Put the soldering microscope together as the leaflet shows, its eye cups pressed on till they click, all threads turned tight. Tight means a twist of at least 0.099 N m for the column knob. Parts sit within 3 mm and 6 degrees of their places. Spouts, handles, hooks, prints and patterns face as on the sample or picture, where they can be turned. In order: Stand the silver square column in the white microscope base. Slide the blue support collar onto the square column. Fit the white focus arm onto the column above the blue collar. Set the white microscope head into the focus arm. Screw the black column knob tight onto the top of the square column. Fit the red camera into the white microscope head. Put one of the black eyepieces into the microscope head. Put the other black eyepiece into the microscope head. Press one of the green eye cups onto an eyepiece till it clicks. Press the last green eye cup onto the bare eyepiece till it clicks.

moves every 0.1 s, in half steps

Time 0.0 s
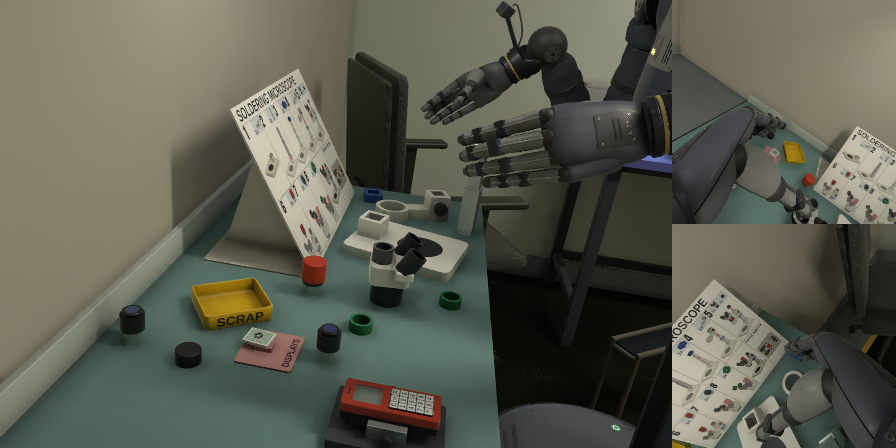C524 R561565548430553452468536587096t515488623i521606624m504606625r487607622l472604602e657587569 L554545413450546574584503555096t515512623i521394624m504394625r487393622l472396602e645585417

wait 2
Li501500500r500511501l500502501
Li502500500m501500500r500542494l502524507
Li502500500m502500500r502563467l506554496
Lr503550448l507560468
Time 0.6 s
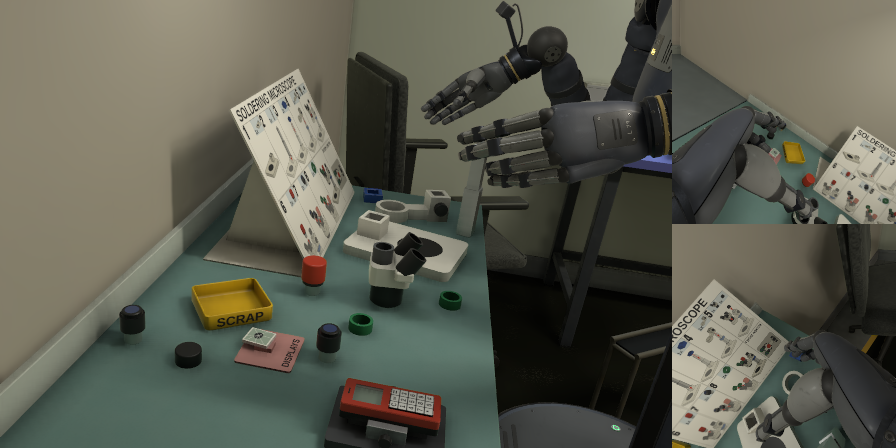C524 R561565548430553452468536587096t515488623i521606624m504606625r487607622l472604602e657587569 L554545413450546574584503555096t515512623i523395624m505394625r487424620l473412608e645585417

Ll505537455
Ll501510465
Ll500500486
Lt500499500i500502501m500501500r500499495l500499494
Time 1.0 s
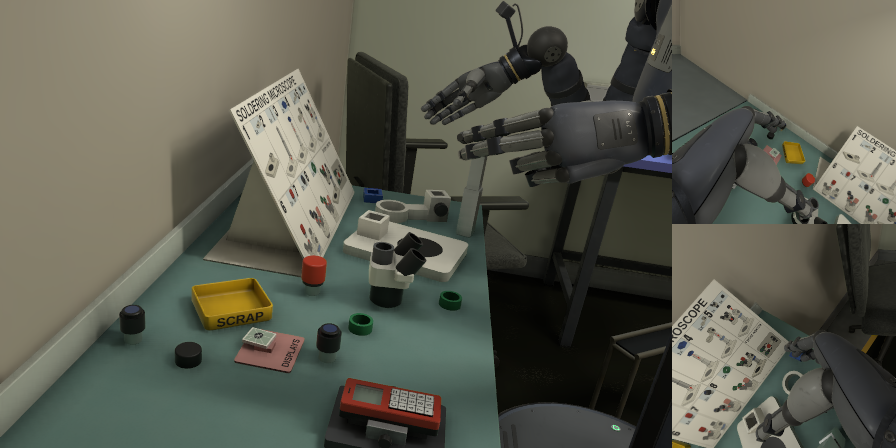C524 R561565548430553452468536587096t515488623i521606624m504606625r487607622l472604602e657587569 L554545413450546574584503555096t515512623i523394624m506394625r490461571l478462564e645585417

R496500502506498500500 L488502512498502500500t500491501i500512501m500509500
R490502506514494502500 L470506532494504500500t500489501i500514501m500512500
R482504510522488504500 L452512556488508500500t500486501i501511500m500512500
R478504512528484504500 L440518576484512500500t500487500i501510499m500512500
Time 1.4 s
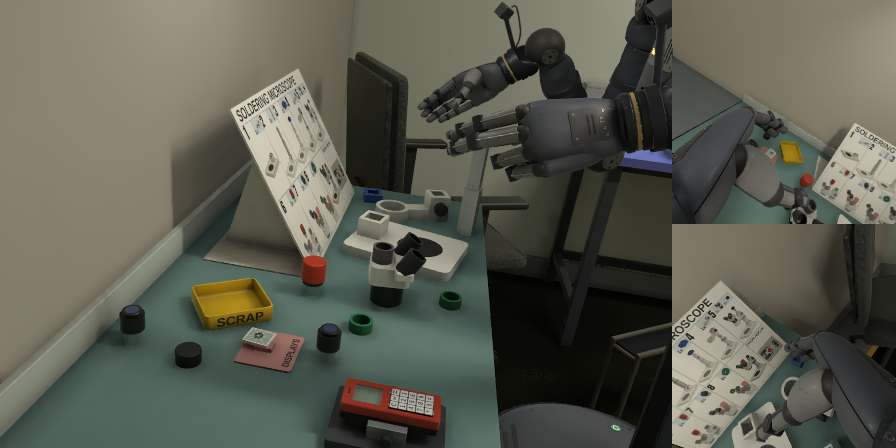C524 R560566549431556454465530589096t515488623i521606624m504606625r487607622l472604602e656586573 L550546418452548573585504553082t515502624i523408626m506404625r490460566l479461560e641585417

R478504512532482504500 L438520586480514500500t500487500i500511500m500512500
R480504512534482504500 L440520590480516500500t500494500i500505500m500512500
R480502510534480504500 L446522594480518500500t500495500i500505500m500505500
R480504510532480504500e492478552 L454524598480518498500t500499500i500501500m501500500e450500520
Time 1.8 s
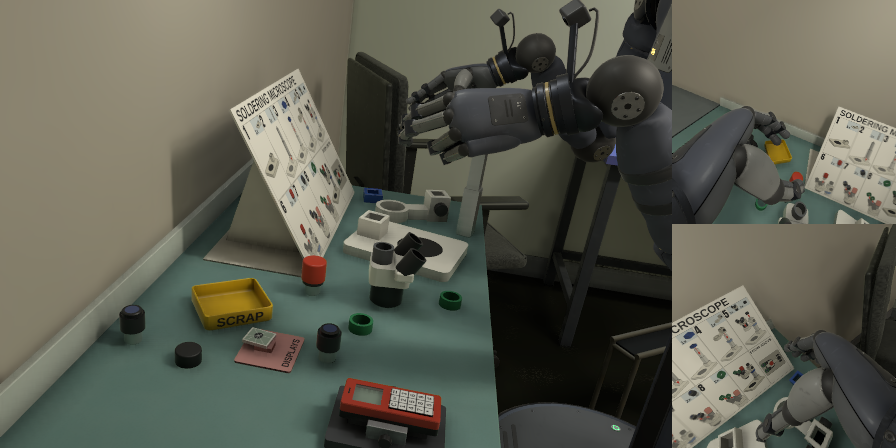C524 R555567551435564459453507588096t515488623i521606624m504606625r487607622l472604602e654584582 L537551436460558571590511542057t515490624i524417625m506419625r490460566l479461560e631585419

R482502510532478504500 L462526602480520498500t500489499i499506500m500503499r500500498l500500499
R482504510532478502500 L470528604480522498500t500497500i500502500m500502500r499500500l501500500
R482502510532478502500 L480528606480522498500t500491499i500506499m500506499r500500499l500500499
R482502508530478502500 L490530606480524498500t500503500i500499500m500500501r500500501l500500501
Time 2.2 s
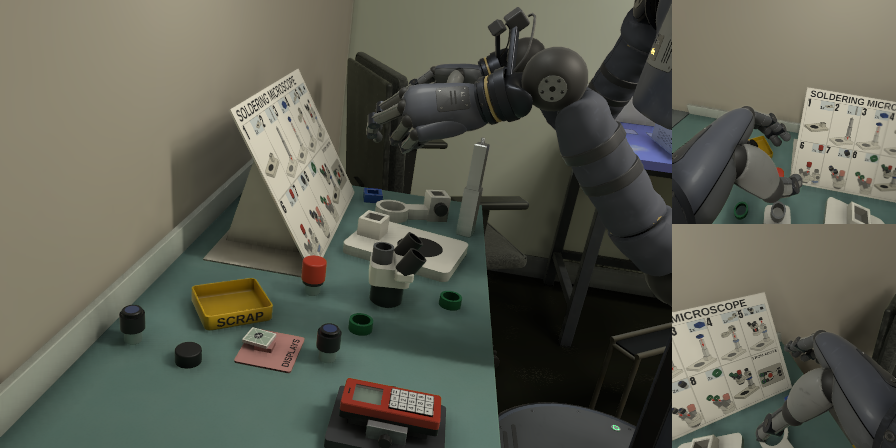C524 R551568554440573467438484576096t515488623i521606624m504606625r487607622l472604602e652579592 L530558460473571566596515523045t515483624i524423625m506421625r490460566l479461559e622585423

R484502510530476500500 L504530604482526498500i500498500m500499500
R484502510530476500500 L516530604484526498500
R484504508530476498500 L528530602484526496500e480496510
R482502508528476498500 L538530598484526496500e480494498
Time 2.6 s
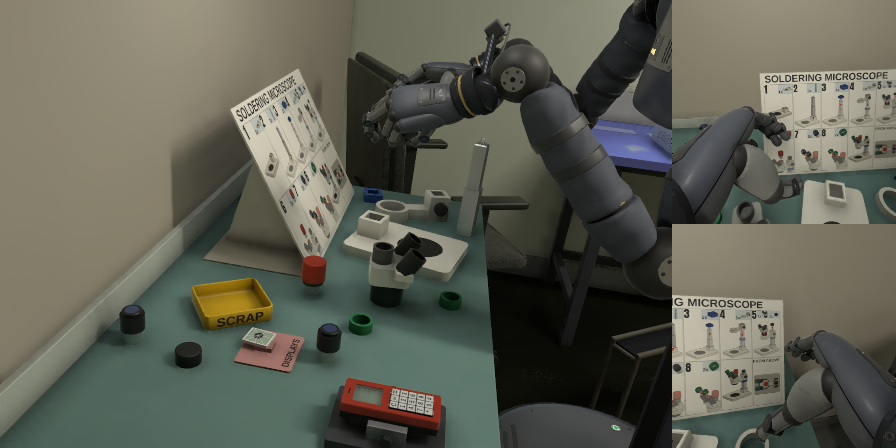C524 R548569556445579473427470561096t515488623i521606624m504606625r487607622l472604602e649573600 L532564480485578561599515505049t515485624i524421625m506421625r490460566l478461560e617585427

R482502508528474498500 L548530590486526496500e488498504
R482502508528472498500 L558532586488526494500
R484502508528472498500 L566530582488528494500e500502516
R482502510526474496500 L572528578490526494500e492496498
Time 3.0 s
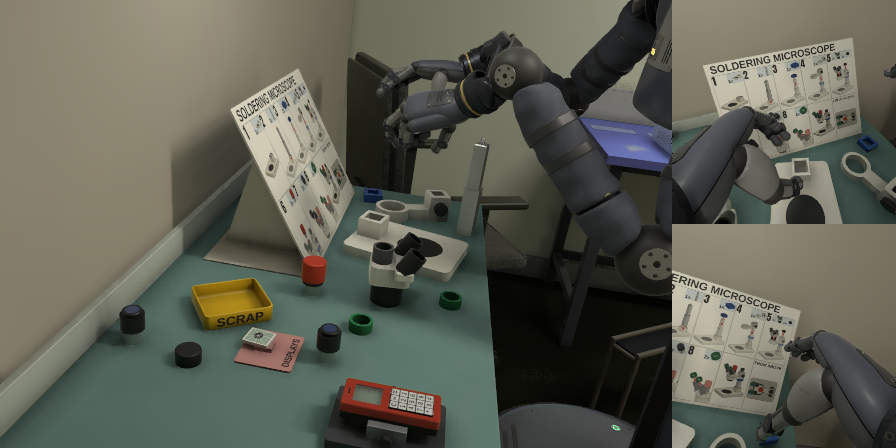C524 R544570558452586481415460535096t515488623i521606624m504606625r487607622l472604602e646565609 L545572501501585552598510482050t515486624i524421625m506421625r490460566l478461560e615585430

R482502508526474496500 L578528570492526494500e496498496
R482504508526472496500 L580530564492524494500
R482504508526472494500 L582528560494524494500e512506514
R480502510524472494500 L580528556496522494500e500500498
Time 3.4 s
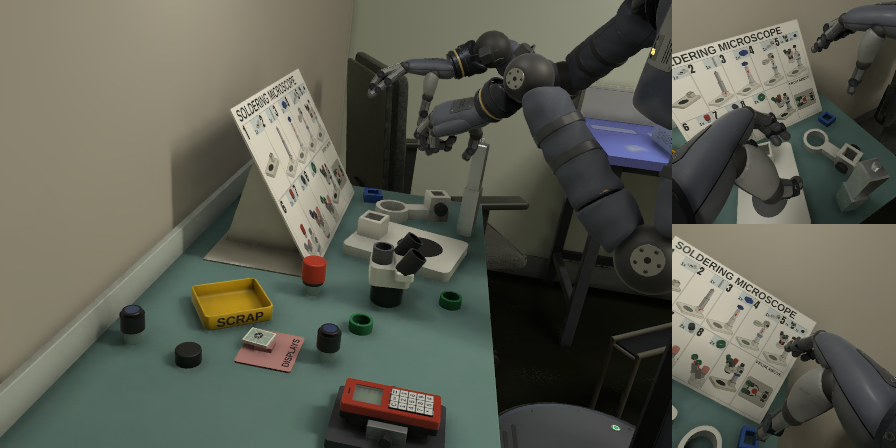C524 R540571560458590489409459510096t515488623i521606624m504606625r487607622l472604602e642558615 L562578515513588546593504464050t515486624i524421625m506421625r490460566l478461560e616585431

R480504510524470492500 L568528544496516494500e500500494
R478504510524470492500 L552528532496512494500
R478504510522472492500 L532520520498508496500
R480504510522472492500
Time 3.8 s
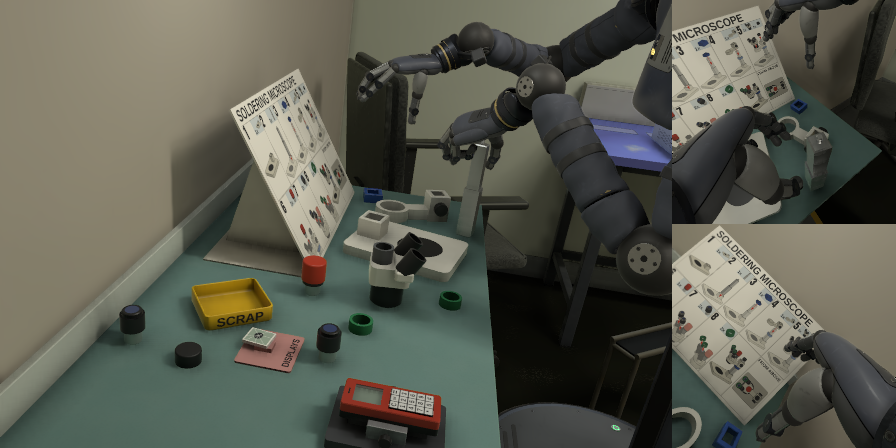C524 R536572563465594497408465483096t515488623i521606624m504606625r487607622l472604602e637550619 L574584522521589542590500456050t515486624i524421625m506421625r490460566l478461560e617585431

R482504510518476492500
R484502508514482494500
R490500504508488496500
R496500502
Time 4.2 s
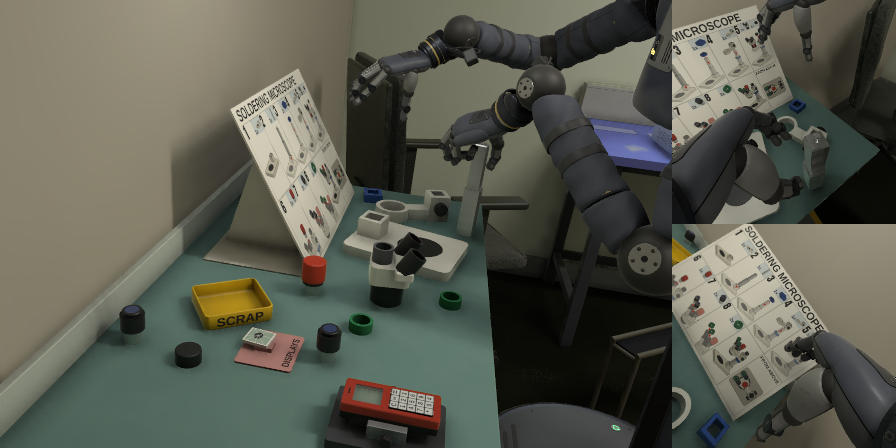C524 R533573565469595503410472468096t515488623i521606624m504606625r487607622l472604602e632545620 L574584523521588542589500455050t515486624i524421625m506421625r490460566l478461560e617585431

hold
R500500500
hold
L504512506
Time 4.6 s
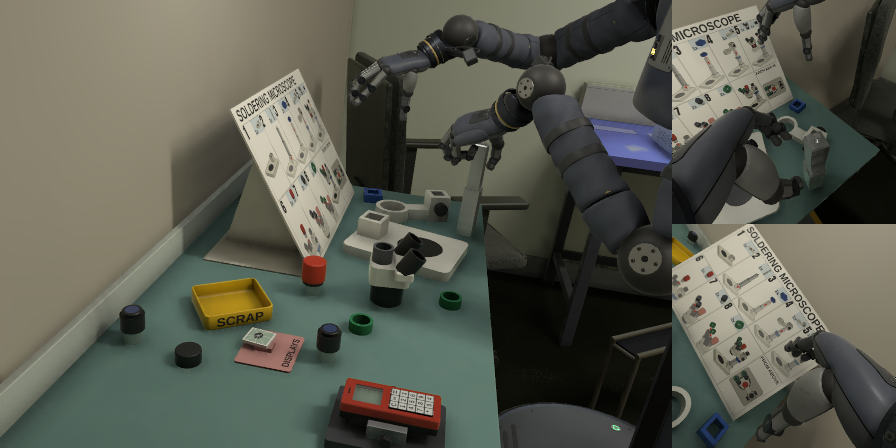C524 R532573565469595503410472466096t515488623i521606624m504606625r487607622l472604602e632545620 L574584523521588542590500455050t515486624i524421625m506421625r490460566l478461560e617585431

L510530514
L516546522
L516554526e524504498
L514554526e506500488
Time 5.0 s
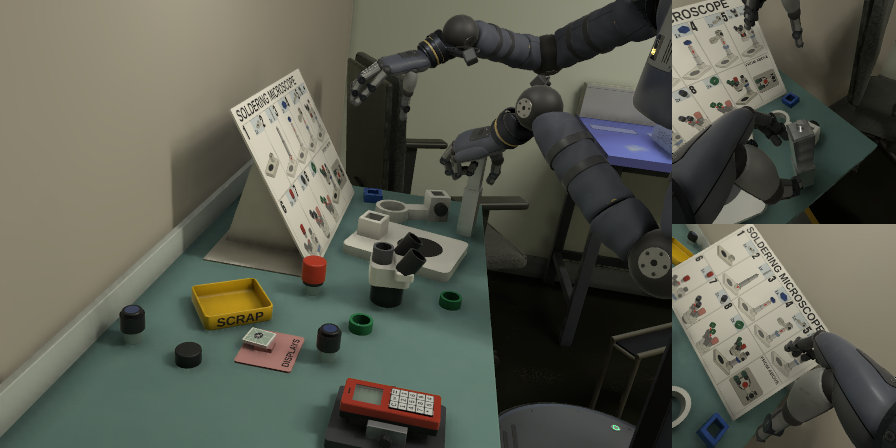C524 R532573565469595502410472466096t515488623i521606624m504606625r487607622l472604602e632545620 L577594528521588542589500455050t515486624i524421625m506421625r490460566l478461560e622586431

L512550522t500499500e498498488
L508540518t500495500i500505500m500504500e504502496
L506530516e510504502
L506518510t500496500i500505500m500504500
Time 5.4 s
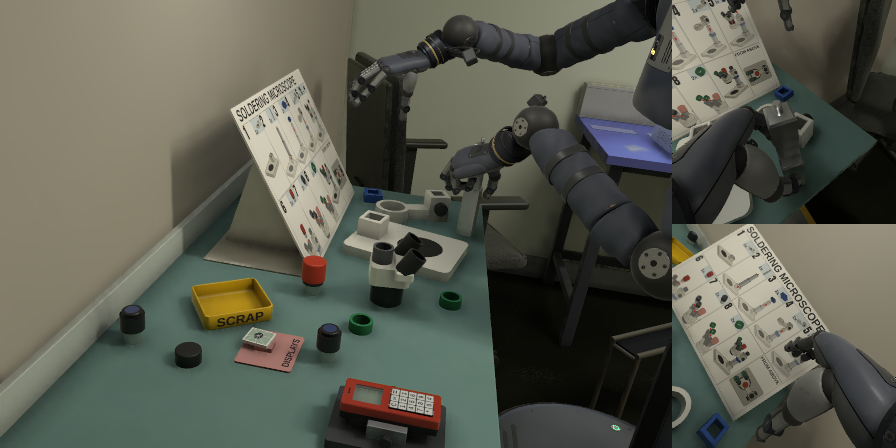C524 R532573565469595502410472466096t515488623i521606624m504606625r487607622l472604602e632545620 L579602531521588542589500455042t515481624i524425625m506424625r490460566l478461560e622587430

L504508504t500496500i500504500m500504500
Li500504500m500504500
Lt500497500i500504500m500504500
Lt500497500i500504500m500504500
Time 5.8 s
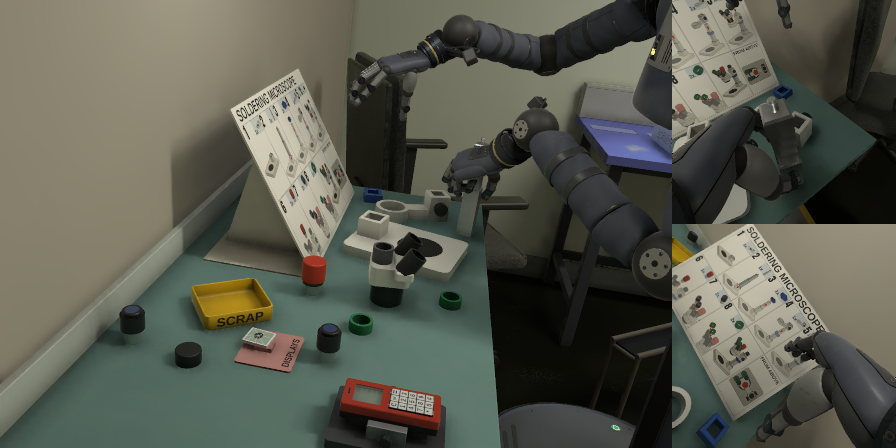C524 R532573565469595502410472466096t515488623i521606624m504606625r487607622l472604602e632545620 L579602531521588542589500455034t515478624i524430625m506429625r490460566l478461560e623587430

Lt500497500i500504500m500504500
Lt500497500i500504500m500504500
Lt500497500i500504500m500504500
Lt500499500i500499500m500504500
Lt500497500i500502500m500501500l501500499
Lt501489498i499505499m500503499r500500498l501500498
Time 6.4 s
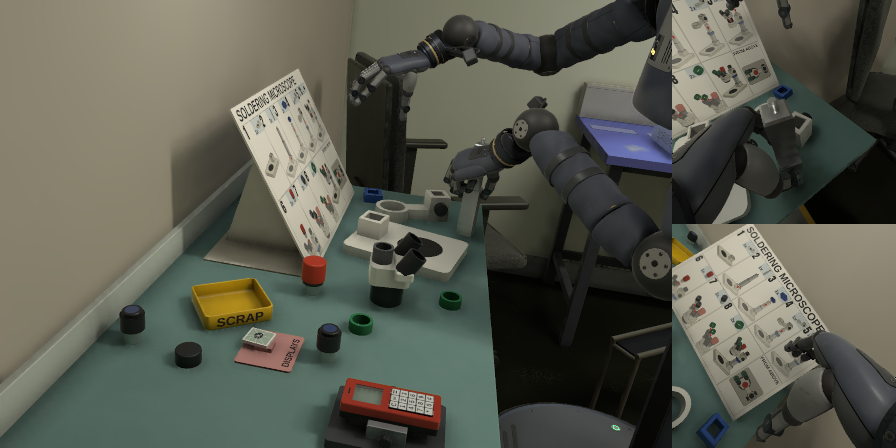C524 R532573565469595502410472466096t515488623i521606624m504606625r487607622l472604602e632545620 L579602531521588542590500455028t515476624i524433625m506433625r490460566l479461560e623587430

Lt501483496i499509498m500507497r500500497l501500497
Lt501482495m500508497r500500497
Lt501481495i499510497m500510497r500500497l501500497
Lr500500497
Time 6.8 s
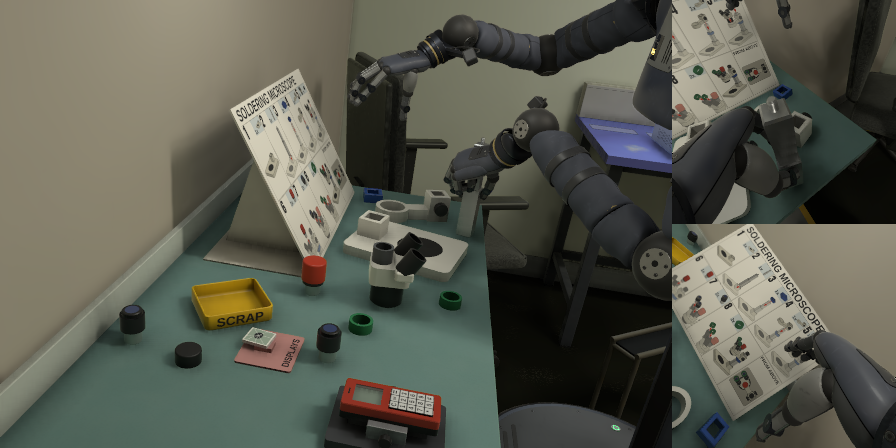C524 R532573565469595502410472466096t515488623i521606624m504606625r487607622l472604602e632545620 L579602531521588542589500455025t515474624i524434625m507434625r490460563l479461557e623587430

Li499510497r500500497l500500498
L498486500r500500497l500500498
L498462498
L482440494r500499497l500499498
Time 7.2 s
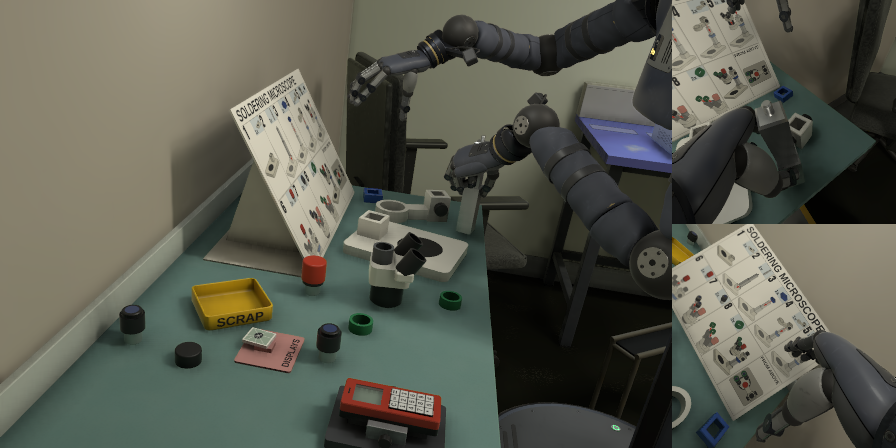C524 R532573565469595502410472466096t515488623i521606624m504606625r487607622l472604602e632545620 L579599531521588542590500455025t514474624i524434625m507434626r490460559l479461554e622587431

L456432482
L430438472502498500500
L416452464t503481495m499510496r500499499l500499498
L410464462
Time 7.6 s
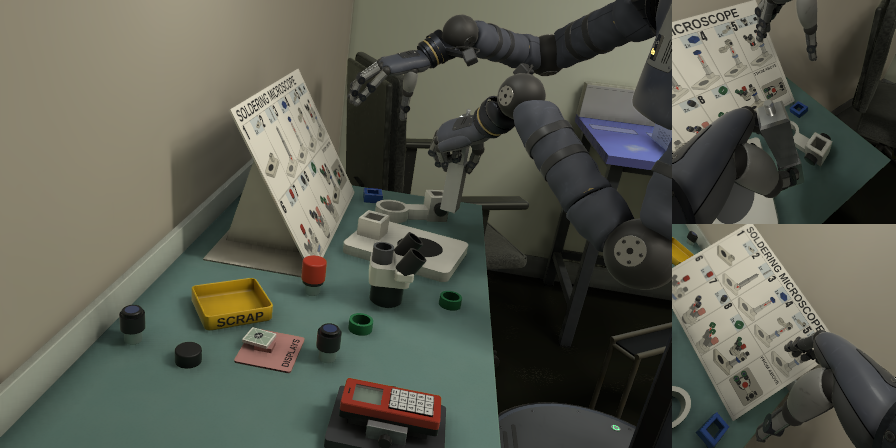C524 R532573565469595502410472466096t515488623i521606624m504606625r487607622l472604602e632545620 L569588527520588543590500456025t514474624i524435625m507434626r490459557l479460552e611583431

L408470460
L406476460r499499499l500499500
L406480462
L408484462
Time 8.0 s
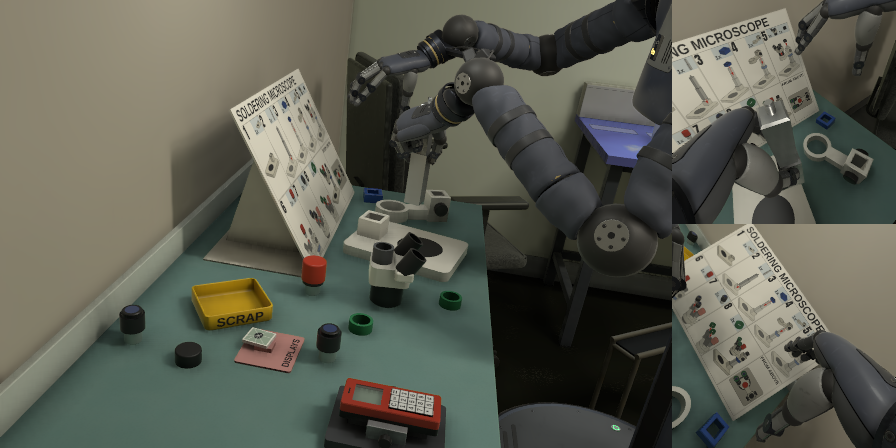C524 R532573565469595502410472466096t515488623i521606624m504606625r487607622l472604602e632545620 L546582518521588542590500456025t515474624i524434625m506434625r490458556l478458551e600578428

L414492464500498500500
L430504470
L454520480
L476522490
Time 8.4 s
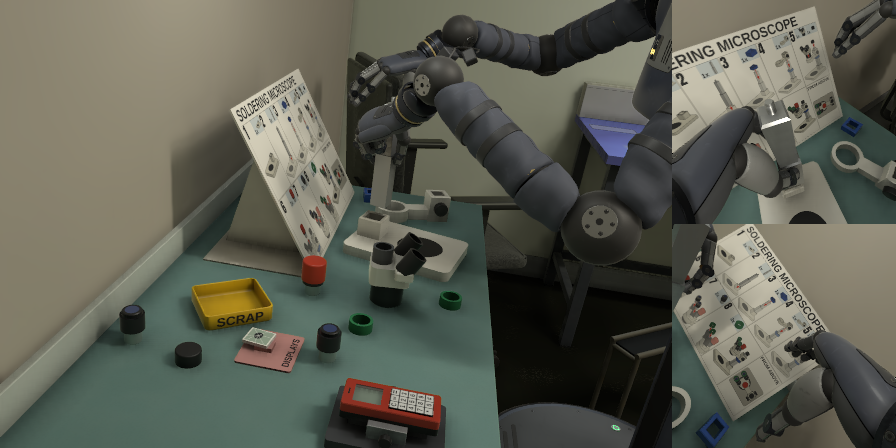C524 R532573565469595503410472466096t515488623i521606624m504606625r487607622l472604602e632545620 L531584512521588543590500457025t515474624i524434625m506434625r490458556l478458551e594574426

hold
L500500498
hold
hold
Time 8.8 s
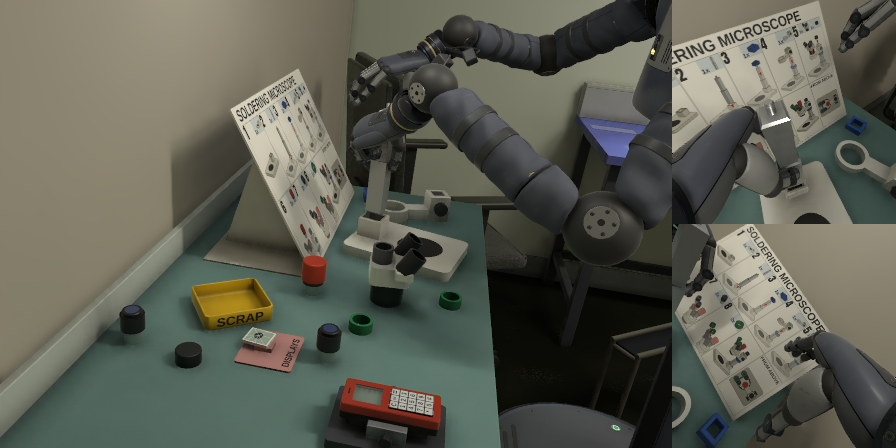C524 R532573565469595502410472466096t515488623i521606624m504606625r487607622l472604602e632545620 L530585511521588543590500457025t515474624i524434625m506434625r490458556l478458551e594574426

L500500500496498502500
L500504500492496502500
L502508502
L502510502t504481495r500499499
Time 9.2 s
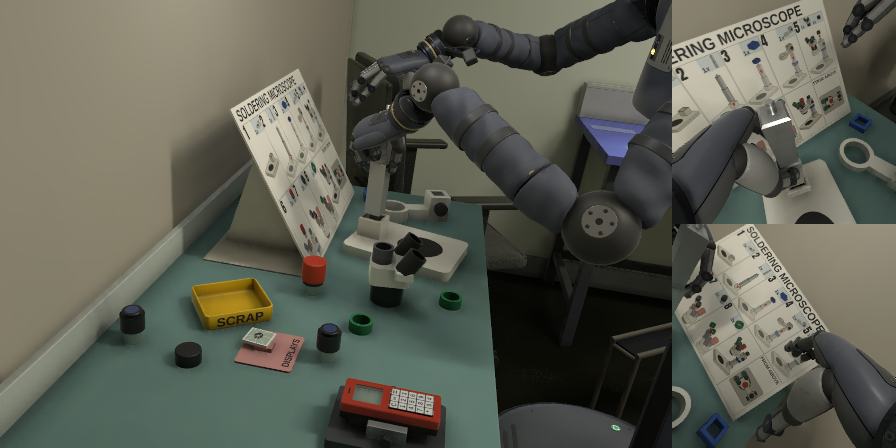C524 R532573565469595502410472466096t515488623i521606624m504606625r487607622l472604602e632545620 L530586511519590540591499458025t515474624i524434625m506434625r490458556l478458551e594574427

L502514500
L500512498
L500508498
hold
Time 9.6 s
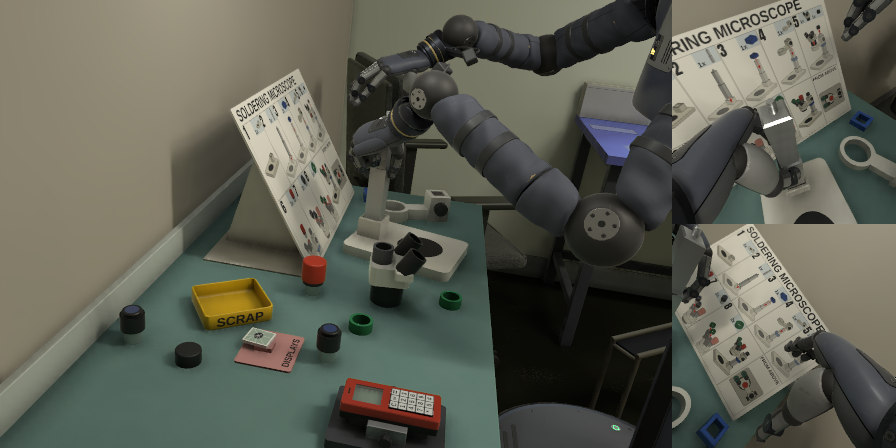C524 R532573565469595502410472466096t515488623i521606624m504606625r487607622l472604602e632545620 L530589511519590540591499458025t516474624i524434625m506434625r490457556l478458551e595575427

hold
L502510498
L502522498
L500528500
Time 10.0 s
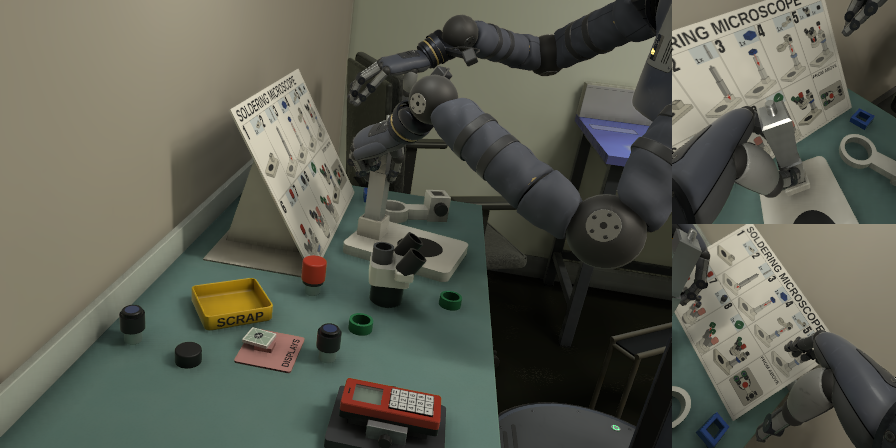C524 R532573565469595502410472466096t515488623i521606624m504606625r487607622l472604602e632545620 L530592511519590540591499458025t516474624i524435625m506434625r490457556l478458551e596575426

L500526500t502485496i499507498m500507497
L502522500t501495499i500502499m500502499
L502518500t500501500i500499500m500499500
Lt500502500i500498500m500498500
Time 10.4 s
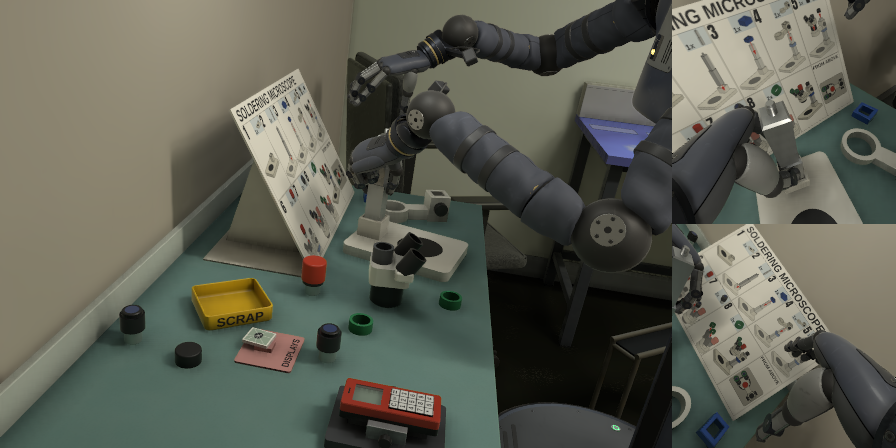C524 R532573565469595502410472466096t515488623i521606624m504606625r487607622l472604602e632545620 L530597511519590540591499458027t516475625i524433625m506433625r490457556l478458551e598576426

Lt500503500i500497500m500497500
Lt500504500i500496500m500496500
Lt500508500i500491500m500491500r500502504l501502503
Lr500501504l500501503
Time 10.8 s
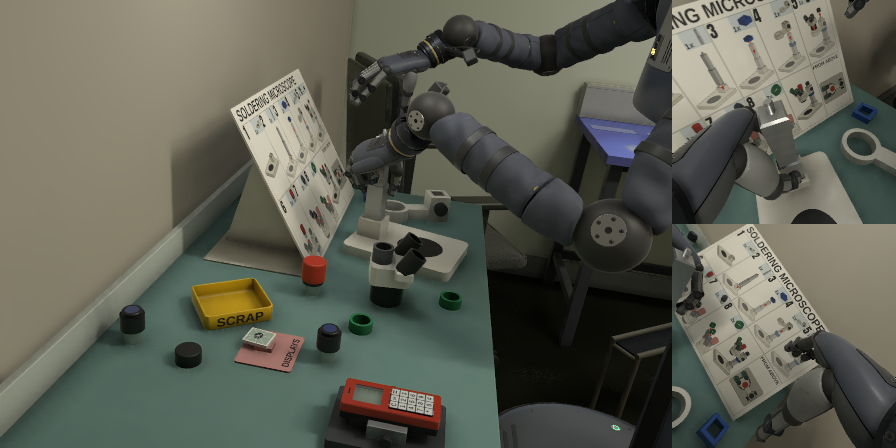C524 R532573565469595502410472466096t515488623i521606624m504606625r487607622l472604602e632545620 L530597511519590540591499458034t516479625i524429625m507429626r490457556l478458551e598576426

Lr500502507l500501504
Ll500501502
R504500504 L500494498r500500504l500500502
R516500520502500500500 L494474488r500500502l501502503
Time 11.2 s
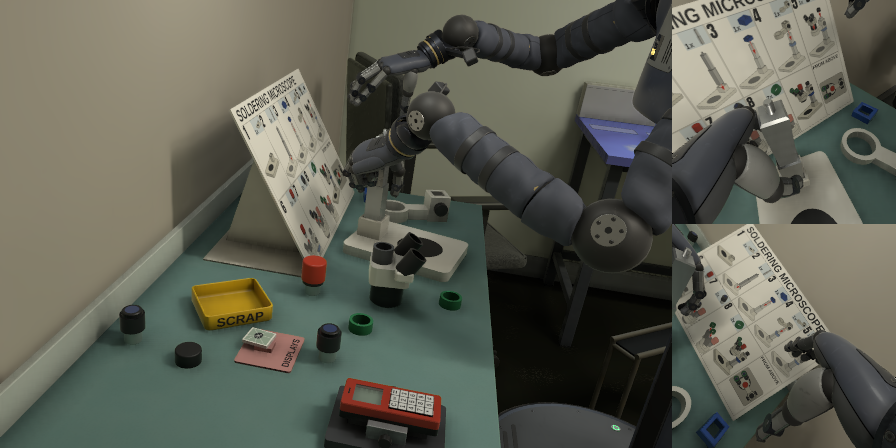C524 R533573565469595502410472466096t515488623i521606624m504606625r487607622l472604602e632545620 L530597511519590540591499458047t516484625i524423625m507422626r490460563l478460556e597576426

R532498542504500500500 L488450478t499503500i500496500m500496500r500500502
R550498562506500498500 L484426468t499505500i499494500m500494500l501501503
R560500576506502498500 L482408466500498500500r500500501
R560500578506502498500 L484398478500494500500t500503500
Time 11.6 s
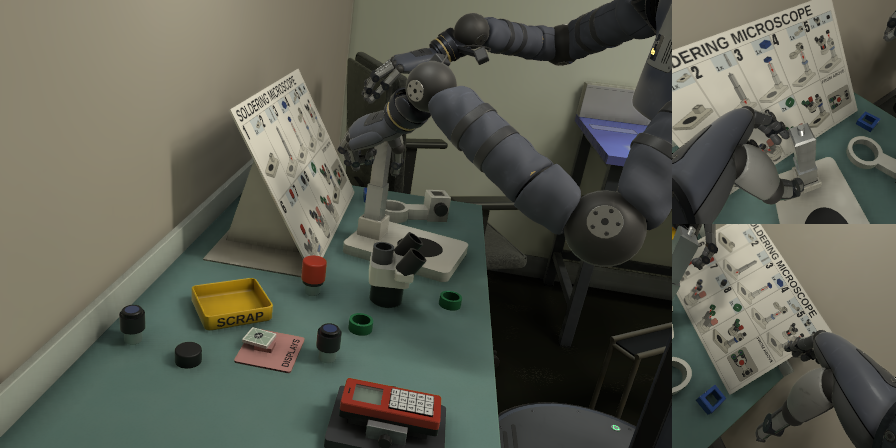C524 R540572575470595506410474466096t515488623i521606624m504606625r487607622l472604602e645537628 L528585506519590540591499459055t515488625i524418625m507418626r490460565l479461559e592572423

R556500574506500498500 L490396500500490500500i500499500
R546500562506500498500 L498408532500488500500
R534498546 L504428562500488500500
R518500524 L510462586502486500500
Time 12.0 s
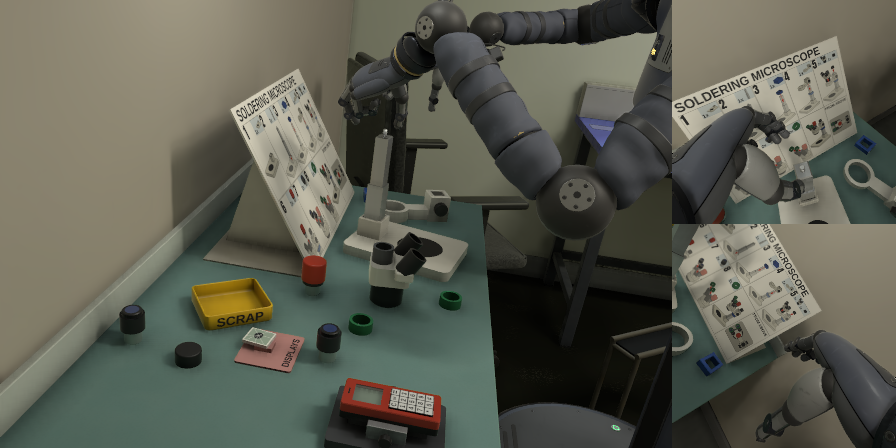C524 R552572590471595510409476465096t515488623i521606624m504606625r487607622l472604602e658526633 L526563511515590542594500467058t515490625i523417625m507417626r490460566l479461559e583566430

R506500508 L514496600502484500500e482490562
L518530600502484500500e482486538
L516550592502486502500e482482522
L516568580502484502500e494496524
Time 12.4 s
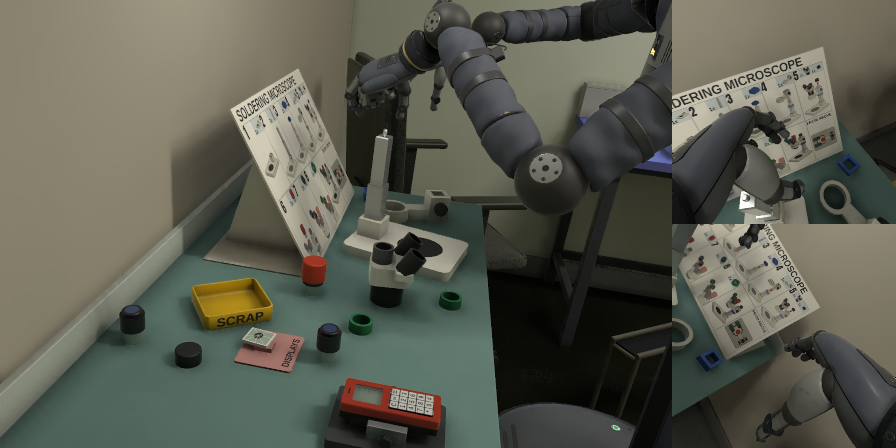C524 R553572592471595510409476465096t515488623i521606624m504606625r487607622l472604602e659524633 L529567532510589544597500477058t515490625i523417625m507417626r490460566l479461559e579563440

L516576574504484500500e514514540
L516584570504486500500
L514586568504486500500
L512590562504486500500
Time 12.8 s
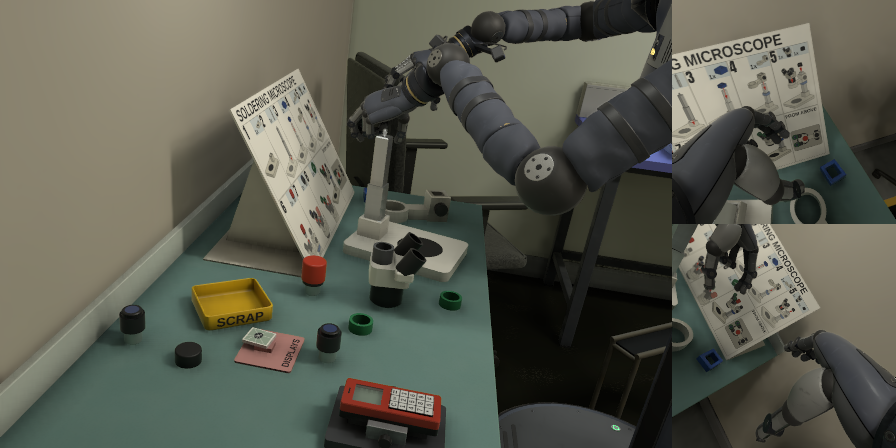C524 R553572592471595510409476465096t515488623i521606624m504606625r487607622l472604602e659524633 L532584547505588547599500488058t515490625i523417625m507417626r490460566l479461559e584568450

L510590556504486500500
L510590550502486500500e522508542
L510584546502488500500e500492530
L504568536502492500500e488484524
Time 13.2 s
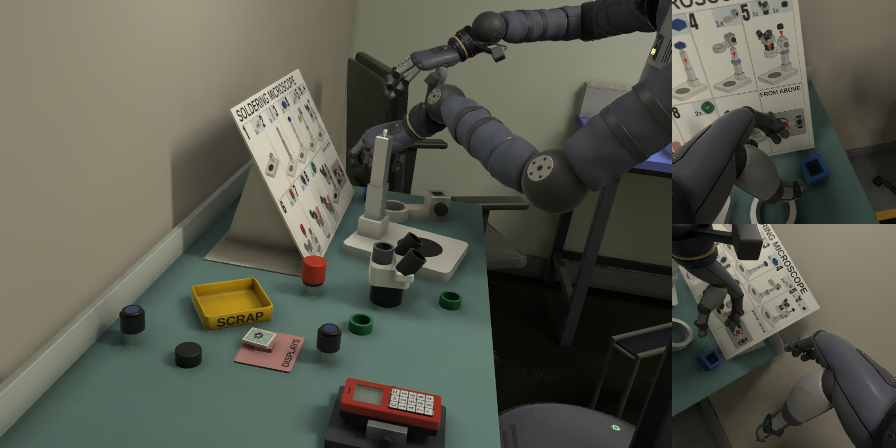C524 R553572592471595510409476465096t515488623i521606624m504606625r487607622l472604602e659524633 L534601557501587549600500497058t515490625i523417625m507417626r490460566l479461559e588569459

L502552524502494500500e490486520
L500528512e496492512
Le500498504
hold
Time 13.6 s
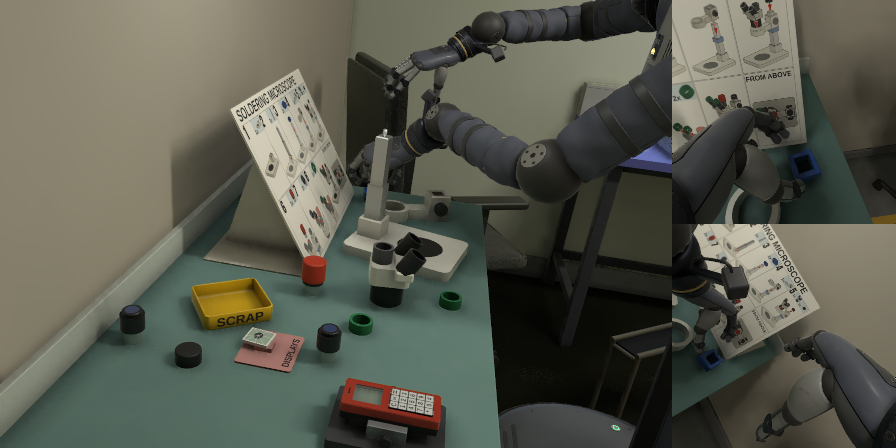C524 R553572592471595510409476465096t515488623i521606624m504606625r487607622l472604602e659524633 L534610562500587550600500500058t515490625i523417625m507417626r490460566l479461559e587568462

hold
hold
hold
L502518508e494494508
L502534518e490486518
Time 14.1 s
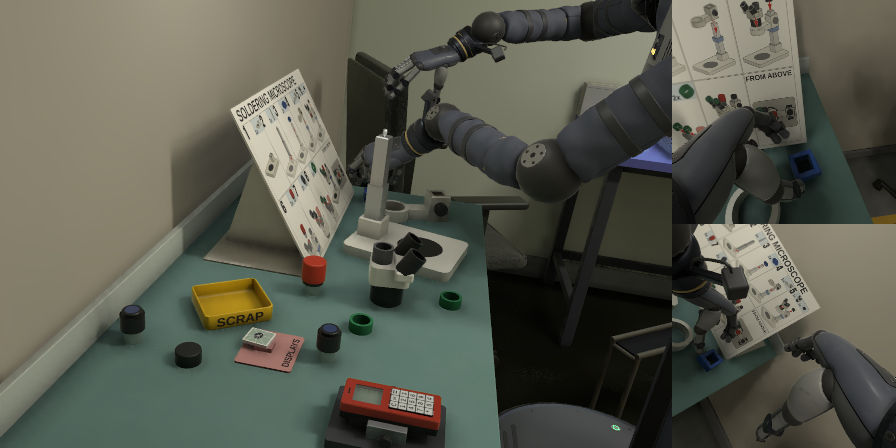C524 R553572591471595510409476465096t515488623i521606624m504606625r487607622l472604602e659524633 L534612563500587550600500500058t515490625i523417625m507417626r490460566l479461559e587567462

L500538522e490482526
L498536522t500496500i500504500m500504500e492482526
L500530518t500495500i500505500m500505500e496486524
L500522512i500505500m500505500e498490518
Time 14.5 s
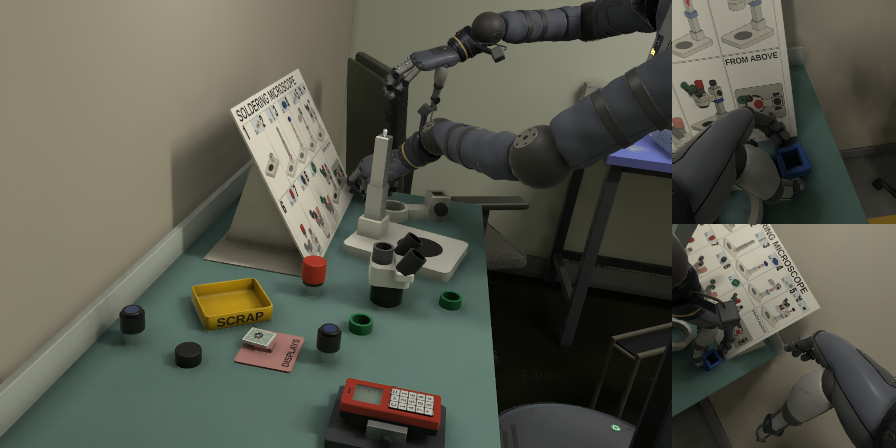C524 R553572592471595510409476465096t515488623i521606624m504606625r487607622l472604602e659524633 L534619567500587550600500500054t515488625i523419625m507419626r490460566l479461559e585564468

L500510506t500496500i500505500m500505500e500494510
Lt500496500i500505500m500505500e500498502
Lt500496500i500505500m500505500
Lt500496500i500505500m500506500
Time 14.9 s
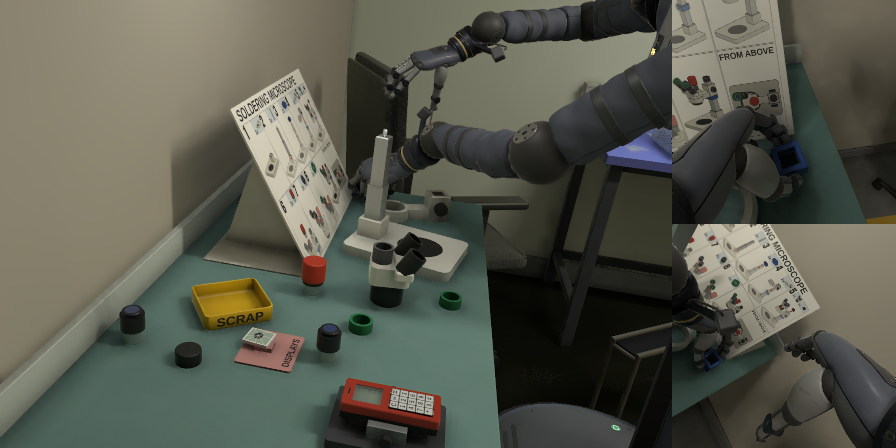C524 R553572592471595510409476465096t515488623i521606624m504606625r487607622l472604602e659524633 L534621568500587550600500500041t515482625i523426625m507426626r490460566l479461559e585563469

Lt500496500i500505500m500506500
Lt500500499i500505500m500506500
Lt500494499i500502500m500502499
Lt501485497i500504499m499505498r500500498l500499498
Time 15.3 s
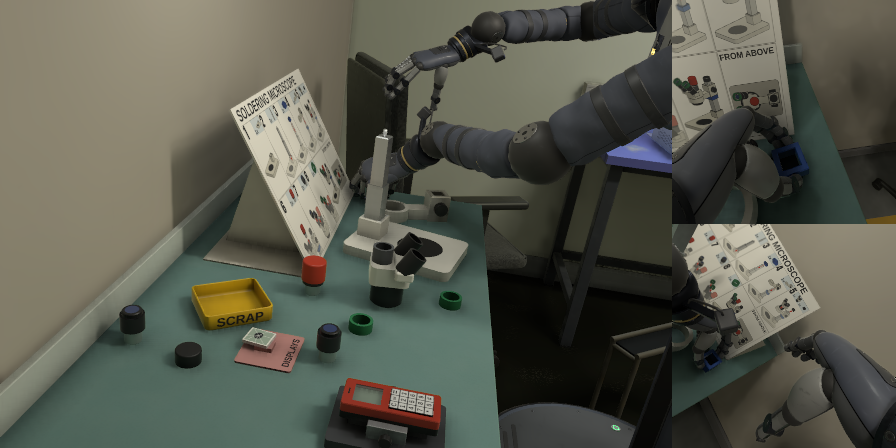C524 R553572592471595510409476465096t515488623i521606624m504606625r487607622l472604602e659524633 L534621568500587550600500500038t515483624i524430626m507430626r490460566l479461559e585563469

L500496500t502476495i499507498m499507497r500500497l501500497
L500472498t502477495i499509498m499510497l501500497e478484488
L498444494500502500500i499511497m500512496r500500497l501500497e458466476
L496422480500508500500i499512497r500500497e448462456
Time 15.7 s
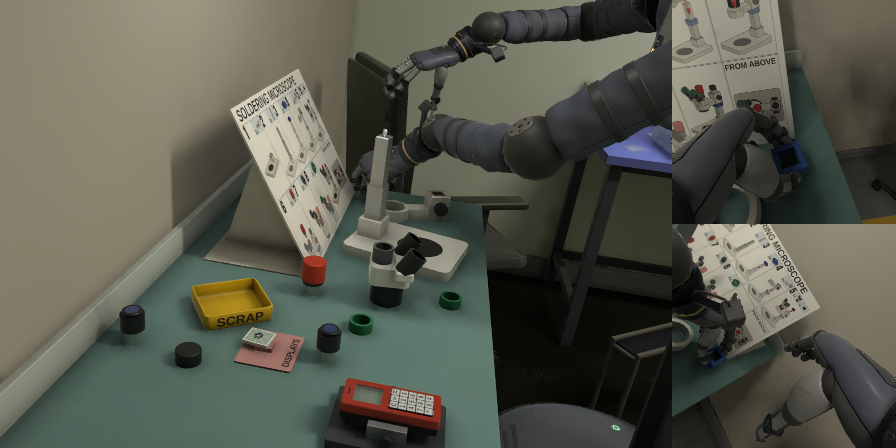C524 R553572592471595510409476465096t515488623i521606624m504606625r487607622l472604602e659524633 L534615567500587550600501500035t515479624i524429625m506429626r490460563l479461556e581560467

L498410466500512500500t501478495l500500498e450466440
L496404452498516500500r500500497l500500498
L496402446498518500500
L494406440498518500500r500499497l500499498
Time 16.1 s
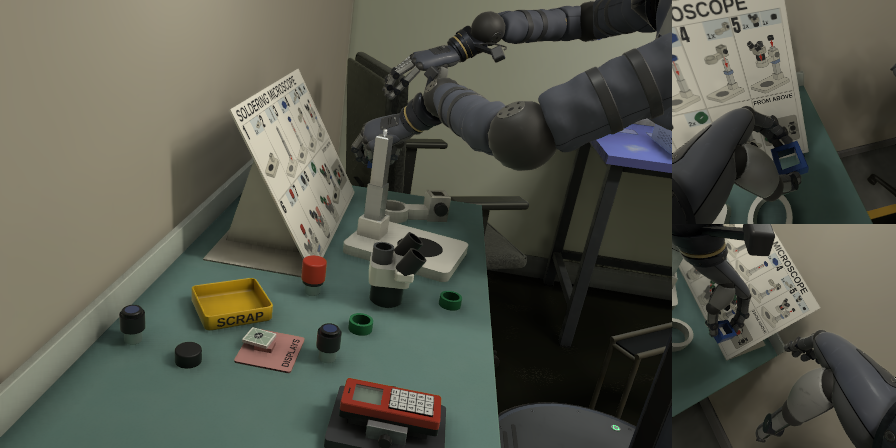C524 R553572591471595510409476465096t515488623i521606624m504606625r487607622l472604602e659524633 L533596558504587549599501490035t515480624i524429625m507429625r490460559l479461553e571553452

L494410436500518500500e466454422
L494414432500518498500
L492416428500520498500r500499499l500499499
L492422422500520500500
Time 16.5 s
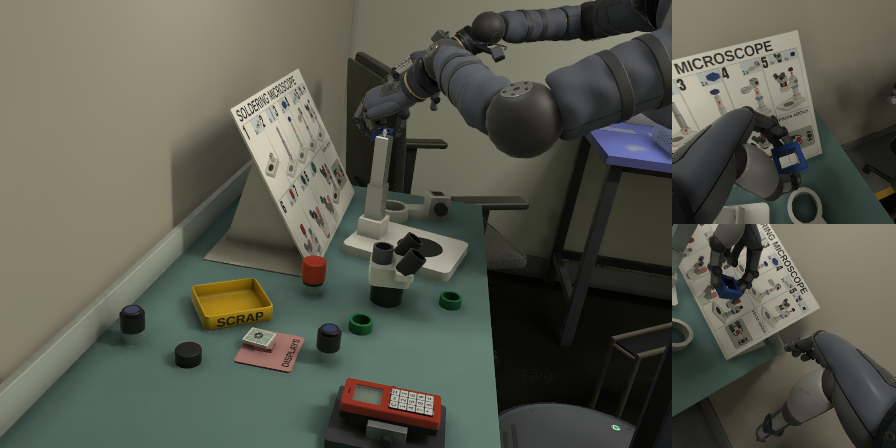C524 R553572592471595510409476465096t515488623i521606624m504606625r487607622l472604602e659524633 L533580546510587548598500479035t515480624i524429625m507429625r490459557l479460552e565543436

L492424418500520500500
L494432414500518500500t502478495r499499499l500499499e498452410
L492440410502518500500e506452408
L492456408502516498500
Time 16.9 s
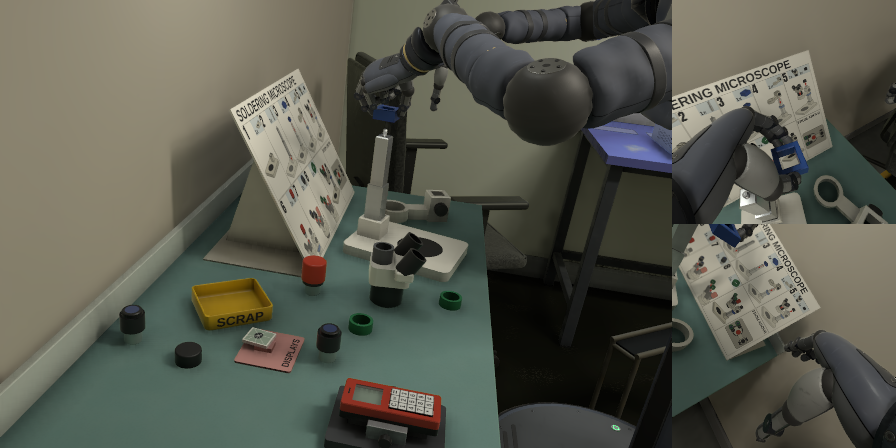C524 R553573591471595510409476465096t515488623i521606624m504606625r487607622l472604602e659524633 L532565529516587546594501466035t515480624i524429625m507429625r490458556l478458551e565534417

L492472412502514498500
L494500432500510500500
L496520458500506500500
L498520482
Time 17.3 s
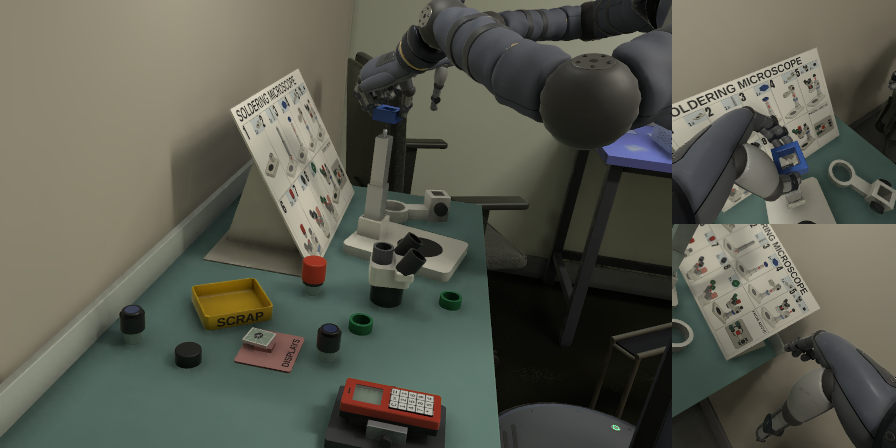C524 R553572591471595510409476465096t515488623i521606624m504606625r487607622l472604602e659524633 L530562512520587545590501457035t515480624i524429625m507429625r490458556l478458551e570531404

hold
hold
hold
L502504500
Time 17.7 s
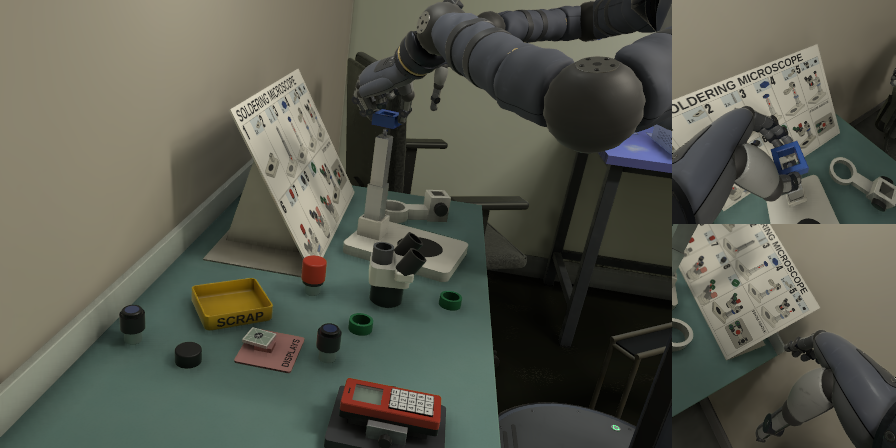C524 R553572592471595510409476465096t515488623i521606624m504606625r487607622l472604602e659524633 L530563511521587545590501457035t515480624i524429625m507429625r490458556l478458551e570531403

L502512500
L502520500
L500522500
L500524500
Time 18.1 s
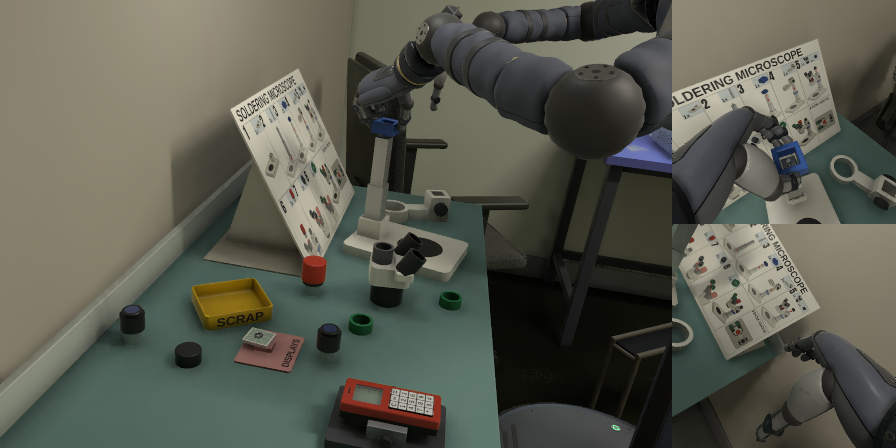C524 R553572592471595510409476465096t515488623i521606624m504606625r487607622l472604602e659524633 L530567511521587545590501457035t515480624i524429625m507429625r490458556l478458551e571533403

L500524500
L500516500
hold
Lt503478495r500499500
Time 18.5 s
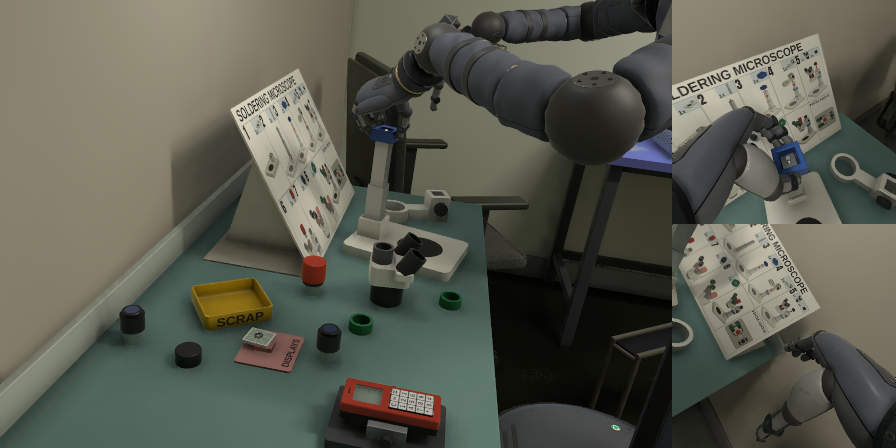C524 R552572591471595510409476465096t515488623i521606624m504606625r487607622l472604602e659524633 L530570511521587545590501457035t515480624i524429625m507429625r490458556l478458551e572535403

hold
L502502500
L500516500
L500532500
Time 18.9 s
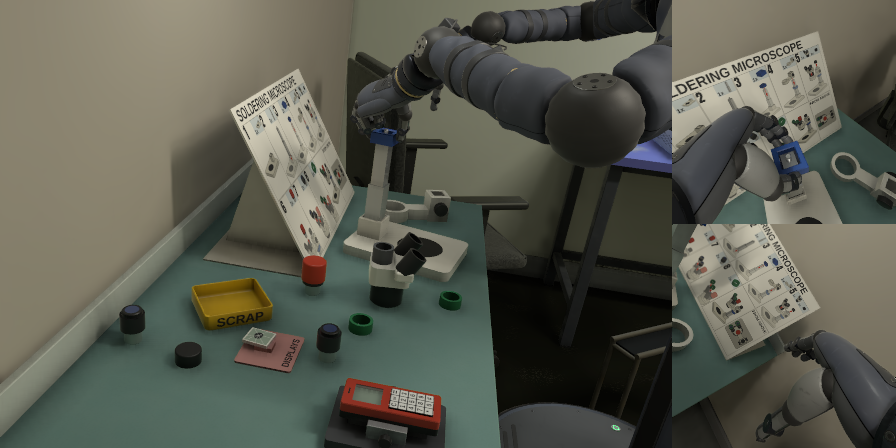C524 R553572591471595510409476465096t515488623i521606624m504606625r487607622l472604602e659524633 L530572511521587545590501457035t516480624i524429625m507430625r490457556l478458550e572535403

L500546500
L500554500e508518502
L500558500
L500554500
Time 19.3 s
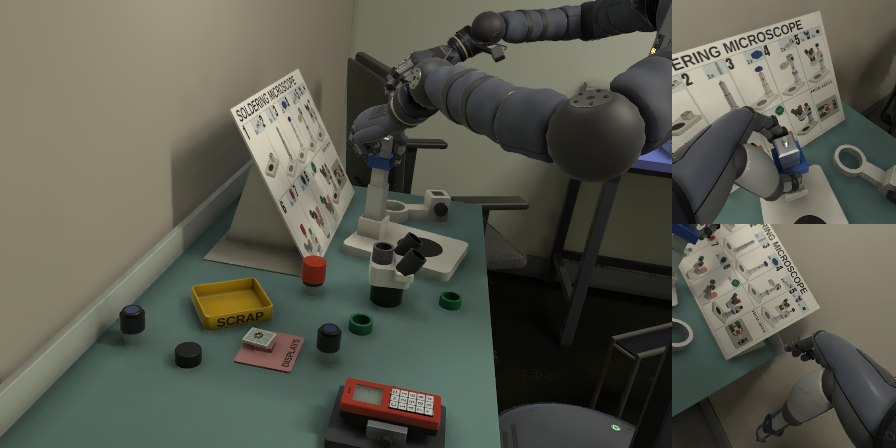C524 R553572591471595510409476465096t515488623i521606624m504606625r487607622l472604602e659524633 L530584511521587545590501457035t516480624i524429625m507429625r490457556l478458550e573539404

L502544500
L500534500t502483496i499508498m499508497
L500524500t500494499i500503499m500503499
L502516500t500501500i500499500m500499500
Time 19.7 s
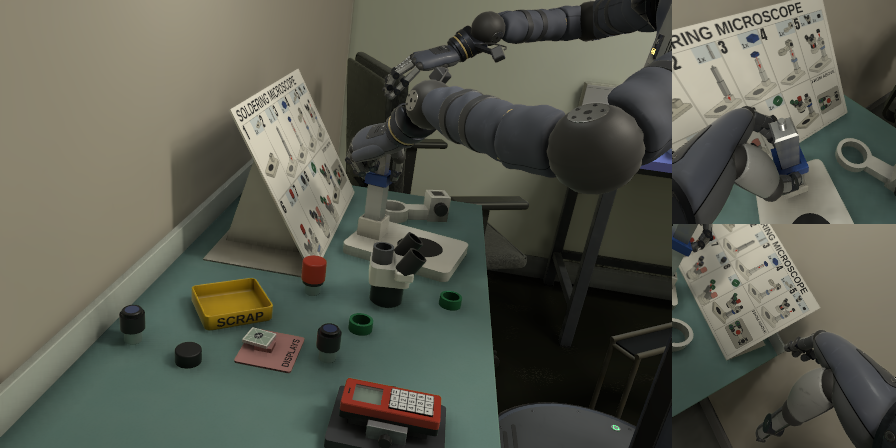C524 R552572591471595510409476465096t515488623i521606624m504606625r487607622l472604602e659524633 L530591511521587545590501457037t515481624i524429625m507429625r490457556l478458550e575543405

Lt500502500i500498500m500498500
Lt500503500i500497500m500497500
Lt500504500i500496500m500496500
Lt500509500i500490500m500489500r500502503l500502504
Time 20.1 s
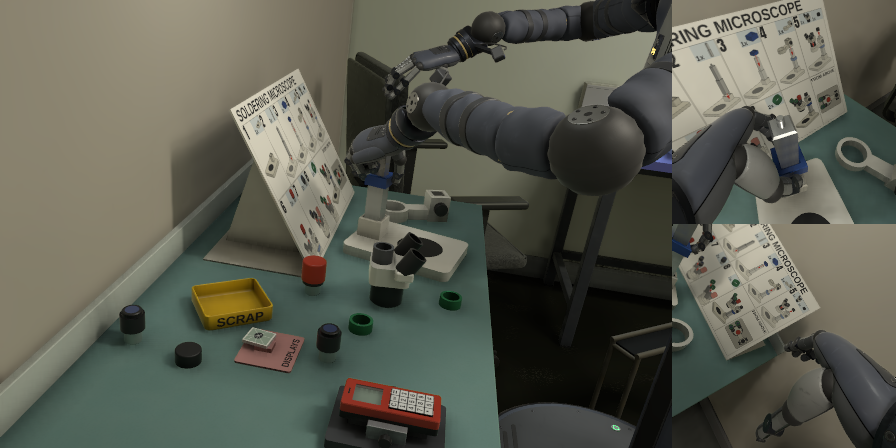C524 R553572591471595510409476465096t515488623i521606624m504606625r487607622l472604602e659524633 L530591511521587545590501457043t515484624i524425625m507425626r490457556l478458550e575544405

Lt500506500m500491500r500501503l500501503
Lt500504500r500502506l501502505
Lr500501504l501501503
hold
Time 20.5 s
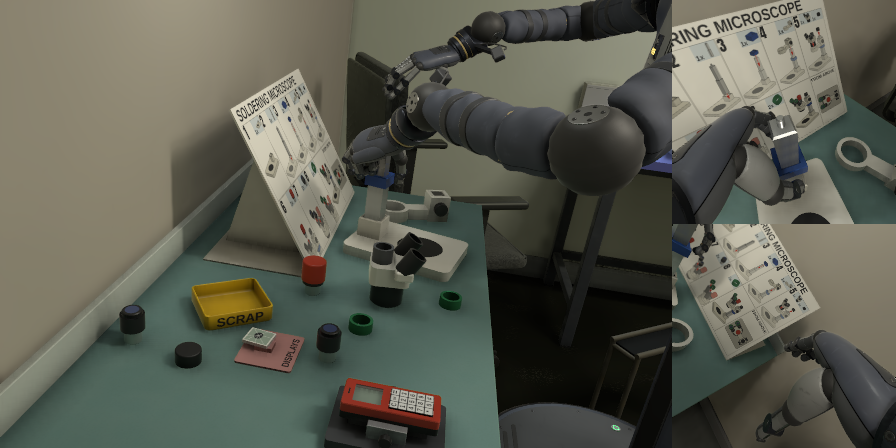C524 R553572591471595510409476465096t515488623i521606624m504606625r487607622l472604602e659524633 L530591511521587545590501457058t515490624i524417625m507417626r490459562l478461556e575544405

Rr500499500 Lr500500502l500500502
Ri501500500m501500500r500480501l501492504 Lr500500502
Ri502500500m502500500r501448487l503463506 Lr500500502l500500502
Ri502500500r502438457l507439486 Lr500500502
Rr502460447l506448460 Ll501500502
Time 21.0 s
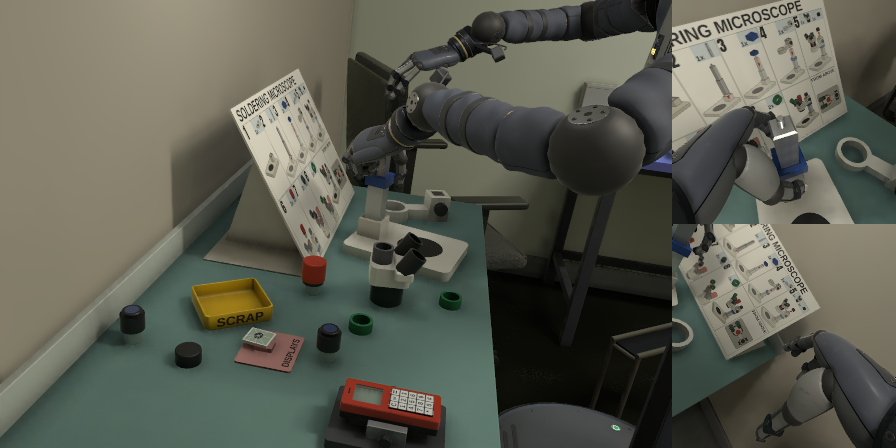C524 R553572591471595510409476465096t515488623i523605624m506606625r488553606l475564607e659524633 L530591511521587545590501457058t515490624i524417625m507417626r490459565l478461558e575544405

Rl504475456
Rr501499488l501496474
Rr500500498
R500502498500502500500t500504501i500493501m500496500r500500497l500501495 L498496498
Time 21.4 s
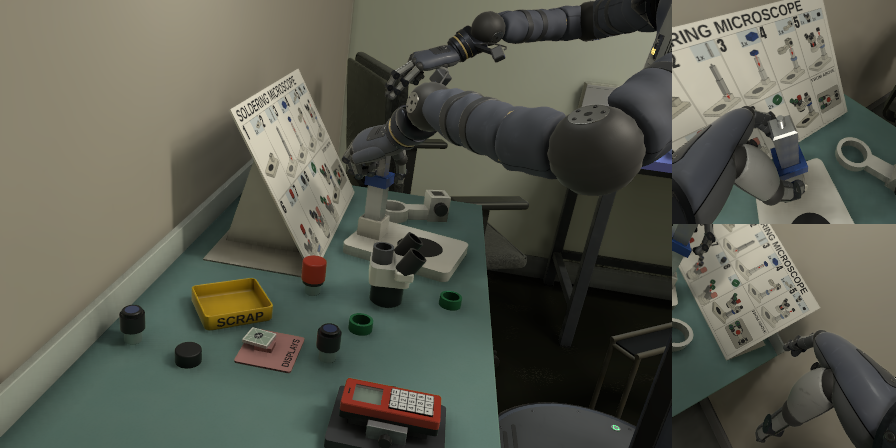C524 R553572591471595510409476465096t515488623i523606624m506606625r490540570l479538563e659524633 L530591511521587545590501457058t515490624i524417625m507417626r490459566l479461560e575543405

R498508488498510498500t500512501i500485501m500488500 L494478488
R496514476496518494500i501486501m500488500 L490458474
R494518468492526492500t500513500i501489500m500488500e468540488 L484446452492494506500
R494520464492534490500t500512500i500489500m500488500 L478446432484488510500
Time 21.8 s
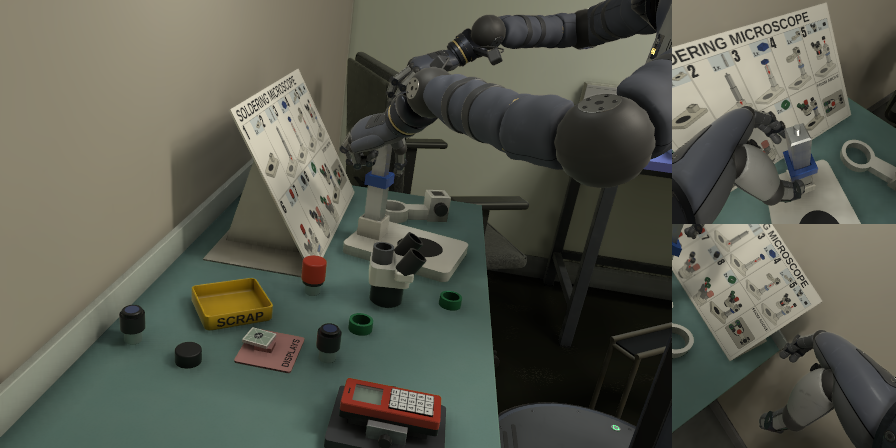C524 R552575587476596510405478477075t515501624i524589626m506593625r490540566l478539560e655530631 L528584506518588544591501459058t515490624i524417625m507417626r490459566l479461560e575539401

R494522462492536490500t500513500i500489500m500488500 L474456420480484514500e510460458
R494520464492536490500t500506500i500496500m501489500 L474468414478480516500e516464456
R494520466494538488500t500504500i500497500m501495500 L476478410478480516500e522472458
R494520466494538488500t500503500m500497500 L476484412478480518500e524478460
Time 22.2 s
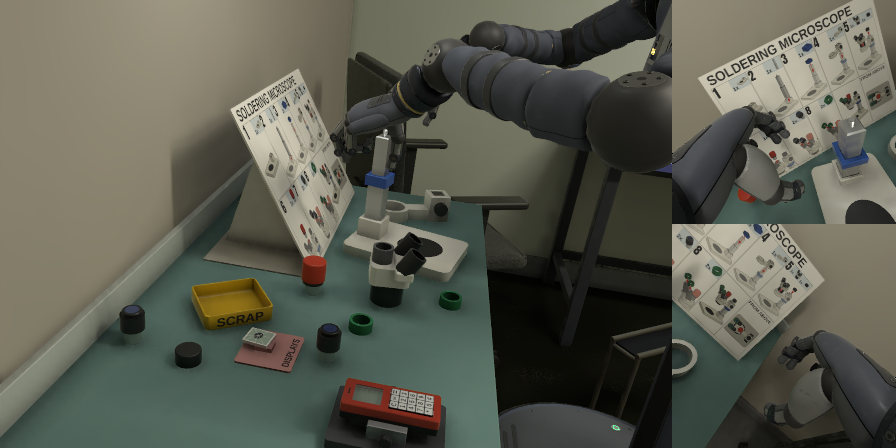C524 R551579581485598509401484501054t515512624i524580626m506580625r490540566l478539560e645542626 L523577490505594533595506469058t515490624i524417625m507417626r490459566l479461560e579532391

R494520468496536488500i500497500 L476488412480478520500
R494520470496536488500t500511499i499493499m500493499r500500498l501500498 L476490412480478520500
R494518470498538488500t500503500i500498500m500498500r500500499l501500500 L476490412480478520500
R494520470500538488500t500499500i500502500m500501500r500500501 L476490412482480520500
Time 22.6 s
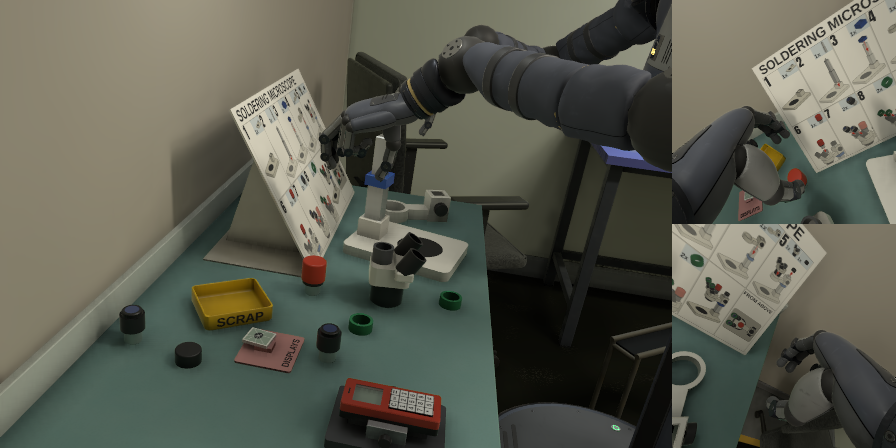C524 R550584573497600508406495532041t515519624i523575625m506575625r490540565l479539559e633552616 L516574468485598516597517485058t515490624i524417625m507417626r490459566l479461560e585529384

R494520470500536488500r500500501 L476492412484482520500
R494520470500536488500 L478494418486484518500
R494518470502538488500 L482496434490486514500e522486478
R496520472504538488500 L486496450492490510500
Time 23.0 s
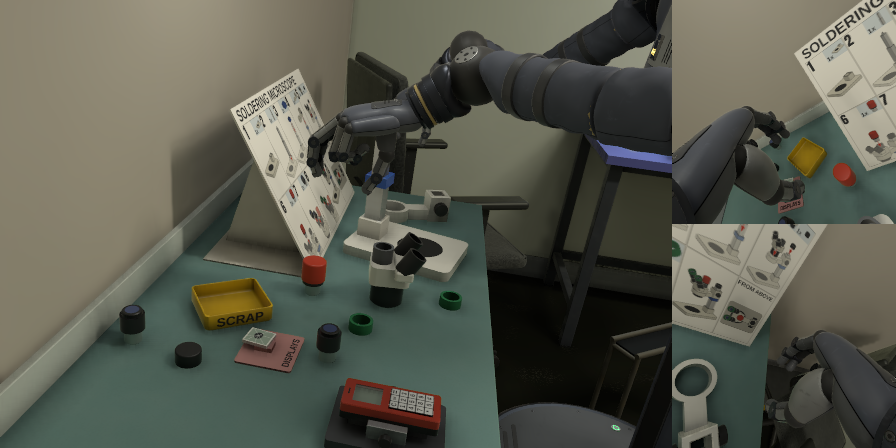C524 R549588567508599508418502557048t515515624i524578625m506578625r490540566l479539560e622559604 L511572450471596504596529494058t515490624i524417625m507417626r490459566l479461560e591526378

R496520472504536488500 L492498474
R494520470504536488500e446494458 L498500492
R494520470504532488500e428442492 L500500500
R494518476504530490500e422412508
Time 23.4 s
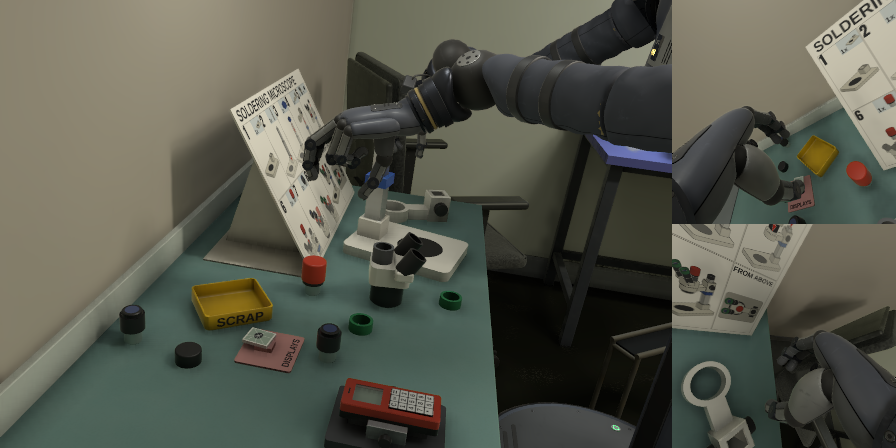C524 R549592561517598507434506574048t515515624i524578625m506578625r490540566l479539560e610556596 L510572447469595501595531496058t515490624i524417625m507417626r490459566l479461560e592526377

R496518480506532490500e426414496
R498520474506534488500e430428474
R498522470508536488500e436442456
R496526468510536488500e444458444
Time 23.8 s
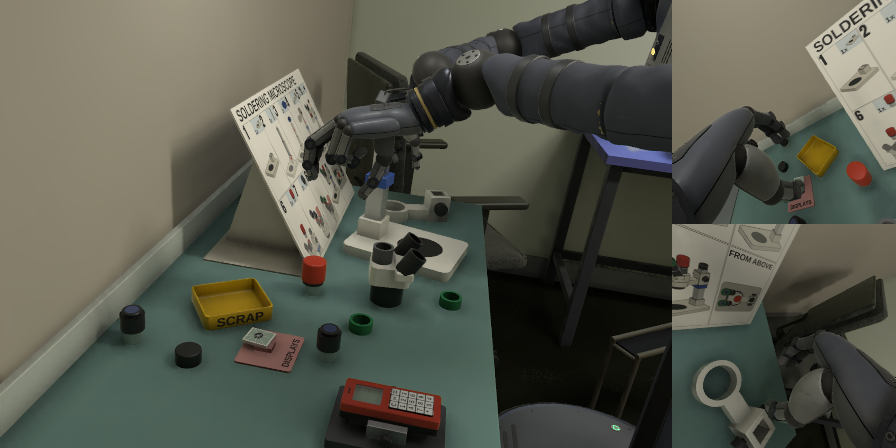C524 R548596556527596507454507588048t515515624i524578625m506578625r490540566l479539560e596541592 L510572447469595501595531496058t515490624i524417625m507417626r490459566l479461560e592526377

R498528470510536488500e454472440
R500530472510534488500e462482438
R502530478508528490500e472490444
R504526484508522492500e482494454
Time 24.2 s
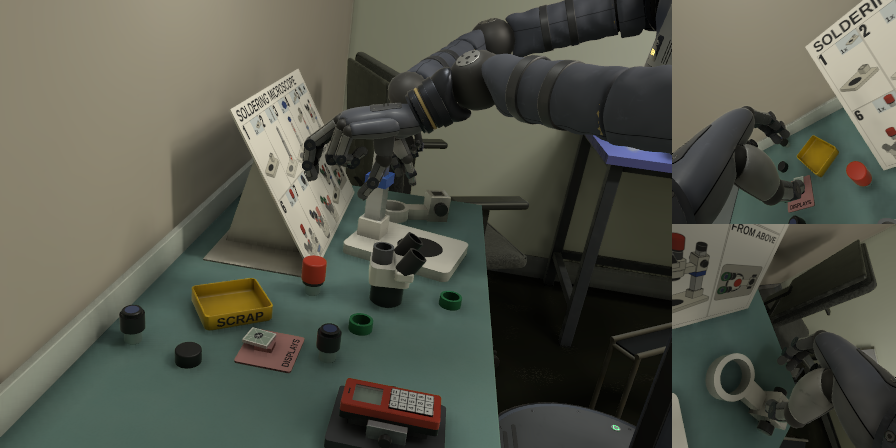C524 R549603549537593506480502598048t515515624i524578625m506578625r490540566l479539560e587536579 L510572447469595501595531496058t515490624i524417625m507417626r490459566l479461560e592526377

R506520492506514494500e488494470
Re494498488
hold
hold
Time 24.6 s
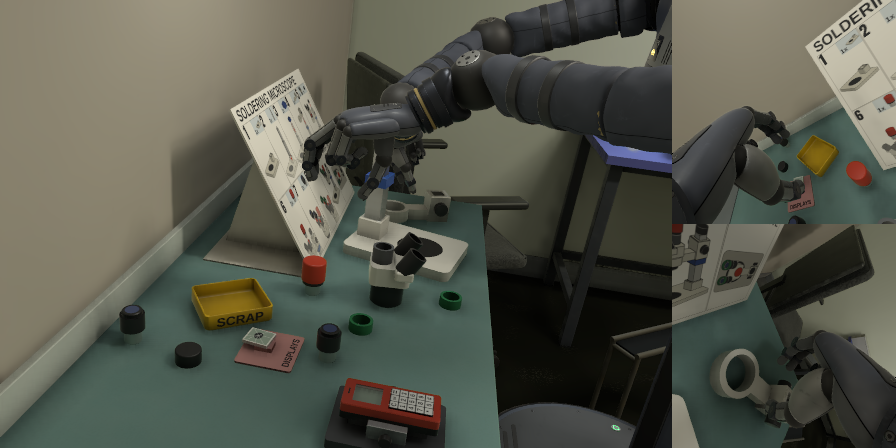C524 R549606548540591506487500599048t515515624i524578625m506578625r490540566l479539560e586536575 L510572447469595501595531496058t515490624i524417625m507417626r490459566l479461560e592526377

hold
R508524502e500500498
R518546502498500500500e504506500
R524556504e508518500
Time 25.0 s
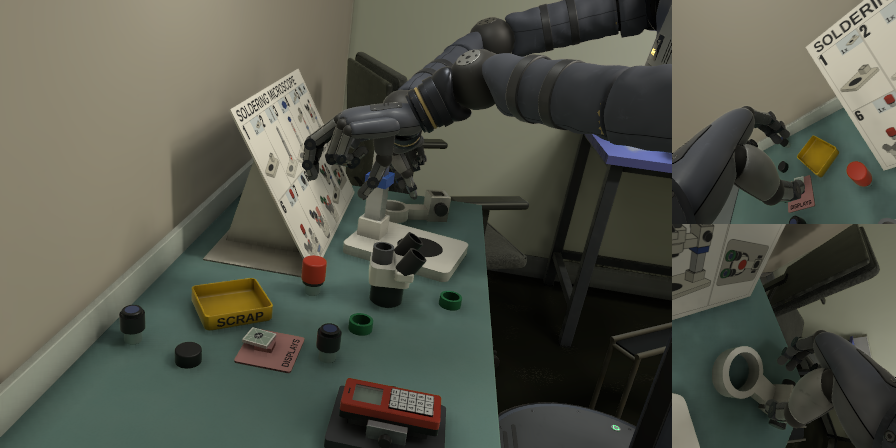C524 R551609548540591506486500599048t515515624i524578625m506578625r490540566l479539560e586536575 L510572447469595501595531496058t515490624i524417625m507417626r490459566l479461560e592526377

R524554504t500505500i500496500m500496500
R520546504t500506500i500495500m500495500
R516532502i500495500m500495500
R508518500t500504500i500495500m500495500
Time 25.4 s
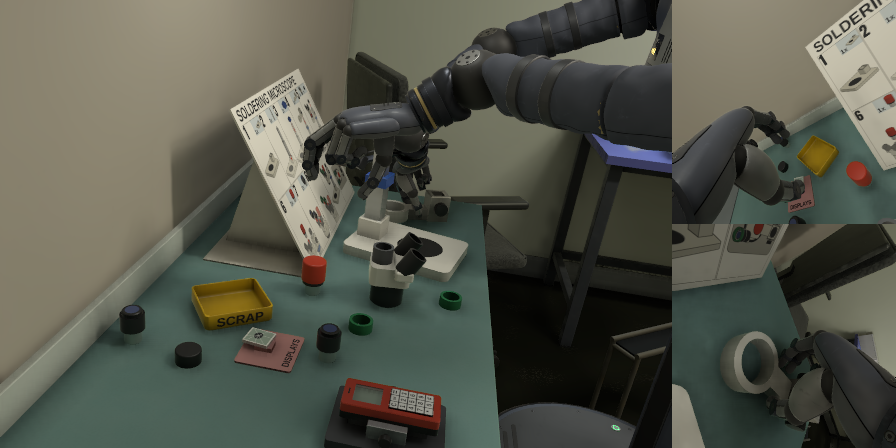C524 R555619549540591505486501599040t515520624i524574625m506574625r490540566l479539560e588541575 L510572447469595501595531496058t515490624i524417625m507417626r490459566l479461560e592525377

R502506500t500503500i500495500m500495500
Rt500503500i500495500m500495500
Rt500504500i500495500m500495500
Rt500504500i500495500m500495500
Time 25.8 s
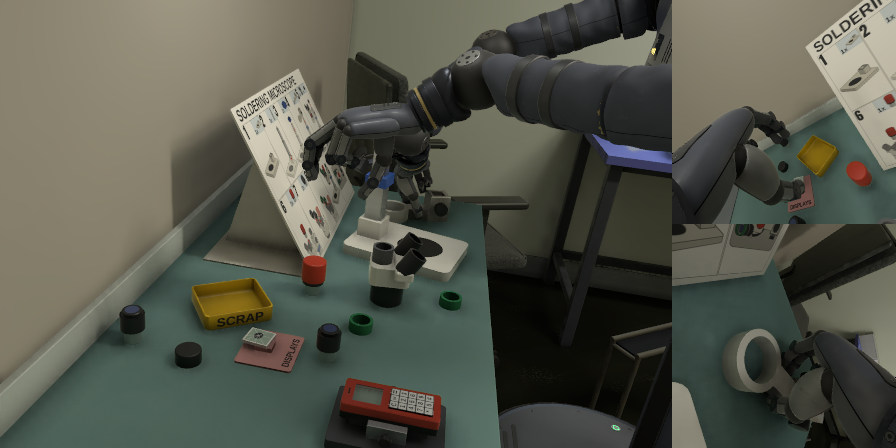C524 R556621549540591505486501599029t515523624i524568625m506567625r490540566l479539560e588542575 L510572447469595501595531496058t515490624i524417625m507417626r490459566l479461560e592525377

Rt500499500i500495500m500495500
Rt500505499i500497499m500498499
Rt501516496i499493498m500494497r500500498l500500498
Rt502527492i498489496m499489495r500500497
Rt503529491i498487496m499488495r500500497l500500497
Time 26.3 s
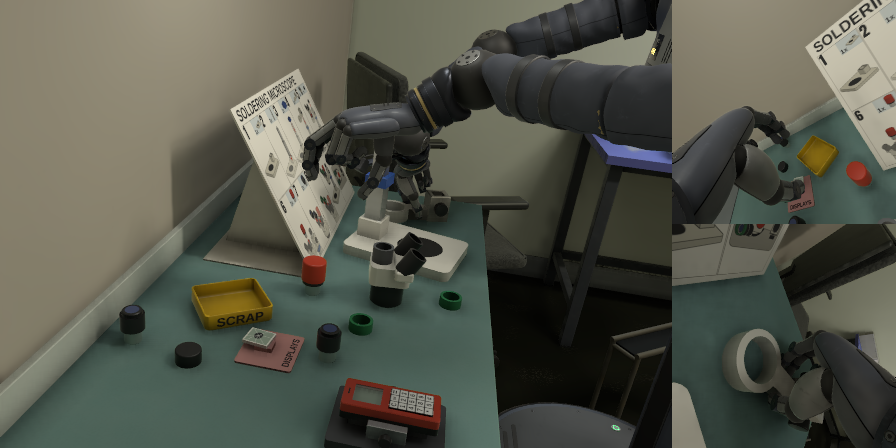C524 R556621549540591505486501599025t515525624i524565625m506565625r490540564l479539558e588542575 L510572447469595501595531496058t515490624i524417625m507417626r490459566l479461560e592525377

R500494500t503529490i498486495m499487494r500500497
R498474502500496502500r500500497l501501498
R490450502496490504500r500500497l501501498
R470436502492480506500t502528490r500500497l500501498e486450526
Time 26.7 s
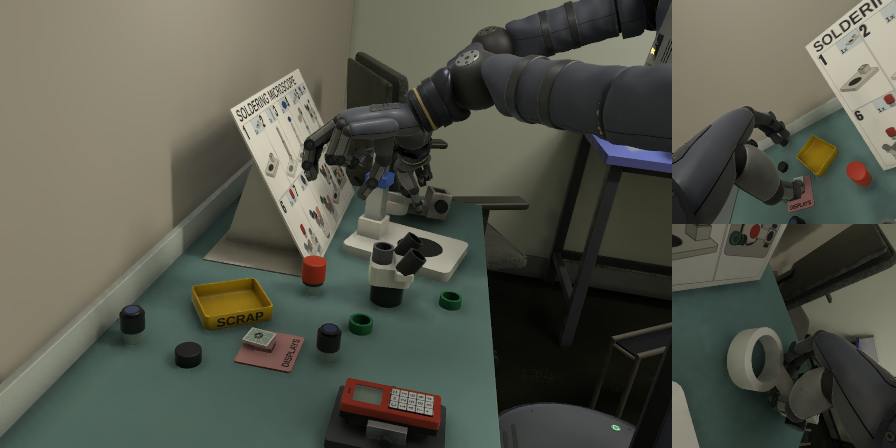C524 R555616549539592505483501599024t516526624i523565625m506565625r490540561l479540555e588539578 L510572447469595501595531496058t515490624i524417625m507417626r490459566l479461560e592526377

R454432500490470508500e480430522
R446436500490466508500m500486494r500501497l500500498e484430520
R446442500490466508500
R450448500490464508500l500501498
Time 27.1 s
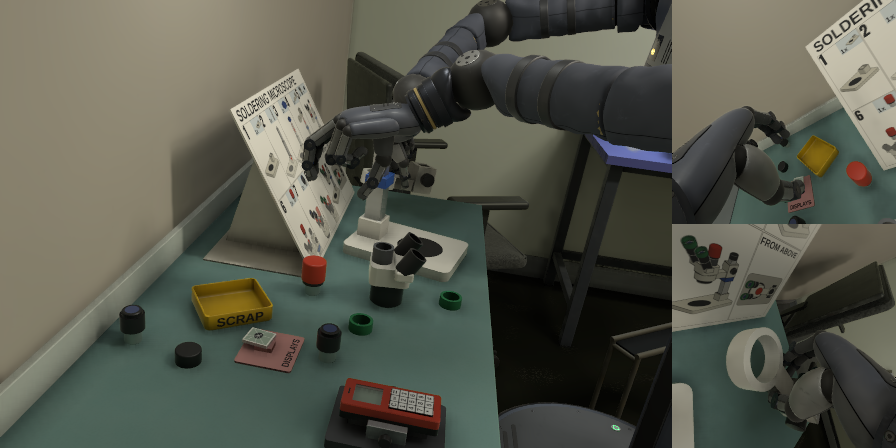C524 R544604549532595507460507592024t516526624i523565625m506565625r490541558l478541553e585526582 L510572447469595501595531496058t515490624i524417625m507417626r490459566l479461560e592526377

R452450498490464510500
R454450496492464510500t501527490r500501499l500501498
R454450496494464508500
R458450492494464508500
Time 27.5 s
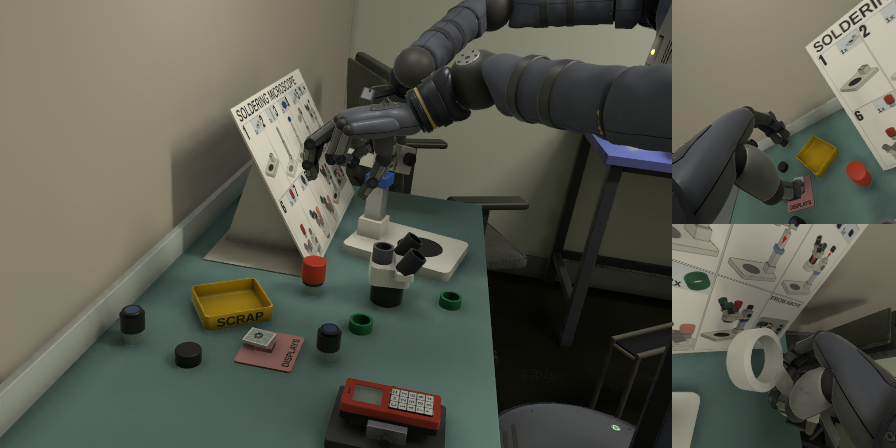C524 R535595549524597508440509579024t516526624i523565625m506565625r490541557l478542551e585519586 L510572447469595501595531496058t515490624i524417625m507417626r490459566l479461560e592526377

R462450492494464508500r499501499
R464450492494462510500
R464450490496462508500
R468450488496464508500
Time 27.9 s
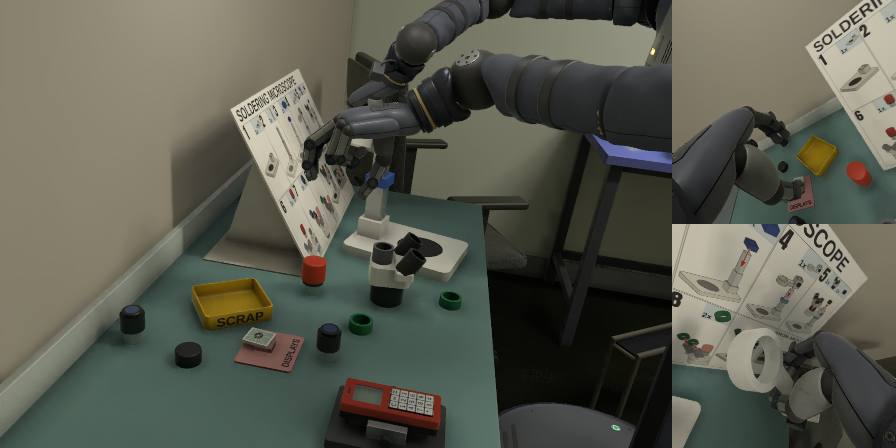C524 R525584547515598510418507557024t515526624i523565625m506565625r490542556l478542551e586513590 L510572447469595501595531496058t515490624i524417625m507417626r490459566l479461560e592526377

R470448484496464508500
R474448484498462508500
R476448482500462508500
R482448480500462508500
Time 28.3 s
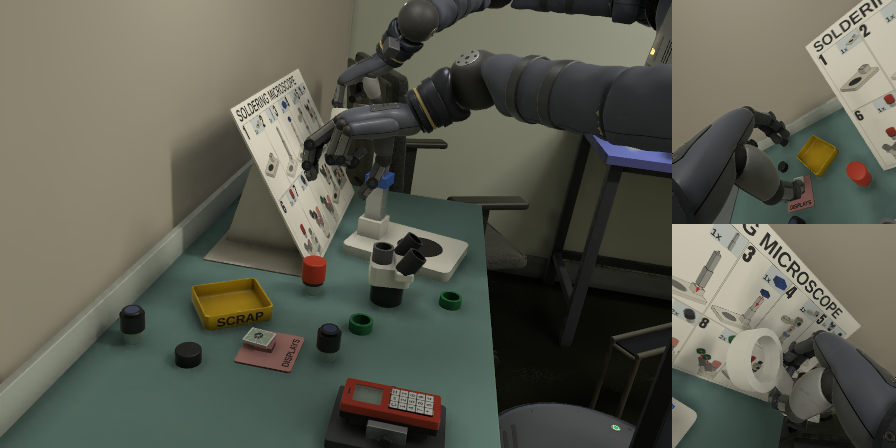C524 R519575544508599511406504535024t515526624i523565625m506565625r490542556l478542551e588508593 L510572447469595501595531496058t515490624i524417625m507417626r490459566l479461560e592526377

R486446478500462508500
R490446474502464508500e508472512
R494446472502464508500e506468508
R498446470502462508500
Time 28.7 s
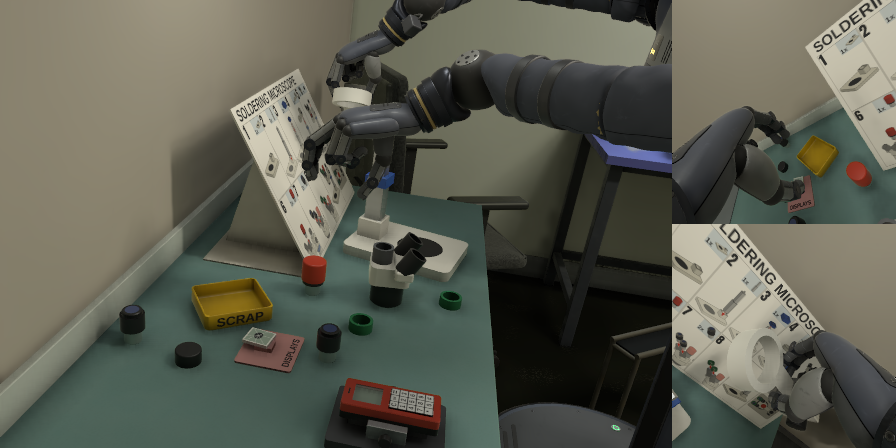C524 R516565539499599513400498508024t515526624i523565625m506565625r490542556l478542551e589503596 L510572447469595501595531496058t515490624i524417625m507417626r490459566l479461560e592526377

R504448468504462506500
R512452466504464506500
R516452464506464508500
R522456462506462506500
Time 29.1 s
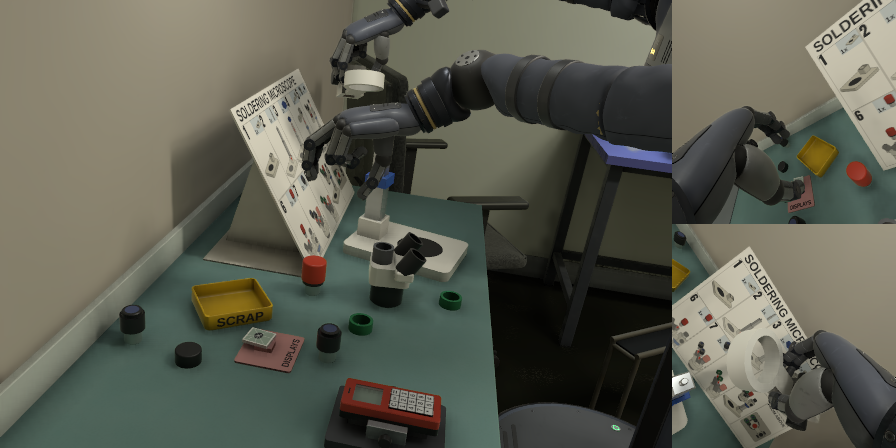C524 R517555532490599514402493481024t515526624i523565625m506565625r490542556l478542550e591498598 L510572447469595501595531496058t515490624i524417625m507417626r490459566l479461560e592526377

R526458460508462506500
R532462458508464506500e504474500
R536468458508464506500e504476500
R542474456510464506500e504478500
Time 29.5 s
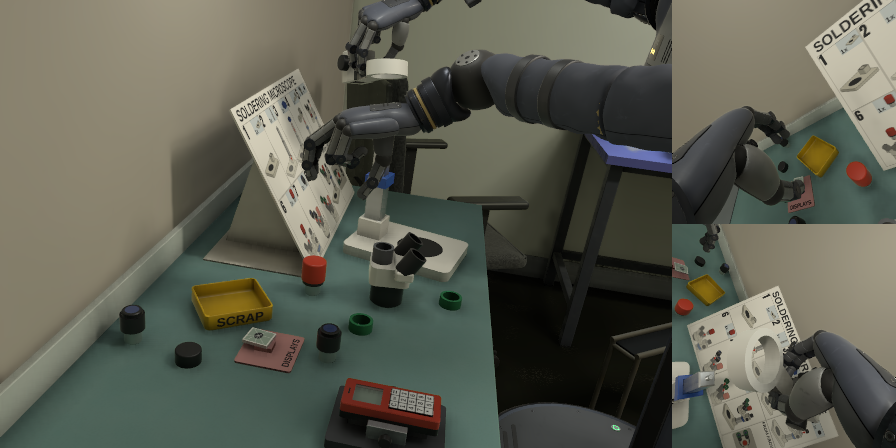C524 R523546523481597516413490451024t515526624i523565625m506565625r490542556l478542550e592494598 L510572447469595501595531496058t515490624i524417625m507417626r490459566l479461560e592526377

R546482456510464506500e502484498
R550492454510464506500e500488496
R552504456512464506500
R550522458514464504500
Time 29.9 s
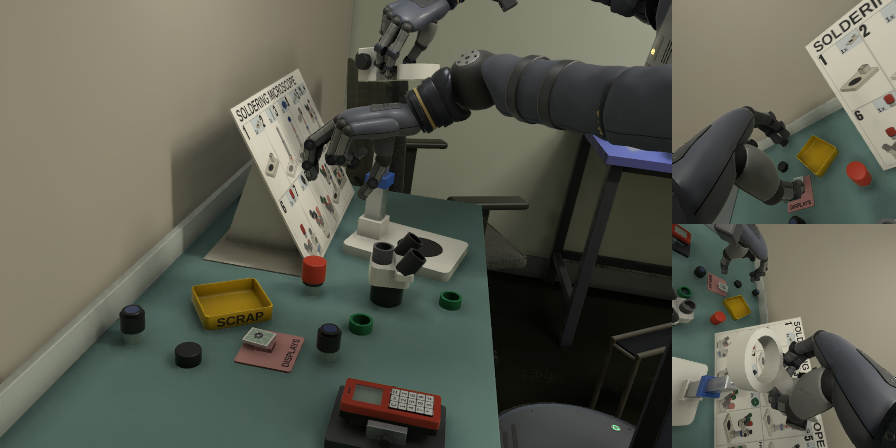C524 R533545513472594517430492429024t515526624i523565625m506565625r490542556l478542550e592492597 L510572447469595501595531496058t515490624i524417625m507417626r490459566l479461560e592526377

R546538464512464504500
R536556474512466504500
R526562482512468506500
R514558490512476504500e492522494
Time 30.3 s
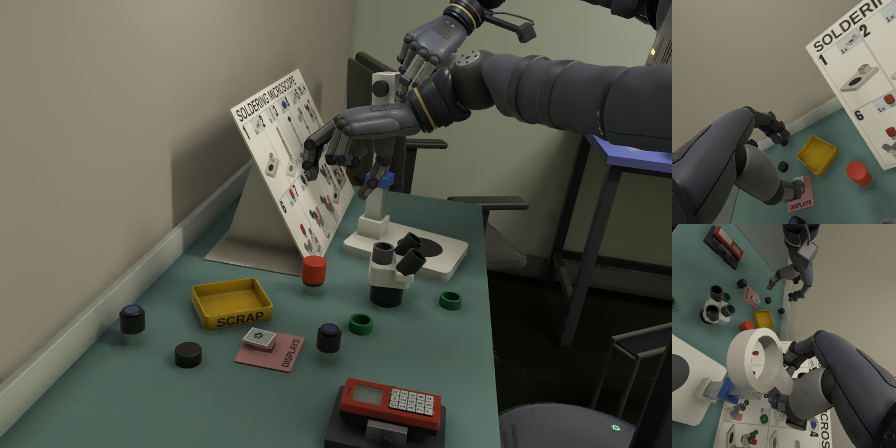C524 R540556507464592518450497414024t515526624i523565625m506565625r490542556l478542550e590496596 L510572447469595501595531496058t515490624i524417625m507417626r490459566l479461560e592526377

R508546496508484502500e494516494
R502524500504492502500e498508498
R502506500e500502500
Re500498500
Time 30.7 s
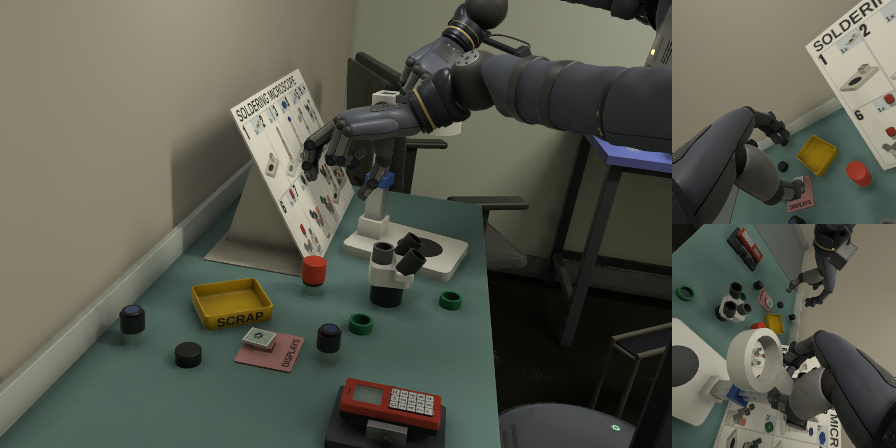C524 R541563507462591518457500410024t515526624i523565625m506565625r490542556l478542550e589499595 L510572447469595501595531496058t515490624i524417625m507417626r490459566l479461560e592526377

hold
R502498500
R502504500502500506500
R502510500504498512500
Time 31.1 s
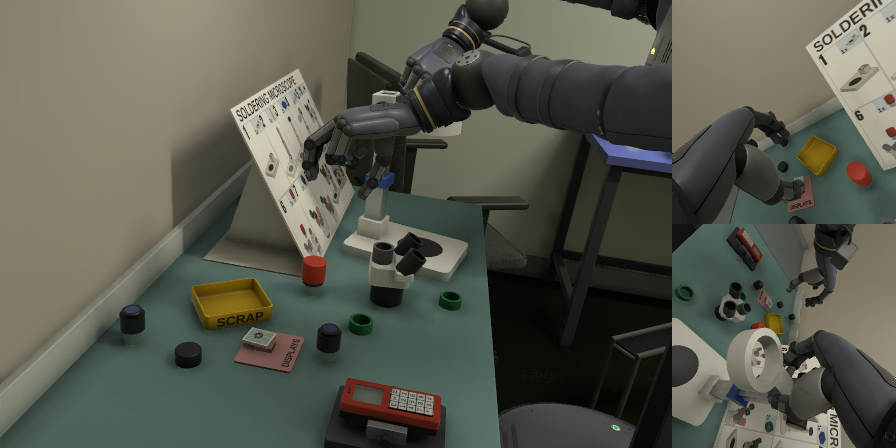C524 R541563507461590518457500410024t515526624i523565625m506565625r490542556l478542550e589499595 L510572447469595501595531496058t515490624i524417625m507417626r490459566l479461560e592526377

R504518500
R504522500
R502522500
R500522498
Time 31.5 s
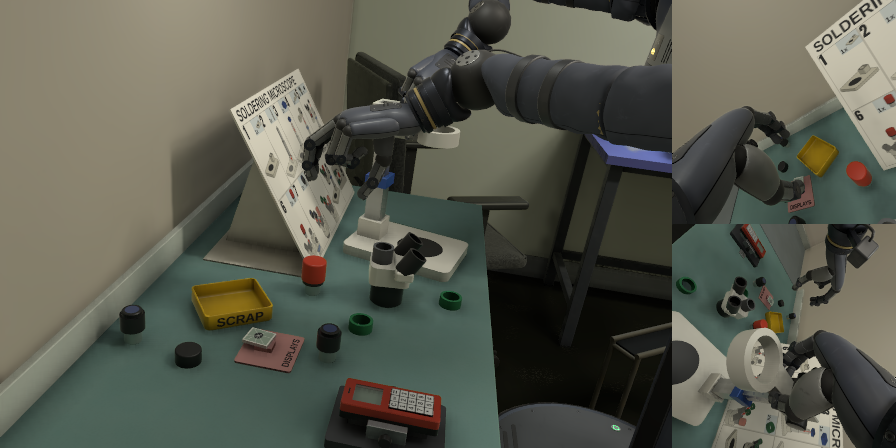C524 R541568507457588520457499410024t515526624i523565625m506565625r490542556l478542550e589503595 L510572447469595501595531496058t515490624i524417625m507417626r490459566l479461560e592526377

R502514498
hold
R502496500
hold
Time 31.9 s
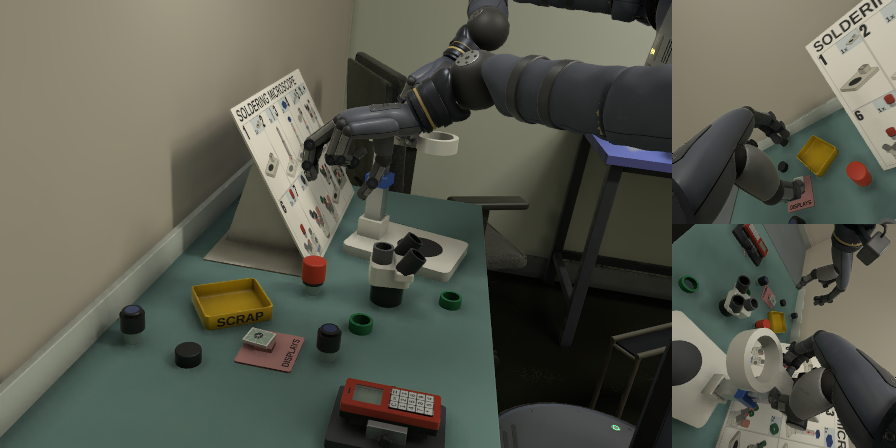C524 R541570507457588519457499410024t515526624i523565625m506565625r490542556l478542550e589505595 L510572447469595501595531496058t515490624i524417625m507417626r490459566l479461560e592526377

hold
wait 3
R502494500
hold
R502496500500500502500
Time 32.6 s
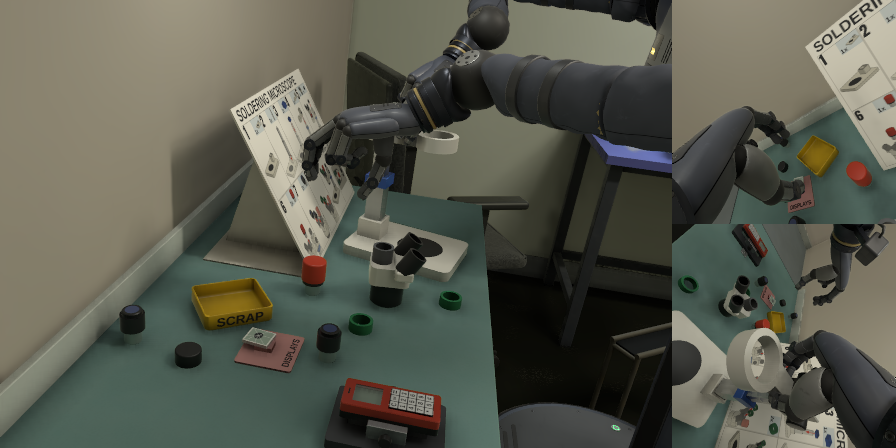C524 R541570507457588519457499410024t515526624i523565625m506565625r490542556l478542550e589505595 L510572447469595501595531496058t515490624i524417625m507417626r490459566l479461560e592526377

hold
R502504500498500494500
R502514500492500484500
R500528500492500482500e500502500
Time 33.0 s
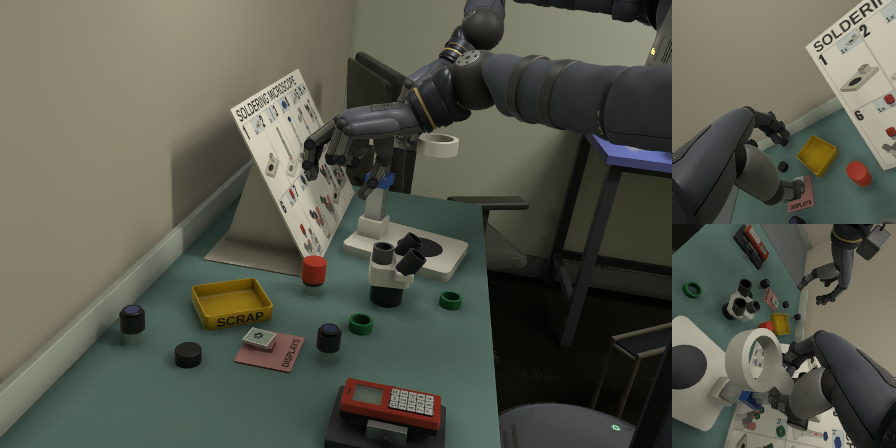C524 R541572507463592516457499410024t515526624i523565625m506565625r490542556l478542550e589505595 L510572447469595501595531496058t515490624i524417625m507417626r490459566l479461560e592526377

R500538500494500490500e498514498
R502544500498500498500
R504544500502500502500
R502542500504500506500t501514496i499493498m499493497
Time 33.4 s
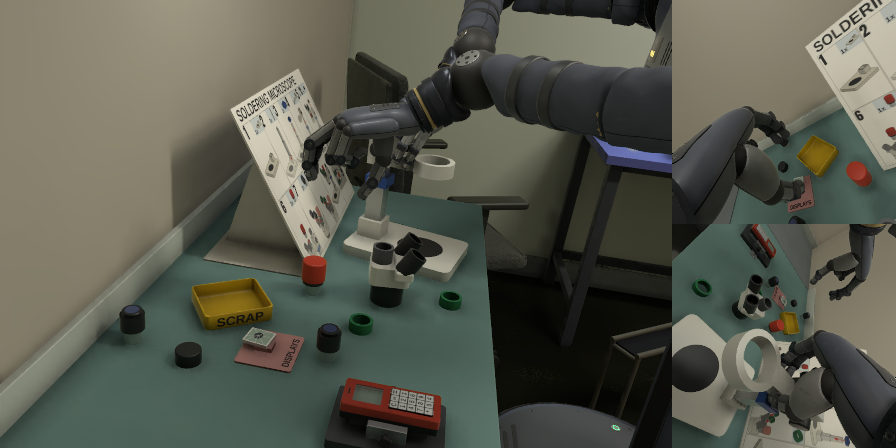C524 R541582507464592516457499410024t515526624i523565625m506565625r490542556l478542550e589510595 L510572447469595501595531496058t515490624i524417625m507417626r490459566l479461560e592526377

R504536500504500510500t501500500i500499500m500499500
R504524498504500510500t500499500i500502500m500501500
Rt500498500i500503500m500503500
Rt500497500i500504500m500504500
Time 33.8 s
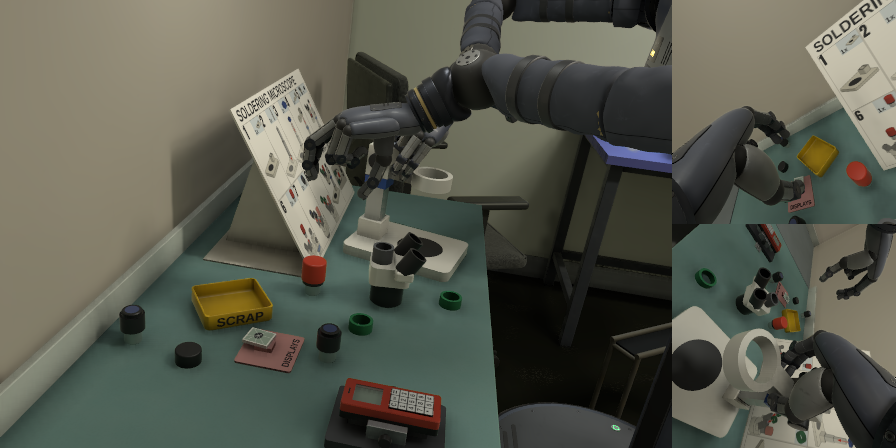C524 R541586506460590518457499410029t515523624i523568625m506567625r490542556l478542550e588516594 L510572447469595501595531496058t515490624i524417625m507417626r490459566l479461560e592526377

Rt500493500i500507500m500508500r500499502l500499501
R500500502t500492500i500509500m500509500r500498506l501498505
Rt500495500r500499505l500499504
Rl501498504
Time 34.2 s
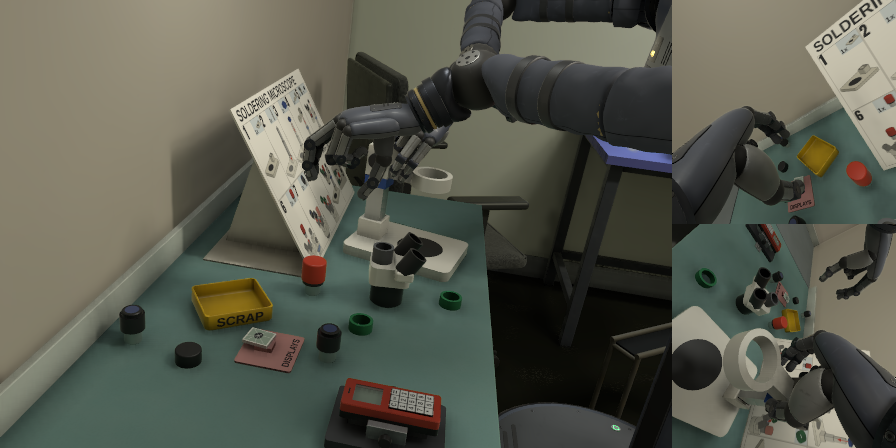C524 R541586507460590518457499410047t515516624i523577625m506577625r490541561l478540555e589516594 L510572447469595501595531496058t515490624i524417625m507417626r490459566l479461560e592526377

Rr500500502l501499504
R502496500r500500502l501499504 L504500502t500504500i500496500m500496500
R510478496r500500502 L520510512500500494500t500512500i500487500m500488500
R520454492r500500502 L538522522500500488500t500512500m500488500
R526432496496504500500r500500502l500500501 L556532532500500478500
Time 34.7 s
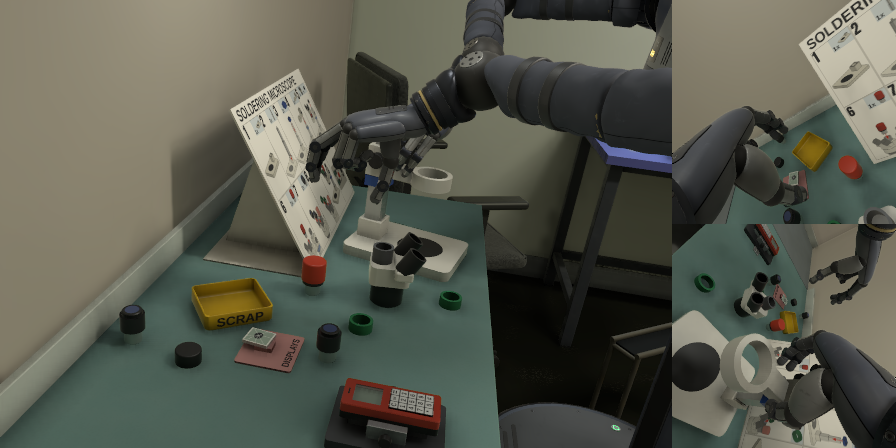C524 R543581506460590518457499410047t515516624i523578625m506578625r490541564l479539559e589513594 L514575449473596501596527496079t515500625i524406625m507406626r490459566l479461560e592527377

R528420508492508500500r500500502e512454522 L568538538498500472500
R520422536488514498500 L570544540498500470500
R508430564482518498500 L564546538498500472500
R500452588478520496500 L548542530500500478500
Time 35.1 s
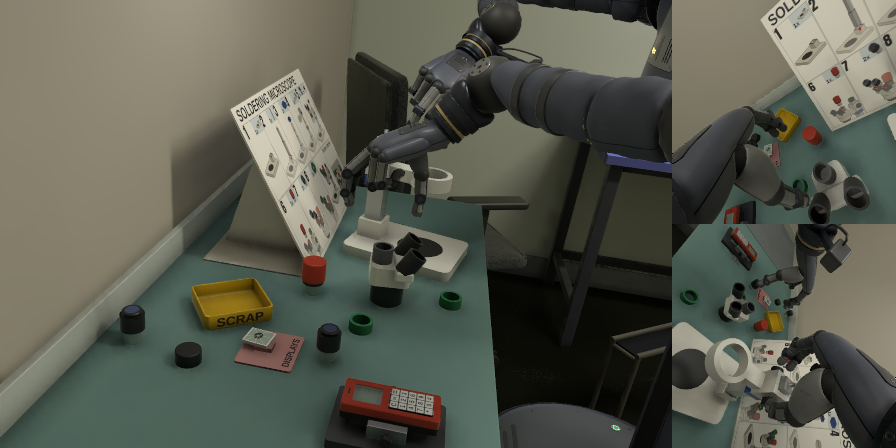C524 R547567510461591515451493413047t515516624i523578625m506578625r490541566l478539560e595506604 L527583456491600501599509496084t515503624i524404625m507404626r490459566l479461560e589530381

R494470600478522496500 L530534520500500486500
R492496602478524496500 L516522508500500492500
R490514598480524496500e582516566
R490532590482522496500e572520550 Le496492500
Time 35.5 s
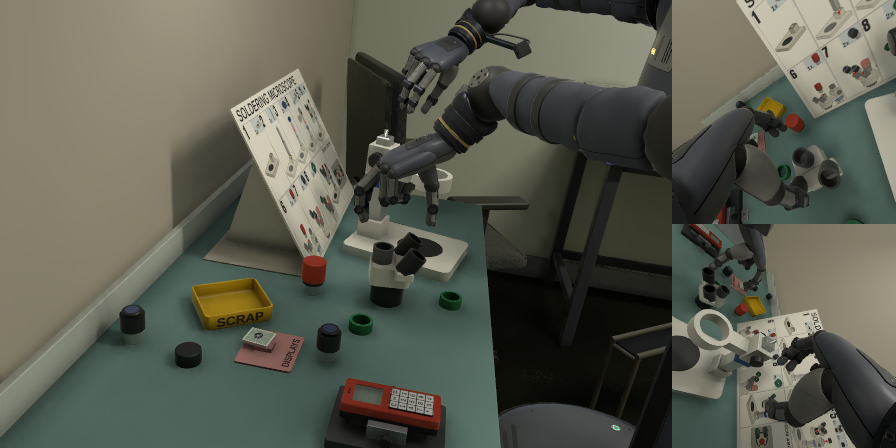C524 R546563533466594504435480427047t515516624i523578625m506578625r490541566l478539560e612508620 L534589459500600500600500496084t515503624i524404625m507404626r490459566l479461560e588532382

R492540580484518496500
R494542562488514496500
R496534544492510496500
R496520522
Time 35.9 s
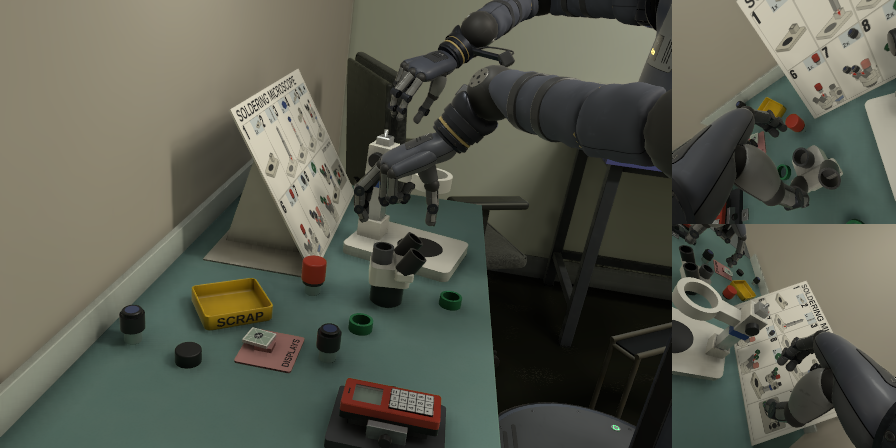C524 R544571547469595499427475436047t515516624i523578625m506578625r490541566l478539560e623512626 L533589460500600500600500495084t515503624i524404625m507404626r490459566l479461560e587531382

hold
hold
L500500500
L500504502
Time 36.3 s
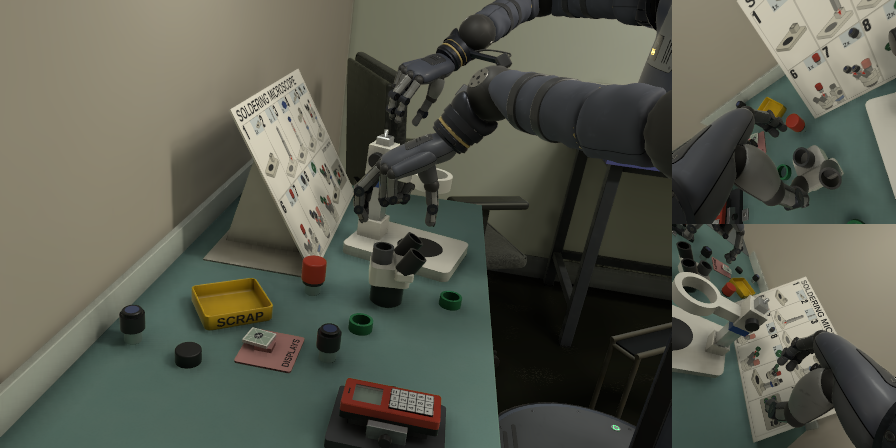C524 R544572547469595499427476437047t515516624i523578625m506578625r490541566l478539560e623513626 L533589459500600501600500495084t515503624i524404625m507404626r490459566l479461560e587531382

L498524502498500500500
L498546500
L500562498
L500564500500500502500
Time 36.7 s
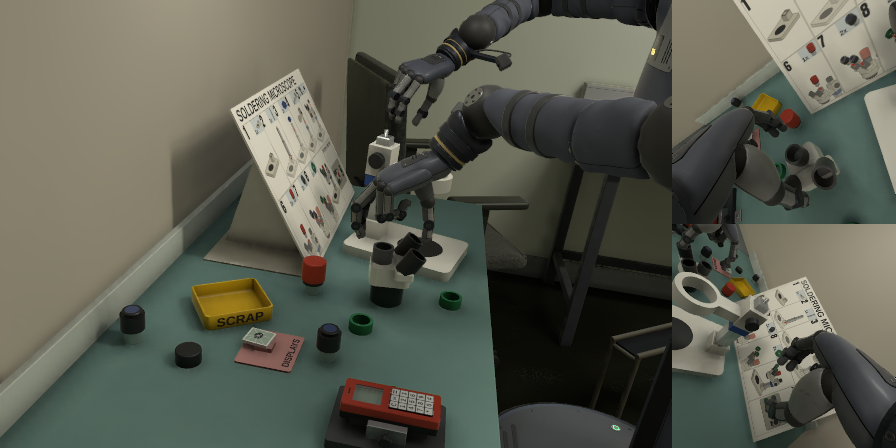C524 R544572547469595499427476437047t515516624i523578625m506578625r490541566l478539560e623513626 L533597459500600500600500495084t515503624i524404625m507404626r490459566l479461560e588535384

L500562500
L500556500t500496500i500505500m500504500
L500544500t500495500i500506500
L500530500t500495500i500505500m500505500
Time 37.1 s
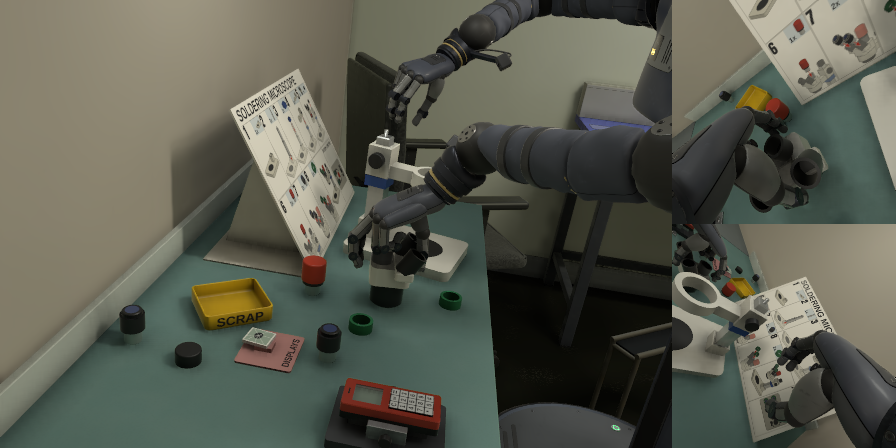C524 R544572547469595499427476437047t515516624i523578625m506578625r490541566l478539560e623513626 L533608459500600499600500495079t515501624i524407625m507406626r490459566l479461560e589540386

L502516500t500495500i500506500m500505500
Lt500495500i500506500m500505500
L500500500t500495500i500506500m500505500
Lt500496500i500505500m500505500
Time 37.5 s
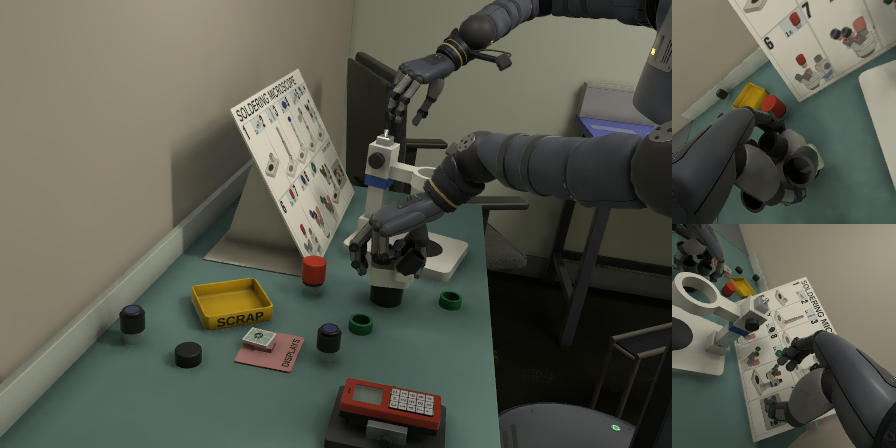C524 R544572547469595499427476437047t515516624i523578625m506578625r490541566l478539560e623513626 L533611459500600499600500495065t515494624i524415625m507413626r490459566l479461560e589541386

Lt500496500i500505500m500505500
Lt500501500i500505500m500505500
Li499500500m500505500
Lt500499500m500501500
Lt501483499i499507499m500506498r500500499l500500499
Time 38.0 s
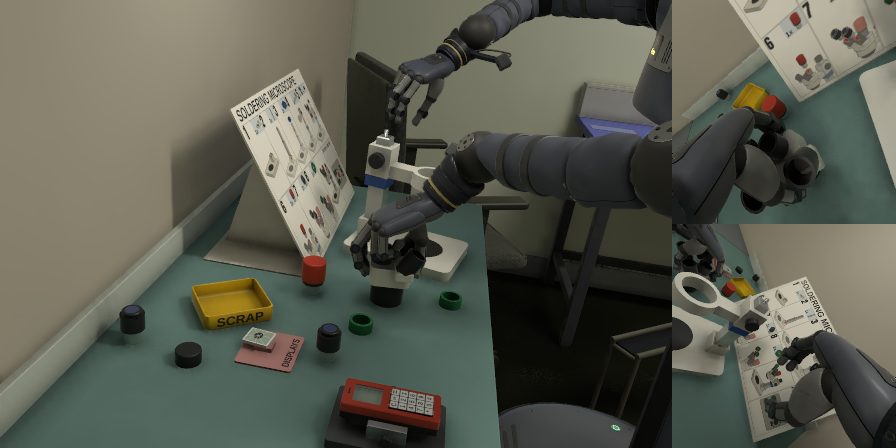C524 R544572547469595499427476437047t515516624i523578625m506578625r490541566l478539560e623513626 L533611459499600499600500495062t515495624i523418625m507418626r490459566l479461560e589541386

Lt502467495i499515498m499513496r500500497l500500497
Lt503457491i499521497m499519495
Lt502459491r500500497l501499497
Lt503459490i499523496m500521494r500500497l501499498
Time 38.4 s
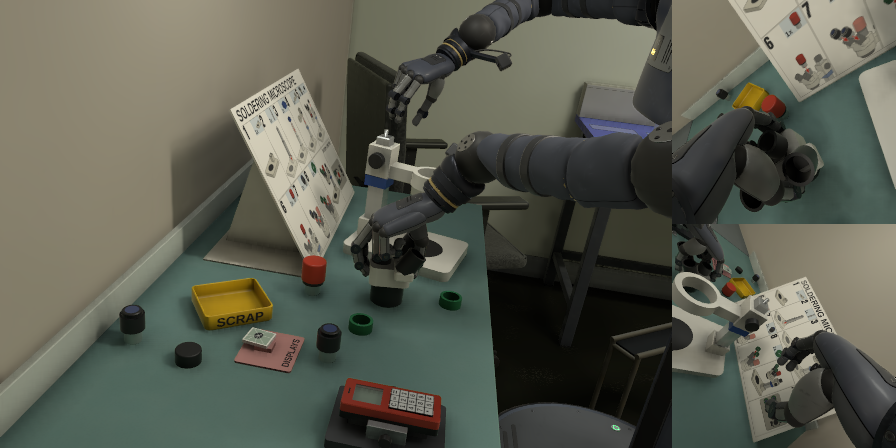C524 R544572547469595499427476437047t515516624i523578625m506578625r490541566l478539560e623513626 L533611459499600499600500495056t515490624i523419625m506419625r490459563l479460556e589541386

Ll501499498
Lr500500497l500500498
hold
L500484500r500499497l500500498
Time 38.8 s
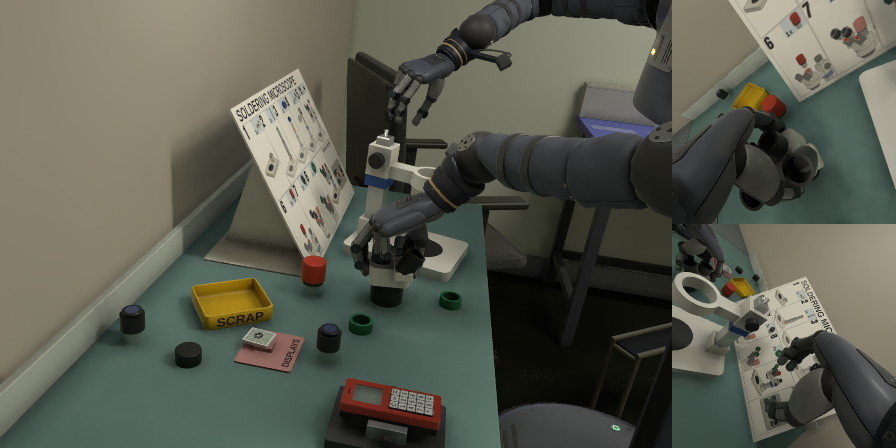C524 R544572547469595499427476437047t515516624i523578625m506578625r490541566l478539560e623513626 L533611459499600499600501495056t515490624i524419625m507419625r490459559l479460554e589541386

L500458500500502500500
L500426504500506500500e492464486
L502400506500510498500r500499498l500499498e490452484
L506388514500514498500e490452486
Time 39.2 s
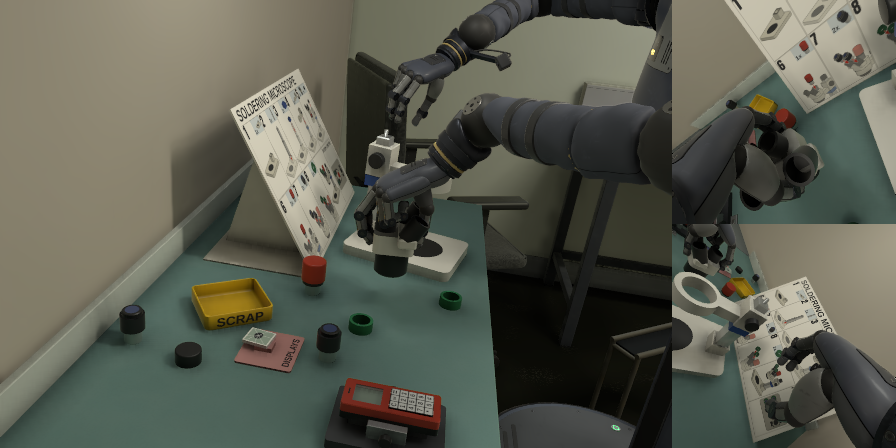C524 R544572547469595499427476437047t515516624i523578625m506578625r490541566l478539560e623513626 L533595460500600500600500490056t515490624i524419625m507419625r490458557l478459551e588535383

L510386522500516498500e488456492
R502500500 L516394534500518498500e480462504
L520402546498518498500
L528414562498520498500
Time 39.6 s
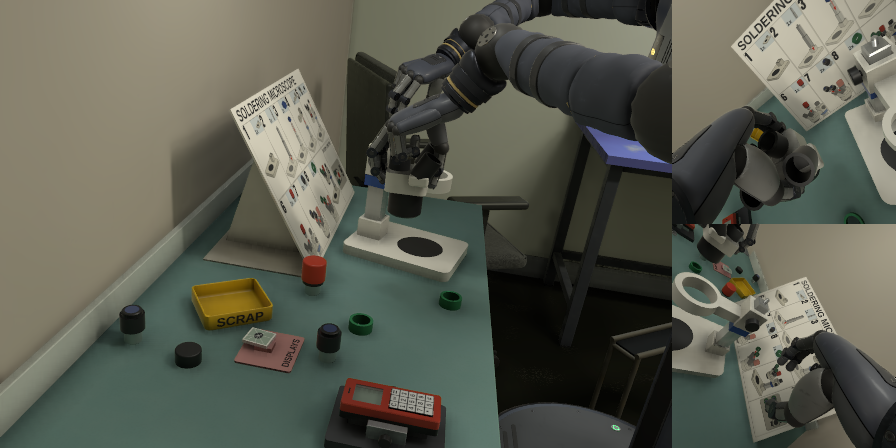C524 R544572547469595499427476437047t515516624i523578625m506578625r490541566l478539560e623513626 L537573468501600499597499478056t515490624i524419625m507419625r490458556l478459551e584527384

L534428576500520496500
L540444586500518496500
L542460594500518498500
L542476596500516498500e446502580
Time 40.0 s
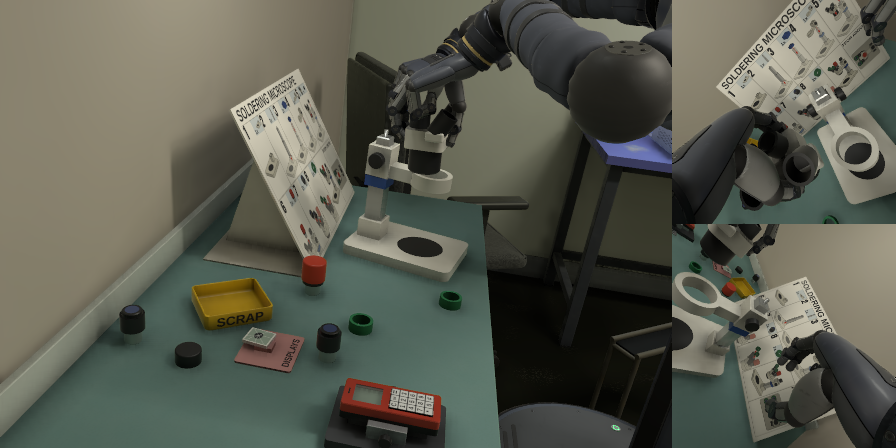C524 R544572547469595499427476437047t515516624i523578625m506578625r490541566l478539560e623513626 L545563487503600498593497464056t515490624i524419625m507419625r490458556l478459551e573526396

L542488594500514498500e452504582
L536504576500512498500e468512570
L524522550500508498500e484518544
L512524526t504459490r499499500e494516522
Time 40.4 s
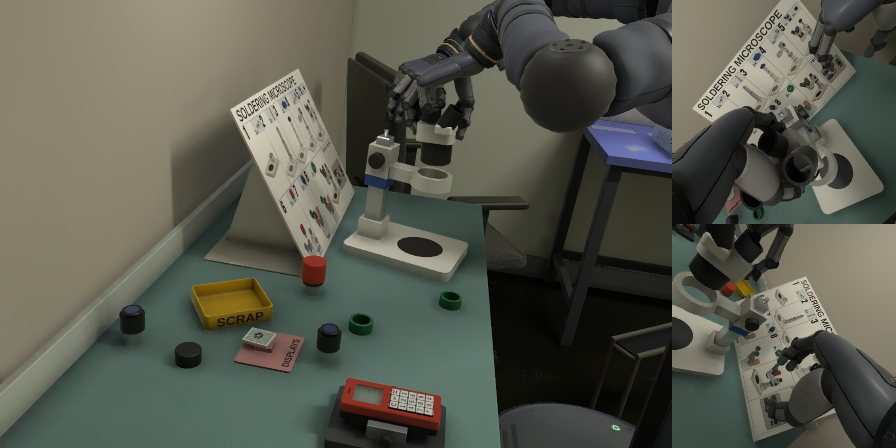C524 R544572548469595499427476437047t515516624i523578625m506578625r490541566l478539560e623513626 L552566501504600497590495457056t515490624i524419625m507419625r490458556l478459551e566529410

L506512508502502500500e500508506
Le502502498
hold
L500496500
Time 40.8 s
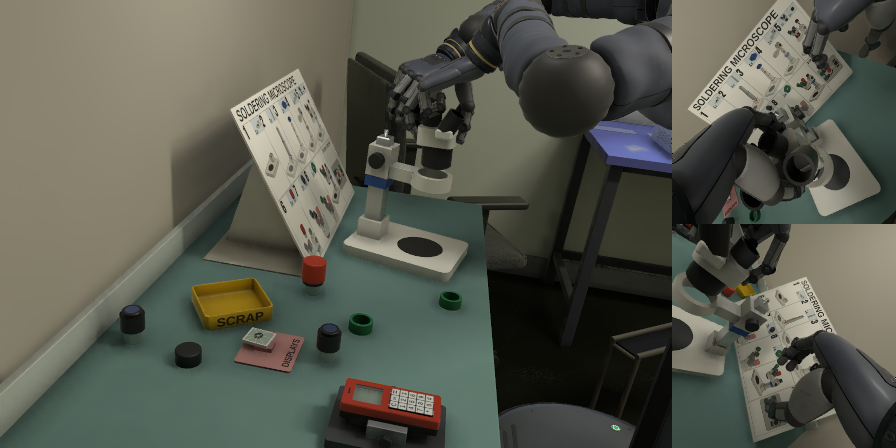C524 R544572547469595499427476437047t515516624i523578625m506578625r490541566l478539560e623513626 L552567501504600498590496457056t516490624i524419625m507419625r489457556l478459551e566530411

L500500500
L502508500502498502500
L504514500
L502514500
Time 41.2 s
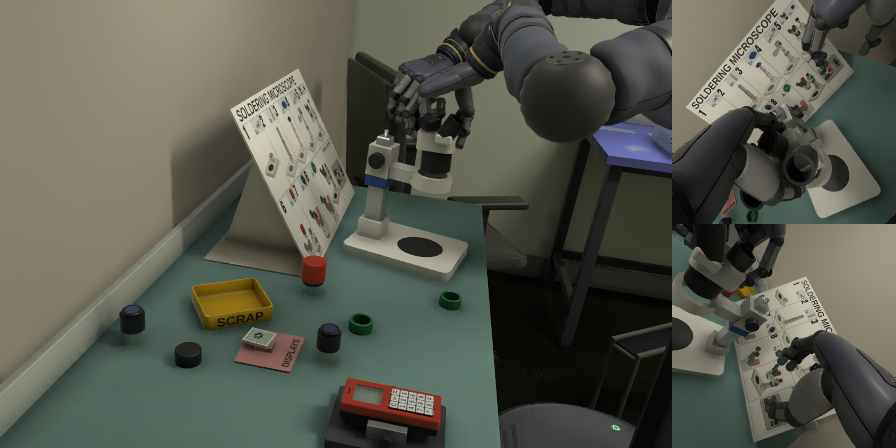C524 R544572547469595499427476437047t515516624i523578625m506578625r490541566l478539560e623513626 L552569501503600499591497458056t516490624i524419625m507419625r489457556l478459551e567531411

L498508500
L496504502
L496500502502500504500
L502498500504500508500
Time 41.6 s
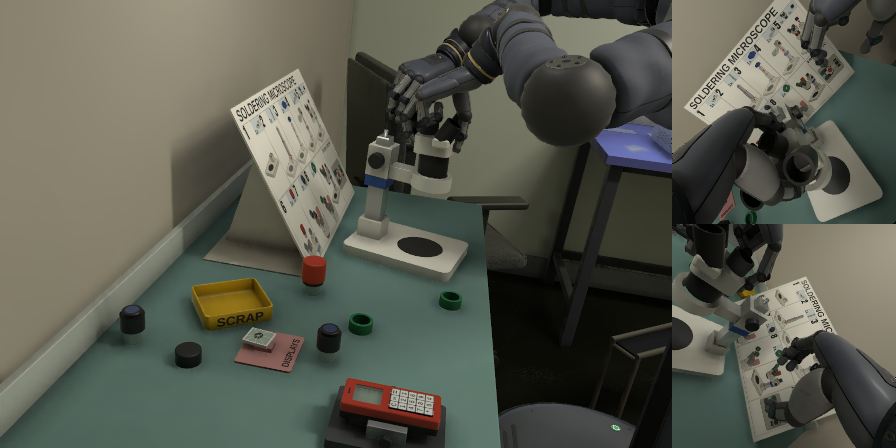C524 R544572547469595499427476437047t515516624i523578625m506578625r490541566l478539560e623513626 L551571502502600500591498458056t516490624i524419625m507419625r489457556l478459551e567532411

L506500496504500508500
L508506496504500508500
L506506498
hold
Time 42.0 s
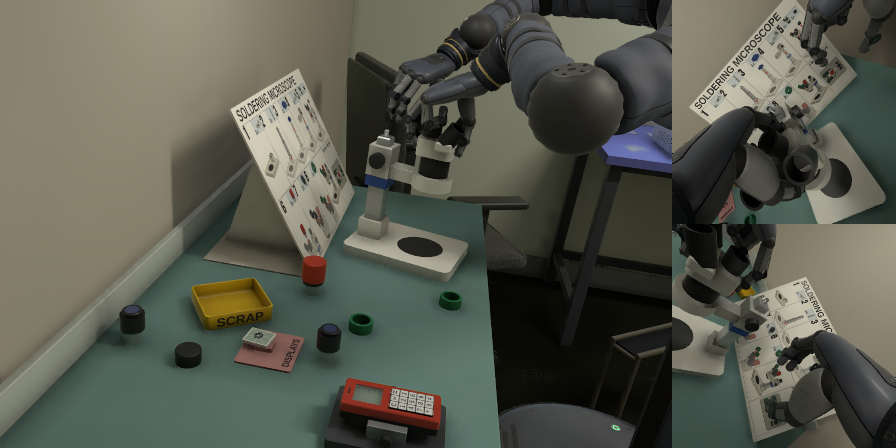C524 R544572547469595499427476437047t515516624i523578625m506578625r490541566l478539560e623513626 L552572501496600502591504458056t516490624i524419625m507419625r489457556l478459551e568534409

hold
hold
hold
Lt505459490m498521495
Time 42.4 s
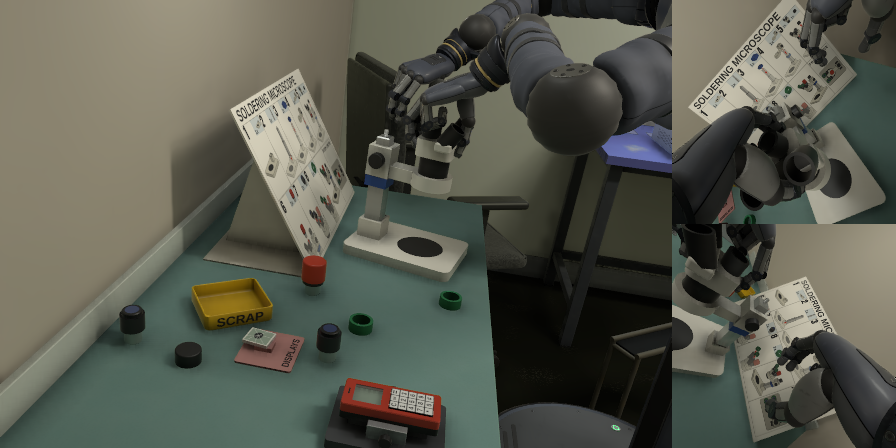C524 R544572547469595499427476437047t515516624i523578625m506578625r490541566l478539560e623513626 L552572501497600502591504458056t516490624i524419625m507419625r489457556l478459551e568534409

L502502500
L502512500
L500522500
L500526500e504508496
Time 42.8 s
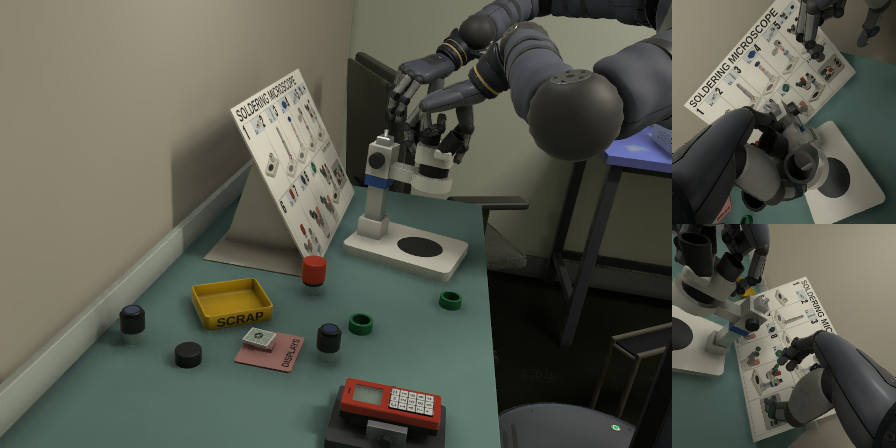C524 R544572547469595499427476437047t515516624i523578625m506578625r490541566l478539560e623513626 L552575501497600502590504458056t518490624i524419625m506419626r489457556l478459551e569536409

L502526498500500502500t502459489e504506496
L502520498
L504516498502500502500t500478497i499512499m500511498
L504512498t500501500i500501500m500501500
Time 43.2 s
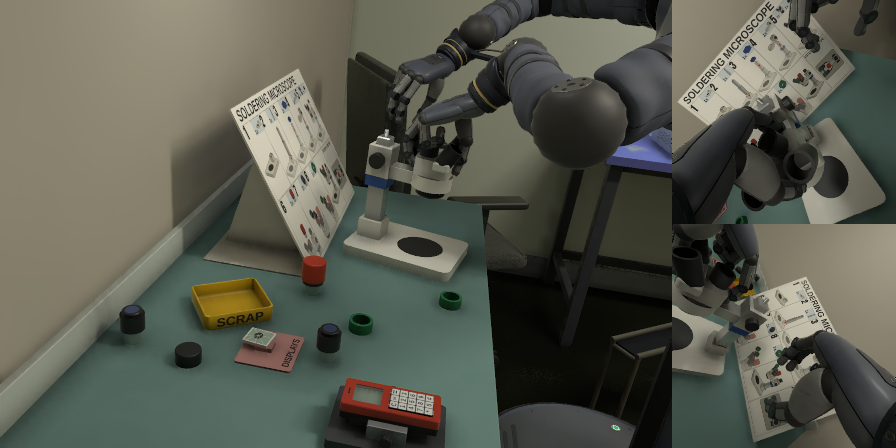C524 R544572547469595499427476437047t515516624i523578625m506578625r490541566l478539560e623513626 L553581501495600503590506458057t518490624i524418626m506419626r489457556l478459551e570537408

L504506498500500502500t500502500i500499500m500499500
Lt500502500i500497500m500497500
Lt500502500i500496500m500496500
L500500500t499506500i500493500m500493500r500501502l500501501
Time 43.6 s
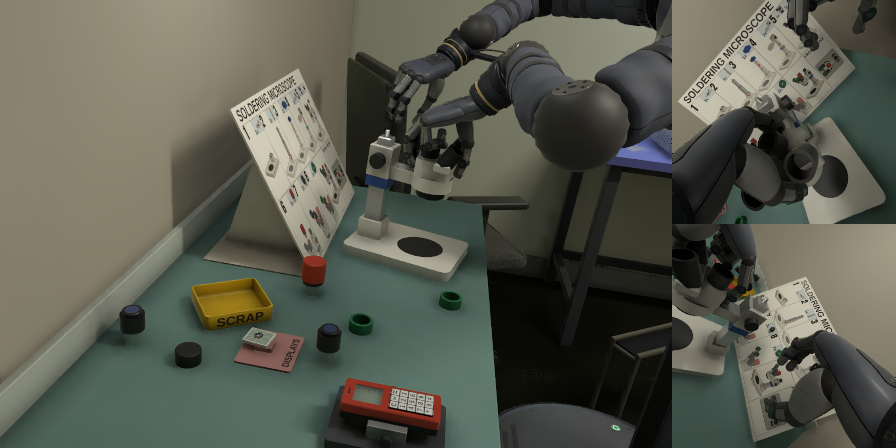C524 R544572547469595499427476437047t515516624i523578625m506578625r490541566l478539560e623513626 L553581501494600503590506458063t518494624i524415626m506416626r489457556l478459551e571538408

Lt499510500i500489500m500489500r500500504l501502505
Lt498507500i500492500m500491499r500501503l501502505
Lt498503500m500495499r500502506l501502504
L502484500l500500504
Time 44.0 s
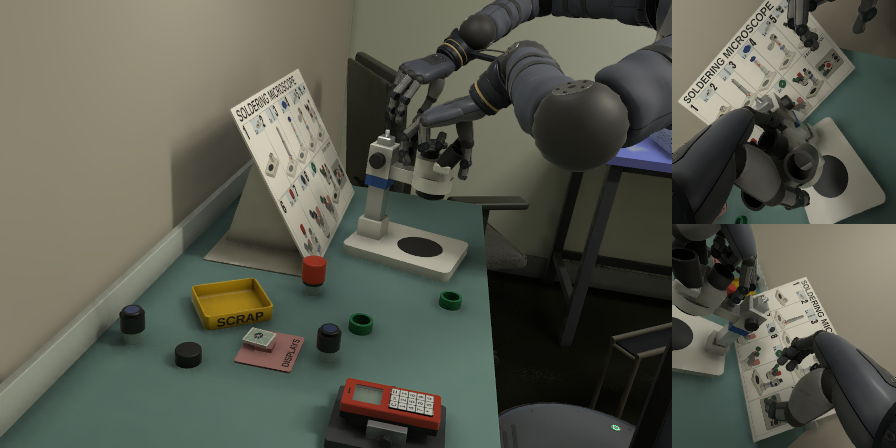C524 R544572547469595499427476437047t515516624i523578625m506578625r490541566l478539560e623513626 L553581501495600503590506458082t516502624i524405626m507405625r490459562l479461556e571538408

L502460498t499499500r500499503
L504432498r500500502l500499503
L504412496r500500502
L502416478l501500501e490452484
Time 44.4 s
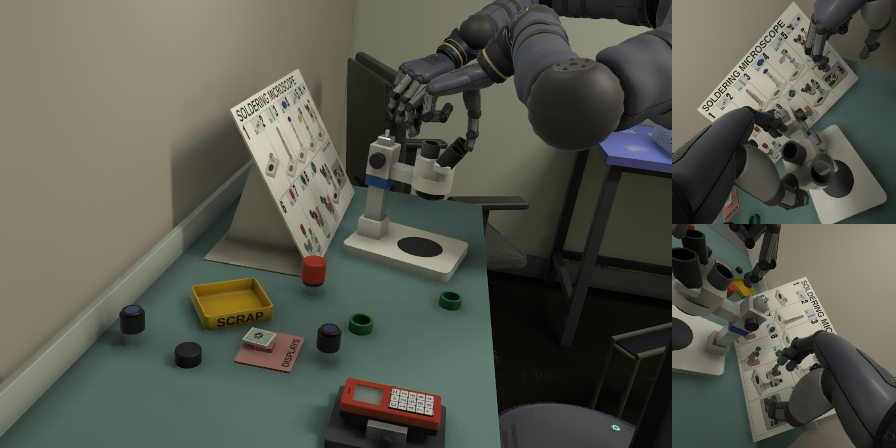C524 R544572547469595499427476437047t515516624i523578625m506578625r490541566l478539560e623513626 L553565500494600503590507457081t515501624i524405626m507405625r490459565l478461560e568533408

L496438450e510454450
L488464422e534462418
L482484402
L480498394
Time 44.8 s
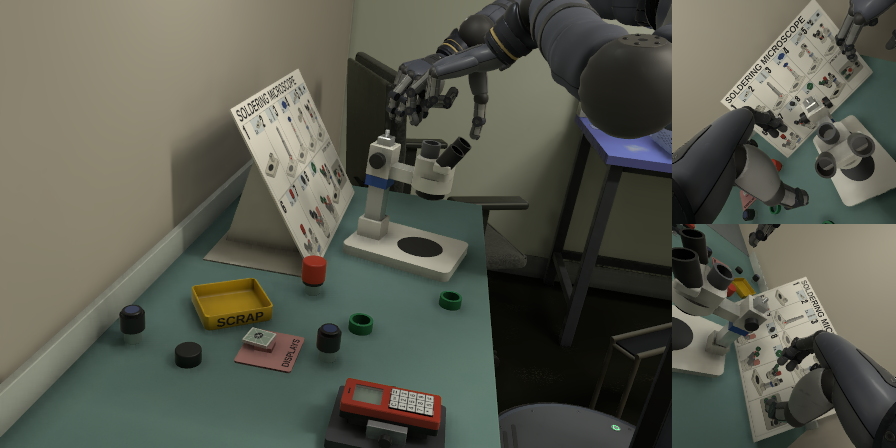C524 R544572547469595499427476437047t515516624i523578625m506578625r490541566l478539560e623513626 L551559483494600503590506458081t515501624i524405626m507405625r490459566l479461560e575524393

L480504394
L480508394
L482512394
L480512396
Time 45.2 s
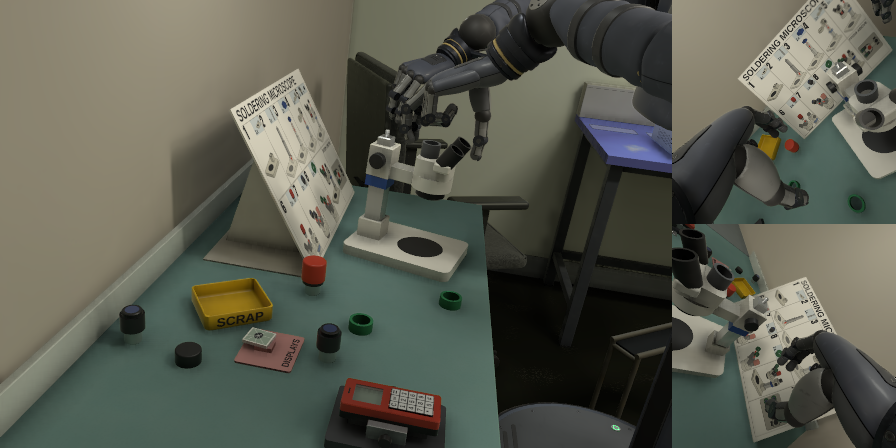C524 R544572547469595499427476437047t515516624i523578625m506578625r490541566l478539560e623513626 L547561460494600503590506457081t515501624i524405626m507405625r490459566l479461560e595519373

L480514396
L480514398
L480512402
L482510416
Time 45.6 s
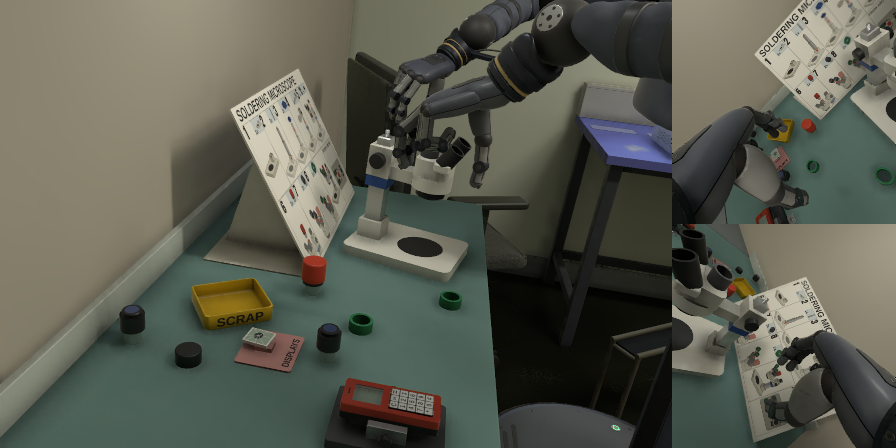C524 R544572547469595499427476437047t515516624i523578625m506578625r490541566l478539560e623513626 L542564439494600503590506458081t515501624i524405626m507405625r490459566l479461560e613510363

L486510434
L492508456
hold
hold
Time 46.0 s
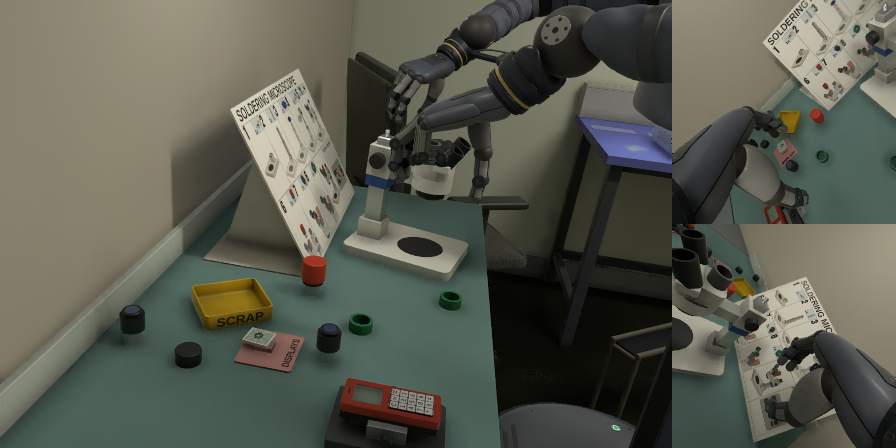C524 R544572547469595499427476437047t515516624i523578625m506578625r490541566l478539560e623513626 L541565431494600503590506458081t515501624i524405626m507405625r490459566l479461560e620507361

L500500502
hold
B502500495
B509500481
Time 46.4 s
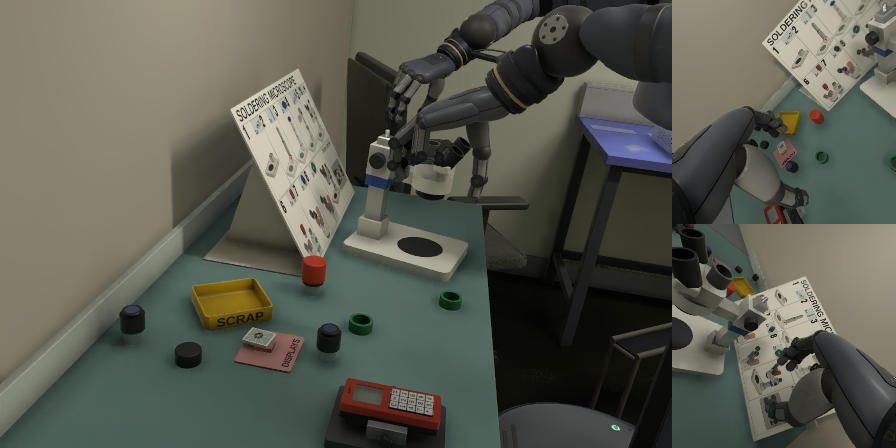C524 R545572548469595499426476437047t515516624i523578625m506578625r490541566l478539560e623513627 L540565433494600503590506457081t515501624i524405626m507405625r490459566l479461560e619507362

R500500502 B517499463
L494502506 B523499450
R494504508 B523499450
R498502504 B519499461
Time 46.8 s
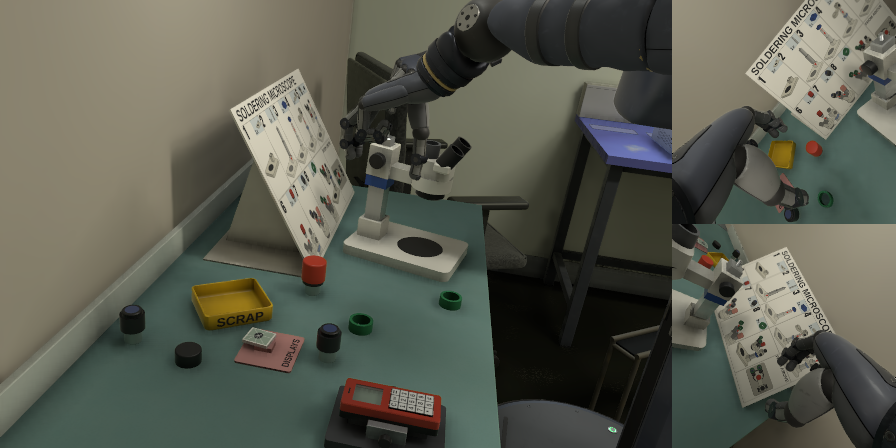C524 R544573568470595503418476448047t515516624i523578625m506578625r490541566l478539560e632513633 L523565454495600503583506445081t515501624i524405626m507405625r490459566l479461560e595507371

B510500478
L507496493
R505496493 L507496491
hold
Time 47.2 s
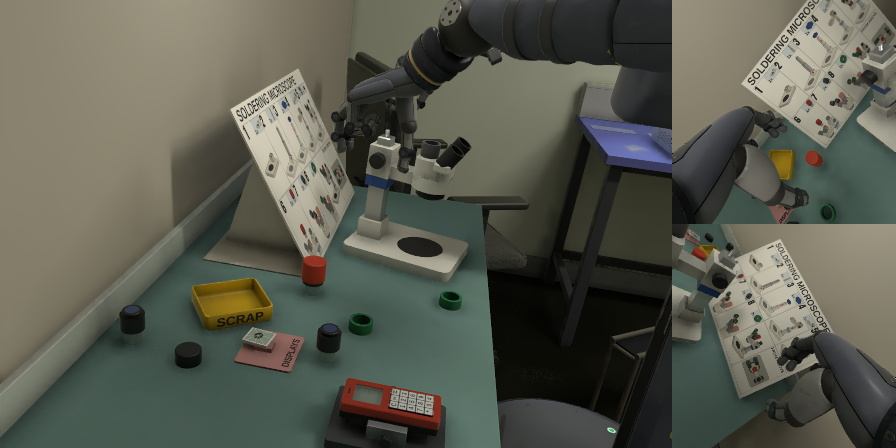C524 R545572570469595504417475450047t515516624i523578625m506578625r490541566l478539560e635513635 L522564456495600504582506443081t515501624i524405626m507405625r490459566l479461560e587507374

hold
R496502503
hold
hold
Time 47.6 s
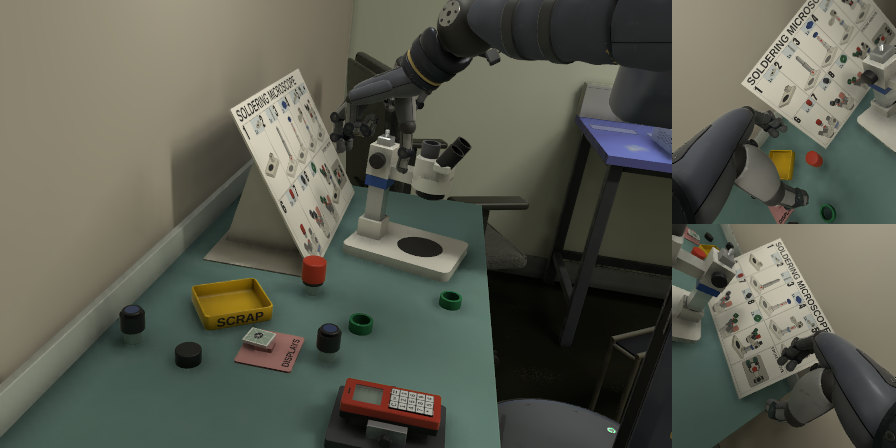C524 R544572570470595504417476450047t515516624i523578625m506578625r490541566l478539560e635513635 L521565457495600504582506443081t515501624i524405626m507405625r490459566l479461560e588507374

hold
R500506500 L500506500
R500520502e500518500 L498518502e500518500
R500536500e500536500 L500536500e500536500
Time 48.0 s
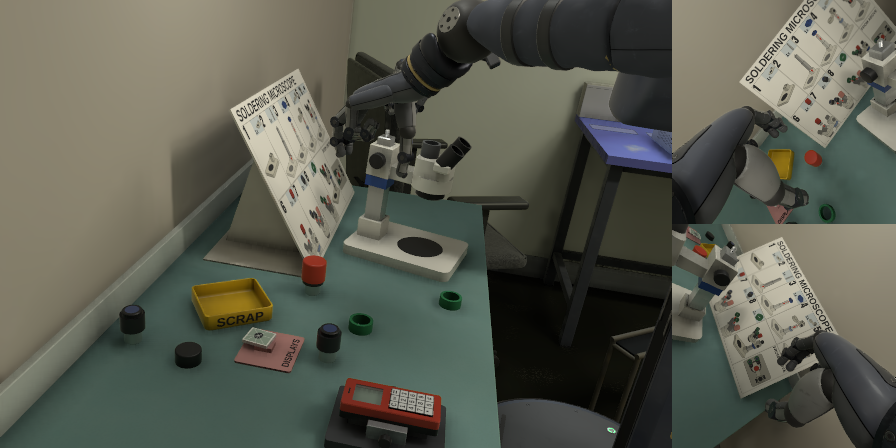C524 R544575570470595504417476450047t515516624i523578625m506578625r490541566l478539560e635514635 L521568456495600504582506443081t515501624i524405626m507405625r490459566l479461560e588508374

R500548500e500548500 L500548500e500546500
R500552500e500550500 L500552500e500544500
R500546500e500544500 L500546500e500542500
R500542500e500542500 L500542500e500542500
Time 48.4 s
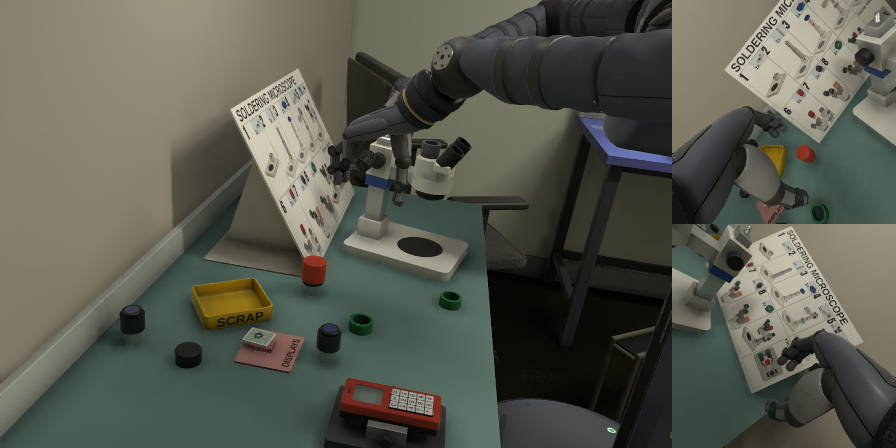C524 R544585570469595504417476450047t515516624i523578625m506578625r490541566l478539560e635524635 L521578456495600504582506443081t515501624i524405626m507405625r490459566l479461560e588518374

R500540500e500542500 L500540500e500542500
R500540500e500542500 L500540500e500542500
R500536500e500538500 L500538500e502540500
R500528500e500532502 L500528500e502538500
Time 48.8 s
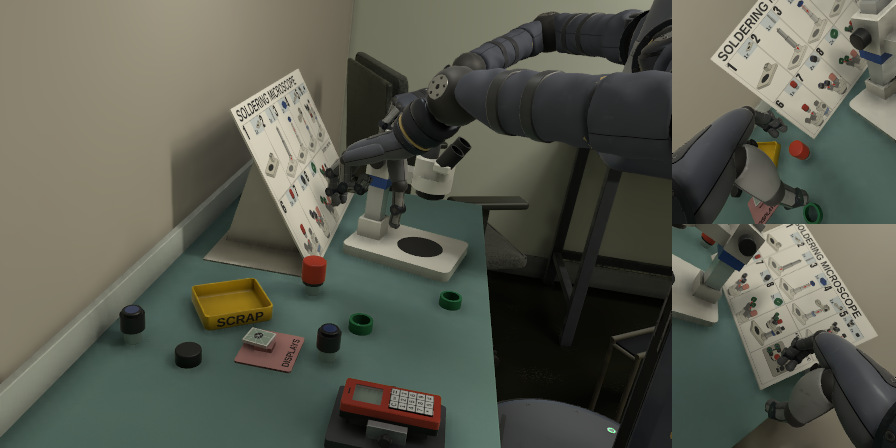C524 R544594570470595504417476450047t515516624i523578625m506578625r490541566l478539560e635533635 L521586456495600504582506443081t515501624i524405626m507405625r490459566l479461560e588527374

Le502522500
hold
L502498500
hold
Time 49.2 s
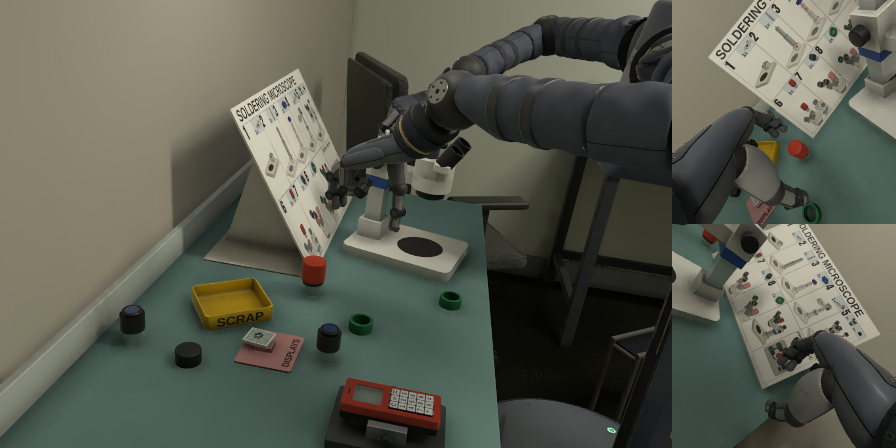C524 R544594570469595504417476450047t515516624i523578625m506578625r490541566l478539560e635535635 L521587456495600504582506443081t515501624i524405626m507405625r490459566l479461560e588529374

hold
L481508485t500496500i500503500m500505500
L460514468500498500500t500488500i500511500m500512500
L441518451500496498500t500488500i500511500m500512500
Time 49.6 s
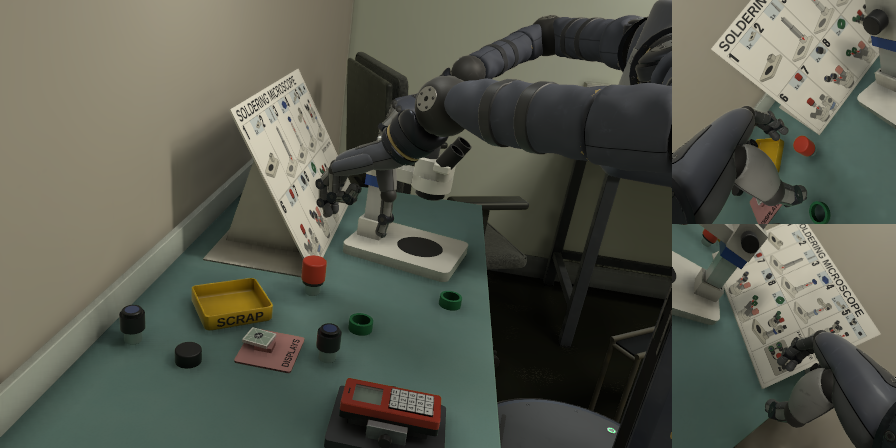C524 R544594570469595504417476450047t515516624i523578625m506578625r490541566l478539560e635535635 L516589452495600504583506444066t515494625i524412626m506413625r490459566l479461560e588529374

L430522443t500489500i500511500m500511500
L423522438498496498500t500497500i500504500m500505500
L421524438498494498500t500497500i500504500m500503500
L421524438498494498500i500502500
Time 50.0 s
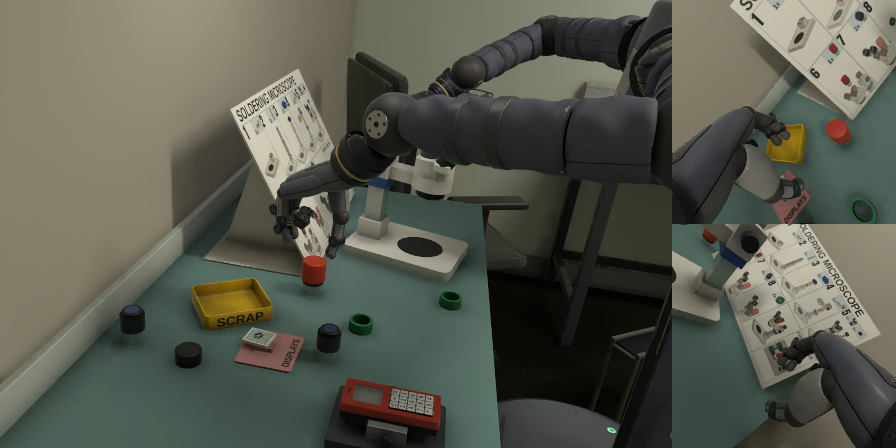C524 R544594570469595504417476450047t515516624i523578625m506578625r490541566l478539560e635535635 L500594439497600502584504447052t515487625i524420626m506420625r490459566l479461560e584532376

L423526438498496498500t500488499i500507499m500506499r500500499l500500498
L422526436498496498500t500497500i500502500m500502500r500501500l500500499
L422528436498494498500t500501500i500499500m500499500l500500501
L423528438r500500501l500500501
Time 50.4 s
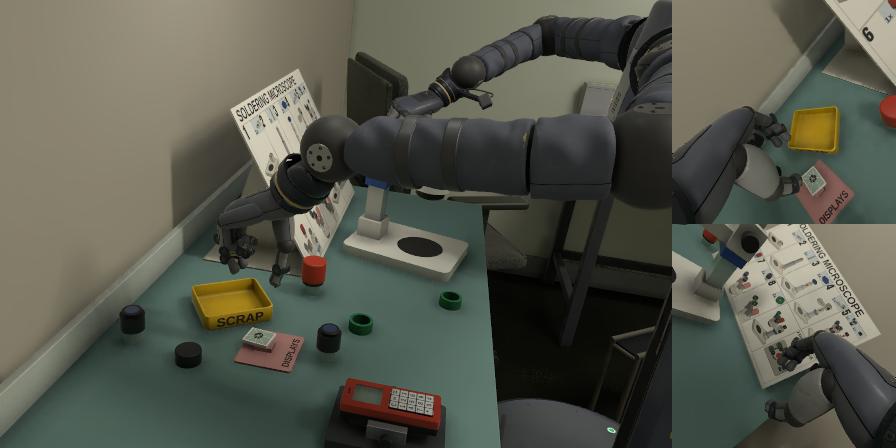C524 R544594570469595504417476450047t515516624i523578625m506578625r490541566l478539560e635535635 L483600425499600501586501449046t515483624i524422625m506422625r490460566l478461560e577537380

L425530439498496500500
L430532443498496500500
L437534448498496498500e456522542
L453534461498496500500e462522537
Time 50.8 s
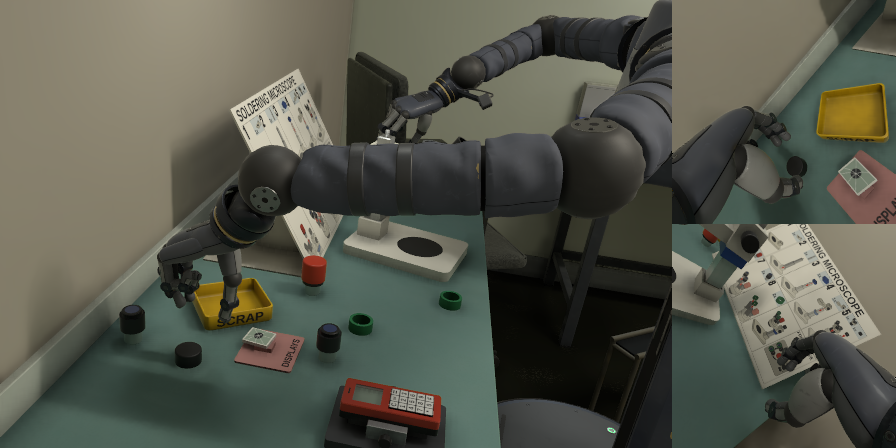C524 R544595570469595504417476450047t515516624i523578625m506578625r490541566l478539560e635535635 L471606415500600501587500451049t515485624i524421625m506421625r490460566l478461560e567543388

L469532475e474518527
L488522486498498500500e486510514
Le495504505
L500500500
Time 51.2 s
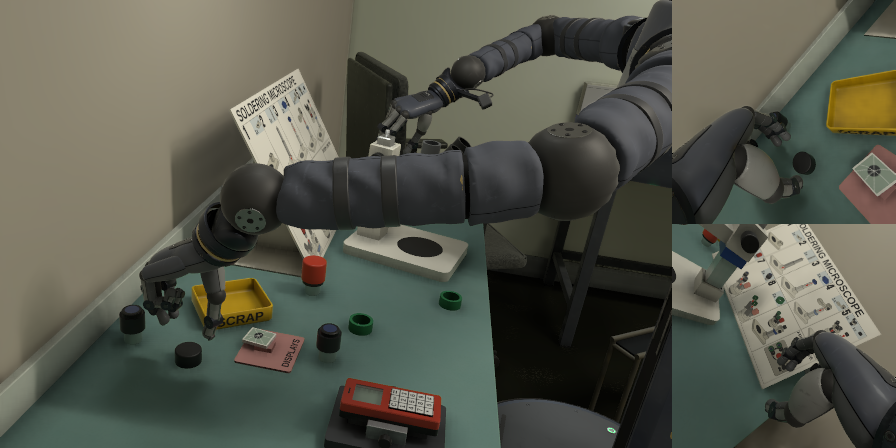C524 R544594570470595504417476450047t515516624i523578625m506578625r490541566l478539560e635535635 L466610411500600500588500452049t515485624i524421625m506421625r490460566l478461560e564546392

hold
L500504500
L498518500
L498534502
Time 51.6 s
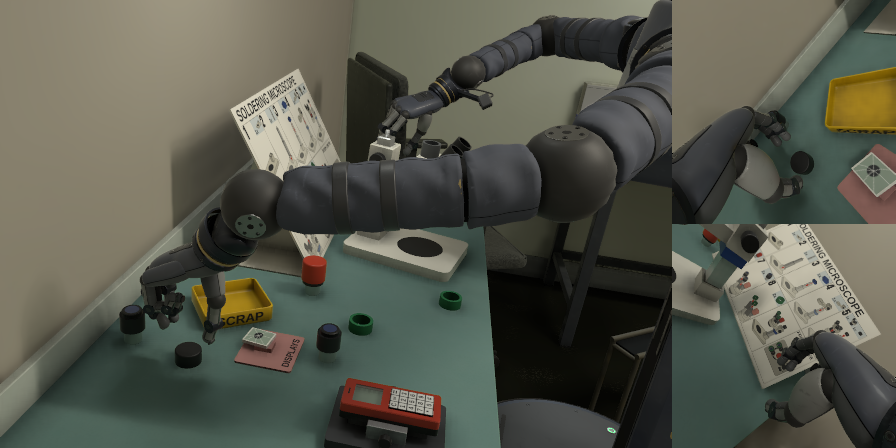C524 R544595570469595504417476450047t515516624i523578625m506578625r490541566l478539560e635535635 L466613412500600500588500452049t515485624i524421625m506421625r490460566l478461560e563547393

L498540502
L500540500t500495500i500504500m500504500
L500534500t500494500i500505500
L500524500i500505500m500505500
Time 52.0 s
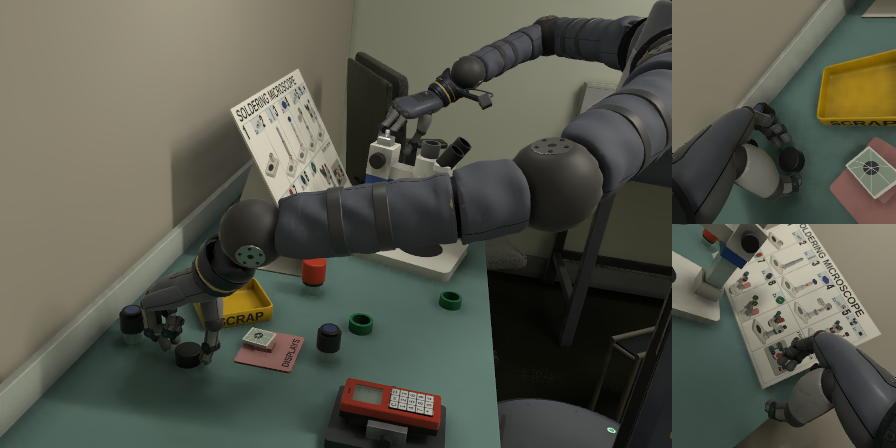C524 R544595570470595504417476450047t515516624i523578625m506578625r490541566l478539560e635535635 L466621412500600500588500452041t515480624i524425625m506425625r490460566l478461560e562551395

L500512500t500496500i500505500m500504500
Lt500496500i500505500m500504500
Lt500496500i500505500m500504500
Lt500496500i500505500m500504500
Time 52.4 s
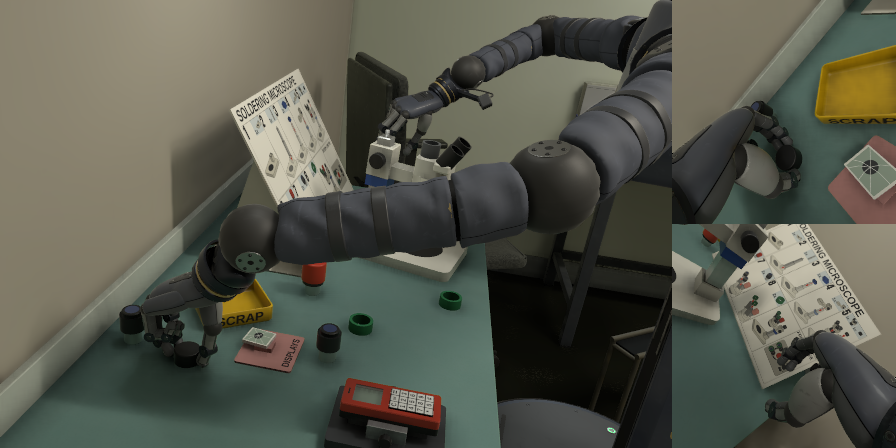C524 R544595570470595504417476450047t515516624i523578625m506578625r490541566l478539560e635535635 L466622412500600500588500452031t515476625i524431626m506430625r490460566l478461560e562552396

Lt500496500i500505500m500504500
Lt500501500i500501500m500504500
Lm500505500
Lt500491498i499505499m500502499r500500499l501500499
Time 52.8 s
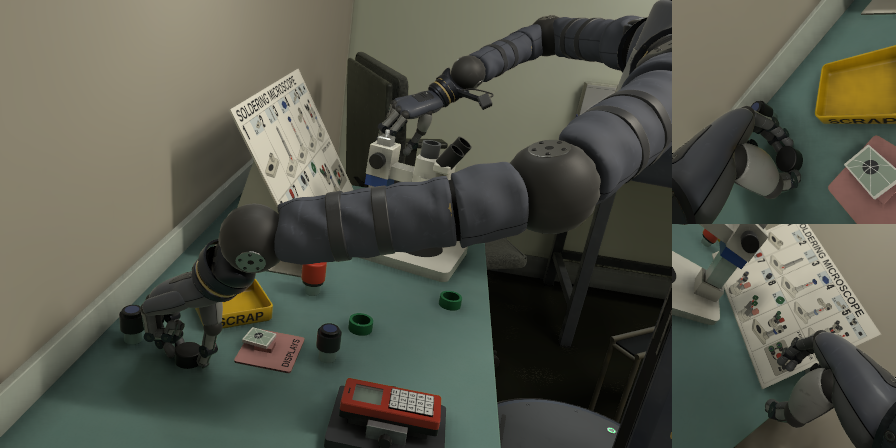C524 R544595570470595504417476450047t515516624i523578625m506578625r490541566l478539560e635535635 L466622412500600500588500452030t515478625i524433626m506434625r490460566l478461560e562552396

L502496500t501483496i499508498m500503498r500500497l501500497
L502472502500502500500t501487498i500505499m500501499
L503444506500504500500t501488497i499506498m500504498r500500497l501500497
L514420522500506502500t502487497i499508498m500506498r500500497
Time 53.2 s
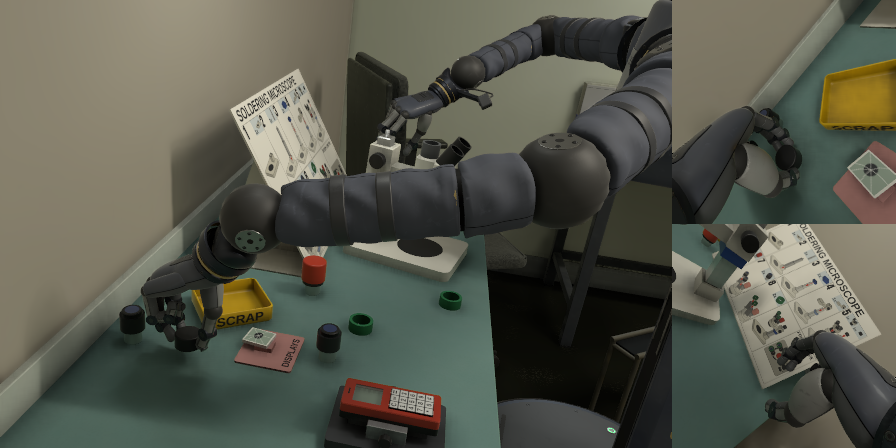C524 R544595570470595504417476450047t515516624i523578625m506578625r490541566l478539560e635535635 L466614413500600500587500451027t515474624i524433625m507432625r490460562l479461556e563549394

L527412538500508500500t502486497l501500498
L537414555500512500500r500500497l500500498
L544424568500514500500t502484496i498510498m499507498l500500498
L551436577500514500500t502482495i498511497m499508498r500499497l500500498e522470476
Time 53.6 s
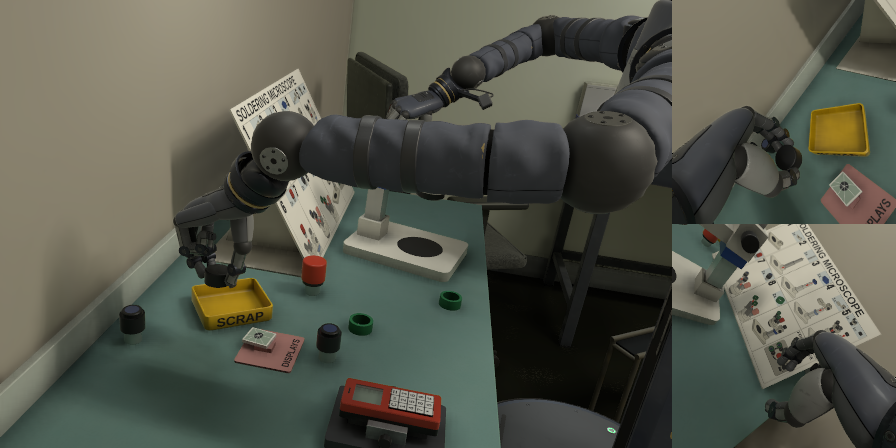C524 R544595570470595504417476450047t515516624i523578625m506578625r490541566l478539560e635535635 L475597425499600499582501443026t515474624i524433626m506433625r490460559l479461554e568541387

L554442580502514500500t502480494m499508497l500499498e519472481
L556448582502514500500m500508497r500499498
L557452584502514500500r500499498l500499499
L555454586500514500500l500499499
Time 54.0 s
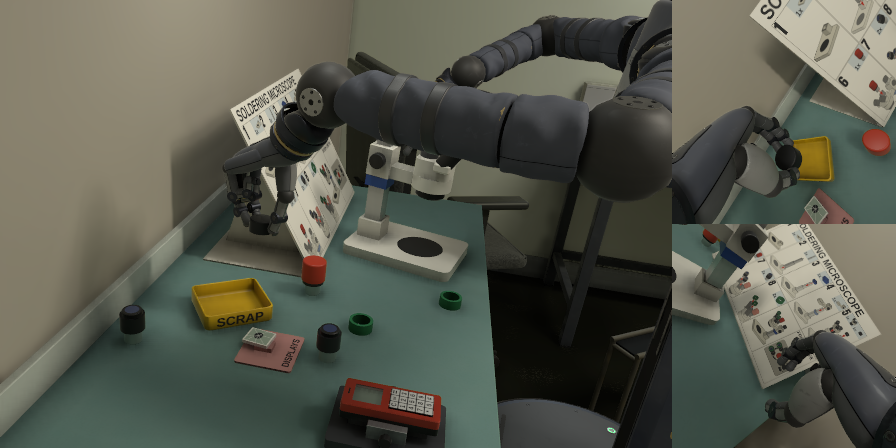C524 R544595570470595504417476450047t515516624i523578625m506578625r490541566l478539560e635535635 L485587440498600500577501436026t515474624i524433626m506433625r490459557l478459552e572537383

L555456586500516500500
L557458588502516500500r499498499l500499499
L559460587502516500500
L559462587500516500500
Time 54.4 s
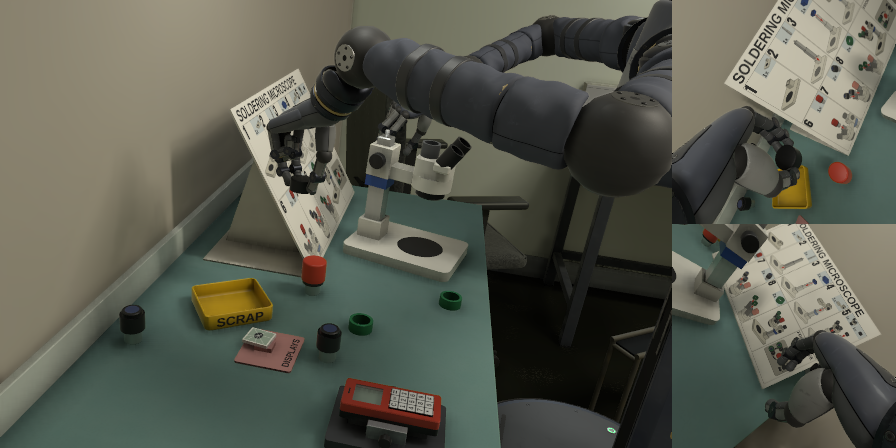C524 R544595570470595504417476450047t515516624i523578625m506578625r490541566l478539560e635535635 L497578459498600501570502428026t515474624i524433626m506433625r490457556l478458551e570536384

L557464590500516500500
L557464590500514500500e470498525
L559466589500514500500e466492528
L559468589500516500500e463496533
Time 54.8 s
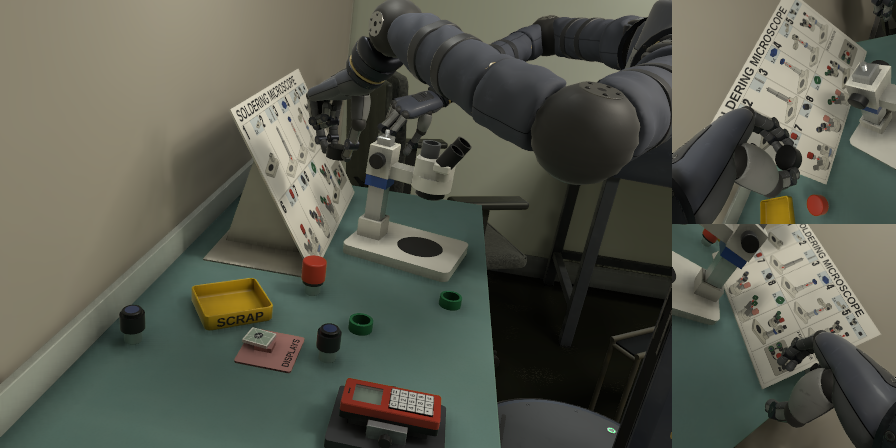C524 R544595570469595504417476450047t515516624i523578625m506578625r490541566l478539560e635535635 L510570478497600500561502421026t515474624i524433626m506433625r490457556l478458551e564536389

L559468589502514500500
L557468590502514500500
L559472589500512500500
L557476588500512500500
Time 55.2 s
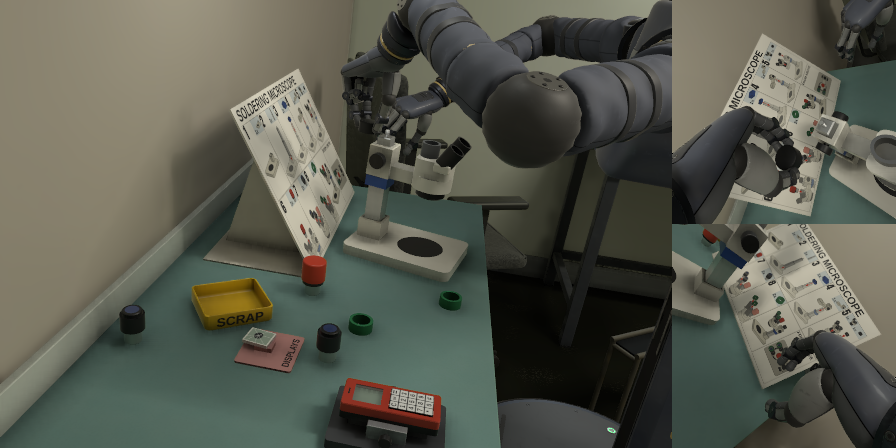C524 R544595570470595504417476450047t515516624i523578625m506578625r490541566l478539560e635535635 L524563499497600501552502415026t515474624i524433626m506433625r490457556l478458551e555536400

L552482581500510500500
L541500562500508500500
L527514540
L513512518502502500500
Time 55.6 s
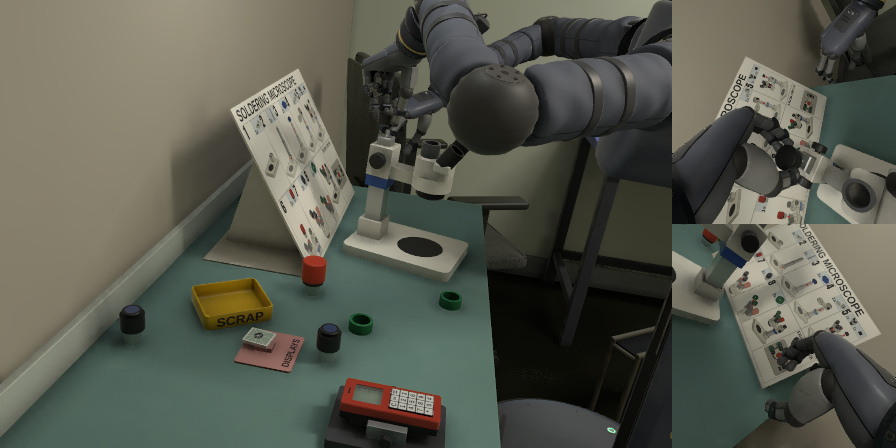C524 R544595570470595504417476450047t515516624i523578625m506578625r490541566l478539560e635535635 L531564511497600501548502412026t515474624i524433626m506433625r490457556l478458551e548537411

L505504505
hold
hold
L502506500
L504512499502502498500
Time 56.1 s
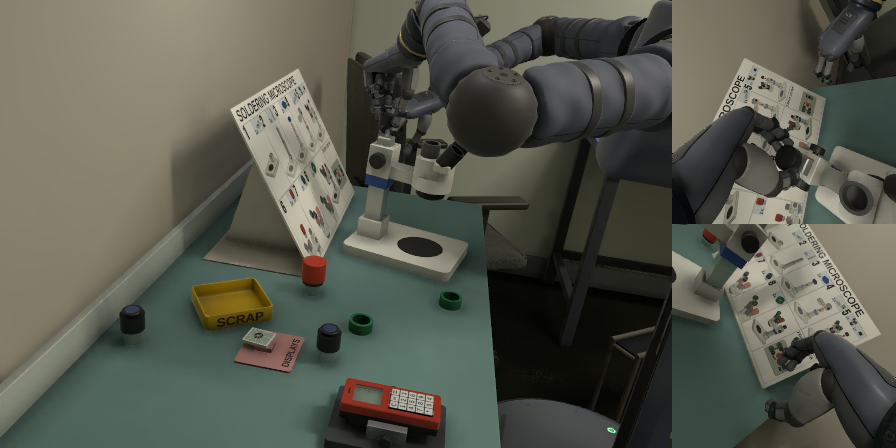C524 R544595570470595504417476450047t515516624i523578625m506578625r490541566l478539560e635535635 L532564511497600502548503412026t515474624i524433626m506433625r490457556l478458551e548537411

L502512500
L500508500
L500506502
hold
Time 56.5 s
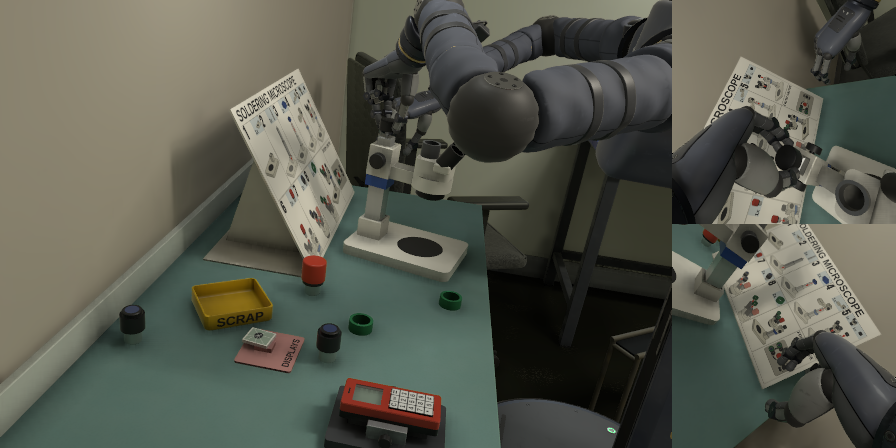C524 R544595570470595504417476450047t515516624i523578625m506578625r490541566l478539560e635535635 L532566511498600502547503412026t515474624i524434626m506433625r490457556l478458551e548539411

hold
L498502498t501484496m500506498
L497502496t501487497i499509498m500505499
L499502496
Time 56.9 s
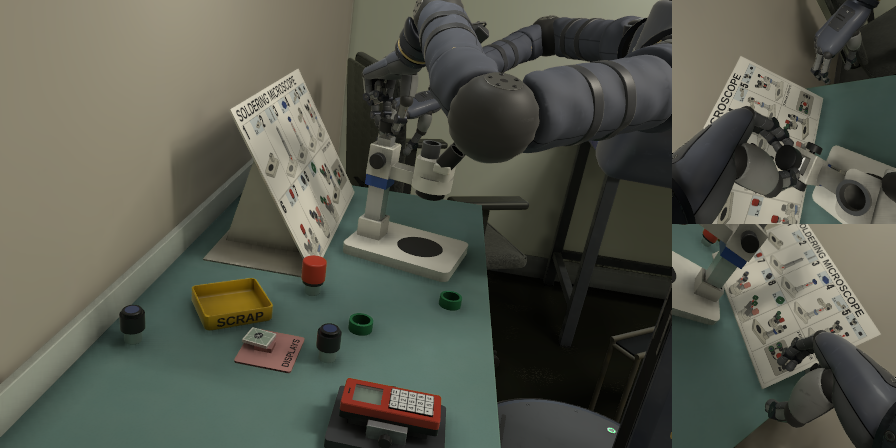C524 R544595570469595504417476450047t515516624i523578625m506578625r490541566l478539560e635535635 L532567511498600502547503412026t515474624i524434626m506433625r490457556l478458551e548539410

L504500497m500505498
L506500501
L502502502
L500506502
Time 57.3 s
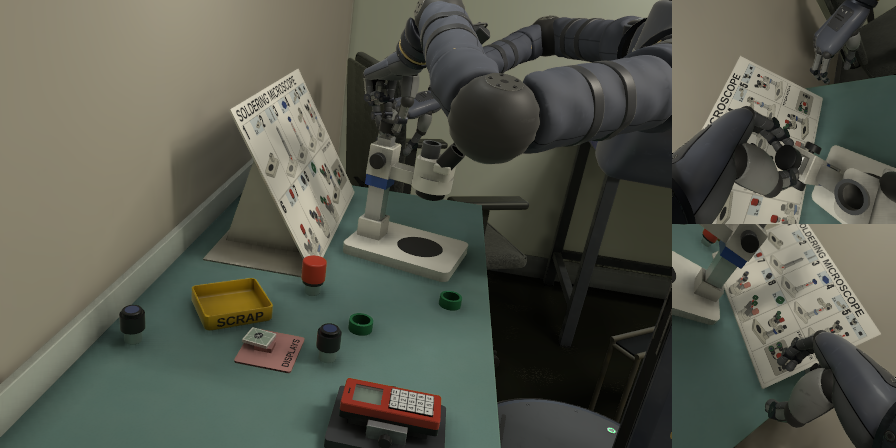C524 R544595570470595504417476450047t515516624i523578625m506578625r490541566l478539560e635535635 L532567511498600502547503412026t514474624i524434626m506432625r490457556l478458551e548539410

L500508500
L500506500
L500504500t503485496i498509497m500506498
Li498510497m500507498
hold
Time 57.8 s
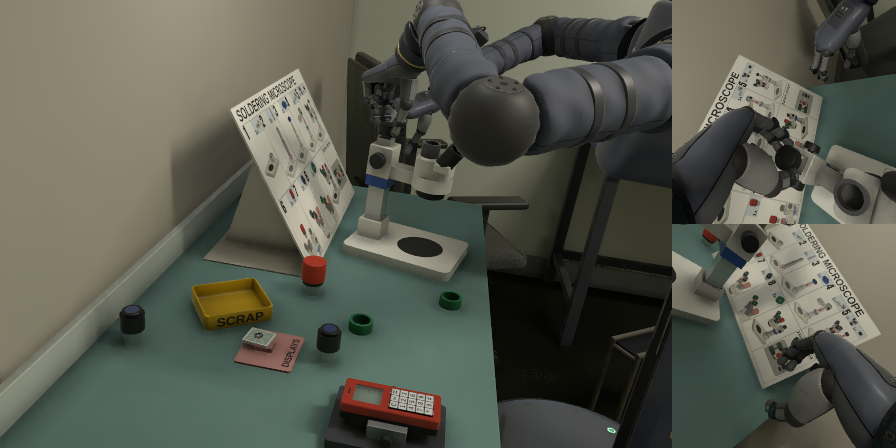C524 R544595570470595504417476450047t515516624i523578625m506578625r490541566l478539560e635535635 L532568511498600502547503412026t514474624i524434626m506432625r490457556l478458551e548539410

Lt503483496i498511497m500508498
Lt503483495m500507498
L502502502498504502500t503486496i499509497m500505498
L500502502496514503500t503489498i499508498m500504499
L500502502494534503500t503490498i499507498m500503499e498494502
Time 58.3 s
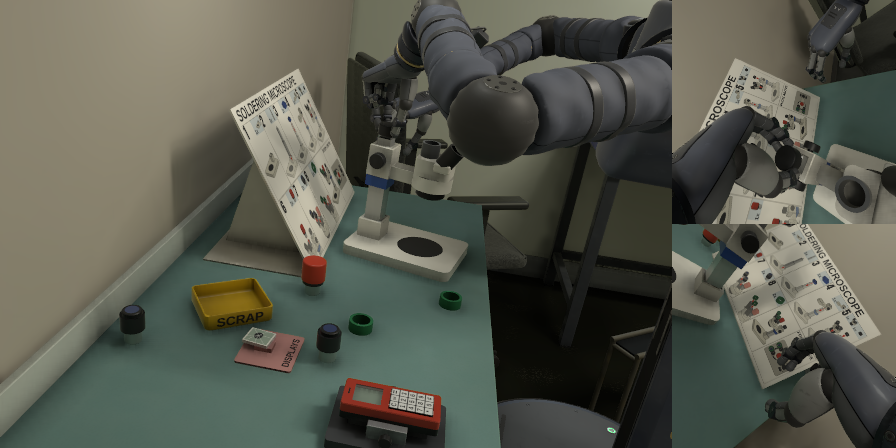C524 R544595570470595504417476450047t515516624i523578625m506578625r490541566l478539560e635535635 L532568511497600501540502409026t515475624i524434625m506433625r490457556l478458551e548539411

L502502500496556501500
L502502500496576501500
L500502500498590500500
R500500500 L500502500498600500500
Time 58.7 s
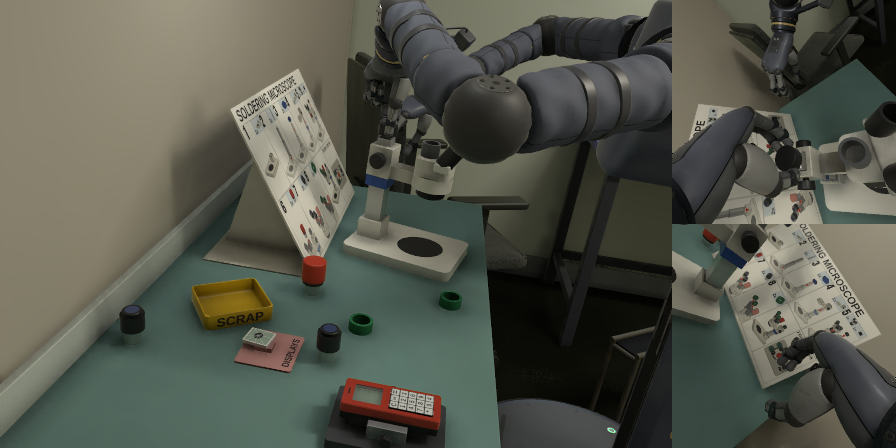C524 R544595570469595504417476450047t515516624i523578625m506578625r490541566l478539560e635535635 L532568511496600500493500400027t515475624i524434625m506433625r490457556l478458551e547540413

L500502500496606501500
L500502500496608501500t501488497m500504499
L500502502496608499500
L502502502496608501500e473490594
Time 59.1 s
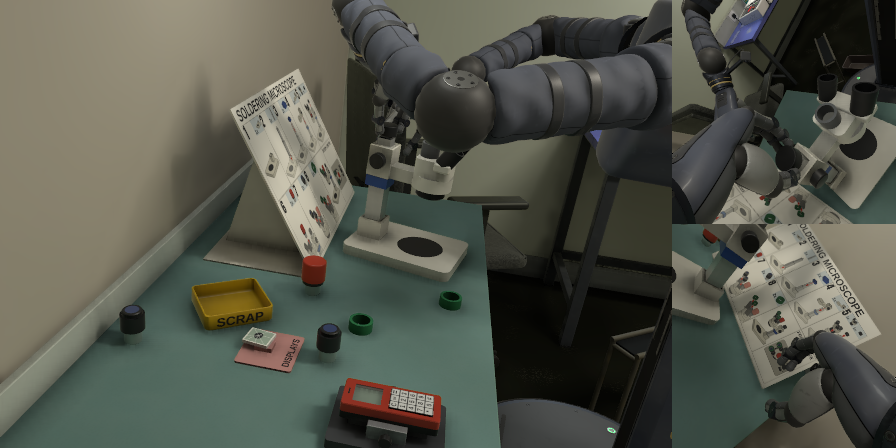C524 R544595570469595504417476450047t515516624i523578625m506578625r490541566l478539560e635535635 L532568511496600501426498433027t516475624i524434625m506433625r490457556l478458551e541542428

L502502500496608501500t501487497e477476593
L500500502496608501500t501485497i499507498e482446584
L500500502494608501500t501487497e486420577
L500500502496594503500t500495499i500503500m500501500e494418564
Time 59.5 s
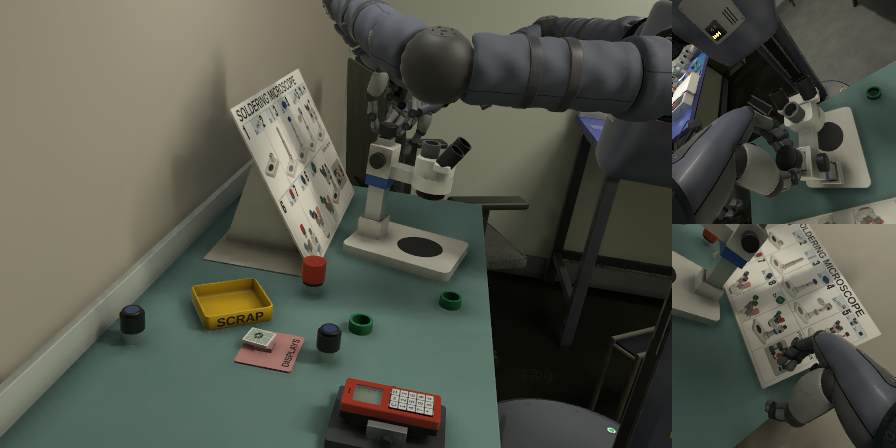C524 R544595570470595504417476450047t515516624i523578625m506578625r490541566l478539560e635535635 L532568511497600501401497514026t516475624i524434625m506434625r490457556l478458551e538531445

L500500500496576501500t499501500i500499500m500499500e500438551
L500500500498546500500t499502500i500498500m500498500
Lt499503500i499497500m500497500
L500500500500482502500t499503500i500497500m500496500
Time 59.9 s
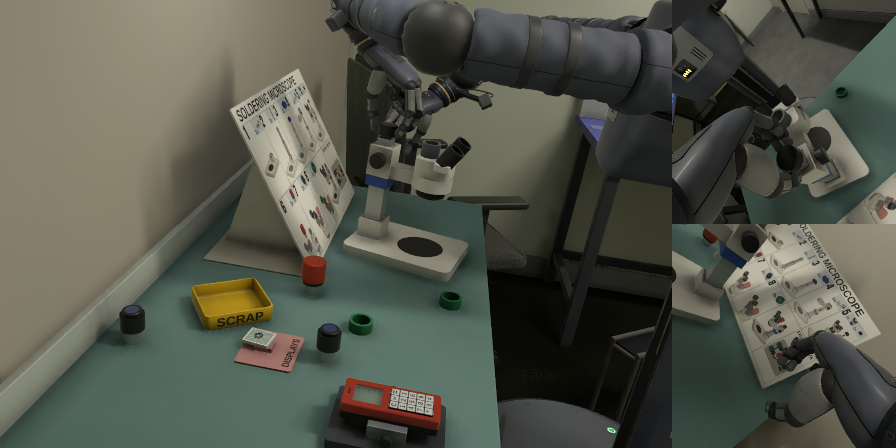C524 R544595570470595504417476450047t515516624i523578625m506578625r490541566l478539560e635535635 L532568512497600502408497539032t516478625i524431625m506431625r490457556l478458551e538524452

L500500498500452502500i500498500e501496467
L500500498502422500500t500501500i500498500
L500500498504402499500t499500500i500498500m500499500r500501502l500501501
L500500498504392499500t499499500r500502506l501502505e511506407
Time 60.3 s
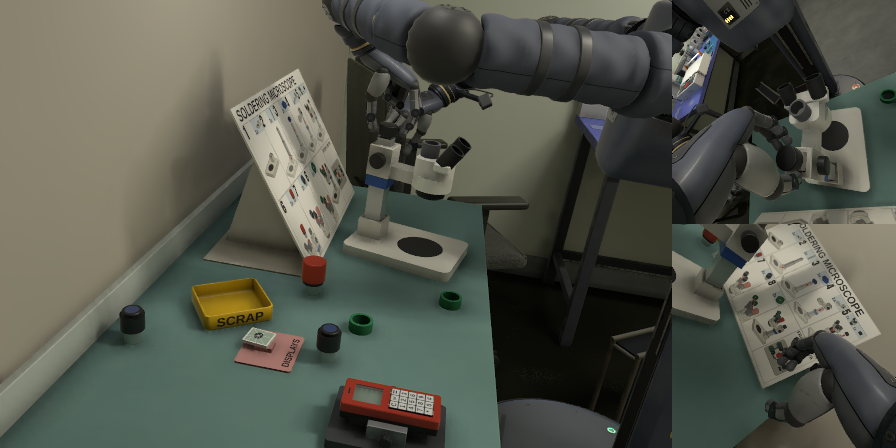C524 R544595570470595504417476450047t515516624i523578625m506578625r490541566l478539560e635535635 L532569512496600501402496481036t515480625i524428625m506428625r490458557l478459551e538525441

L500500498504388499500i500499500r500501504l501502504
L502498500504388499500m500499501r500501506l501501506e524494403
L502500500506390499500r500501505
L500498500506392499500l500501504e536482411
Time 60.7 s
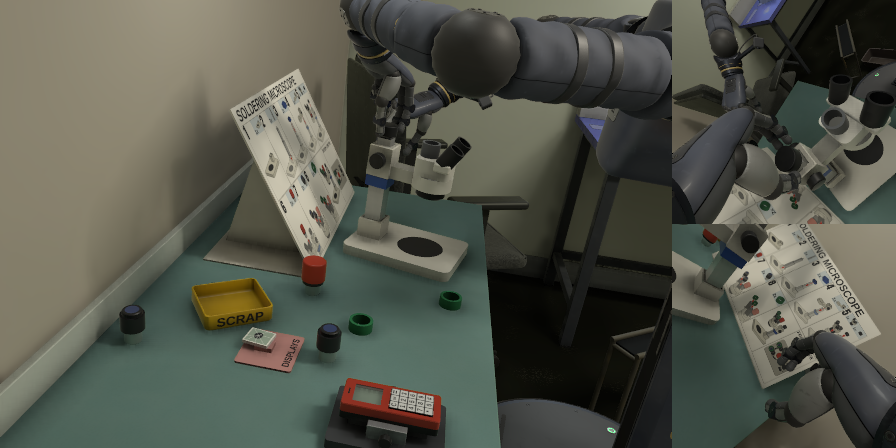C524 R544595570470595504417476450047t515516624i523578625m506578625r490541566l478539560e635535635 L532569511496600500446498416036t515479625i524428625m506427626r490460564l479461558e543524421

L500500500504396499500l500500502
L500498500504404499500r500500501
L502498502504414501500
L502500500504418499500
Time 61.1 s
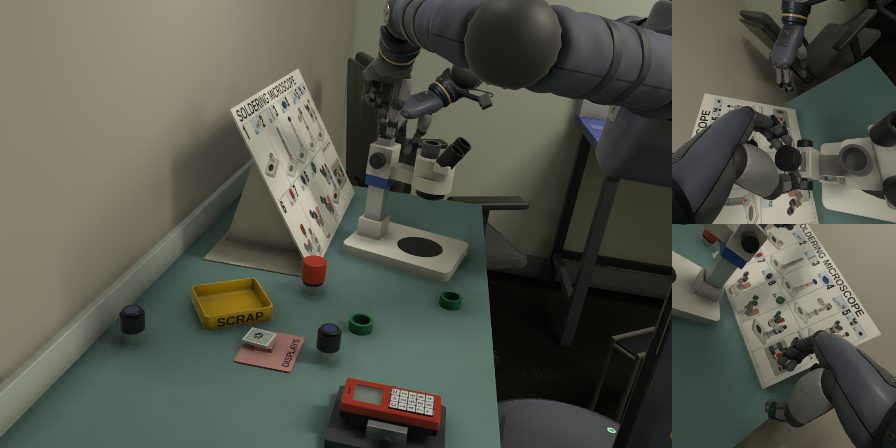C524 R544595570470595504417476450047t515516624i523578625m506578625r490541566l478539560e635535635 L532569511496600500511500401036t515479625i524428625m506427626r490460566l478461560e549519410

L502500500504420499500
L500500500504420499500
L500498502502420500500
L498498502502412500500
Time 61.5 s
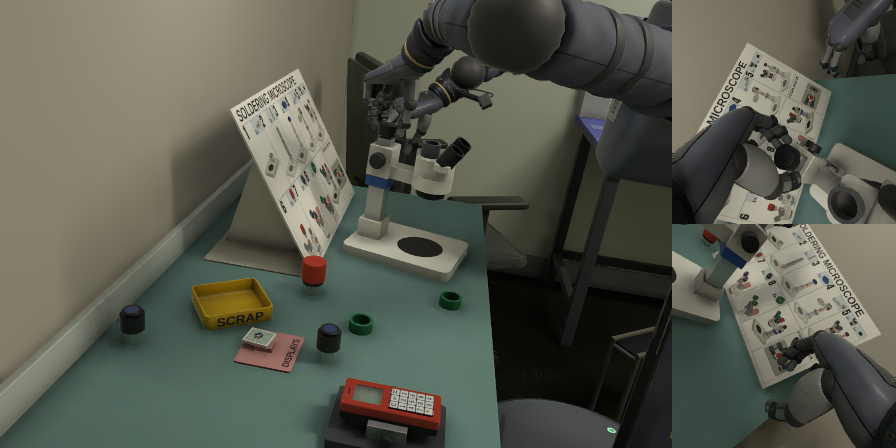C524 R544595570470595504417476450047t515516624i523578625m506578625r490541566l478539560e635535635 L532569511497600500564502423036t515479625i524428625m506427626r490460566l478461560e549515410

L498500502504402499500
L498500502504396499500e469476584
L500500502502392500500
L500500500502388500500e472478612
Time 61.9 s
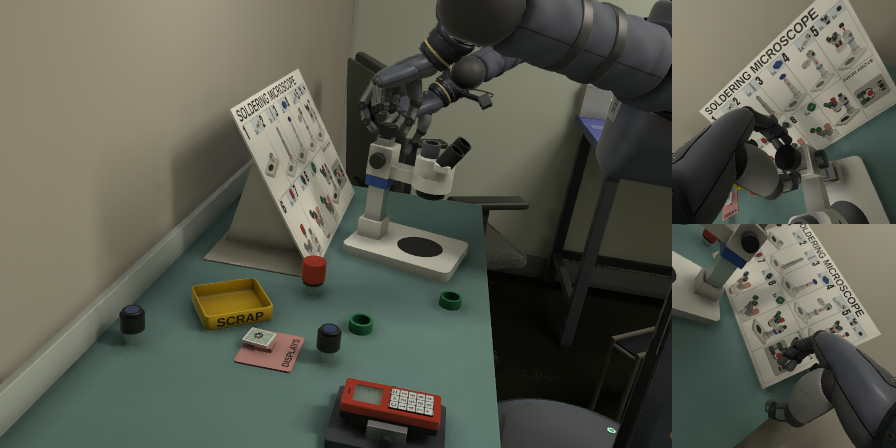C524 R544595570470595504417476450047t515516624i523578625m506578625r490541566l478539560e635535635 L532569511497600501598503479036t515479625i524428625m506427626r490460566l478461560e543511426

L500500500502388498500e482478612
L500500500502388498500e498452612
L502500500502390498500t500497500i500503500m500503500e518422609
L502498500500402500500t500494500i500505500m500506500e525428589
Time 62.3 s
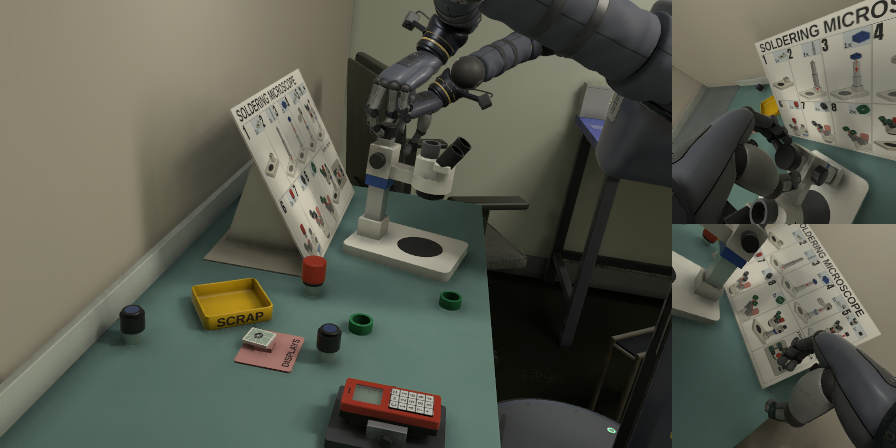C524 R544595570470595504417476450047t515516624i523578625m506578625r490541566l478539560e635535635 L532569511497600501577501563033t515478625i524429625m506429626r490460566l478461560e542501449

L500498500500420500500i500505500
L500500500502452500500t500493498i500503499m500503498e503496532
Lt501486496i499507498m500507497r500500497l501500497
L502500500500518498500t502482495i499508498m500508497
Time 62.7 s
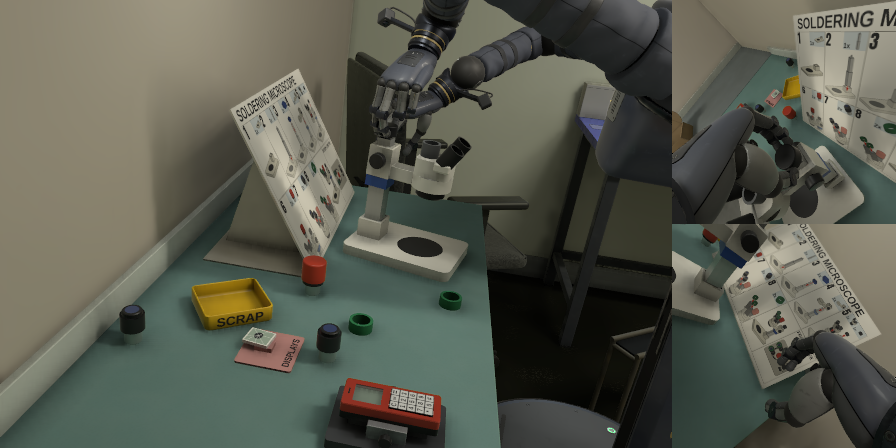C524 R544595570470595504417476450047t515516624i523578625m506578625r490541566l478539560e635535635 L532569512497600501557501582027t515473624i524432625m506432625r490460564l479461558e544497457

L502498500498548498500t503479494i498510498m500509497r500500497
L500498500498578500500t502482495i499509498m500508497r500500497l501500498
L500500500498598500500t501488497i499507498m500506498l501499498e505490430
L500498498498606500500r500500497l500500498
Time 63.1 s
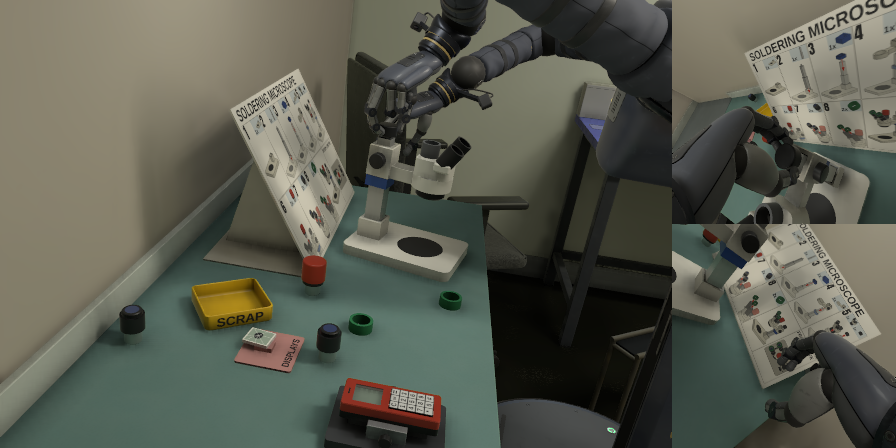C524 R544595570469595504417476450047t515516624i523578625m506578625r490541566l478539560e635535635 L532569511498600501593502536026t515473624i524431625m506432625r490460561l479460555e545495447

L500498500496608503500t501486496m500507498r500499497l500500498e510504401
L500500500496608503500t501485495i499508498m500507497l500500498
L500498500498608500500t501484495r500499497l500499498e520522391
L500498500498604500500l500499498
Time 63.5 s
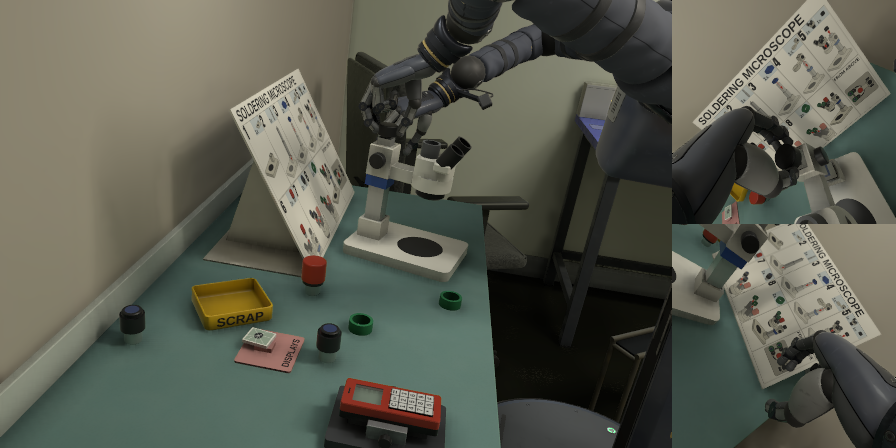C524 R544595570469595504417476450047t515516624i523578625m506578625r490541566l478539560e635535635 L532569511497600500595502468026t515473624i524432625m506432625r490459558l479460553e547498426

L500498502498600500500t502481494i498509498m500509497r500499498
L502498502498592500500t502480494i498510498l500499499e520524438
L502498502498582500500t502478493i498511497m500511496r500499499l500499499
L502498502498576500500m500510497r500499499
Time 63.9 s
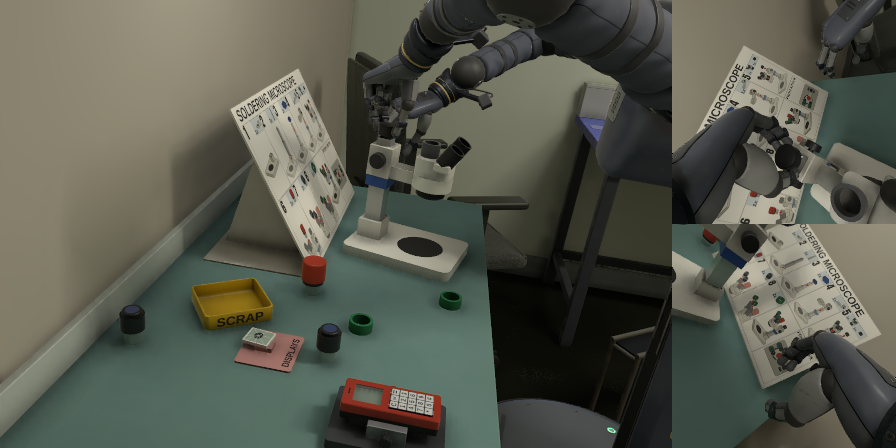C524 R544595570470595504417476450047t515516624i523578625m506578625r490541566l478539560e635535635 L532569511497600500549501413026t515473624i523432625m506432625r490458556l478458551e551503412

L502498502498574500500t502479494
L500498502500572502500e496518499
L502498502498572502500t502481494i499509498m500509497
L502498502498576500500t502483495i499508498m500507498
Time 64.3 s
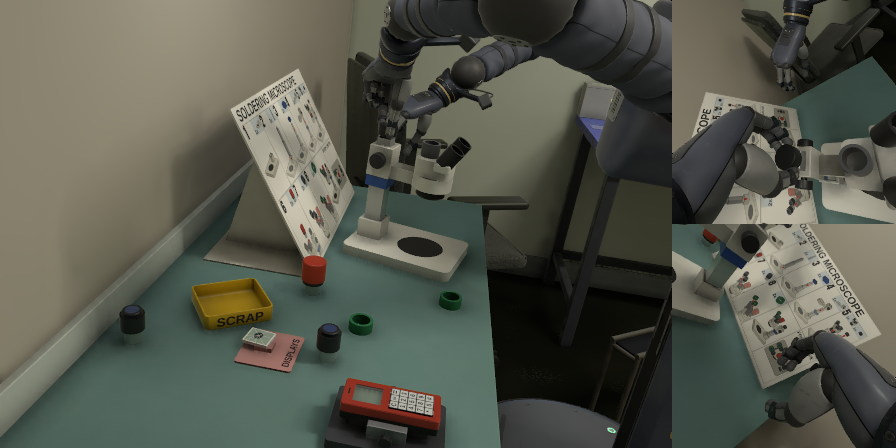C524 R544595570470595504417476450047t515516624i523578625m506578625r490541566l478539560e635535635 L532569511496600500498500400026t515473624i524432625m506433625r490457556l478458551e551508411

L502498502498586500500t501484496i499507499
L502498502498594500500t501486497i499506499m500505499e469532548
L502500502496602501500m500506498
L502500502496608501500t501487496m500505498
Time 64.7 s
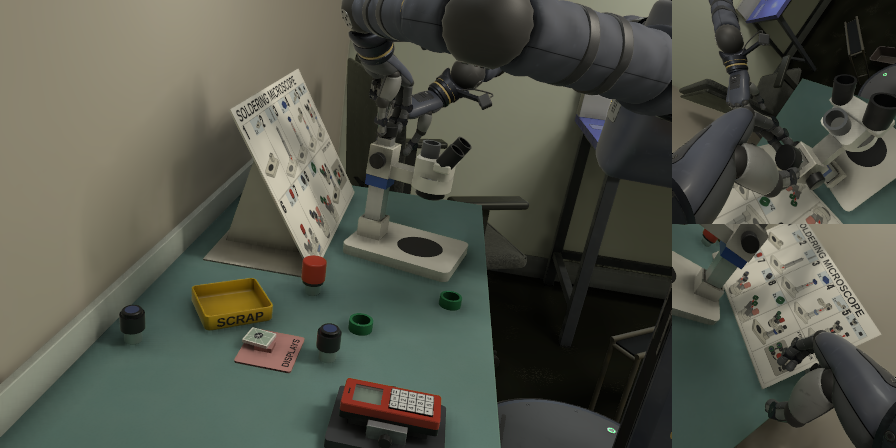C524 R544595570470595504417476450047t515516624i523578625m506578625r490541566l478539560e635535635 L532569511496600501434498424026t515474624i524432625m506433625r490457556l478458551e544515420

L502500502496610501500t501488497i499505498e469514592
L502498500496610501500t500490498i500504499m500503499
L504498499494612503500t500489498e482498600
L504498499494608503500t500491498
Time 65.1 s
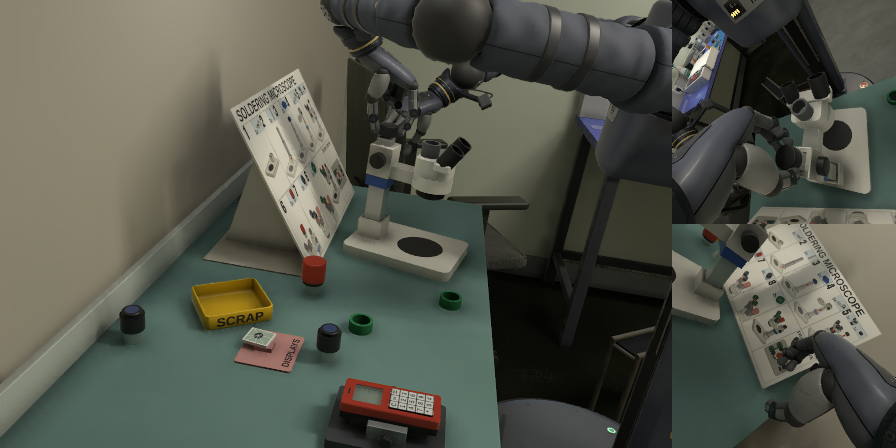C524 R544595570470595504417476450047t515516624i523578625m506578625r490541566l478539560e635535635 L532569512497600502400497495027t515475625i524432625m506433625r490457556l478458551e539518439

L502498500494592501500t500497500i499501500m500501500e496492576
L502498500496568501500t500501500i499499500m500499500
L502498500496538503500t500502500i499497500m500498500
Lt499503500i500496500m500496500
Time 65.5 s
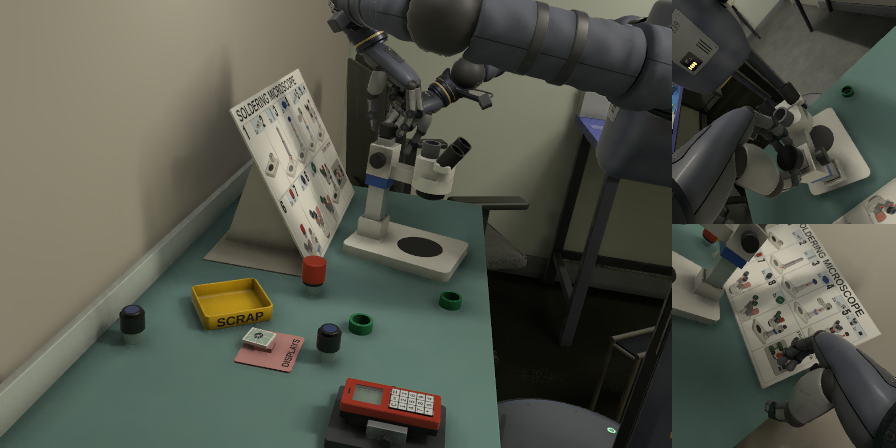C524 R544595570469595504417476450047t515516624i523578625m506578625r490541566l478539560e635535635 L532568512497600502406497535032t516477625i523430625m506431625r490457556l478458551e538517451

hold
Li500499500
Lm500499500r500502502l500501501
Lr500502506l501502505
L500500498500484500500m500499500r500501505l500501504
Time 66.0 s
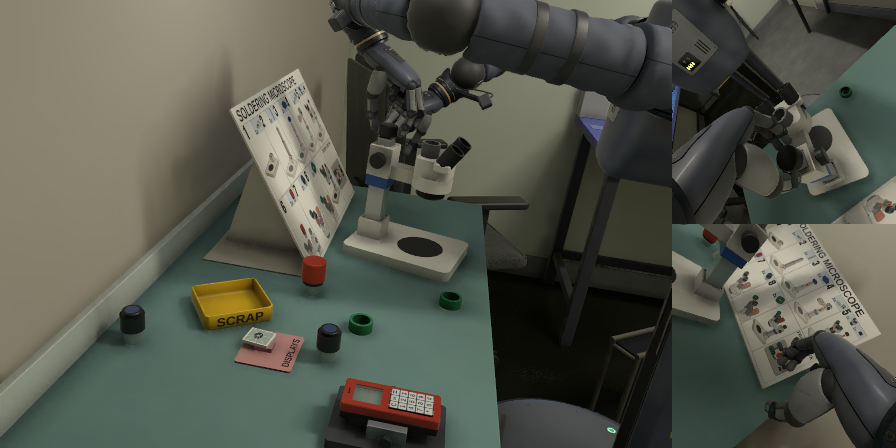C524 R544595570470595504417476450047t515516624i523578625m506578625r490541566l478539560e635535635 L532568512497600501406497535035t515478625i523428625m506428626r490459558l478460553e538517451

L500500498502458500500r500501503l501502504
L500502498502430500500i500499500r500500505l501502503e501504447
L500500498504406499500l501501503
L500498498504394499500e513496407
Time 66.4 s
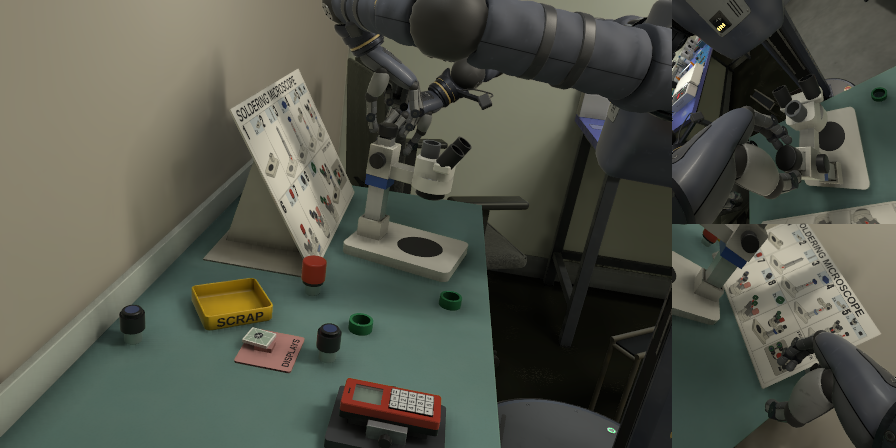C524 R544595570470595504417476450047t515516624i523578625m506578625r490541566l478539560e635535635 L532569512496600501401496489036t515479625i523427625m506427626r490460564l479462558e539518441

L502500498504390499500r500500502l500500501
L502500500504390499500l500500501e527486404
L500498500504390499500
L500498500504394499500
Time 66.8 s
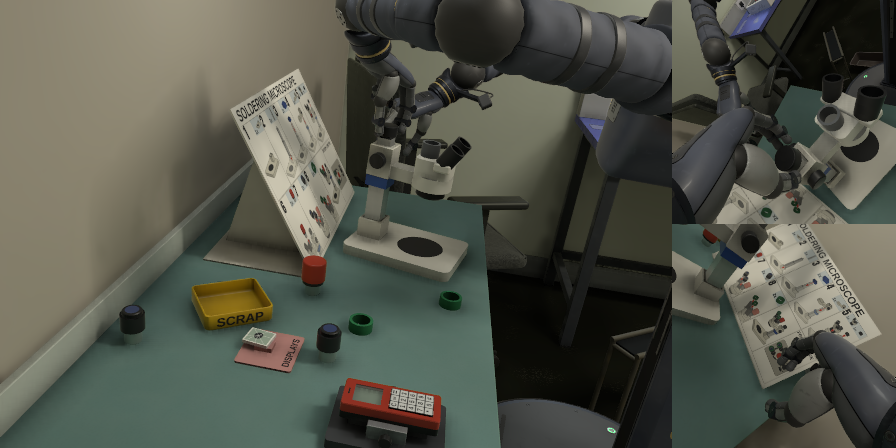C524 R544595570470595504417476450047t515516624i523578625m506578625r490541566l478539560e635535635 L532569511496600500431497428036t515479625i523427625m506427626r490460566l479462559e544515421

L500498500506400501500e538464433
L500498502506408501500e535446456
L502498502504420499500
L502500502502428500500
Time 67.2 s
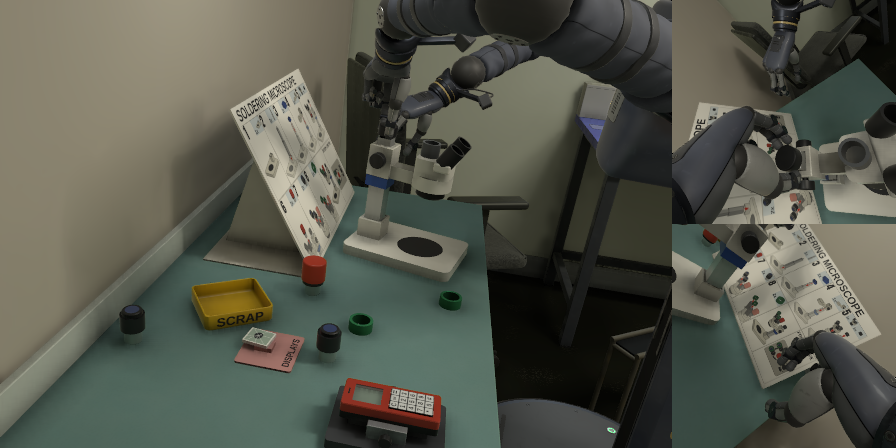C524 R544595570470595504417476450047t515516624i523578625m506578625r490541566l478539560e635535635 L532569511497600500501500400036t515479625i523427625m506427626r490460566l479461559e551506412

L500500500502432500500
L500500500502432500500e509470505
L502500500502432500500
L500500500502432500500
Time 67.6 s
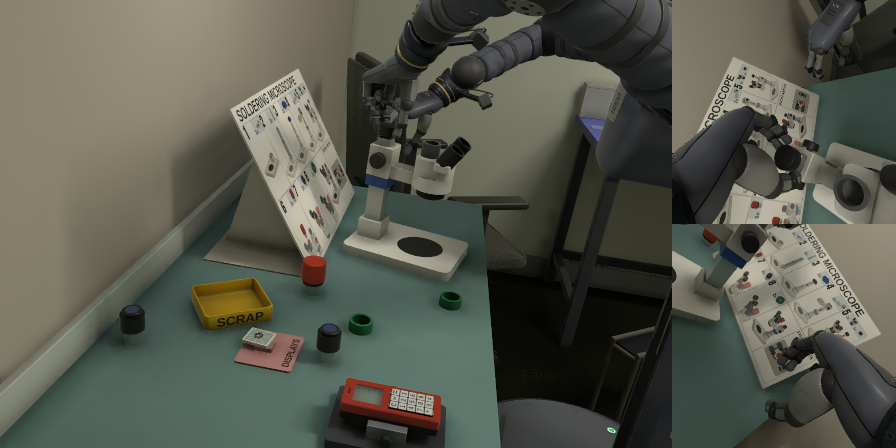C524 R544595570470595504417476450047t515516624i523578625m506578625r490541566l478539560e635535635 L532569511497600500548501413036t515479625i523427625m506427626r490460566l479461559e553500413

L498498500504424499500
L498498502504416499500
L498498502504406499500e480472576
L500500502502398500500
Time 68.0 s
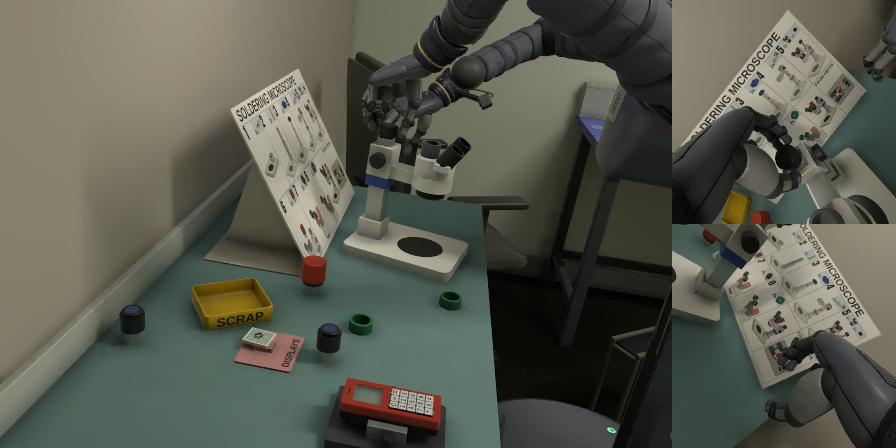C524 R544595570470595504417476450047t515516624i523578625m506578625r490541566l478539560e635535635 L532569511497600501589503455036t515479625i523427625m506427626r490460566l479461559e550495423

L500500502502392500500e482472610
L500502500502390500500e488478613
L500500500502390500500
L502500500504390497500e496498596
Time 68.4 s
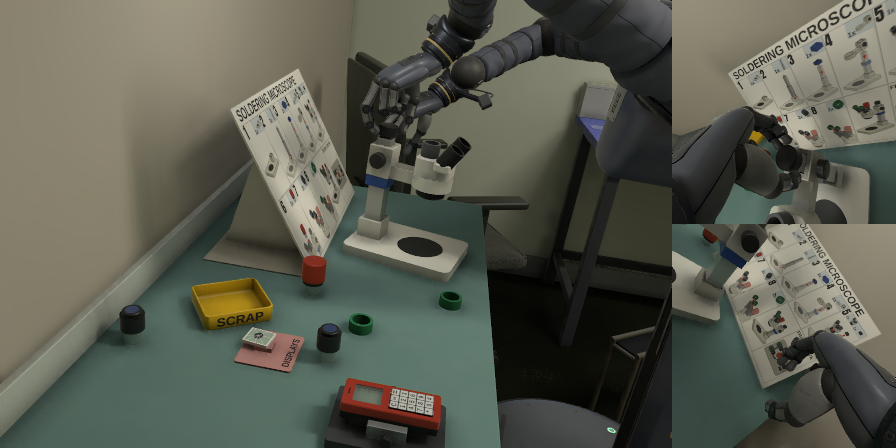C524 R544595570470595504417476450047t515516624i523578625m506578625r490541566l478539560e635535635 L532568511496600501595503532036t515479625i523427625m506427626r490460566l479461559e547491445

L502500500504396497500t500494500i500505500m500506500
L500500500502414498500
L500500500500440498500i500505500
L502502500500472500500t501494498i500501499m500501499
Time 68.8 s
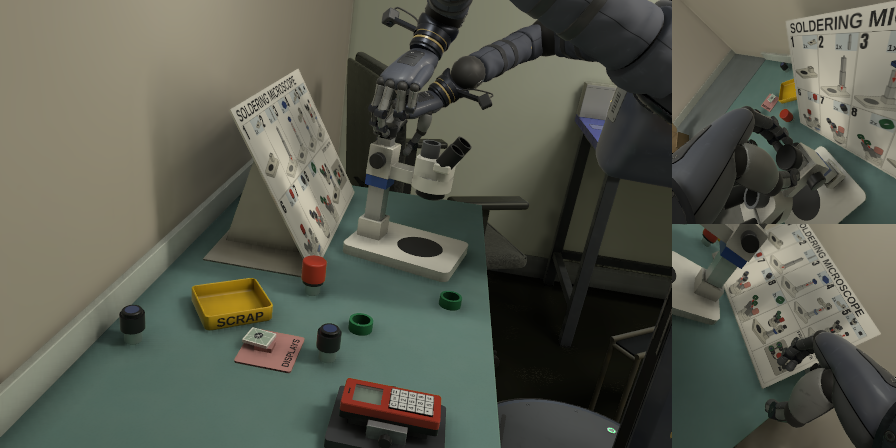C524 R544595570470595504417476450047t515516624i523578625m506578625r490541566l478539560e635535635 L532568511497600501558501581029t515475625i524431626m506432626r490460566l479461559e546493457

L502500500500504500500t501488497i500504499m500504498r500500497l500499498
L500500500500536500500t501487497i499505499m500505498l501500497
L500500500498566500500t501485496i499508498m500507497r500500497l501499497e504486461
L500500498498590500500t502483495i499509498m500508497r500500497l501499497
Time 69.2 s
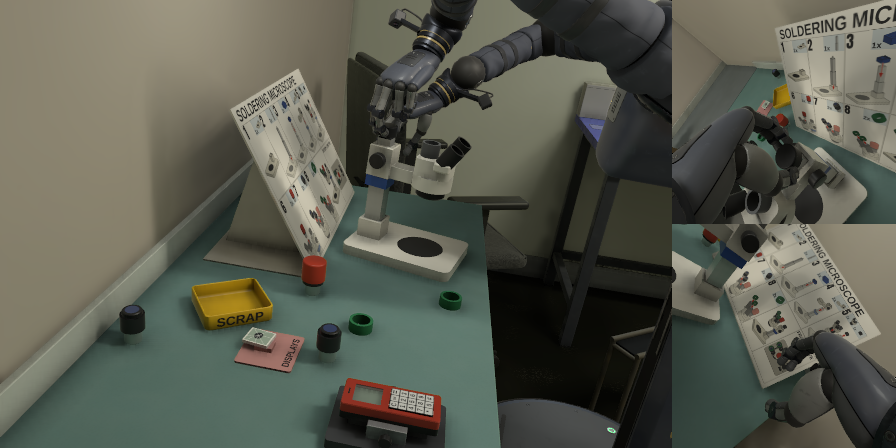C524 R544595570469595504417476450047t515516624i523578625m506578625r490541566l478539560e635535635 L532569512497600501575502567027t515473624i524431625m506432625r490460563l479461556e546492454

L500500498496604501500i499510498m500509497e505492418
L500498500496608501500i499509498r500500497l500500498
L500500500498610500500r500500497l500500498e511512395
L500500500498610500500t501484496m500508498l500500498
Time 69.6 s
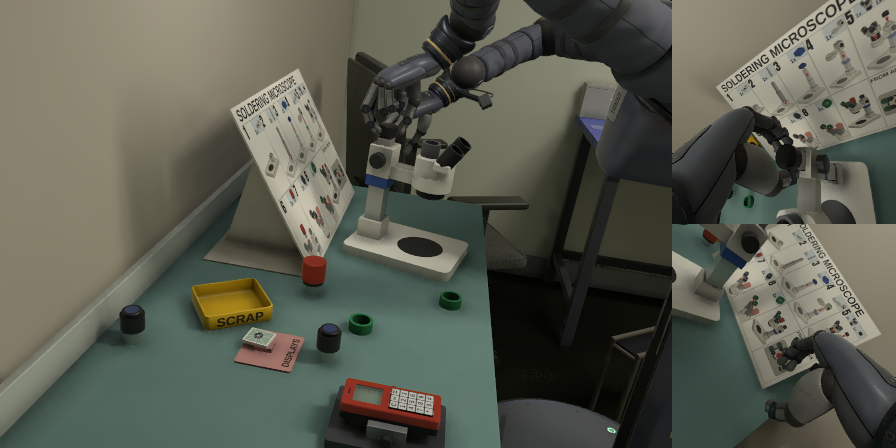C524 R544595570469595504417476450047t515516624i523578625m506578625r490541566l478539560e635535635 L532569511497600500600503495026t515473624i524432625m506432625r491460560l479460554e548492435

L500498500496608501500i499508498m500507498r499499497l500499498
L500500502496604501500t501485496e519530410
L502500502498596500500t501487497i499507499m500506498e523512433
L502500502498584500500i499506499r500499499l500499499
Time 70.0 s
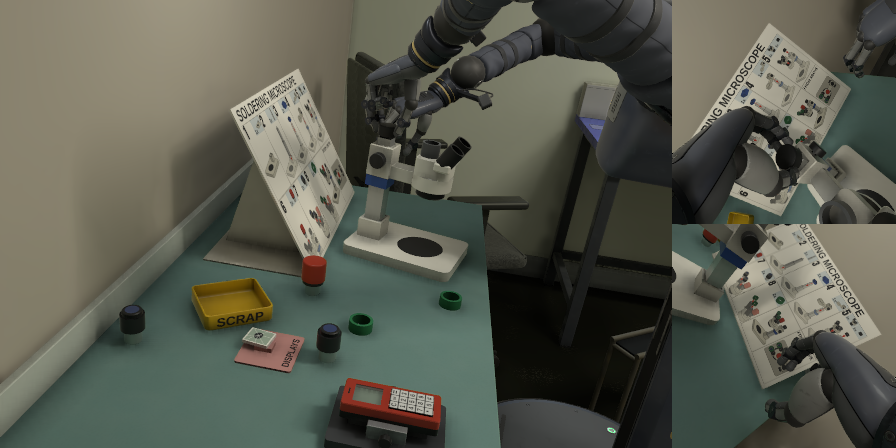C524 R544595570470595504417476450047t515516624i523578625m506578625r490541566l478539560e635535635 L532569511497600500575502434026t515473624i524432625m506432625r490459557l479459552e552497416

L502500502498574500500t502488497m500505498
L500500502500570500500t502489498i499505499r500499499
L500498502500570500500t502490498r500499499e491548483
L502500502498570500500i499504499m500504499
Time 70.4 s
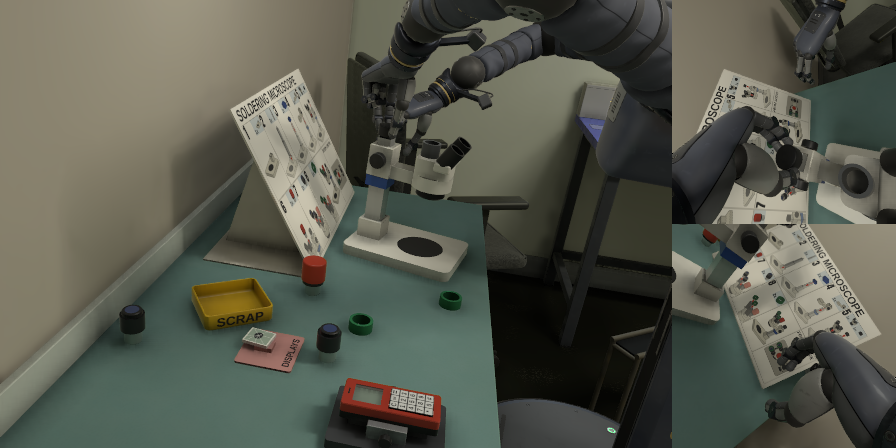C524 R544595570470595504417476450047t515516624i523578625m506578625r490541566l478539560e635535635 L532569511497600501530501405027t515474625i524432625m506433625r490458556l478458551e552503411

L502500500498572500500t501490498m500503499
L502500500496582501500
L502500502496590501500t501491498
L502500502498598500500e467530556
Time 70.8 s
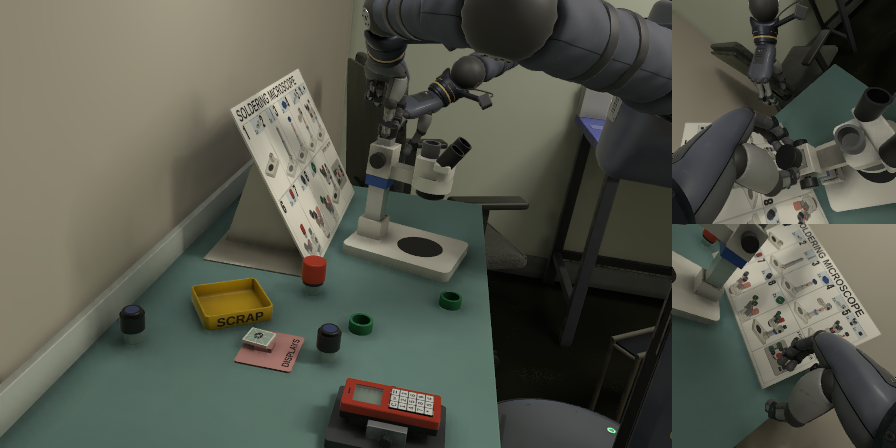C524 R544595570469595504417476450047t515516624i523578625m506578625r490541566l478539560e635535635 L532569511497600500475499403027t515474625i524431625m506432625r490457556l478458551e547514415

L502500500498606500500
L502500500496610503500t502490498m500504499
L502500502496610503500t502489497e472508598
L502500500496610501500i499505499
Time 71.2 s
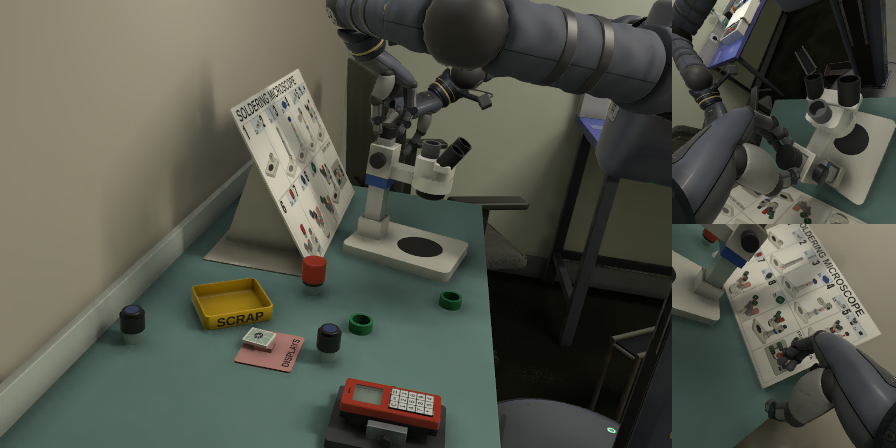C524 R544595570470595504417476450047t515516624i523578625m506578625r490541566l478539560e635535635 L532569511496600501415497448027t515474625i524432625m506433625r490457556l478458551e540518432

L504498499496610501500e486496598
L502498500496598501500t500495499i500502499m500502499
L502498500496582503500t499500500i500499500m500499500
L502498498496554503500t499501500i500498500m500498500
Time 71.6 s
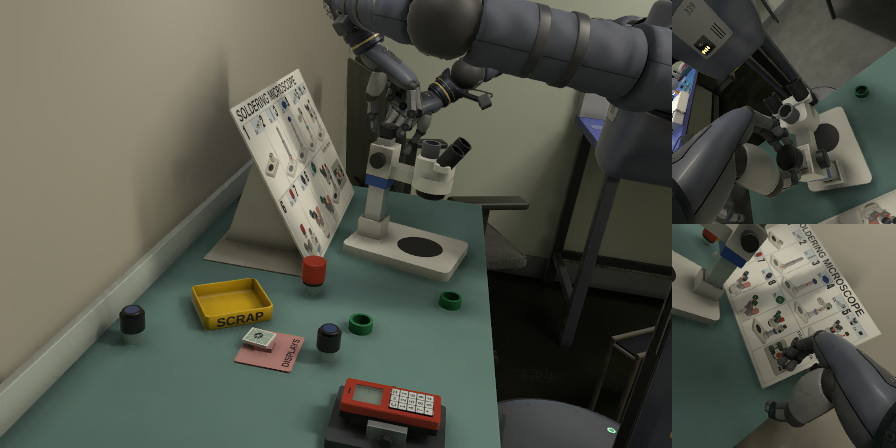C524 R544595570470595504417476450047t515516624i523578625m506578625r490541566l478539560e635535635 L532569512498600502403498526029t516476625i524431625m506433625r490457556l478458551e538518449

Lt500502500i500497500m500496500
L500500498498488502500t500503500i500496500m500496500e501492494
L500500498500458502500i500498500
L500500498502430502500
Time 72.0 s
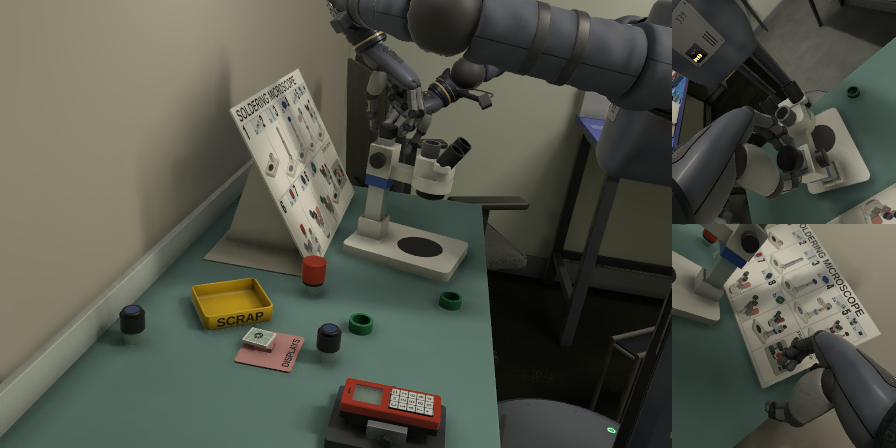C524 R544595570469595504417476450047t515516624i523578625m506578625r490541566l478539560e635535635 L532569512497600501403497522036t516479625i524427625m506428625r490457556l478458551e538517448

L500500498504406499500t499501500m500499500r500502503l500501501e506500424
L500500498504394499500r500502506l501502506
L500498498504390499500r500502506l500501504e520492401
L500498500504390499500t500500499r500500503l500501503
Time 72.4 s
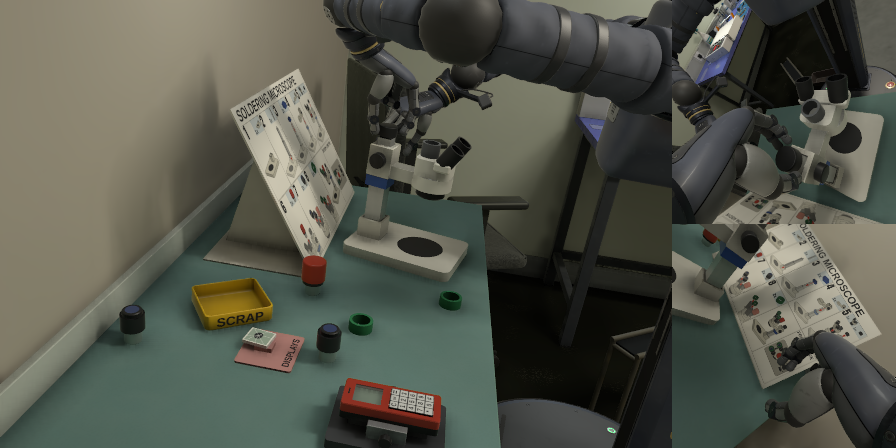C524 R544595570470595504417476450047t515516624i523578625m506578625r490541566l478539560e635535635 L532569511497600501413497452037t515480625i524428625m506428625r490460561l479460555e541517431

L500498500504390499500r500500502l501502503
L500500500504394499500t500499500r500500502e535476419
L500500500504398501500r500500502l501501502e538458435
L502498500504408501500r500500502l500500501e535446456
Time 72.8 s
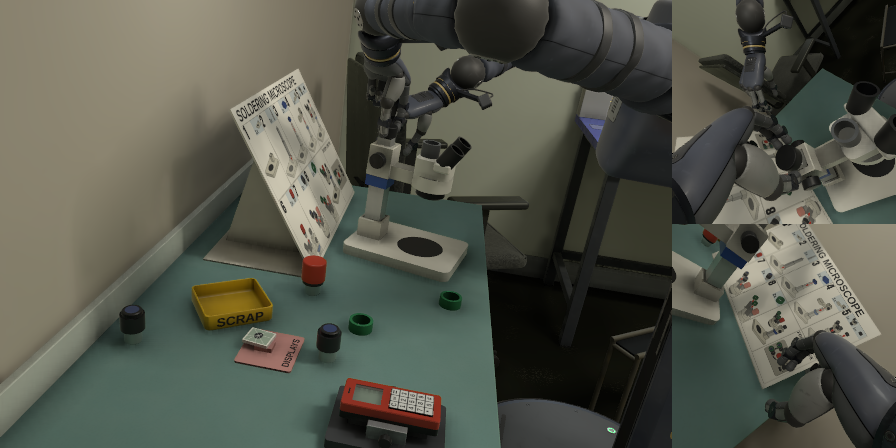C524 R544595570470595504417476450047t515516624i523578625m506578625r490541566l478539560e635535635 L532569511497600500472499404036t515479624i524428625m506428625r490460564l479462558e547512415

L502498500504420499500r500500502
L500498502504430499500l500499501
L500500500502434500500
L502500500502434500500l500499501e510468509
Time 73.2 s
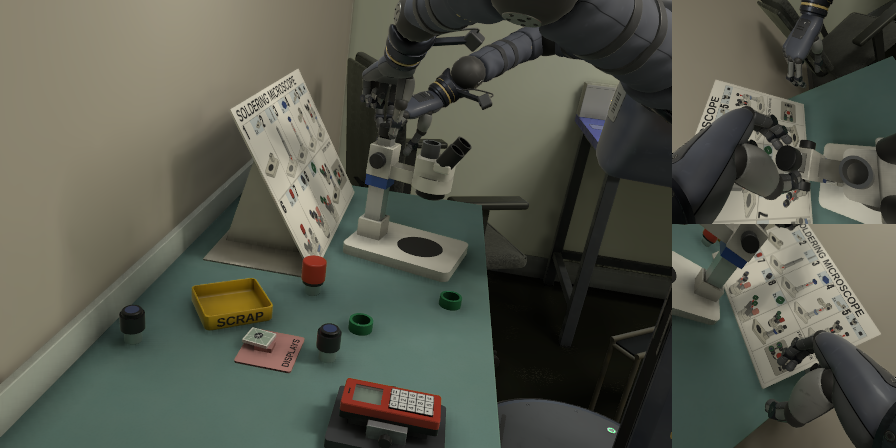C524 R544595570470595504417476450047t515516624i523578625m506578625r490541566l478539560e635535635 L532569511497600500525501403036t515479625i524428625m506428625r490460566l479461559e552502411

L502500500502432500500
L500500500502432500500
L498498500502426500500
L498498502504416499500
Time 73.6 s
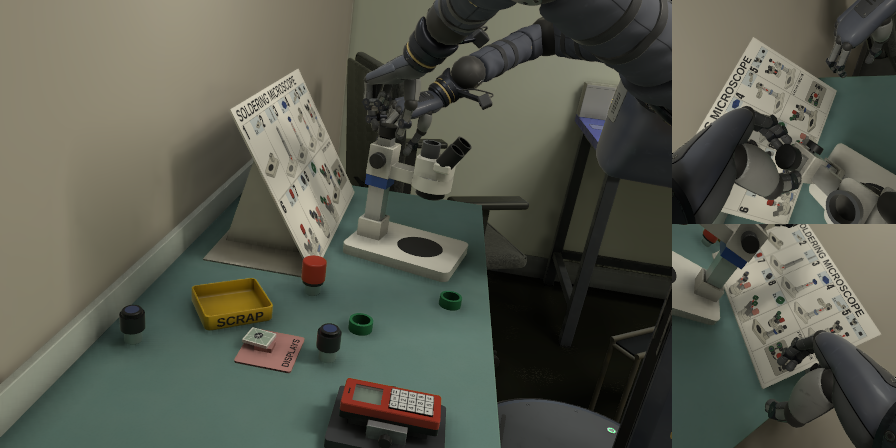C524 R544595570470595504417476450047t515516624i523578625m506578625r490541566l478539560e635535635 L532569511497600500568502427036t515479625i524428625m506428625r490460566l479461560e552497416

L498500502504406499500
L500500502502398500500e480470597
L500500502502392500500e484466612
L500500502502390500500
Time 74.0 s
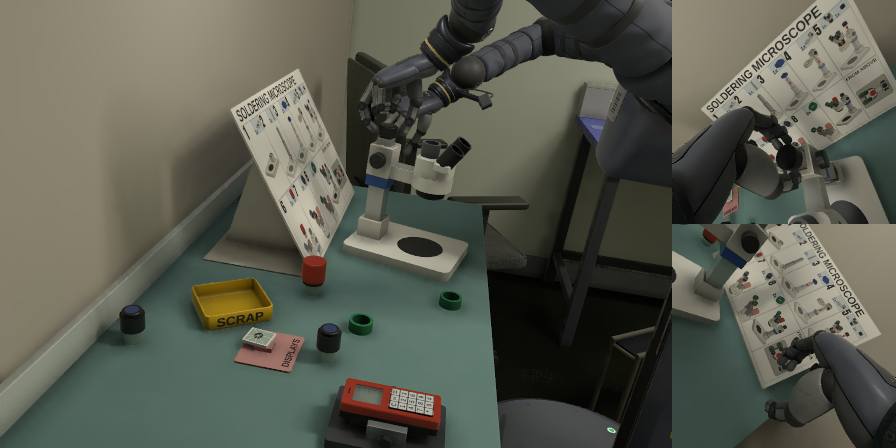C524 R544595570470595504417476450047t515516624i523578625m506578625r490541566l478539560e635535635 L532568511497600501600503491036t515479625i524428625m506428625r490460566l479461560e548492434

L500500500502390500500e491488607
L500502500504390497500
L502500500504396497500t500494500i500504500m500505500e497504582
L502502500502412498500
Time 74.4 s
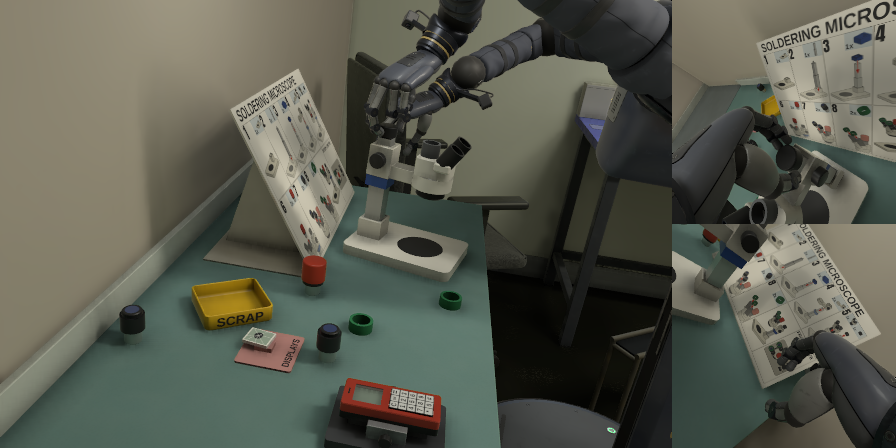C524 R544595570470595504417476450047t515516624i523578625m506578625r490541566l478539560e635535635 L532569511497600501577501564034t515477625i523429625m506429625r490460566l479461560e547491453

L502500500500438500500i500504500m500505500
L502500500500468498500t500496499i500501500m500501500
Lt501486496i499506499m500505498r500500498l500500498
Lt502477493i499510497m500510496r500500497
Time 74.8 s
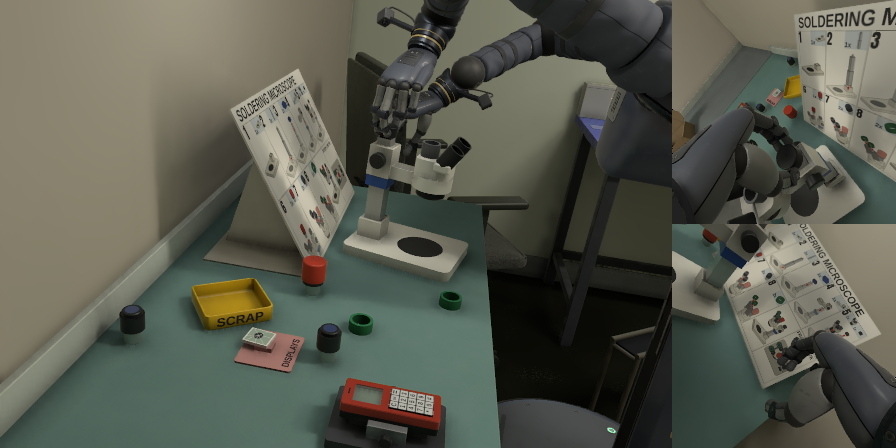C524 R544595570470595504417476450047t515516624i523578625m506578625r490541566l478539560e635535635 L532568512497600501555501583029t515474625i524430625m506431625r490460566l479461559e546493458

Li499511497l501500497
L500500500500510500500i499511497m499510497r500500497
L500500500500536500500t502480494r500500497l501499498
L500498498498564500500t502481495r500500497l501499498
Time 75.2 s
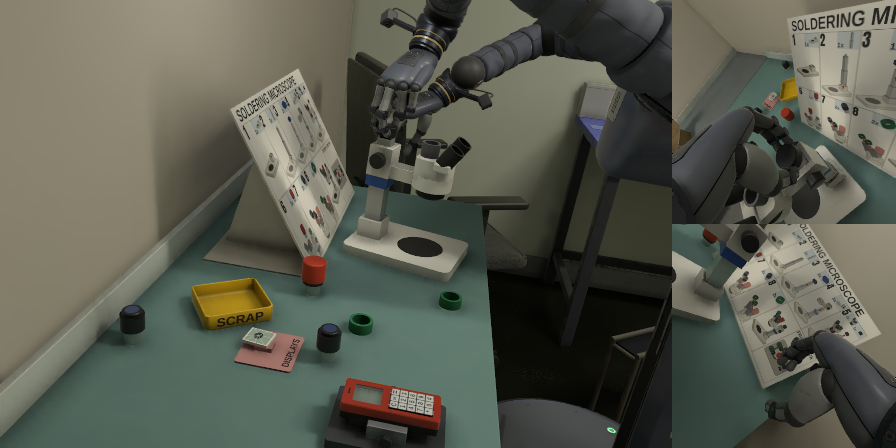C524 R544595570470595504417476450047t515516624i523578625m506578625r490541566l478539560e635535635 L532569512498600501564501577026t515473624i524431625m506432625r490460562l479460556e546492457

L500498498498588502500t502482495i498510498m500509497r500500497l500500498e505486442
L500500500498602502500t501483495i498509498m501508497l500500498
L500500500498608500500t501484495i499508498m501507497r500499497l500500498e507500408
L500500500496608501500t501485496m500506498l500499498
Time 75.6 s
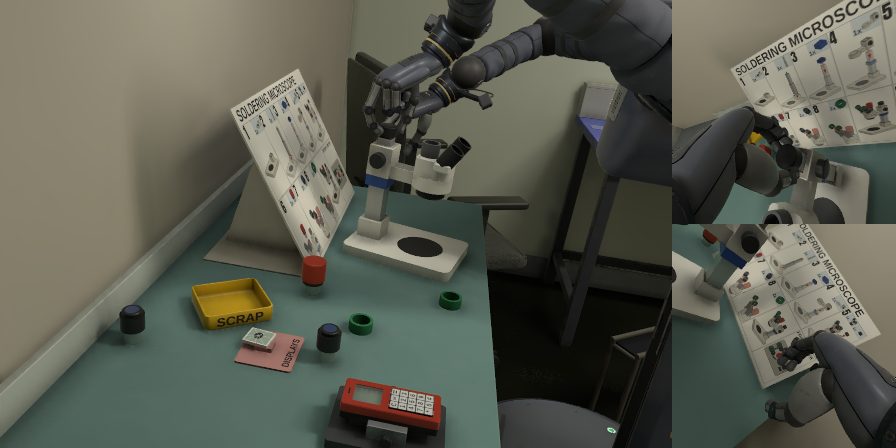C524 R544595570469595504417476450047t515516624i523578625m506578625r490541566l478539560e635535635 L532569511497600501599502517026t515473624i524431625m506433625r491460558l479460553e547491441

L500500500496608501500t501486496i499507498e514522390
L500500500496608501500r499499499l500499499
L500500500498604500500l500499499e521530405
L502500500498598500500t501484496i499508499m500507498r499499499e523514429
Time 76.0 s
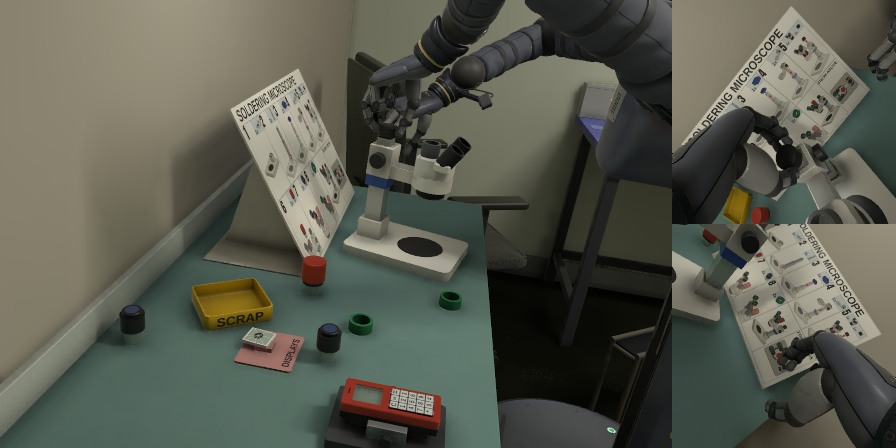C524 R544595570469595504417476450047t515516624i523578625m506578625r490541566l478539560e635535635 L532569511497600500582502442026t515473624i524431625m506432625r490459557l478459552e551496420

L502500502498586500500t502483495i499509498m500508497r500498499
L502500502498576500500t502482495i499510498
L500498502500570500500t501484496i499509498
L500498502500570500500i499508498m500507498e489556482
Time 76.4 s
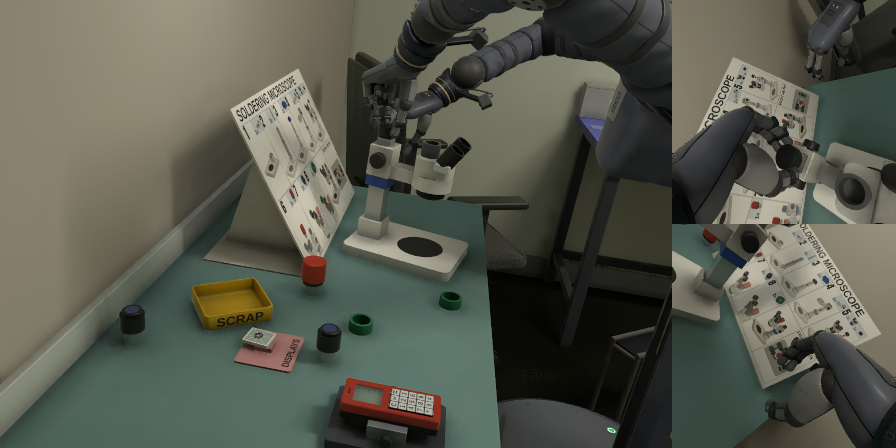C524 R544595570470595504417476450047t515516624i523578625m506578625r490541566l478539560e635535635 L532569511497600500537501407026t515473624i524432625m506433625r490457556l478458551e553500412

L502498502498570502500t502485496e482572487
L502500500498572502500t502486496i499506498m501505498
L502500502496580501500t502487497
L502500502496590501500
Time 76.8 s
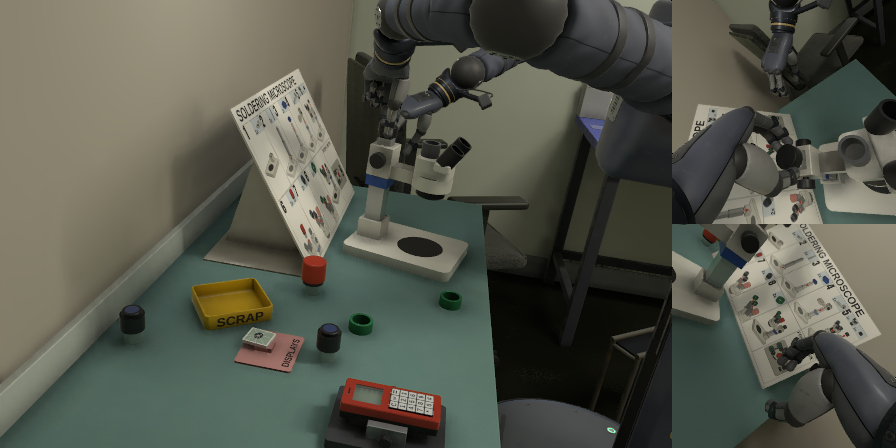C524 R544595570470595504417476450047t515516624i523578625m506578625r490541566l478539560e635535635 L532569511496600500485500401027t515473624i524431625m506432625r490457556l478458551e549512412

L502500502496598501500t501485496i499508498m500507498
L502498500498604500500t501483496e467522570
L502498500498608500500t502483495
L502500502496610501500e472504598
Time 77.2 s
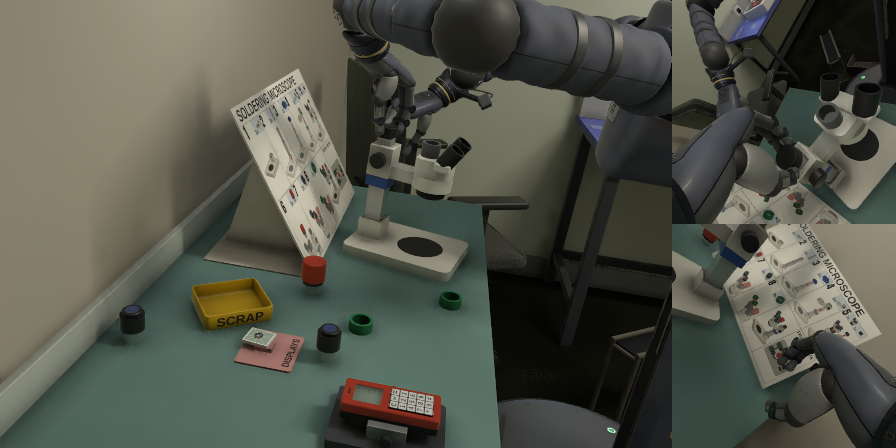C524 R544595570470595504417476450047t515516624i523578625m506578625r490541566l478539560e635535635 L532569511497600501422498438026t515473624i524432625m506432625r490457556l478458551e542518426

L504498501496610501500t502484496
L504498499496610503500
L504498499496600503500t500492498i499504499m500503499e492494584
L502498500494584503500t500499500i500499500m500499500
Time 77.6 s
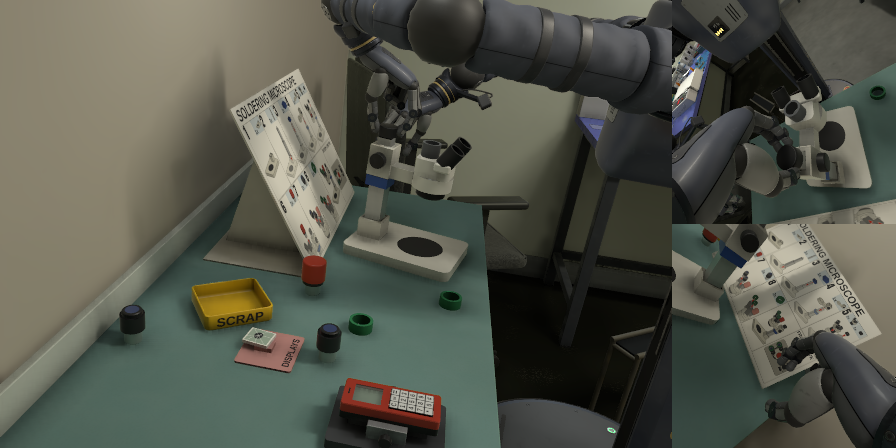C524 R544595570470595504417476450047t515516624i523578625m506578625r490541566l478539560e635535635 L532569512497600502401497510027t516474625i524432625m506433625r490457556l478458551e538519445

L502498498496556503500t500501500i500498500m500498500
L502498498498526502500t500502500i500497500m500497500
L500500498498494502500t499502499i500496500m500496500
L500500498500462502500i500499500
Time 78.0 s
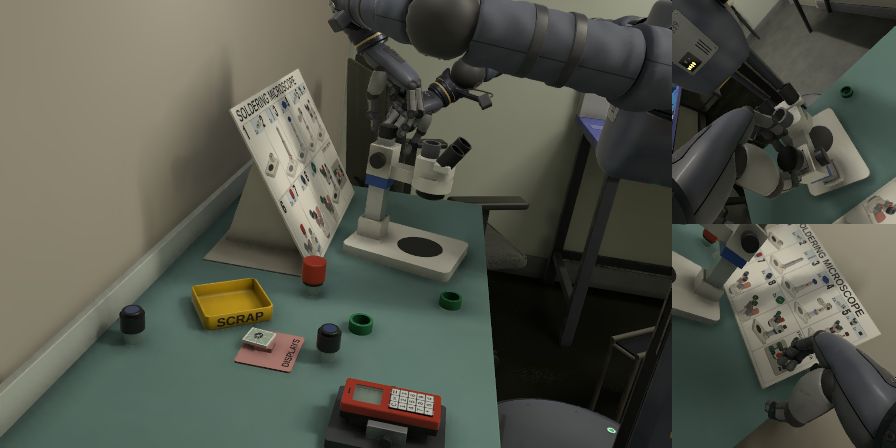C524 R544595570470595504417476450047t515516624i523578625m506578625r490541566l478539560e635535635 L532569512497600501405497532034t516478625i524429625m506430625r490457556l478458551e538518450

L500500498502430500500e502498449
L500500498504408499500
L500500498504394499500
L500500498504390499500t500501500r500501502l500501501e518498402
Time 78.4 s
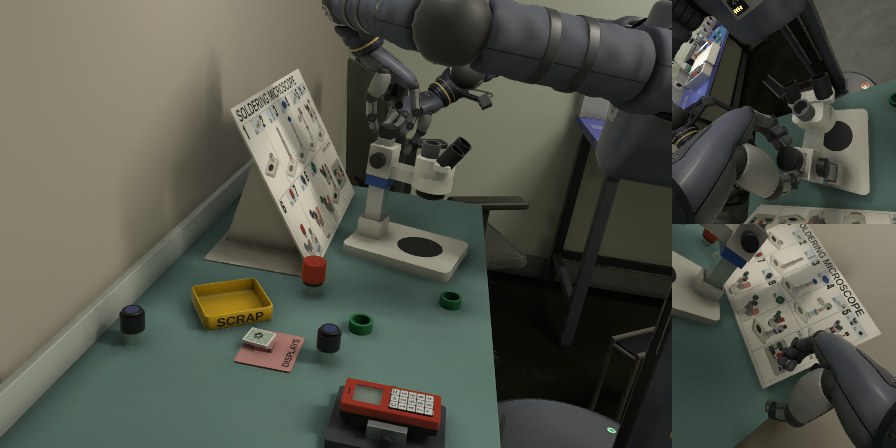C524 R544595570470595504417476450047t515516624i523578625m506578625r490541566l478539560e635535635 L532569512496600501402497482035t515478624i524429625m506428625r490457556l478458551e539519436

L500500498504390499500
L500498500504390499500r500500503l500501503e533482405
L500500500504392499500i500499500m500499500r500500504l501501504
L500498500504398499500r500501504l500501502e536464433
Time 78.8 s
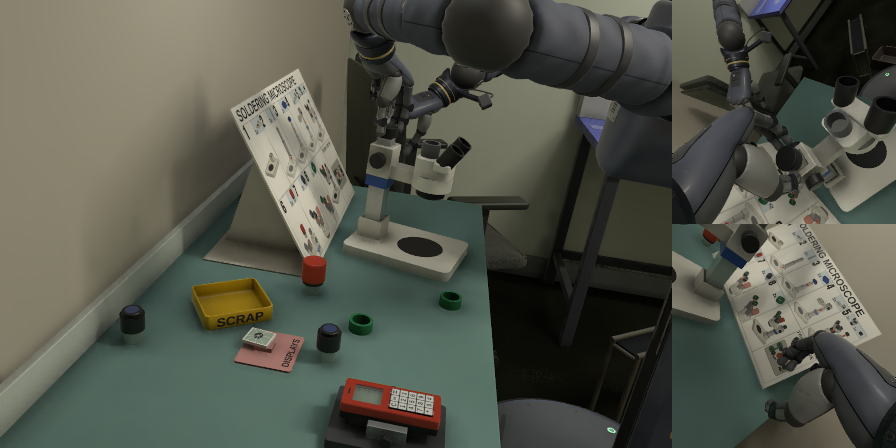C524 R544595570470595504417476450047t515516624i523578625m506578625r490541566l478539560e635535635 L532569511497600500453498412036t515479624i524429625m506428625r490458559l478460554e545516418

L502498500504406501500r500500503l501502503e535450452
L502498500504418501500r500500502l501501503
L502500502504428499500r500500502e522452486
L500500502504430499500r500500502l500500502
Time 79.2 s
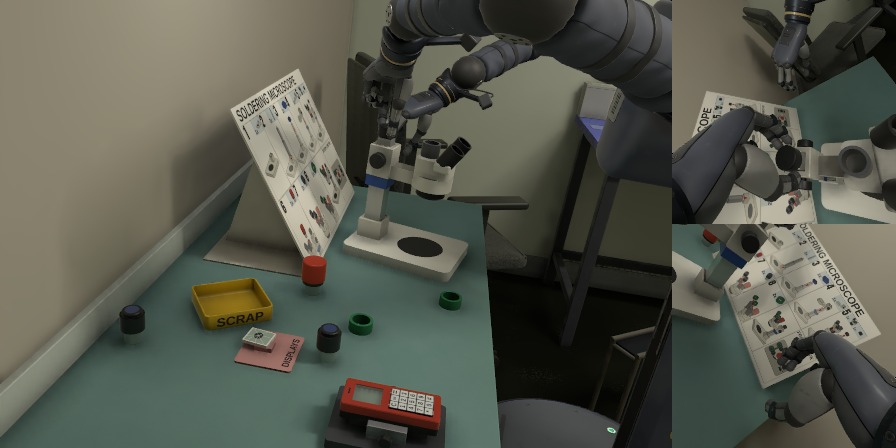C524 R544595570469595504417476450047t515516624i523578625m506578625r490541566l478539560e635535635 L532569511497600500513500401037t515479624i524428625m506427625r490458563l479461558e551506411

L500500500502432500500e509468505
L502500500502432500500r500501501l500500501e497500507
L500498500502430500500e486518514
L498500500504422499500r500501501
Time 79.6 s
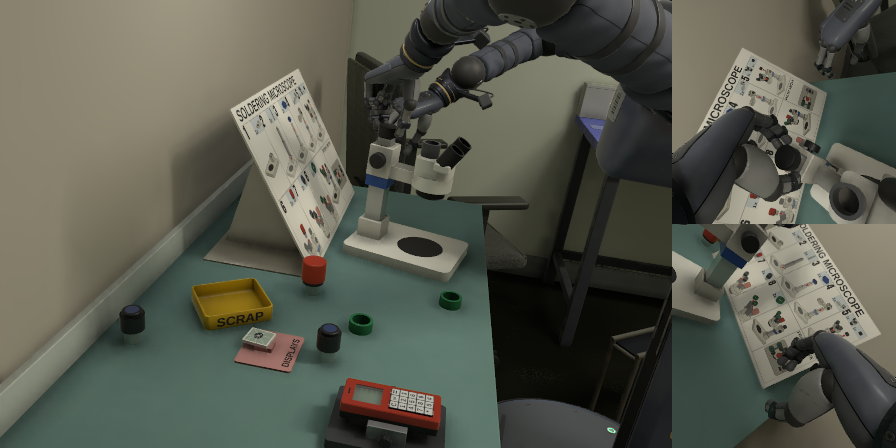C524 R544595570470595504417476450047t515516624i523578625m506578625r490541566l478539560e635535635 L532569511497600500558502419037t515479624i524428625m506427625r490459565l479461559e551504412

L496500501504412499500
L498500502504402499500r500501501e477470579
L500498502502394500500
L500498502502390500500e478472613
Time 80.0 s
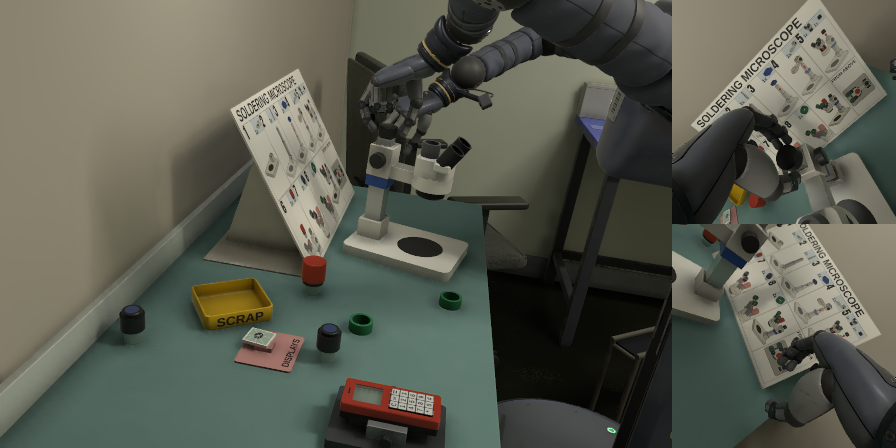C524 R544595570470595504417476450047t515516624i523578625m506578625r490541566l478539560e635535635 L532569511497600501594503465037t515479624i524428625m506427625r490460566l479461559e546500427

L500502500502390500500
L500502500502390498500e489490607
L500500500502390498500e498486600
L502500500502400498500t500496500i500503500m500505500e510474585
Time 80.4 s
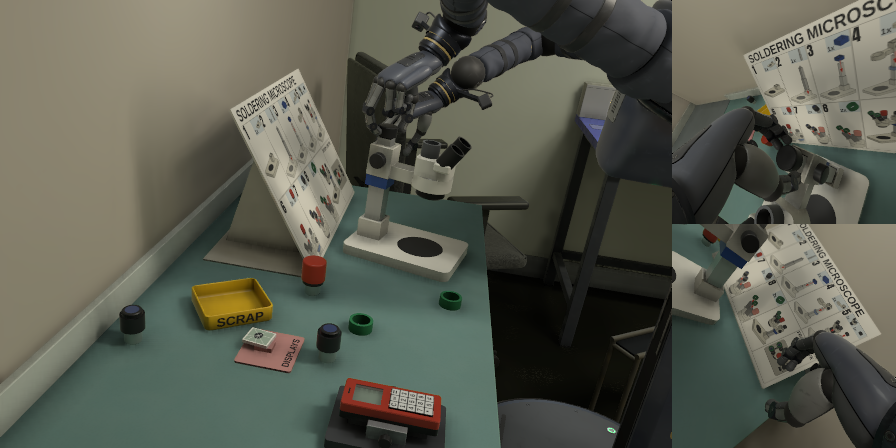C524 R544595570470595504417476450047t515516624i523578625m506578625r490541566l478539560e635535635 L532569511497600501585502552037t515479624i524428625m506427625r490460566l479461559e544497449

L502500500502416500500e517466568
L502498500500444500500i500504500m500505500
L500498500500474500500t500497500i500503500m500504500
L500500500500508498500t500497500i500499500m500500499e504494497
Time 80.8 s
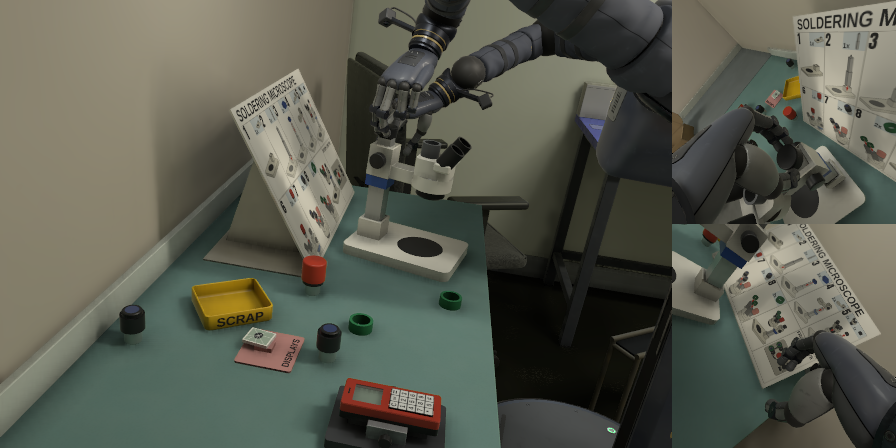C524 R544595570470595504417476450047t515516624i523578625m506578625r490541566l478539560e635535635 L532569512497600500556501583030t515476624i524431625m506431626r490460566l479461559e546493458

L500500500500540498500t501487497i499506499m500507497r500500499e505488479
L500500500498568500500t503471490i498514496m499514494r500500497l500499498
L500500498498592500500t503471489i498515496m499516494l501500497
L500498498498604500500t503474491i498513496m499514495r500500497l501499497
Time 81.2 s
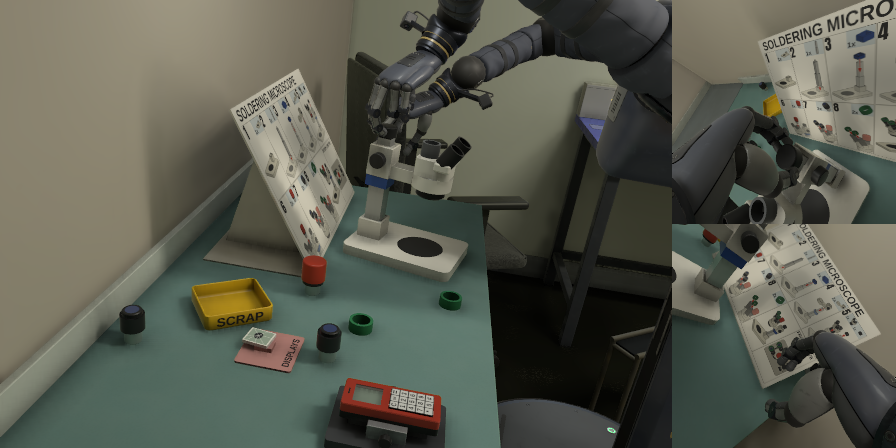C524 R544595570469595504417475450047t515516624i523578625m506578625r490541566l478539560e635535635 L532569512498600500586502550026t515473624i523432625m506433625r490460563l479461557e547491450

L500498500498608500500t503472490i498514496m500515495r500500497l501499498
L500498500498608502500t503471489i498515495m500515494r500500497l500500498
L502498500496610503500t502472489i499514496m500514494r500500497l500500498e514526388
L502498500496606501500t502475491i499513496m500513495r500500497l500500498
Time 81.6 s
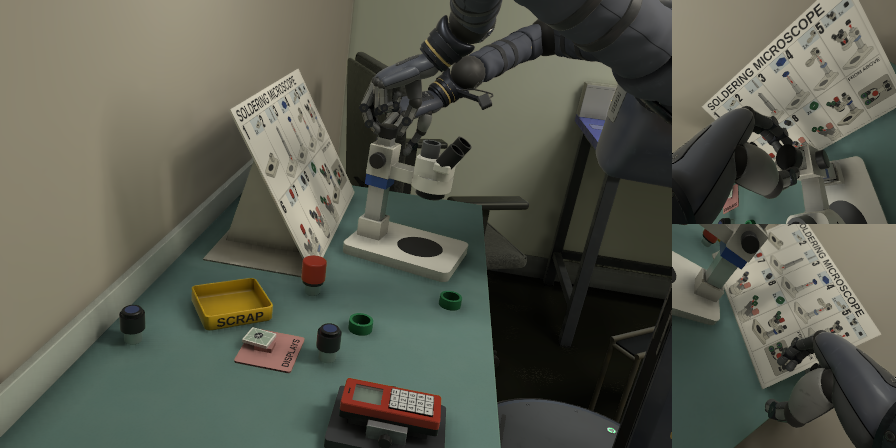C524 R544595570470595504417476450047t515516624i523578625m506578625r490541566l478539560e635535635 L532569511497600501599503483026t516473624i523432625m506433625r490460561l479460555e548495428

L500498502498600500500t501477493i499512497m500512496l500499498e522528411
L500498502498594500500t501479493i499510497m500511496r500499498l500499498
L502498500498584500500t501480494i499509498m499510496
L502500502498576500500t501483495i499508498m499509497l500499499
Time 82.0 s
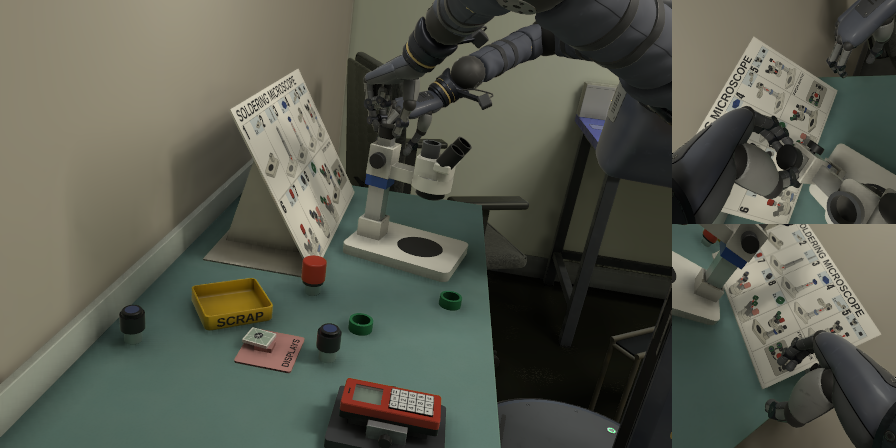C524 R544595570470595504417476450047t515516624i523578625m506578625r490541566l478539560e635535635 L532569511497600500563502423026t515473624i524432625m506433625r491460558l479459552e552500413

L502498502498572500500r499499499l500499499e503514483
L502498502498570500500
L502498502498568500500t501482495i499509498r499499499e490528500
L502498500500568500500t502479494i499510498m500510496r500498499
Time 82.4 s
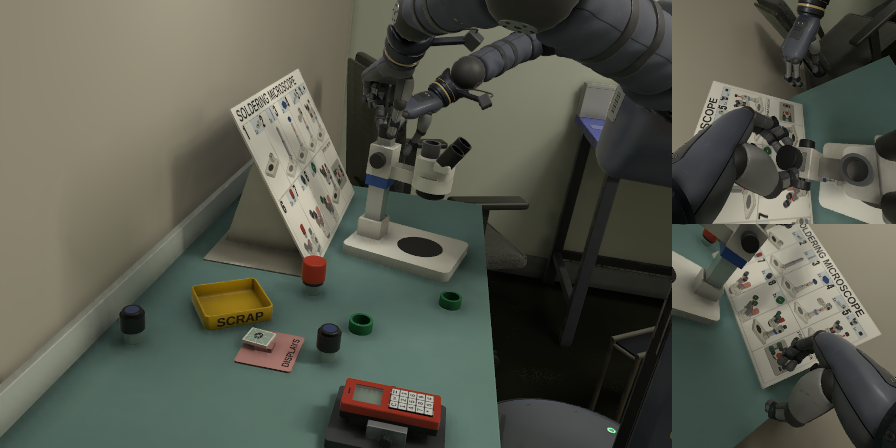C524 R544595570470595504417476450047t515516624i523578625m506578625r490541566l478539560e635535635 L532569511497600500511500401026t515474624i524432625m506433625r490458556l478458551e551505411

L502500500498576500500t502478493
L502500500496586501500t502479493e471540535
L502498500496598501500t502480494
L502498502498606500500e465522573
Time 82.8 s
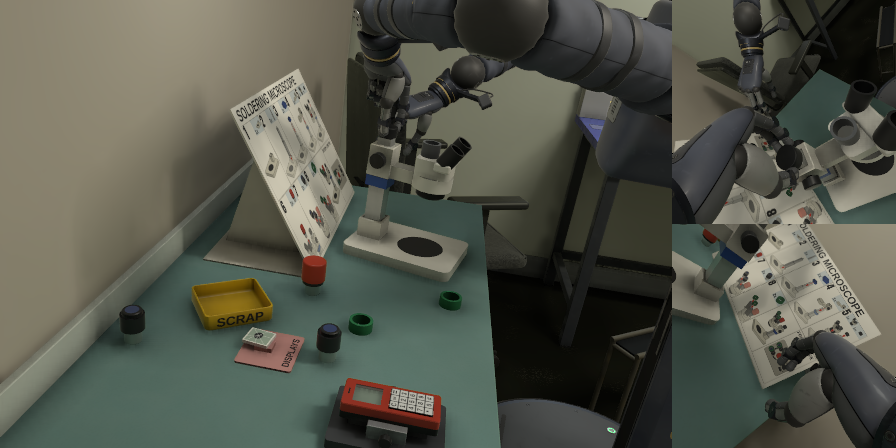C524 R544595570470595504417476450047t515516624i523578625m506578625r490541566l478539560e635535635 L532569511497600500452498412026t515474624i524432625m506433625r490457556l478458551e545514418

L502500502498608500500
L502498500496610503500t502481495i498508498m500509497
L502498500496610503500t501482495e478506597
L502498500496610503500m500508497
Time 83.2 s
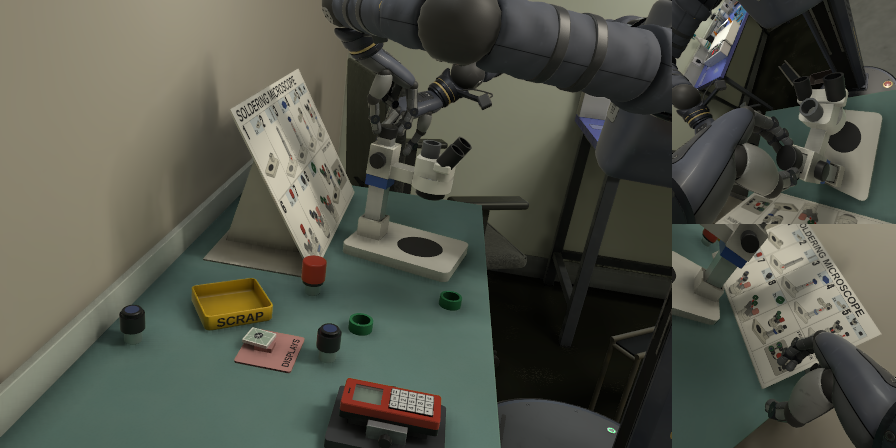C524 R544595570470595504417476450047t515516624i523578625m506578625r490541566l478539560e635535635 L532569512497600502404498473026t516474624i523432625m506434625r490457556l478458551e539517436

L502498500494600503500e492494586
L502498500494584503500
L502498498496558503500
L501498496498528500500t493482494i500509497m501505498
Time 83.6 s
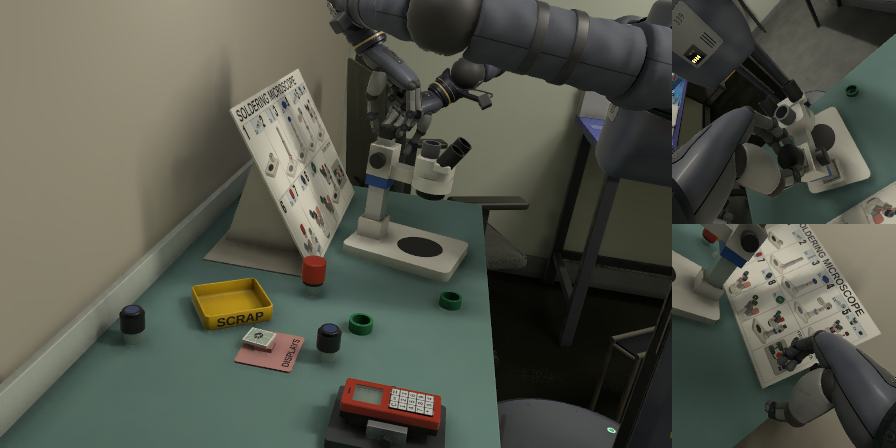C524 R544595570470595504417476450047t515516624i523578625m506578625r490541566l478539560e635535635 L532569512497600502405497532025t523474624i523432625m505436624r490457556l478458551e538517451

Lt489482494
hold
Lt487481493i499510497m501505498
L501496496t494490498i499505499m501503499
Lt501500500i499500500m500501500
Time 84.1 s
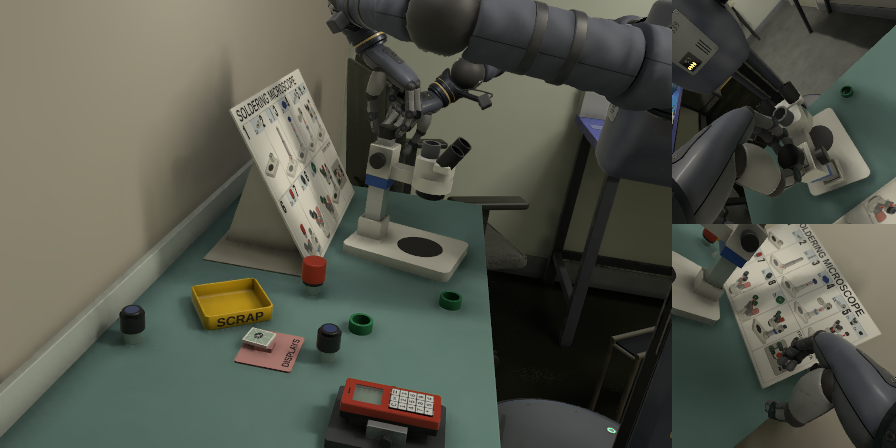C524 R544595570470595504417476450047t515516624i523578625m506578625r490541566l478539560e635535635 L532569512498600501406498535025t523474624i523432625m505436625r490457556l478458551e538517451

Lt500501500i500498500m500498500
Lt499502500i501497500m500497500
L500496498t498503500i501496500m500496500
Lt497506500i500494500m500491500r500501502l500501501
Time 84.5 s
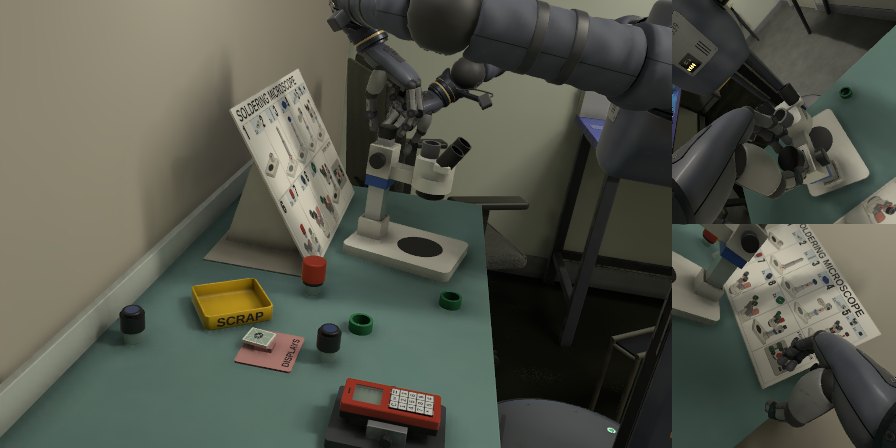C524 R544595570469595504417476450047t515516624i523578625m506578625r490541566l478539560e635535635 L532568511497600501407497535033t523478624i524428625m505432625r490457556l478458551e538517451

Lt494506500i500496500m501492500r500503503l501503503
Lt494504500m501494500r500501505l501502505
L500496500t495504500i500497500m501495500r500501503l500501503
L502472498500498502500t497505500i500495500m501494500r500500502l500500502e503482495
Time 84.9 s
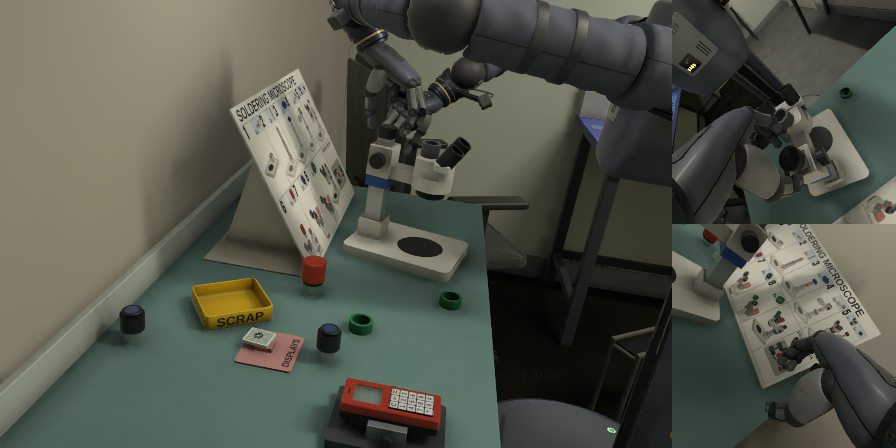C524 R544595570470595504417476450047t515516624i523578625m506578625r490541566l478539560e635535635 L532567511497600501407497535046t517484624i523423625m506423625r490459561l478461555e538517451

L501452494500492502500r500500502l500500502e506470487
L496454474501482504500r500500502e505474467
L489474457503472504500r500500502e506486440
L483496444503464506500r500500502l501500502
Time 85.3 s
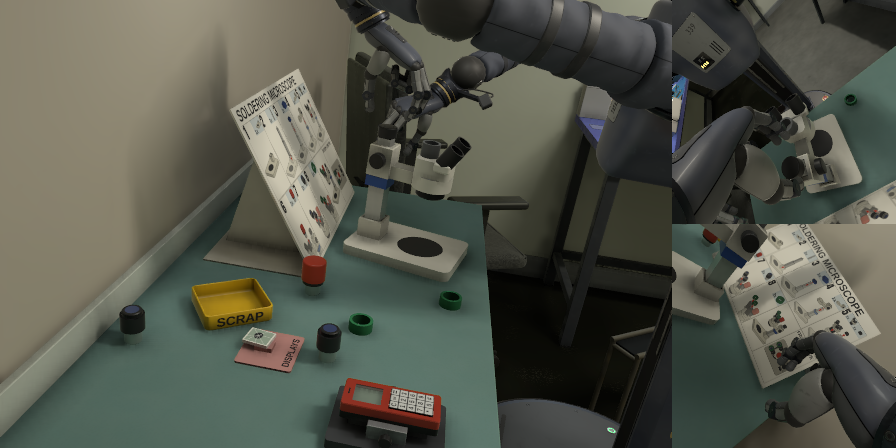C524 R544595570469595504417475450047t515516624i523578625m506578625r490541566l478539560e635535635 L531560505494600502402494521053t515487624i523420625m507419625r490459563l478461557e539512444

L480510440503462506500r500500502
L483518444505462505500r500500502
L484522450505462505500l500500501
L484522452505462505500r500501501e519508430
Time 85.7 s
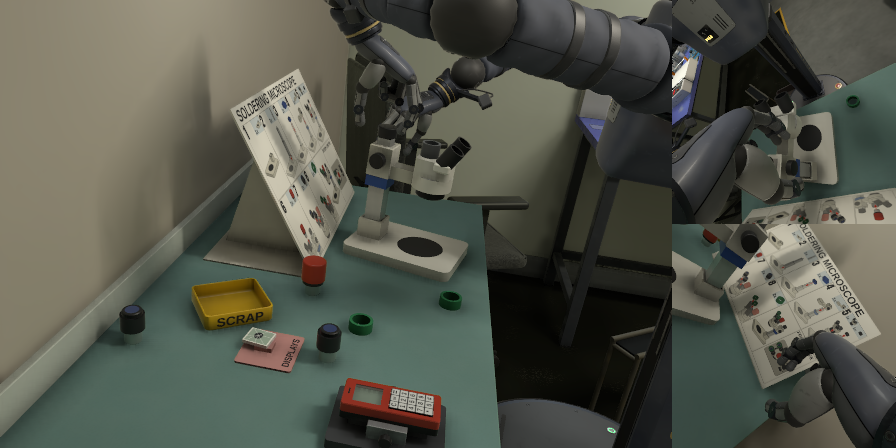C524 R544595570469595504417476450047t515516624i523578625m506578625r490541566l478539560e635535635 L527563495490599502401490496053t515487624i523420625m507419625r490459565l479461559e542514428

L484522454505462505500
L487524456505462505500
L487526456507464503500
L487526458507464505500
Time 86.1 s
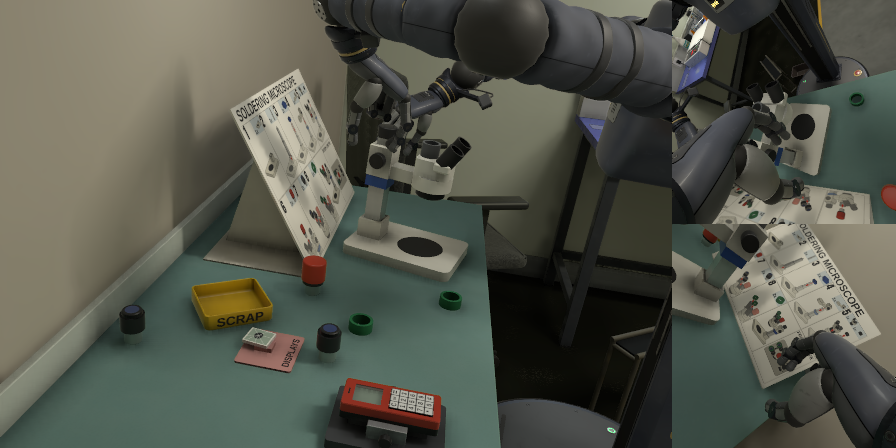C524 R544595570470595504417476450047t515516624i523578625m506578625r490541566l478539560e635535635 L523569484485599503407487465053t515487624i523420625m507419625r490460566l479461559e547517414

L485524458507462505500
L485526460507462505500
L485528460507464505500e536510445
L486528462509464505500
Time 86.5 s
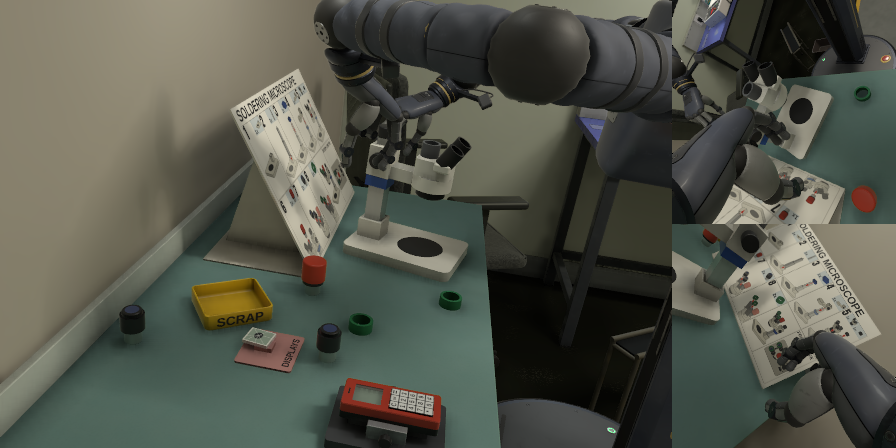C524 R544595570470595504417476450047t515516624i523578625m506578625r490541566l478539560e635535635 L520575476481598503421487440053t515487624i523420625m507419625r490460566l479461559e553520402

L486528462509462505500
L486532462509462505500
L484536462509464505500
L484538464511464504500
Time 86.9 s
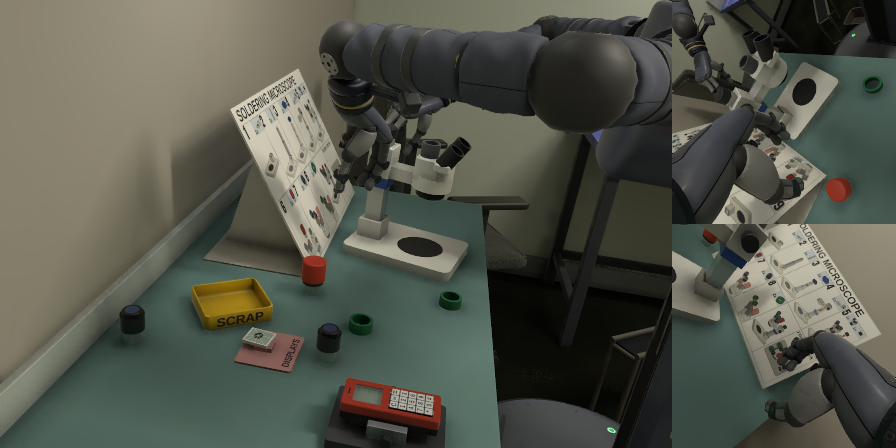C524 R544595570470595504417476450047t515516624i523578625m506578625r490541566l478539560e635535635 L516582468477597504441489420053t515487624i523420625m507419625r490460566l479461559e561524392

L483540468511464504500
L483546470511464504500
L481550473511464504500
L480552479511466504500
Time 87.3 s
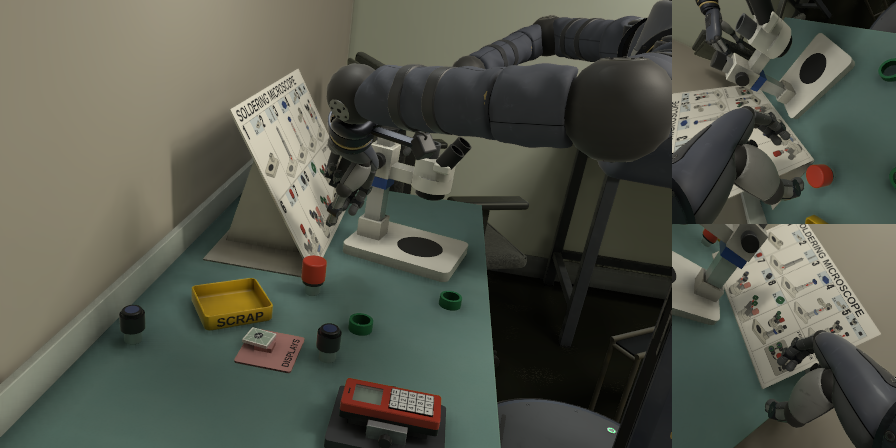C524 R544595570469595504417476450047t515516624i523578625m506578625r490541566l478539560e635535635 L512592462473596505465495407053t515487624i523420625m507419625r490460566l479461559e569528385

L481552485509468505500
L485546492509474505500
L489536498507482503500
L494520499504490501500
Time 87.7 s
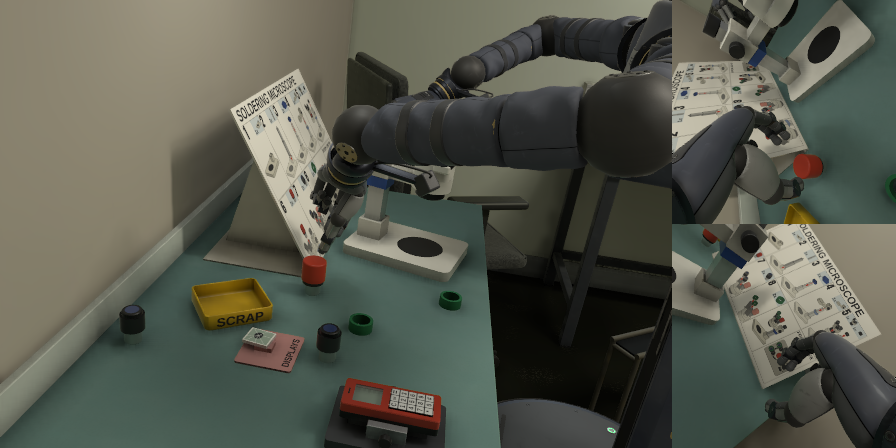C524 R544595570469595504417476450047t515516624i523578625m506578625r490541566l478539560e635535635 L509600460470595505480499402053t515487624i523420625m507419625r490460566l479461559e571531383

hold
hold
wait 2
L494520503e487496508
L488538504
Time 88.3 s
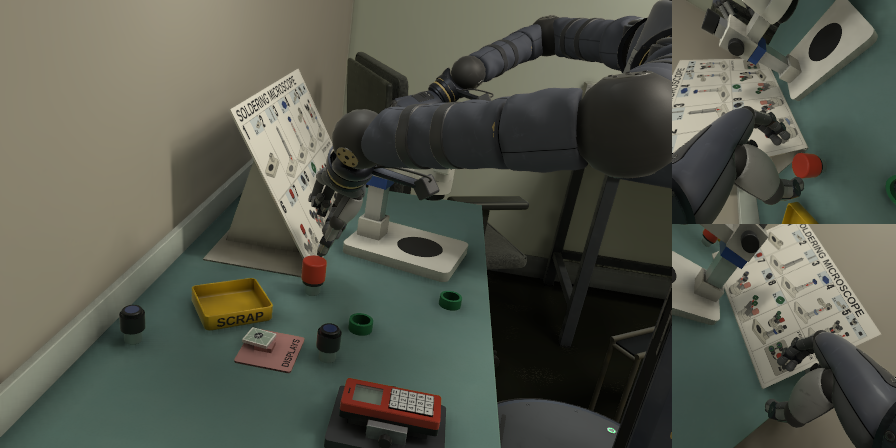C524 R544595570469595504417476450047t515516624i523578625m506578625r490541566l478539560e635535635 L508602461470595506481500402053t515487624i523420625m507419625r490460566l479461559e570531384

L484546503
L486546502t500495500i500504500m500504500
L488536502i500505500
L492526501t500495500m500504500
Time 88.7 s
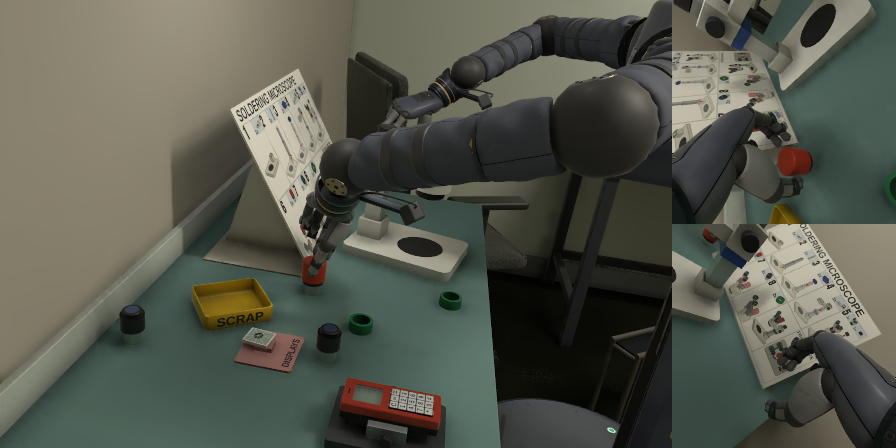C524 R544595570470595504417476450047t515516624i523578625m506578625r490541566l478539560e635535635 L505611461470595506481500402046t515484624i523423625m507422625r490460566l479461559e566533387

L496514501t500496500i500504500m500504500
Lt500496500i500504500m500504500
Lt499496500i500504500m500504500
Lt499496500i500504500m500504500
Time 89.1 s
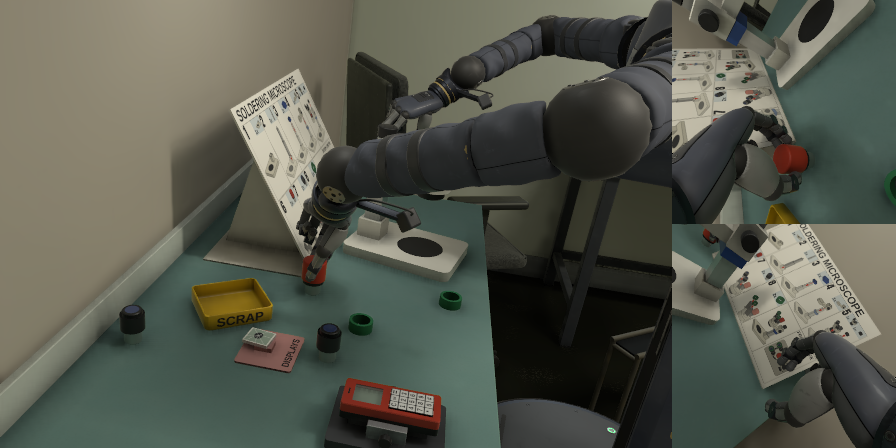C524 R544595570470595504417476450047t515516624i523578625m506578625r490541566l478539560e635535635 L505613461470595506481500402037t515479624i523428625m507427625r490460566l479461559e566534388

Lt500496500i500504500m500504500
Lt500496500i500504500m500504500
Lt500501500i500499500m500504500
Lt501493498i500502499m500502499
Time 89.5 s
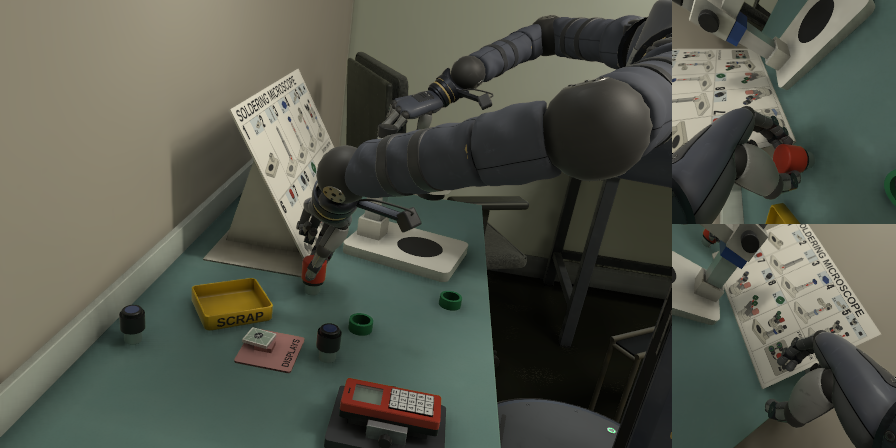C524 R544595570469595504417476450047t515516624i523578625m506578625r490541566l478539560e635535635 L505613461470595506481500402033t515479625i524430625m507430625r490460566l479461559e566534388

L502494500t501484496i499506498m500504498r500500497l500500498
L502472502498502500500t502478494i499509498m499507497l501500497
L505444505498504500500t501481495m499509497r500500497
L515418516500508498500i499510498r500500497l501499497
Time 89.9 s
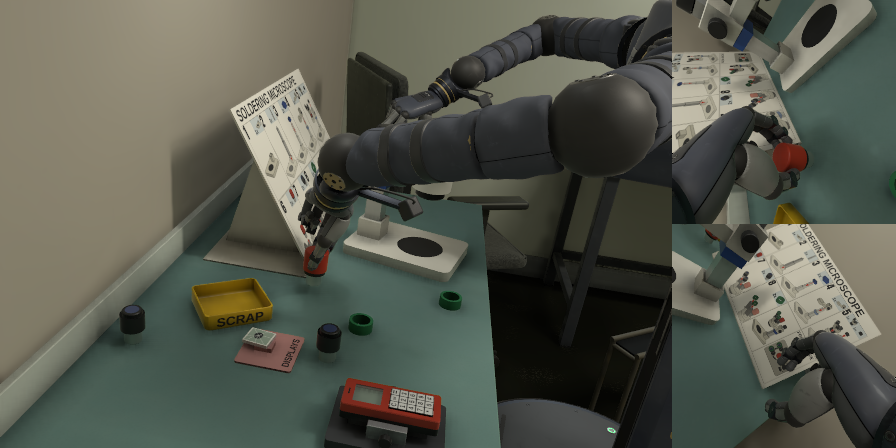C524 R544595570470595504417476450047t515516624i523578625m506578625r490541566l478539560e635535635 L505608462470595505480499402030t515475624i524430625m506430625r490460563l479461557e567532387

L529404526499514496500r500500497
Re500502500 L538402534499518494500r500500497l500500498e502472498
L543406539499518494500r500500497l500500498
L546410545499520494500
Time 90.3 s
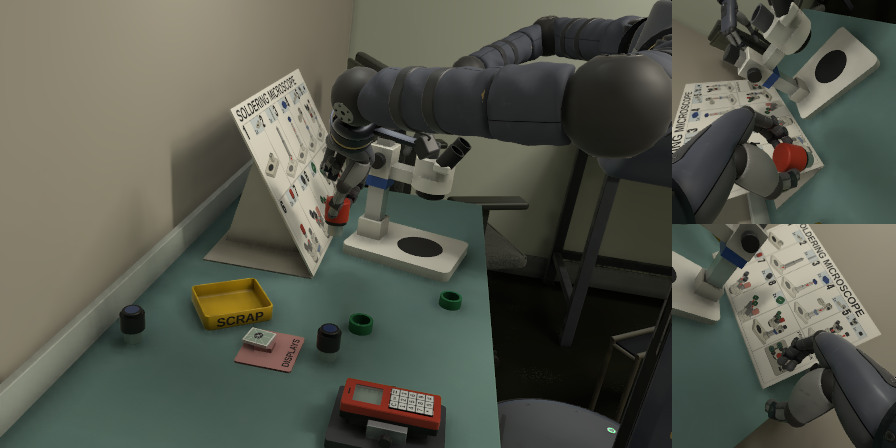C524 R544595570470595504417476450047t515516624i523578625m506578625r490541566l478539560e635535635 L513587468473596508469500405030t515476624i524430625m506430625r491460559l479460554e568527386

L550412546499522494500r500499498l500499498
L555416550499522494500
L557420551499522492500
L560424555499522494500r499499499l500499499e476468526
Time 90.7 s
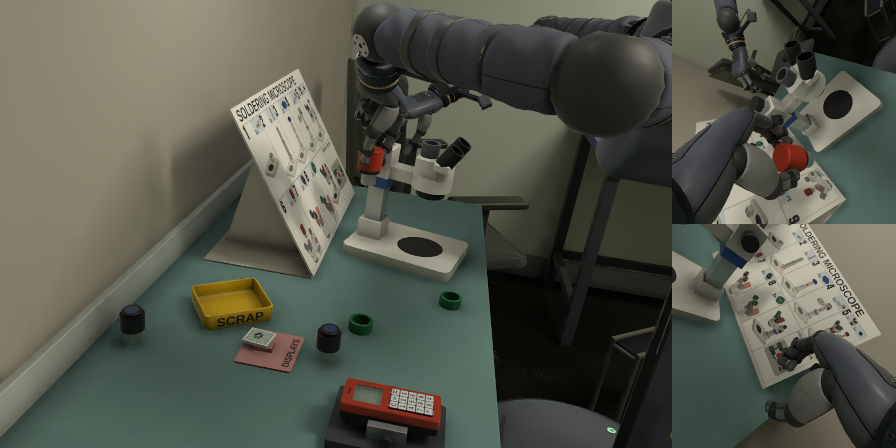C524 R544595570470595504417476450047t515516624i523578625m506578625r490541566l478539560e635535635 L524570479479597511454500411030t515476624i524430625m506430625r491459557l479459552e565523389

L562430559501520494500
L567438562501520494500
L569446563501520494500m500509497r500498499
L570460565501518496500
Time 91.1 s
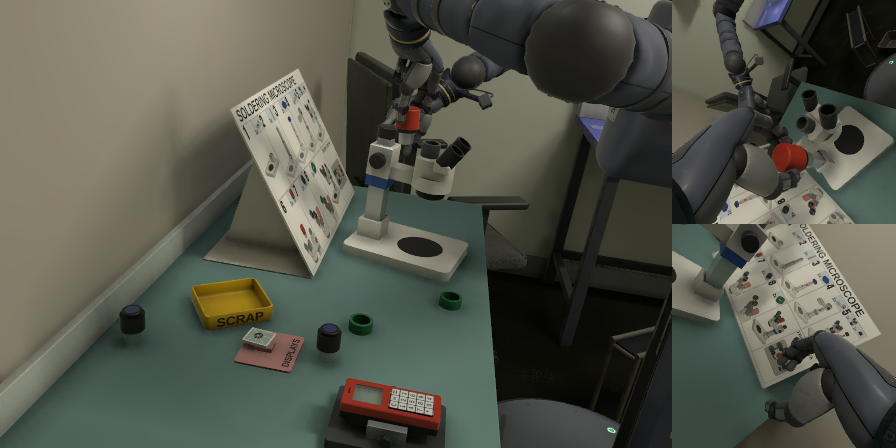C524 R544595570470595504417476450047t515516624i523578625m506578625r490541566l478539560e635535635 L539556492485598514441502419030t515476624i524430625m506430625r490458556l478459551e559517395

L567478562501516496500e472476539
L553502548502512498500
L533520529502508498500
L514520512
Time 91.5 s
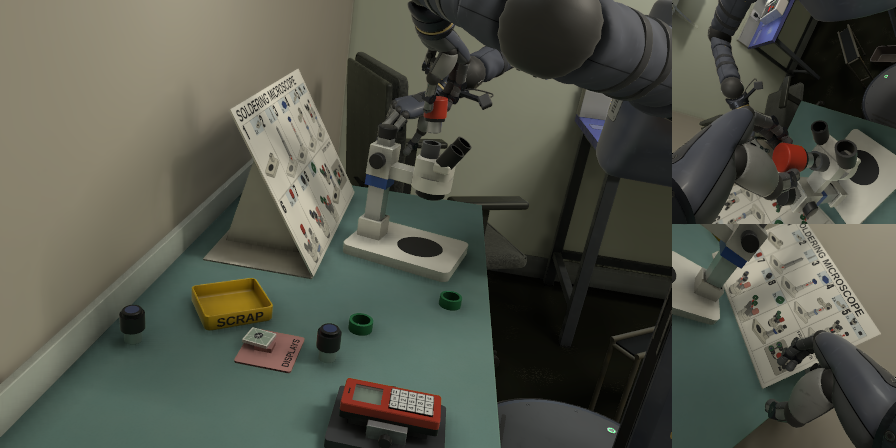C524 R544595570469595504417476450047t515516624i523578625m506578625r490541566l478539560e635535635 L549555502487598515434503425030t515476624i524430625m506430625r490457556l478458551e554514402

L503508504
hold
hold
L498506498500500498500
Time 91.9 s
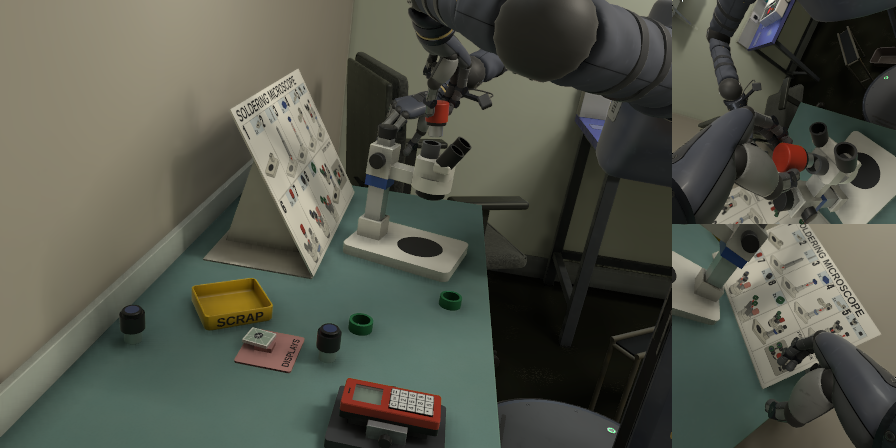C524 R544595570470595504417476450047t515516624i523578625m506578625r490541566l478539560e635535635 L550556503488598516434504425030t515476624i524430625m506430625r490457556l478459551e554515402

L495512497499498494500
L495516497
L498514498
L498508500
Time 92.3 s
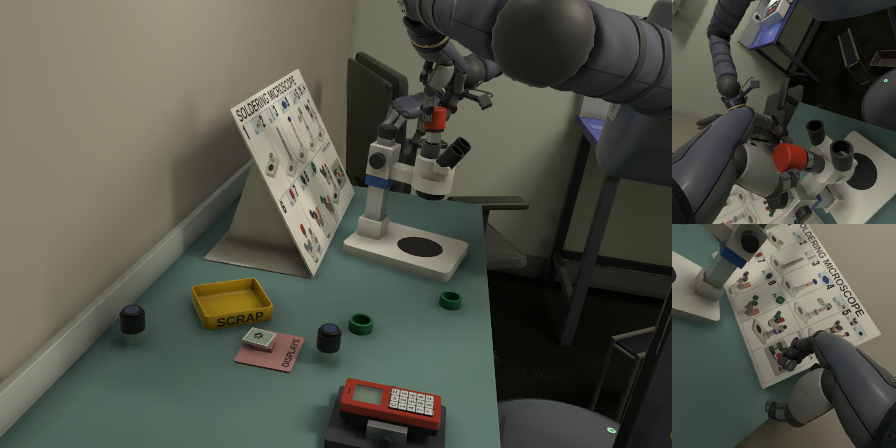C524 R544595570470595504417476450047t515516624i523578625m506578625r490541566l478539560e635535635 L550559502491598516435506425030t515476624i524430625m506430625r490457556l478459551e554516402

L496502503
L498500502503500506500
L502502500506500511500
L507502495507500515500
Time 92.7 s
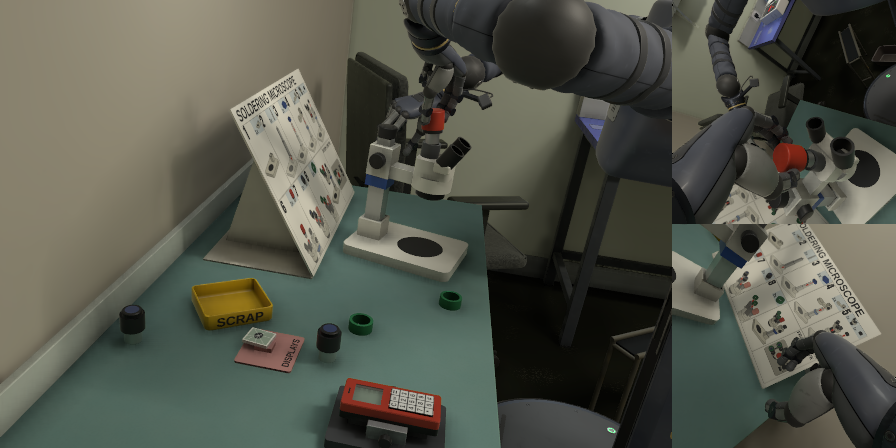C524 R544595570470595504417476450047t515516624i523578625m506578625r490541566l478539560e635535635 L549560503487598517434505425030t515476624i524430625m506430625r490457556l478459551e554517401

L509504494507500517500
L510506496506500513500
L508508499506500509500
hold
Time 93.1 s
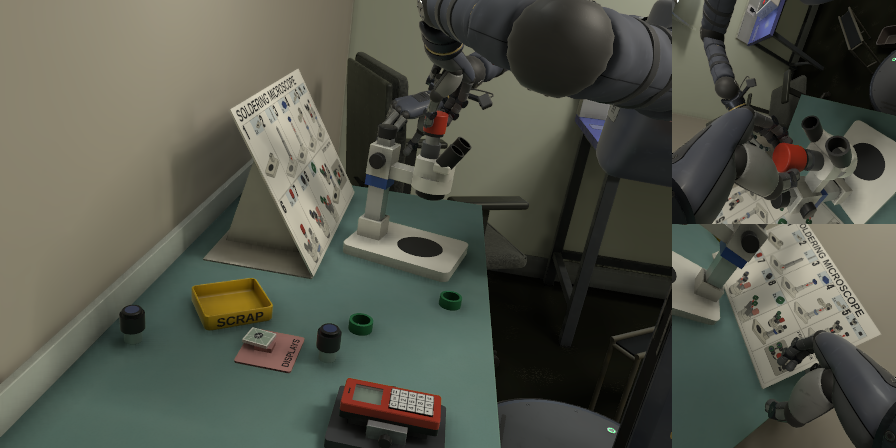C524 R544595570470595504417476450047t515516624i523578625m506578625r490541566l478539560e635535635 L551561502478595522434502425030t515476624i524431625m506430625r490457556l478459551e557518398

Lt500482496
hold
hold
L500506500
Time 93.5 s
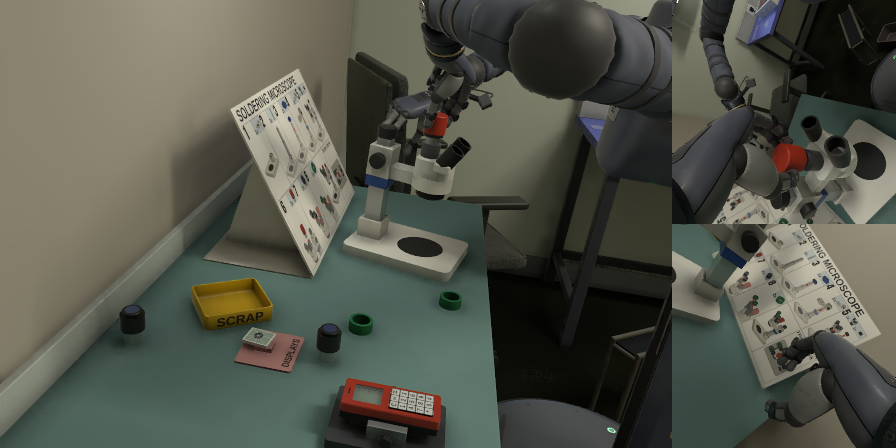C524 R544595570470595504417476450047t515516624i523578625m506578625r490541566l478539560e635535635 L551561502477595522434501425030t514476624i524431625m506430625r490457556l478459551e557518398

L500514500t501486497i499507498m500507498
L500516500t500495499i500502499m500502499
L500514500t500501500i500499500m500499500e500498502
Lt500502500i500498500m500498500
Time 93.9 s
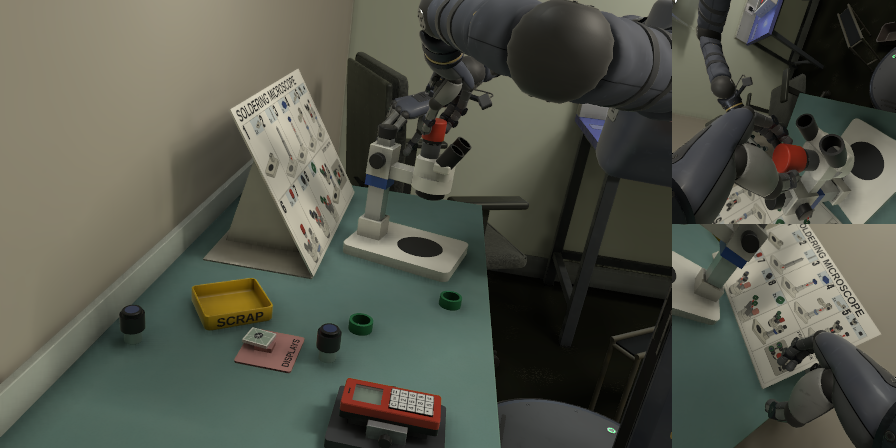C524 R544595570470595504417476450047t515516624i523578625m506578625r490541566l478539560e635535635 L551565502477595522434502425032t514477624i524430625m506429625r490457556l478459551e557518398

L500500500t500503500i500497500m500497500
L500498500t500504500i500496500m500496500
Lt501509500i500491500m500492500r500502504l500501501
Lr500501503l500502505
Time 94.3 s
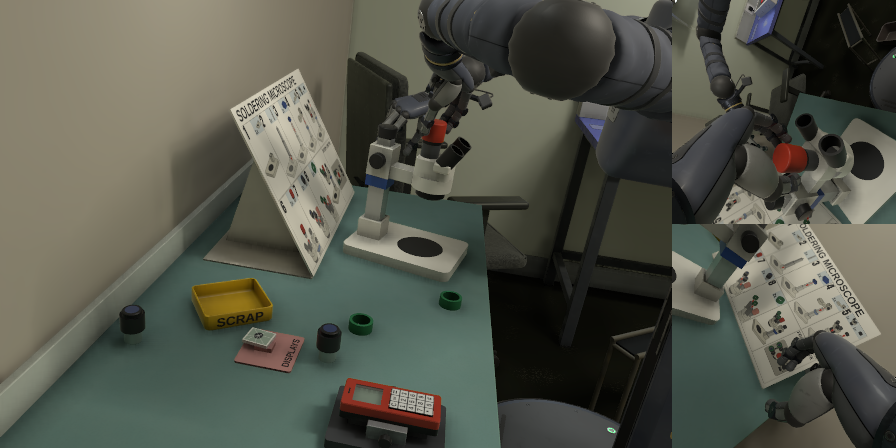C524 R544595570470595504417476450047t515516624i523578625m506578625r490541566l478539560e635535635 L551564502477595522434502425043t514482624i524425625m506424625r490458557l478459551e557518398

Lt501505500m500495500r500502507l500501504
Lr500500504l500501503
L502496498r500500504l501500502
L505476493r500500502
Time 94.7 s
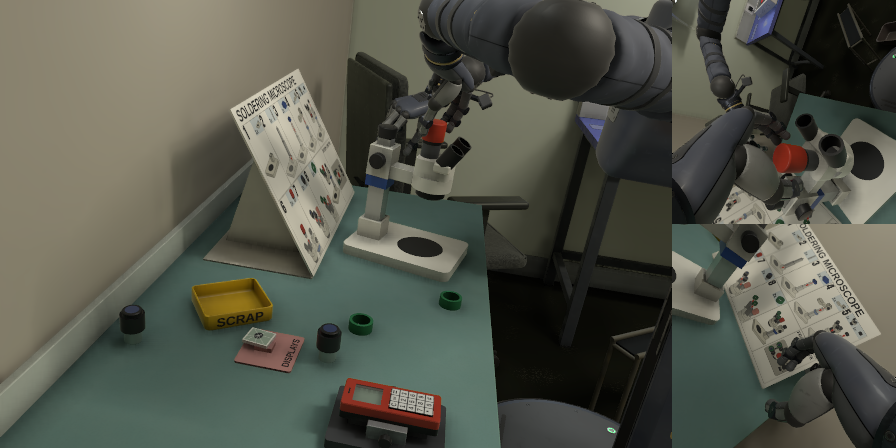C524 R544595570470595504417476450047t515516624i523578625m506578625r490541566l478539560e635535635 L551564502477595522434502425053t515487624i524420625m506419625r490459563l478461556e557518398

L510454486t500497500i500502500m500502500r500501503l501500504
L501446467499496496500t501494500r500501502l500501503
L487454447499490492500t500498500
L467474426500484486500t500494500i500503501m500503500
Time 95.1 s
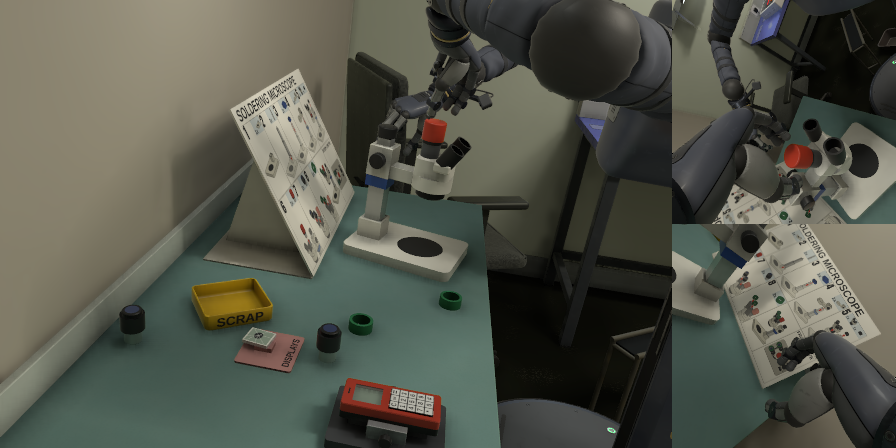C524 R544595570469595504417475450047t515516624i523578625m506578625r490541566l478539560e635535635 L551554495479595521437503423047t515484624i524421625m506421625r490460566l479461560e562517393

L455494414499482484500t500501500i500500501m500501500
L448510409499480482500
L447520412497480482500i500499500e543520465
L447528413495478481500e538514471
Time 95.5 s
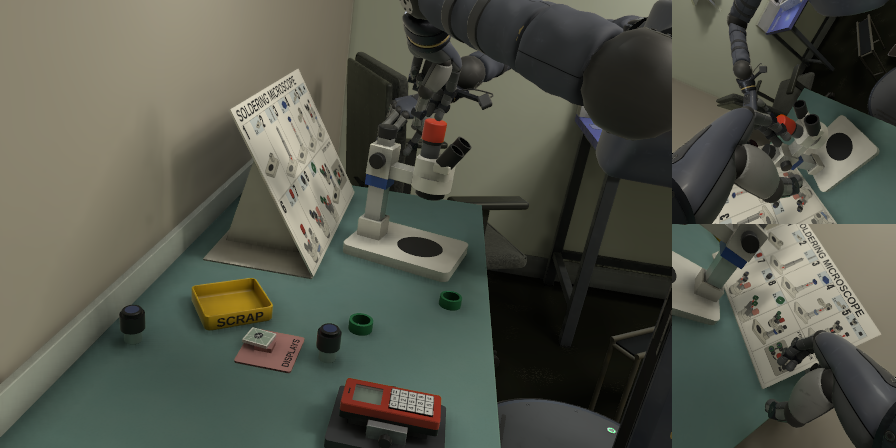C524 R544595570469595504417476450047t515516624i523578625m506578625r490541566l478539560e635535635 L541556476488598518449510415047t515484624i524422626m506422625r490460566l478461560e572523383

L448532417495476481500
L448538417495476481500
L448544419495476481500
L448550421493476481500
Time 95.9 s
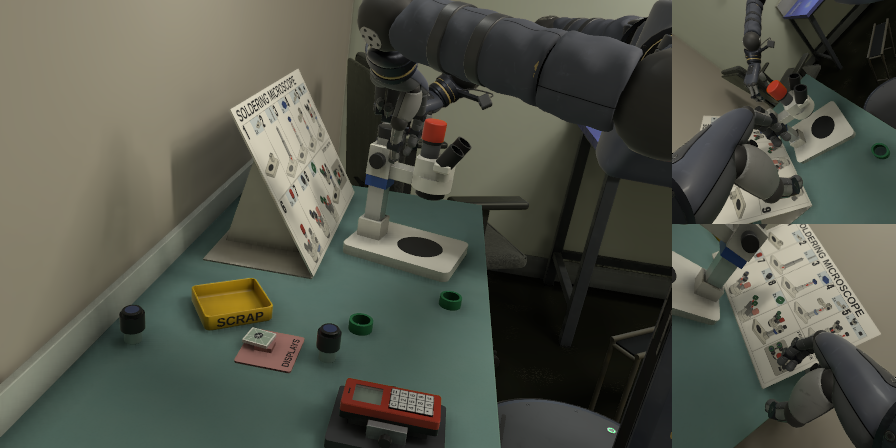C524 R544595570469595504417476450047t515516624i523578625m506578625r490541566l478539560e635535635 L531562461499599515464513408047t515484624i524422626m506422625r490460566l478461560e577526379

L449552423491476481500
L451554425491476483500
L453558427491476483500
L453562427491476483500
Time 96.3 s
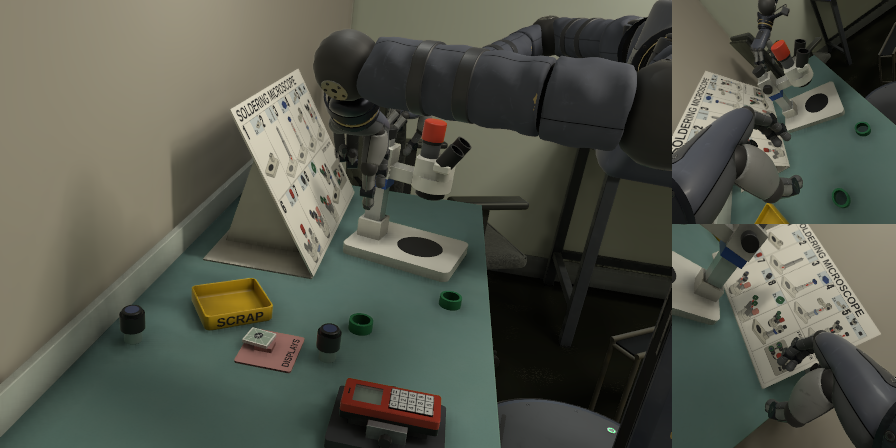C524 R544595570469595504417476450047t515516624i523578625m506578625r490541566l478539560e635535635 L521574444510599511483512402047t515484624i524422626m506422625r490460566l478461560e577528379

L454564431489478484500
Re500502500 L456566432489478484500e474500516
L461568436489480486500
L464568439490482489500
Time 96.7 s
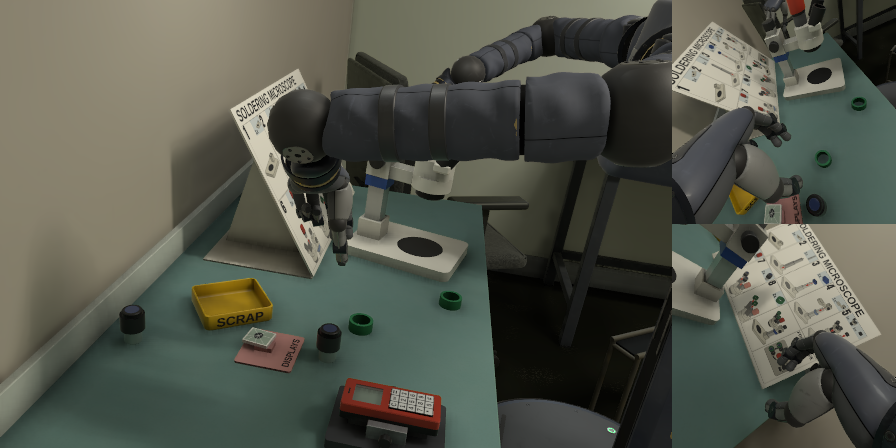C524 R544595570469595504417476450047t515516624i523578625m506578625r490541566l478539560e635536635 L511589427523597506503506400047t515484624i524422626m506422625r490460566l478461560e572528383

L469570448492484489500
L479560461492488491500
L490548475493492495500
L496526488
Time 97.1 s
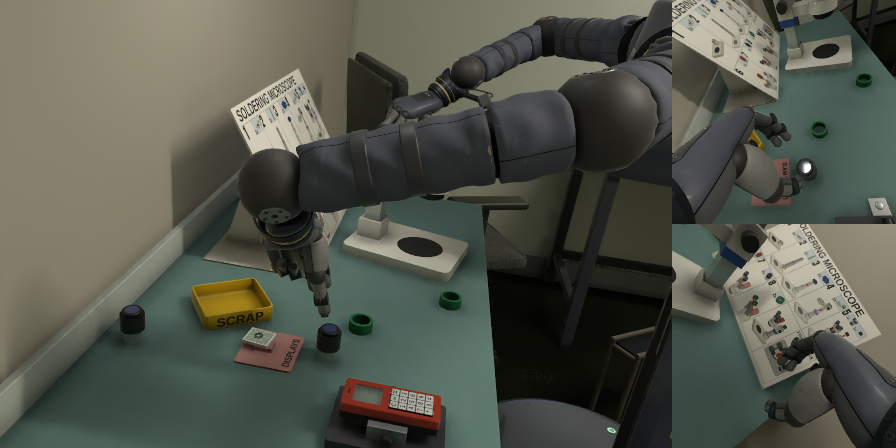C524 R544595570470595504417476450047t515516624i523578625m506578625r490541566l478539560e635536635 L507602418529596503512500401047t515484624i524422626m506422625r490460566l478461560e566532388

hold
hold
L500498500500500500500
L500500500
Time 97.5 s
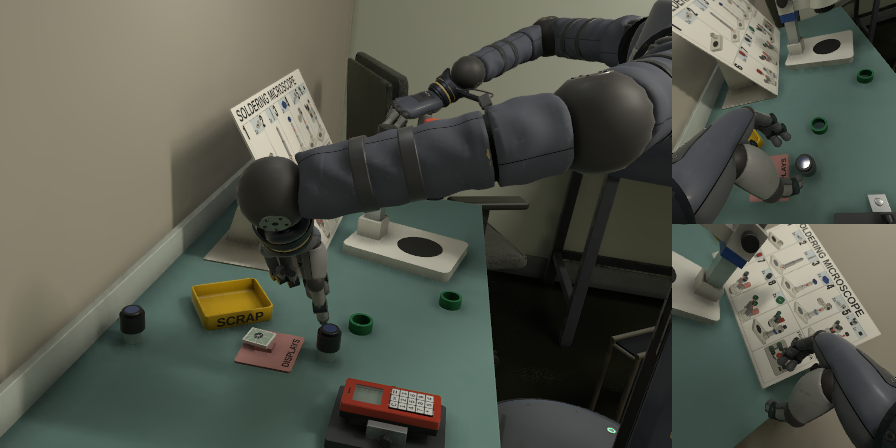C524 R544595570470595504417476450047t515516624i523578625m506578625r490541566l478539560e635536635 L506603418529596503513499401047t515484624i524422626m506422625r490460566l478461560e566532388

L502504502
L506520501
L511536502502498500500
L514546502
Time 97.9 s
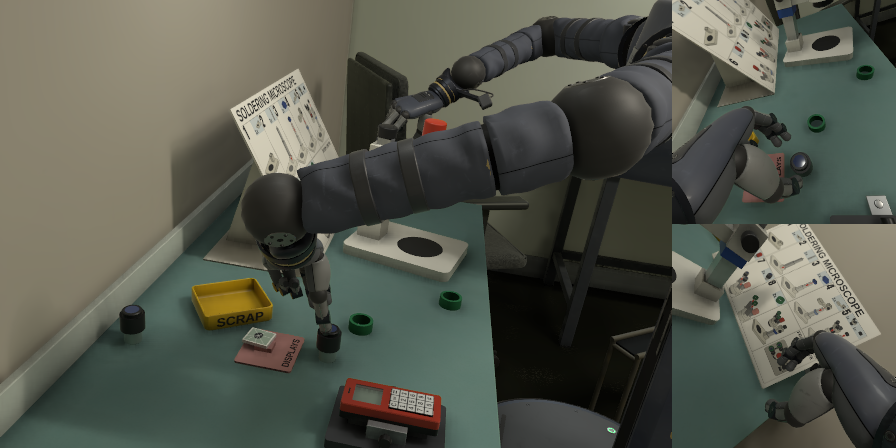C524 R544595570469595504417476450047t515516624i523578625m506578625r490541566l478539560e635536635 L508607418529596504513500401047t515484624i524422626m506422625r490460566l478461560e566534388

L514546502t500496500i500505499m500504500e496506503
L512538502t500495500e496504503
L509526503t500495500i500505500m500504500
L506514499t500496500i500504500m500504500
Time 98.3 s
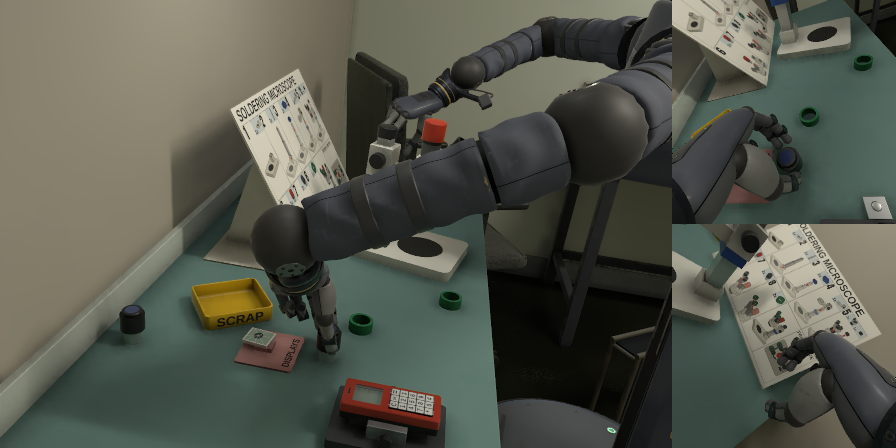C524 R544595570470595504417476450047t515516624i523578625m506578625r490541566l478539560e635536635 L510616419529596504513500401038t515480624i524427625m506427625r490460566l478461560e565535388

Lt500496500i500504500m500504500
L500500500t500496500i500504500m500504500
Lt500496500i500504500m500504500
Lt500496500i500504500m500504500
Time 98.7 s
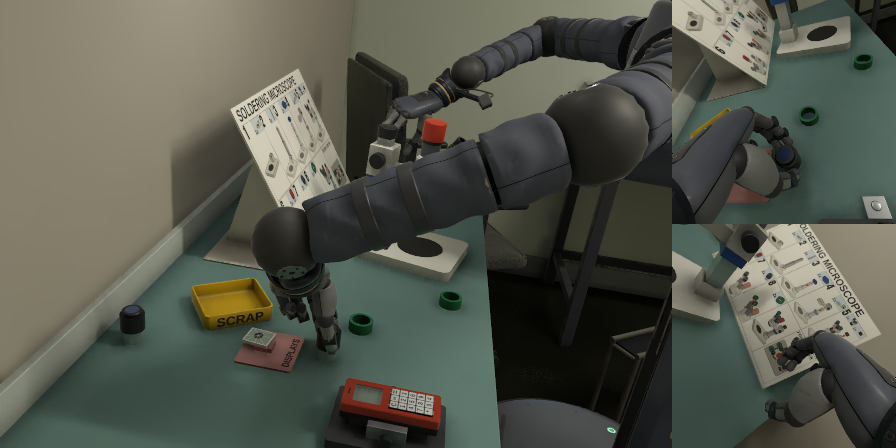C524 R544595570470595504417476450047t515516624i523578625m506578625r490541566l478539560e635536635 L510616419529596504514500401029t515476624i524432625m506432625r490460566l478461560e566536388

Lt500496500i500504500m500504500
Lt500499500i499500500m500499500
Lt500491498i499502499m500502499r500500499l501499499
L500496500t501483495i499506498m500506497r500500497l501500497
L503472504500502502500t502480494i499509498m500509497l501500497
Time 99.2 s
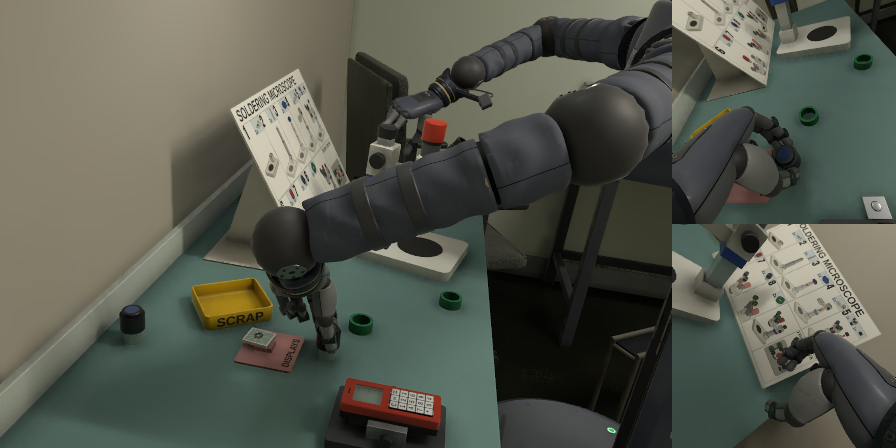C524 R544595570470595504417476450047t515516624i523578625m506578625r490541566l478539560e635536635 L510616419529596504513500401026t515473624i523433625m506432625r490460565l479461558e566535388

L510446511500506502500i499510498r500500497l501500497
L527428528501510506500m500510497r500500497l501500497
L545422549503514508500i499510497r500500497
L557422562504518510500r500500497l500500498
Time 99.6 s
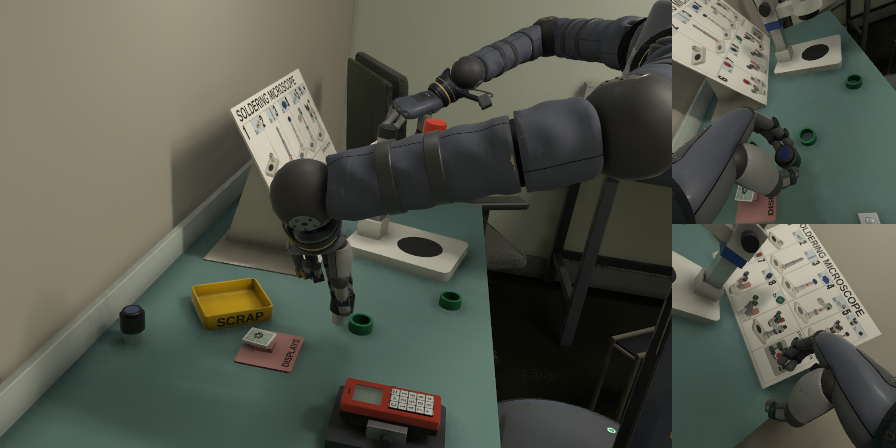C524 R544595570470595504417476450047t515516624i523578625m506578625r490541566l478539560e635536635 L514605423526596503508501400025t515473624i524433625m507432625r490460561l480461555e573531382

L562428567504520510500
L562434571504520512500r500499497l500499498
L563438573504522512500
L565438572502524512500
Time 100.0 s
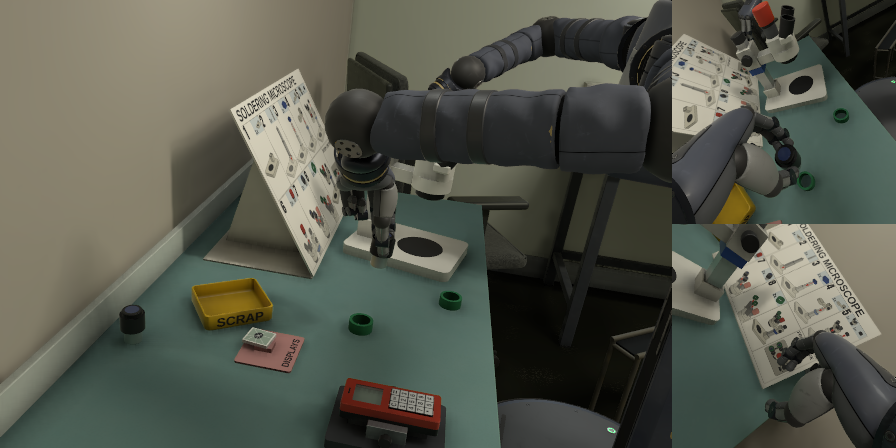C524 R544595570470595504417476450047t515516624i523578625m506578625r490541566l478539560e635536635 L528588439517599502491503400025t515473624i524434625m507433625r491460558l479460552e582529377

L565440572502524512500r499499499l500499499
L565442574502524512500
L565444574502524510500
L565444576502524510500r500498499l500499499
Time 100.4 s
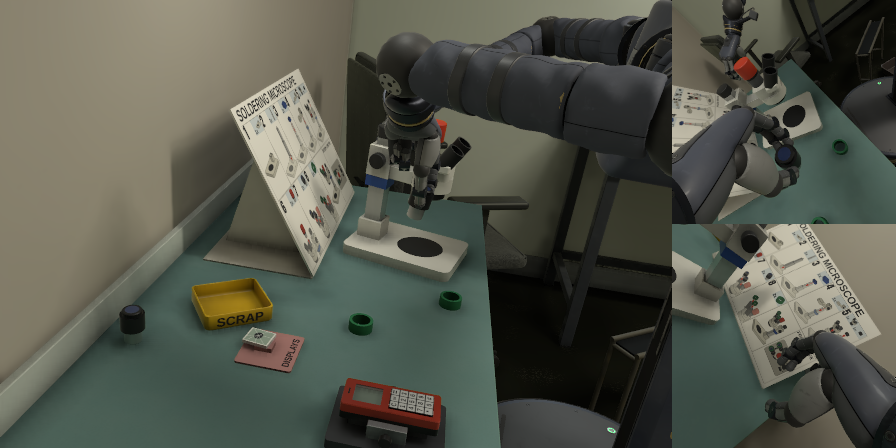C524 R544595570470595504417476450047t515516624i523578625m506578625r490541566l478539560e635536635 L542576455508600500473502404025t515473624i524434625m507433625r490459557l479459551e583528376

L565444576500524512500
Re500500502 L566446578500524512500e463476522
L566448578500524510500
L564448579498524511500
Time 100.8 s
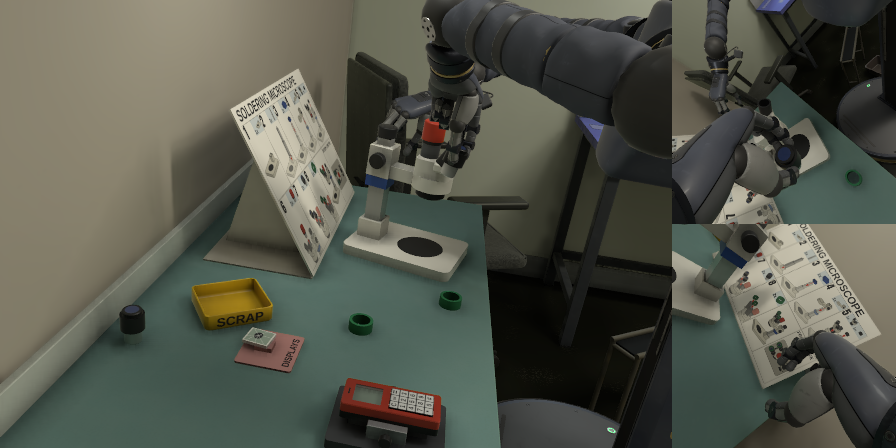C524 R544595570470595504417476450047t515516624i523578625m506578625r490541566l478539560e635536635 L555564471499600499457498410025t515473624i524434625m507433625r490457556l478458551e575524381

L564452583498522511500
L563458585498520511500
L559464587497520509500e430444579
L545482588497518509500e433446586
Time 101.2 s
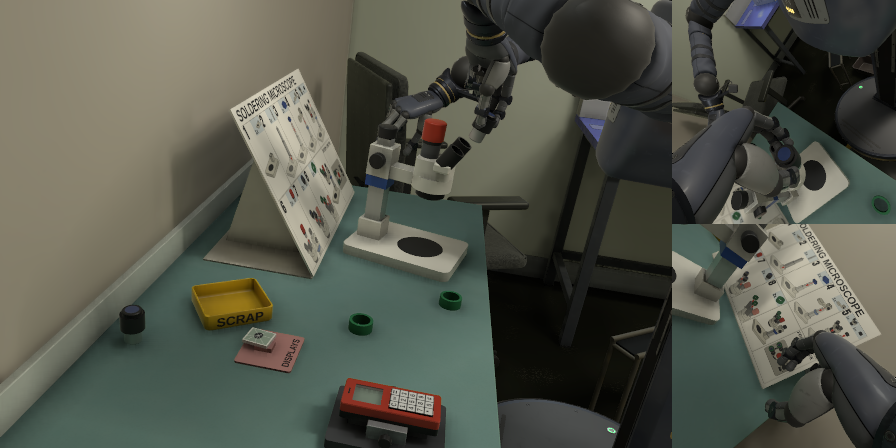C524 R544595570470595504417476450047t515516624i523578625m506578625r490541566l478539560e635536635 L568555489490599497443492418025t515473624i524434625m507433625r490457556l478458551e561514394

L530502582499516506500e441460587
L508524558499512504500e458486564
L489536532500508502500e476502536
L486528512e490506514
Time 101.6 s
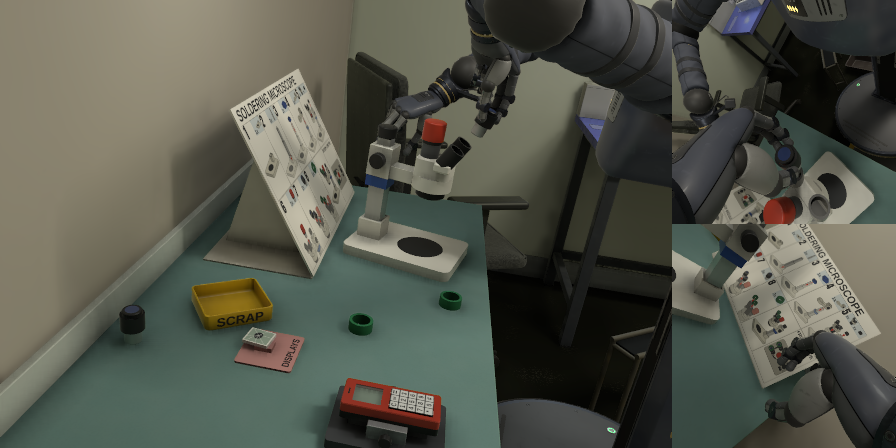C524 R544595570470595504417476450047t515516624i523578625m506578625r490541566l478539560e635536635 L571558502486599496436488424025t515473624i524434625m507433625r490457556l478458551e551509409

Le496506503
hold
hold
L496504499503500504500
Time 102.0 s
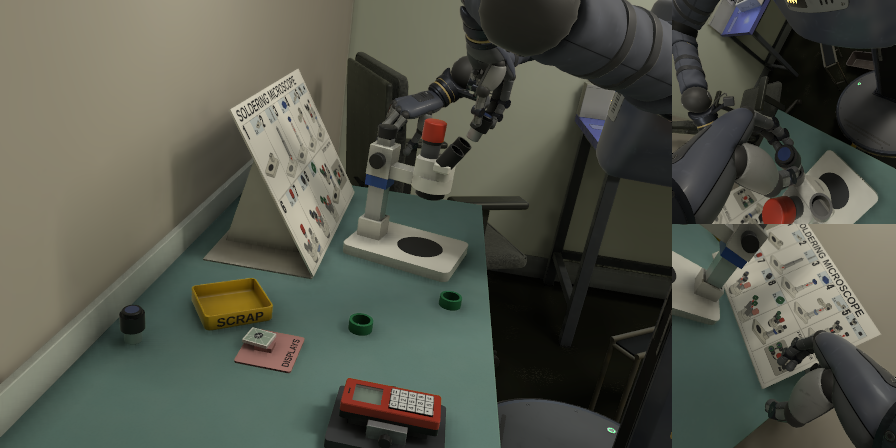C524 R544595570469595504417476450047t515516624i523578625m506578625r490541566l478539560e635535635 L570560502486599497436489424025t515473624i524434625m507433625r490457556l478458551e551510409

L491510497505500505500
L491512497
L494510501500500502500
L494506503
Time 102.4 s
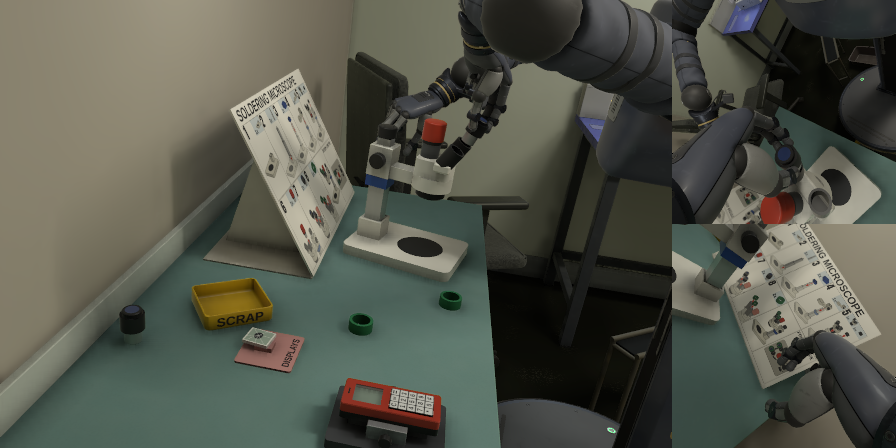C524 R544595570470595504417476450047t515516624i523578625m506578625r490541566l478539560e635535635 L568562502484599499436489424025t515473624i524434625m507433625r490457556l478458551e551511408

L495502505500500502500
L496500503503500506500
L502500498506500511500
L503502495507500515500
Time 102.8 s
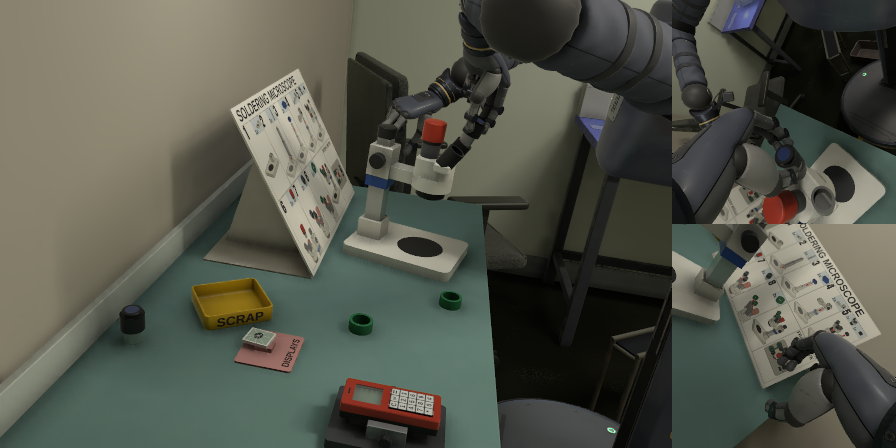C524 R544595570470595504417476450047t515516624i523578625m506578625r490541566l478539560e635535635 L568562503480598501437487424025t515473624i524434625m507433625r490457556l478458551e551511407

L506506497507500515500
L504508499506500513500t503482495m499510496
L502508500504500510500
L500504500503500506500
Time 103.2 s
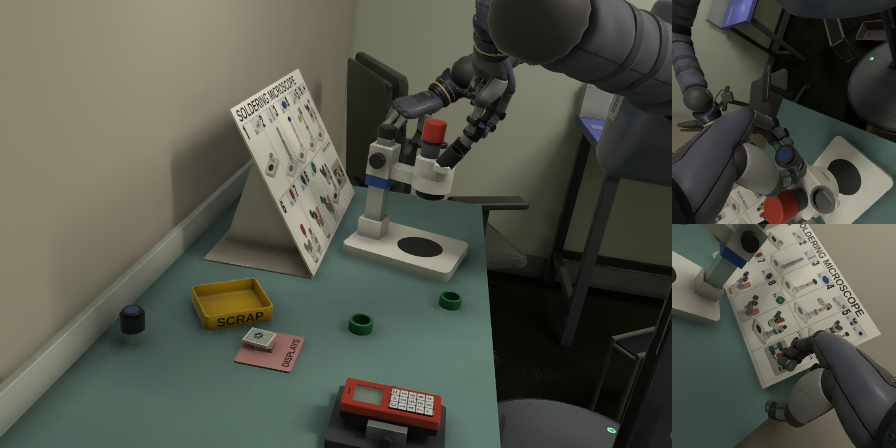C524 R544595570470595504417476450047t515516624i523578625m506578625r490541566l478539560e635535635 L568564503470595505438485423025t516473624i524434625m506433625r490457556l478458551e553511406

hold
L500500500
hold
L500502500
L496506501
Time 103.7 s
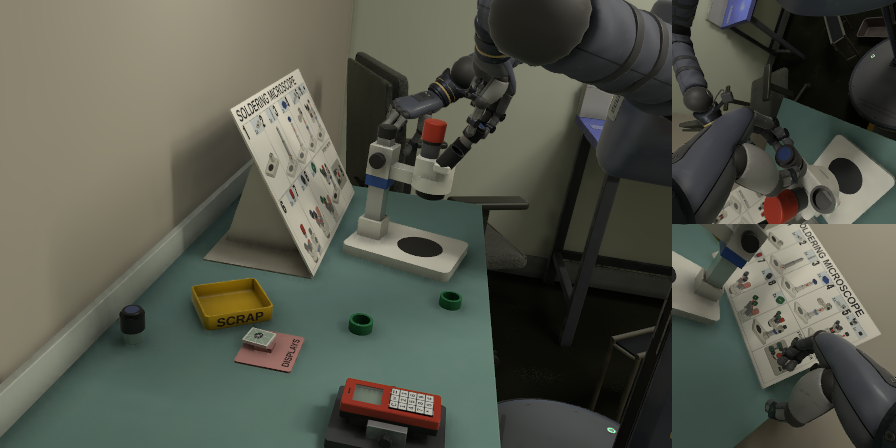C524 R544595570470595504417476450047t515516624i523578625m506578625r490541566l478539560e635535635 L568564503469595505438484423025t517473624i524434625m506433625r490457556l478458551e553511405

L494512503t500486496i499507498m500507497
L492514503t500495499i500502499m500502499
L494512503t500501500i500499500m500499500
Lt500502500i500498500m500498500
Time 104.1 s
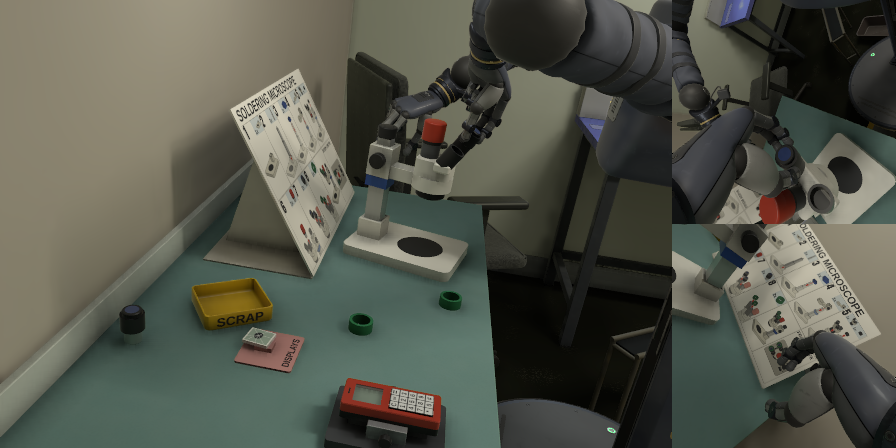C524 R544595570470595504417476450047t515516624i523578625m506578625r490541566l478539560e635535635 L567567503470595505438484423026t516474624i524433625m506433625r490457556l478458551e552513406

L500498500t500503500i500497500m500497500
Lt500504500i500496500m500496500
Lt500509500i500491500m500492500r500502504l500502504
Lt499508500m500493500r500501504l500501503
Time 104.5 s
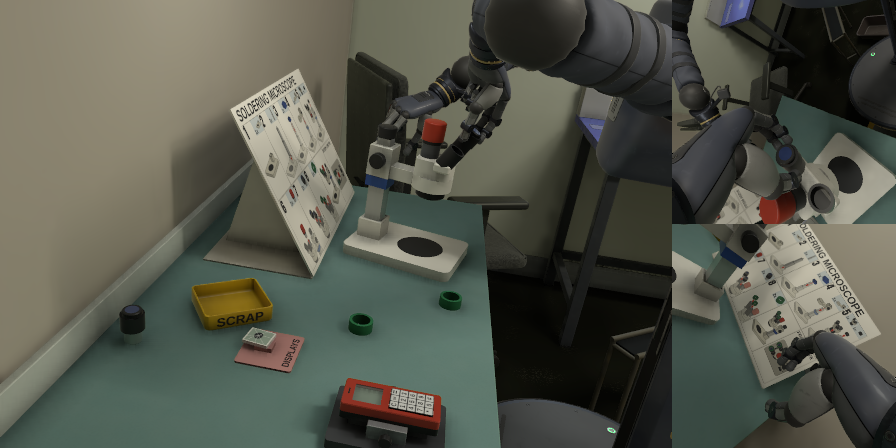C524 R544595570470595504417476450047t515516624i523578625m506578625r490541566l478539560e635535635 L566567503470595505438484423037t516479624i524427625m506427625r490458557l478459552e552513406

Li499495500r500502507l500502505
Lm500498500
L502496500r500501505l500500502
L510474498r500500502l501500502
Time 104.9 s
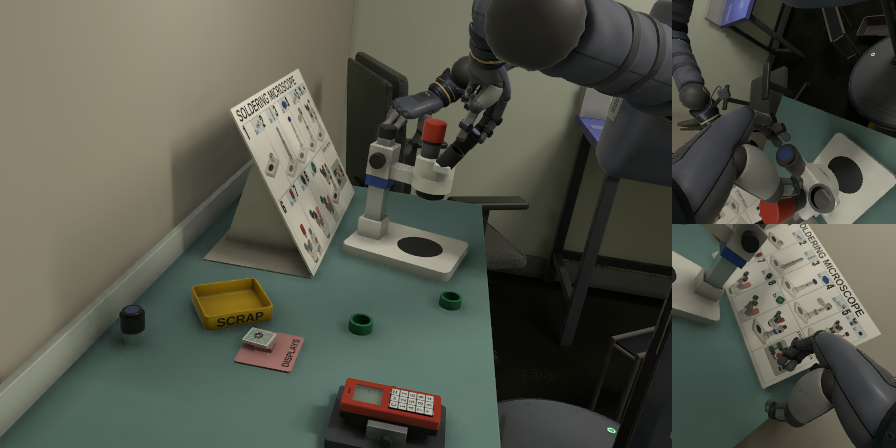C524 R544595570470595504417476450047t515516624i523578625m506578625r490541566l478539560e635535635 L566566503470595505438485423047t515485624i524422625m506422625r490460564l478461556e552513406

L515448495500498500500r500500502e512470496
L508436485504486499500l500500502
L493436473508474499500l500500502
L471456460512466496500
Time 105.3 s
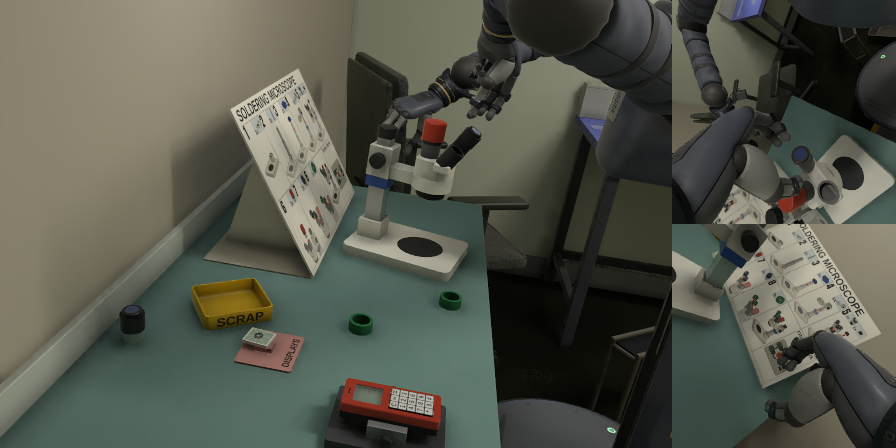C524 R544595570470595504417476450047t515516624i523578625m506578625r490541566l478539560e635536635 L568556501469595505443486419048t515485624i523422625m506422625r490460566l478461558e557508401

L451480451512464496500
L441498451512464498500
L442508455512462498500
L444512459512462498500
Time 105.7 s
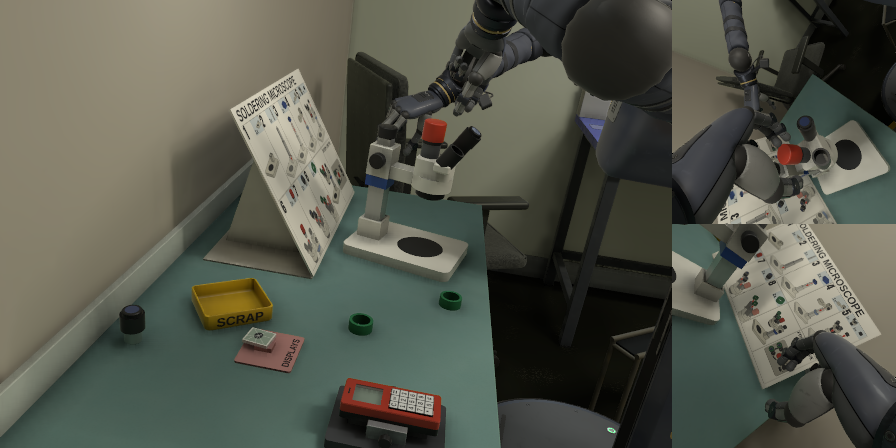C524 R544595570470595504417476450047t515516624i523578625m506578625r490541566l478539560e635536635 L556552490470595506470496405048t515485624i523422625m506422625r490460566l479461559e568516387

L447514460512464498500
L447514460512464498500
L449516462512464498500
L451518463512462496500
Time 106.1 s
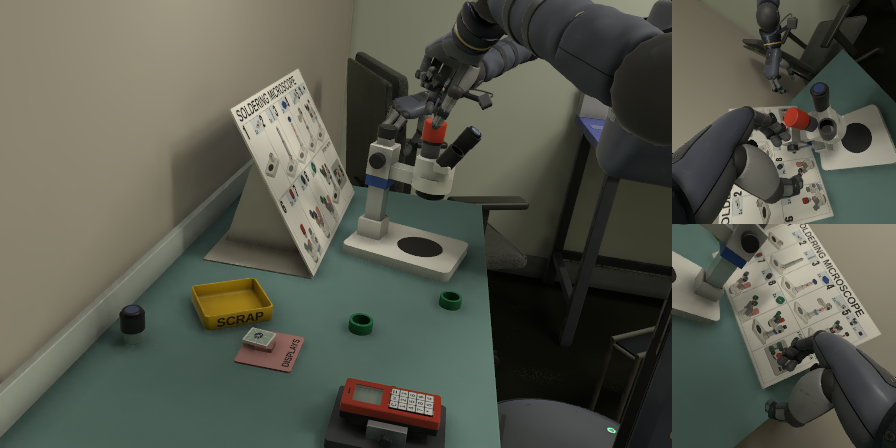C524 R544595570470595504417476450047t515516624i523578625m506578625r490541566l478539560e635536635 L545556482471595507496506400048t515485624i523422625m506422625r490460566l479461559e577523380

L452518465512462496500
L452518465512464498500
L452516467512464498500
L454518467512464498500
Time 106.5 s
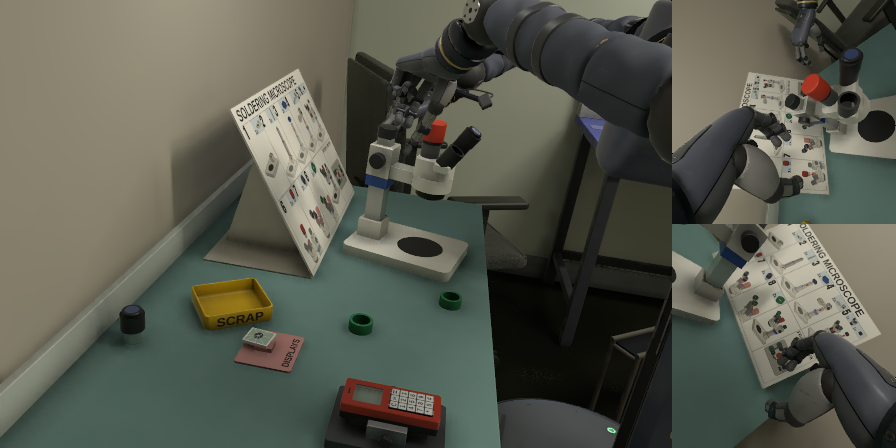C524 R544595570470595504417476450047t515516624i523578625m506578625r490541566l478539560e635536635 L535559475471596507524514404048t515485624i523422625m506422625r490460566l479461559e584527376

L454518467512464498500
L456518469512462496500
L456518469512462496500
L456518469512464496500
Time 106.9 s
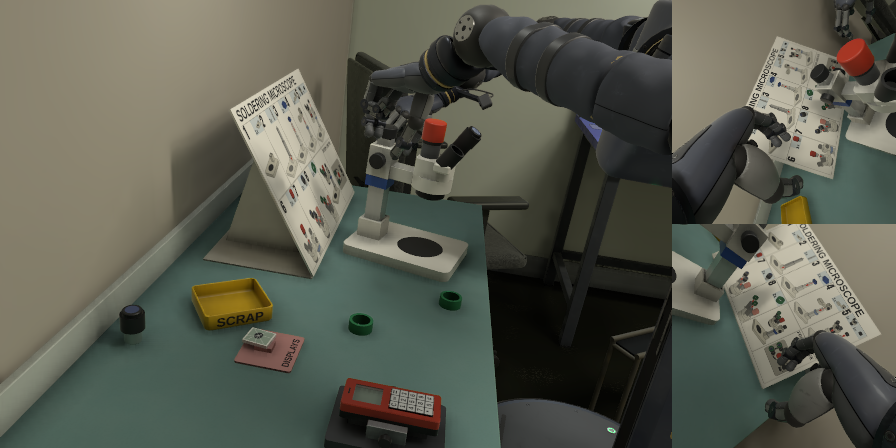C524 R544595570469595504417476450047t515516624i523578625m506578625r490541566l478539560e635536635 L525563468472596508549521416048t515485624i523422625m506422625r490460566l479461559e588529374

L454518469512464498500
L454520469512462498500
L456520469512462496500
L456520469512464496500
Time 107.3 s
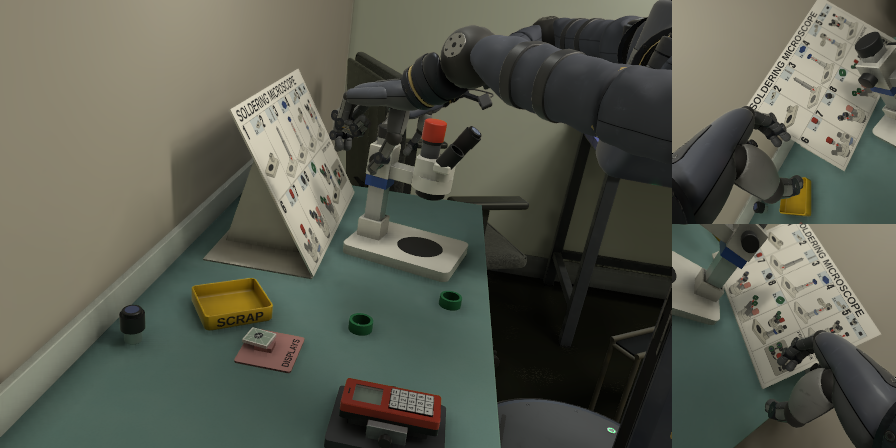C524 R544595570469595504417476450047t515516624i523578625m506578625r490541566l478539560e635536635 L516568461472596509571526434048t515485624i523422625m506422625r490460566l479461559e590530373

L457518471512464496500
L457520471512462496500
L457520471512462496500
L456520469512464496500
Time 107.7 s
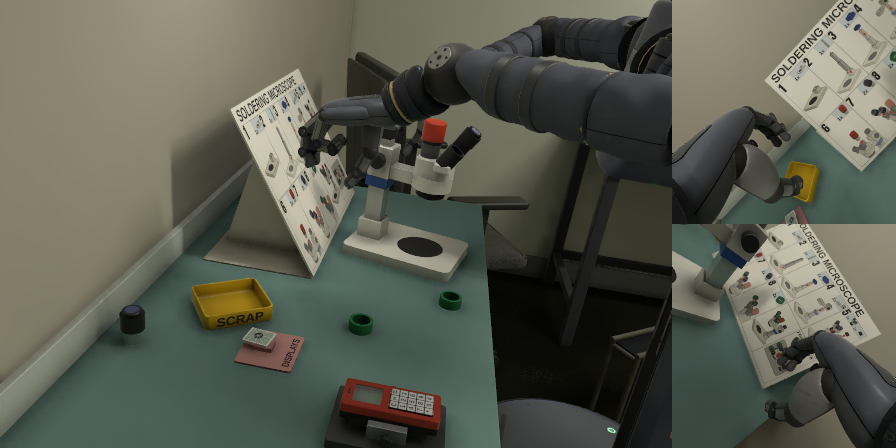C524 R544595570469595504417476450047t515516624i523578625m506578625r490541566l478539560e635536635 L506572455473596510586528458048t515485624i523422625m506422625r490460566l479461559e587529374

L456520469510464496500
L456520469510462496500
L457520471512462496500
L457520471512462496500
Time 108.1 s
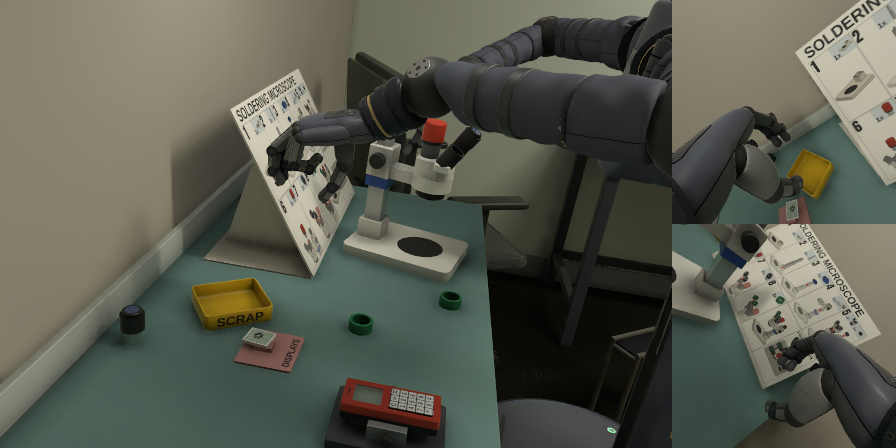C524 R544595570469595504417476450047t515516624i523578625m506578625r490541566l478539560e635536635 L498576449473596510594528482048t515485624i523422625m506422625r490460566l479461559e583529376

Re500500502 L454520469512464496500e472490515
L454522469512464496500
L454520469512462496500
L454524469511462494500
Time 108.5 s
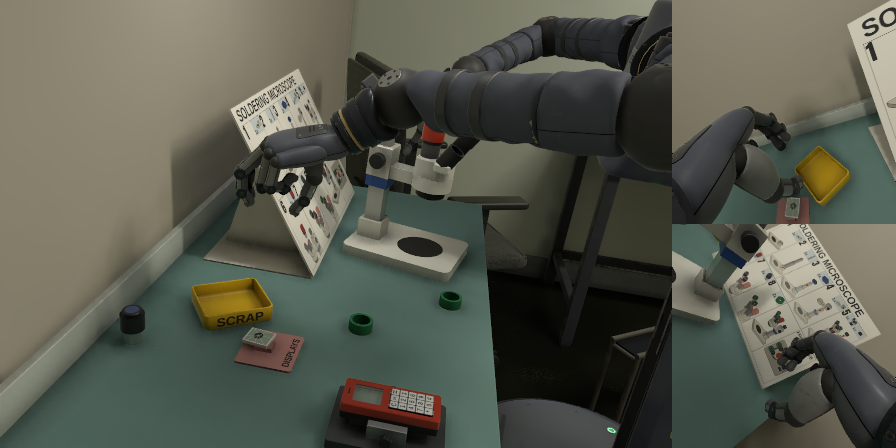C524 R544595570469595504417476450047t515516624i523578625m506578625r490541566l478539560e635536635 L487581441474596512596525514048t515485624i523422625m506422625r490460566l479461559e577528379

L452524469509464494500
L452524467510464496500
L454524467512462496500
L452524467512462496500e463496531
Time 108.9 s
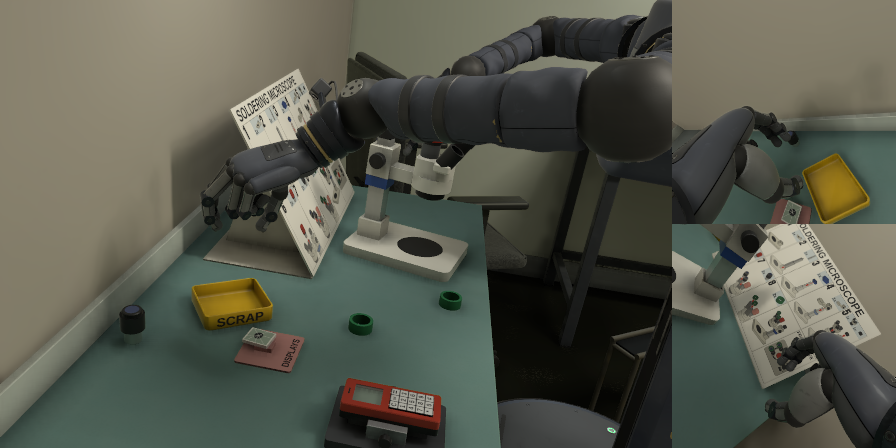C524 R544595570469595504417476450047t515516624i523578625m506578625r490541566l478539560e635536635 L477586435474596513589519541048t515485624i523422625m506422625r490460566l479461559e570528384

L450526468509464494500e459496535
L448526466509464494500e460496537
L447528464511462494500e458504539
L445528464512462496500
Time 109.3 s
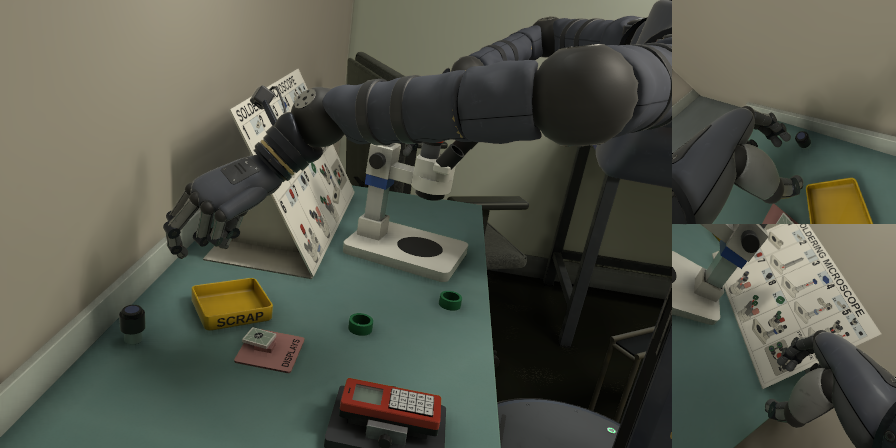C524 R544595570470595504417476450047t515516624i523578625m506578625r490541566l478539560e635536635 L466592427475596513575511565048t515485624i523422625m506422625r490460566l479461559e561527392

L445532464512464496500
L443534465509466494500
L446534466509466494500
L457534475508472497500
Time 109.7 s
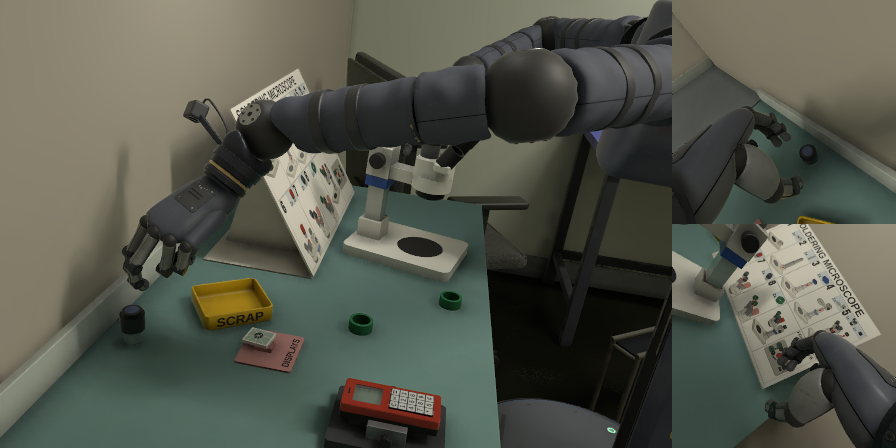C524 R544595570469595504417476450047t515516624i523578625m506578625r490541566l478539560e635536635 L455598421475596514559503581048t515485624i523422625m506422625r490460566l479461559e552531403

L469528483504480497500
L484516490502488500500
hold
hold
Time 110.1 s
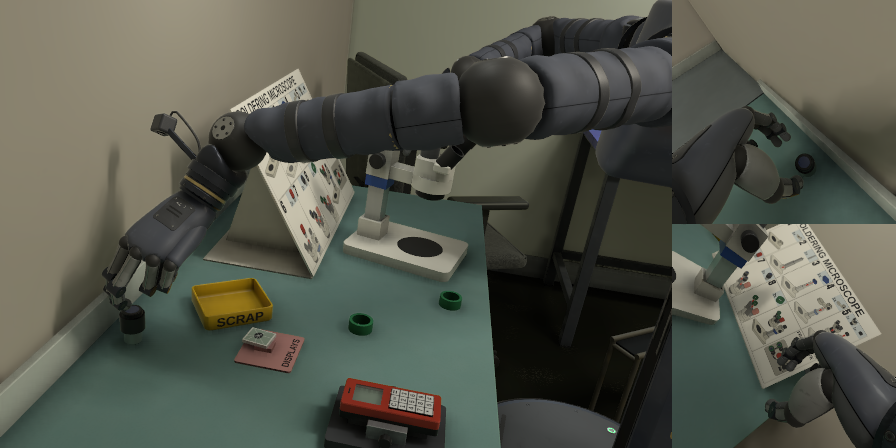C524 R544595570470595504417476450047t515516624i523578625m506578625r490541566l478539560e635536635 L450603418475596515547499588048t515485624i523422625m506422625r490460566l479461559e548534409

L500498500
L498504500
L494520503498502500500
L489538506
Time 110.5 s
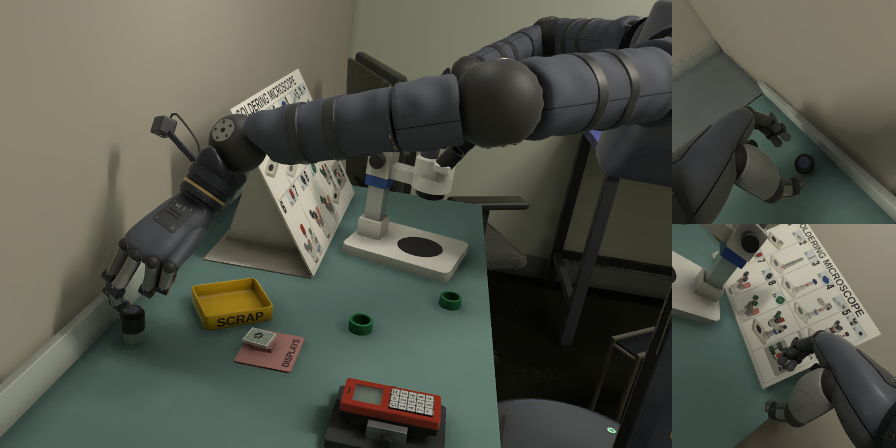C524 R544595570469595504417476450047t515516624i523578625m506578625r490541566l478539560e635536635 L449605418475596514548500588048t515485624i523422625m506422625r490460566l479461559e548535410

L487546508
L487546506t500496500i500504500m500503500
L491536506t500495500m500504500
L495526505t500495500i500504500m500504500
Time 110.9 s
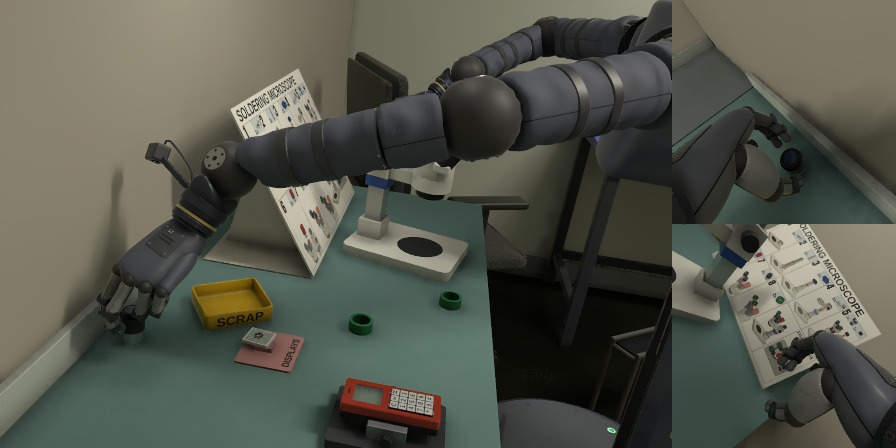C524 R544595570470595504417476450047t515516624i523578625m506578625r490541566l478539560e635536635 L447613419475596514548500588044t515483624i523424625m506424625r490460566l479461559e545541417

L498514502t500496500i500504500m500504500
Lt499496500i500504500m500504500
Lt499496500i500504500m500504500
Lt500496500i500504500m500504500
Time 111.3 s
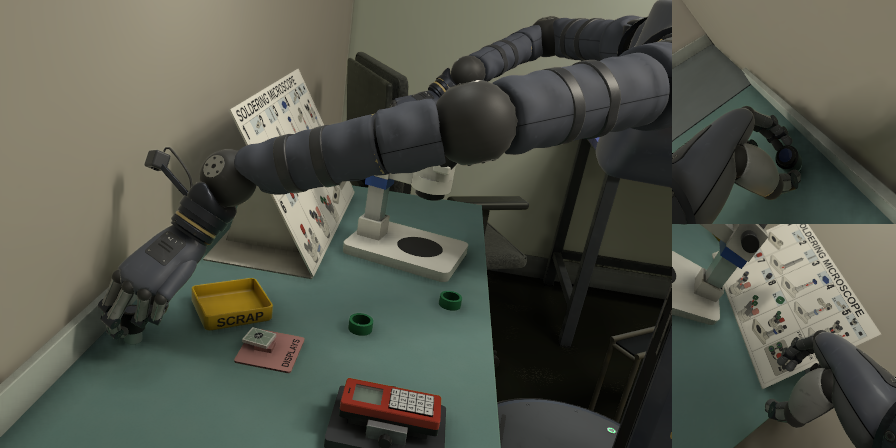C524 R544595570470595504417476450047t515516624i523578625m506578625r490541566l478539560e635536635 L446616420475596514548500588034t515478624i523429625m506429625r490460566l479461559e545542418

Lt500496500i500504500m500504500
Lt500496500i500504501m500504501
Lt500501500i500499500m500504500
Lt500495499i500501500m500501500
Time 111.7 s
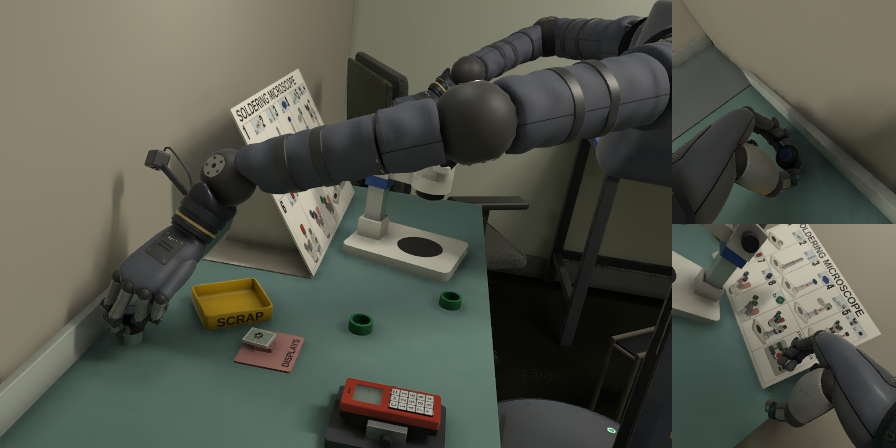C524 R544595570470595504417476450047t515516624i523578625m506578625r490541566l478539560e635536635 L446616420475596514548500588028t515476625i524433626m506433626r490460566l479461559e545542418

L500496500t501487497i499504498m500503498r500500498l500500498
L502476502498504500500t501484496i499506498m500505497r500500497l501500497e502478488
L507454503496510503500r500500497e509466468
L518444509492522503500i499508499m500507498r500500497l501499497e518458450
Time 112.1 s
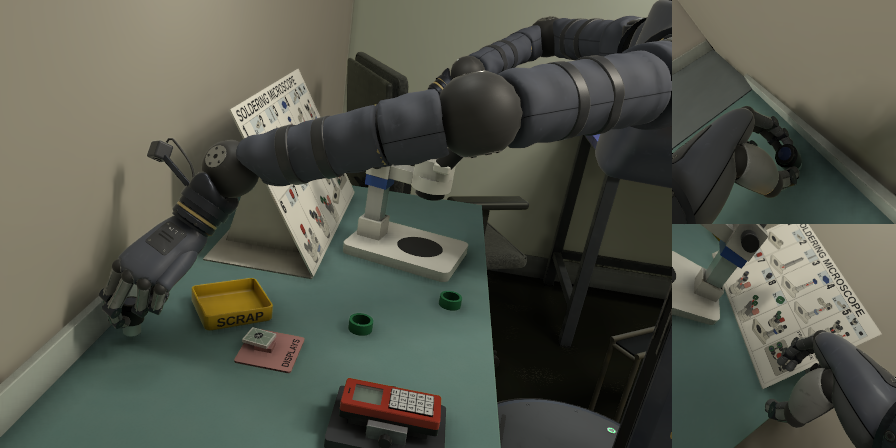C524 R544595570470595504417476450047t515516624i523578625m506578625r490541566l478539560e635536635 L447611420474596513551502586025t515473624i523433625m506433625r490460563l479461557e546538415

L531446517488532504500r500500497
L540452522489536506500r500500497l500500498
L542458521489536506500t501486497i499508498r500500497l500500498
L542462521488536504500t502484496i499509497m500508497l500500498
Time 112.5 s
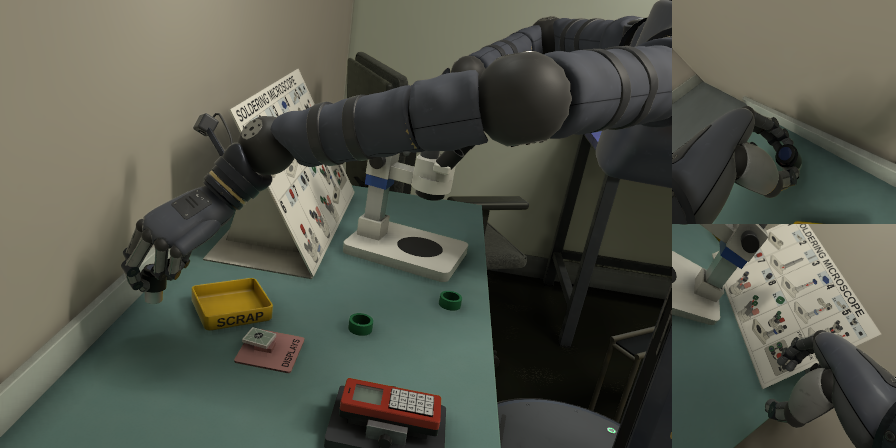C524 R544595570470595504417476450047t515516624i523578625m506578625r490541566l478539560e635536635 L454601424474596511570511570025t515473624i523433626m506433625r490460560l479460554e553531402

L540464524488536504500t502482495m500509497r500499497l500499498
L540466524488538504500l500499498
L540468524487538504500t502480494i499509497
L538470522487536504500r499499499l500499499
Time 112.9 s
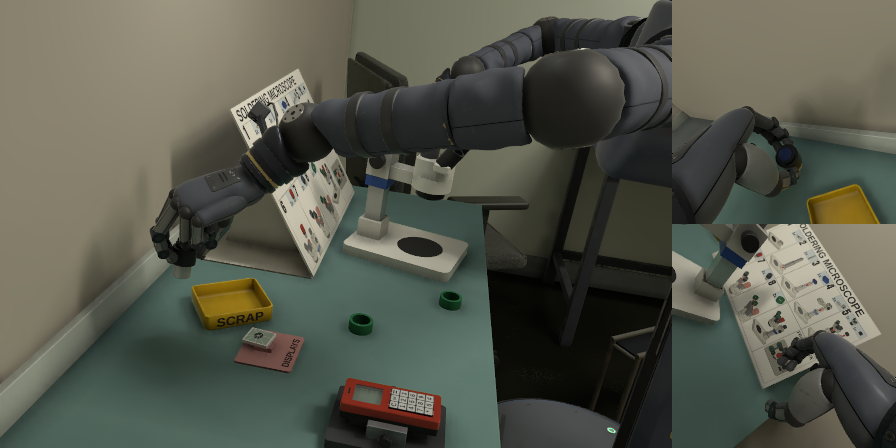C524 R544595570470595504417476450047t515516624i523578625m506578625r490541566l478539560e635536635 L463594429473596509586519547025t515473624i524433625m507434625r490459557l479459551e561528392

L538472522488536504500
L538474522488538504500m499509496r500498499
L538474522488538504500
L538474522488536502500
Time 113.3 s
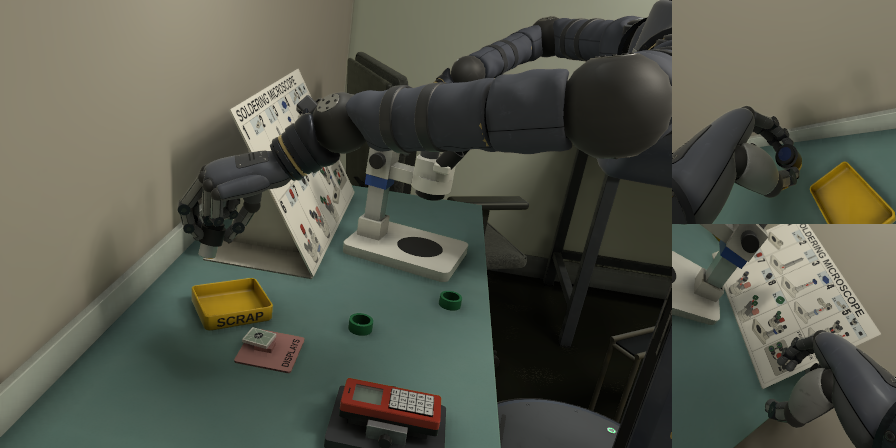C524 R544595570470595504417476450047t515516624i523578625m506578625r490541566l478539560e635536635 L471588433473596508595525520025t515473624i524433625m506434625r490457556l478458551e569528385

L538474522488536502500
L538478520488536502500
L538478520488536502500
L538478520486538502500
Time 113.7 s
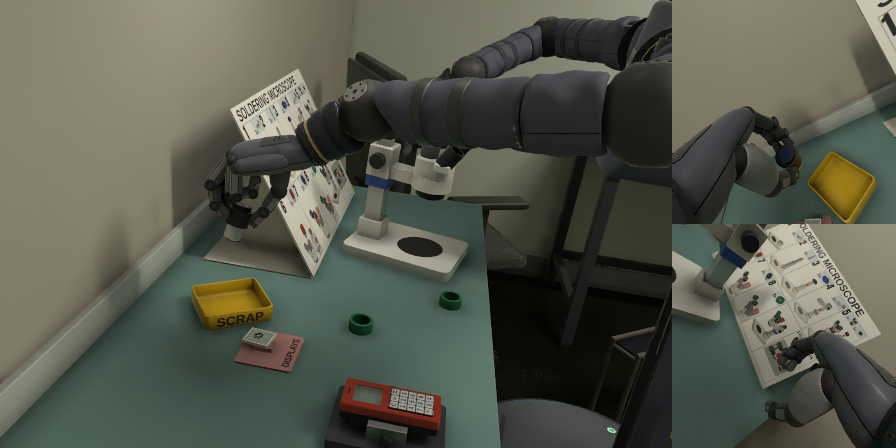C524 R544595570470595504417476450047t515516624i523578625m506578625r490541566l478539560e635536635 L479583438473596506596527493025t515473624i524433625m506434625r490457556l478458551e575528380

L538478520486538502500
L536480520488536502500
L536480522488536502500
L536480520488538502500
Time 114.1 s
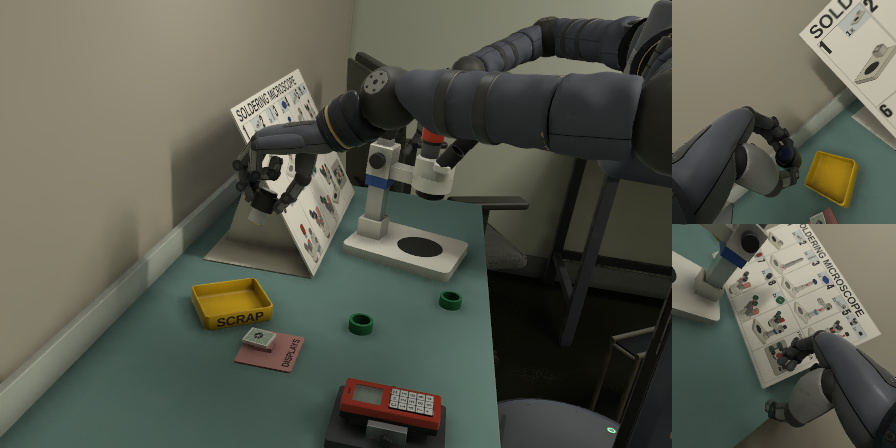C524 R544595570470595504417476450047t515516624i523578625m506578625r490541566l478539560e635536635 L487578442472596504590527465025t515473624i524433625m506434625r490457556l478458551e581528377

L538480520488538502500
L538482520486536502500
L536482522486536502500
L536482522486538500500
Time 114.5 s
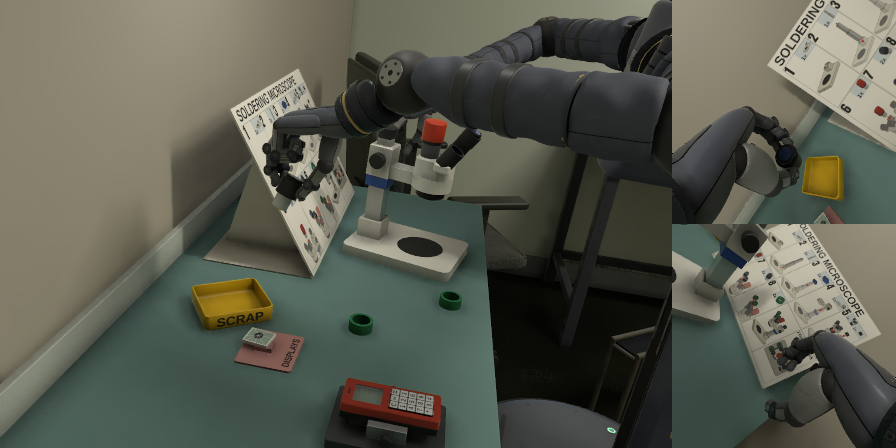C524 R544595570470595504417476450047t515516624i523578625m506578625r490541566l478539560e635536635 L495574447472596502576524440025t515473624i524433625m506434625r490457556l478458551e585529375

L536482520488538500500
L538484520488538500500
L538484520486536500500
L538484520486536500500
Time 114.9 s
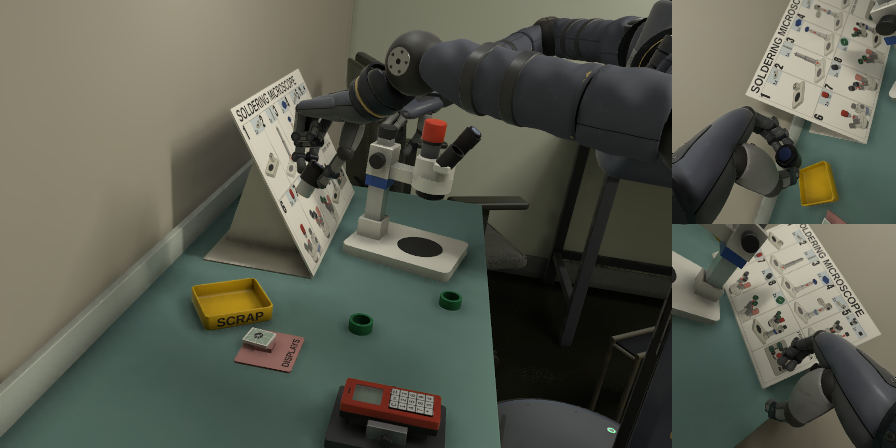C524 R544595570470595504417476450047t515516624i523578625m506578625r490541566l478539560e635536635 L503571451472596501556517419025t515473624i524433625m506434625r490457556l478458551e586529375

L536484522486538500500
L538486522486538500500
L538484522488536500500
L538484520488536498500
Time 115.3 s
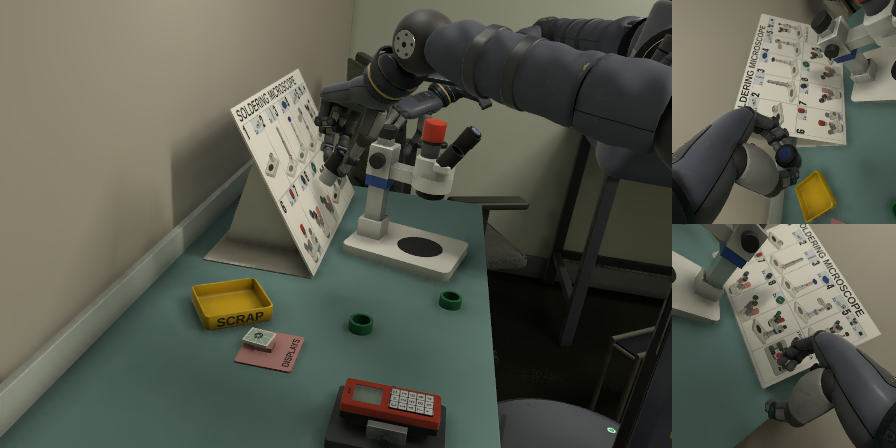C524 R544595570470595504417476450047t515516624i523578625m506578625r490541566l478539560e635536635 L510568455471596499535510407025t515473624i524433625m506434625r490457556l478458551e585528375

L538486520486536498500
L538486522486536498500
L538486524488536498500e484484511
L538486524488538498500e484480511
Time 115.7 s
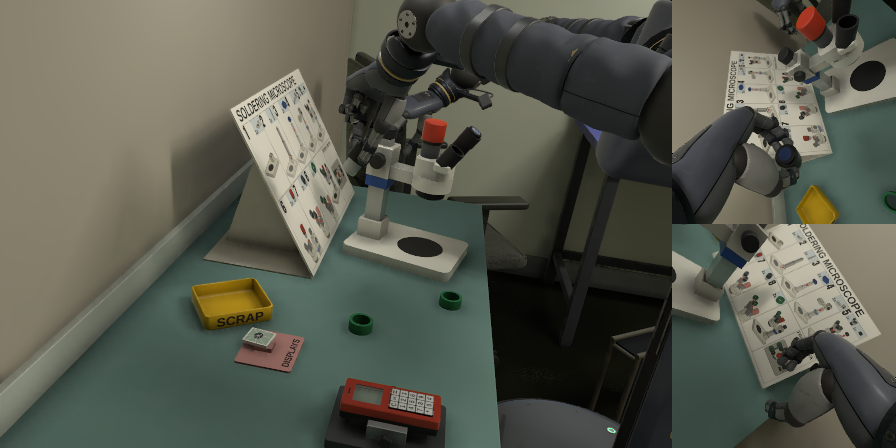C524 R544595570470595504417476450047t515516624i523578625m506578625r490541566l478539560e635536635 L519565460471596497506499400025t515473624i524433625m506434625r490457556l478458551e582526377

L540488522486538498500
L540488522486536498500
L540488524488536498500
L540488524488536498500
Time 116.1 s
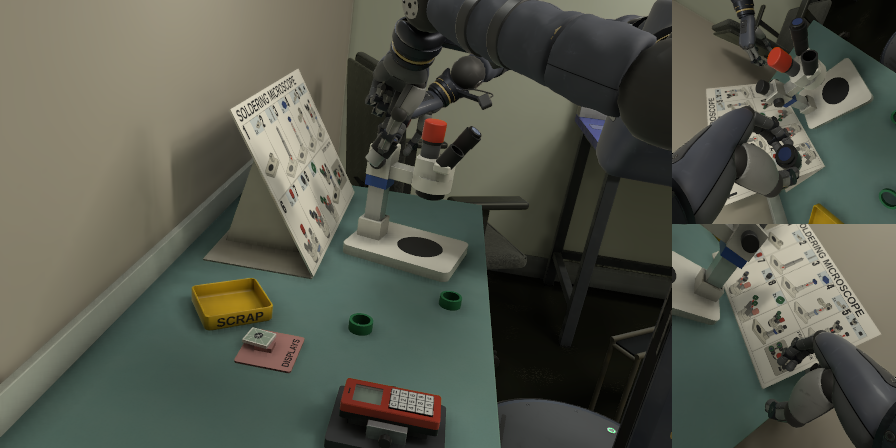C524 R544595570470595504417476450047t515516624i523578625m506578625r490541566l478539560e635536635 L528562465471596495479489403025t515473624i524433625m506434625r490457556l478458551e577523380

L540488524486536498500
L543488525486536498500e471476523
L543490525487536496500e472474525
L545490525487536496500e472472527
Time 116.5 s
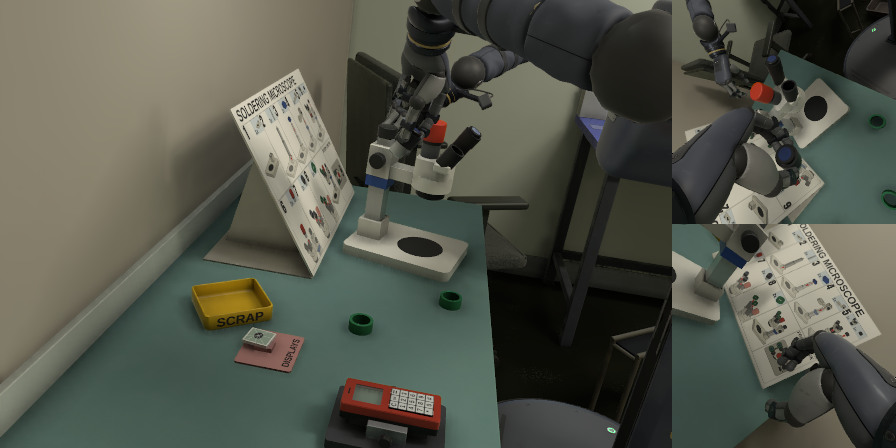C524 R544595570470595504417476450047t515516624i523578625m506578625r490541566l478539560e635536635 L536560470471595493454480414025t515473624i524433625m506434625r490457556l478458551e571518384

L545490525485536496500
L545492527486536498500
L547492529487536496500
L549494528487536496500
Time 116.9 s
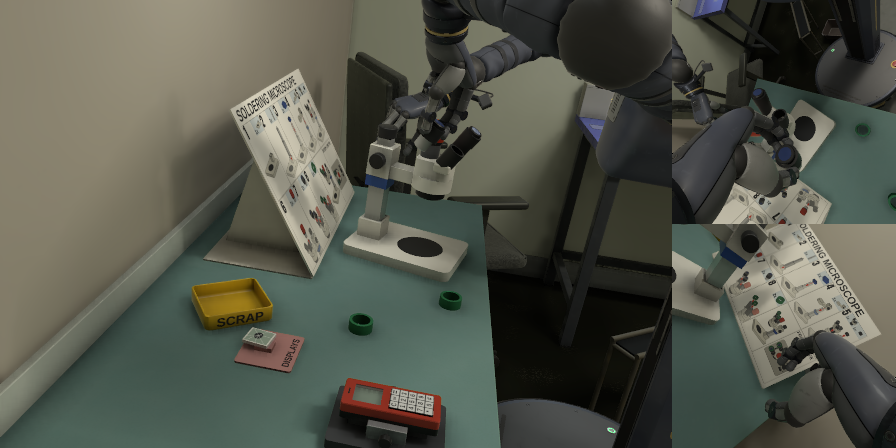C524 R544595570470595504417476450047t515516624i523578625m506578625r490541566l478539560e635536635 L546558475471595491432473432025t515473624i524433625m506434625r490457556l478458551e565512391

L550494530485536496500
L550496532485536496500
L552498532487536496500
L552500534487534496500e467468558
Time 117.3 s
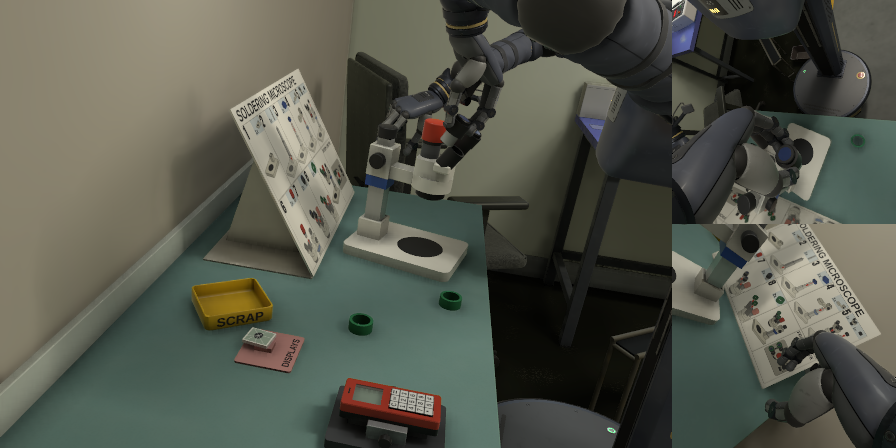C524 R544595570470595504417476450047t515516624i523578625m506578625r490541566l478539560e635536635 L556557481470595489418469452025t515473624i524433625m506434625r490457556l478458551e557507402

L548504533487532496500e468470564
L533512529491526495500e473482555
L518518521493518497500
L506514511
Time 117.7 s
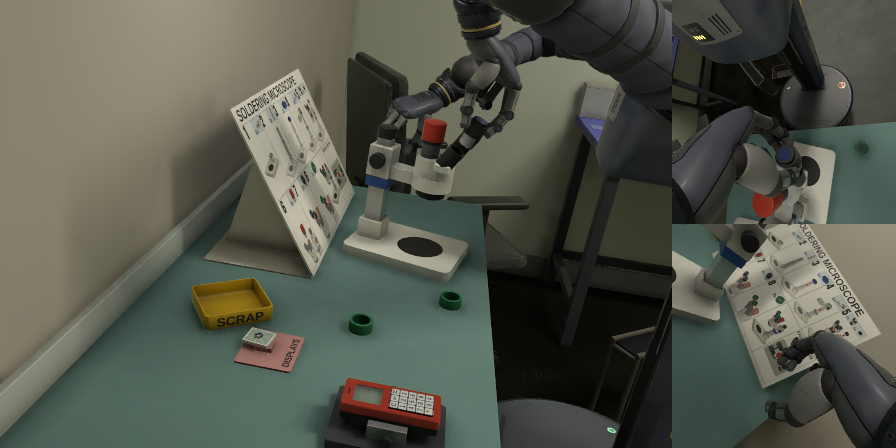C524 R544595570469595504417476450047t515516624i523578625m506578625r490541566l478539560e635536635 L564559488470595488409468475025t515473624i524433625m506434625r490457556l478458551e551502413

hold
hold
hold
L496504503502502500500
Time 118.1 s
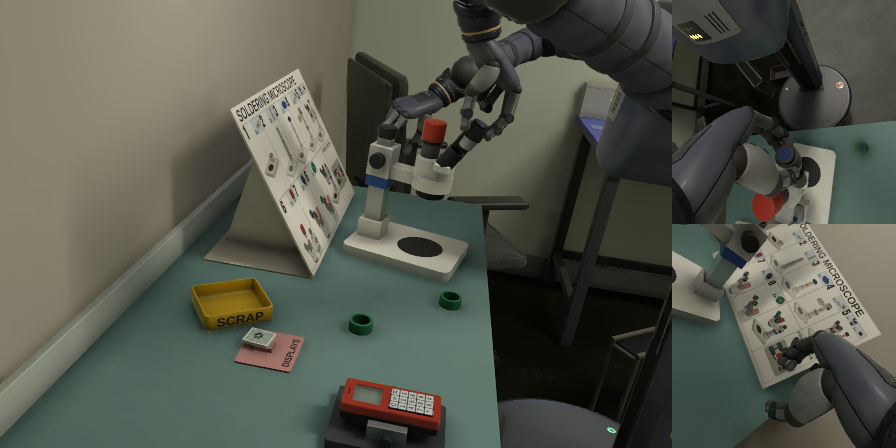C524 R544595570469595504417476450047t515516624i523578625m506578625r490541566l478539560e635536635 L565560488470595488409468475025t515473624i524433625m506434625r490457556l478458551e551502414

L493510505504502499500
L490512504
L492510503
L492506503
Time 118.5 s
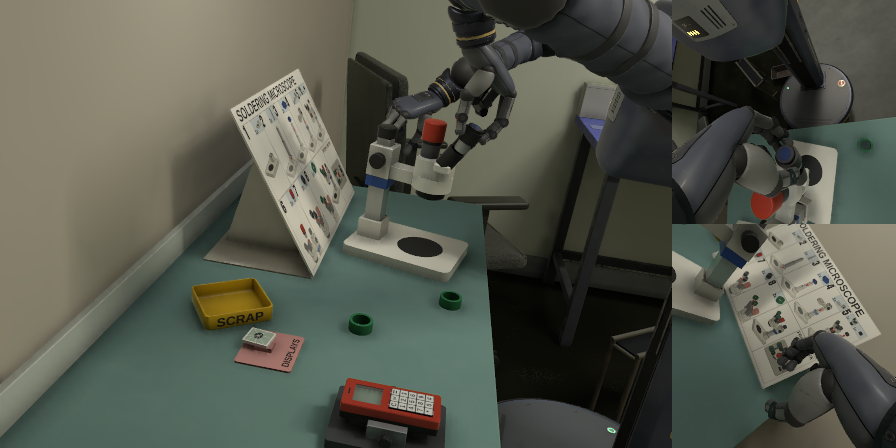C524 R544595570470595504417476450047t515516624i523578625m506578625r490541566l478539560e635536635 L563562489470595490408469476025t515473624i524433625m506434625r490457556l478458551e550504414

L494500503
L498500500503500506500
L502500500506500511500
L504504497507500515500
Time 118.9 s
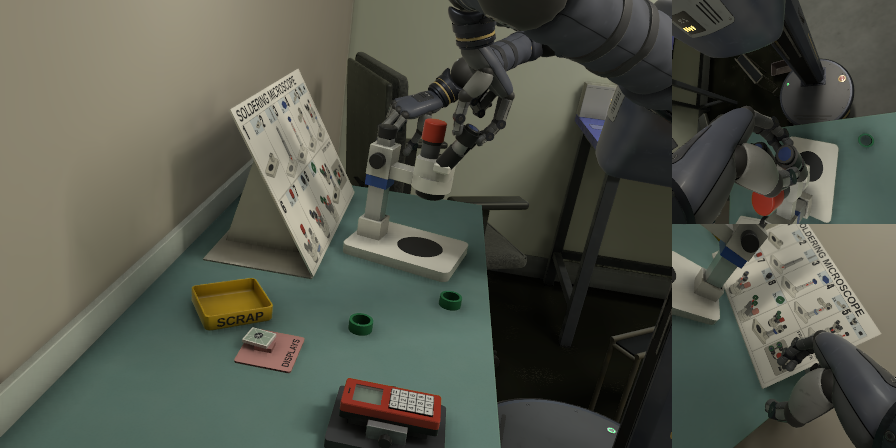C524 R544595570470595504417476450047t515516624i523578625m506578625r490541566l478539560e635536635 L562563490467594492409466475025t515473624i524433625m506434625r490457556l478458551e550504413

L506506497507500515500
L504508499506500513500
L502508500506500511500
hold
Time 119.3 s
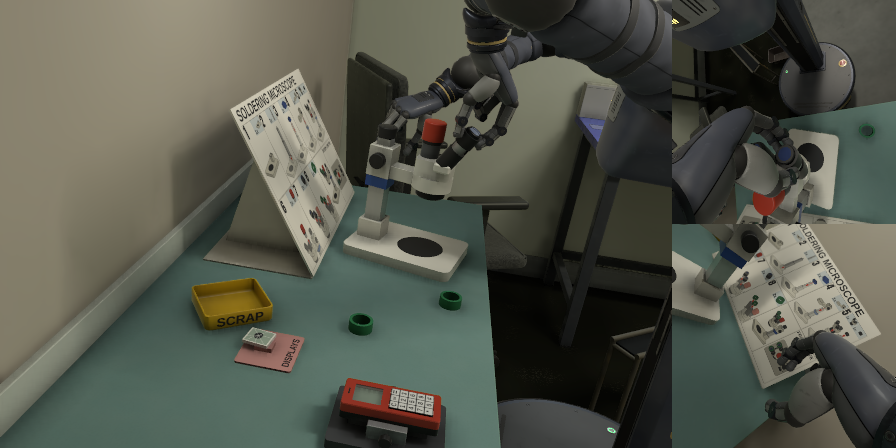C524 R544595570470595504417476450047t515516624i523578625m506578625r490541566l478539560e635536635 L562564490458590496413458473025t515473624i524433625m506434625r490457556l478458551e551504411

hold
L500500500
hold
L500502500
L498506500
L494510503t501485496i499507498m500507497
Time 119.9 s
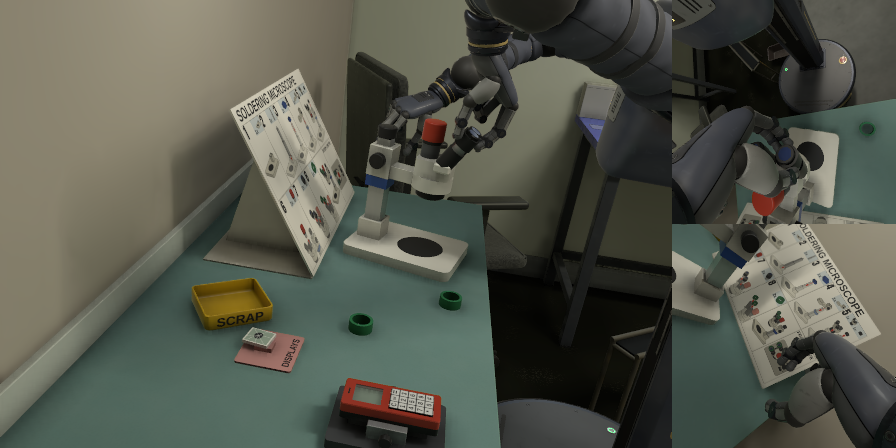C524 R544595570469595504417476450047t515516624i523578625m506578625r490541566l478539560e635536635 L562565490457590496414458473025t515473624i524433625m506434625r490457556l478458551e551505411

L492512503t500495499i500502500m500502499
L494512503t500501500i500499500m500499500
Lt500502500i500498500m500498500
L500500500t500503500i500497500m500497500
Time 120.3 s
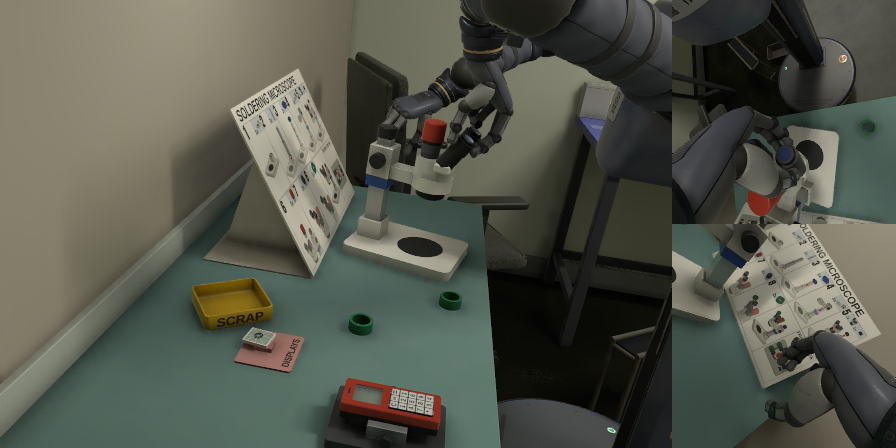C524 R544595570470595504417476450047t515516624i523578625m506578625r490541566l478539560e635536635 L561567490457590496414458473028t515475624i524432625m506432625r490457556l478458551e551506412

Lt500504500i500496500m500496500e502494502
Lt500509500i500492500m500491500r500500503l501502502
Li500493500r500501504l501503503
Li500495500r500502507l500501504
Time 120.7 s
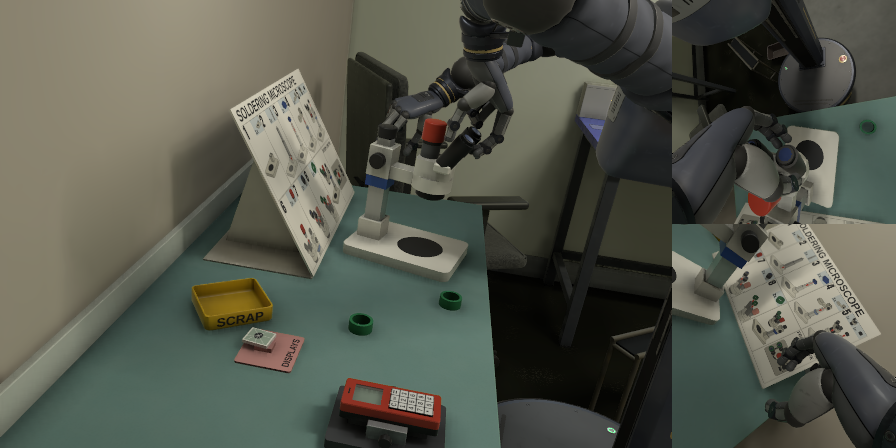C524 R544595570470595504417476450047t515516624i523578625m506578625r490541566l478539560e635536635 L561567490457590496413458473044t515483624i524424625m506424625r490458559l479460553e551505412

Lr499501504l500501503
L502496500r499499503
L512476500i500499500r500500502l500500502
L522456498500498500500t500501500i500498500m500498500r500500502l500500502
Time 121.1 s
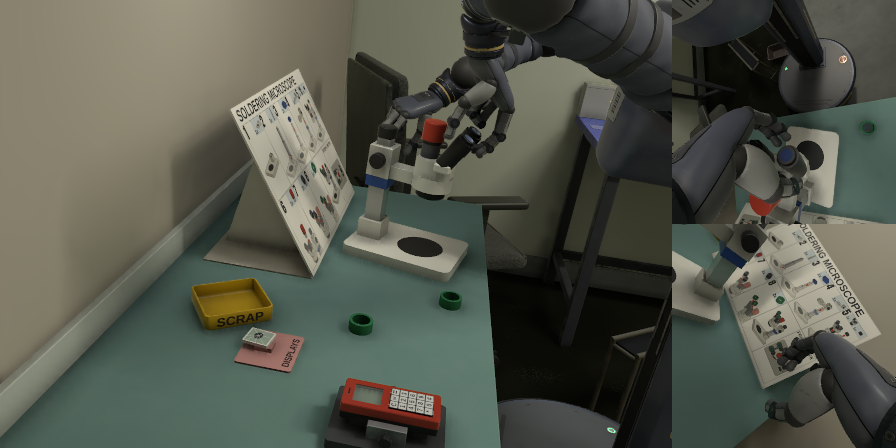C524 R544595570470595504417476450047t515516624i523578625m506578625r490541566l478539560e635536635 L562565490457590496414458473048t515485624i524422625m506422625r490458563l478461556e551504412

L526458484502494498500
L524476460505488495500r500501501l500500502
L511506431511480492500r500501501e554538408
L497532411512472490500l501500502e574564386
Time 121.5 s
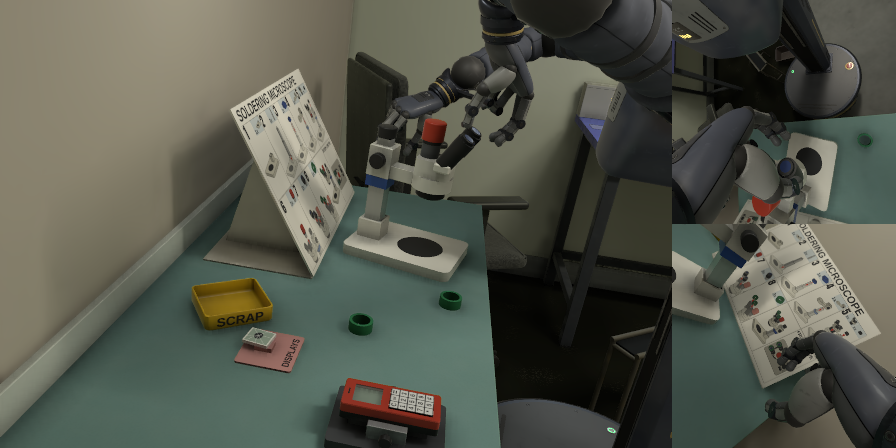C524 R544595570469595504417475450047t515516624i523578625m506578625r490541566l478539560e635536635 L566560482460592496415461464050t515486624i524421625m506420625r490459565l478461559e558506400

L485548409514468488500r500500501
L478552416512468486500
L469554426512468486500
L463554433510468486500
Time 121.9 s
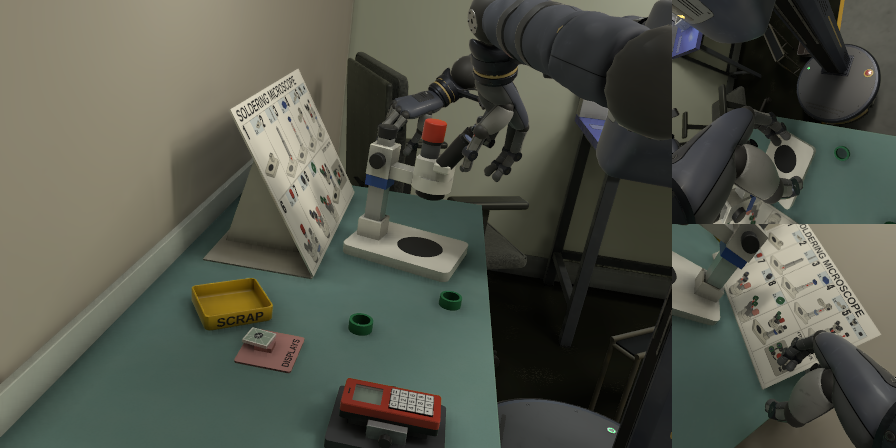C524 R544595570469595504417476450047t515516624i523578625m506578625r490541566l478539560e635536635 L563569466469595497422473444050t515486624i524421625m506420625r490459566l479461560e577523380

L457554438510466488500
L454554441508466488500
L448554446508466487500
L443554453508466487500
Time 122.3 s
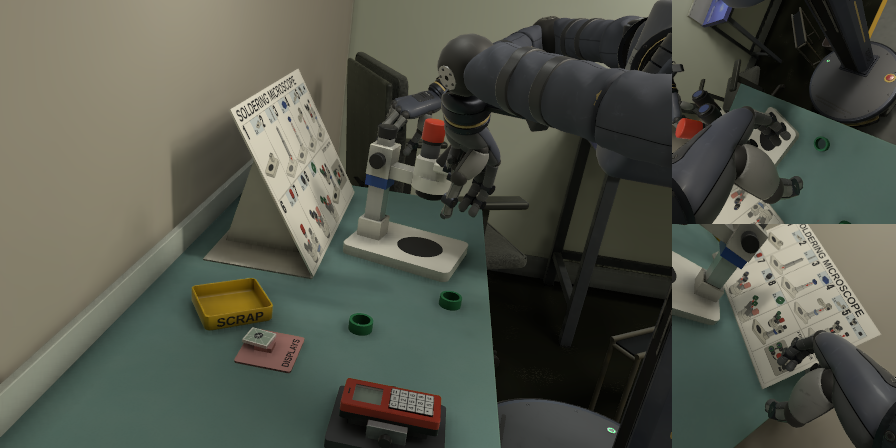C524 R544595570469595504417476450047t515516624i523578625m506578625r490541566l478539560e635536635 L554581453479598498436485425050t515486624i524421625m506420625r490459566l479461560e590530373

L438554458506466489500
L435556460506466489500
L429558463504466487500
L425560466504466487500
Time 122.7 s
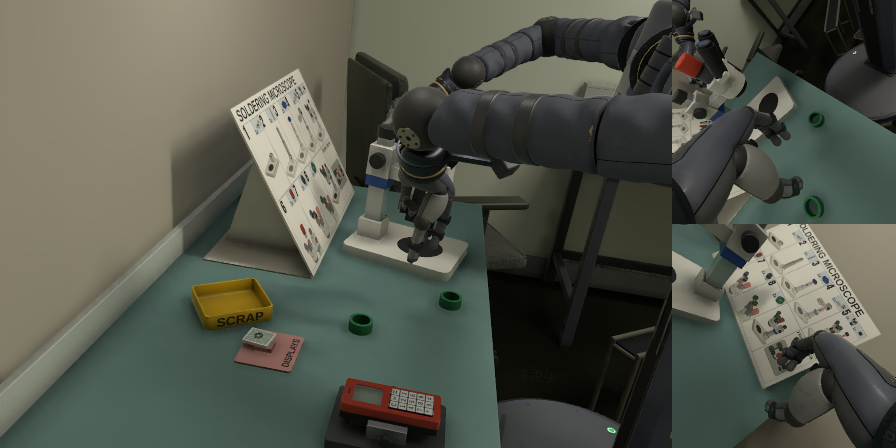C524 R544595570469595504417476450047t515516624i523578625m506578625r490541566l478539560e635536635 L539595443491600499459495409050t515486624i524421625m506420625r490459566l479461560e589531373

L424560472504468489500
L430558479502472489500
L445552487501478492500
L462542492499486496500
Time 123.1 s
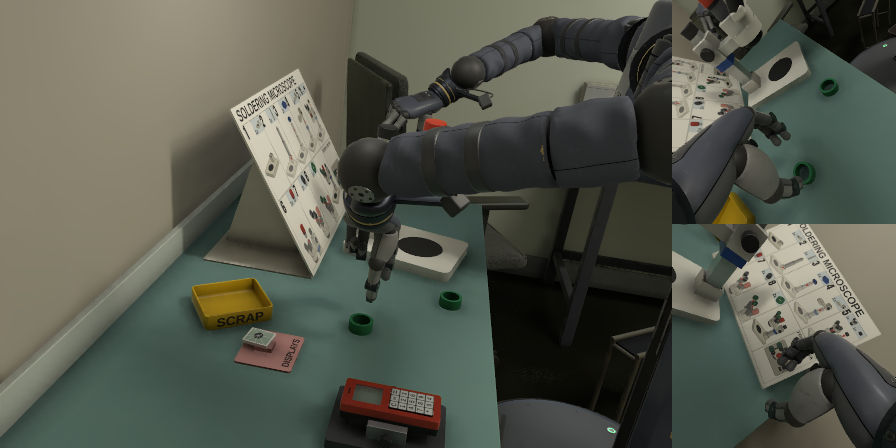C524 R544595570470595504417476450047t515516624i523578625m506578625r490541566l478539560e635536635 L525607438499600500478500402050t515486624i524421625m506420625r490459566l479461560e579530378

L481524497500492500500
hold
L502500500500500500500
hold
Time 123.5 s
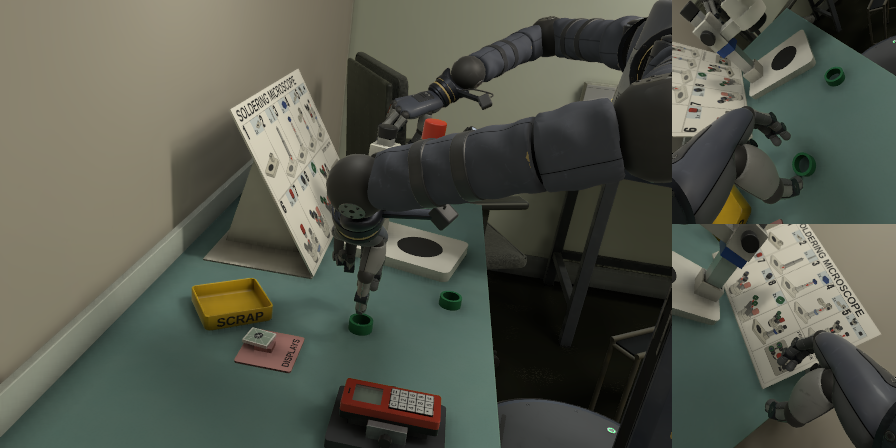C524 R544595570469595504417476450047t515516624i523578625m506578625r490541566l478539560e635536635 L523611438500600500482500402050t515486624i524421625m506420625r490459566l479461560e577530379

hold
L500516502
L500534502
L500542500
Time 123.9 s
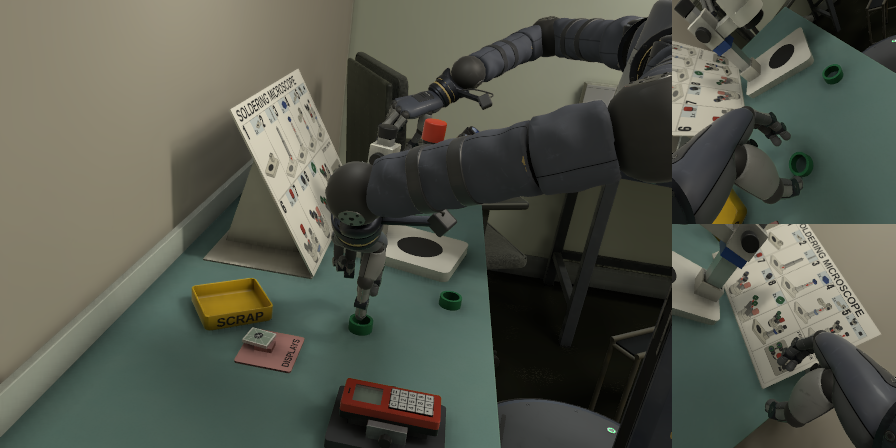C524 R544595570469595504417476450047t515516624i523578625m506578625r490541566l478539560e635536635 L523614438500600500481500402050t515486624i524421625m506420625r490459566l479461560e576531380

L500538500t500496500i500504500m500503500
L500530500t500495500i500505500m500504500
L502524500t500495500i500505500
Lt500496500i500505500m500504501
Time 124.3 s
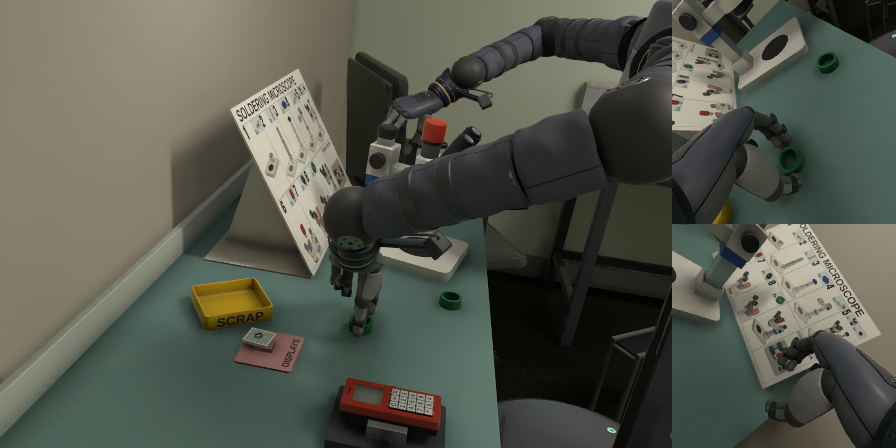C524 R544595570469595504417476450047t515516624i523578625m506578625r490541566l478539560e635536635 L523621438500600500481500402042t515481624i524425625m506424625r490459566l479461560e573532382

L500504500t500496500i500504500m500504501
Lt500496500i500504500m500504500
Lt500496500i500504500m500505500
Lt500496500i500504500m500505500
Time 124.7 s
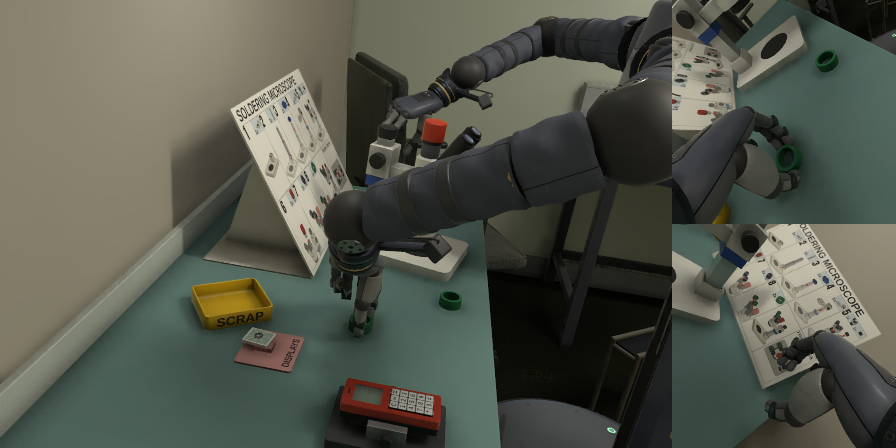C524 R544595570470595504417476450047t515516624i523578625m506578625r490541566l478539560e635536635 L523622438500600500481500402032t515477624i524430625m506429625r490459566l479461560e573533382

Lt500496500i500504500m500505500
Lt500501500i500499500m500505500
Lt501489498i499504499m500504498r500500499l500500499
L500496500t502478494i498509498m500508497r500500497l500500497
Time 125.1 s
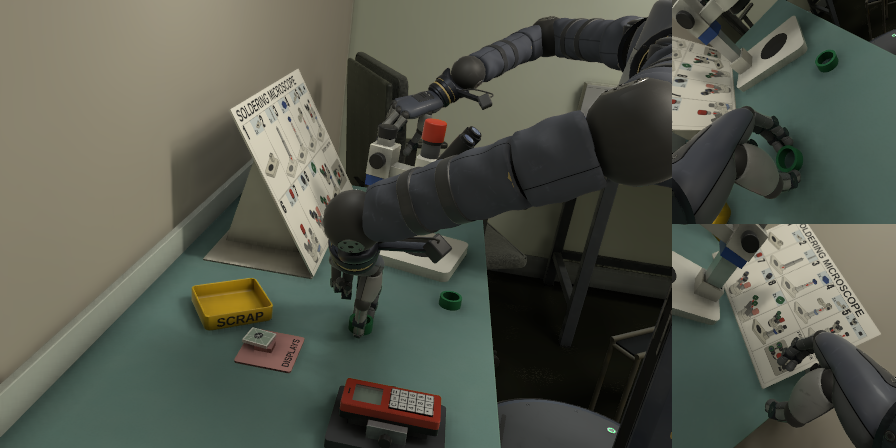C524 R544595570470595504417476450047t515516624i523578625m506578625r490541566l478539560e635536635 L523621438500600500481500402030t515477625i524432625m506433626r490459566l479461560e573533382

L502472502500504502500t502477493i499510497m500508496
L505444507501510504500t501481494r500500497l501500497
L515422518501520506500t501481494i499511497m500510496r500500497l501499497
L527414526503532506500t501480495
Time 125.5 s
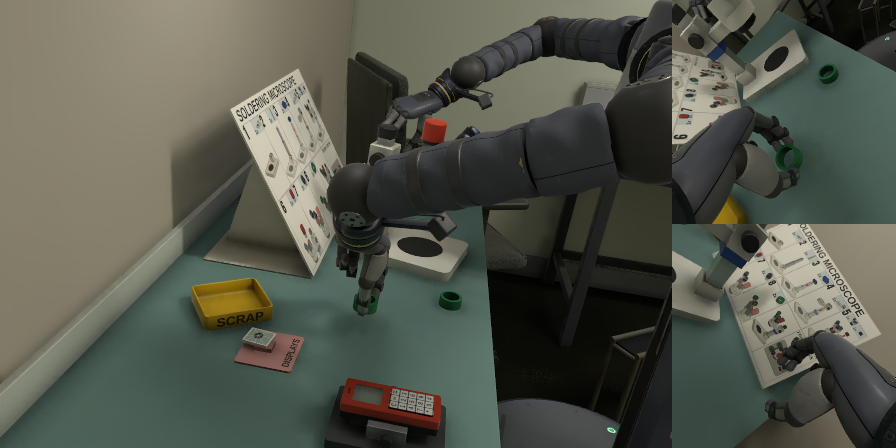C524 R544595570470595504417476450047t515516624i523578625m506578625r490541566l478539560e635536635 L524614439498600500476500403027t515474624i524432625m506432625r490460563l479461556e577531380

L532416531503538508500t501478494i498512498m500511497r500500497l500500498
L532424533502538510500t502476493i498513497m500512496l500500498
L532430533500538510500t502473491i497514496m499514495r500499497l500500498
Re500500502 L534434535499538508500t503472490i497515495l500499498e496484503
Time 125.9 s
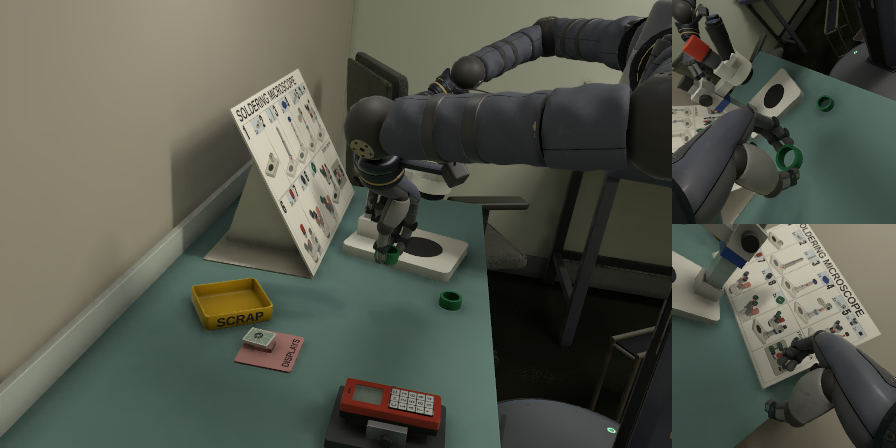C524 R544595570470595504417476450047t515516624i523578625m506578625r490541566l478539560e635536635 L531595446491599503448498414027t515474624i524432625m506432625r490459559l479460553e579529378

L534438535499536508500r500499498
L535440537500536510500r500499498l500499499
L536444537499538508500
L536446537499538508500
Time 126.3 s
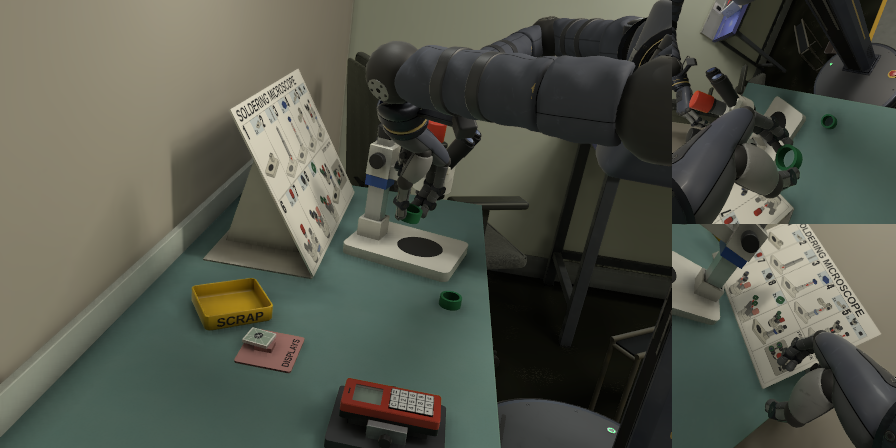C524 R544595570470595504417476450047t515516624i523578625m506578625r490541566l478539560e635536635 L538582454485599506427493432026t515474624i524432625m505433625r490458556l478459551e577526380

L537448538498536511500
L537448540498536511500
L539450542496538511500
L540452544496538511500
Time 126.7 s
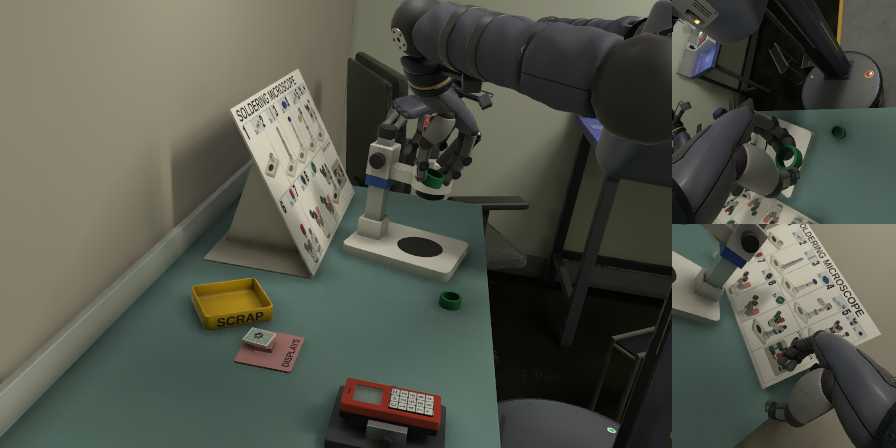C524 R544595570470595504417476450047t515516624i523578625m506578625r490541566l478539560e635536635 L546571463479597509412485454026t515474624i524432625m505433625r490458556l478459551e572522383

L542454546496536511500e466466530
L544454547496536513500e465458536
L549456553494536513500t501473491r499499499l500499499e461452545
L552460556494536513500
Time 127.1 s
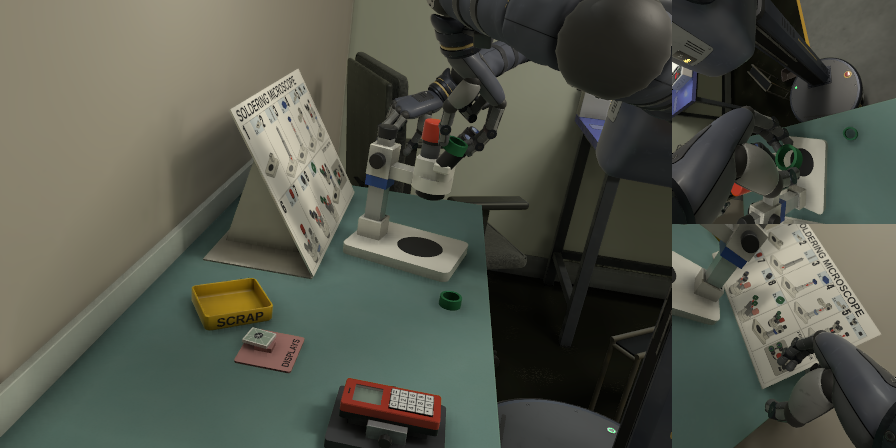C524 R544595570469595504417476450047t515516624i523578625m506578625r490541566l478539560e635536635 L555561473472595512405475480026t515474624i524432625m505433625r490458556l478459551e564514391

L553468562494534511500
L549478563494530511500
L533496553495524509500
L515512540497516505500
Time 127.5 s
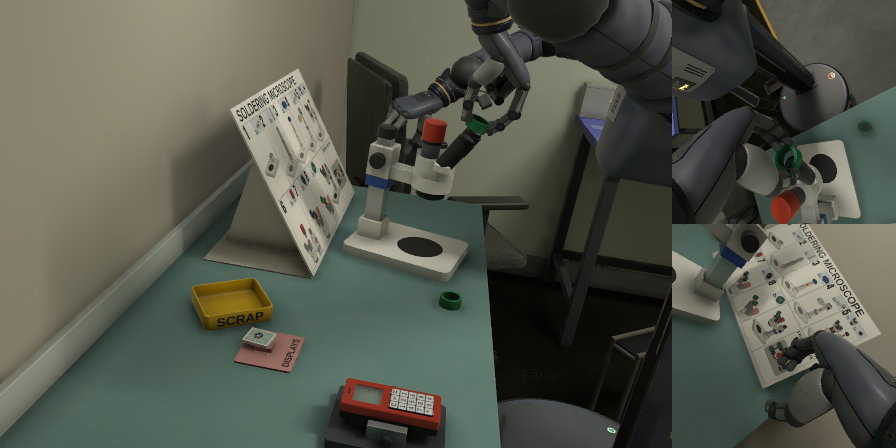C524 R544595570470595504417476450047t515516624i523578625m506578625r490541566l478539560e635536635 L565556486467593514406466502026t514474624i524432625m505433625r490457556l478458550e555505405

L503514520498508502500
L499506506
hold
hold
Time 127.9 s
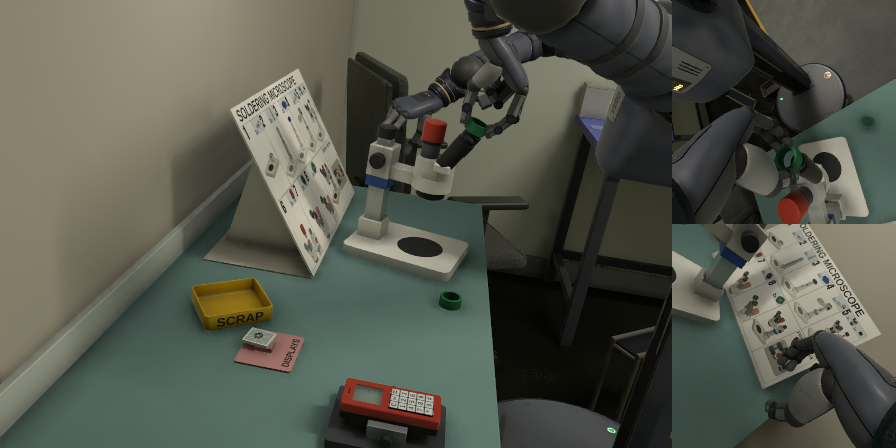C524 R544595570470595504417476450047t515516624i523578625m506578625r490541566l478539560e635536635 L565558488466593514406465506026t514474624i524433625m505433625r490457556l478458550e553504409

L496508501e502496500
L490516502498498498500
L490516502
L492512501498500500500
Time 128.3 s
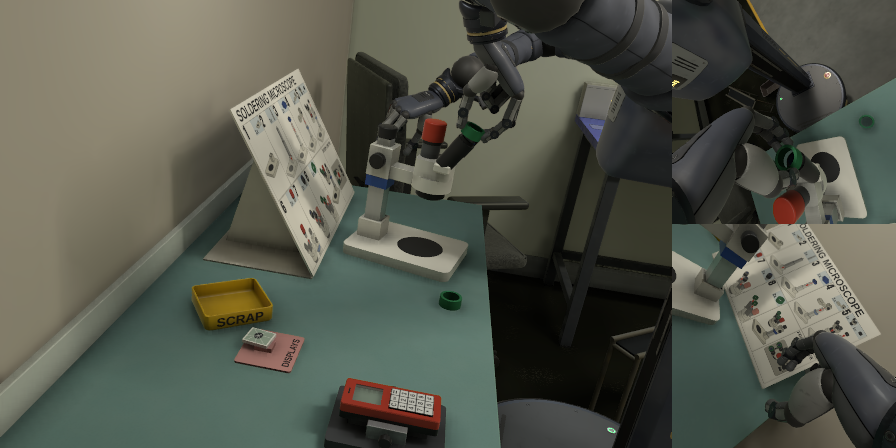C524 R544595570469595504417476450047t515516624i523578625m506578625r490541566l478539560e635536635 L564560489467593513406466506026t514474624i524433625m505433625r490457556l478458550e552504410

L498508500
L504506499
L506504497500500502500
L506504497503500506500
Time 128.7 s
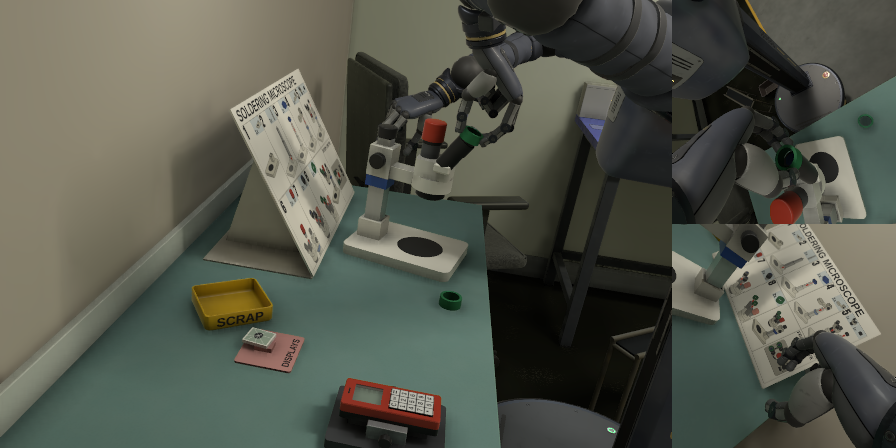C524 R544595570470595504417476450047t515516624i523578625m506578625r490541566l478539560e635536635 L564562488466593513406465506026t514474624i524433625m505433625r490457556l478458550e552505410

L506504497506500511500
L508504497507500517500
L506504497510500521500
L504506499510500521500
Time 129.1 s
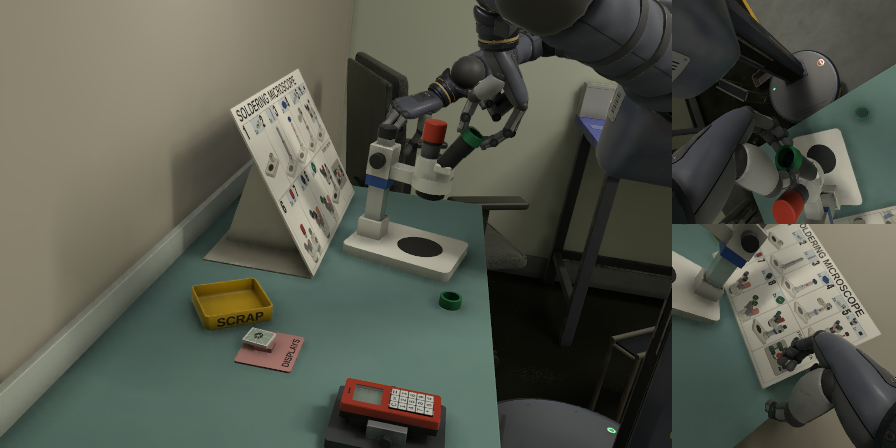C524 R544595570470595504417476450047t515516624i523578625m506578625r490541566l478539560e635536635 L564562488456588518411454504026t514474624i524433625m505433625r490457556l478458550e554505407

L498504500
L494504501501500504500
hold
L498502500500500500500
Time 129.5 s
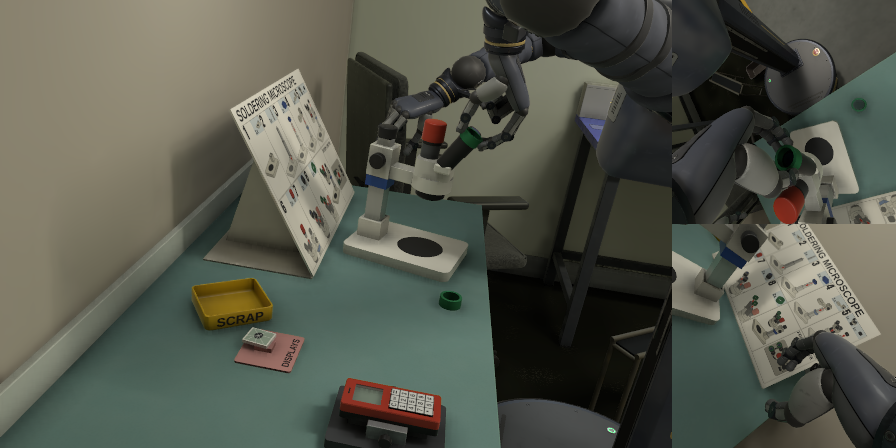C524 R544595570469595504417476450047t515516624i523578625m506578625r490541566l478539560e635536635 L564563488451585520414449503026t514474624i524433625m505433625r490457556l478458550e554505407

hold
hold
L496504503t504462484i498520493m500518492
L494508503t504460482i497521493m500520491
L492512503t505459481
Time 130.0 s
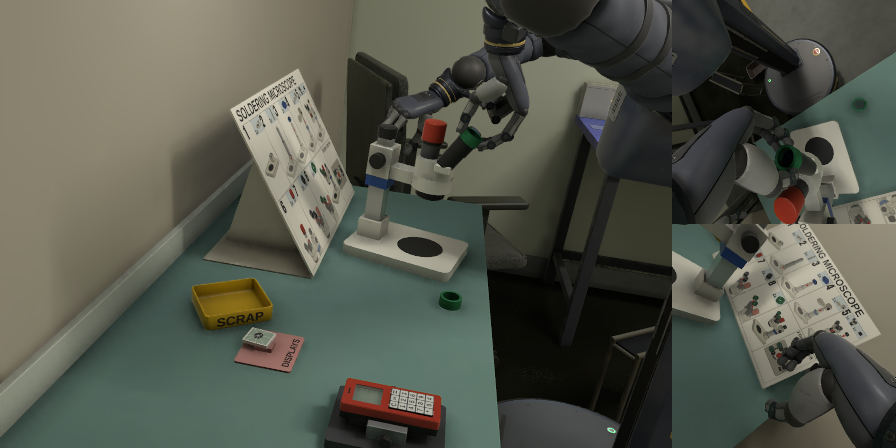C524 R545594570469595504417475450047t515516624i523578625m506578625r490541566l478539560e635536635 L564563489451585520414449503025t514474624i524433625m505433625r490457556l478458550e554505407

L491516506
L489520506
L487522508
L485526509
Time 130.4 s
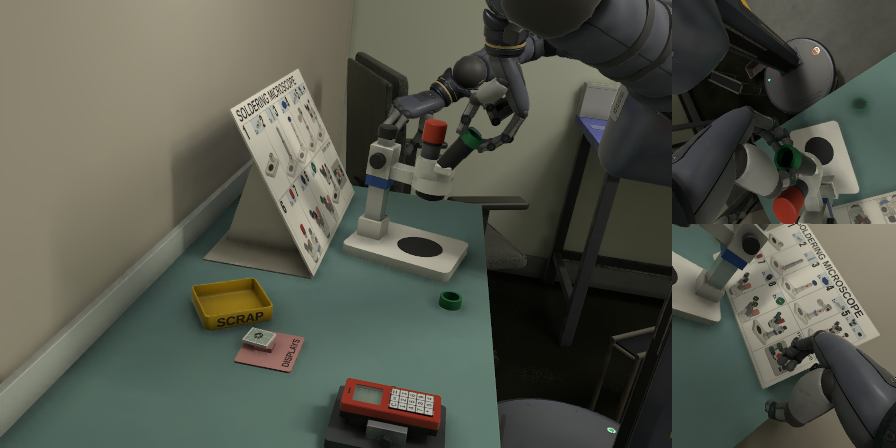C524 R545594570469595504417475450047t515516624i523578625m506578625r490541566l478539560e635536635 L564564489450585520414449503025t514474624i523433625m505434624r490457556l478458550e554505407

L483528509
L481530509
L479532510
L492502501
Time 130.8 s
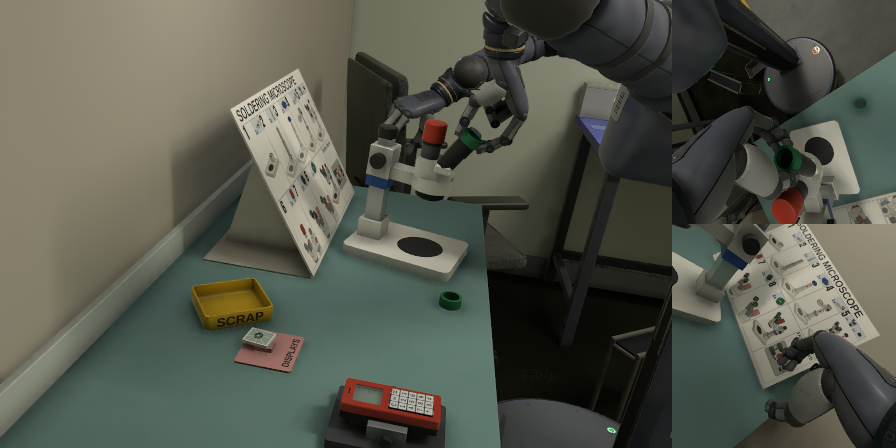C524 R545594570469595504417475450047t515516624i523578625m506578625r490541566l478539560e635536635 L564565489450584520414449503025t514476624i523435624m505436623r490457556l478458550e553506407

hold
hold
hold
R500500500
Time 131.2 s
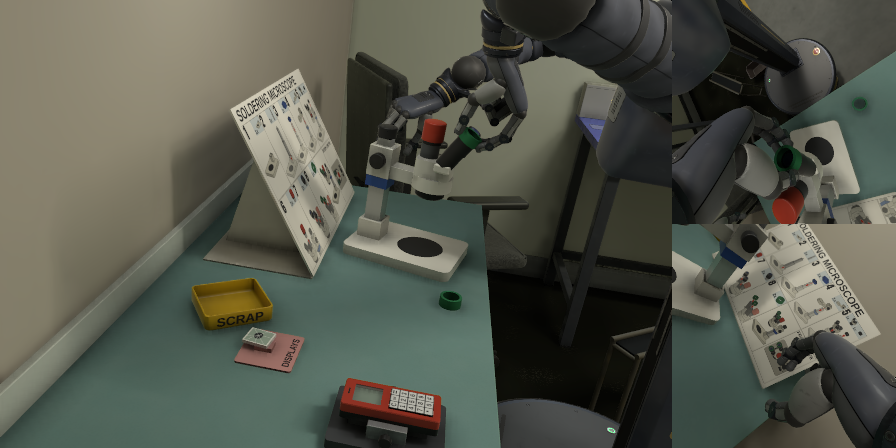C524 R544595570469595504417476450047t515516624i523578625m506578625r490541566l478539560e635536635 L564564489451585520414450503026t514476624i523435625m505435624r490457556l478458550e553506407

hold
hold
L493500497500504500500
L493496493500510500500t504466488i498514496m500513495
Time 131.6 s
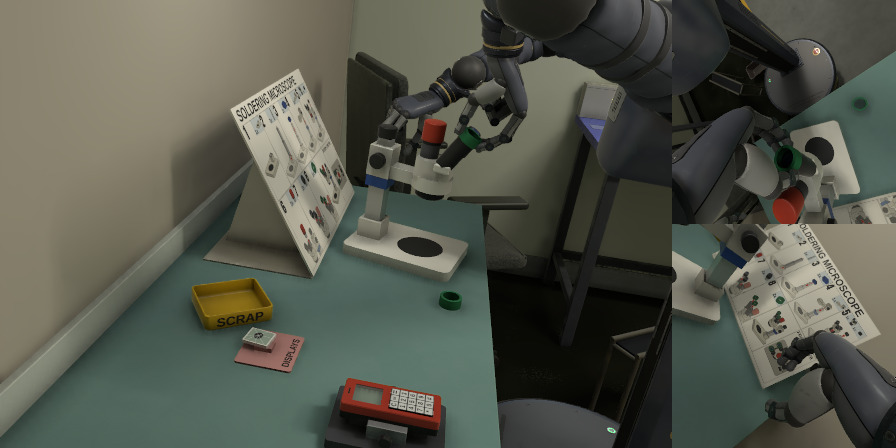C524 R545595570469595504417475450047t515516624i523578625m506578625r490541566l478539560e635536635 L564564489451585520414450504025t514475624i523434625m505435624r490457556l478458550e554506407

L490498491500514500500t501488497i499505498m500505498
L493498493500514500500t500501500i500500499m500500499
Lt500503500i500499500m500499500
L498500500t500503500i500498500m500498500
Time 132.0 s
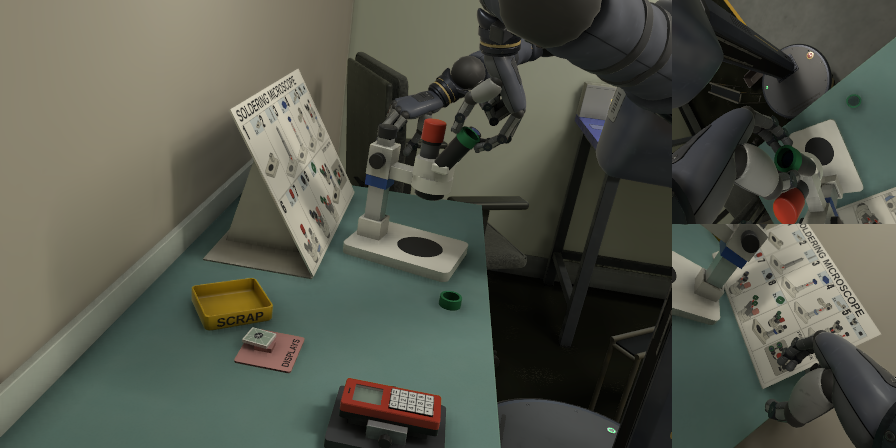C524 R544595570470595504417476450047t515516624i523578625m506578625r490541566l478539560e635536635 L562563488453585524414450511030t514478624i523432625m504433624r490457556l478458550e554507405

Lt500504499i500497500m500496500
Lt500510500i500488500m501487501r500502504l500502504
Lt501507500m502486501r500501503l501503504
Li500494501m502493501r500502507l500501504
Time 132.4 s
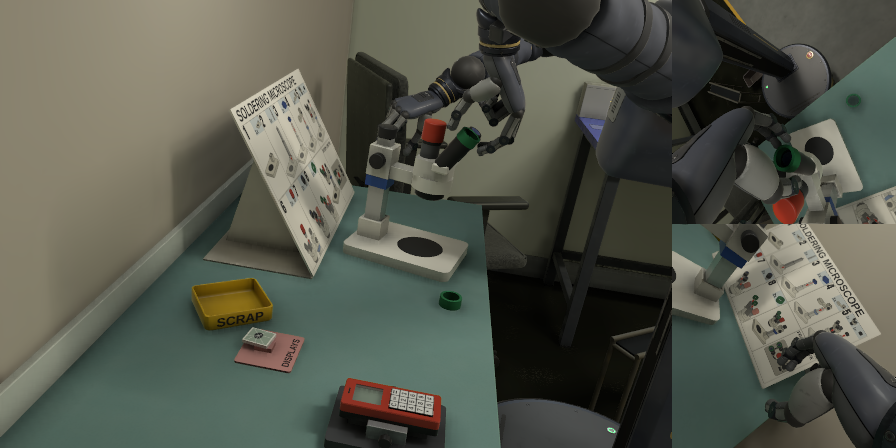C524 R544595570469595504417476450047t515516624i523578625m506578625r490541566l478539560e635536635 L562563488453585524414450511049t514486624i523422625m505422625r490459558l478460553e554507405

Lt501500500m501500500r500501504l501500502
L508486497m500501500
L521464492r500500502l500500502
L527456479502496498500i500500499l500500502
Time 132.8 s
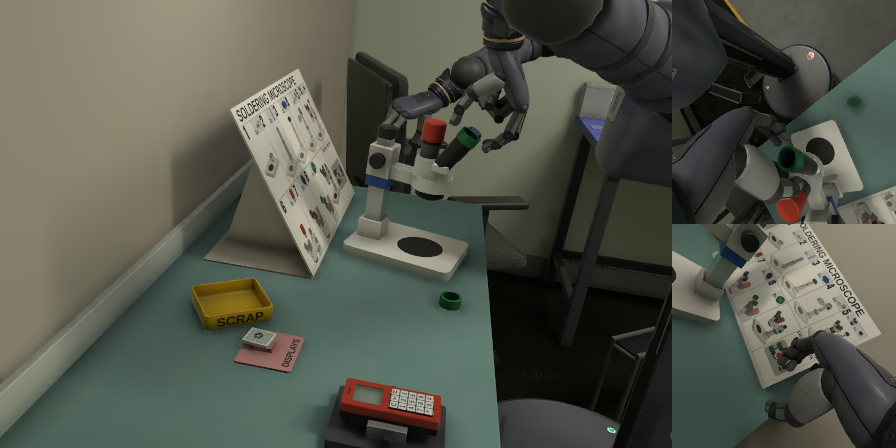C524 R544595570470595504417476450047t515516624i523578625m506578625r490541566l478539560e635536635 L564560487453585524414450511050t515486624i523421626m506421625r490460563l478460556e555505405

L522462464503488491500r500500502
L508488450503482483500r500500502l501500502e541522441
L492520439503476479500i500499500r500500502
L482544438502472477500
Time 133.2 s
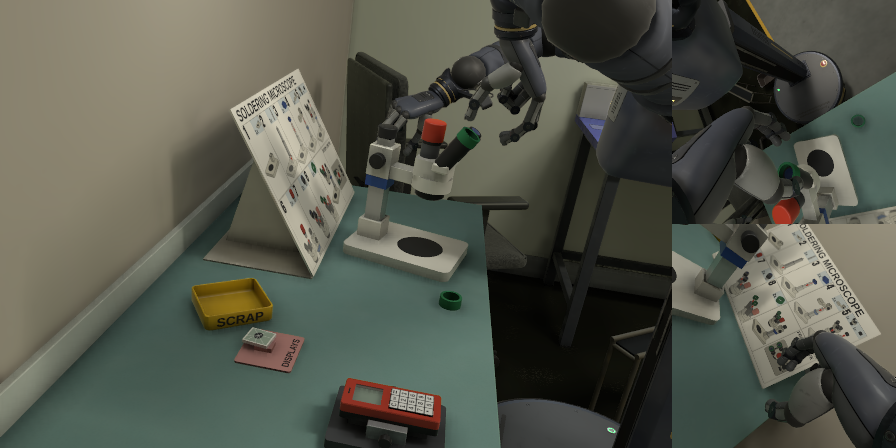C524 R544595570469595504417475450047t515516624i523578625m506578625r490541566l478539560e635536635 L566557477459589521409458499050t515486624i523421625m506420625r490460565l478460558e563510393

L479554445502472477500l500501501
L478558455502472477500
L482560463500470478500
L485564470501468480500
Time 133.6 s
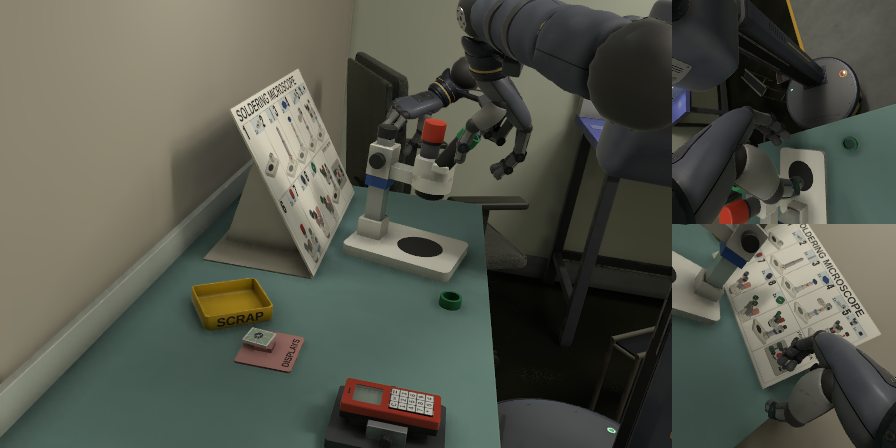C524 R544595570469595504417476450047t515516624i523578625m506578625r490541566l478539560e635536635 L563568468470594516406473481050t515486624i523421625m506420625r490460566l478461559e573521383

L488566476499470480500
L488568480499470480500
L489570484499468480500
L492574487497468480500
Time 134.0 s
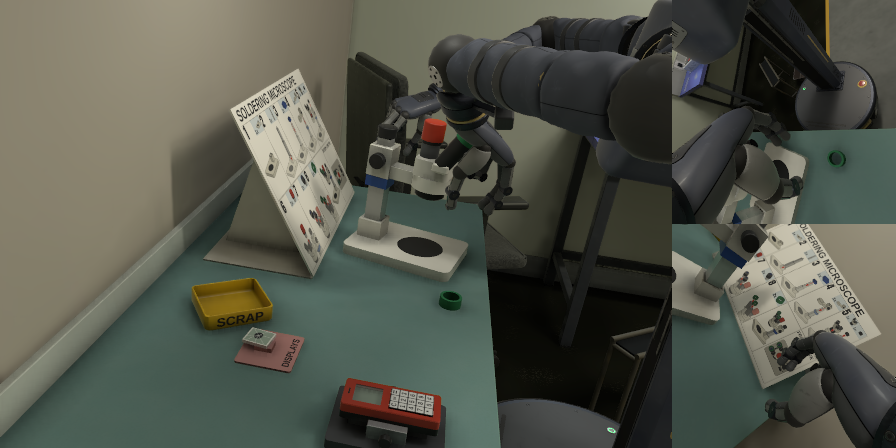C524 R544595570469595504417476450047t515516624i523578625m506578625r490541566l478539560e635536635 L560584462483598509410489457050t515486624i523421625m506420625r490460566l478461559e577527380

L492576491495470483500
L495578493495470483500
L495580495495470485500e485508507
L498572498494474487500e482506511
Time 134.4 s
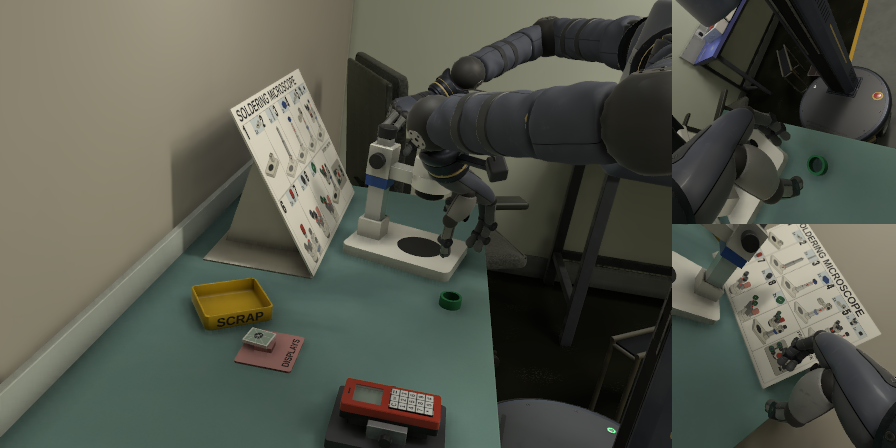C524 R544595570469595504417476450047t515516624i523578625m506578625r490541566l478539560e635536635 L559601460495600503421498438050t515486624i523421625m506420625r490460566l478461559e575529381

L498560500494482491500e480506513
L498540500497488494500e489508508
L500516500e496502503
hold
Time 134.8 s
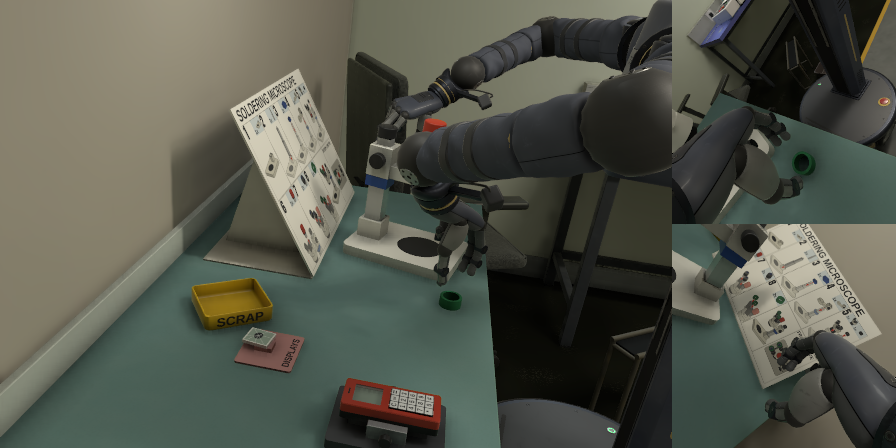C524 R544595570470595504417476450047t515516624i523578625m506578625r490541566l478539560e635536635 L559610460500600500428500431050t515486624i523421625m506420625r490460566l478461559e572530383

hold
L500502500
L500516502
L502534502
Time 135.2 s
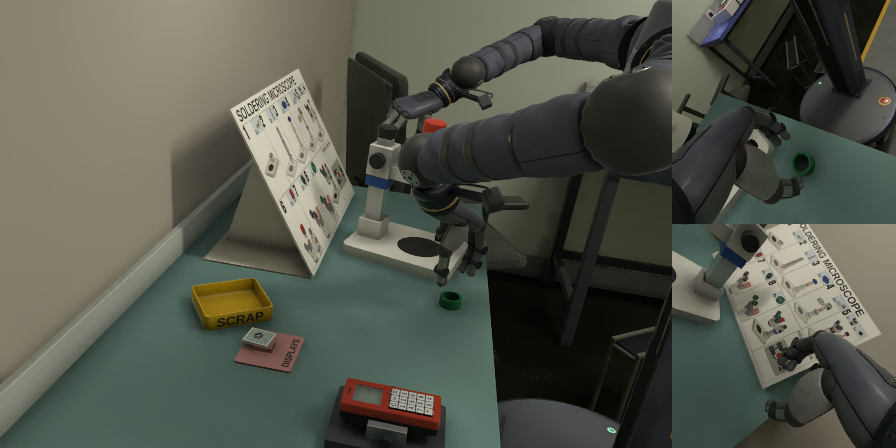C524 R544595570469595504417476450047t515516624i523578625m506578625r490541566l478539560e635536635 L559611460500600500428500431050t515486624i523421625m506420625r490460566l478461559e572530383

L502540502500502500500
L502538502t500496500i500504500m500504500
L502532500t500495500m500505500
L502524500t500495500i500505500
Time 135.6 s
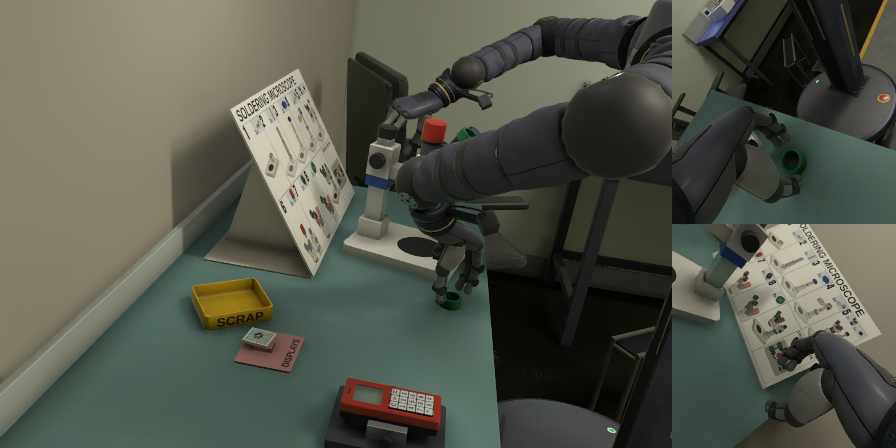C524 R544595570470595504417476450047t515516624i523578625m506578625r490541566l478539560e635536635 L560620460500600500427500432044t515483624i523424625m506424625r490460566l478461559e569532385

L500512500t500496500i500504500m500505500
L500504500t500496500i500504500m500504500
Li500504500m500505500
L500500500t500496500i500504500m500504500
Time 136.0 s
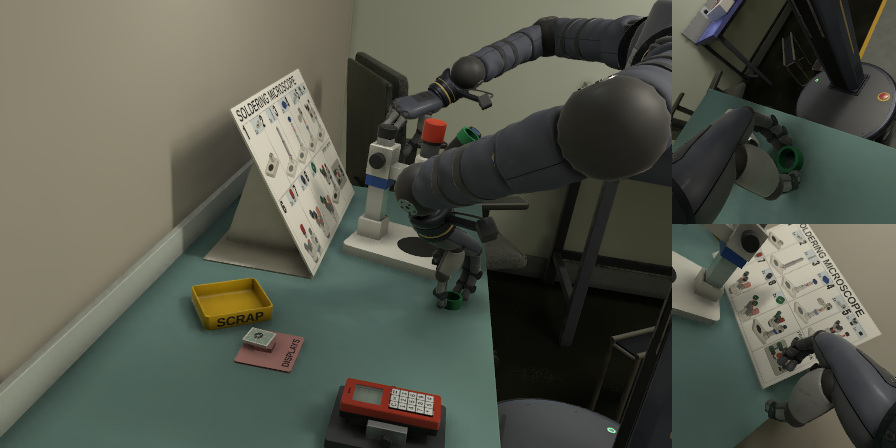C524 R544595570469595504417476450047t515516624i523578625m506578625r490541566l478539560e635536635 L560621460500600500427500432034t515478624i523429625m506429625r490460566l478461559e568533386

Li500504500m500504500
Lt500496500i500504500m500504500
Lt500501500i500504500m500499500
Lt500494499i500501500m500502499
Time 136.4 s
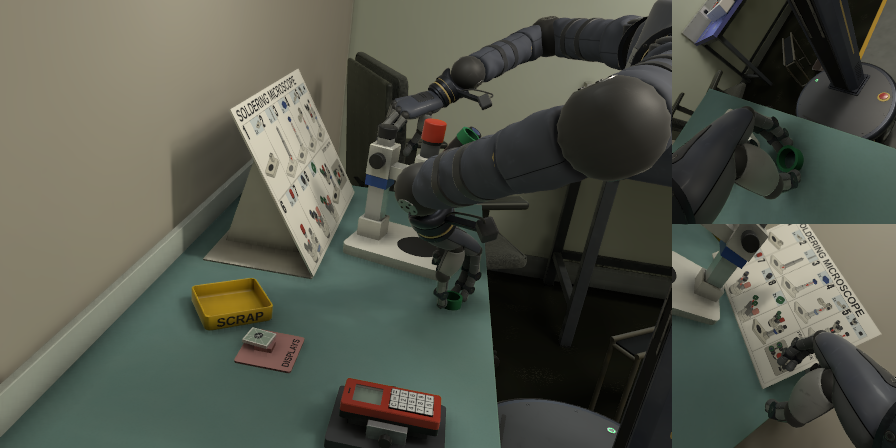C524 R544595570469595504417476450047t515516624i523578625m506578625r490541566l478539560e635536635 L560621460500600500427500432031t515478625i524433625m506432625r490460566l478461559e568533386

L500496500t501483495i499506498m500507497r500500497l501499498
L504472501t502474492i499510497m500511496
L511444504t502481495i499509497m500509497r500500497l501499497
L530424511i499510497m500510496r500500497
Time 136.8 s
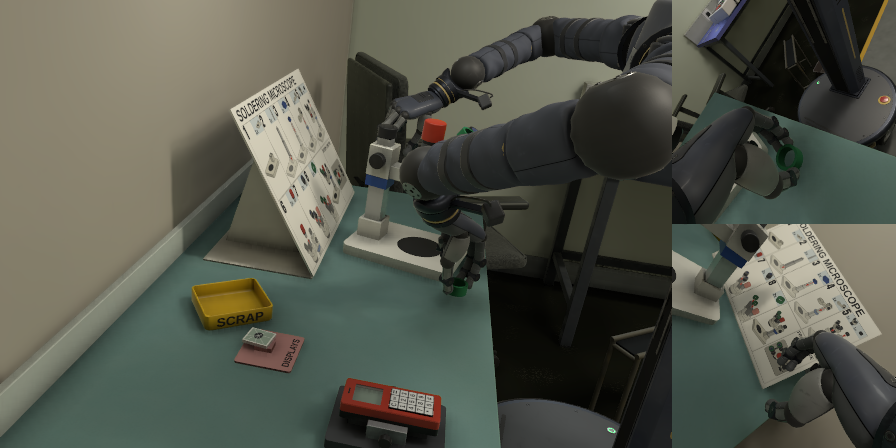C524 R544595570470595504417476450047t515516624i523578625m506578625r490541566l478539560e635536635 L561614461500600500427500432027t515474624i524432625m506432625r490460563l479460557e571532384

L550414520t502481495l500500498
L560410531t502479494i498511497m500511496r500500497l500500498
L559412537t502476493i498512497m499512496l500500498
Re500502500 L554412544502506502500t503473491i498513496m499513495r500499497l500499498e493478505
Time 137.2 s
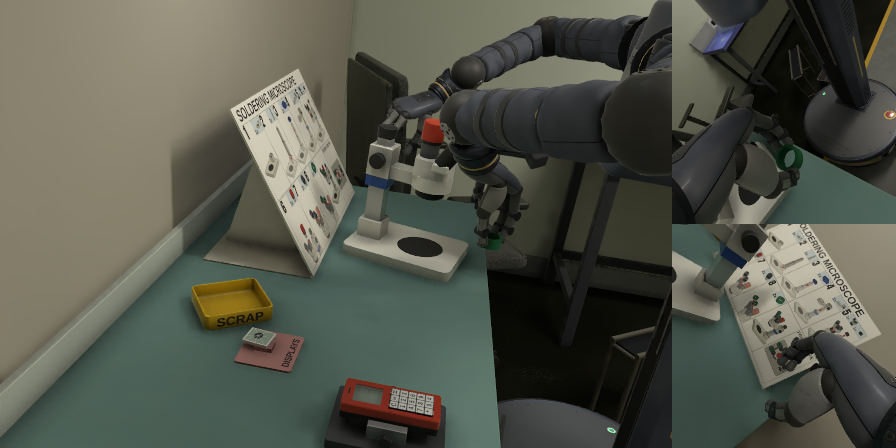C524 R544595570469595504417476450047t515516624i523578625m506578625r490541566l478539560e635536635 L574595467499600500427499432026t515474624i524433625m506433625r490460560l478460554e576529380

L549412549505514507500r500499497l500499498
L539414552506522511500l500499498
L529418554507528515500r500499498l500499498
L515424554507532519500
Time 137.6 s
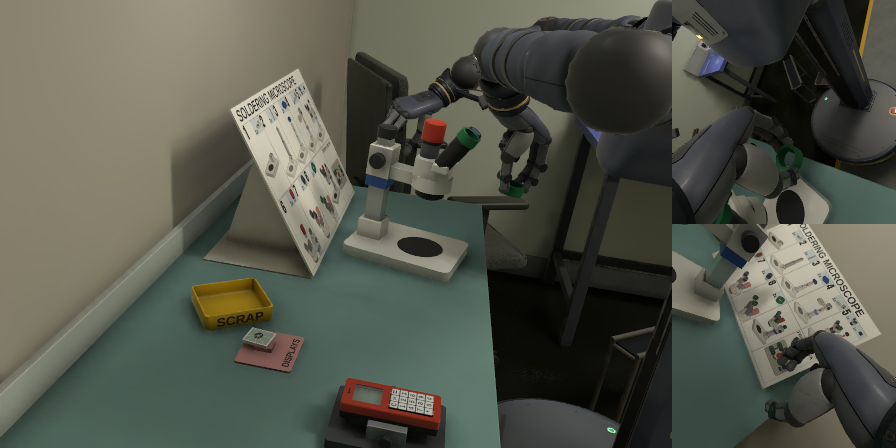C524 R544595570469595504417476450047t515516624i523578625m506578625r490541566l478539560e635536635 L581576479489599505416494445026t515474624i524433625m505433624r490459557l478458551e568522386

L505430554507534519500e445444560
L493434556505534519500r500498499
L483436558503532520500
L473442559503530520500
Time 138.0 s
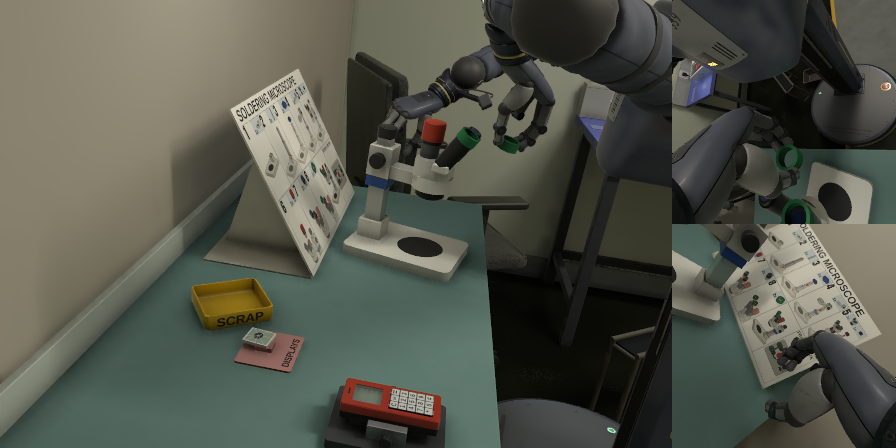C524 R544595570470595504417476450047t515516624i523578625m506578625r490541566l478539560e635536635 L578562491477596512407482467026t515474624i524433625m505433624r490457556l478458551e557510400

L465452559503528520500
L462474549501522516500e473468559
L465496536500514510500e481482542
L479504520501508506500
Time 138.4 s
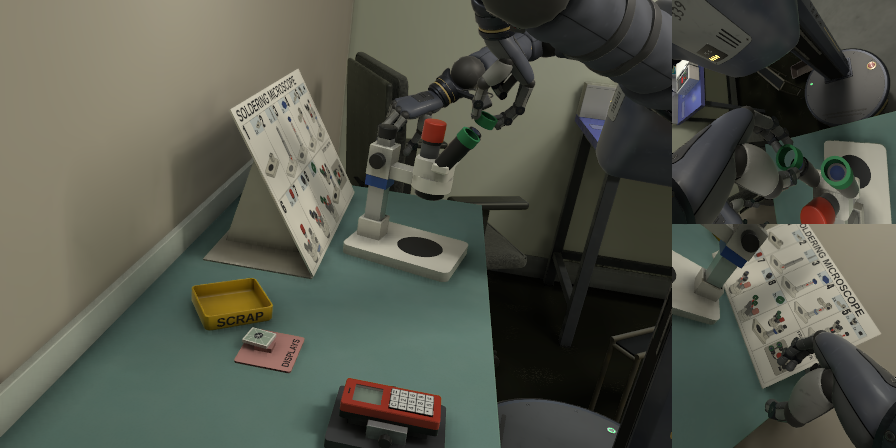C524 R544595570469595504417476450047t515516624i523578625m506578625r490541566l478539560e635536635 L571558501470594517406473480026t515474624i524433625m505433624r490457556l478458551e551504413

L493504505
hold
hold
hold
hold
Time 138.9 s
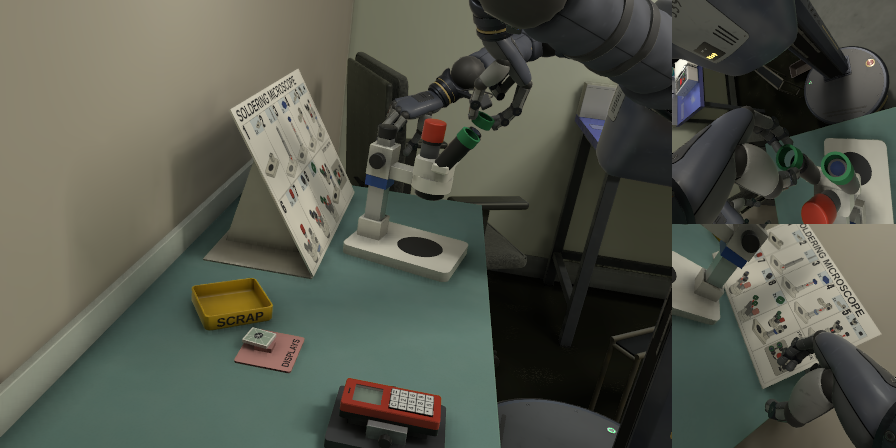C524 R544595570470595504417476450047t515516624i523578625m506578625r490541566l478539560e635536635 L570558501469593518406473481026t515474624i524433625m505433624r490457556l478458551e550504414

L496506501498498500500
L490514504496496501500
L490514504
L494512503
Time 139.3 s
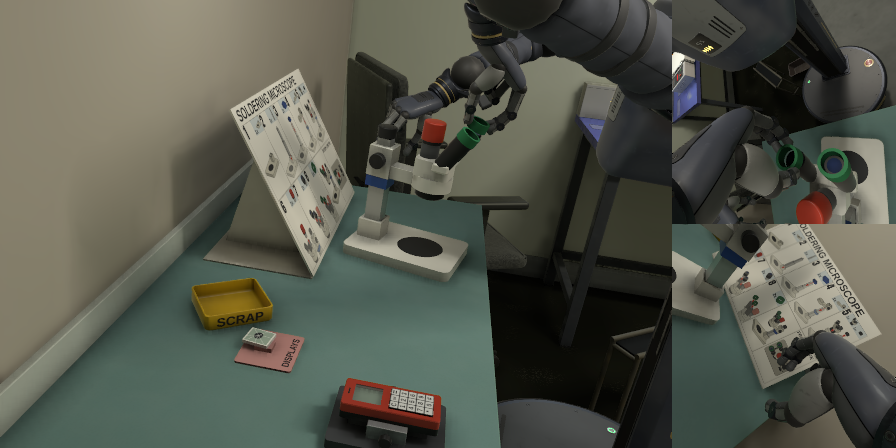C524 R544595570470595504417476450047t515516624i523578625m506578625r490541566l478539560e635536635 L569560501469594515406472479026t515474624i524433625m505433624r490457556l478458551e549504415

L500508500
L504506499
L506504497500500502500
L506504497503500504500
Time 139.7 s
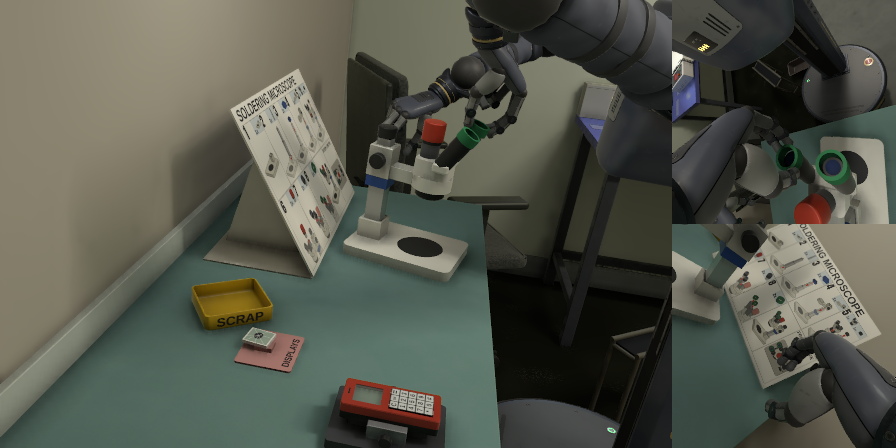C524 R544595570469595504417476450047t515516624i523578625m506578625r490541566l478539560e635536635 L569562501468593516407471479026t515474624i524433625m505433624r490457556l478458551e549505415

L506502497506500511500
L506504497509500517500
L506504497510500521500
L504504499509500519500
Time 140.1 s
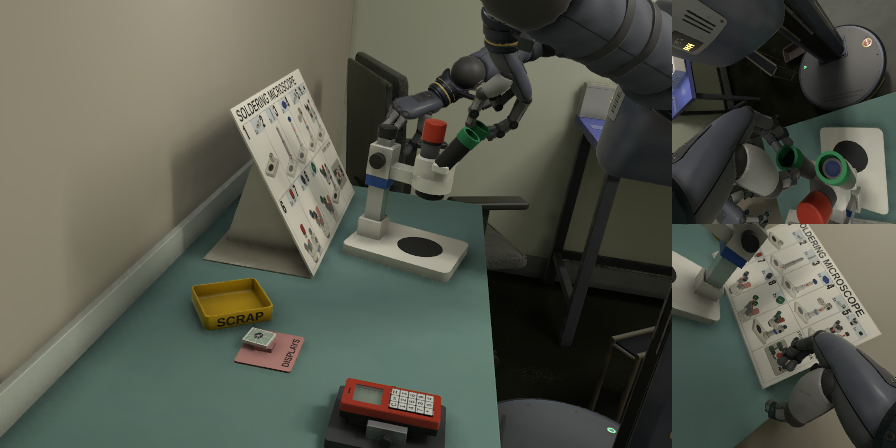C524 R544595570470595504417476450047t515516624i523578625m506578625r490541566l478539560e635536635 L570562501458588520410463477026t515474624i524433625m505433624r490457556l478458551e551504413

L500504500506500513500
L496504503
hold
L498502500
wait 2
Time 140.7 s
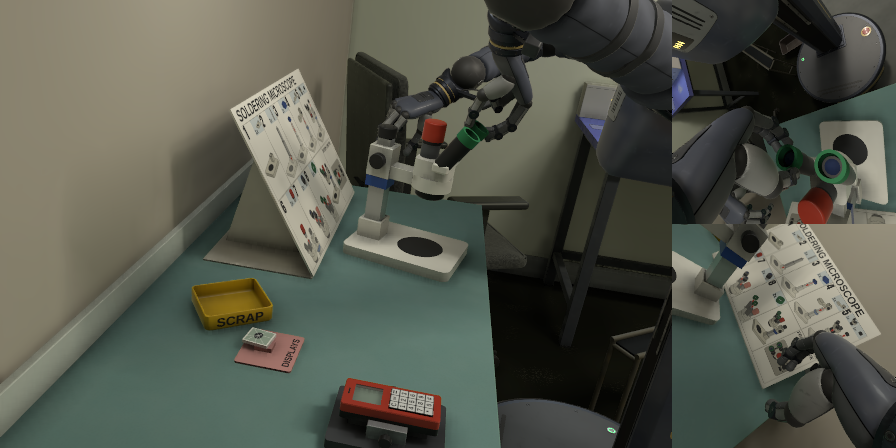C524 R544595570469595504417476450047t515516624i523578625m506578625r490541566l478539560e635536635 L569563501453585523412458476026t515474624i524433625m505433624r490457556l478458551e551504412

L496504501t504464485i497519494m500518493
L494508501t504461483i497521493m500519492e501500504
L492512501t504460482i497522492m500520492e500500502
L490514502
L488518502
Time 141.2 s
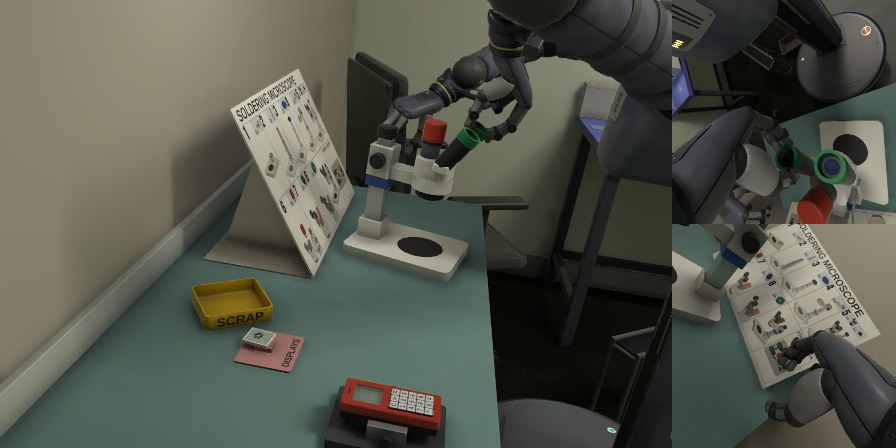C524 R545594570469595504417475450047t515516624i523578625m506578625r490541566l478539560e635536635 L569563501453585523412458476025t515474624i523433625m506433624r490457556l478458551e551504412

L484522503
L482524503t505459481i498521493
L480528503
L478530504
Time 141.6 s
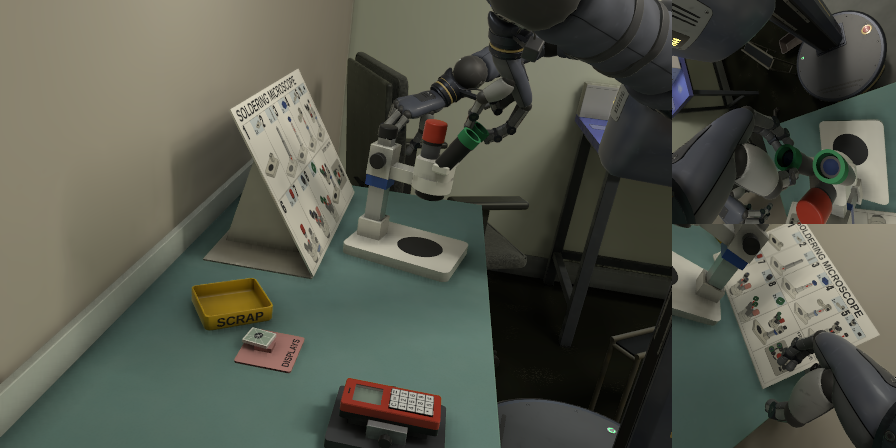C524 R545594570469595504417475450047t515516624i523578625m506578625r490541566l478539560e635536635 L569564501453585524413458476025t514474624i525434624m506433624r490457556l478458551e551504412

L476534504
L492502501
hold
hold
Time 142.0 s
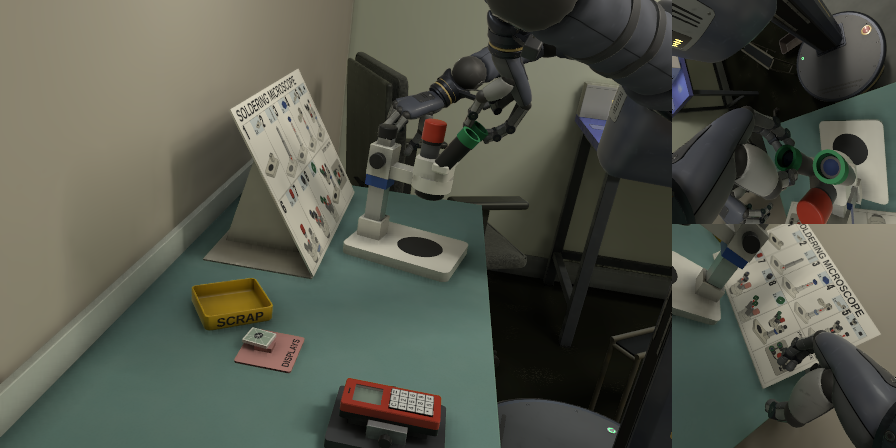C524 R544595570469595504417476450047t515516624i523578625m506578625r490541566l478539560e635536635 L569564501453585523412458476025t513474624i526435625m507433624r490457556l478458551e551504412

L494506499500500500500
hold
hold
L496502501498500500500t504474492i497511497m499513496
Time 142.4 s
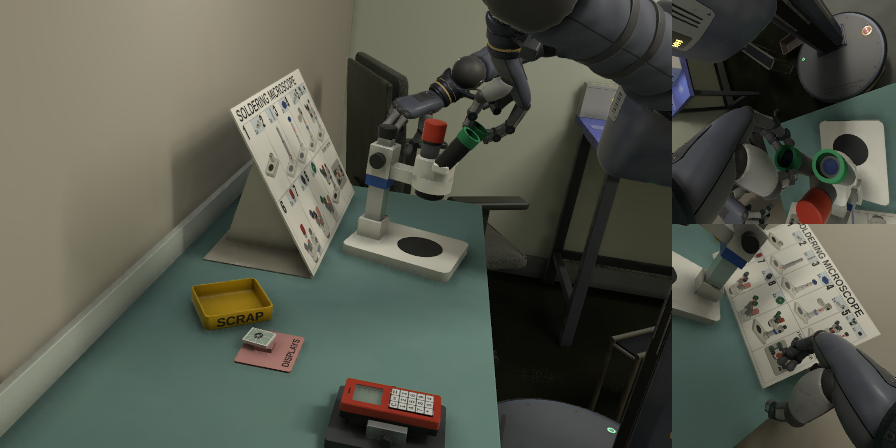C524 R545594570469595504417475450047t515516624i523578625m506578625r490541566l478539560e635536635 L569564501453585524412459476025t512474624i526435625m507433624r490457556l478458551e551505412

L500496500t501495499i499502499m500502499
Lt500501500i500499500m500499500
Lt500502500i501498500m500498500
Lt500503500i500497500m500497500
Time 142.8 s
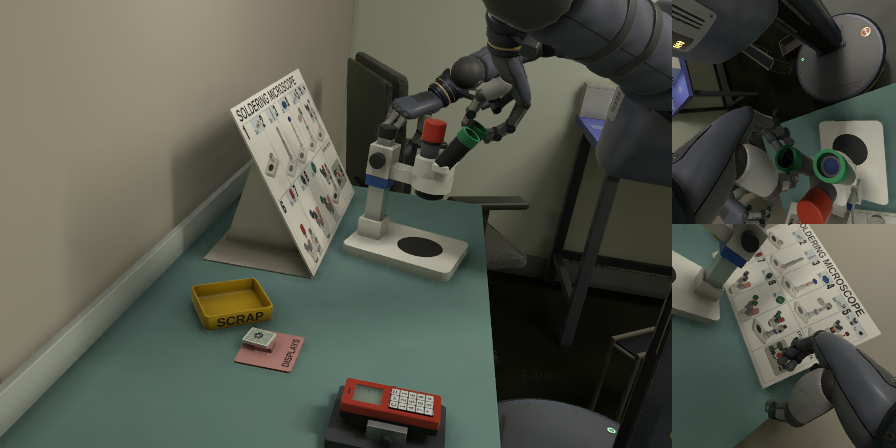C524 R544595570470595504417476450047t515516624i523578625m506578625r490541566l478539560e635536635 L569563501453585523412458477030t512477624i526433625m506431625r490457556l478458551e551504412

Lt501506499i500494500m500494500r500501501l500501501
Lt502510500i499489500m500488500r500501502l500500503
Lt502507500i499491500m500492500r500502506l500501504
Lm500497501r500501504l501502506
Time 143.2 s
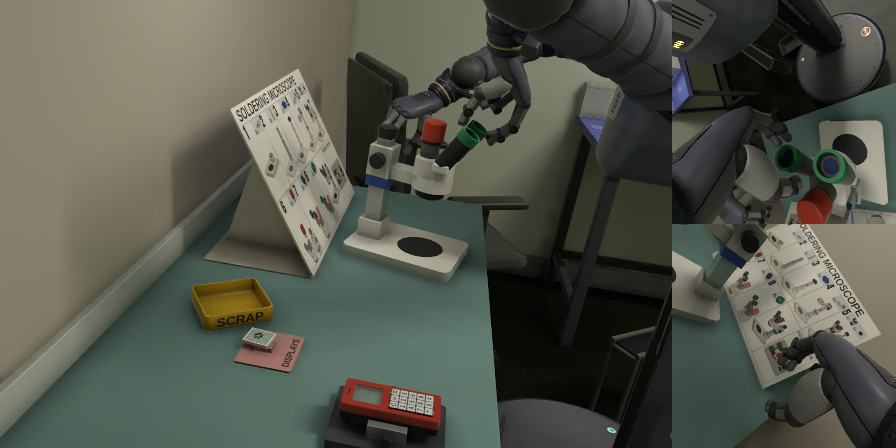C524 R544595570469595504417476450047t515516624i523578625m506578625r490541566l478539560e635536635 L569563501453585523412458477048t514485624i525423625m506421625r490458558l478459554e551504412

Lt501500500i499499500r500501507
L507484495r500501505l500500502
L520460489r500501503l500500502
L523434490r500500502e518468489
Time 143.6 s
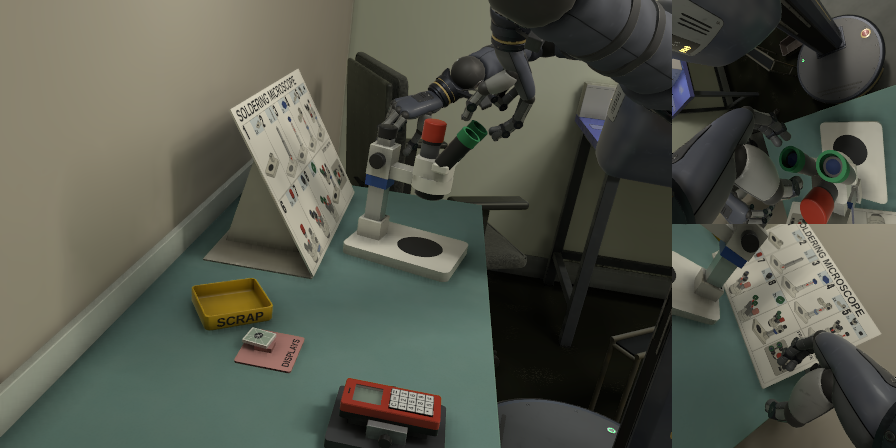C524 R544595570470595504417476450047t515516624i523578625m506578625r490541566l478539560e635536635 L571559500453585523412458477049t515486624i524422625m506422626r490460565l478460558e552502411

L513414494e521462492
L504414499e516468497
L496430503e511476502
L494458503
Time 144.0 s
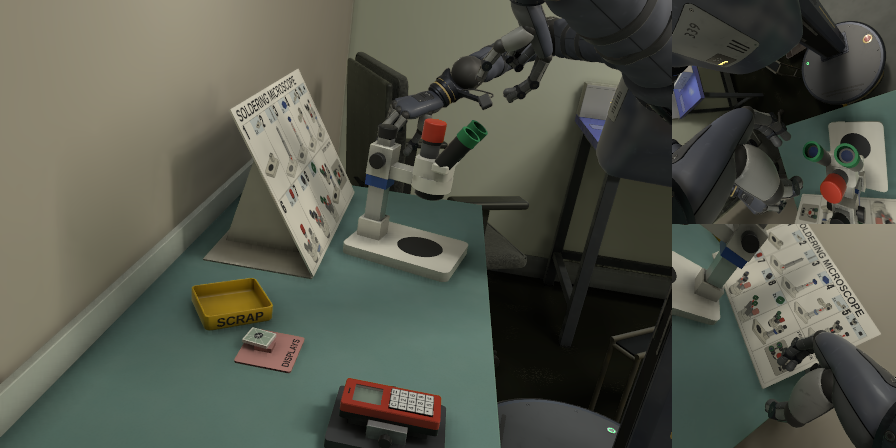C524 R544595570469595504417476450047t515516624i523578625m506578625r490541566l478539560e635536635 L572542500453585523412458477049t515485624i524422625m506422626r490460566l478460559e556496410

L498482500
L500496500
hold
hold
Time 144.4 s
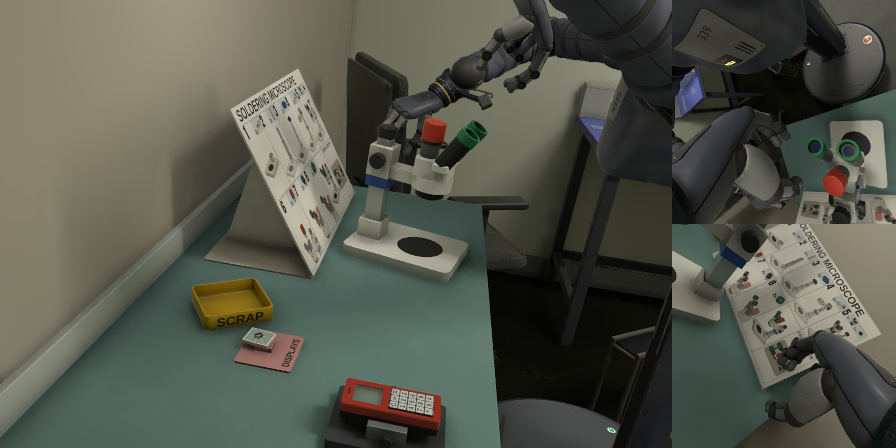C524 R544595570470595504417476450047t515516624i523578625m506578625r490541566l478539560e635536635 L572540500453585523412458477049t515485624i524422625m506422626r490460566l478460559e556495410

L500502500
hold
hold
hold
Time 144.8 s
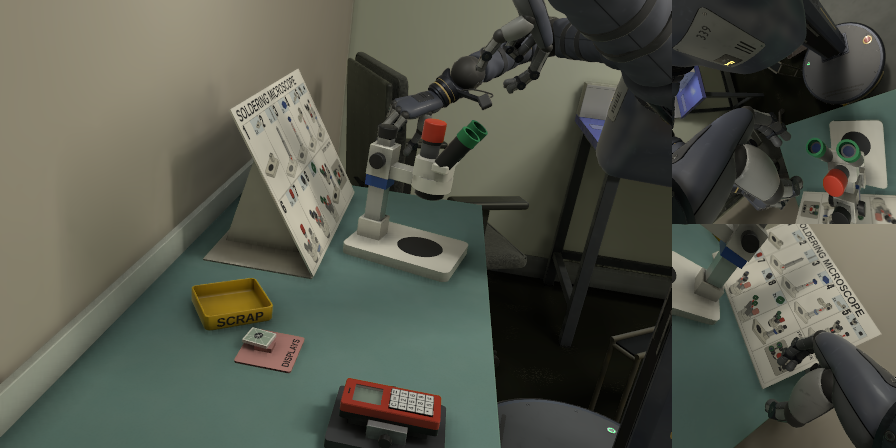C524 R544595570469595504417476450047t515516624i523578625m506578625r490541566l478539560e635536635 L572540500453585523412458477049t515485624i524422625m506422626r490460566l478460559e556495410

hold
hold
hold
hold
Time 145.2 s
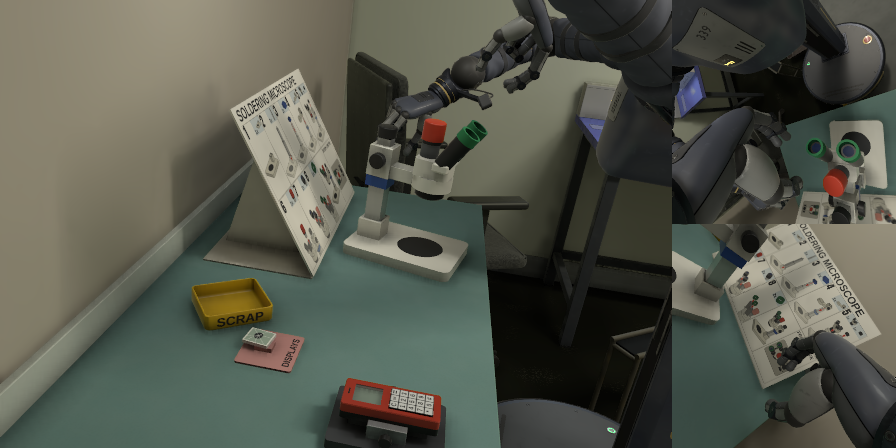C524 R544595570469595504417476450047t515516624i523578625m506578625r490541566l478539560e635536635 L572540500453585523412458477049t515485624i524422625m506422626r490460566l478460559e556495410

done
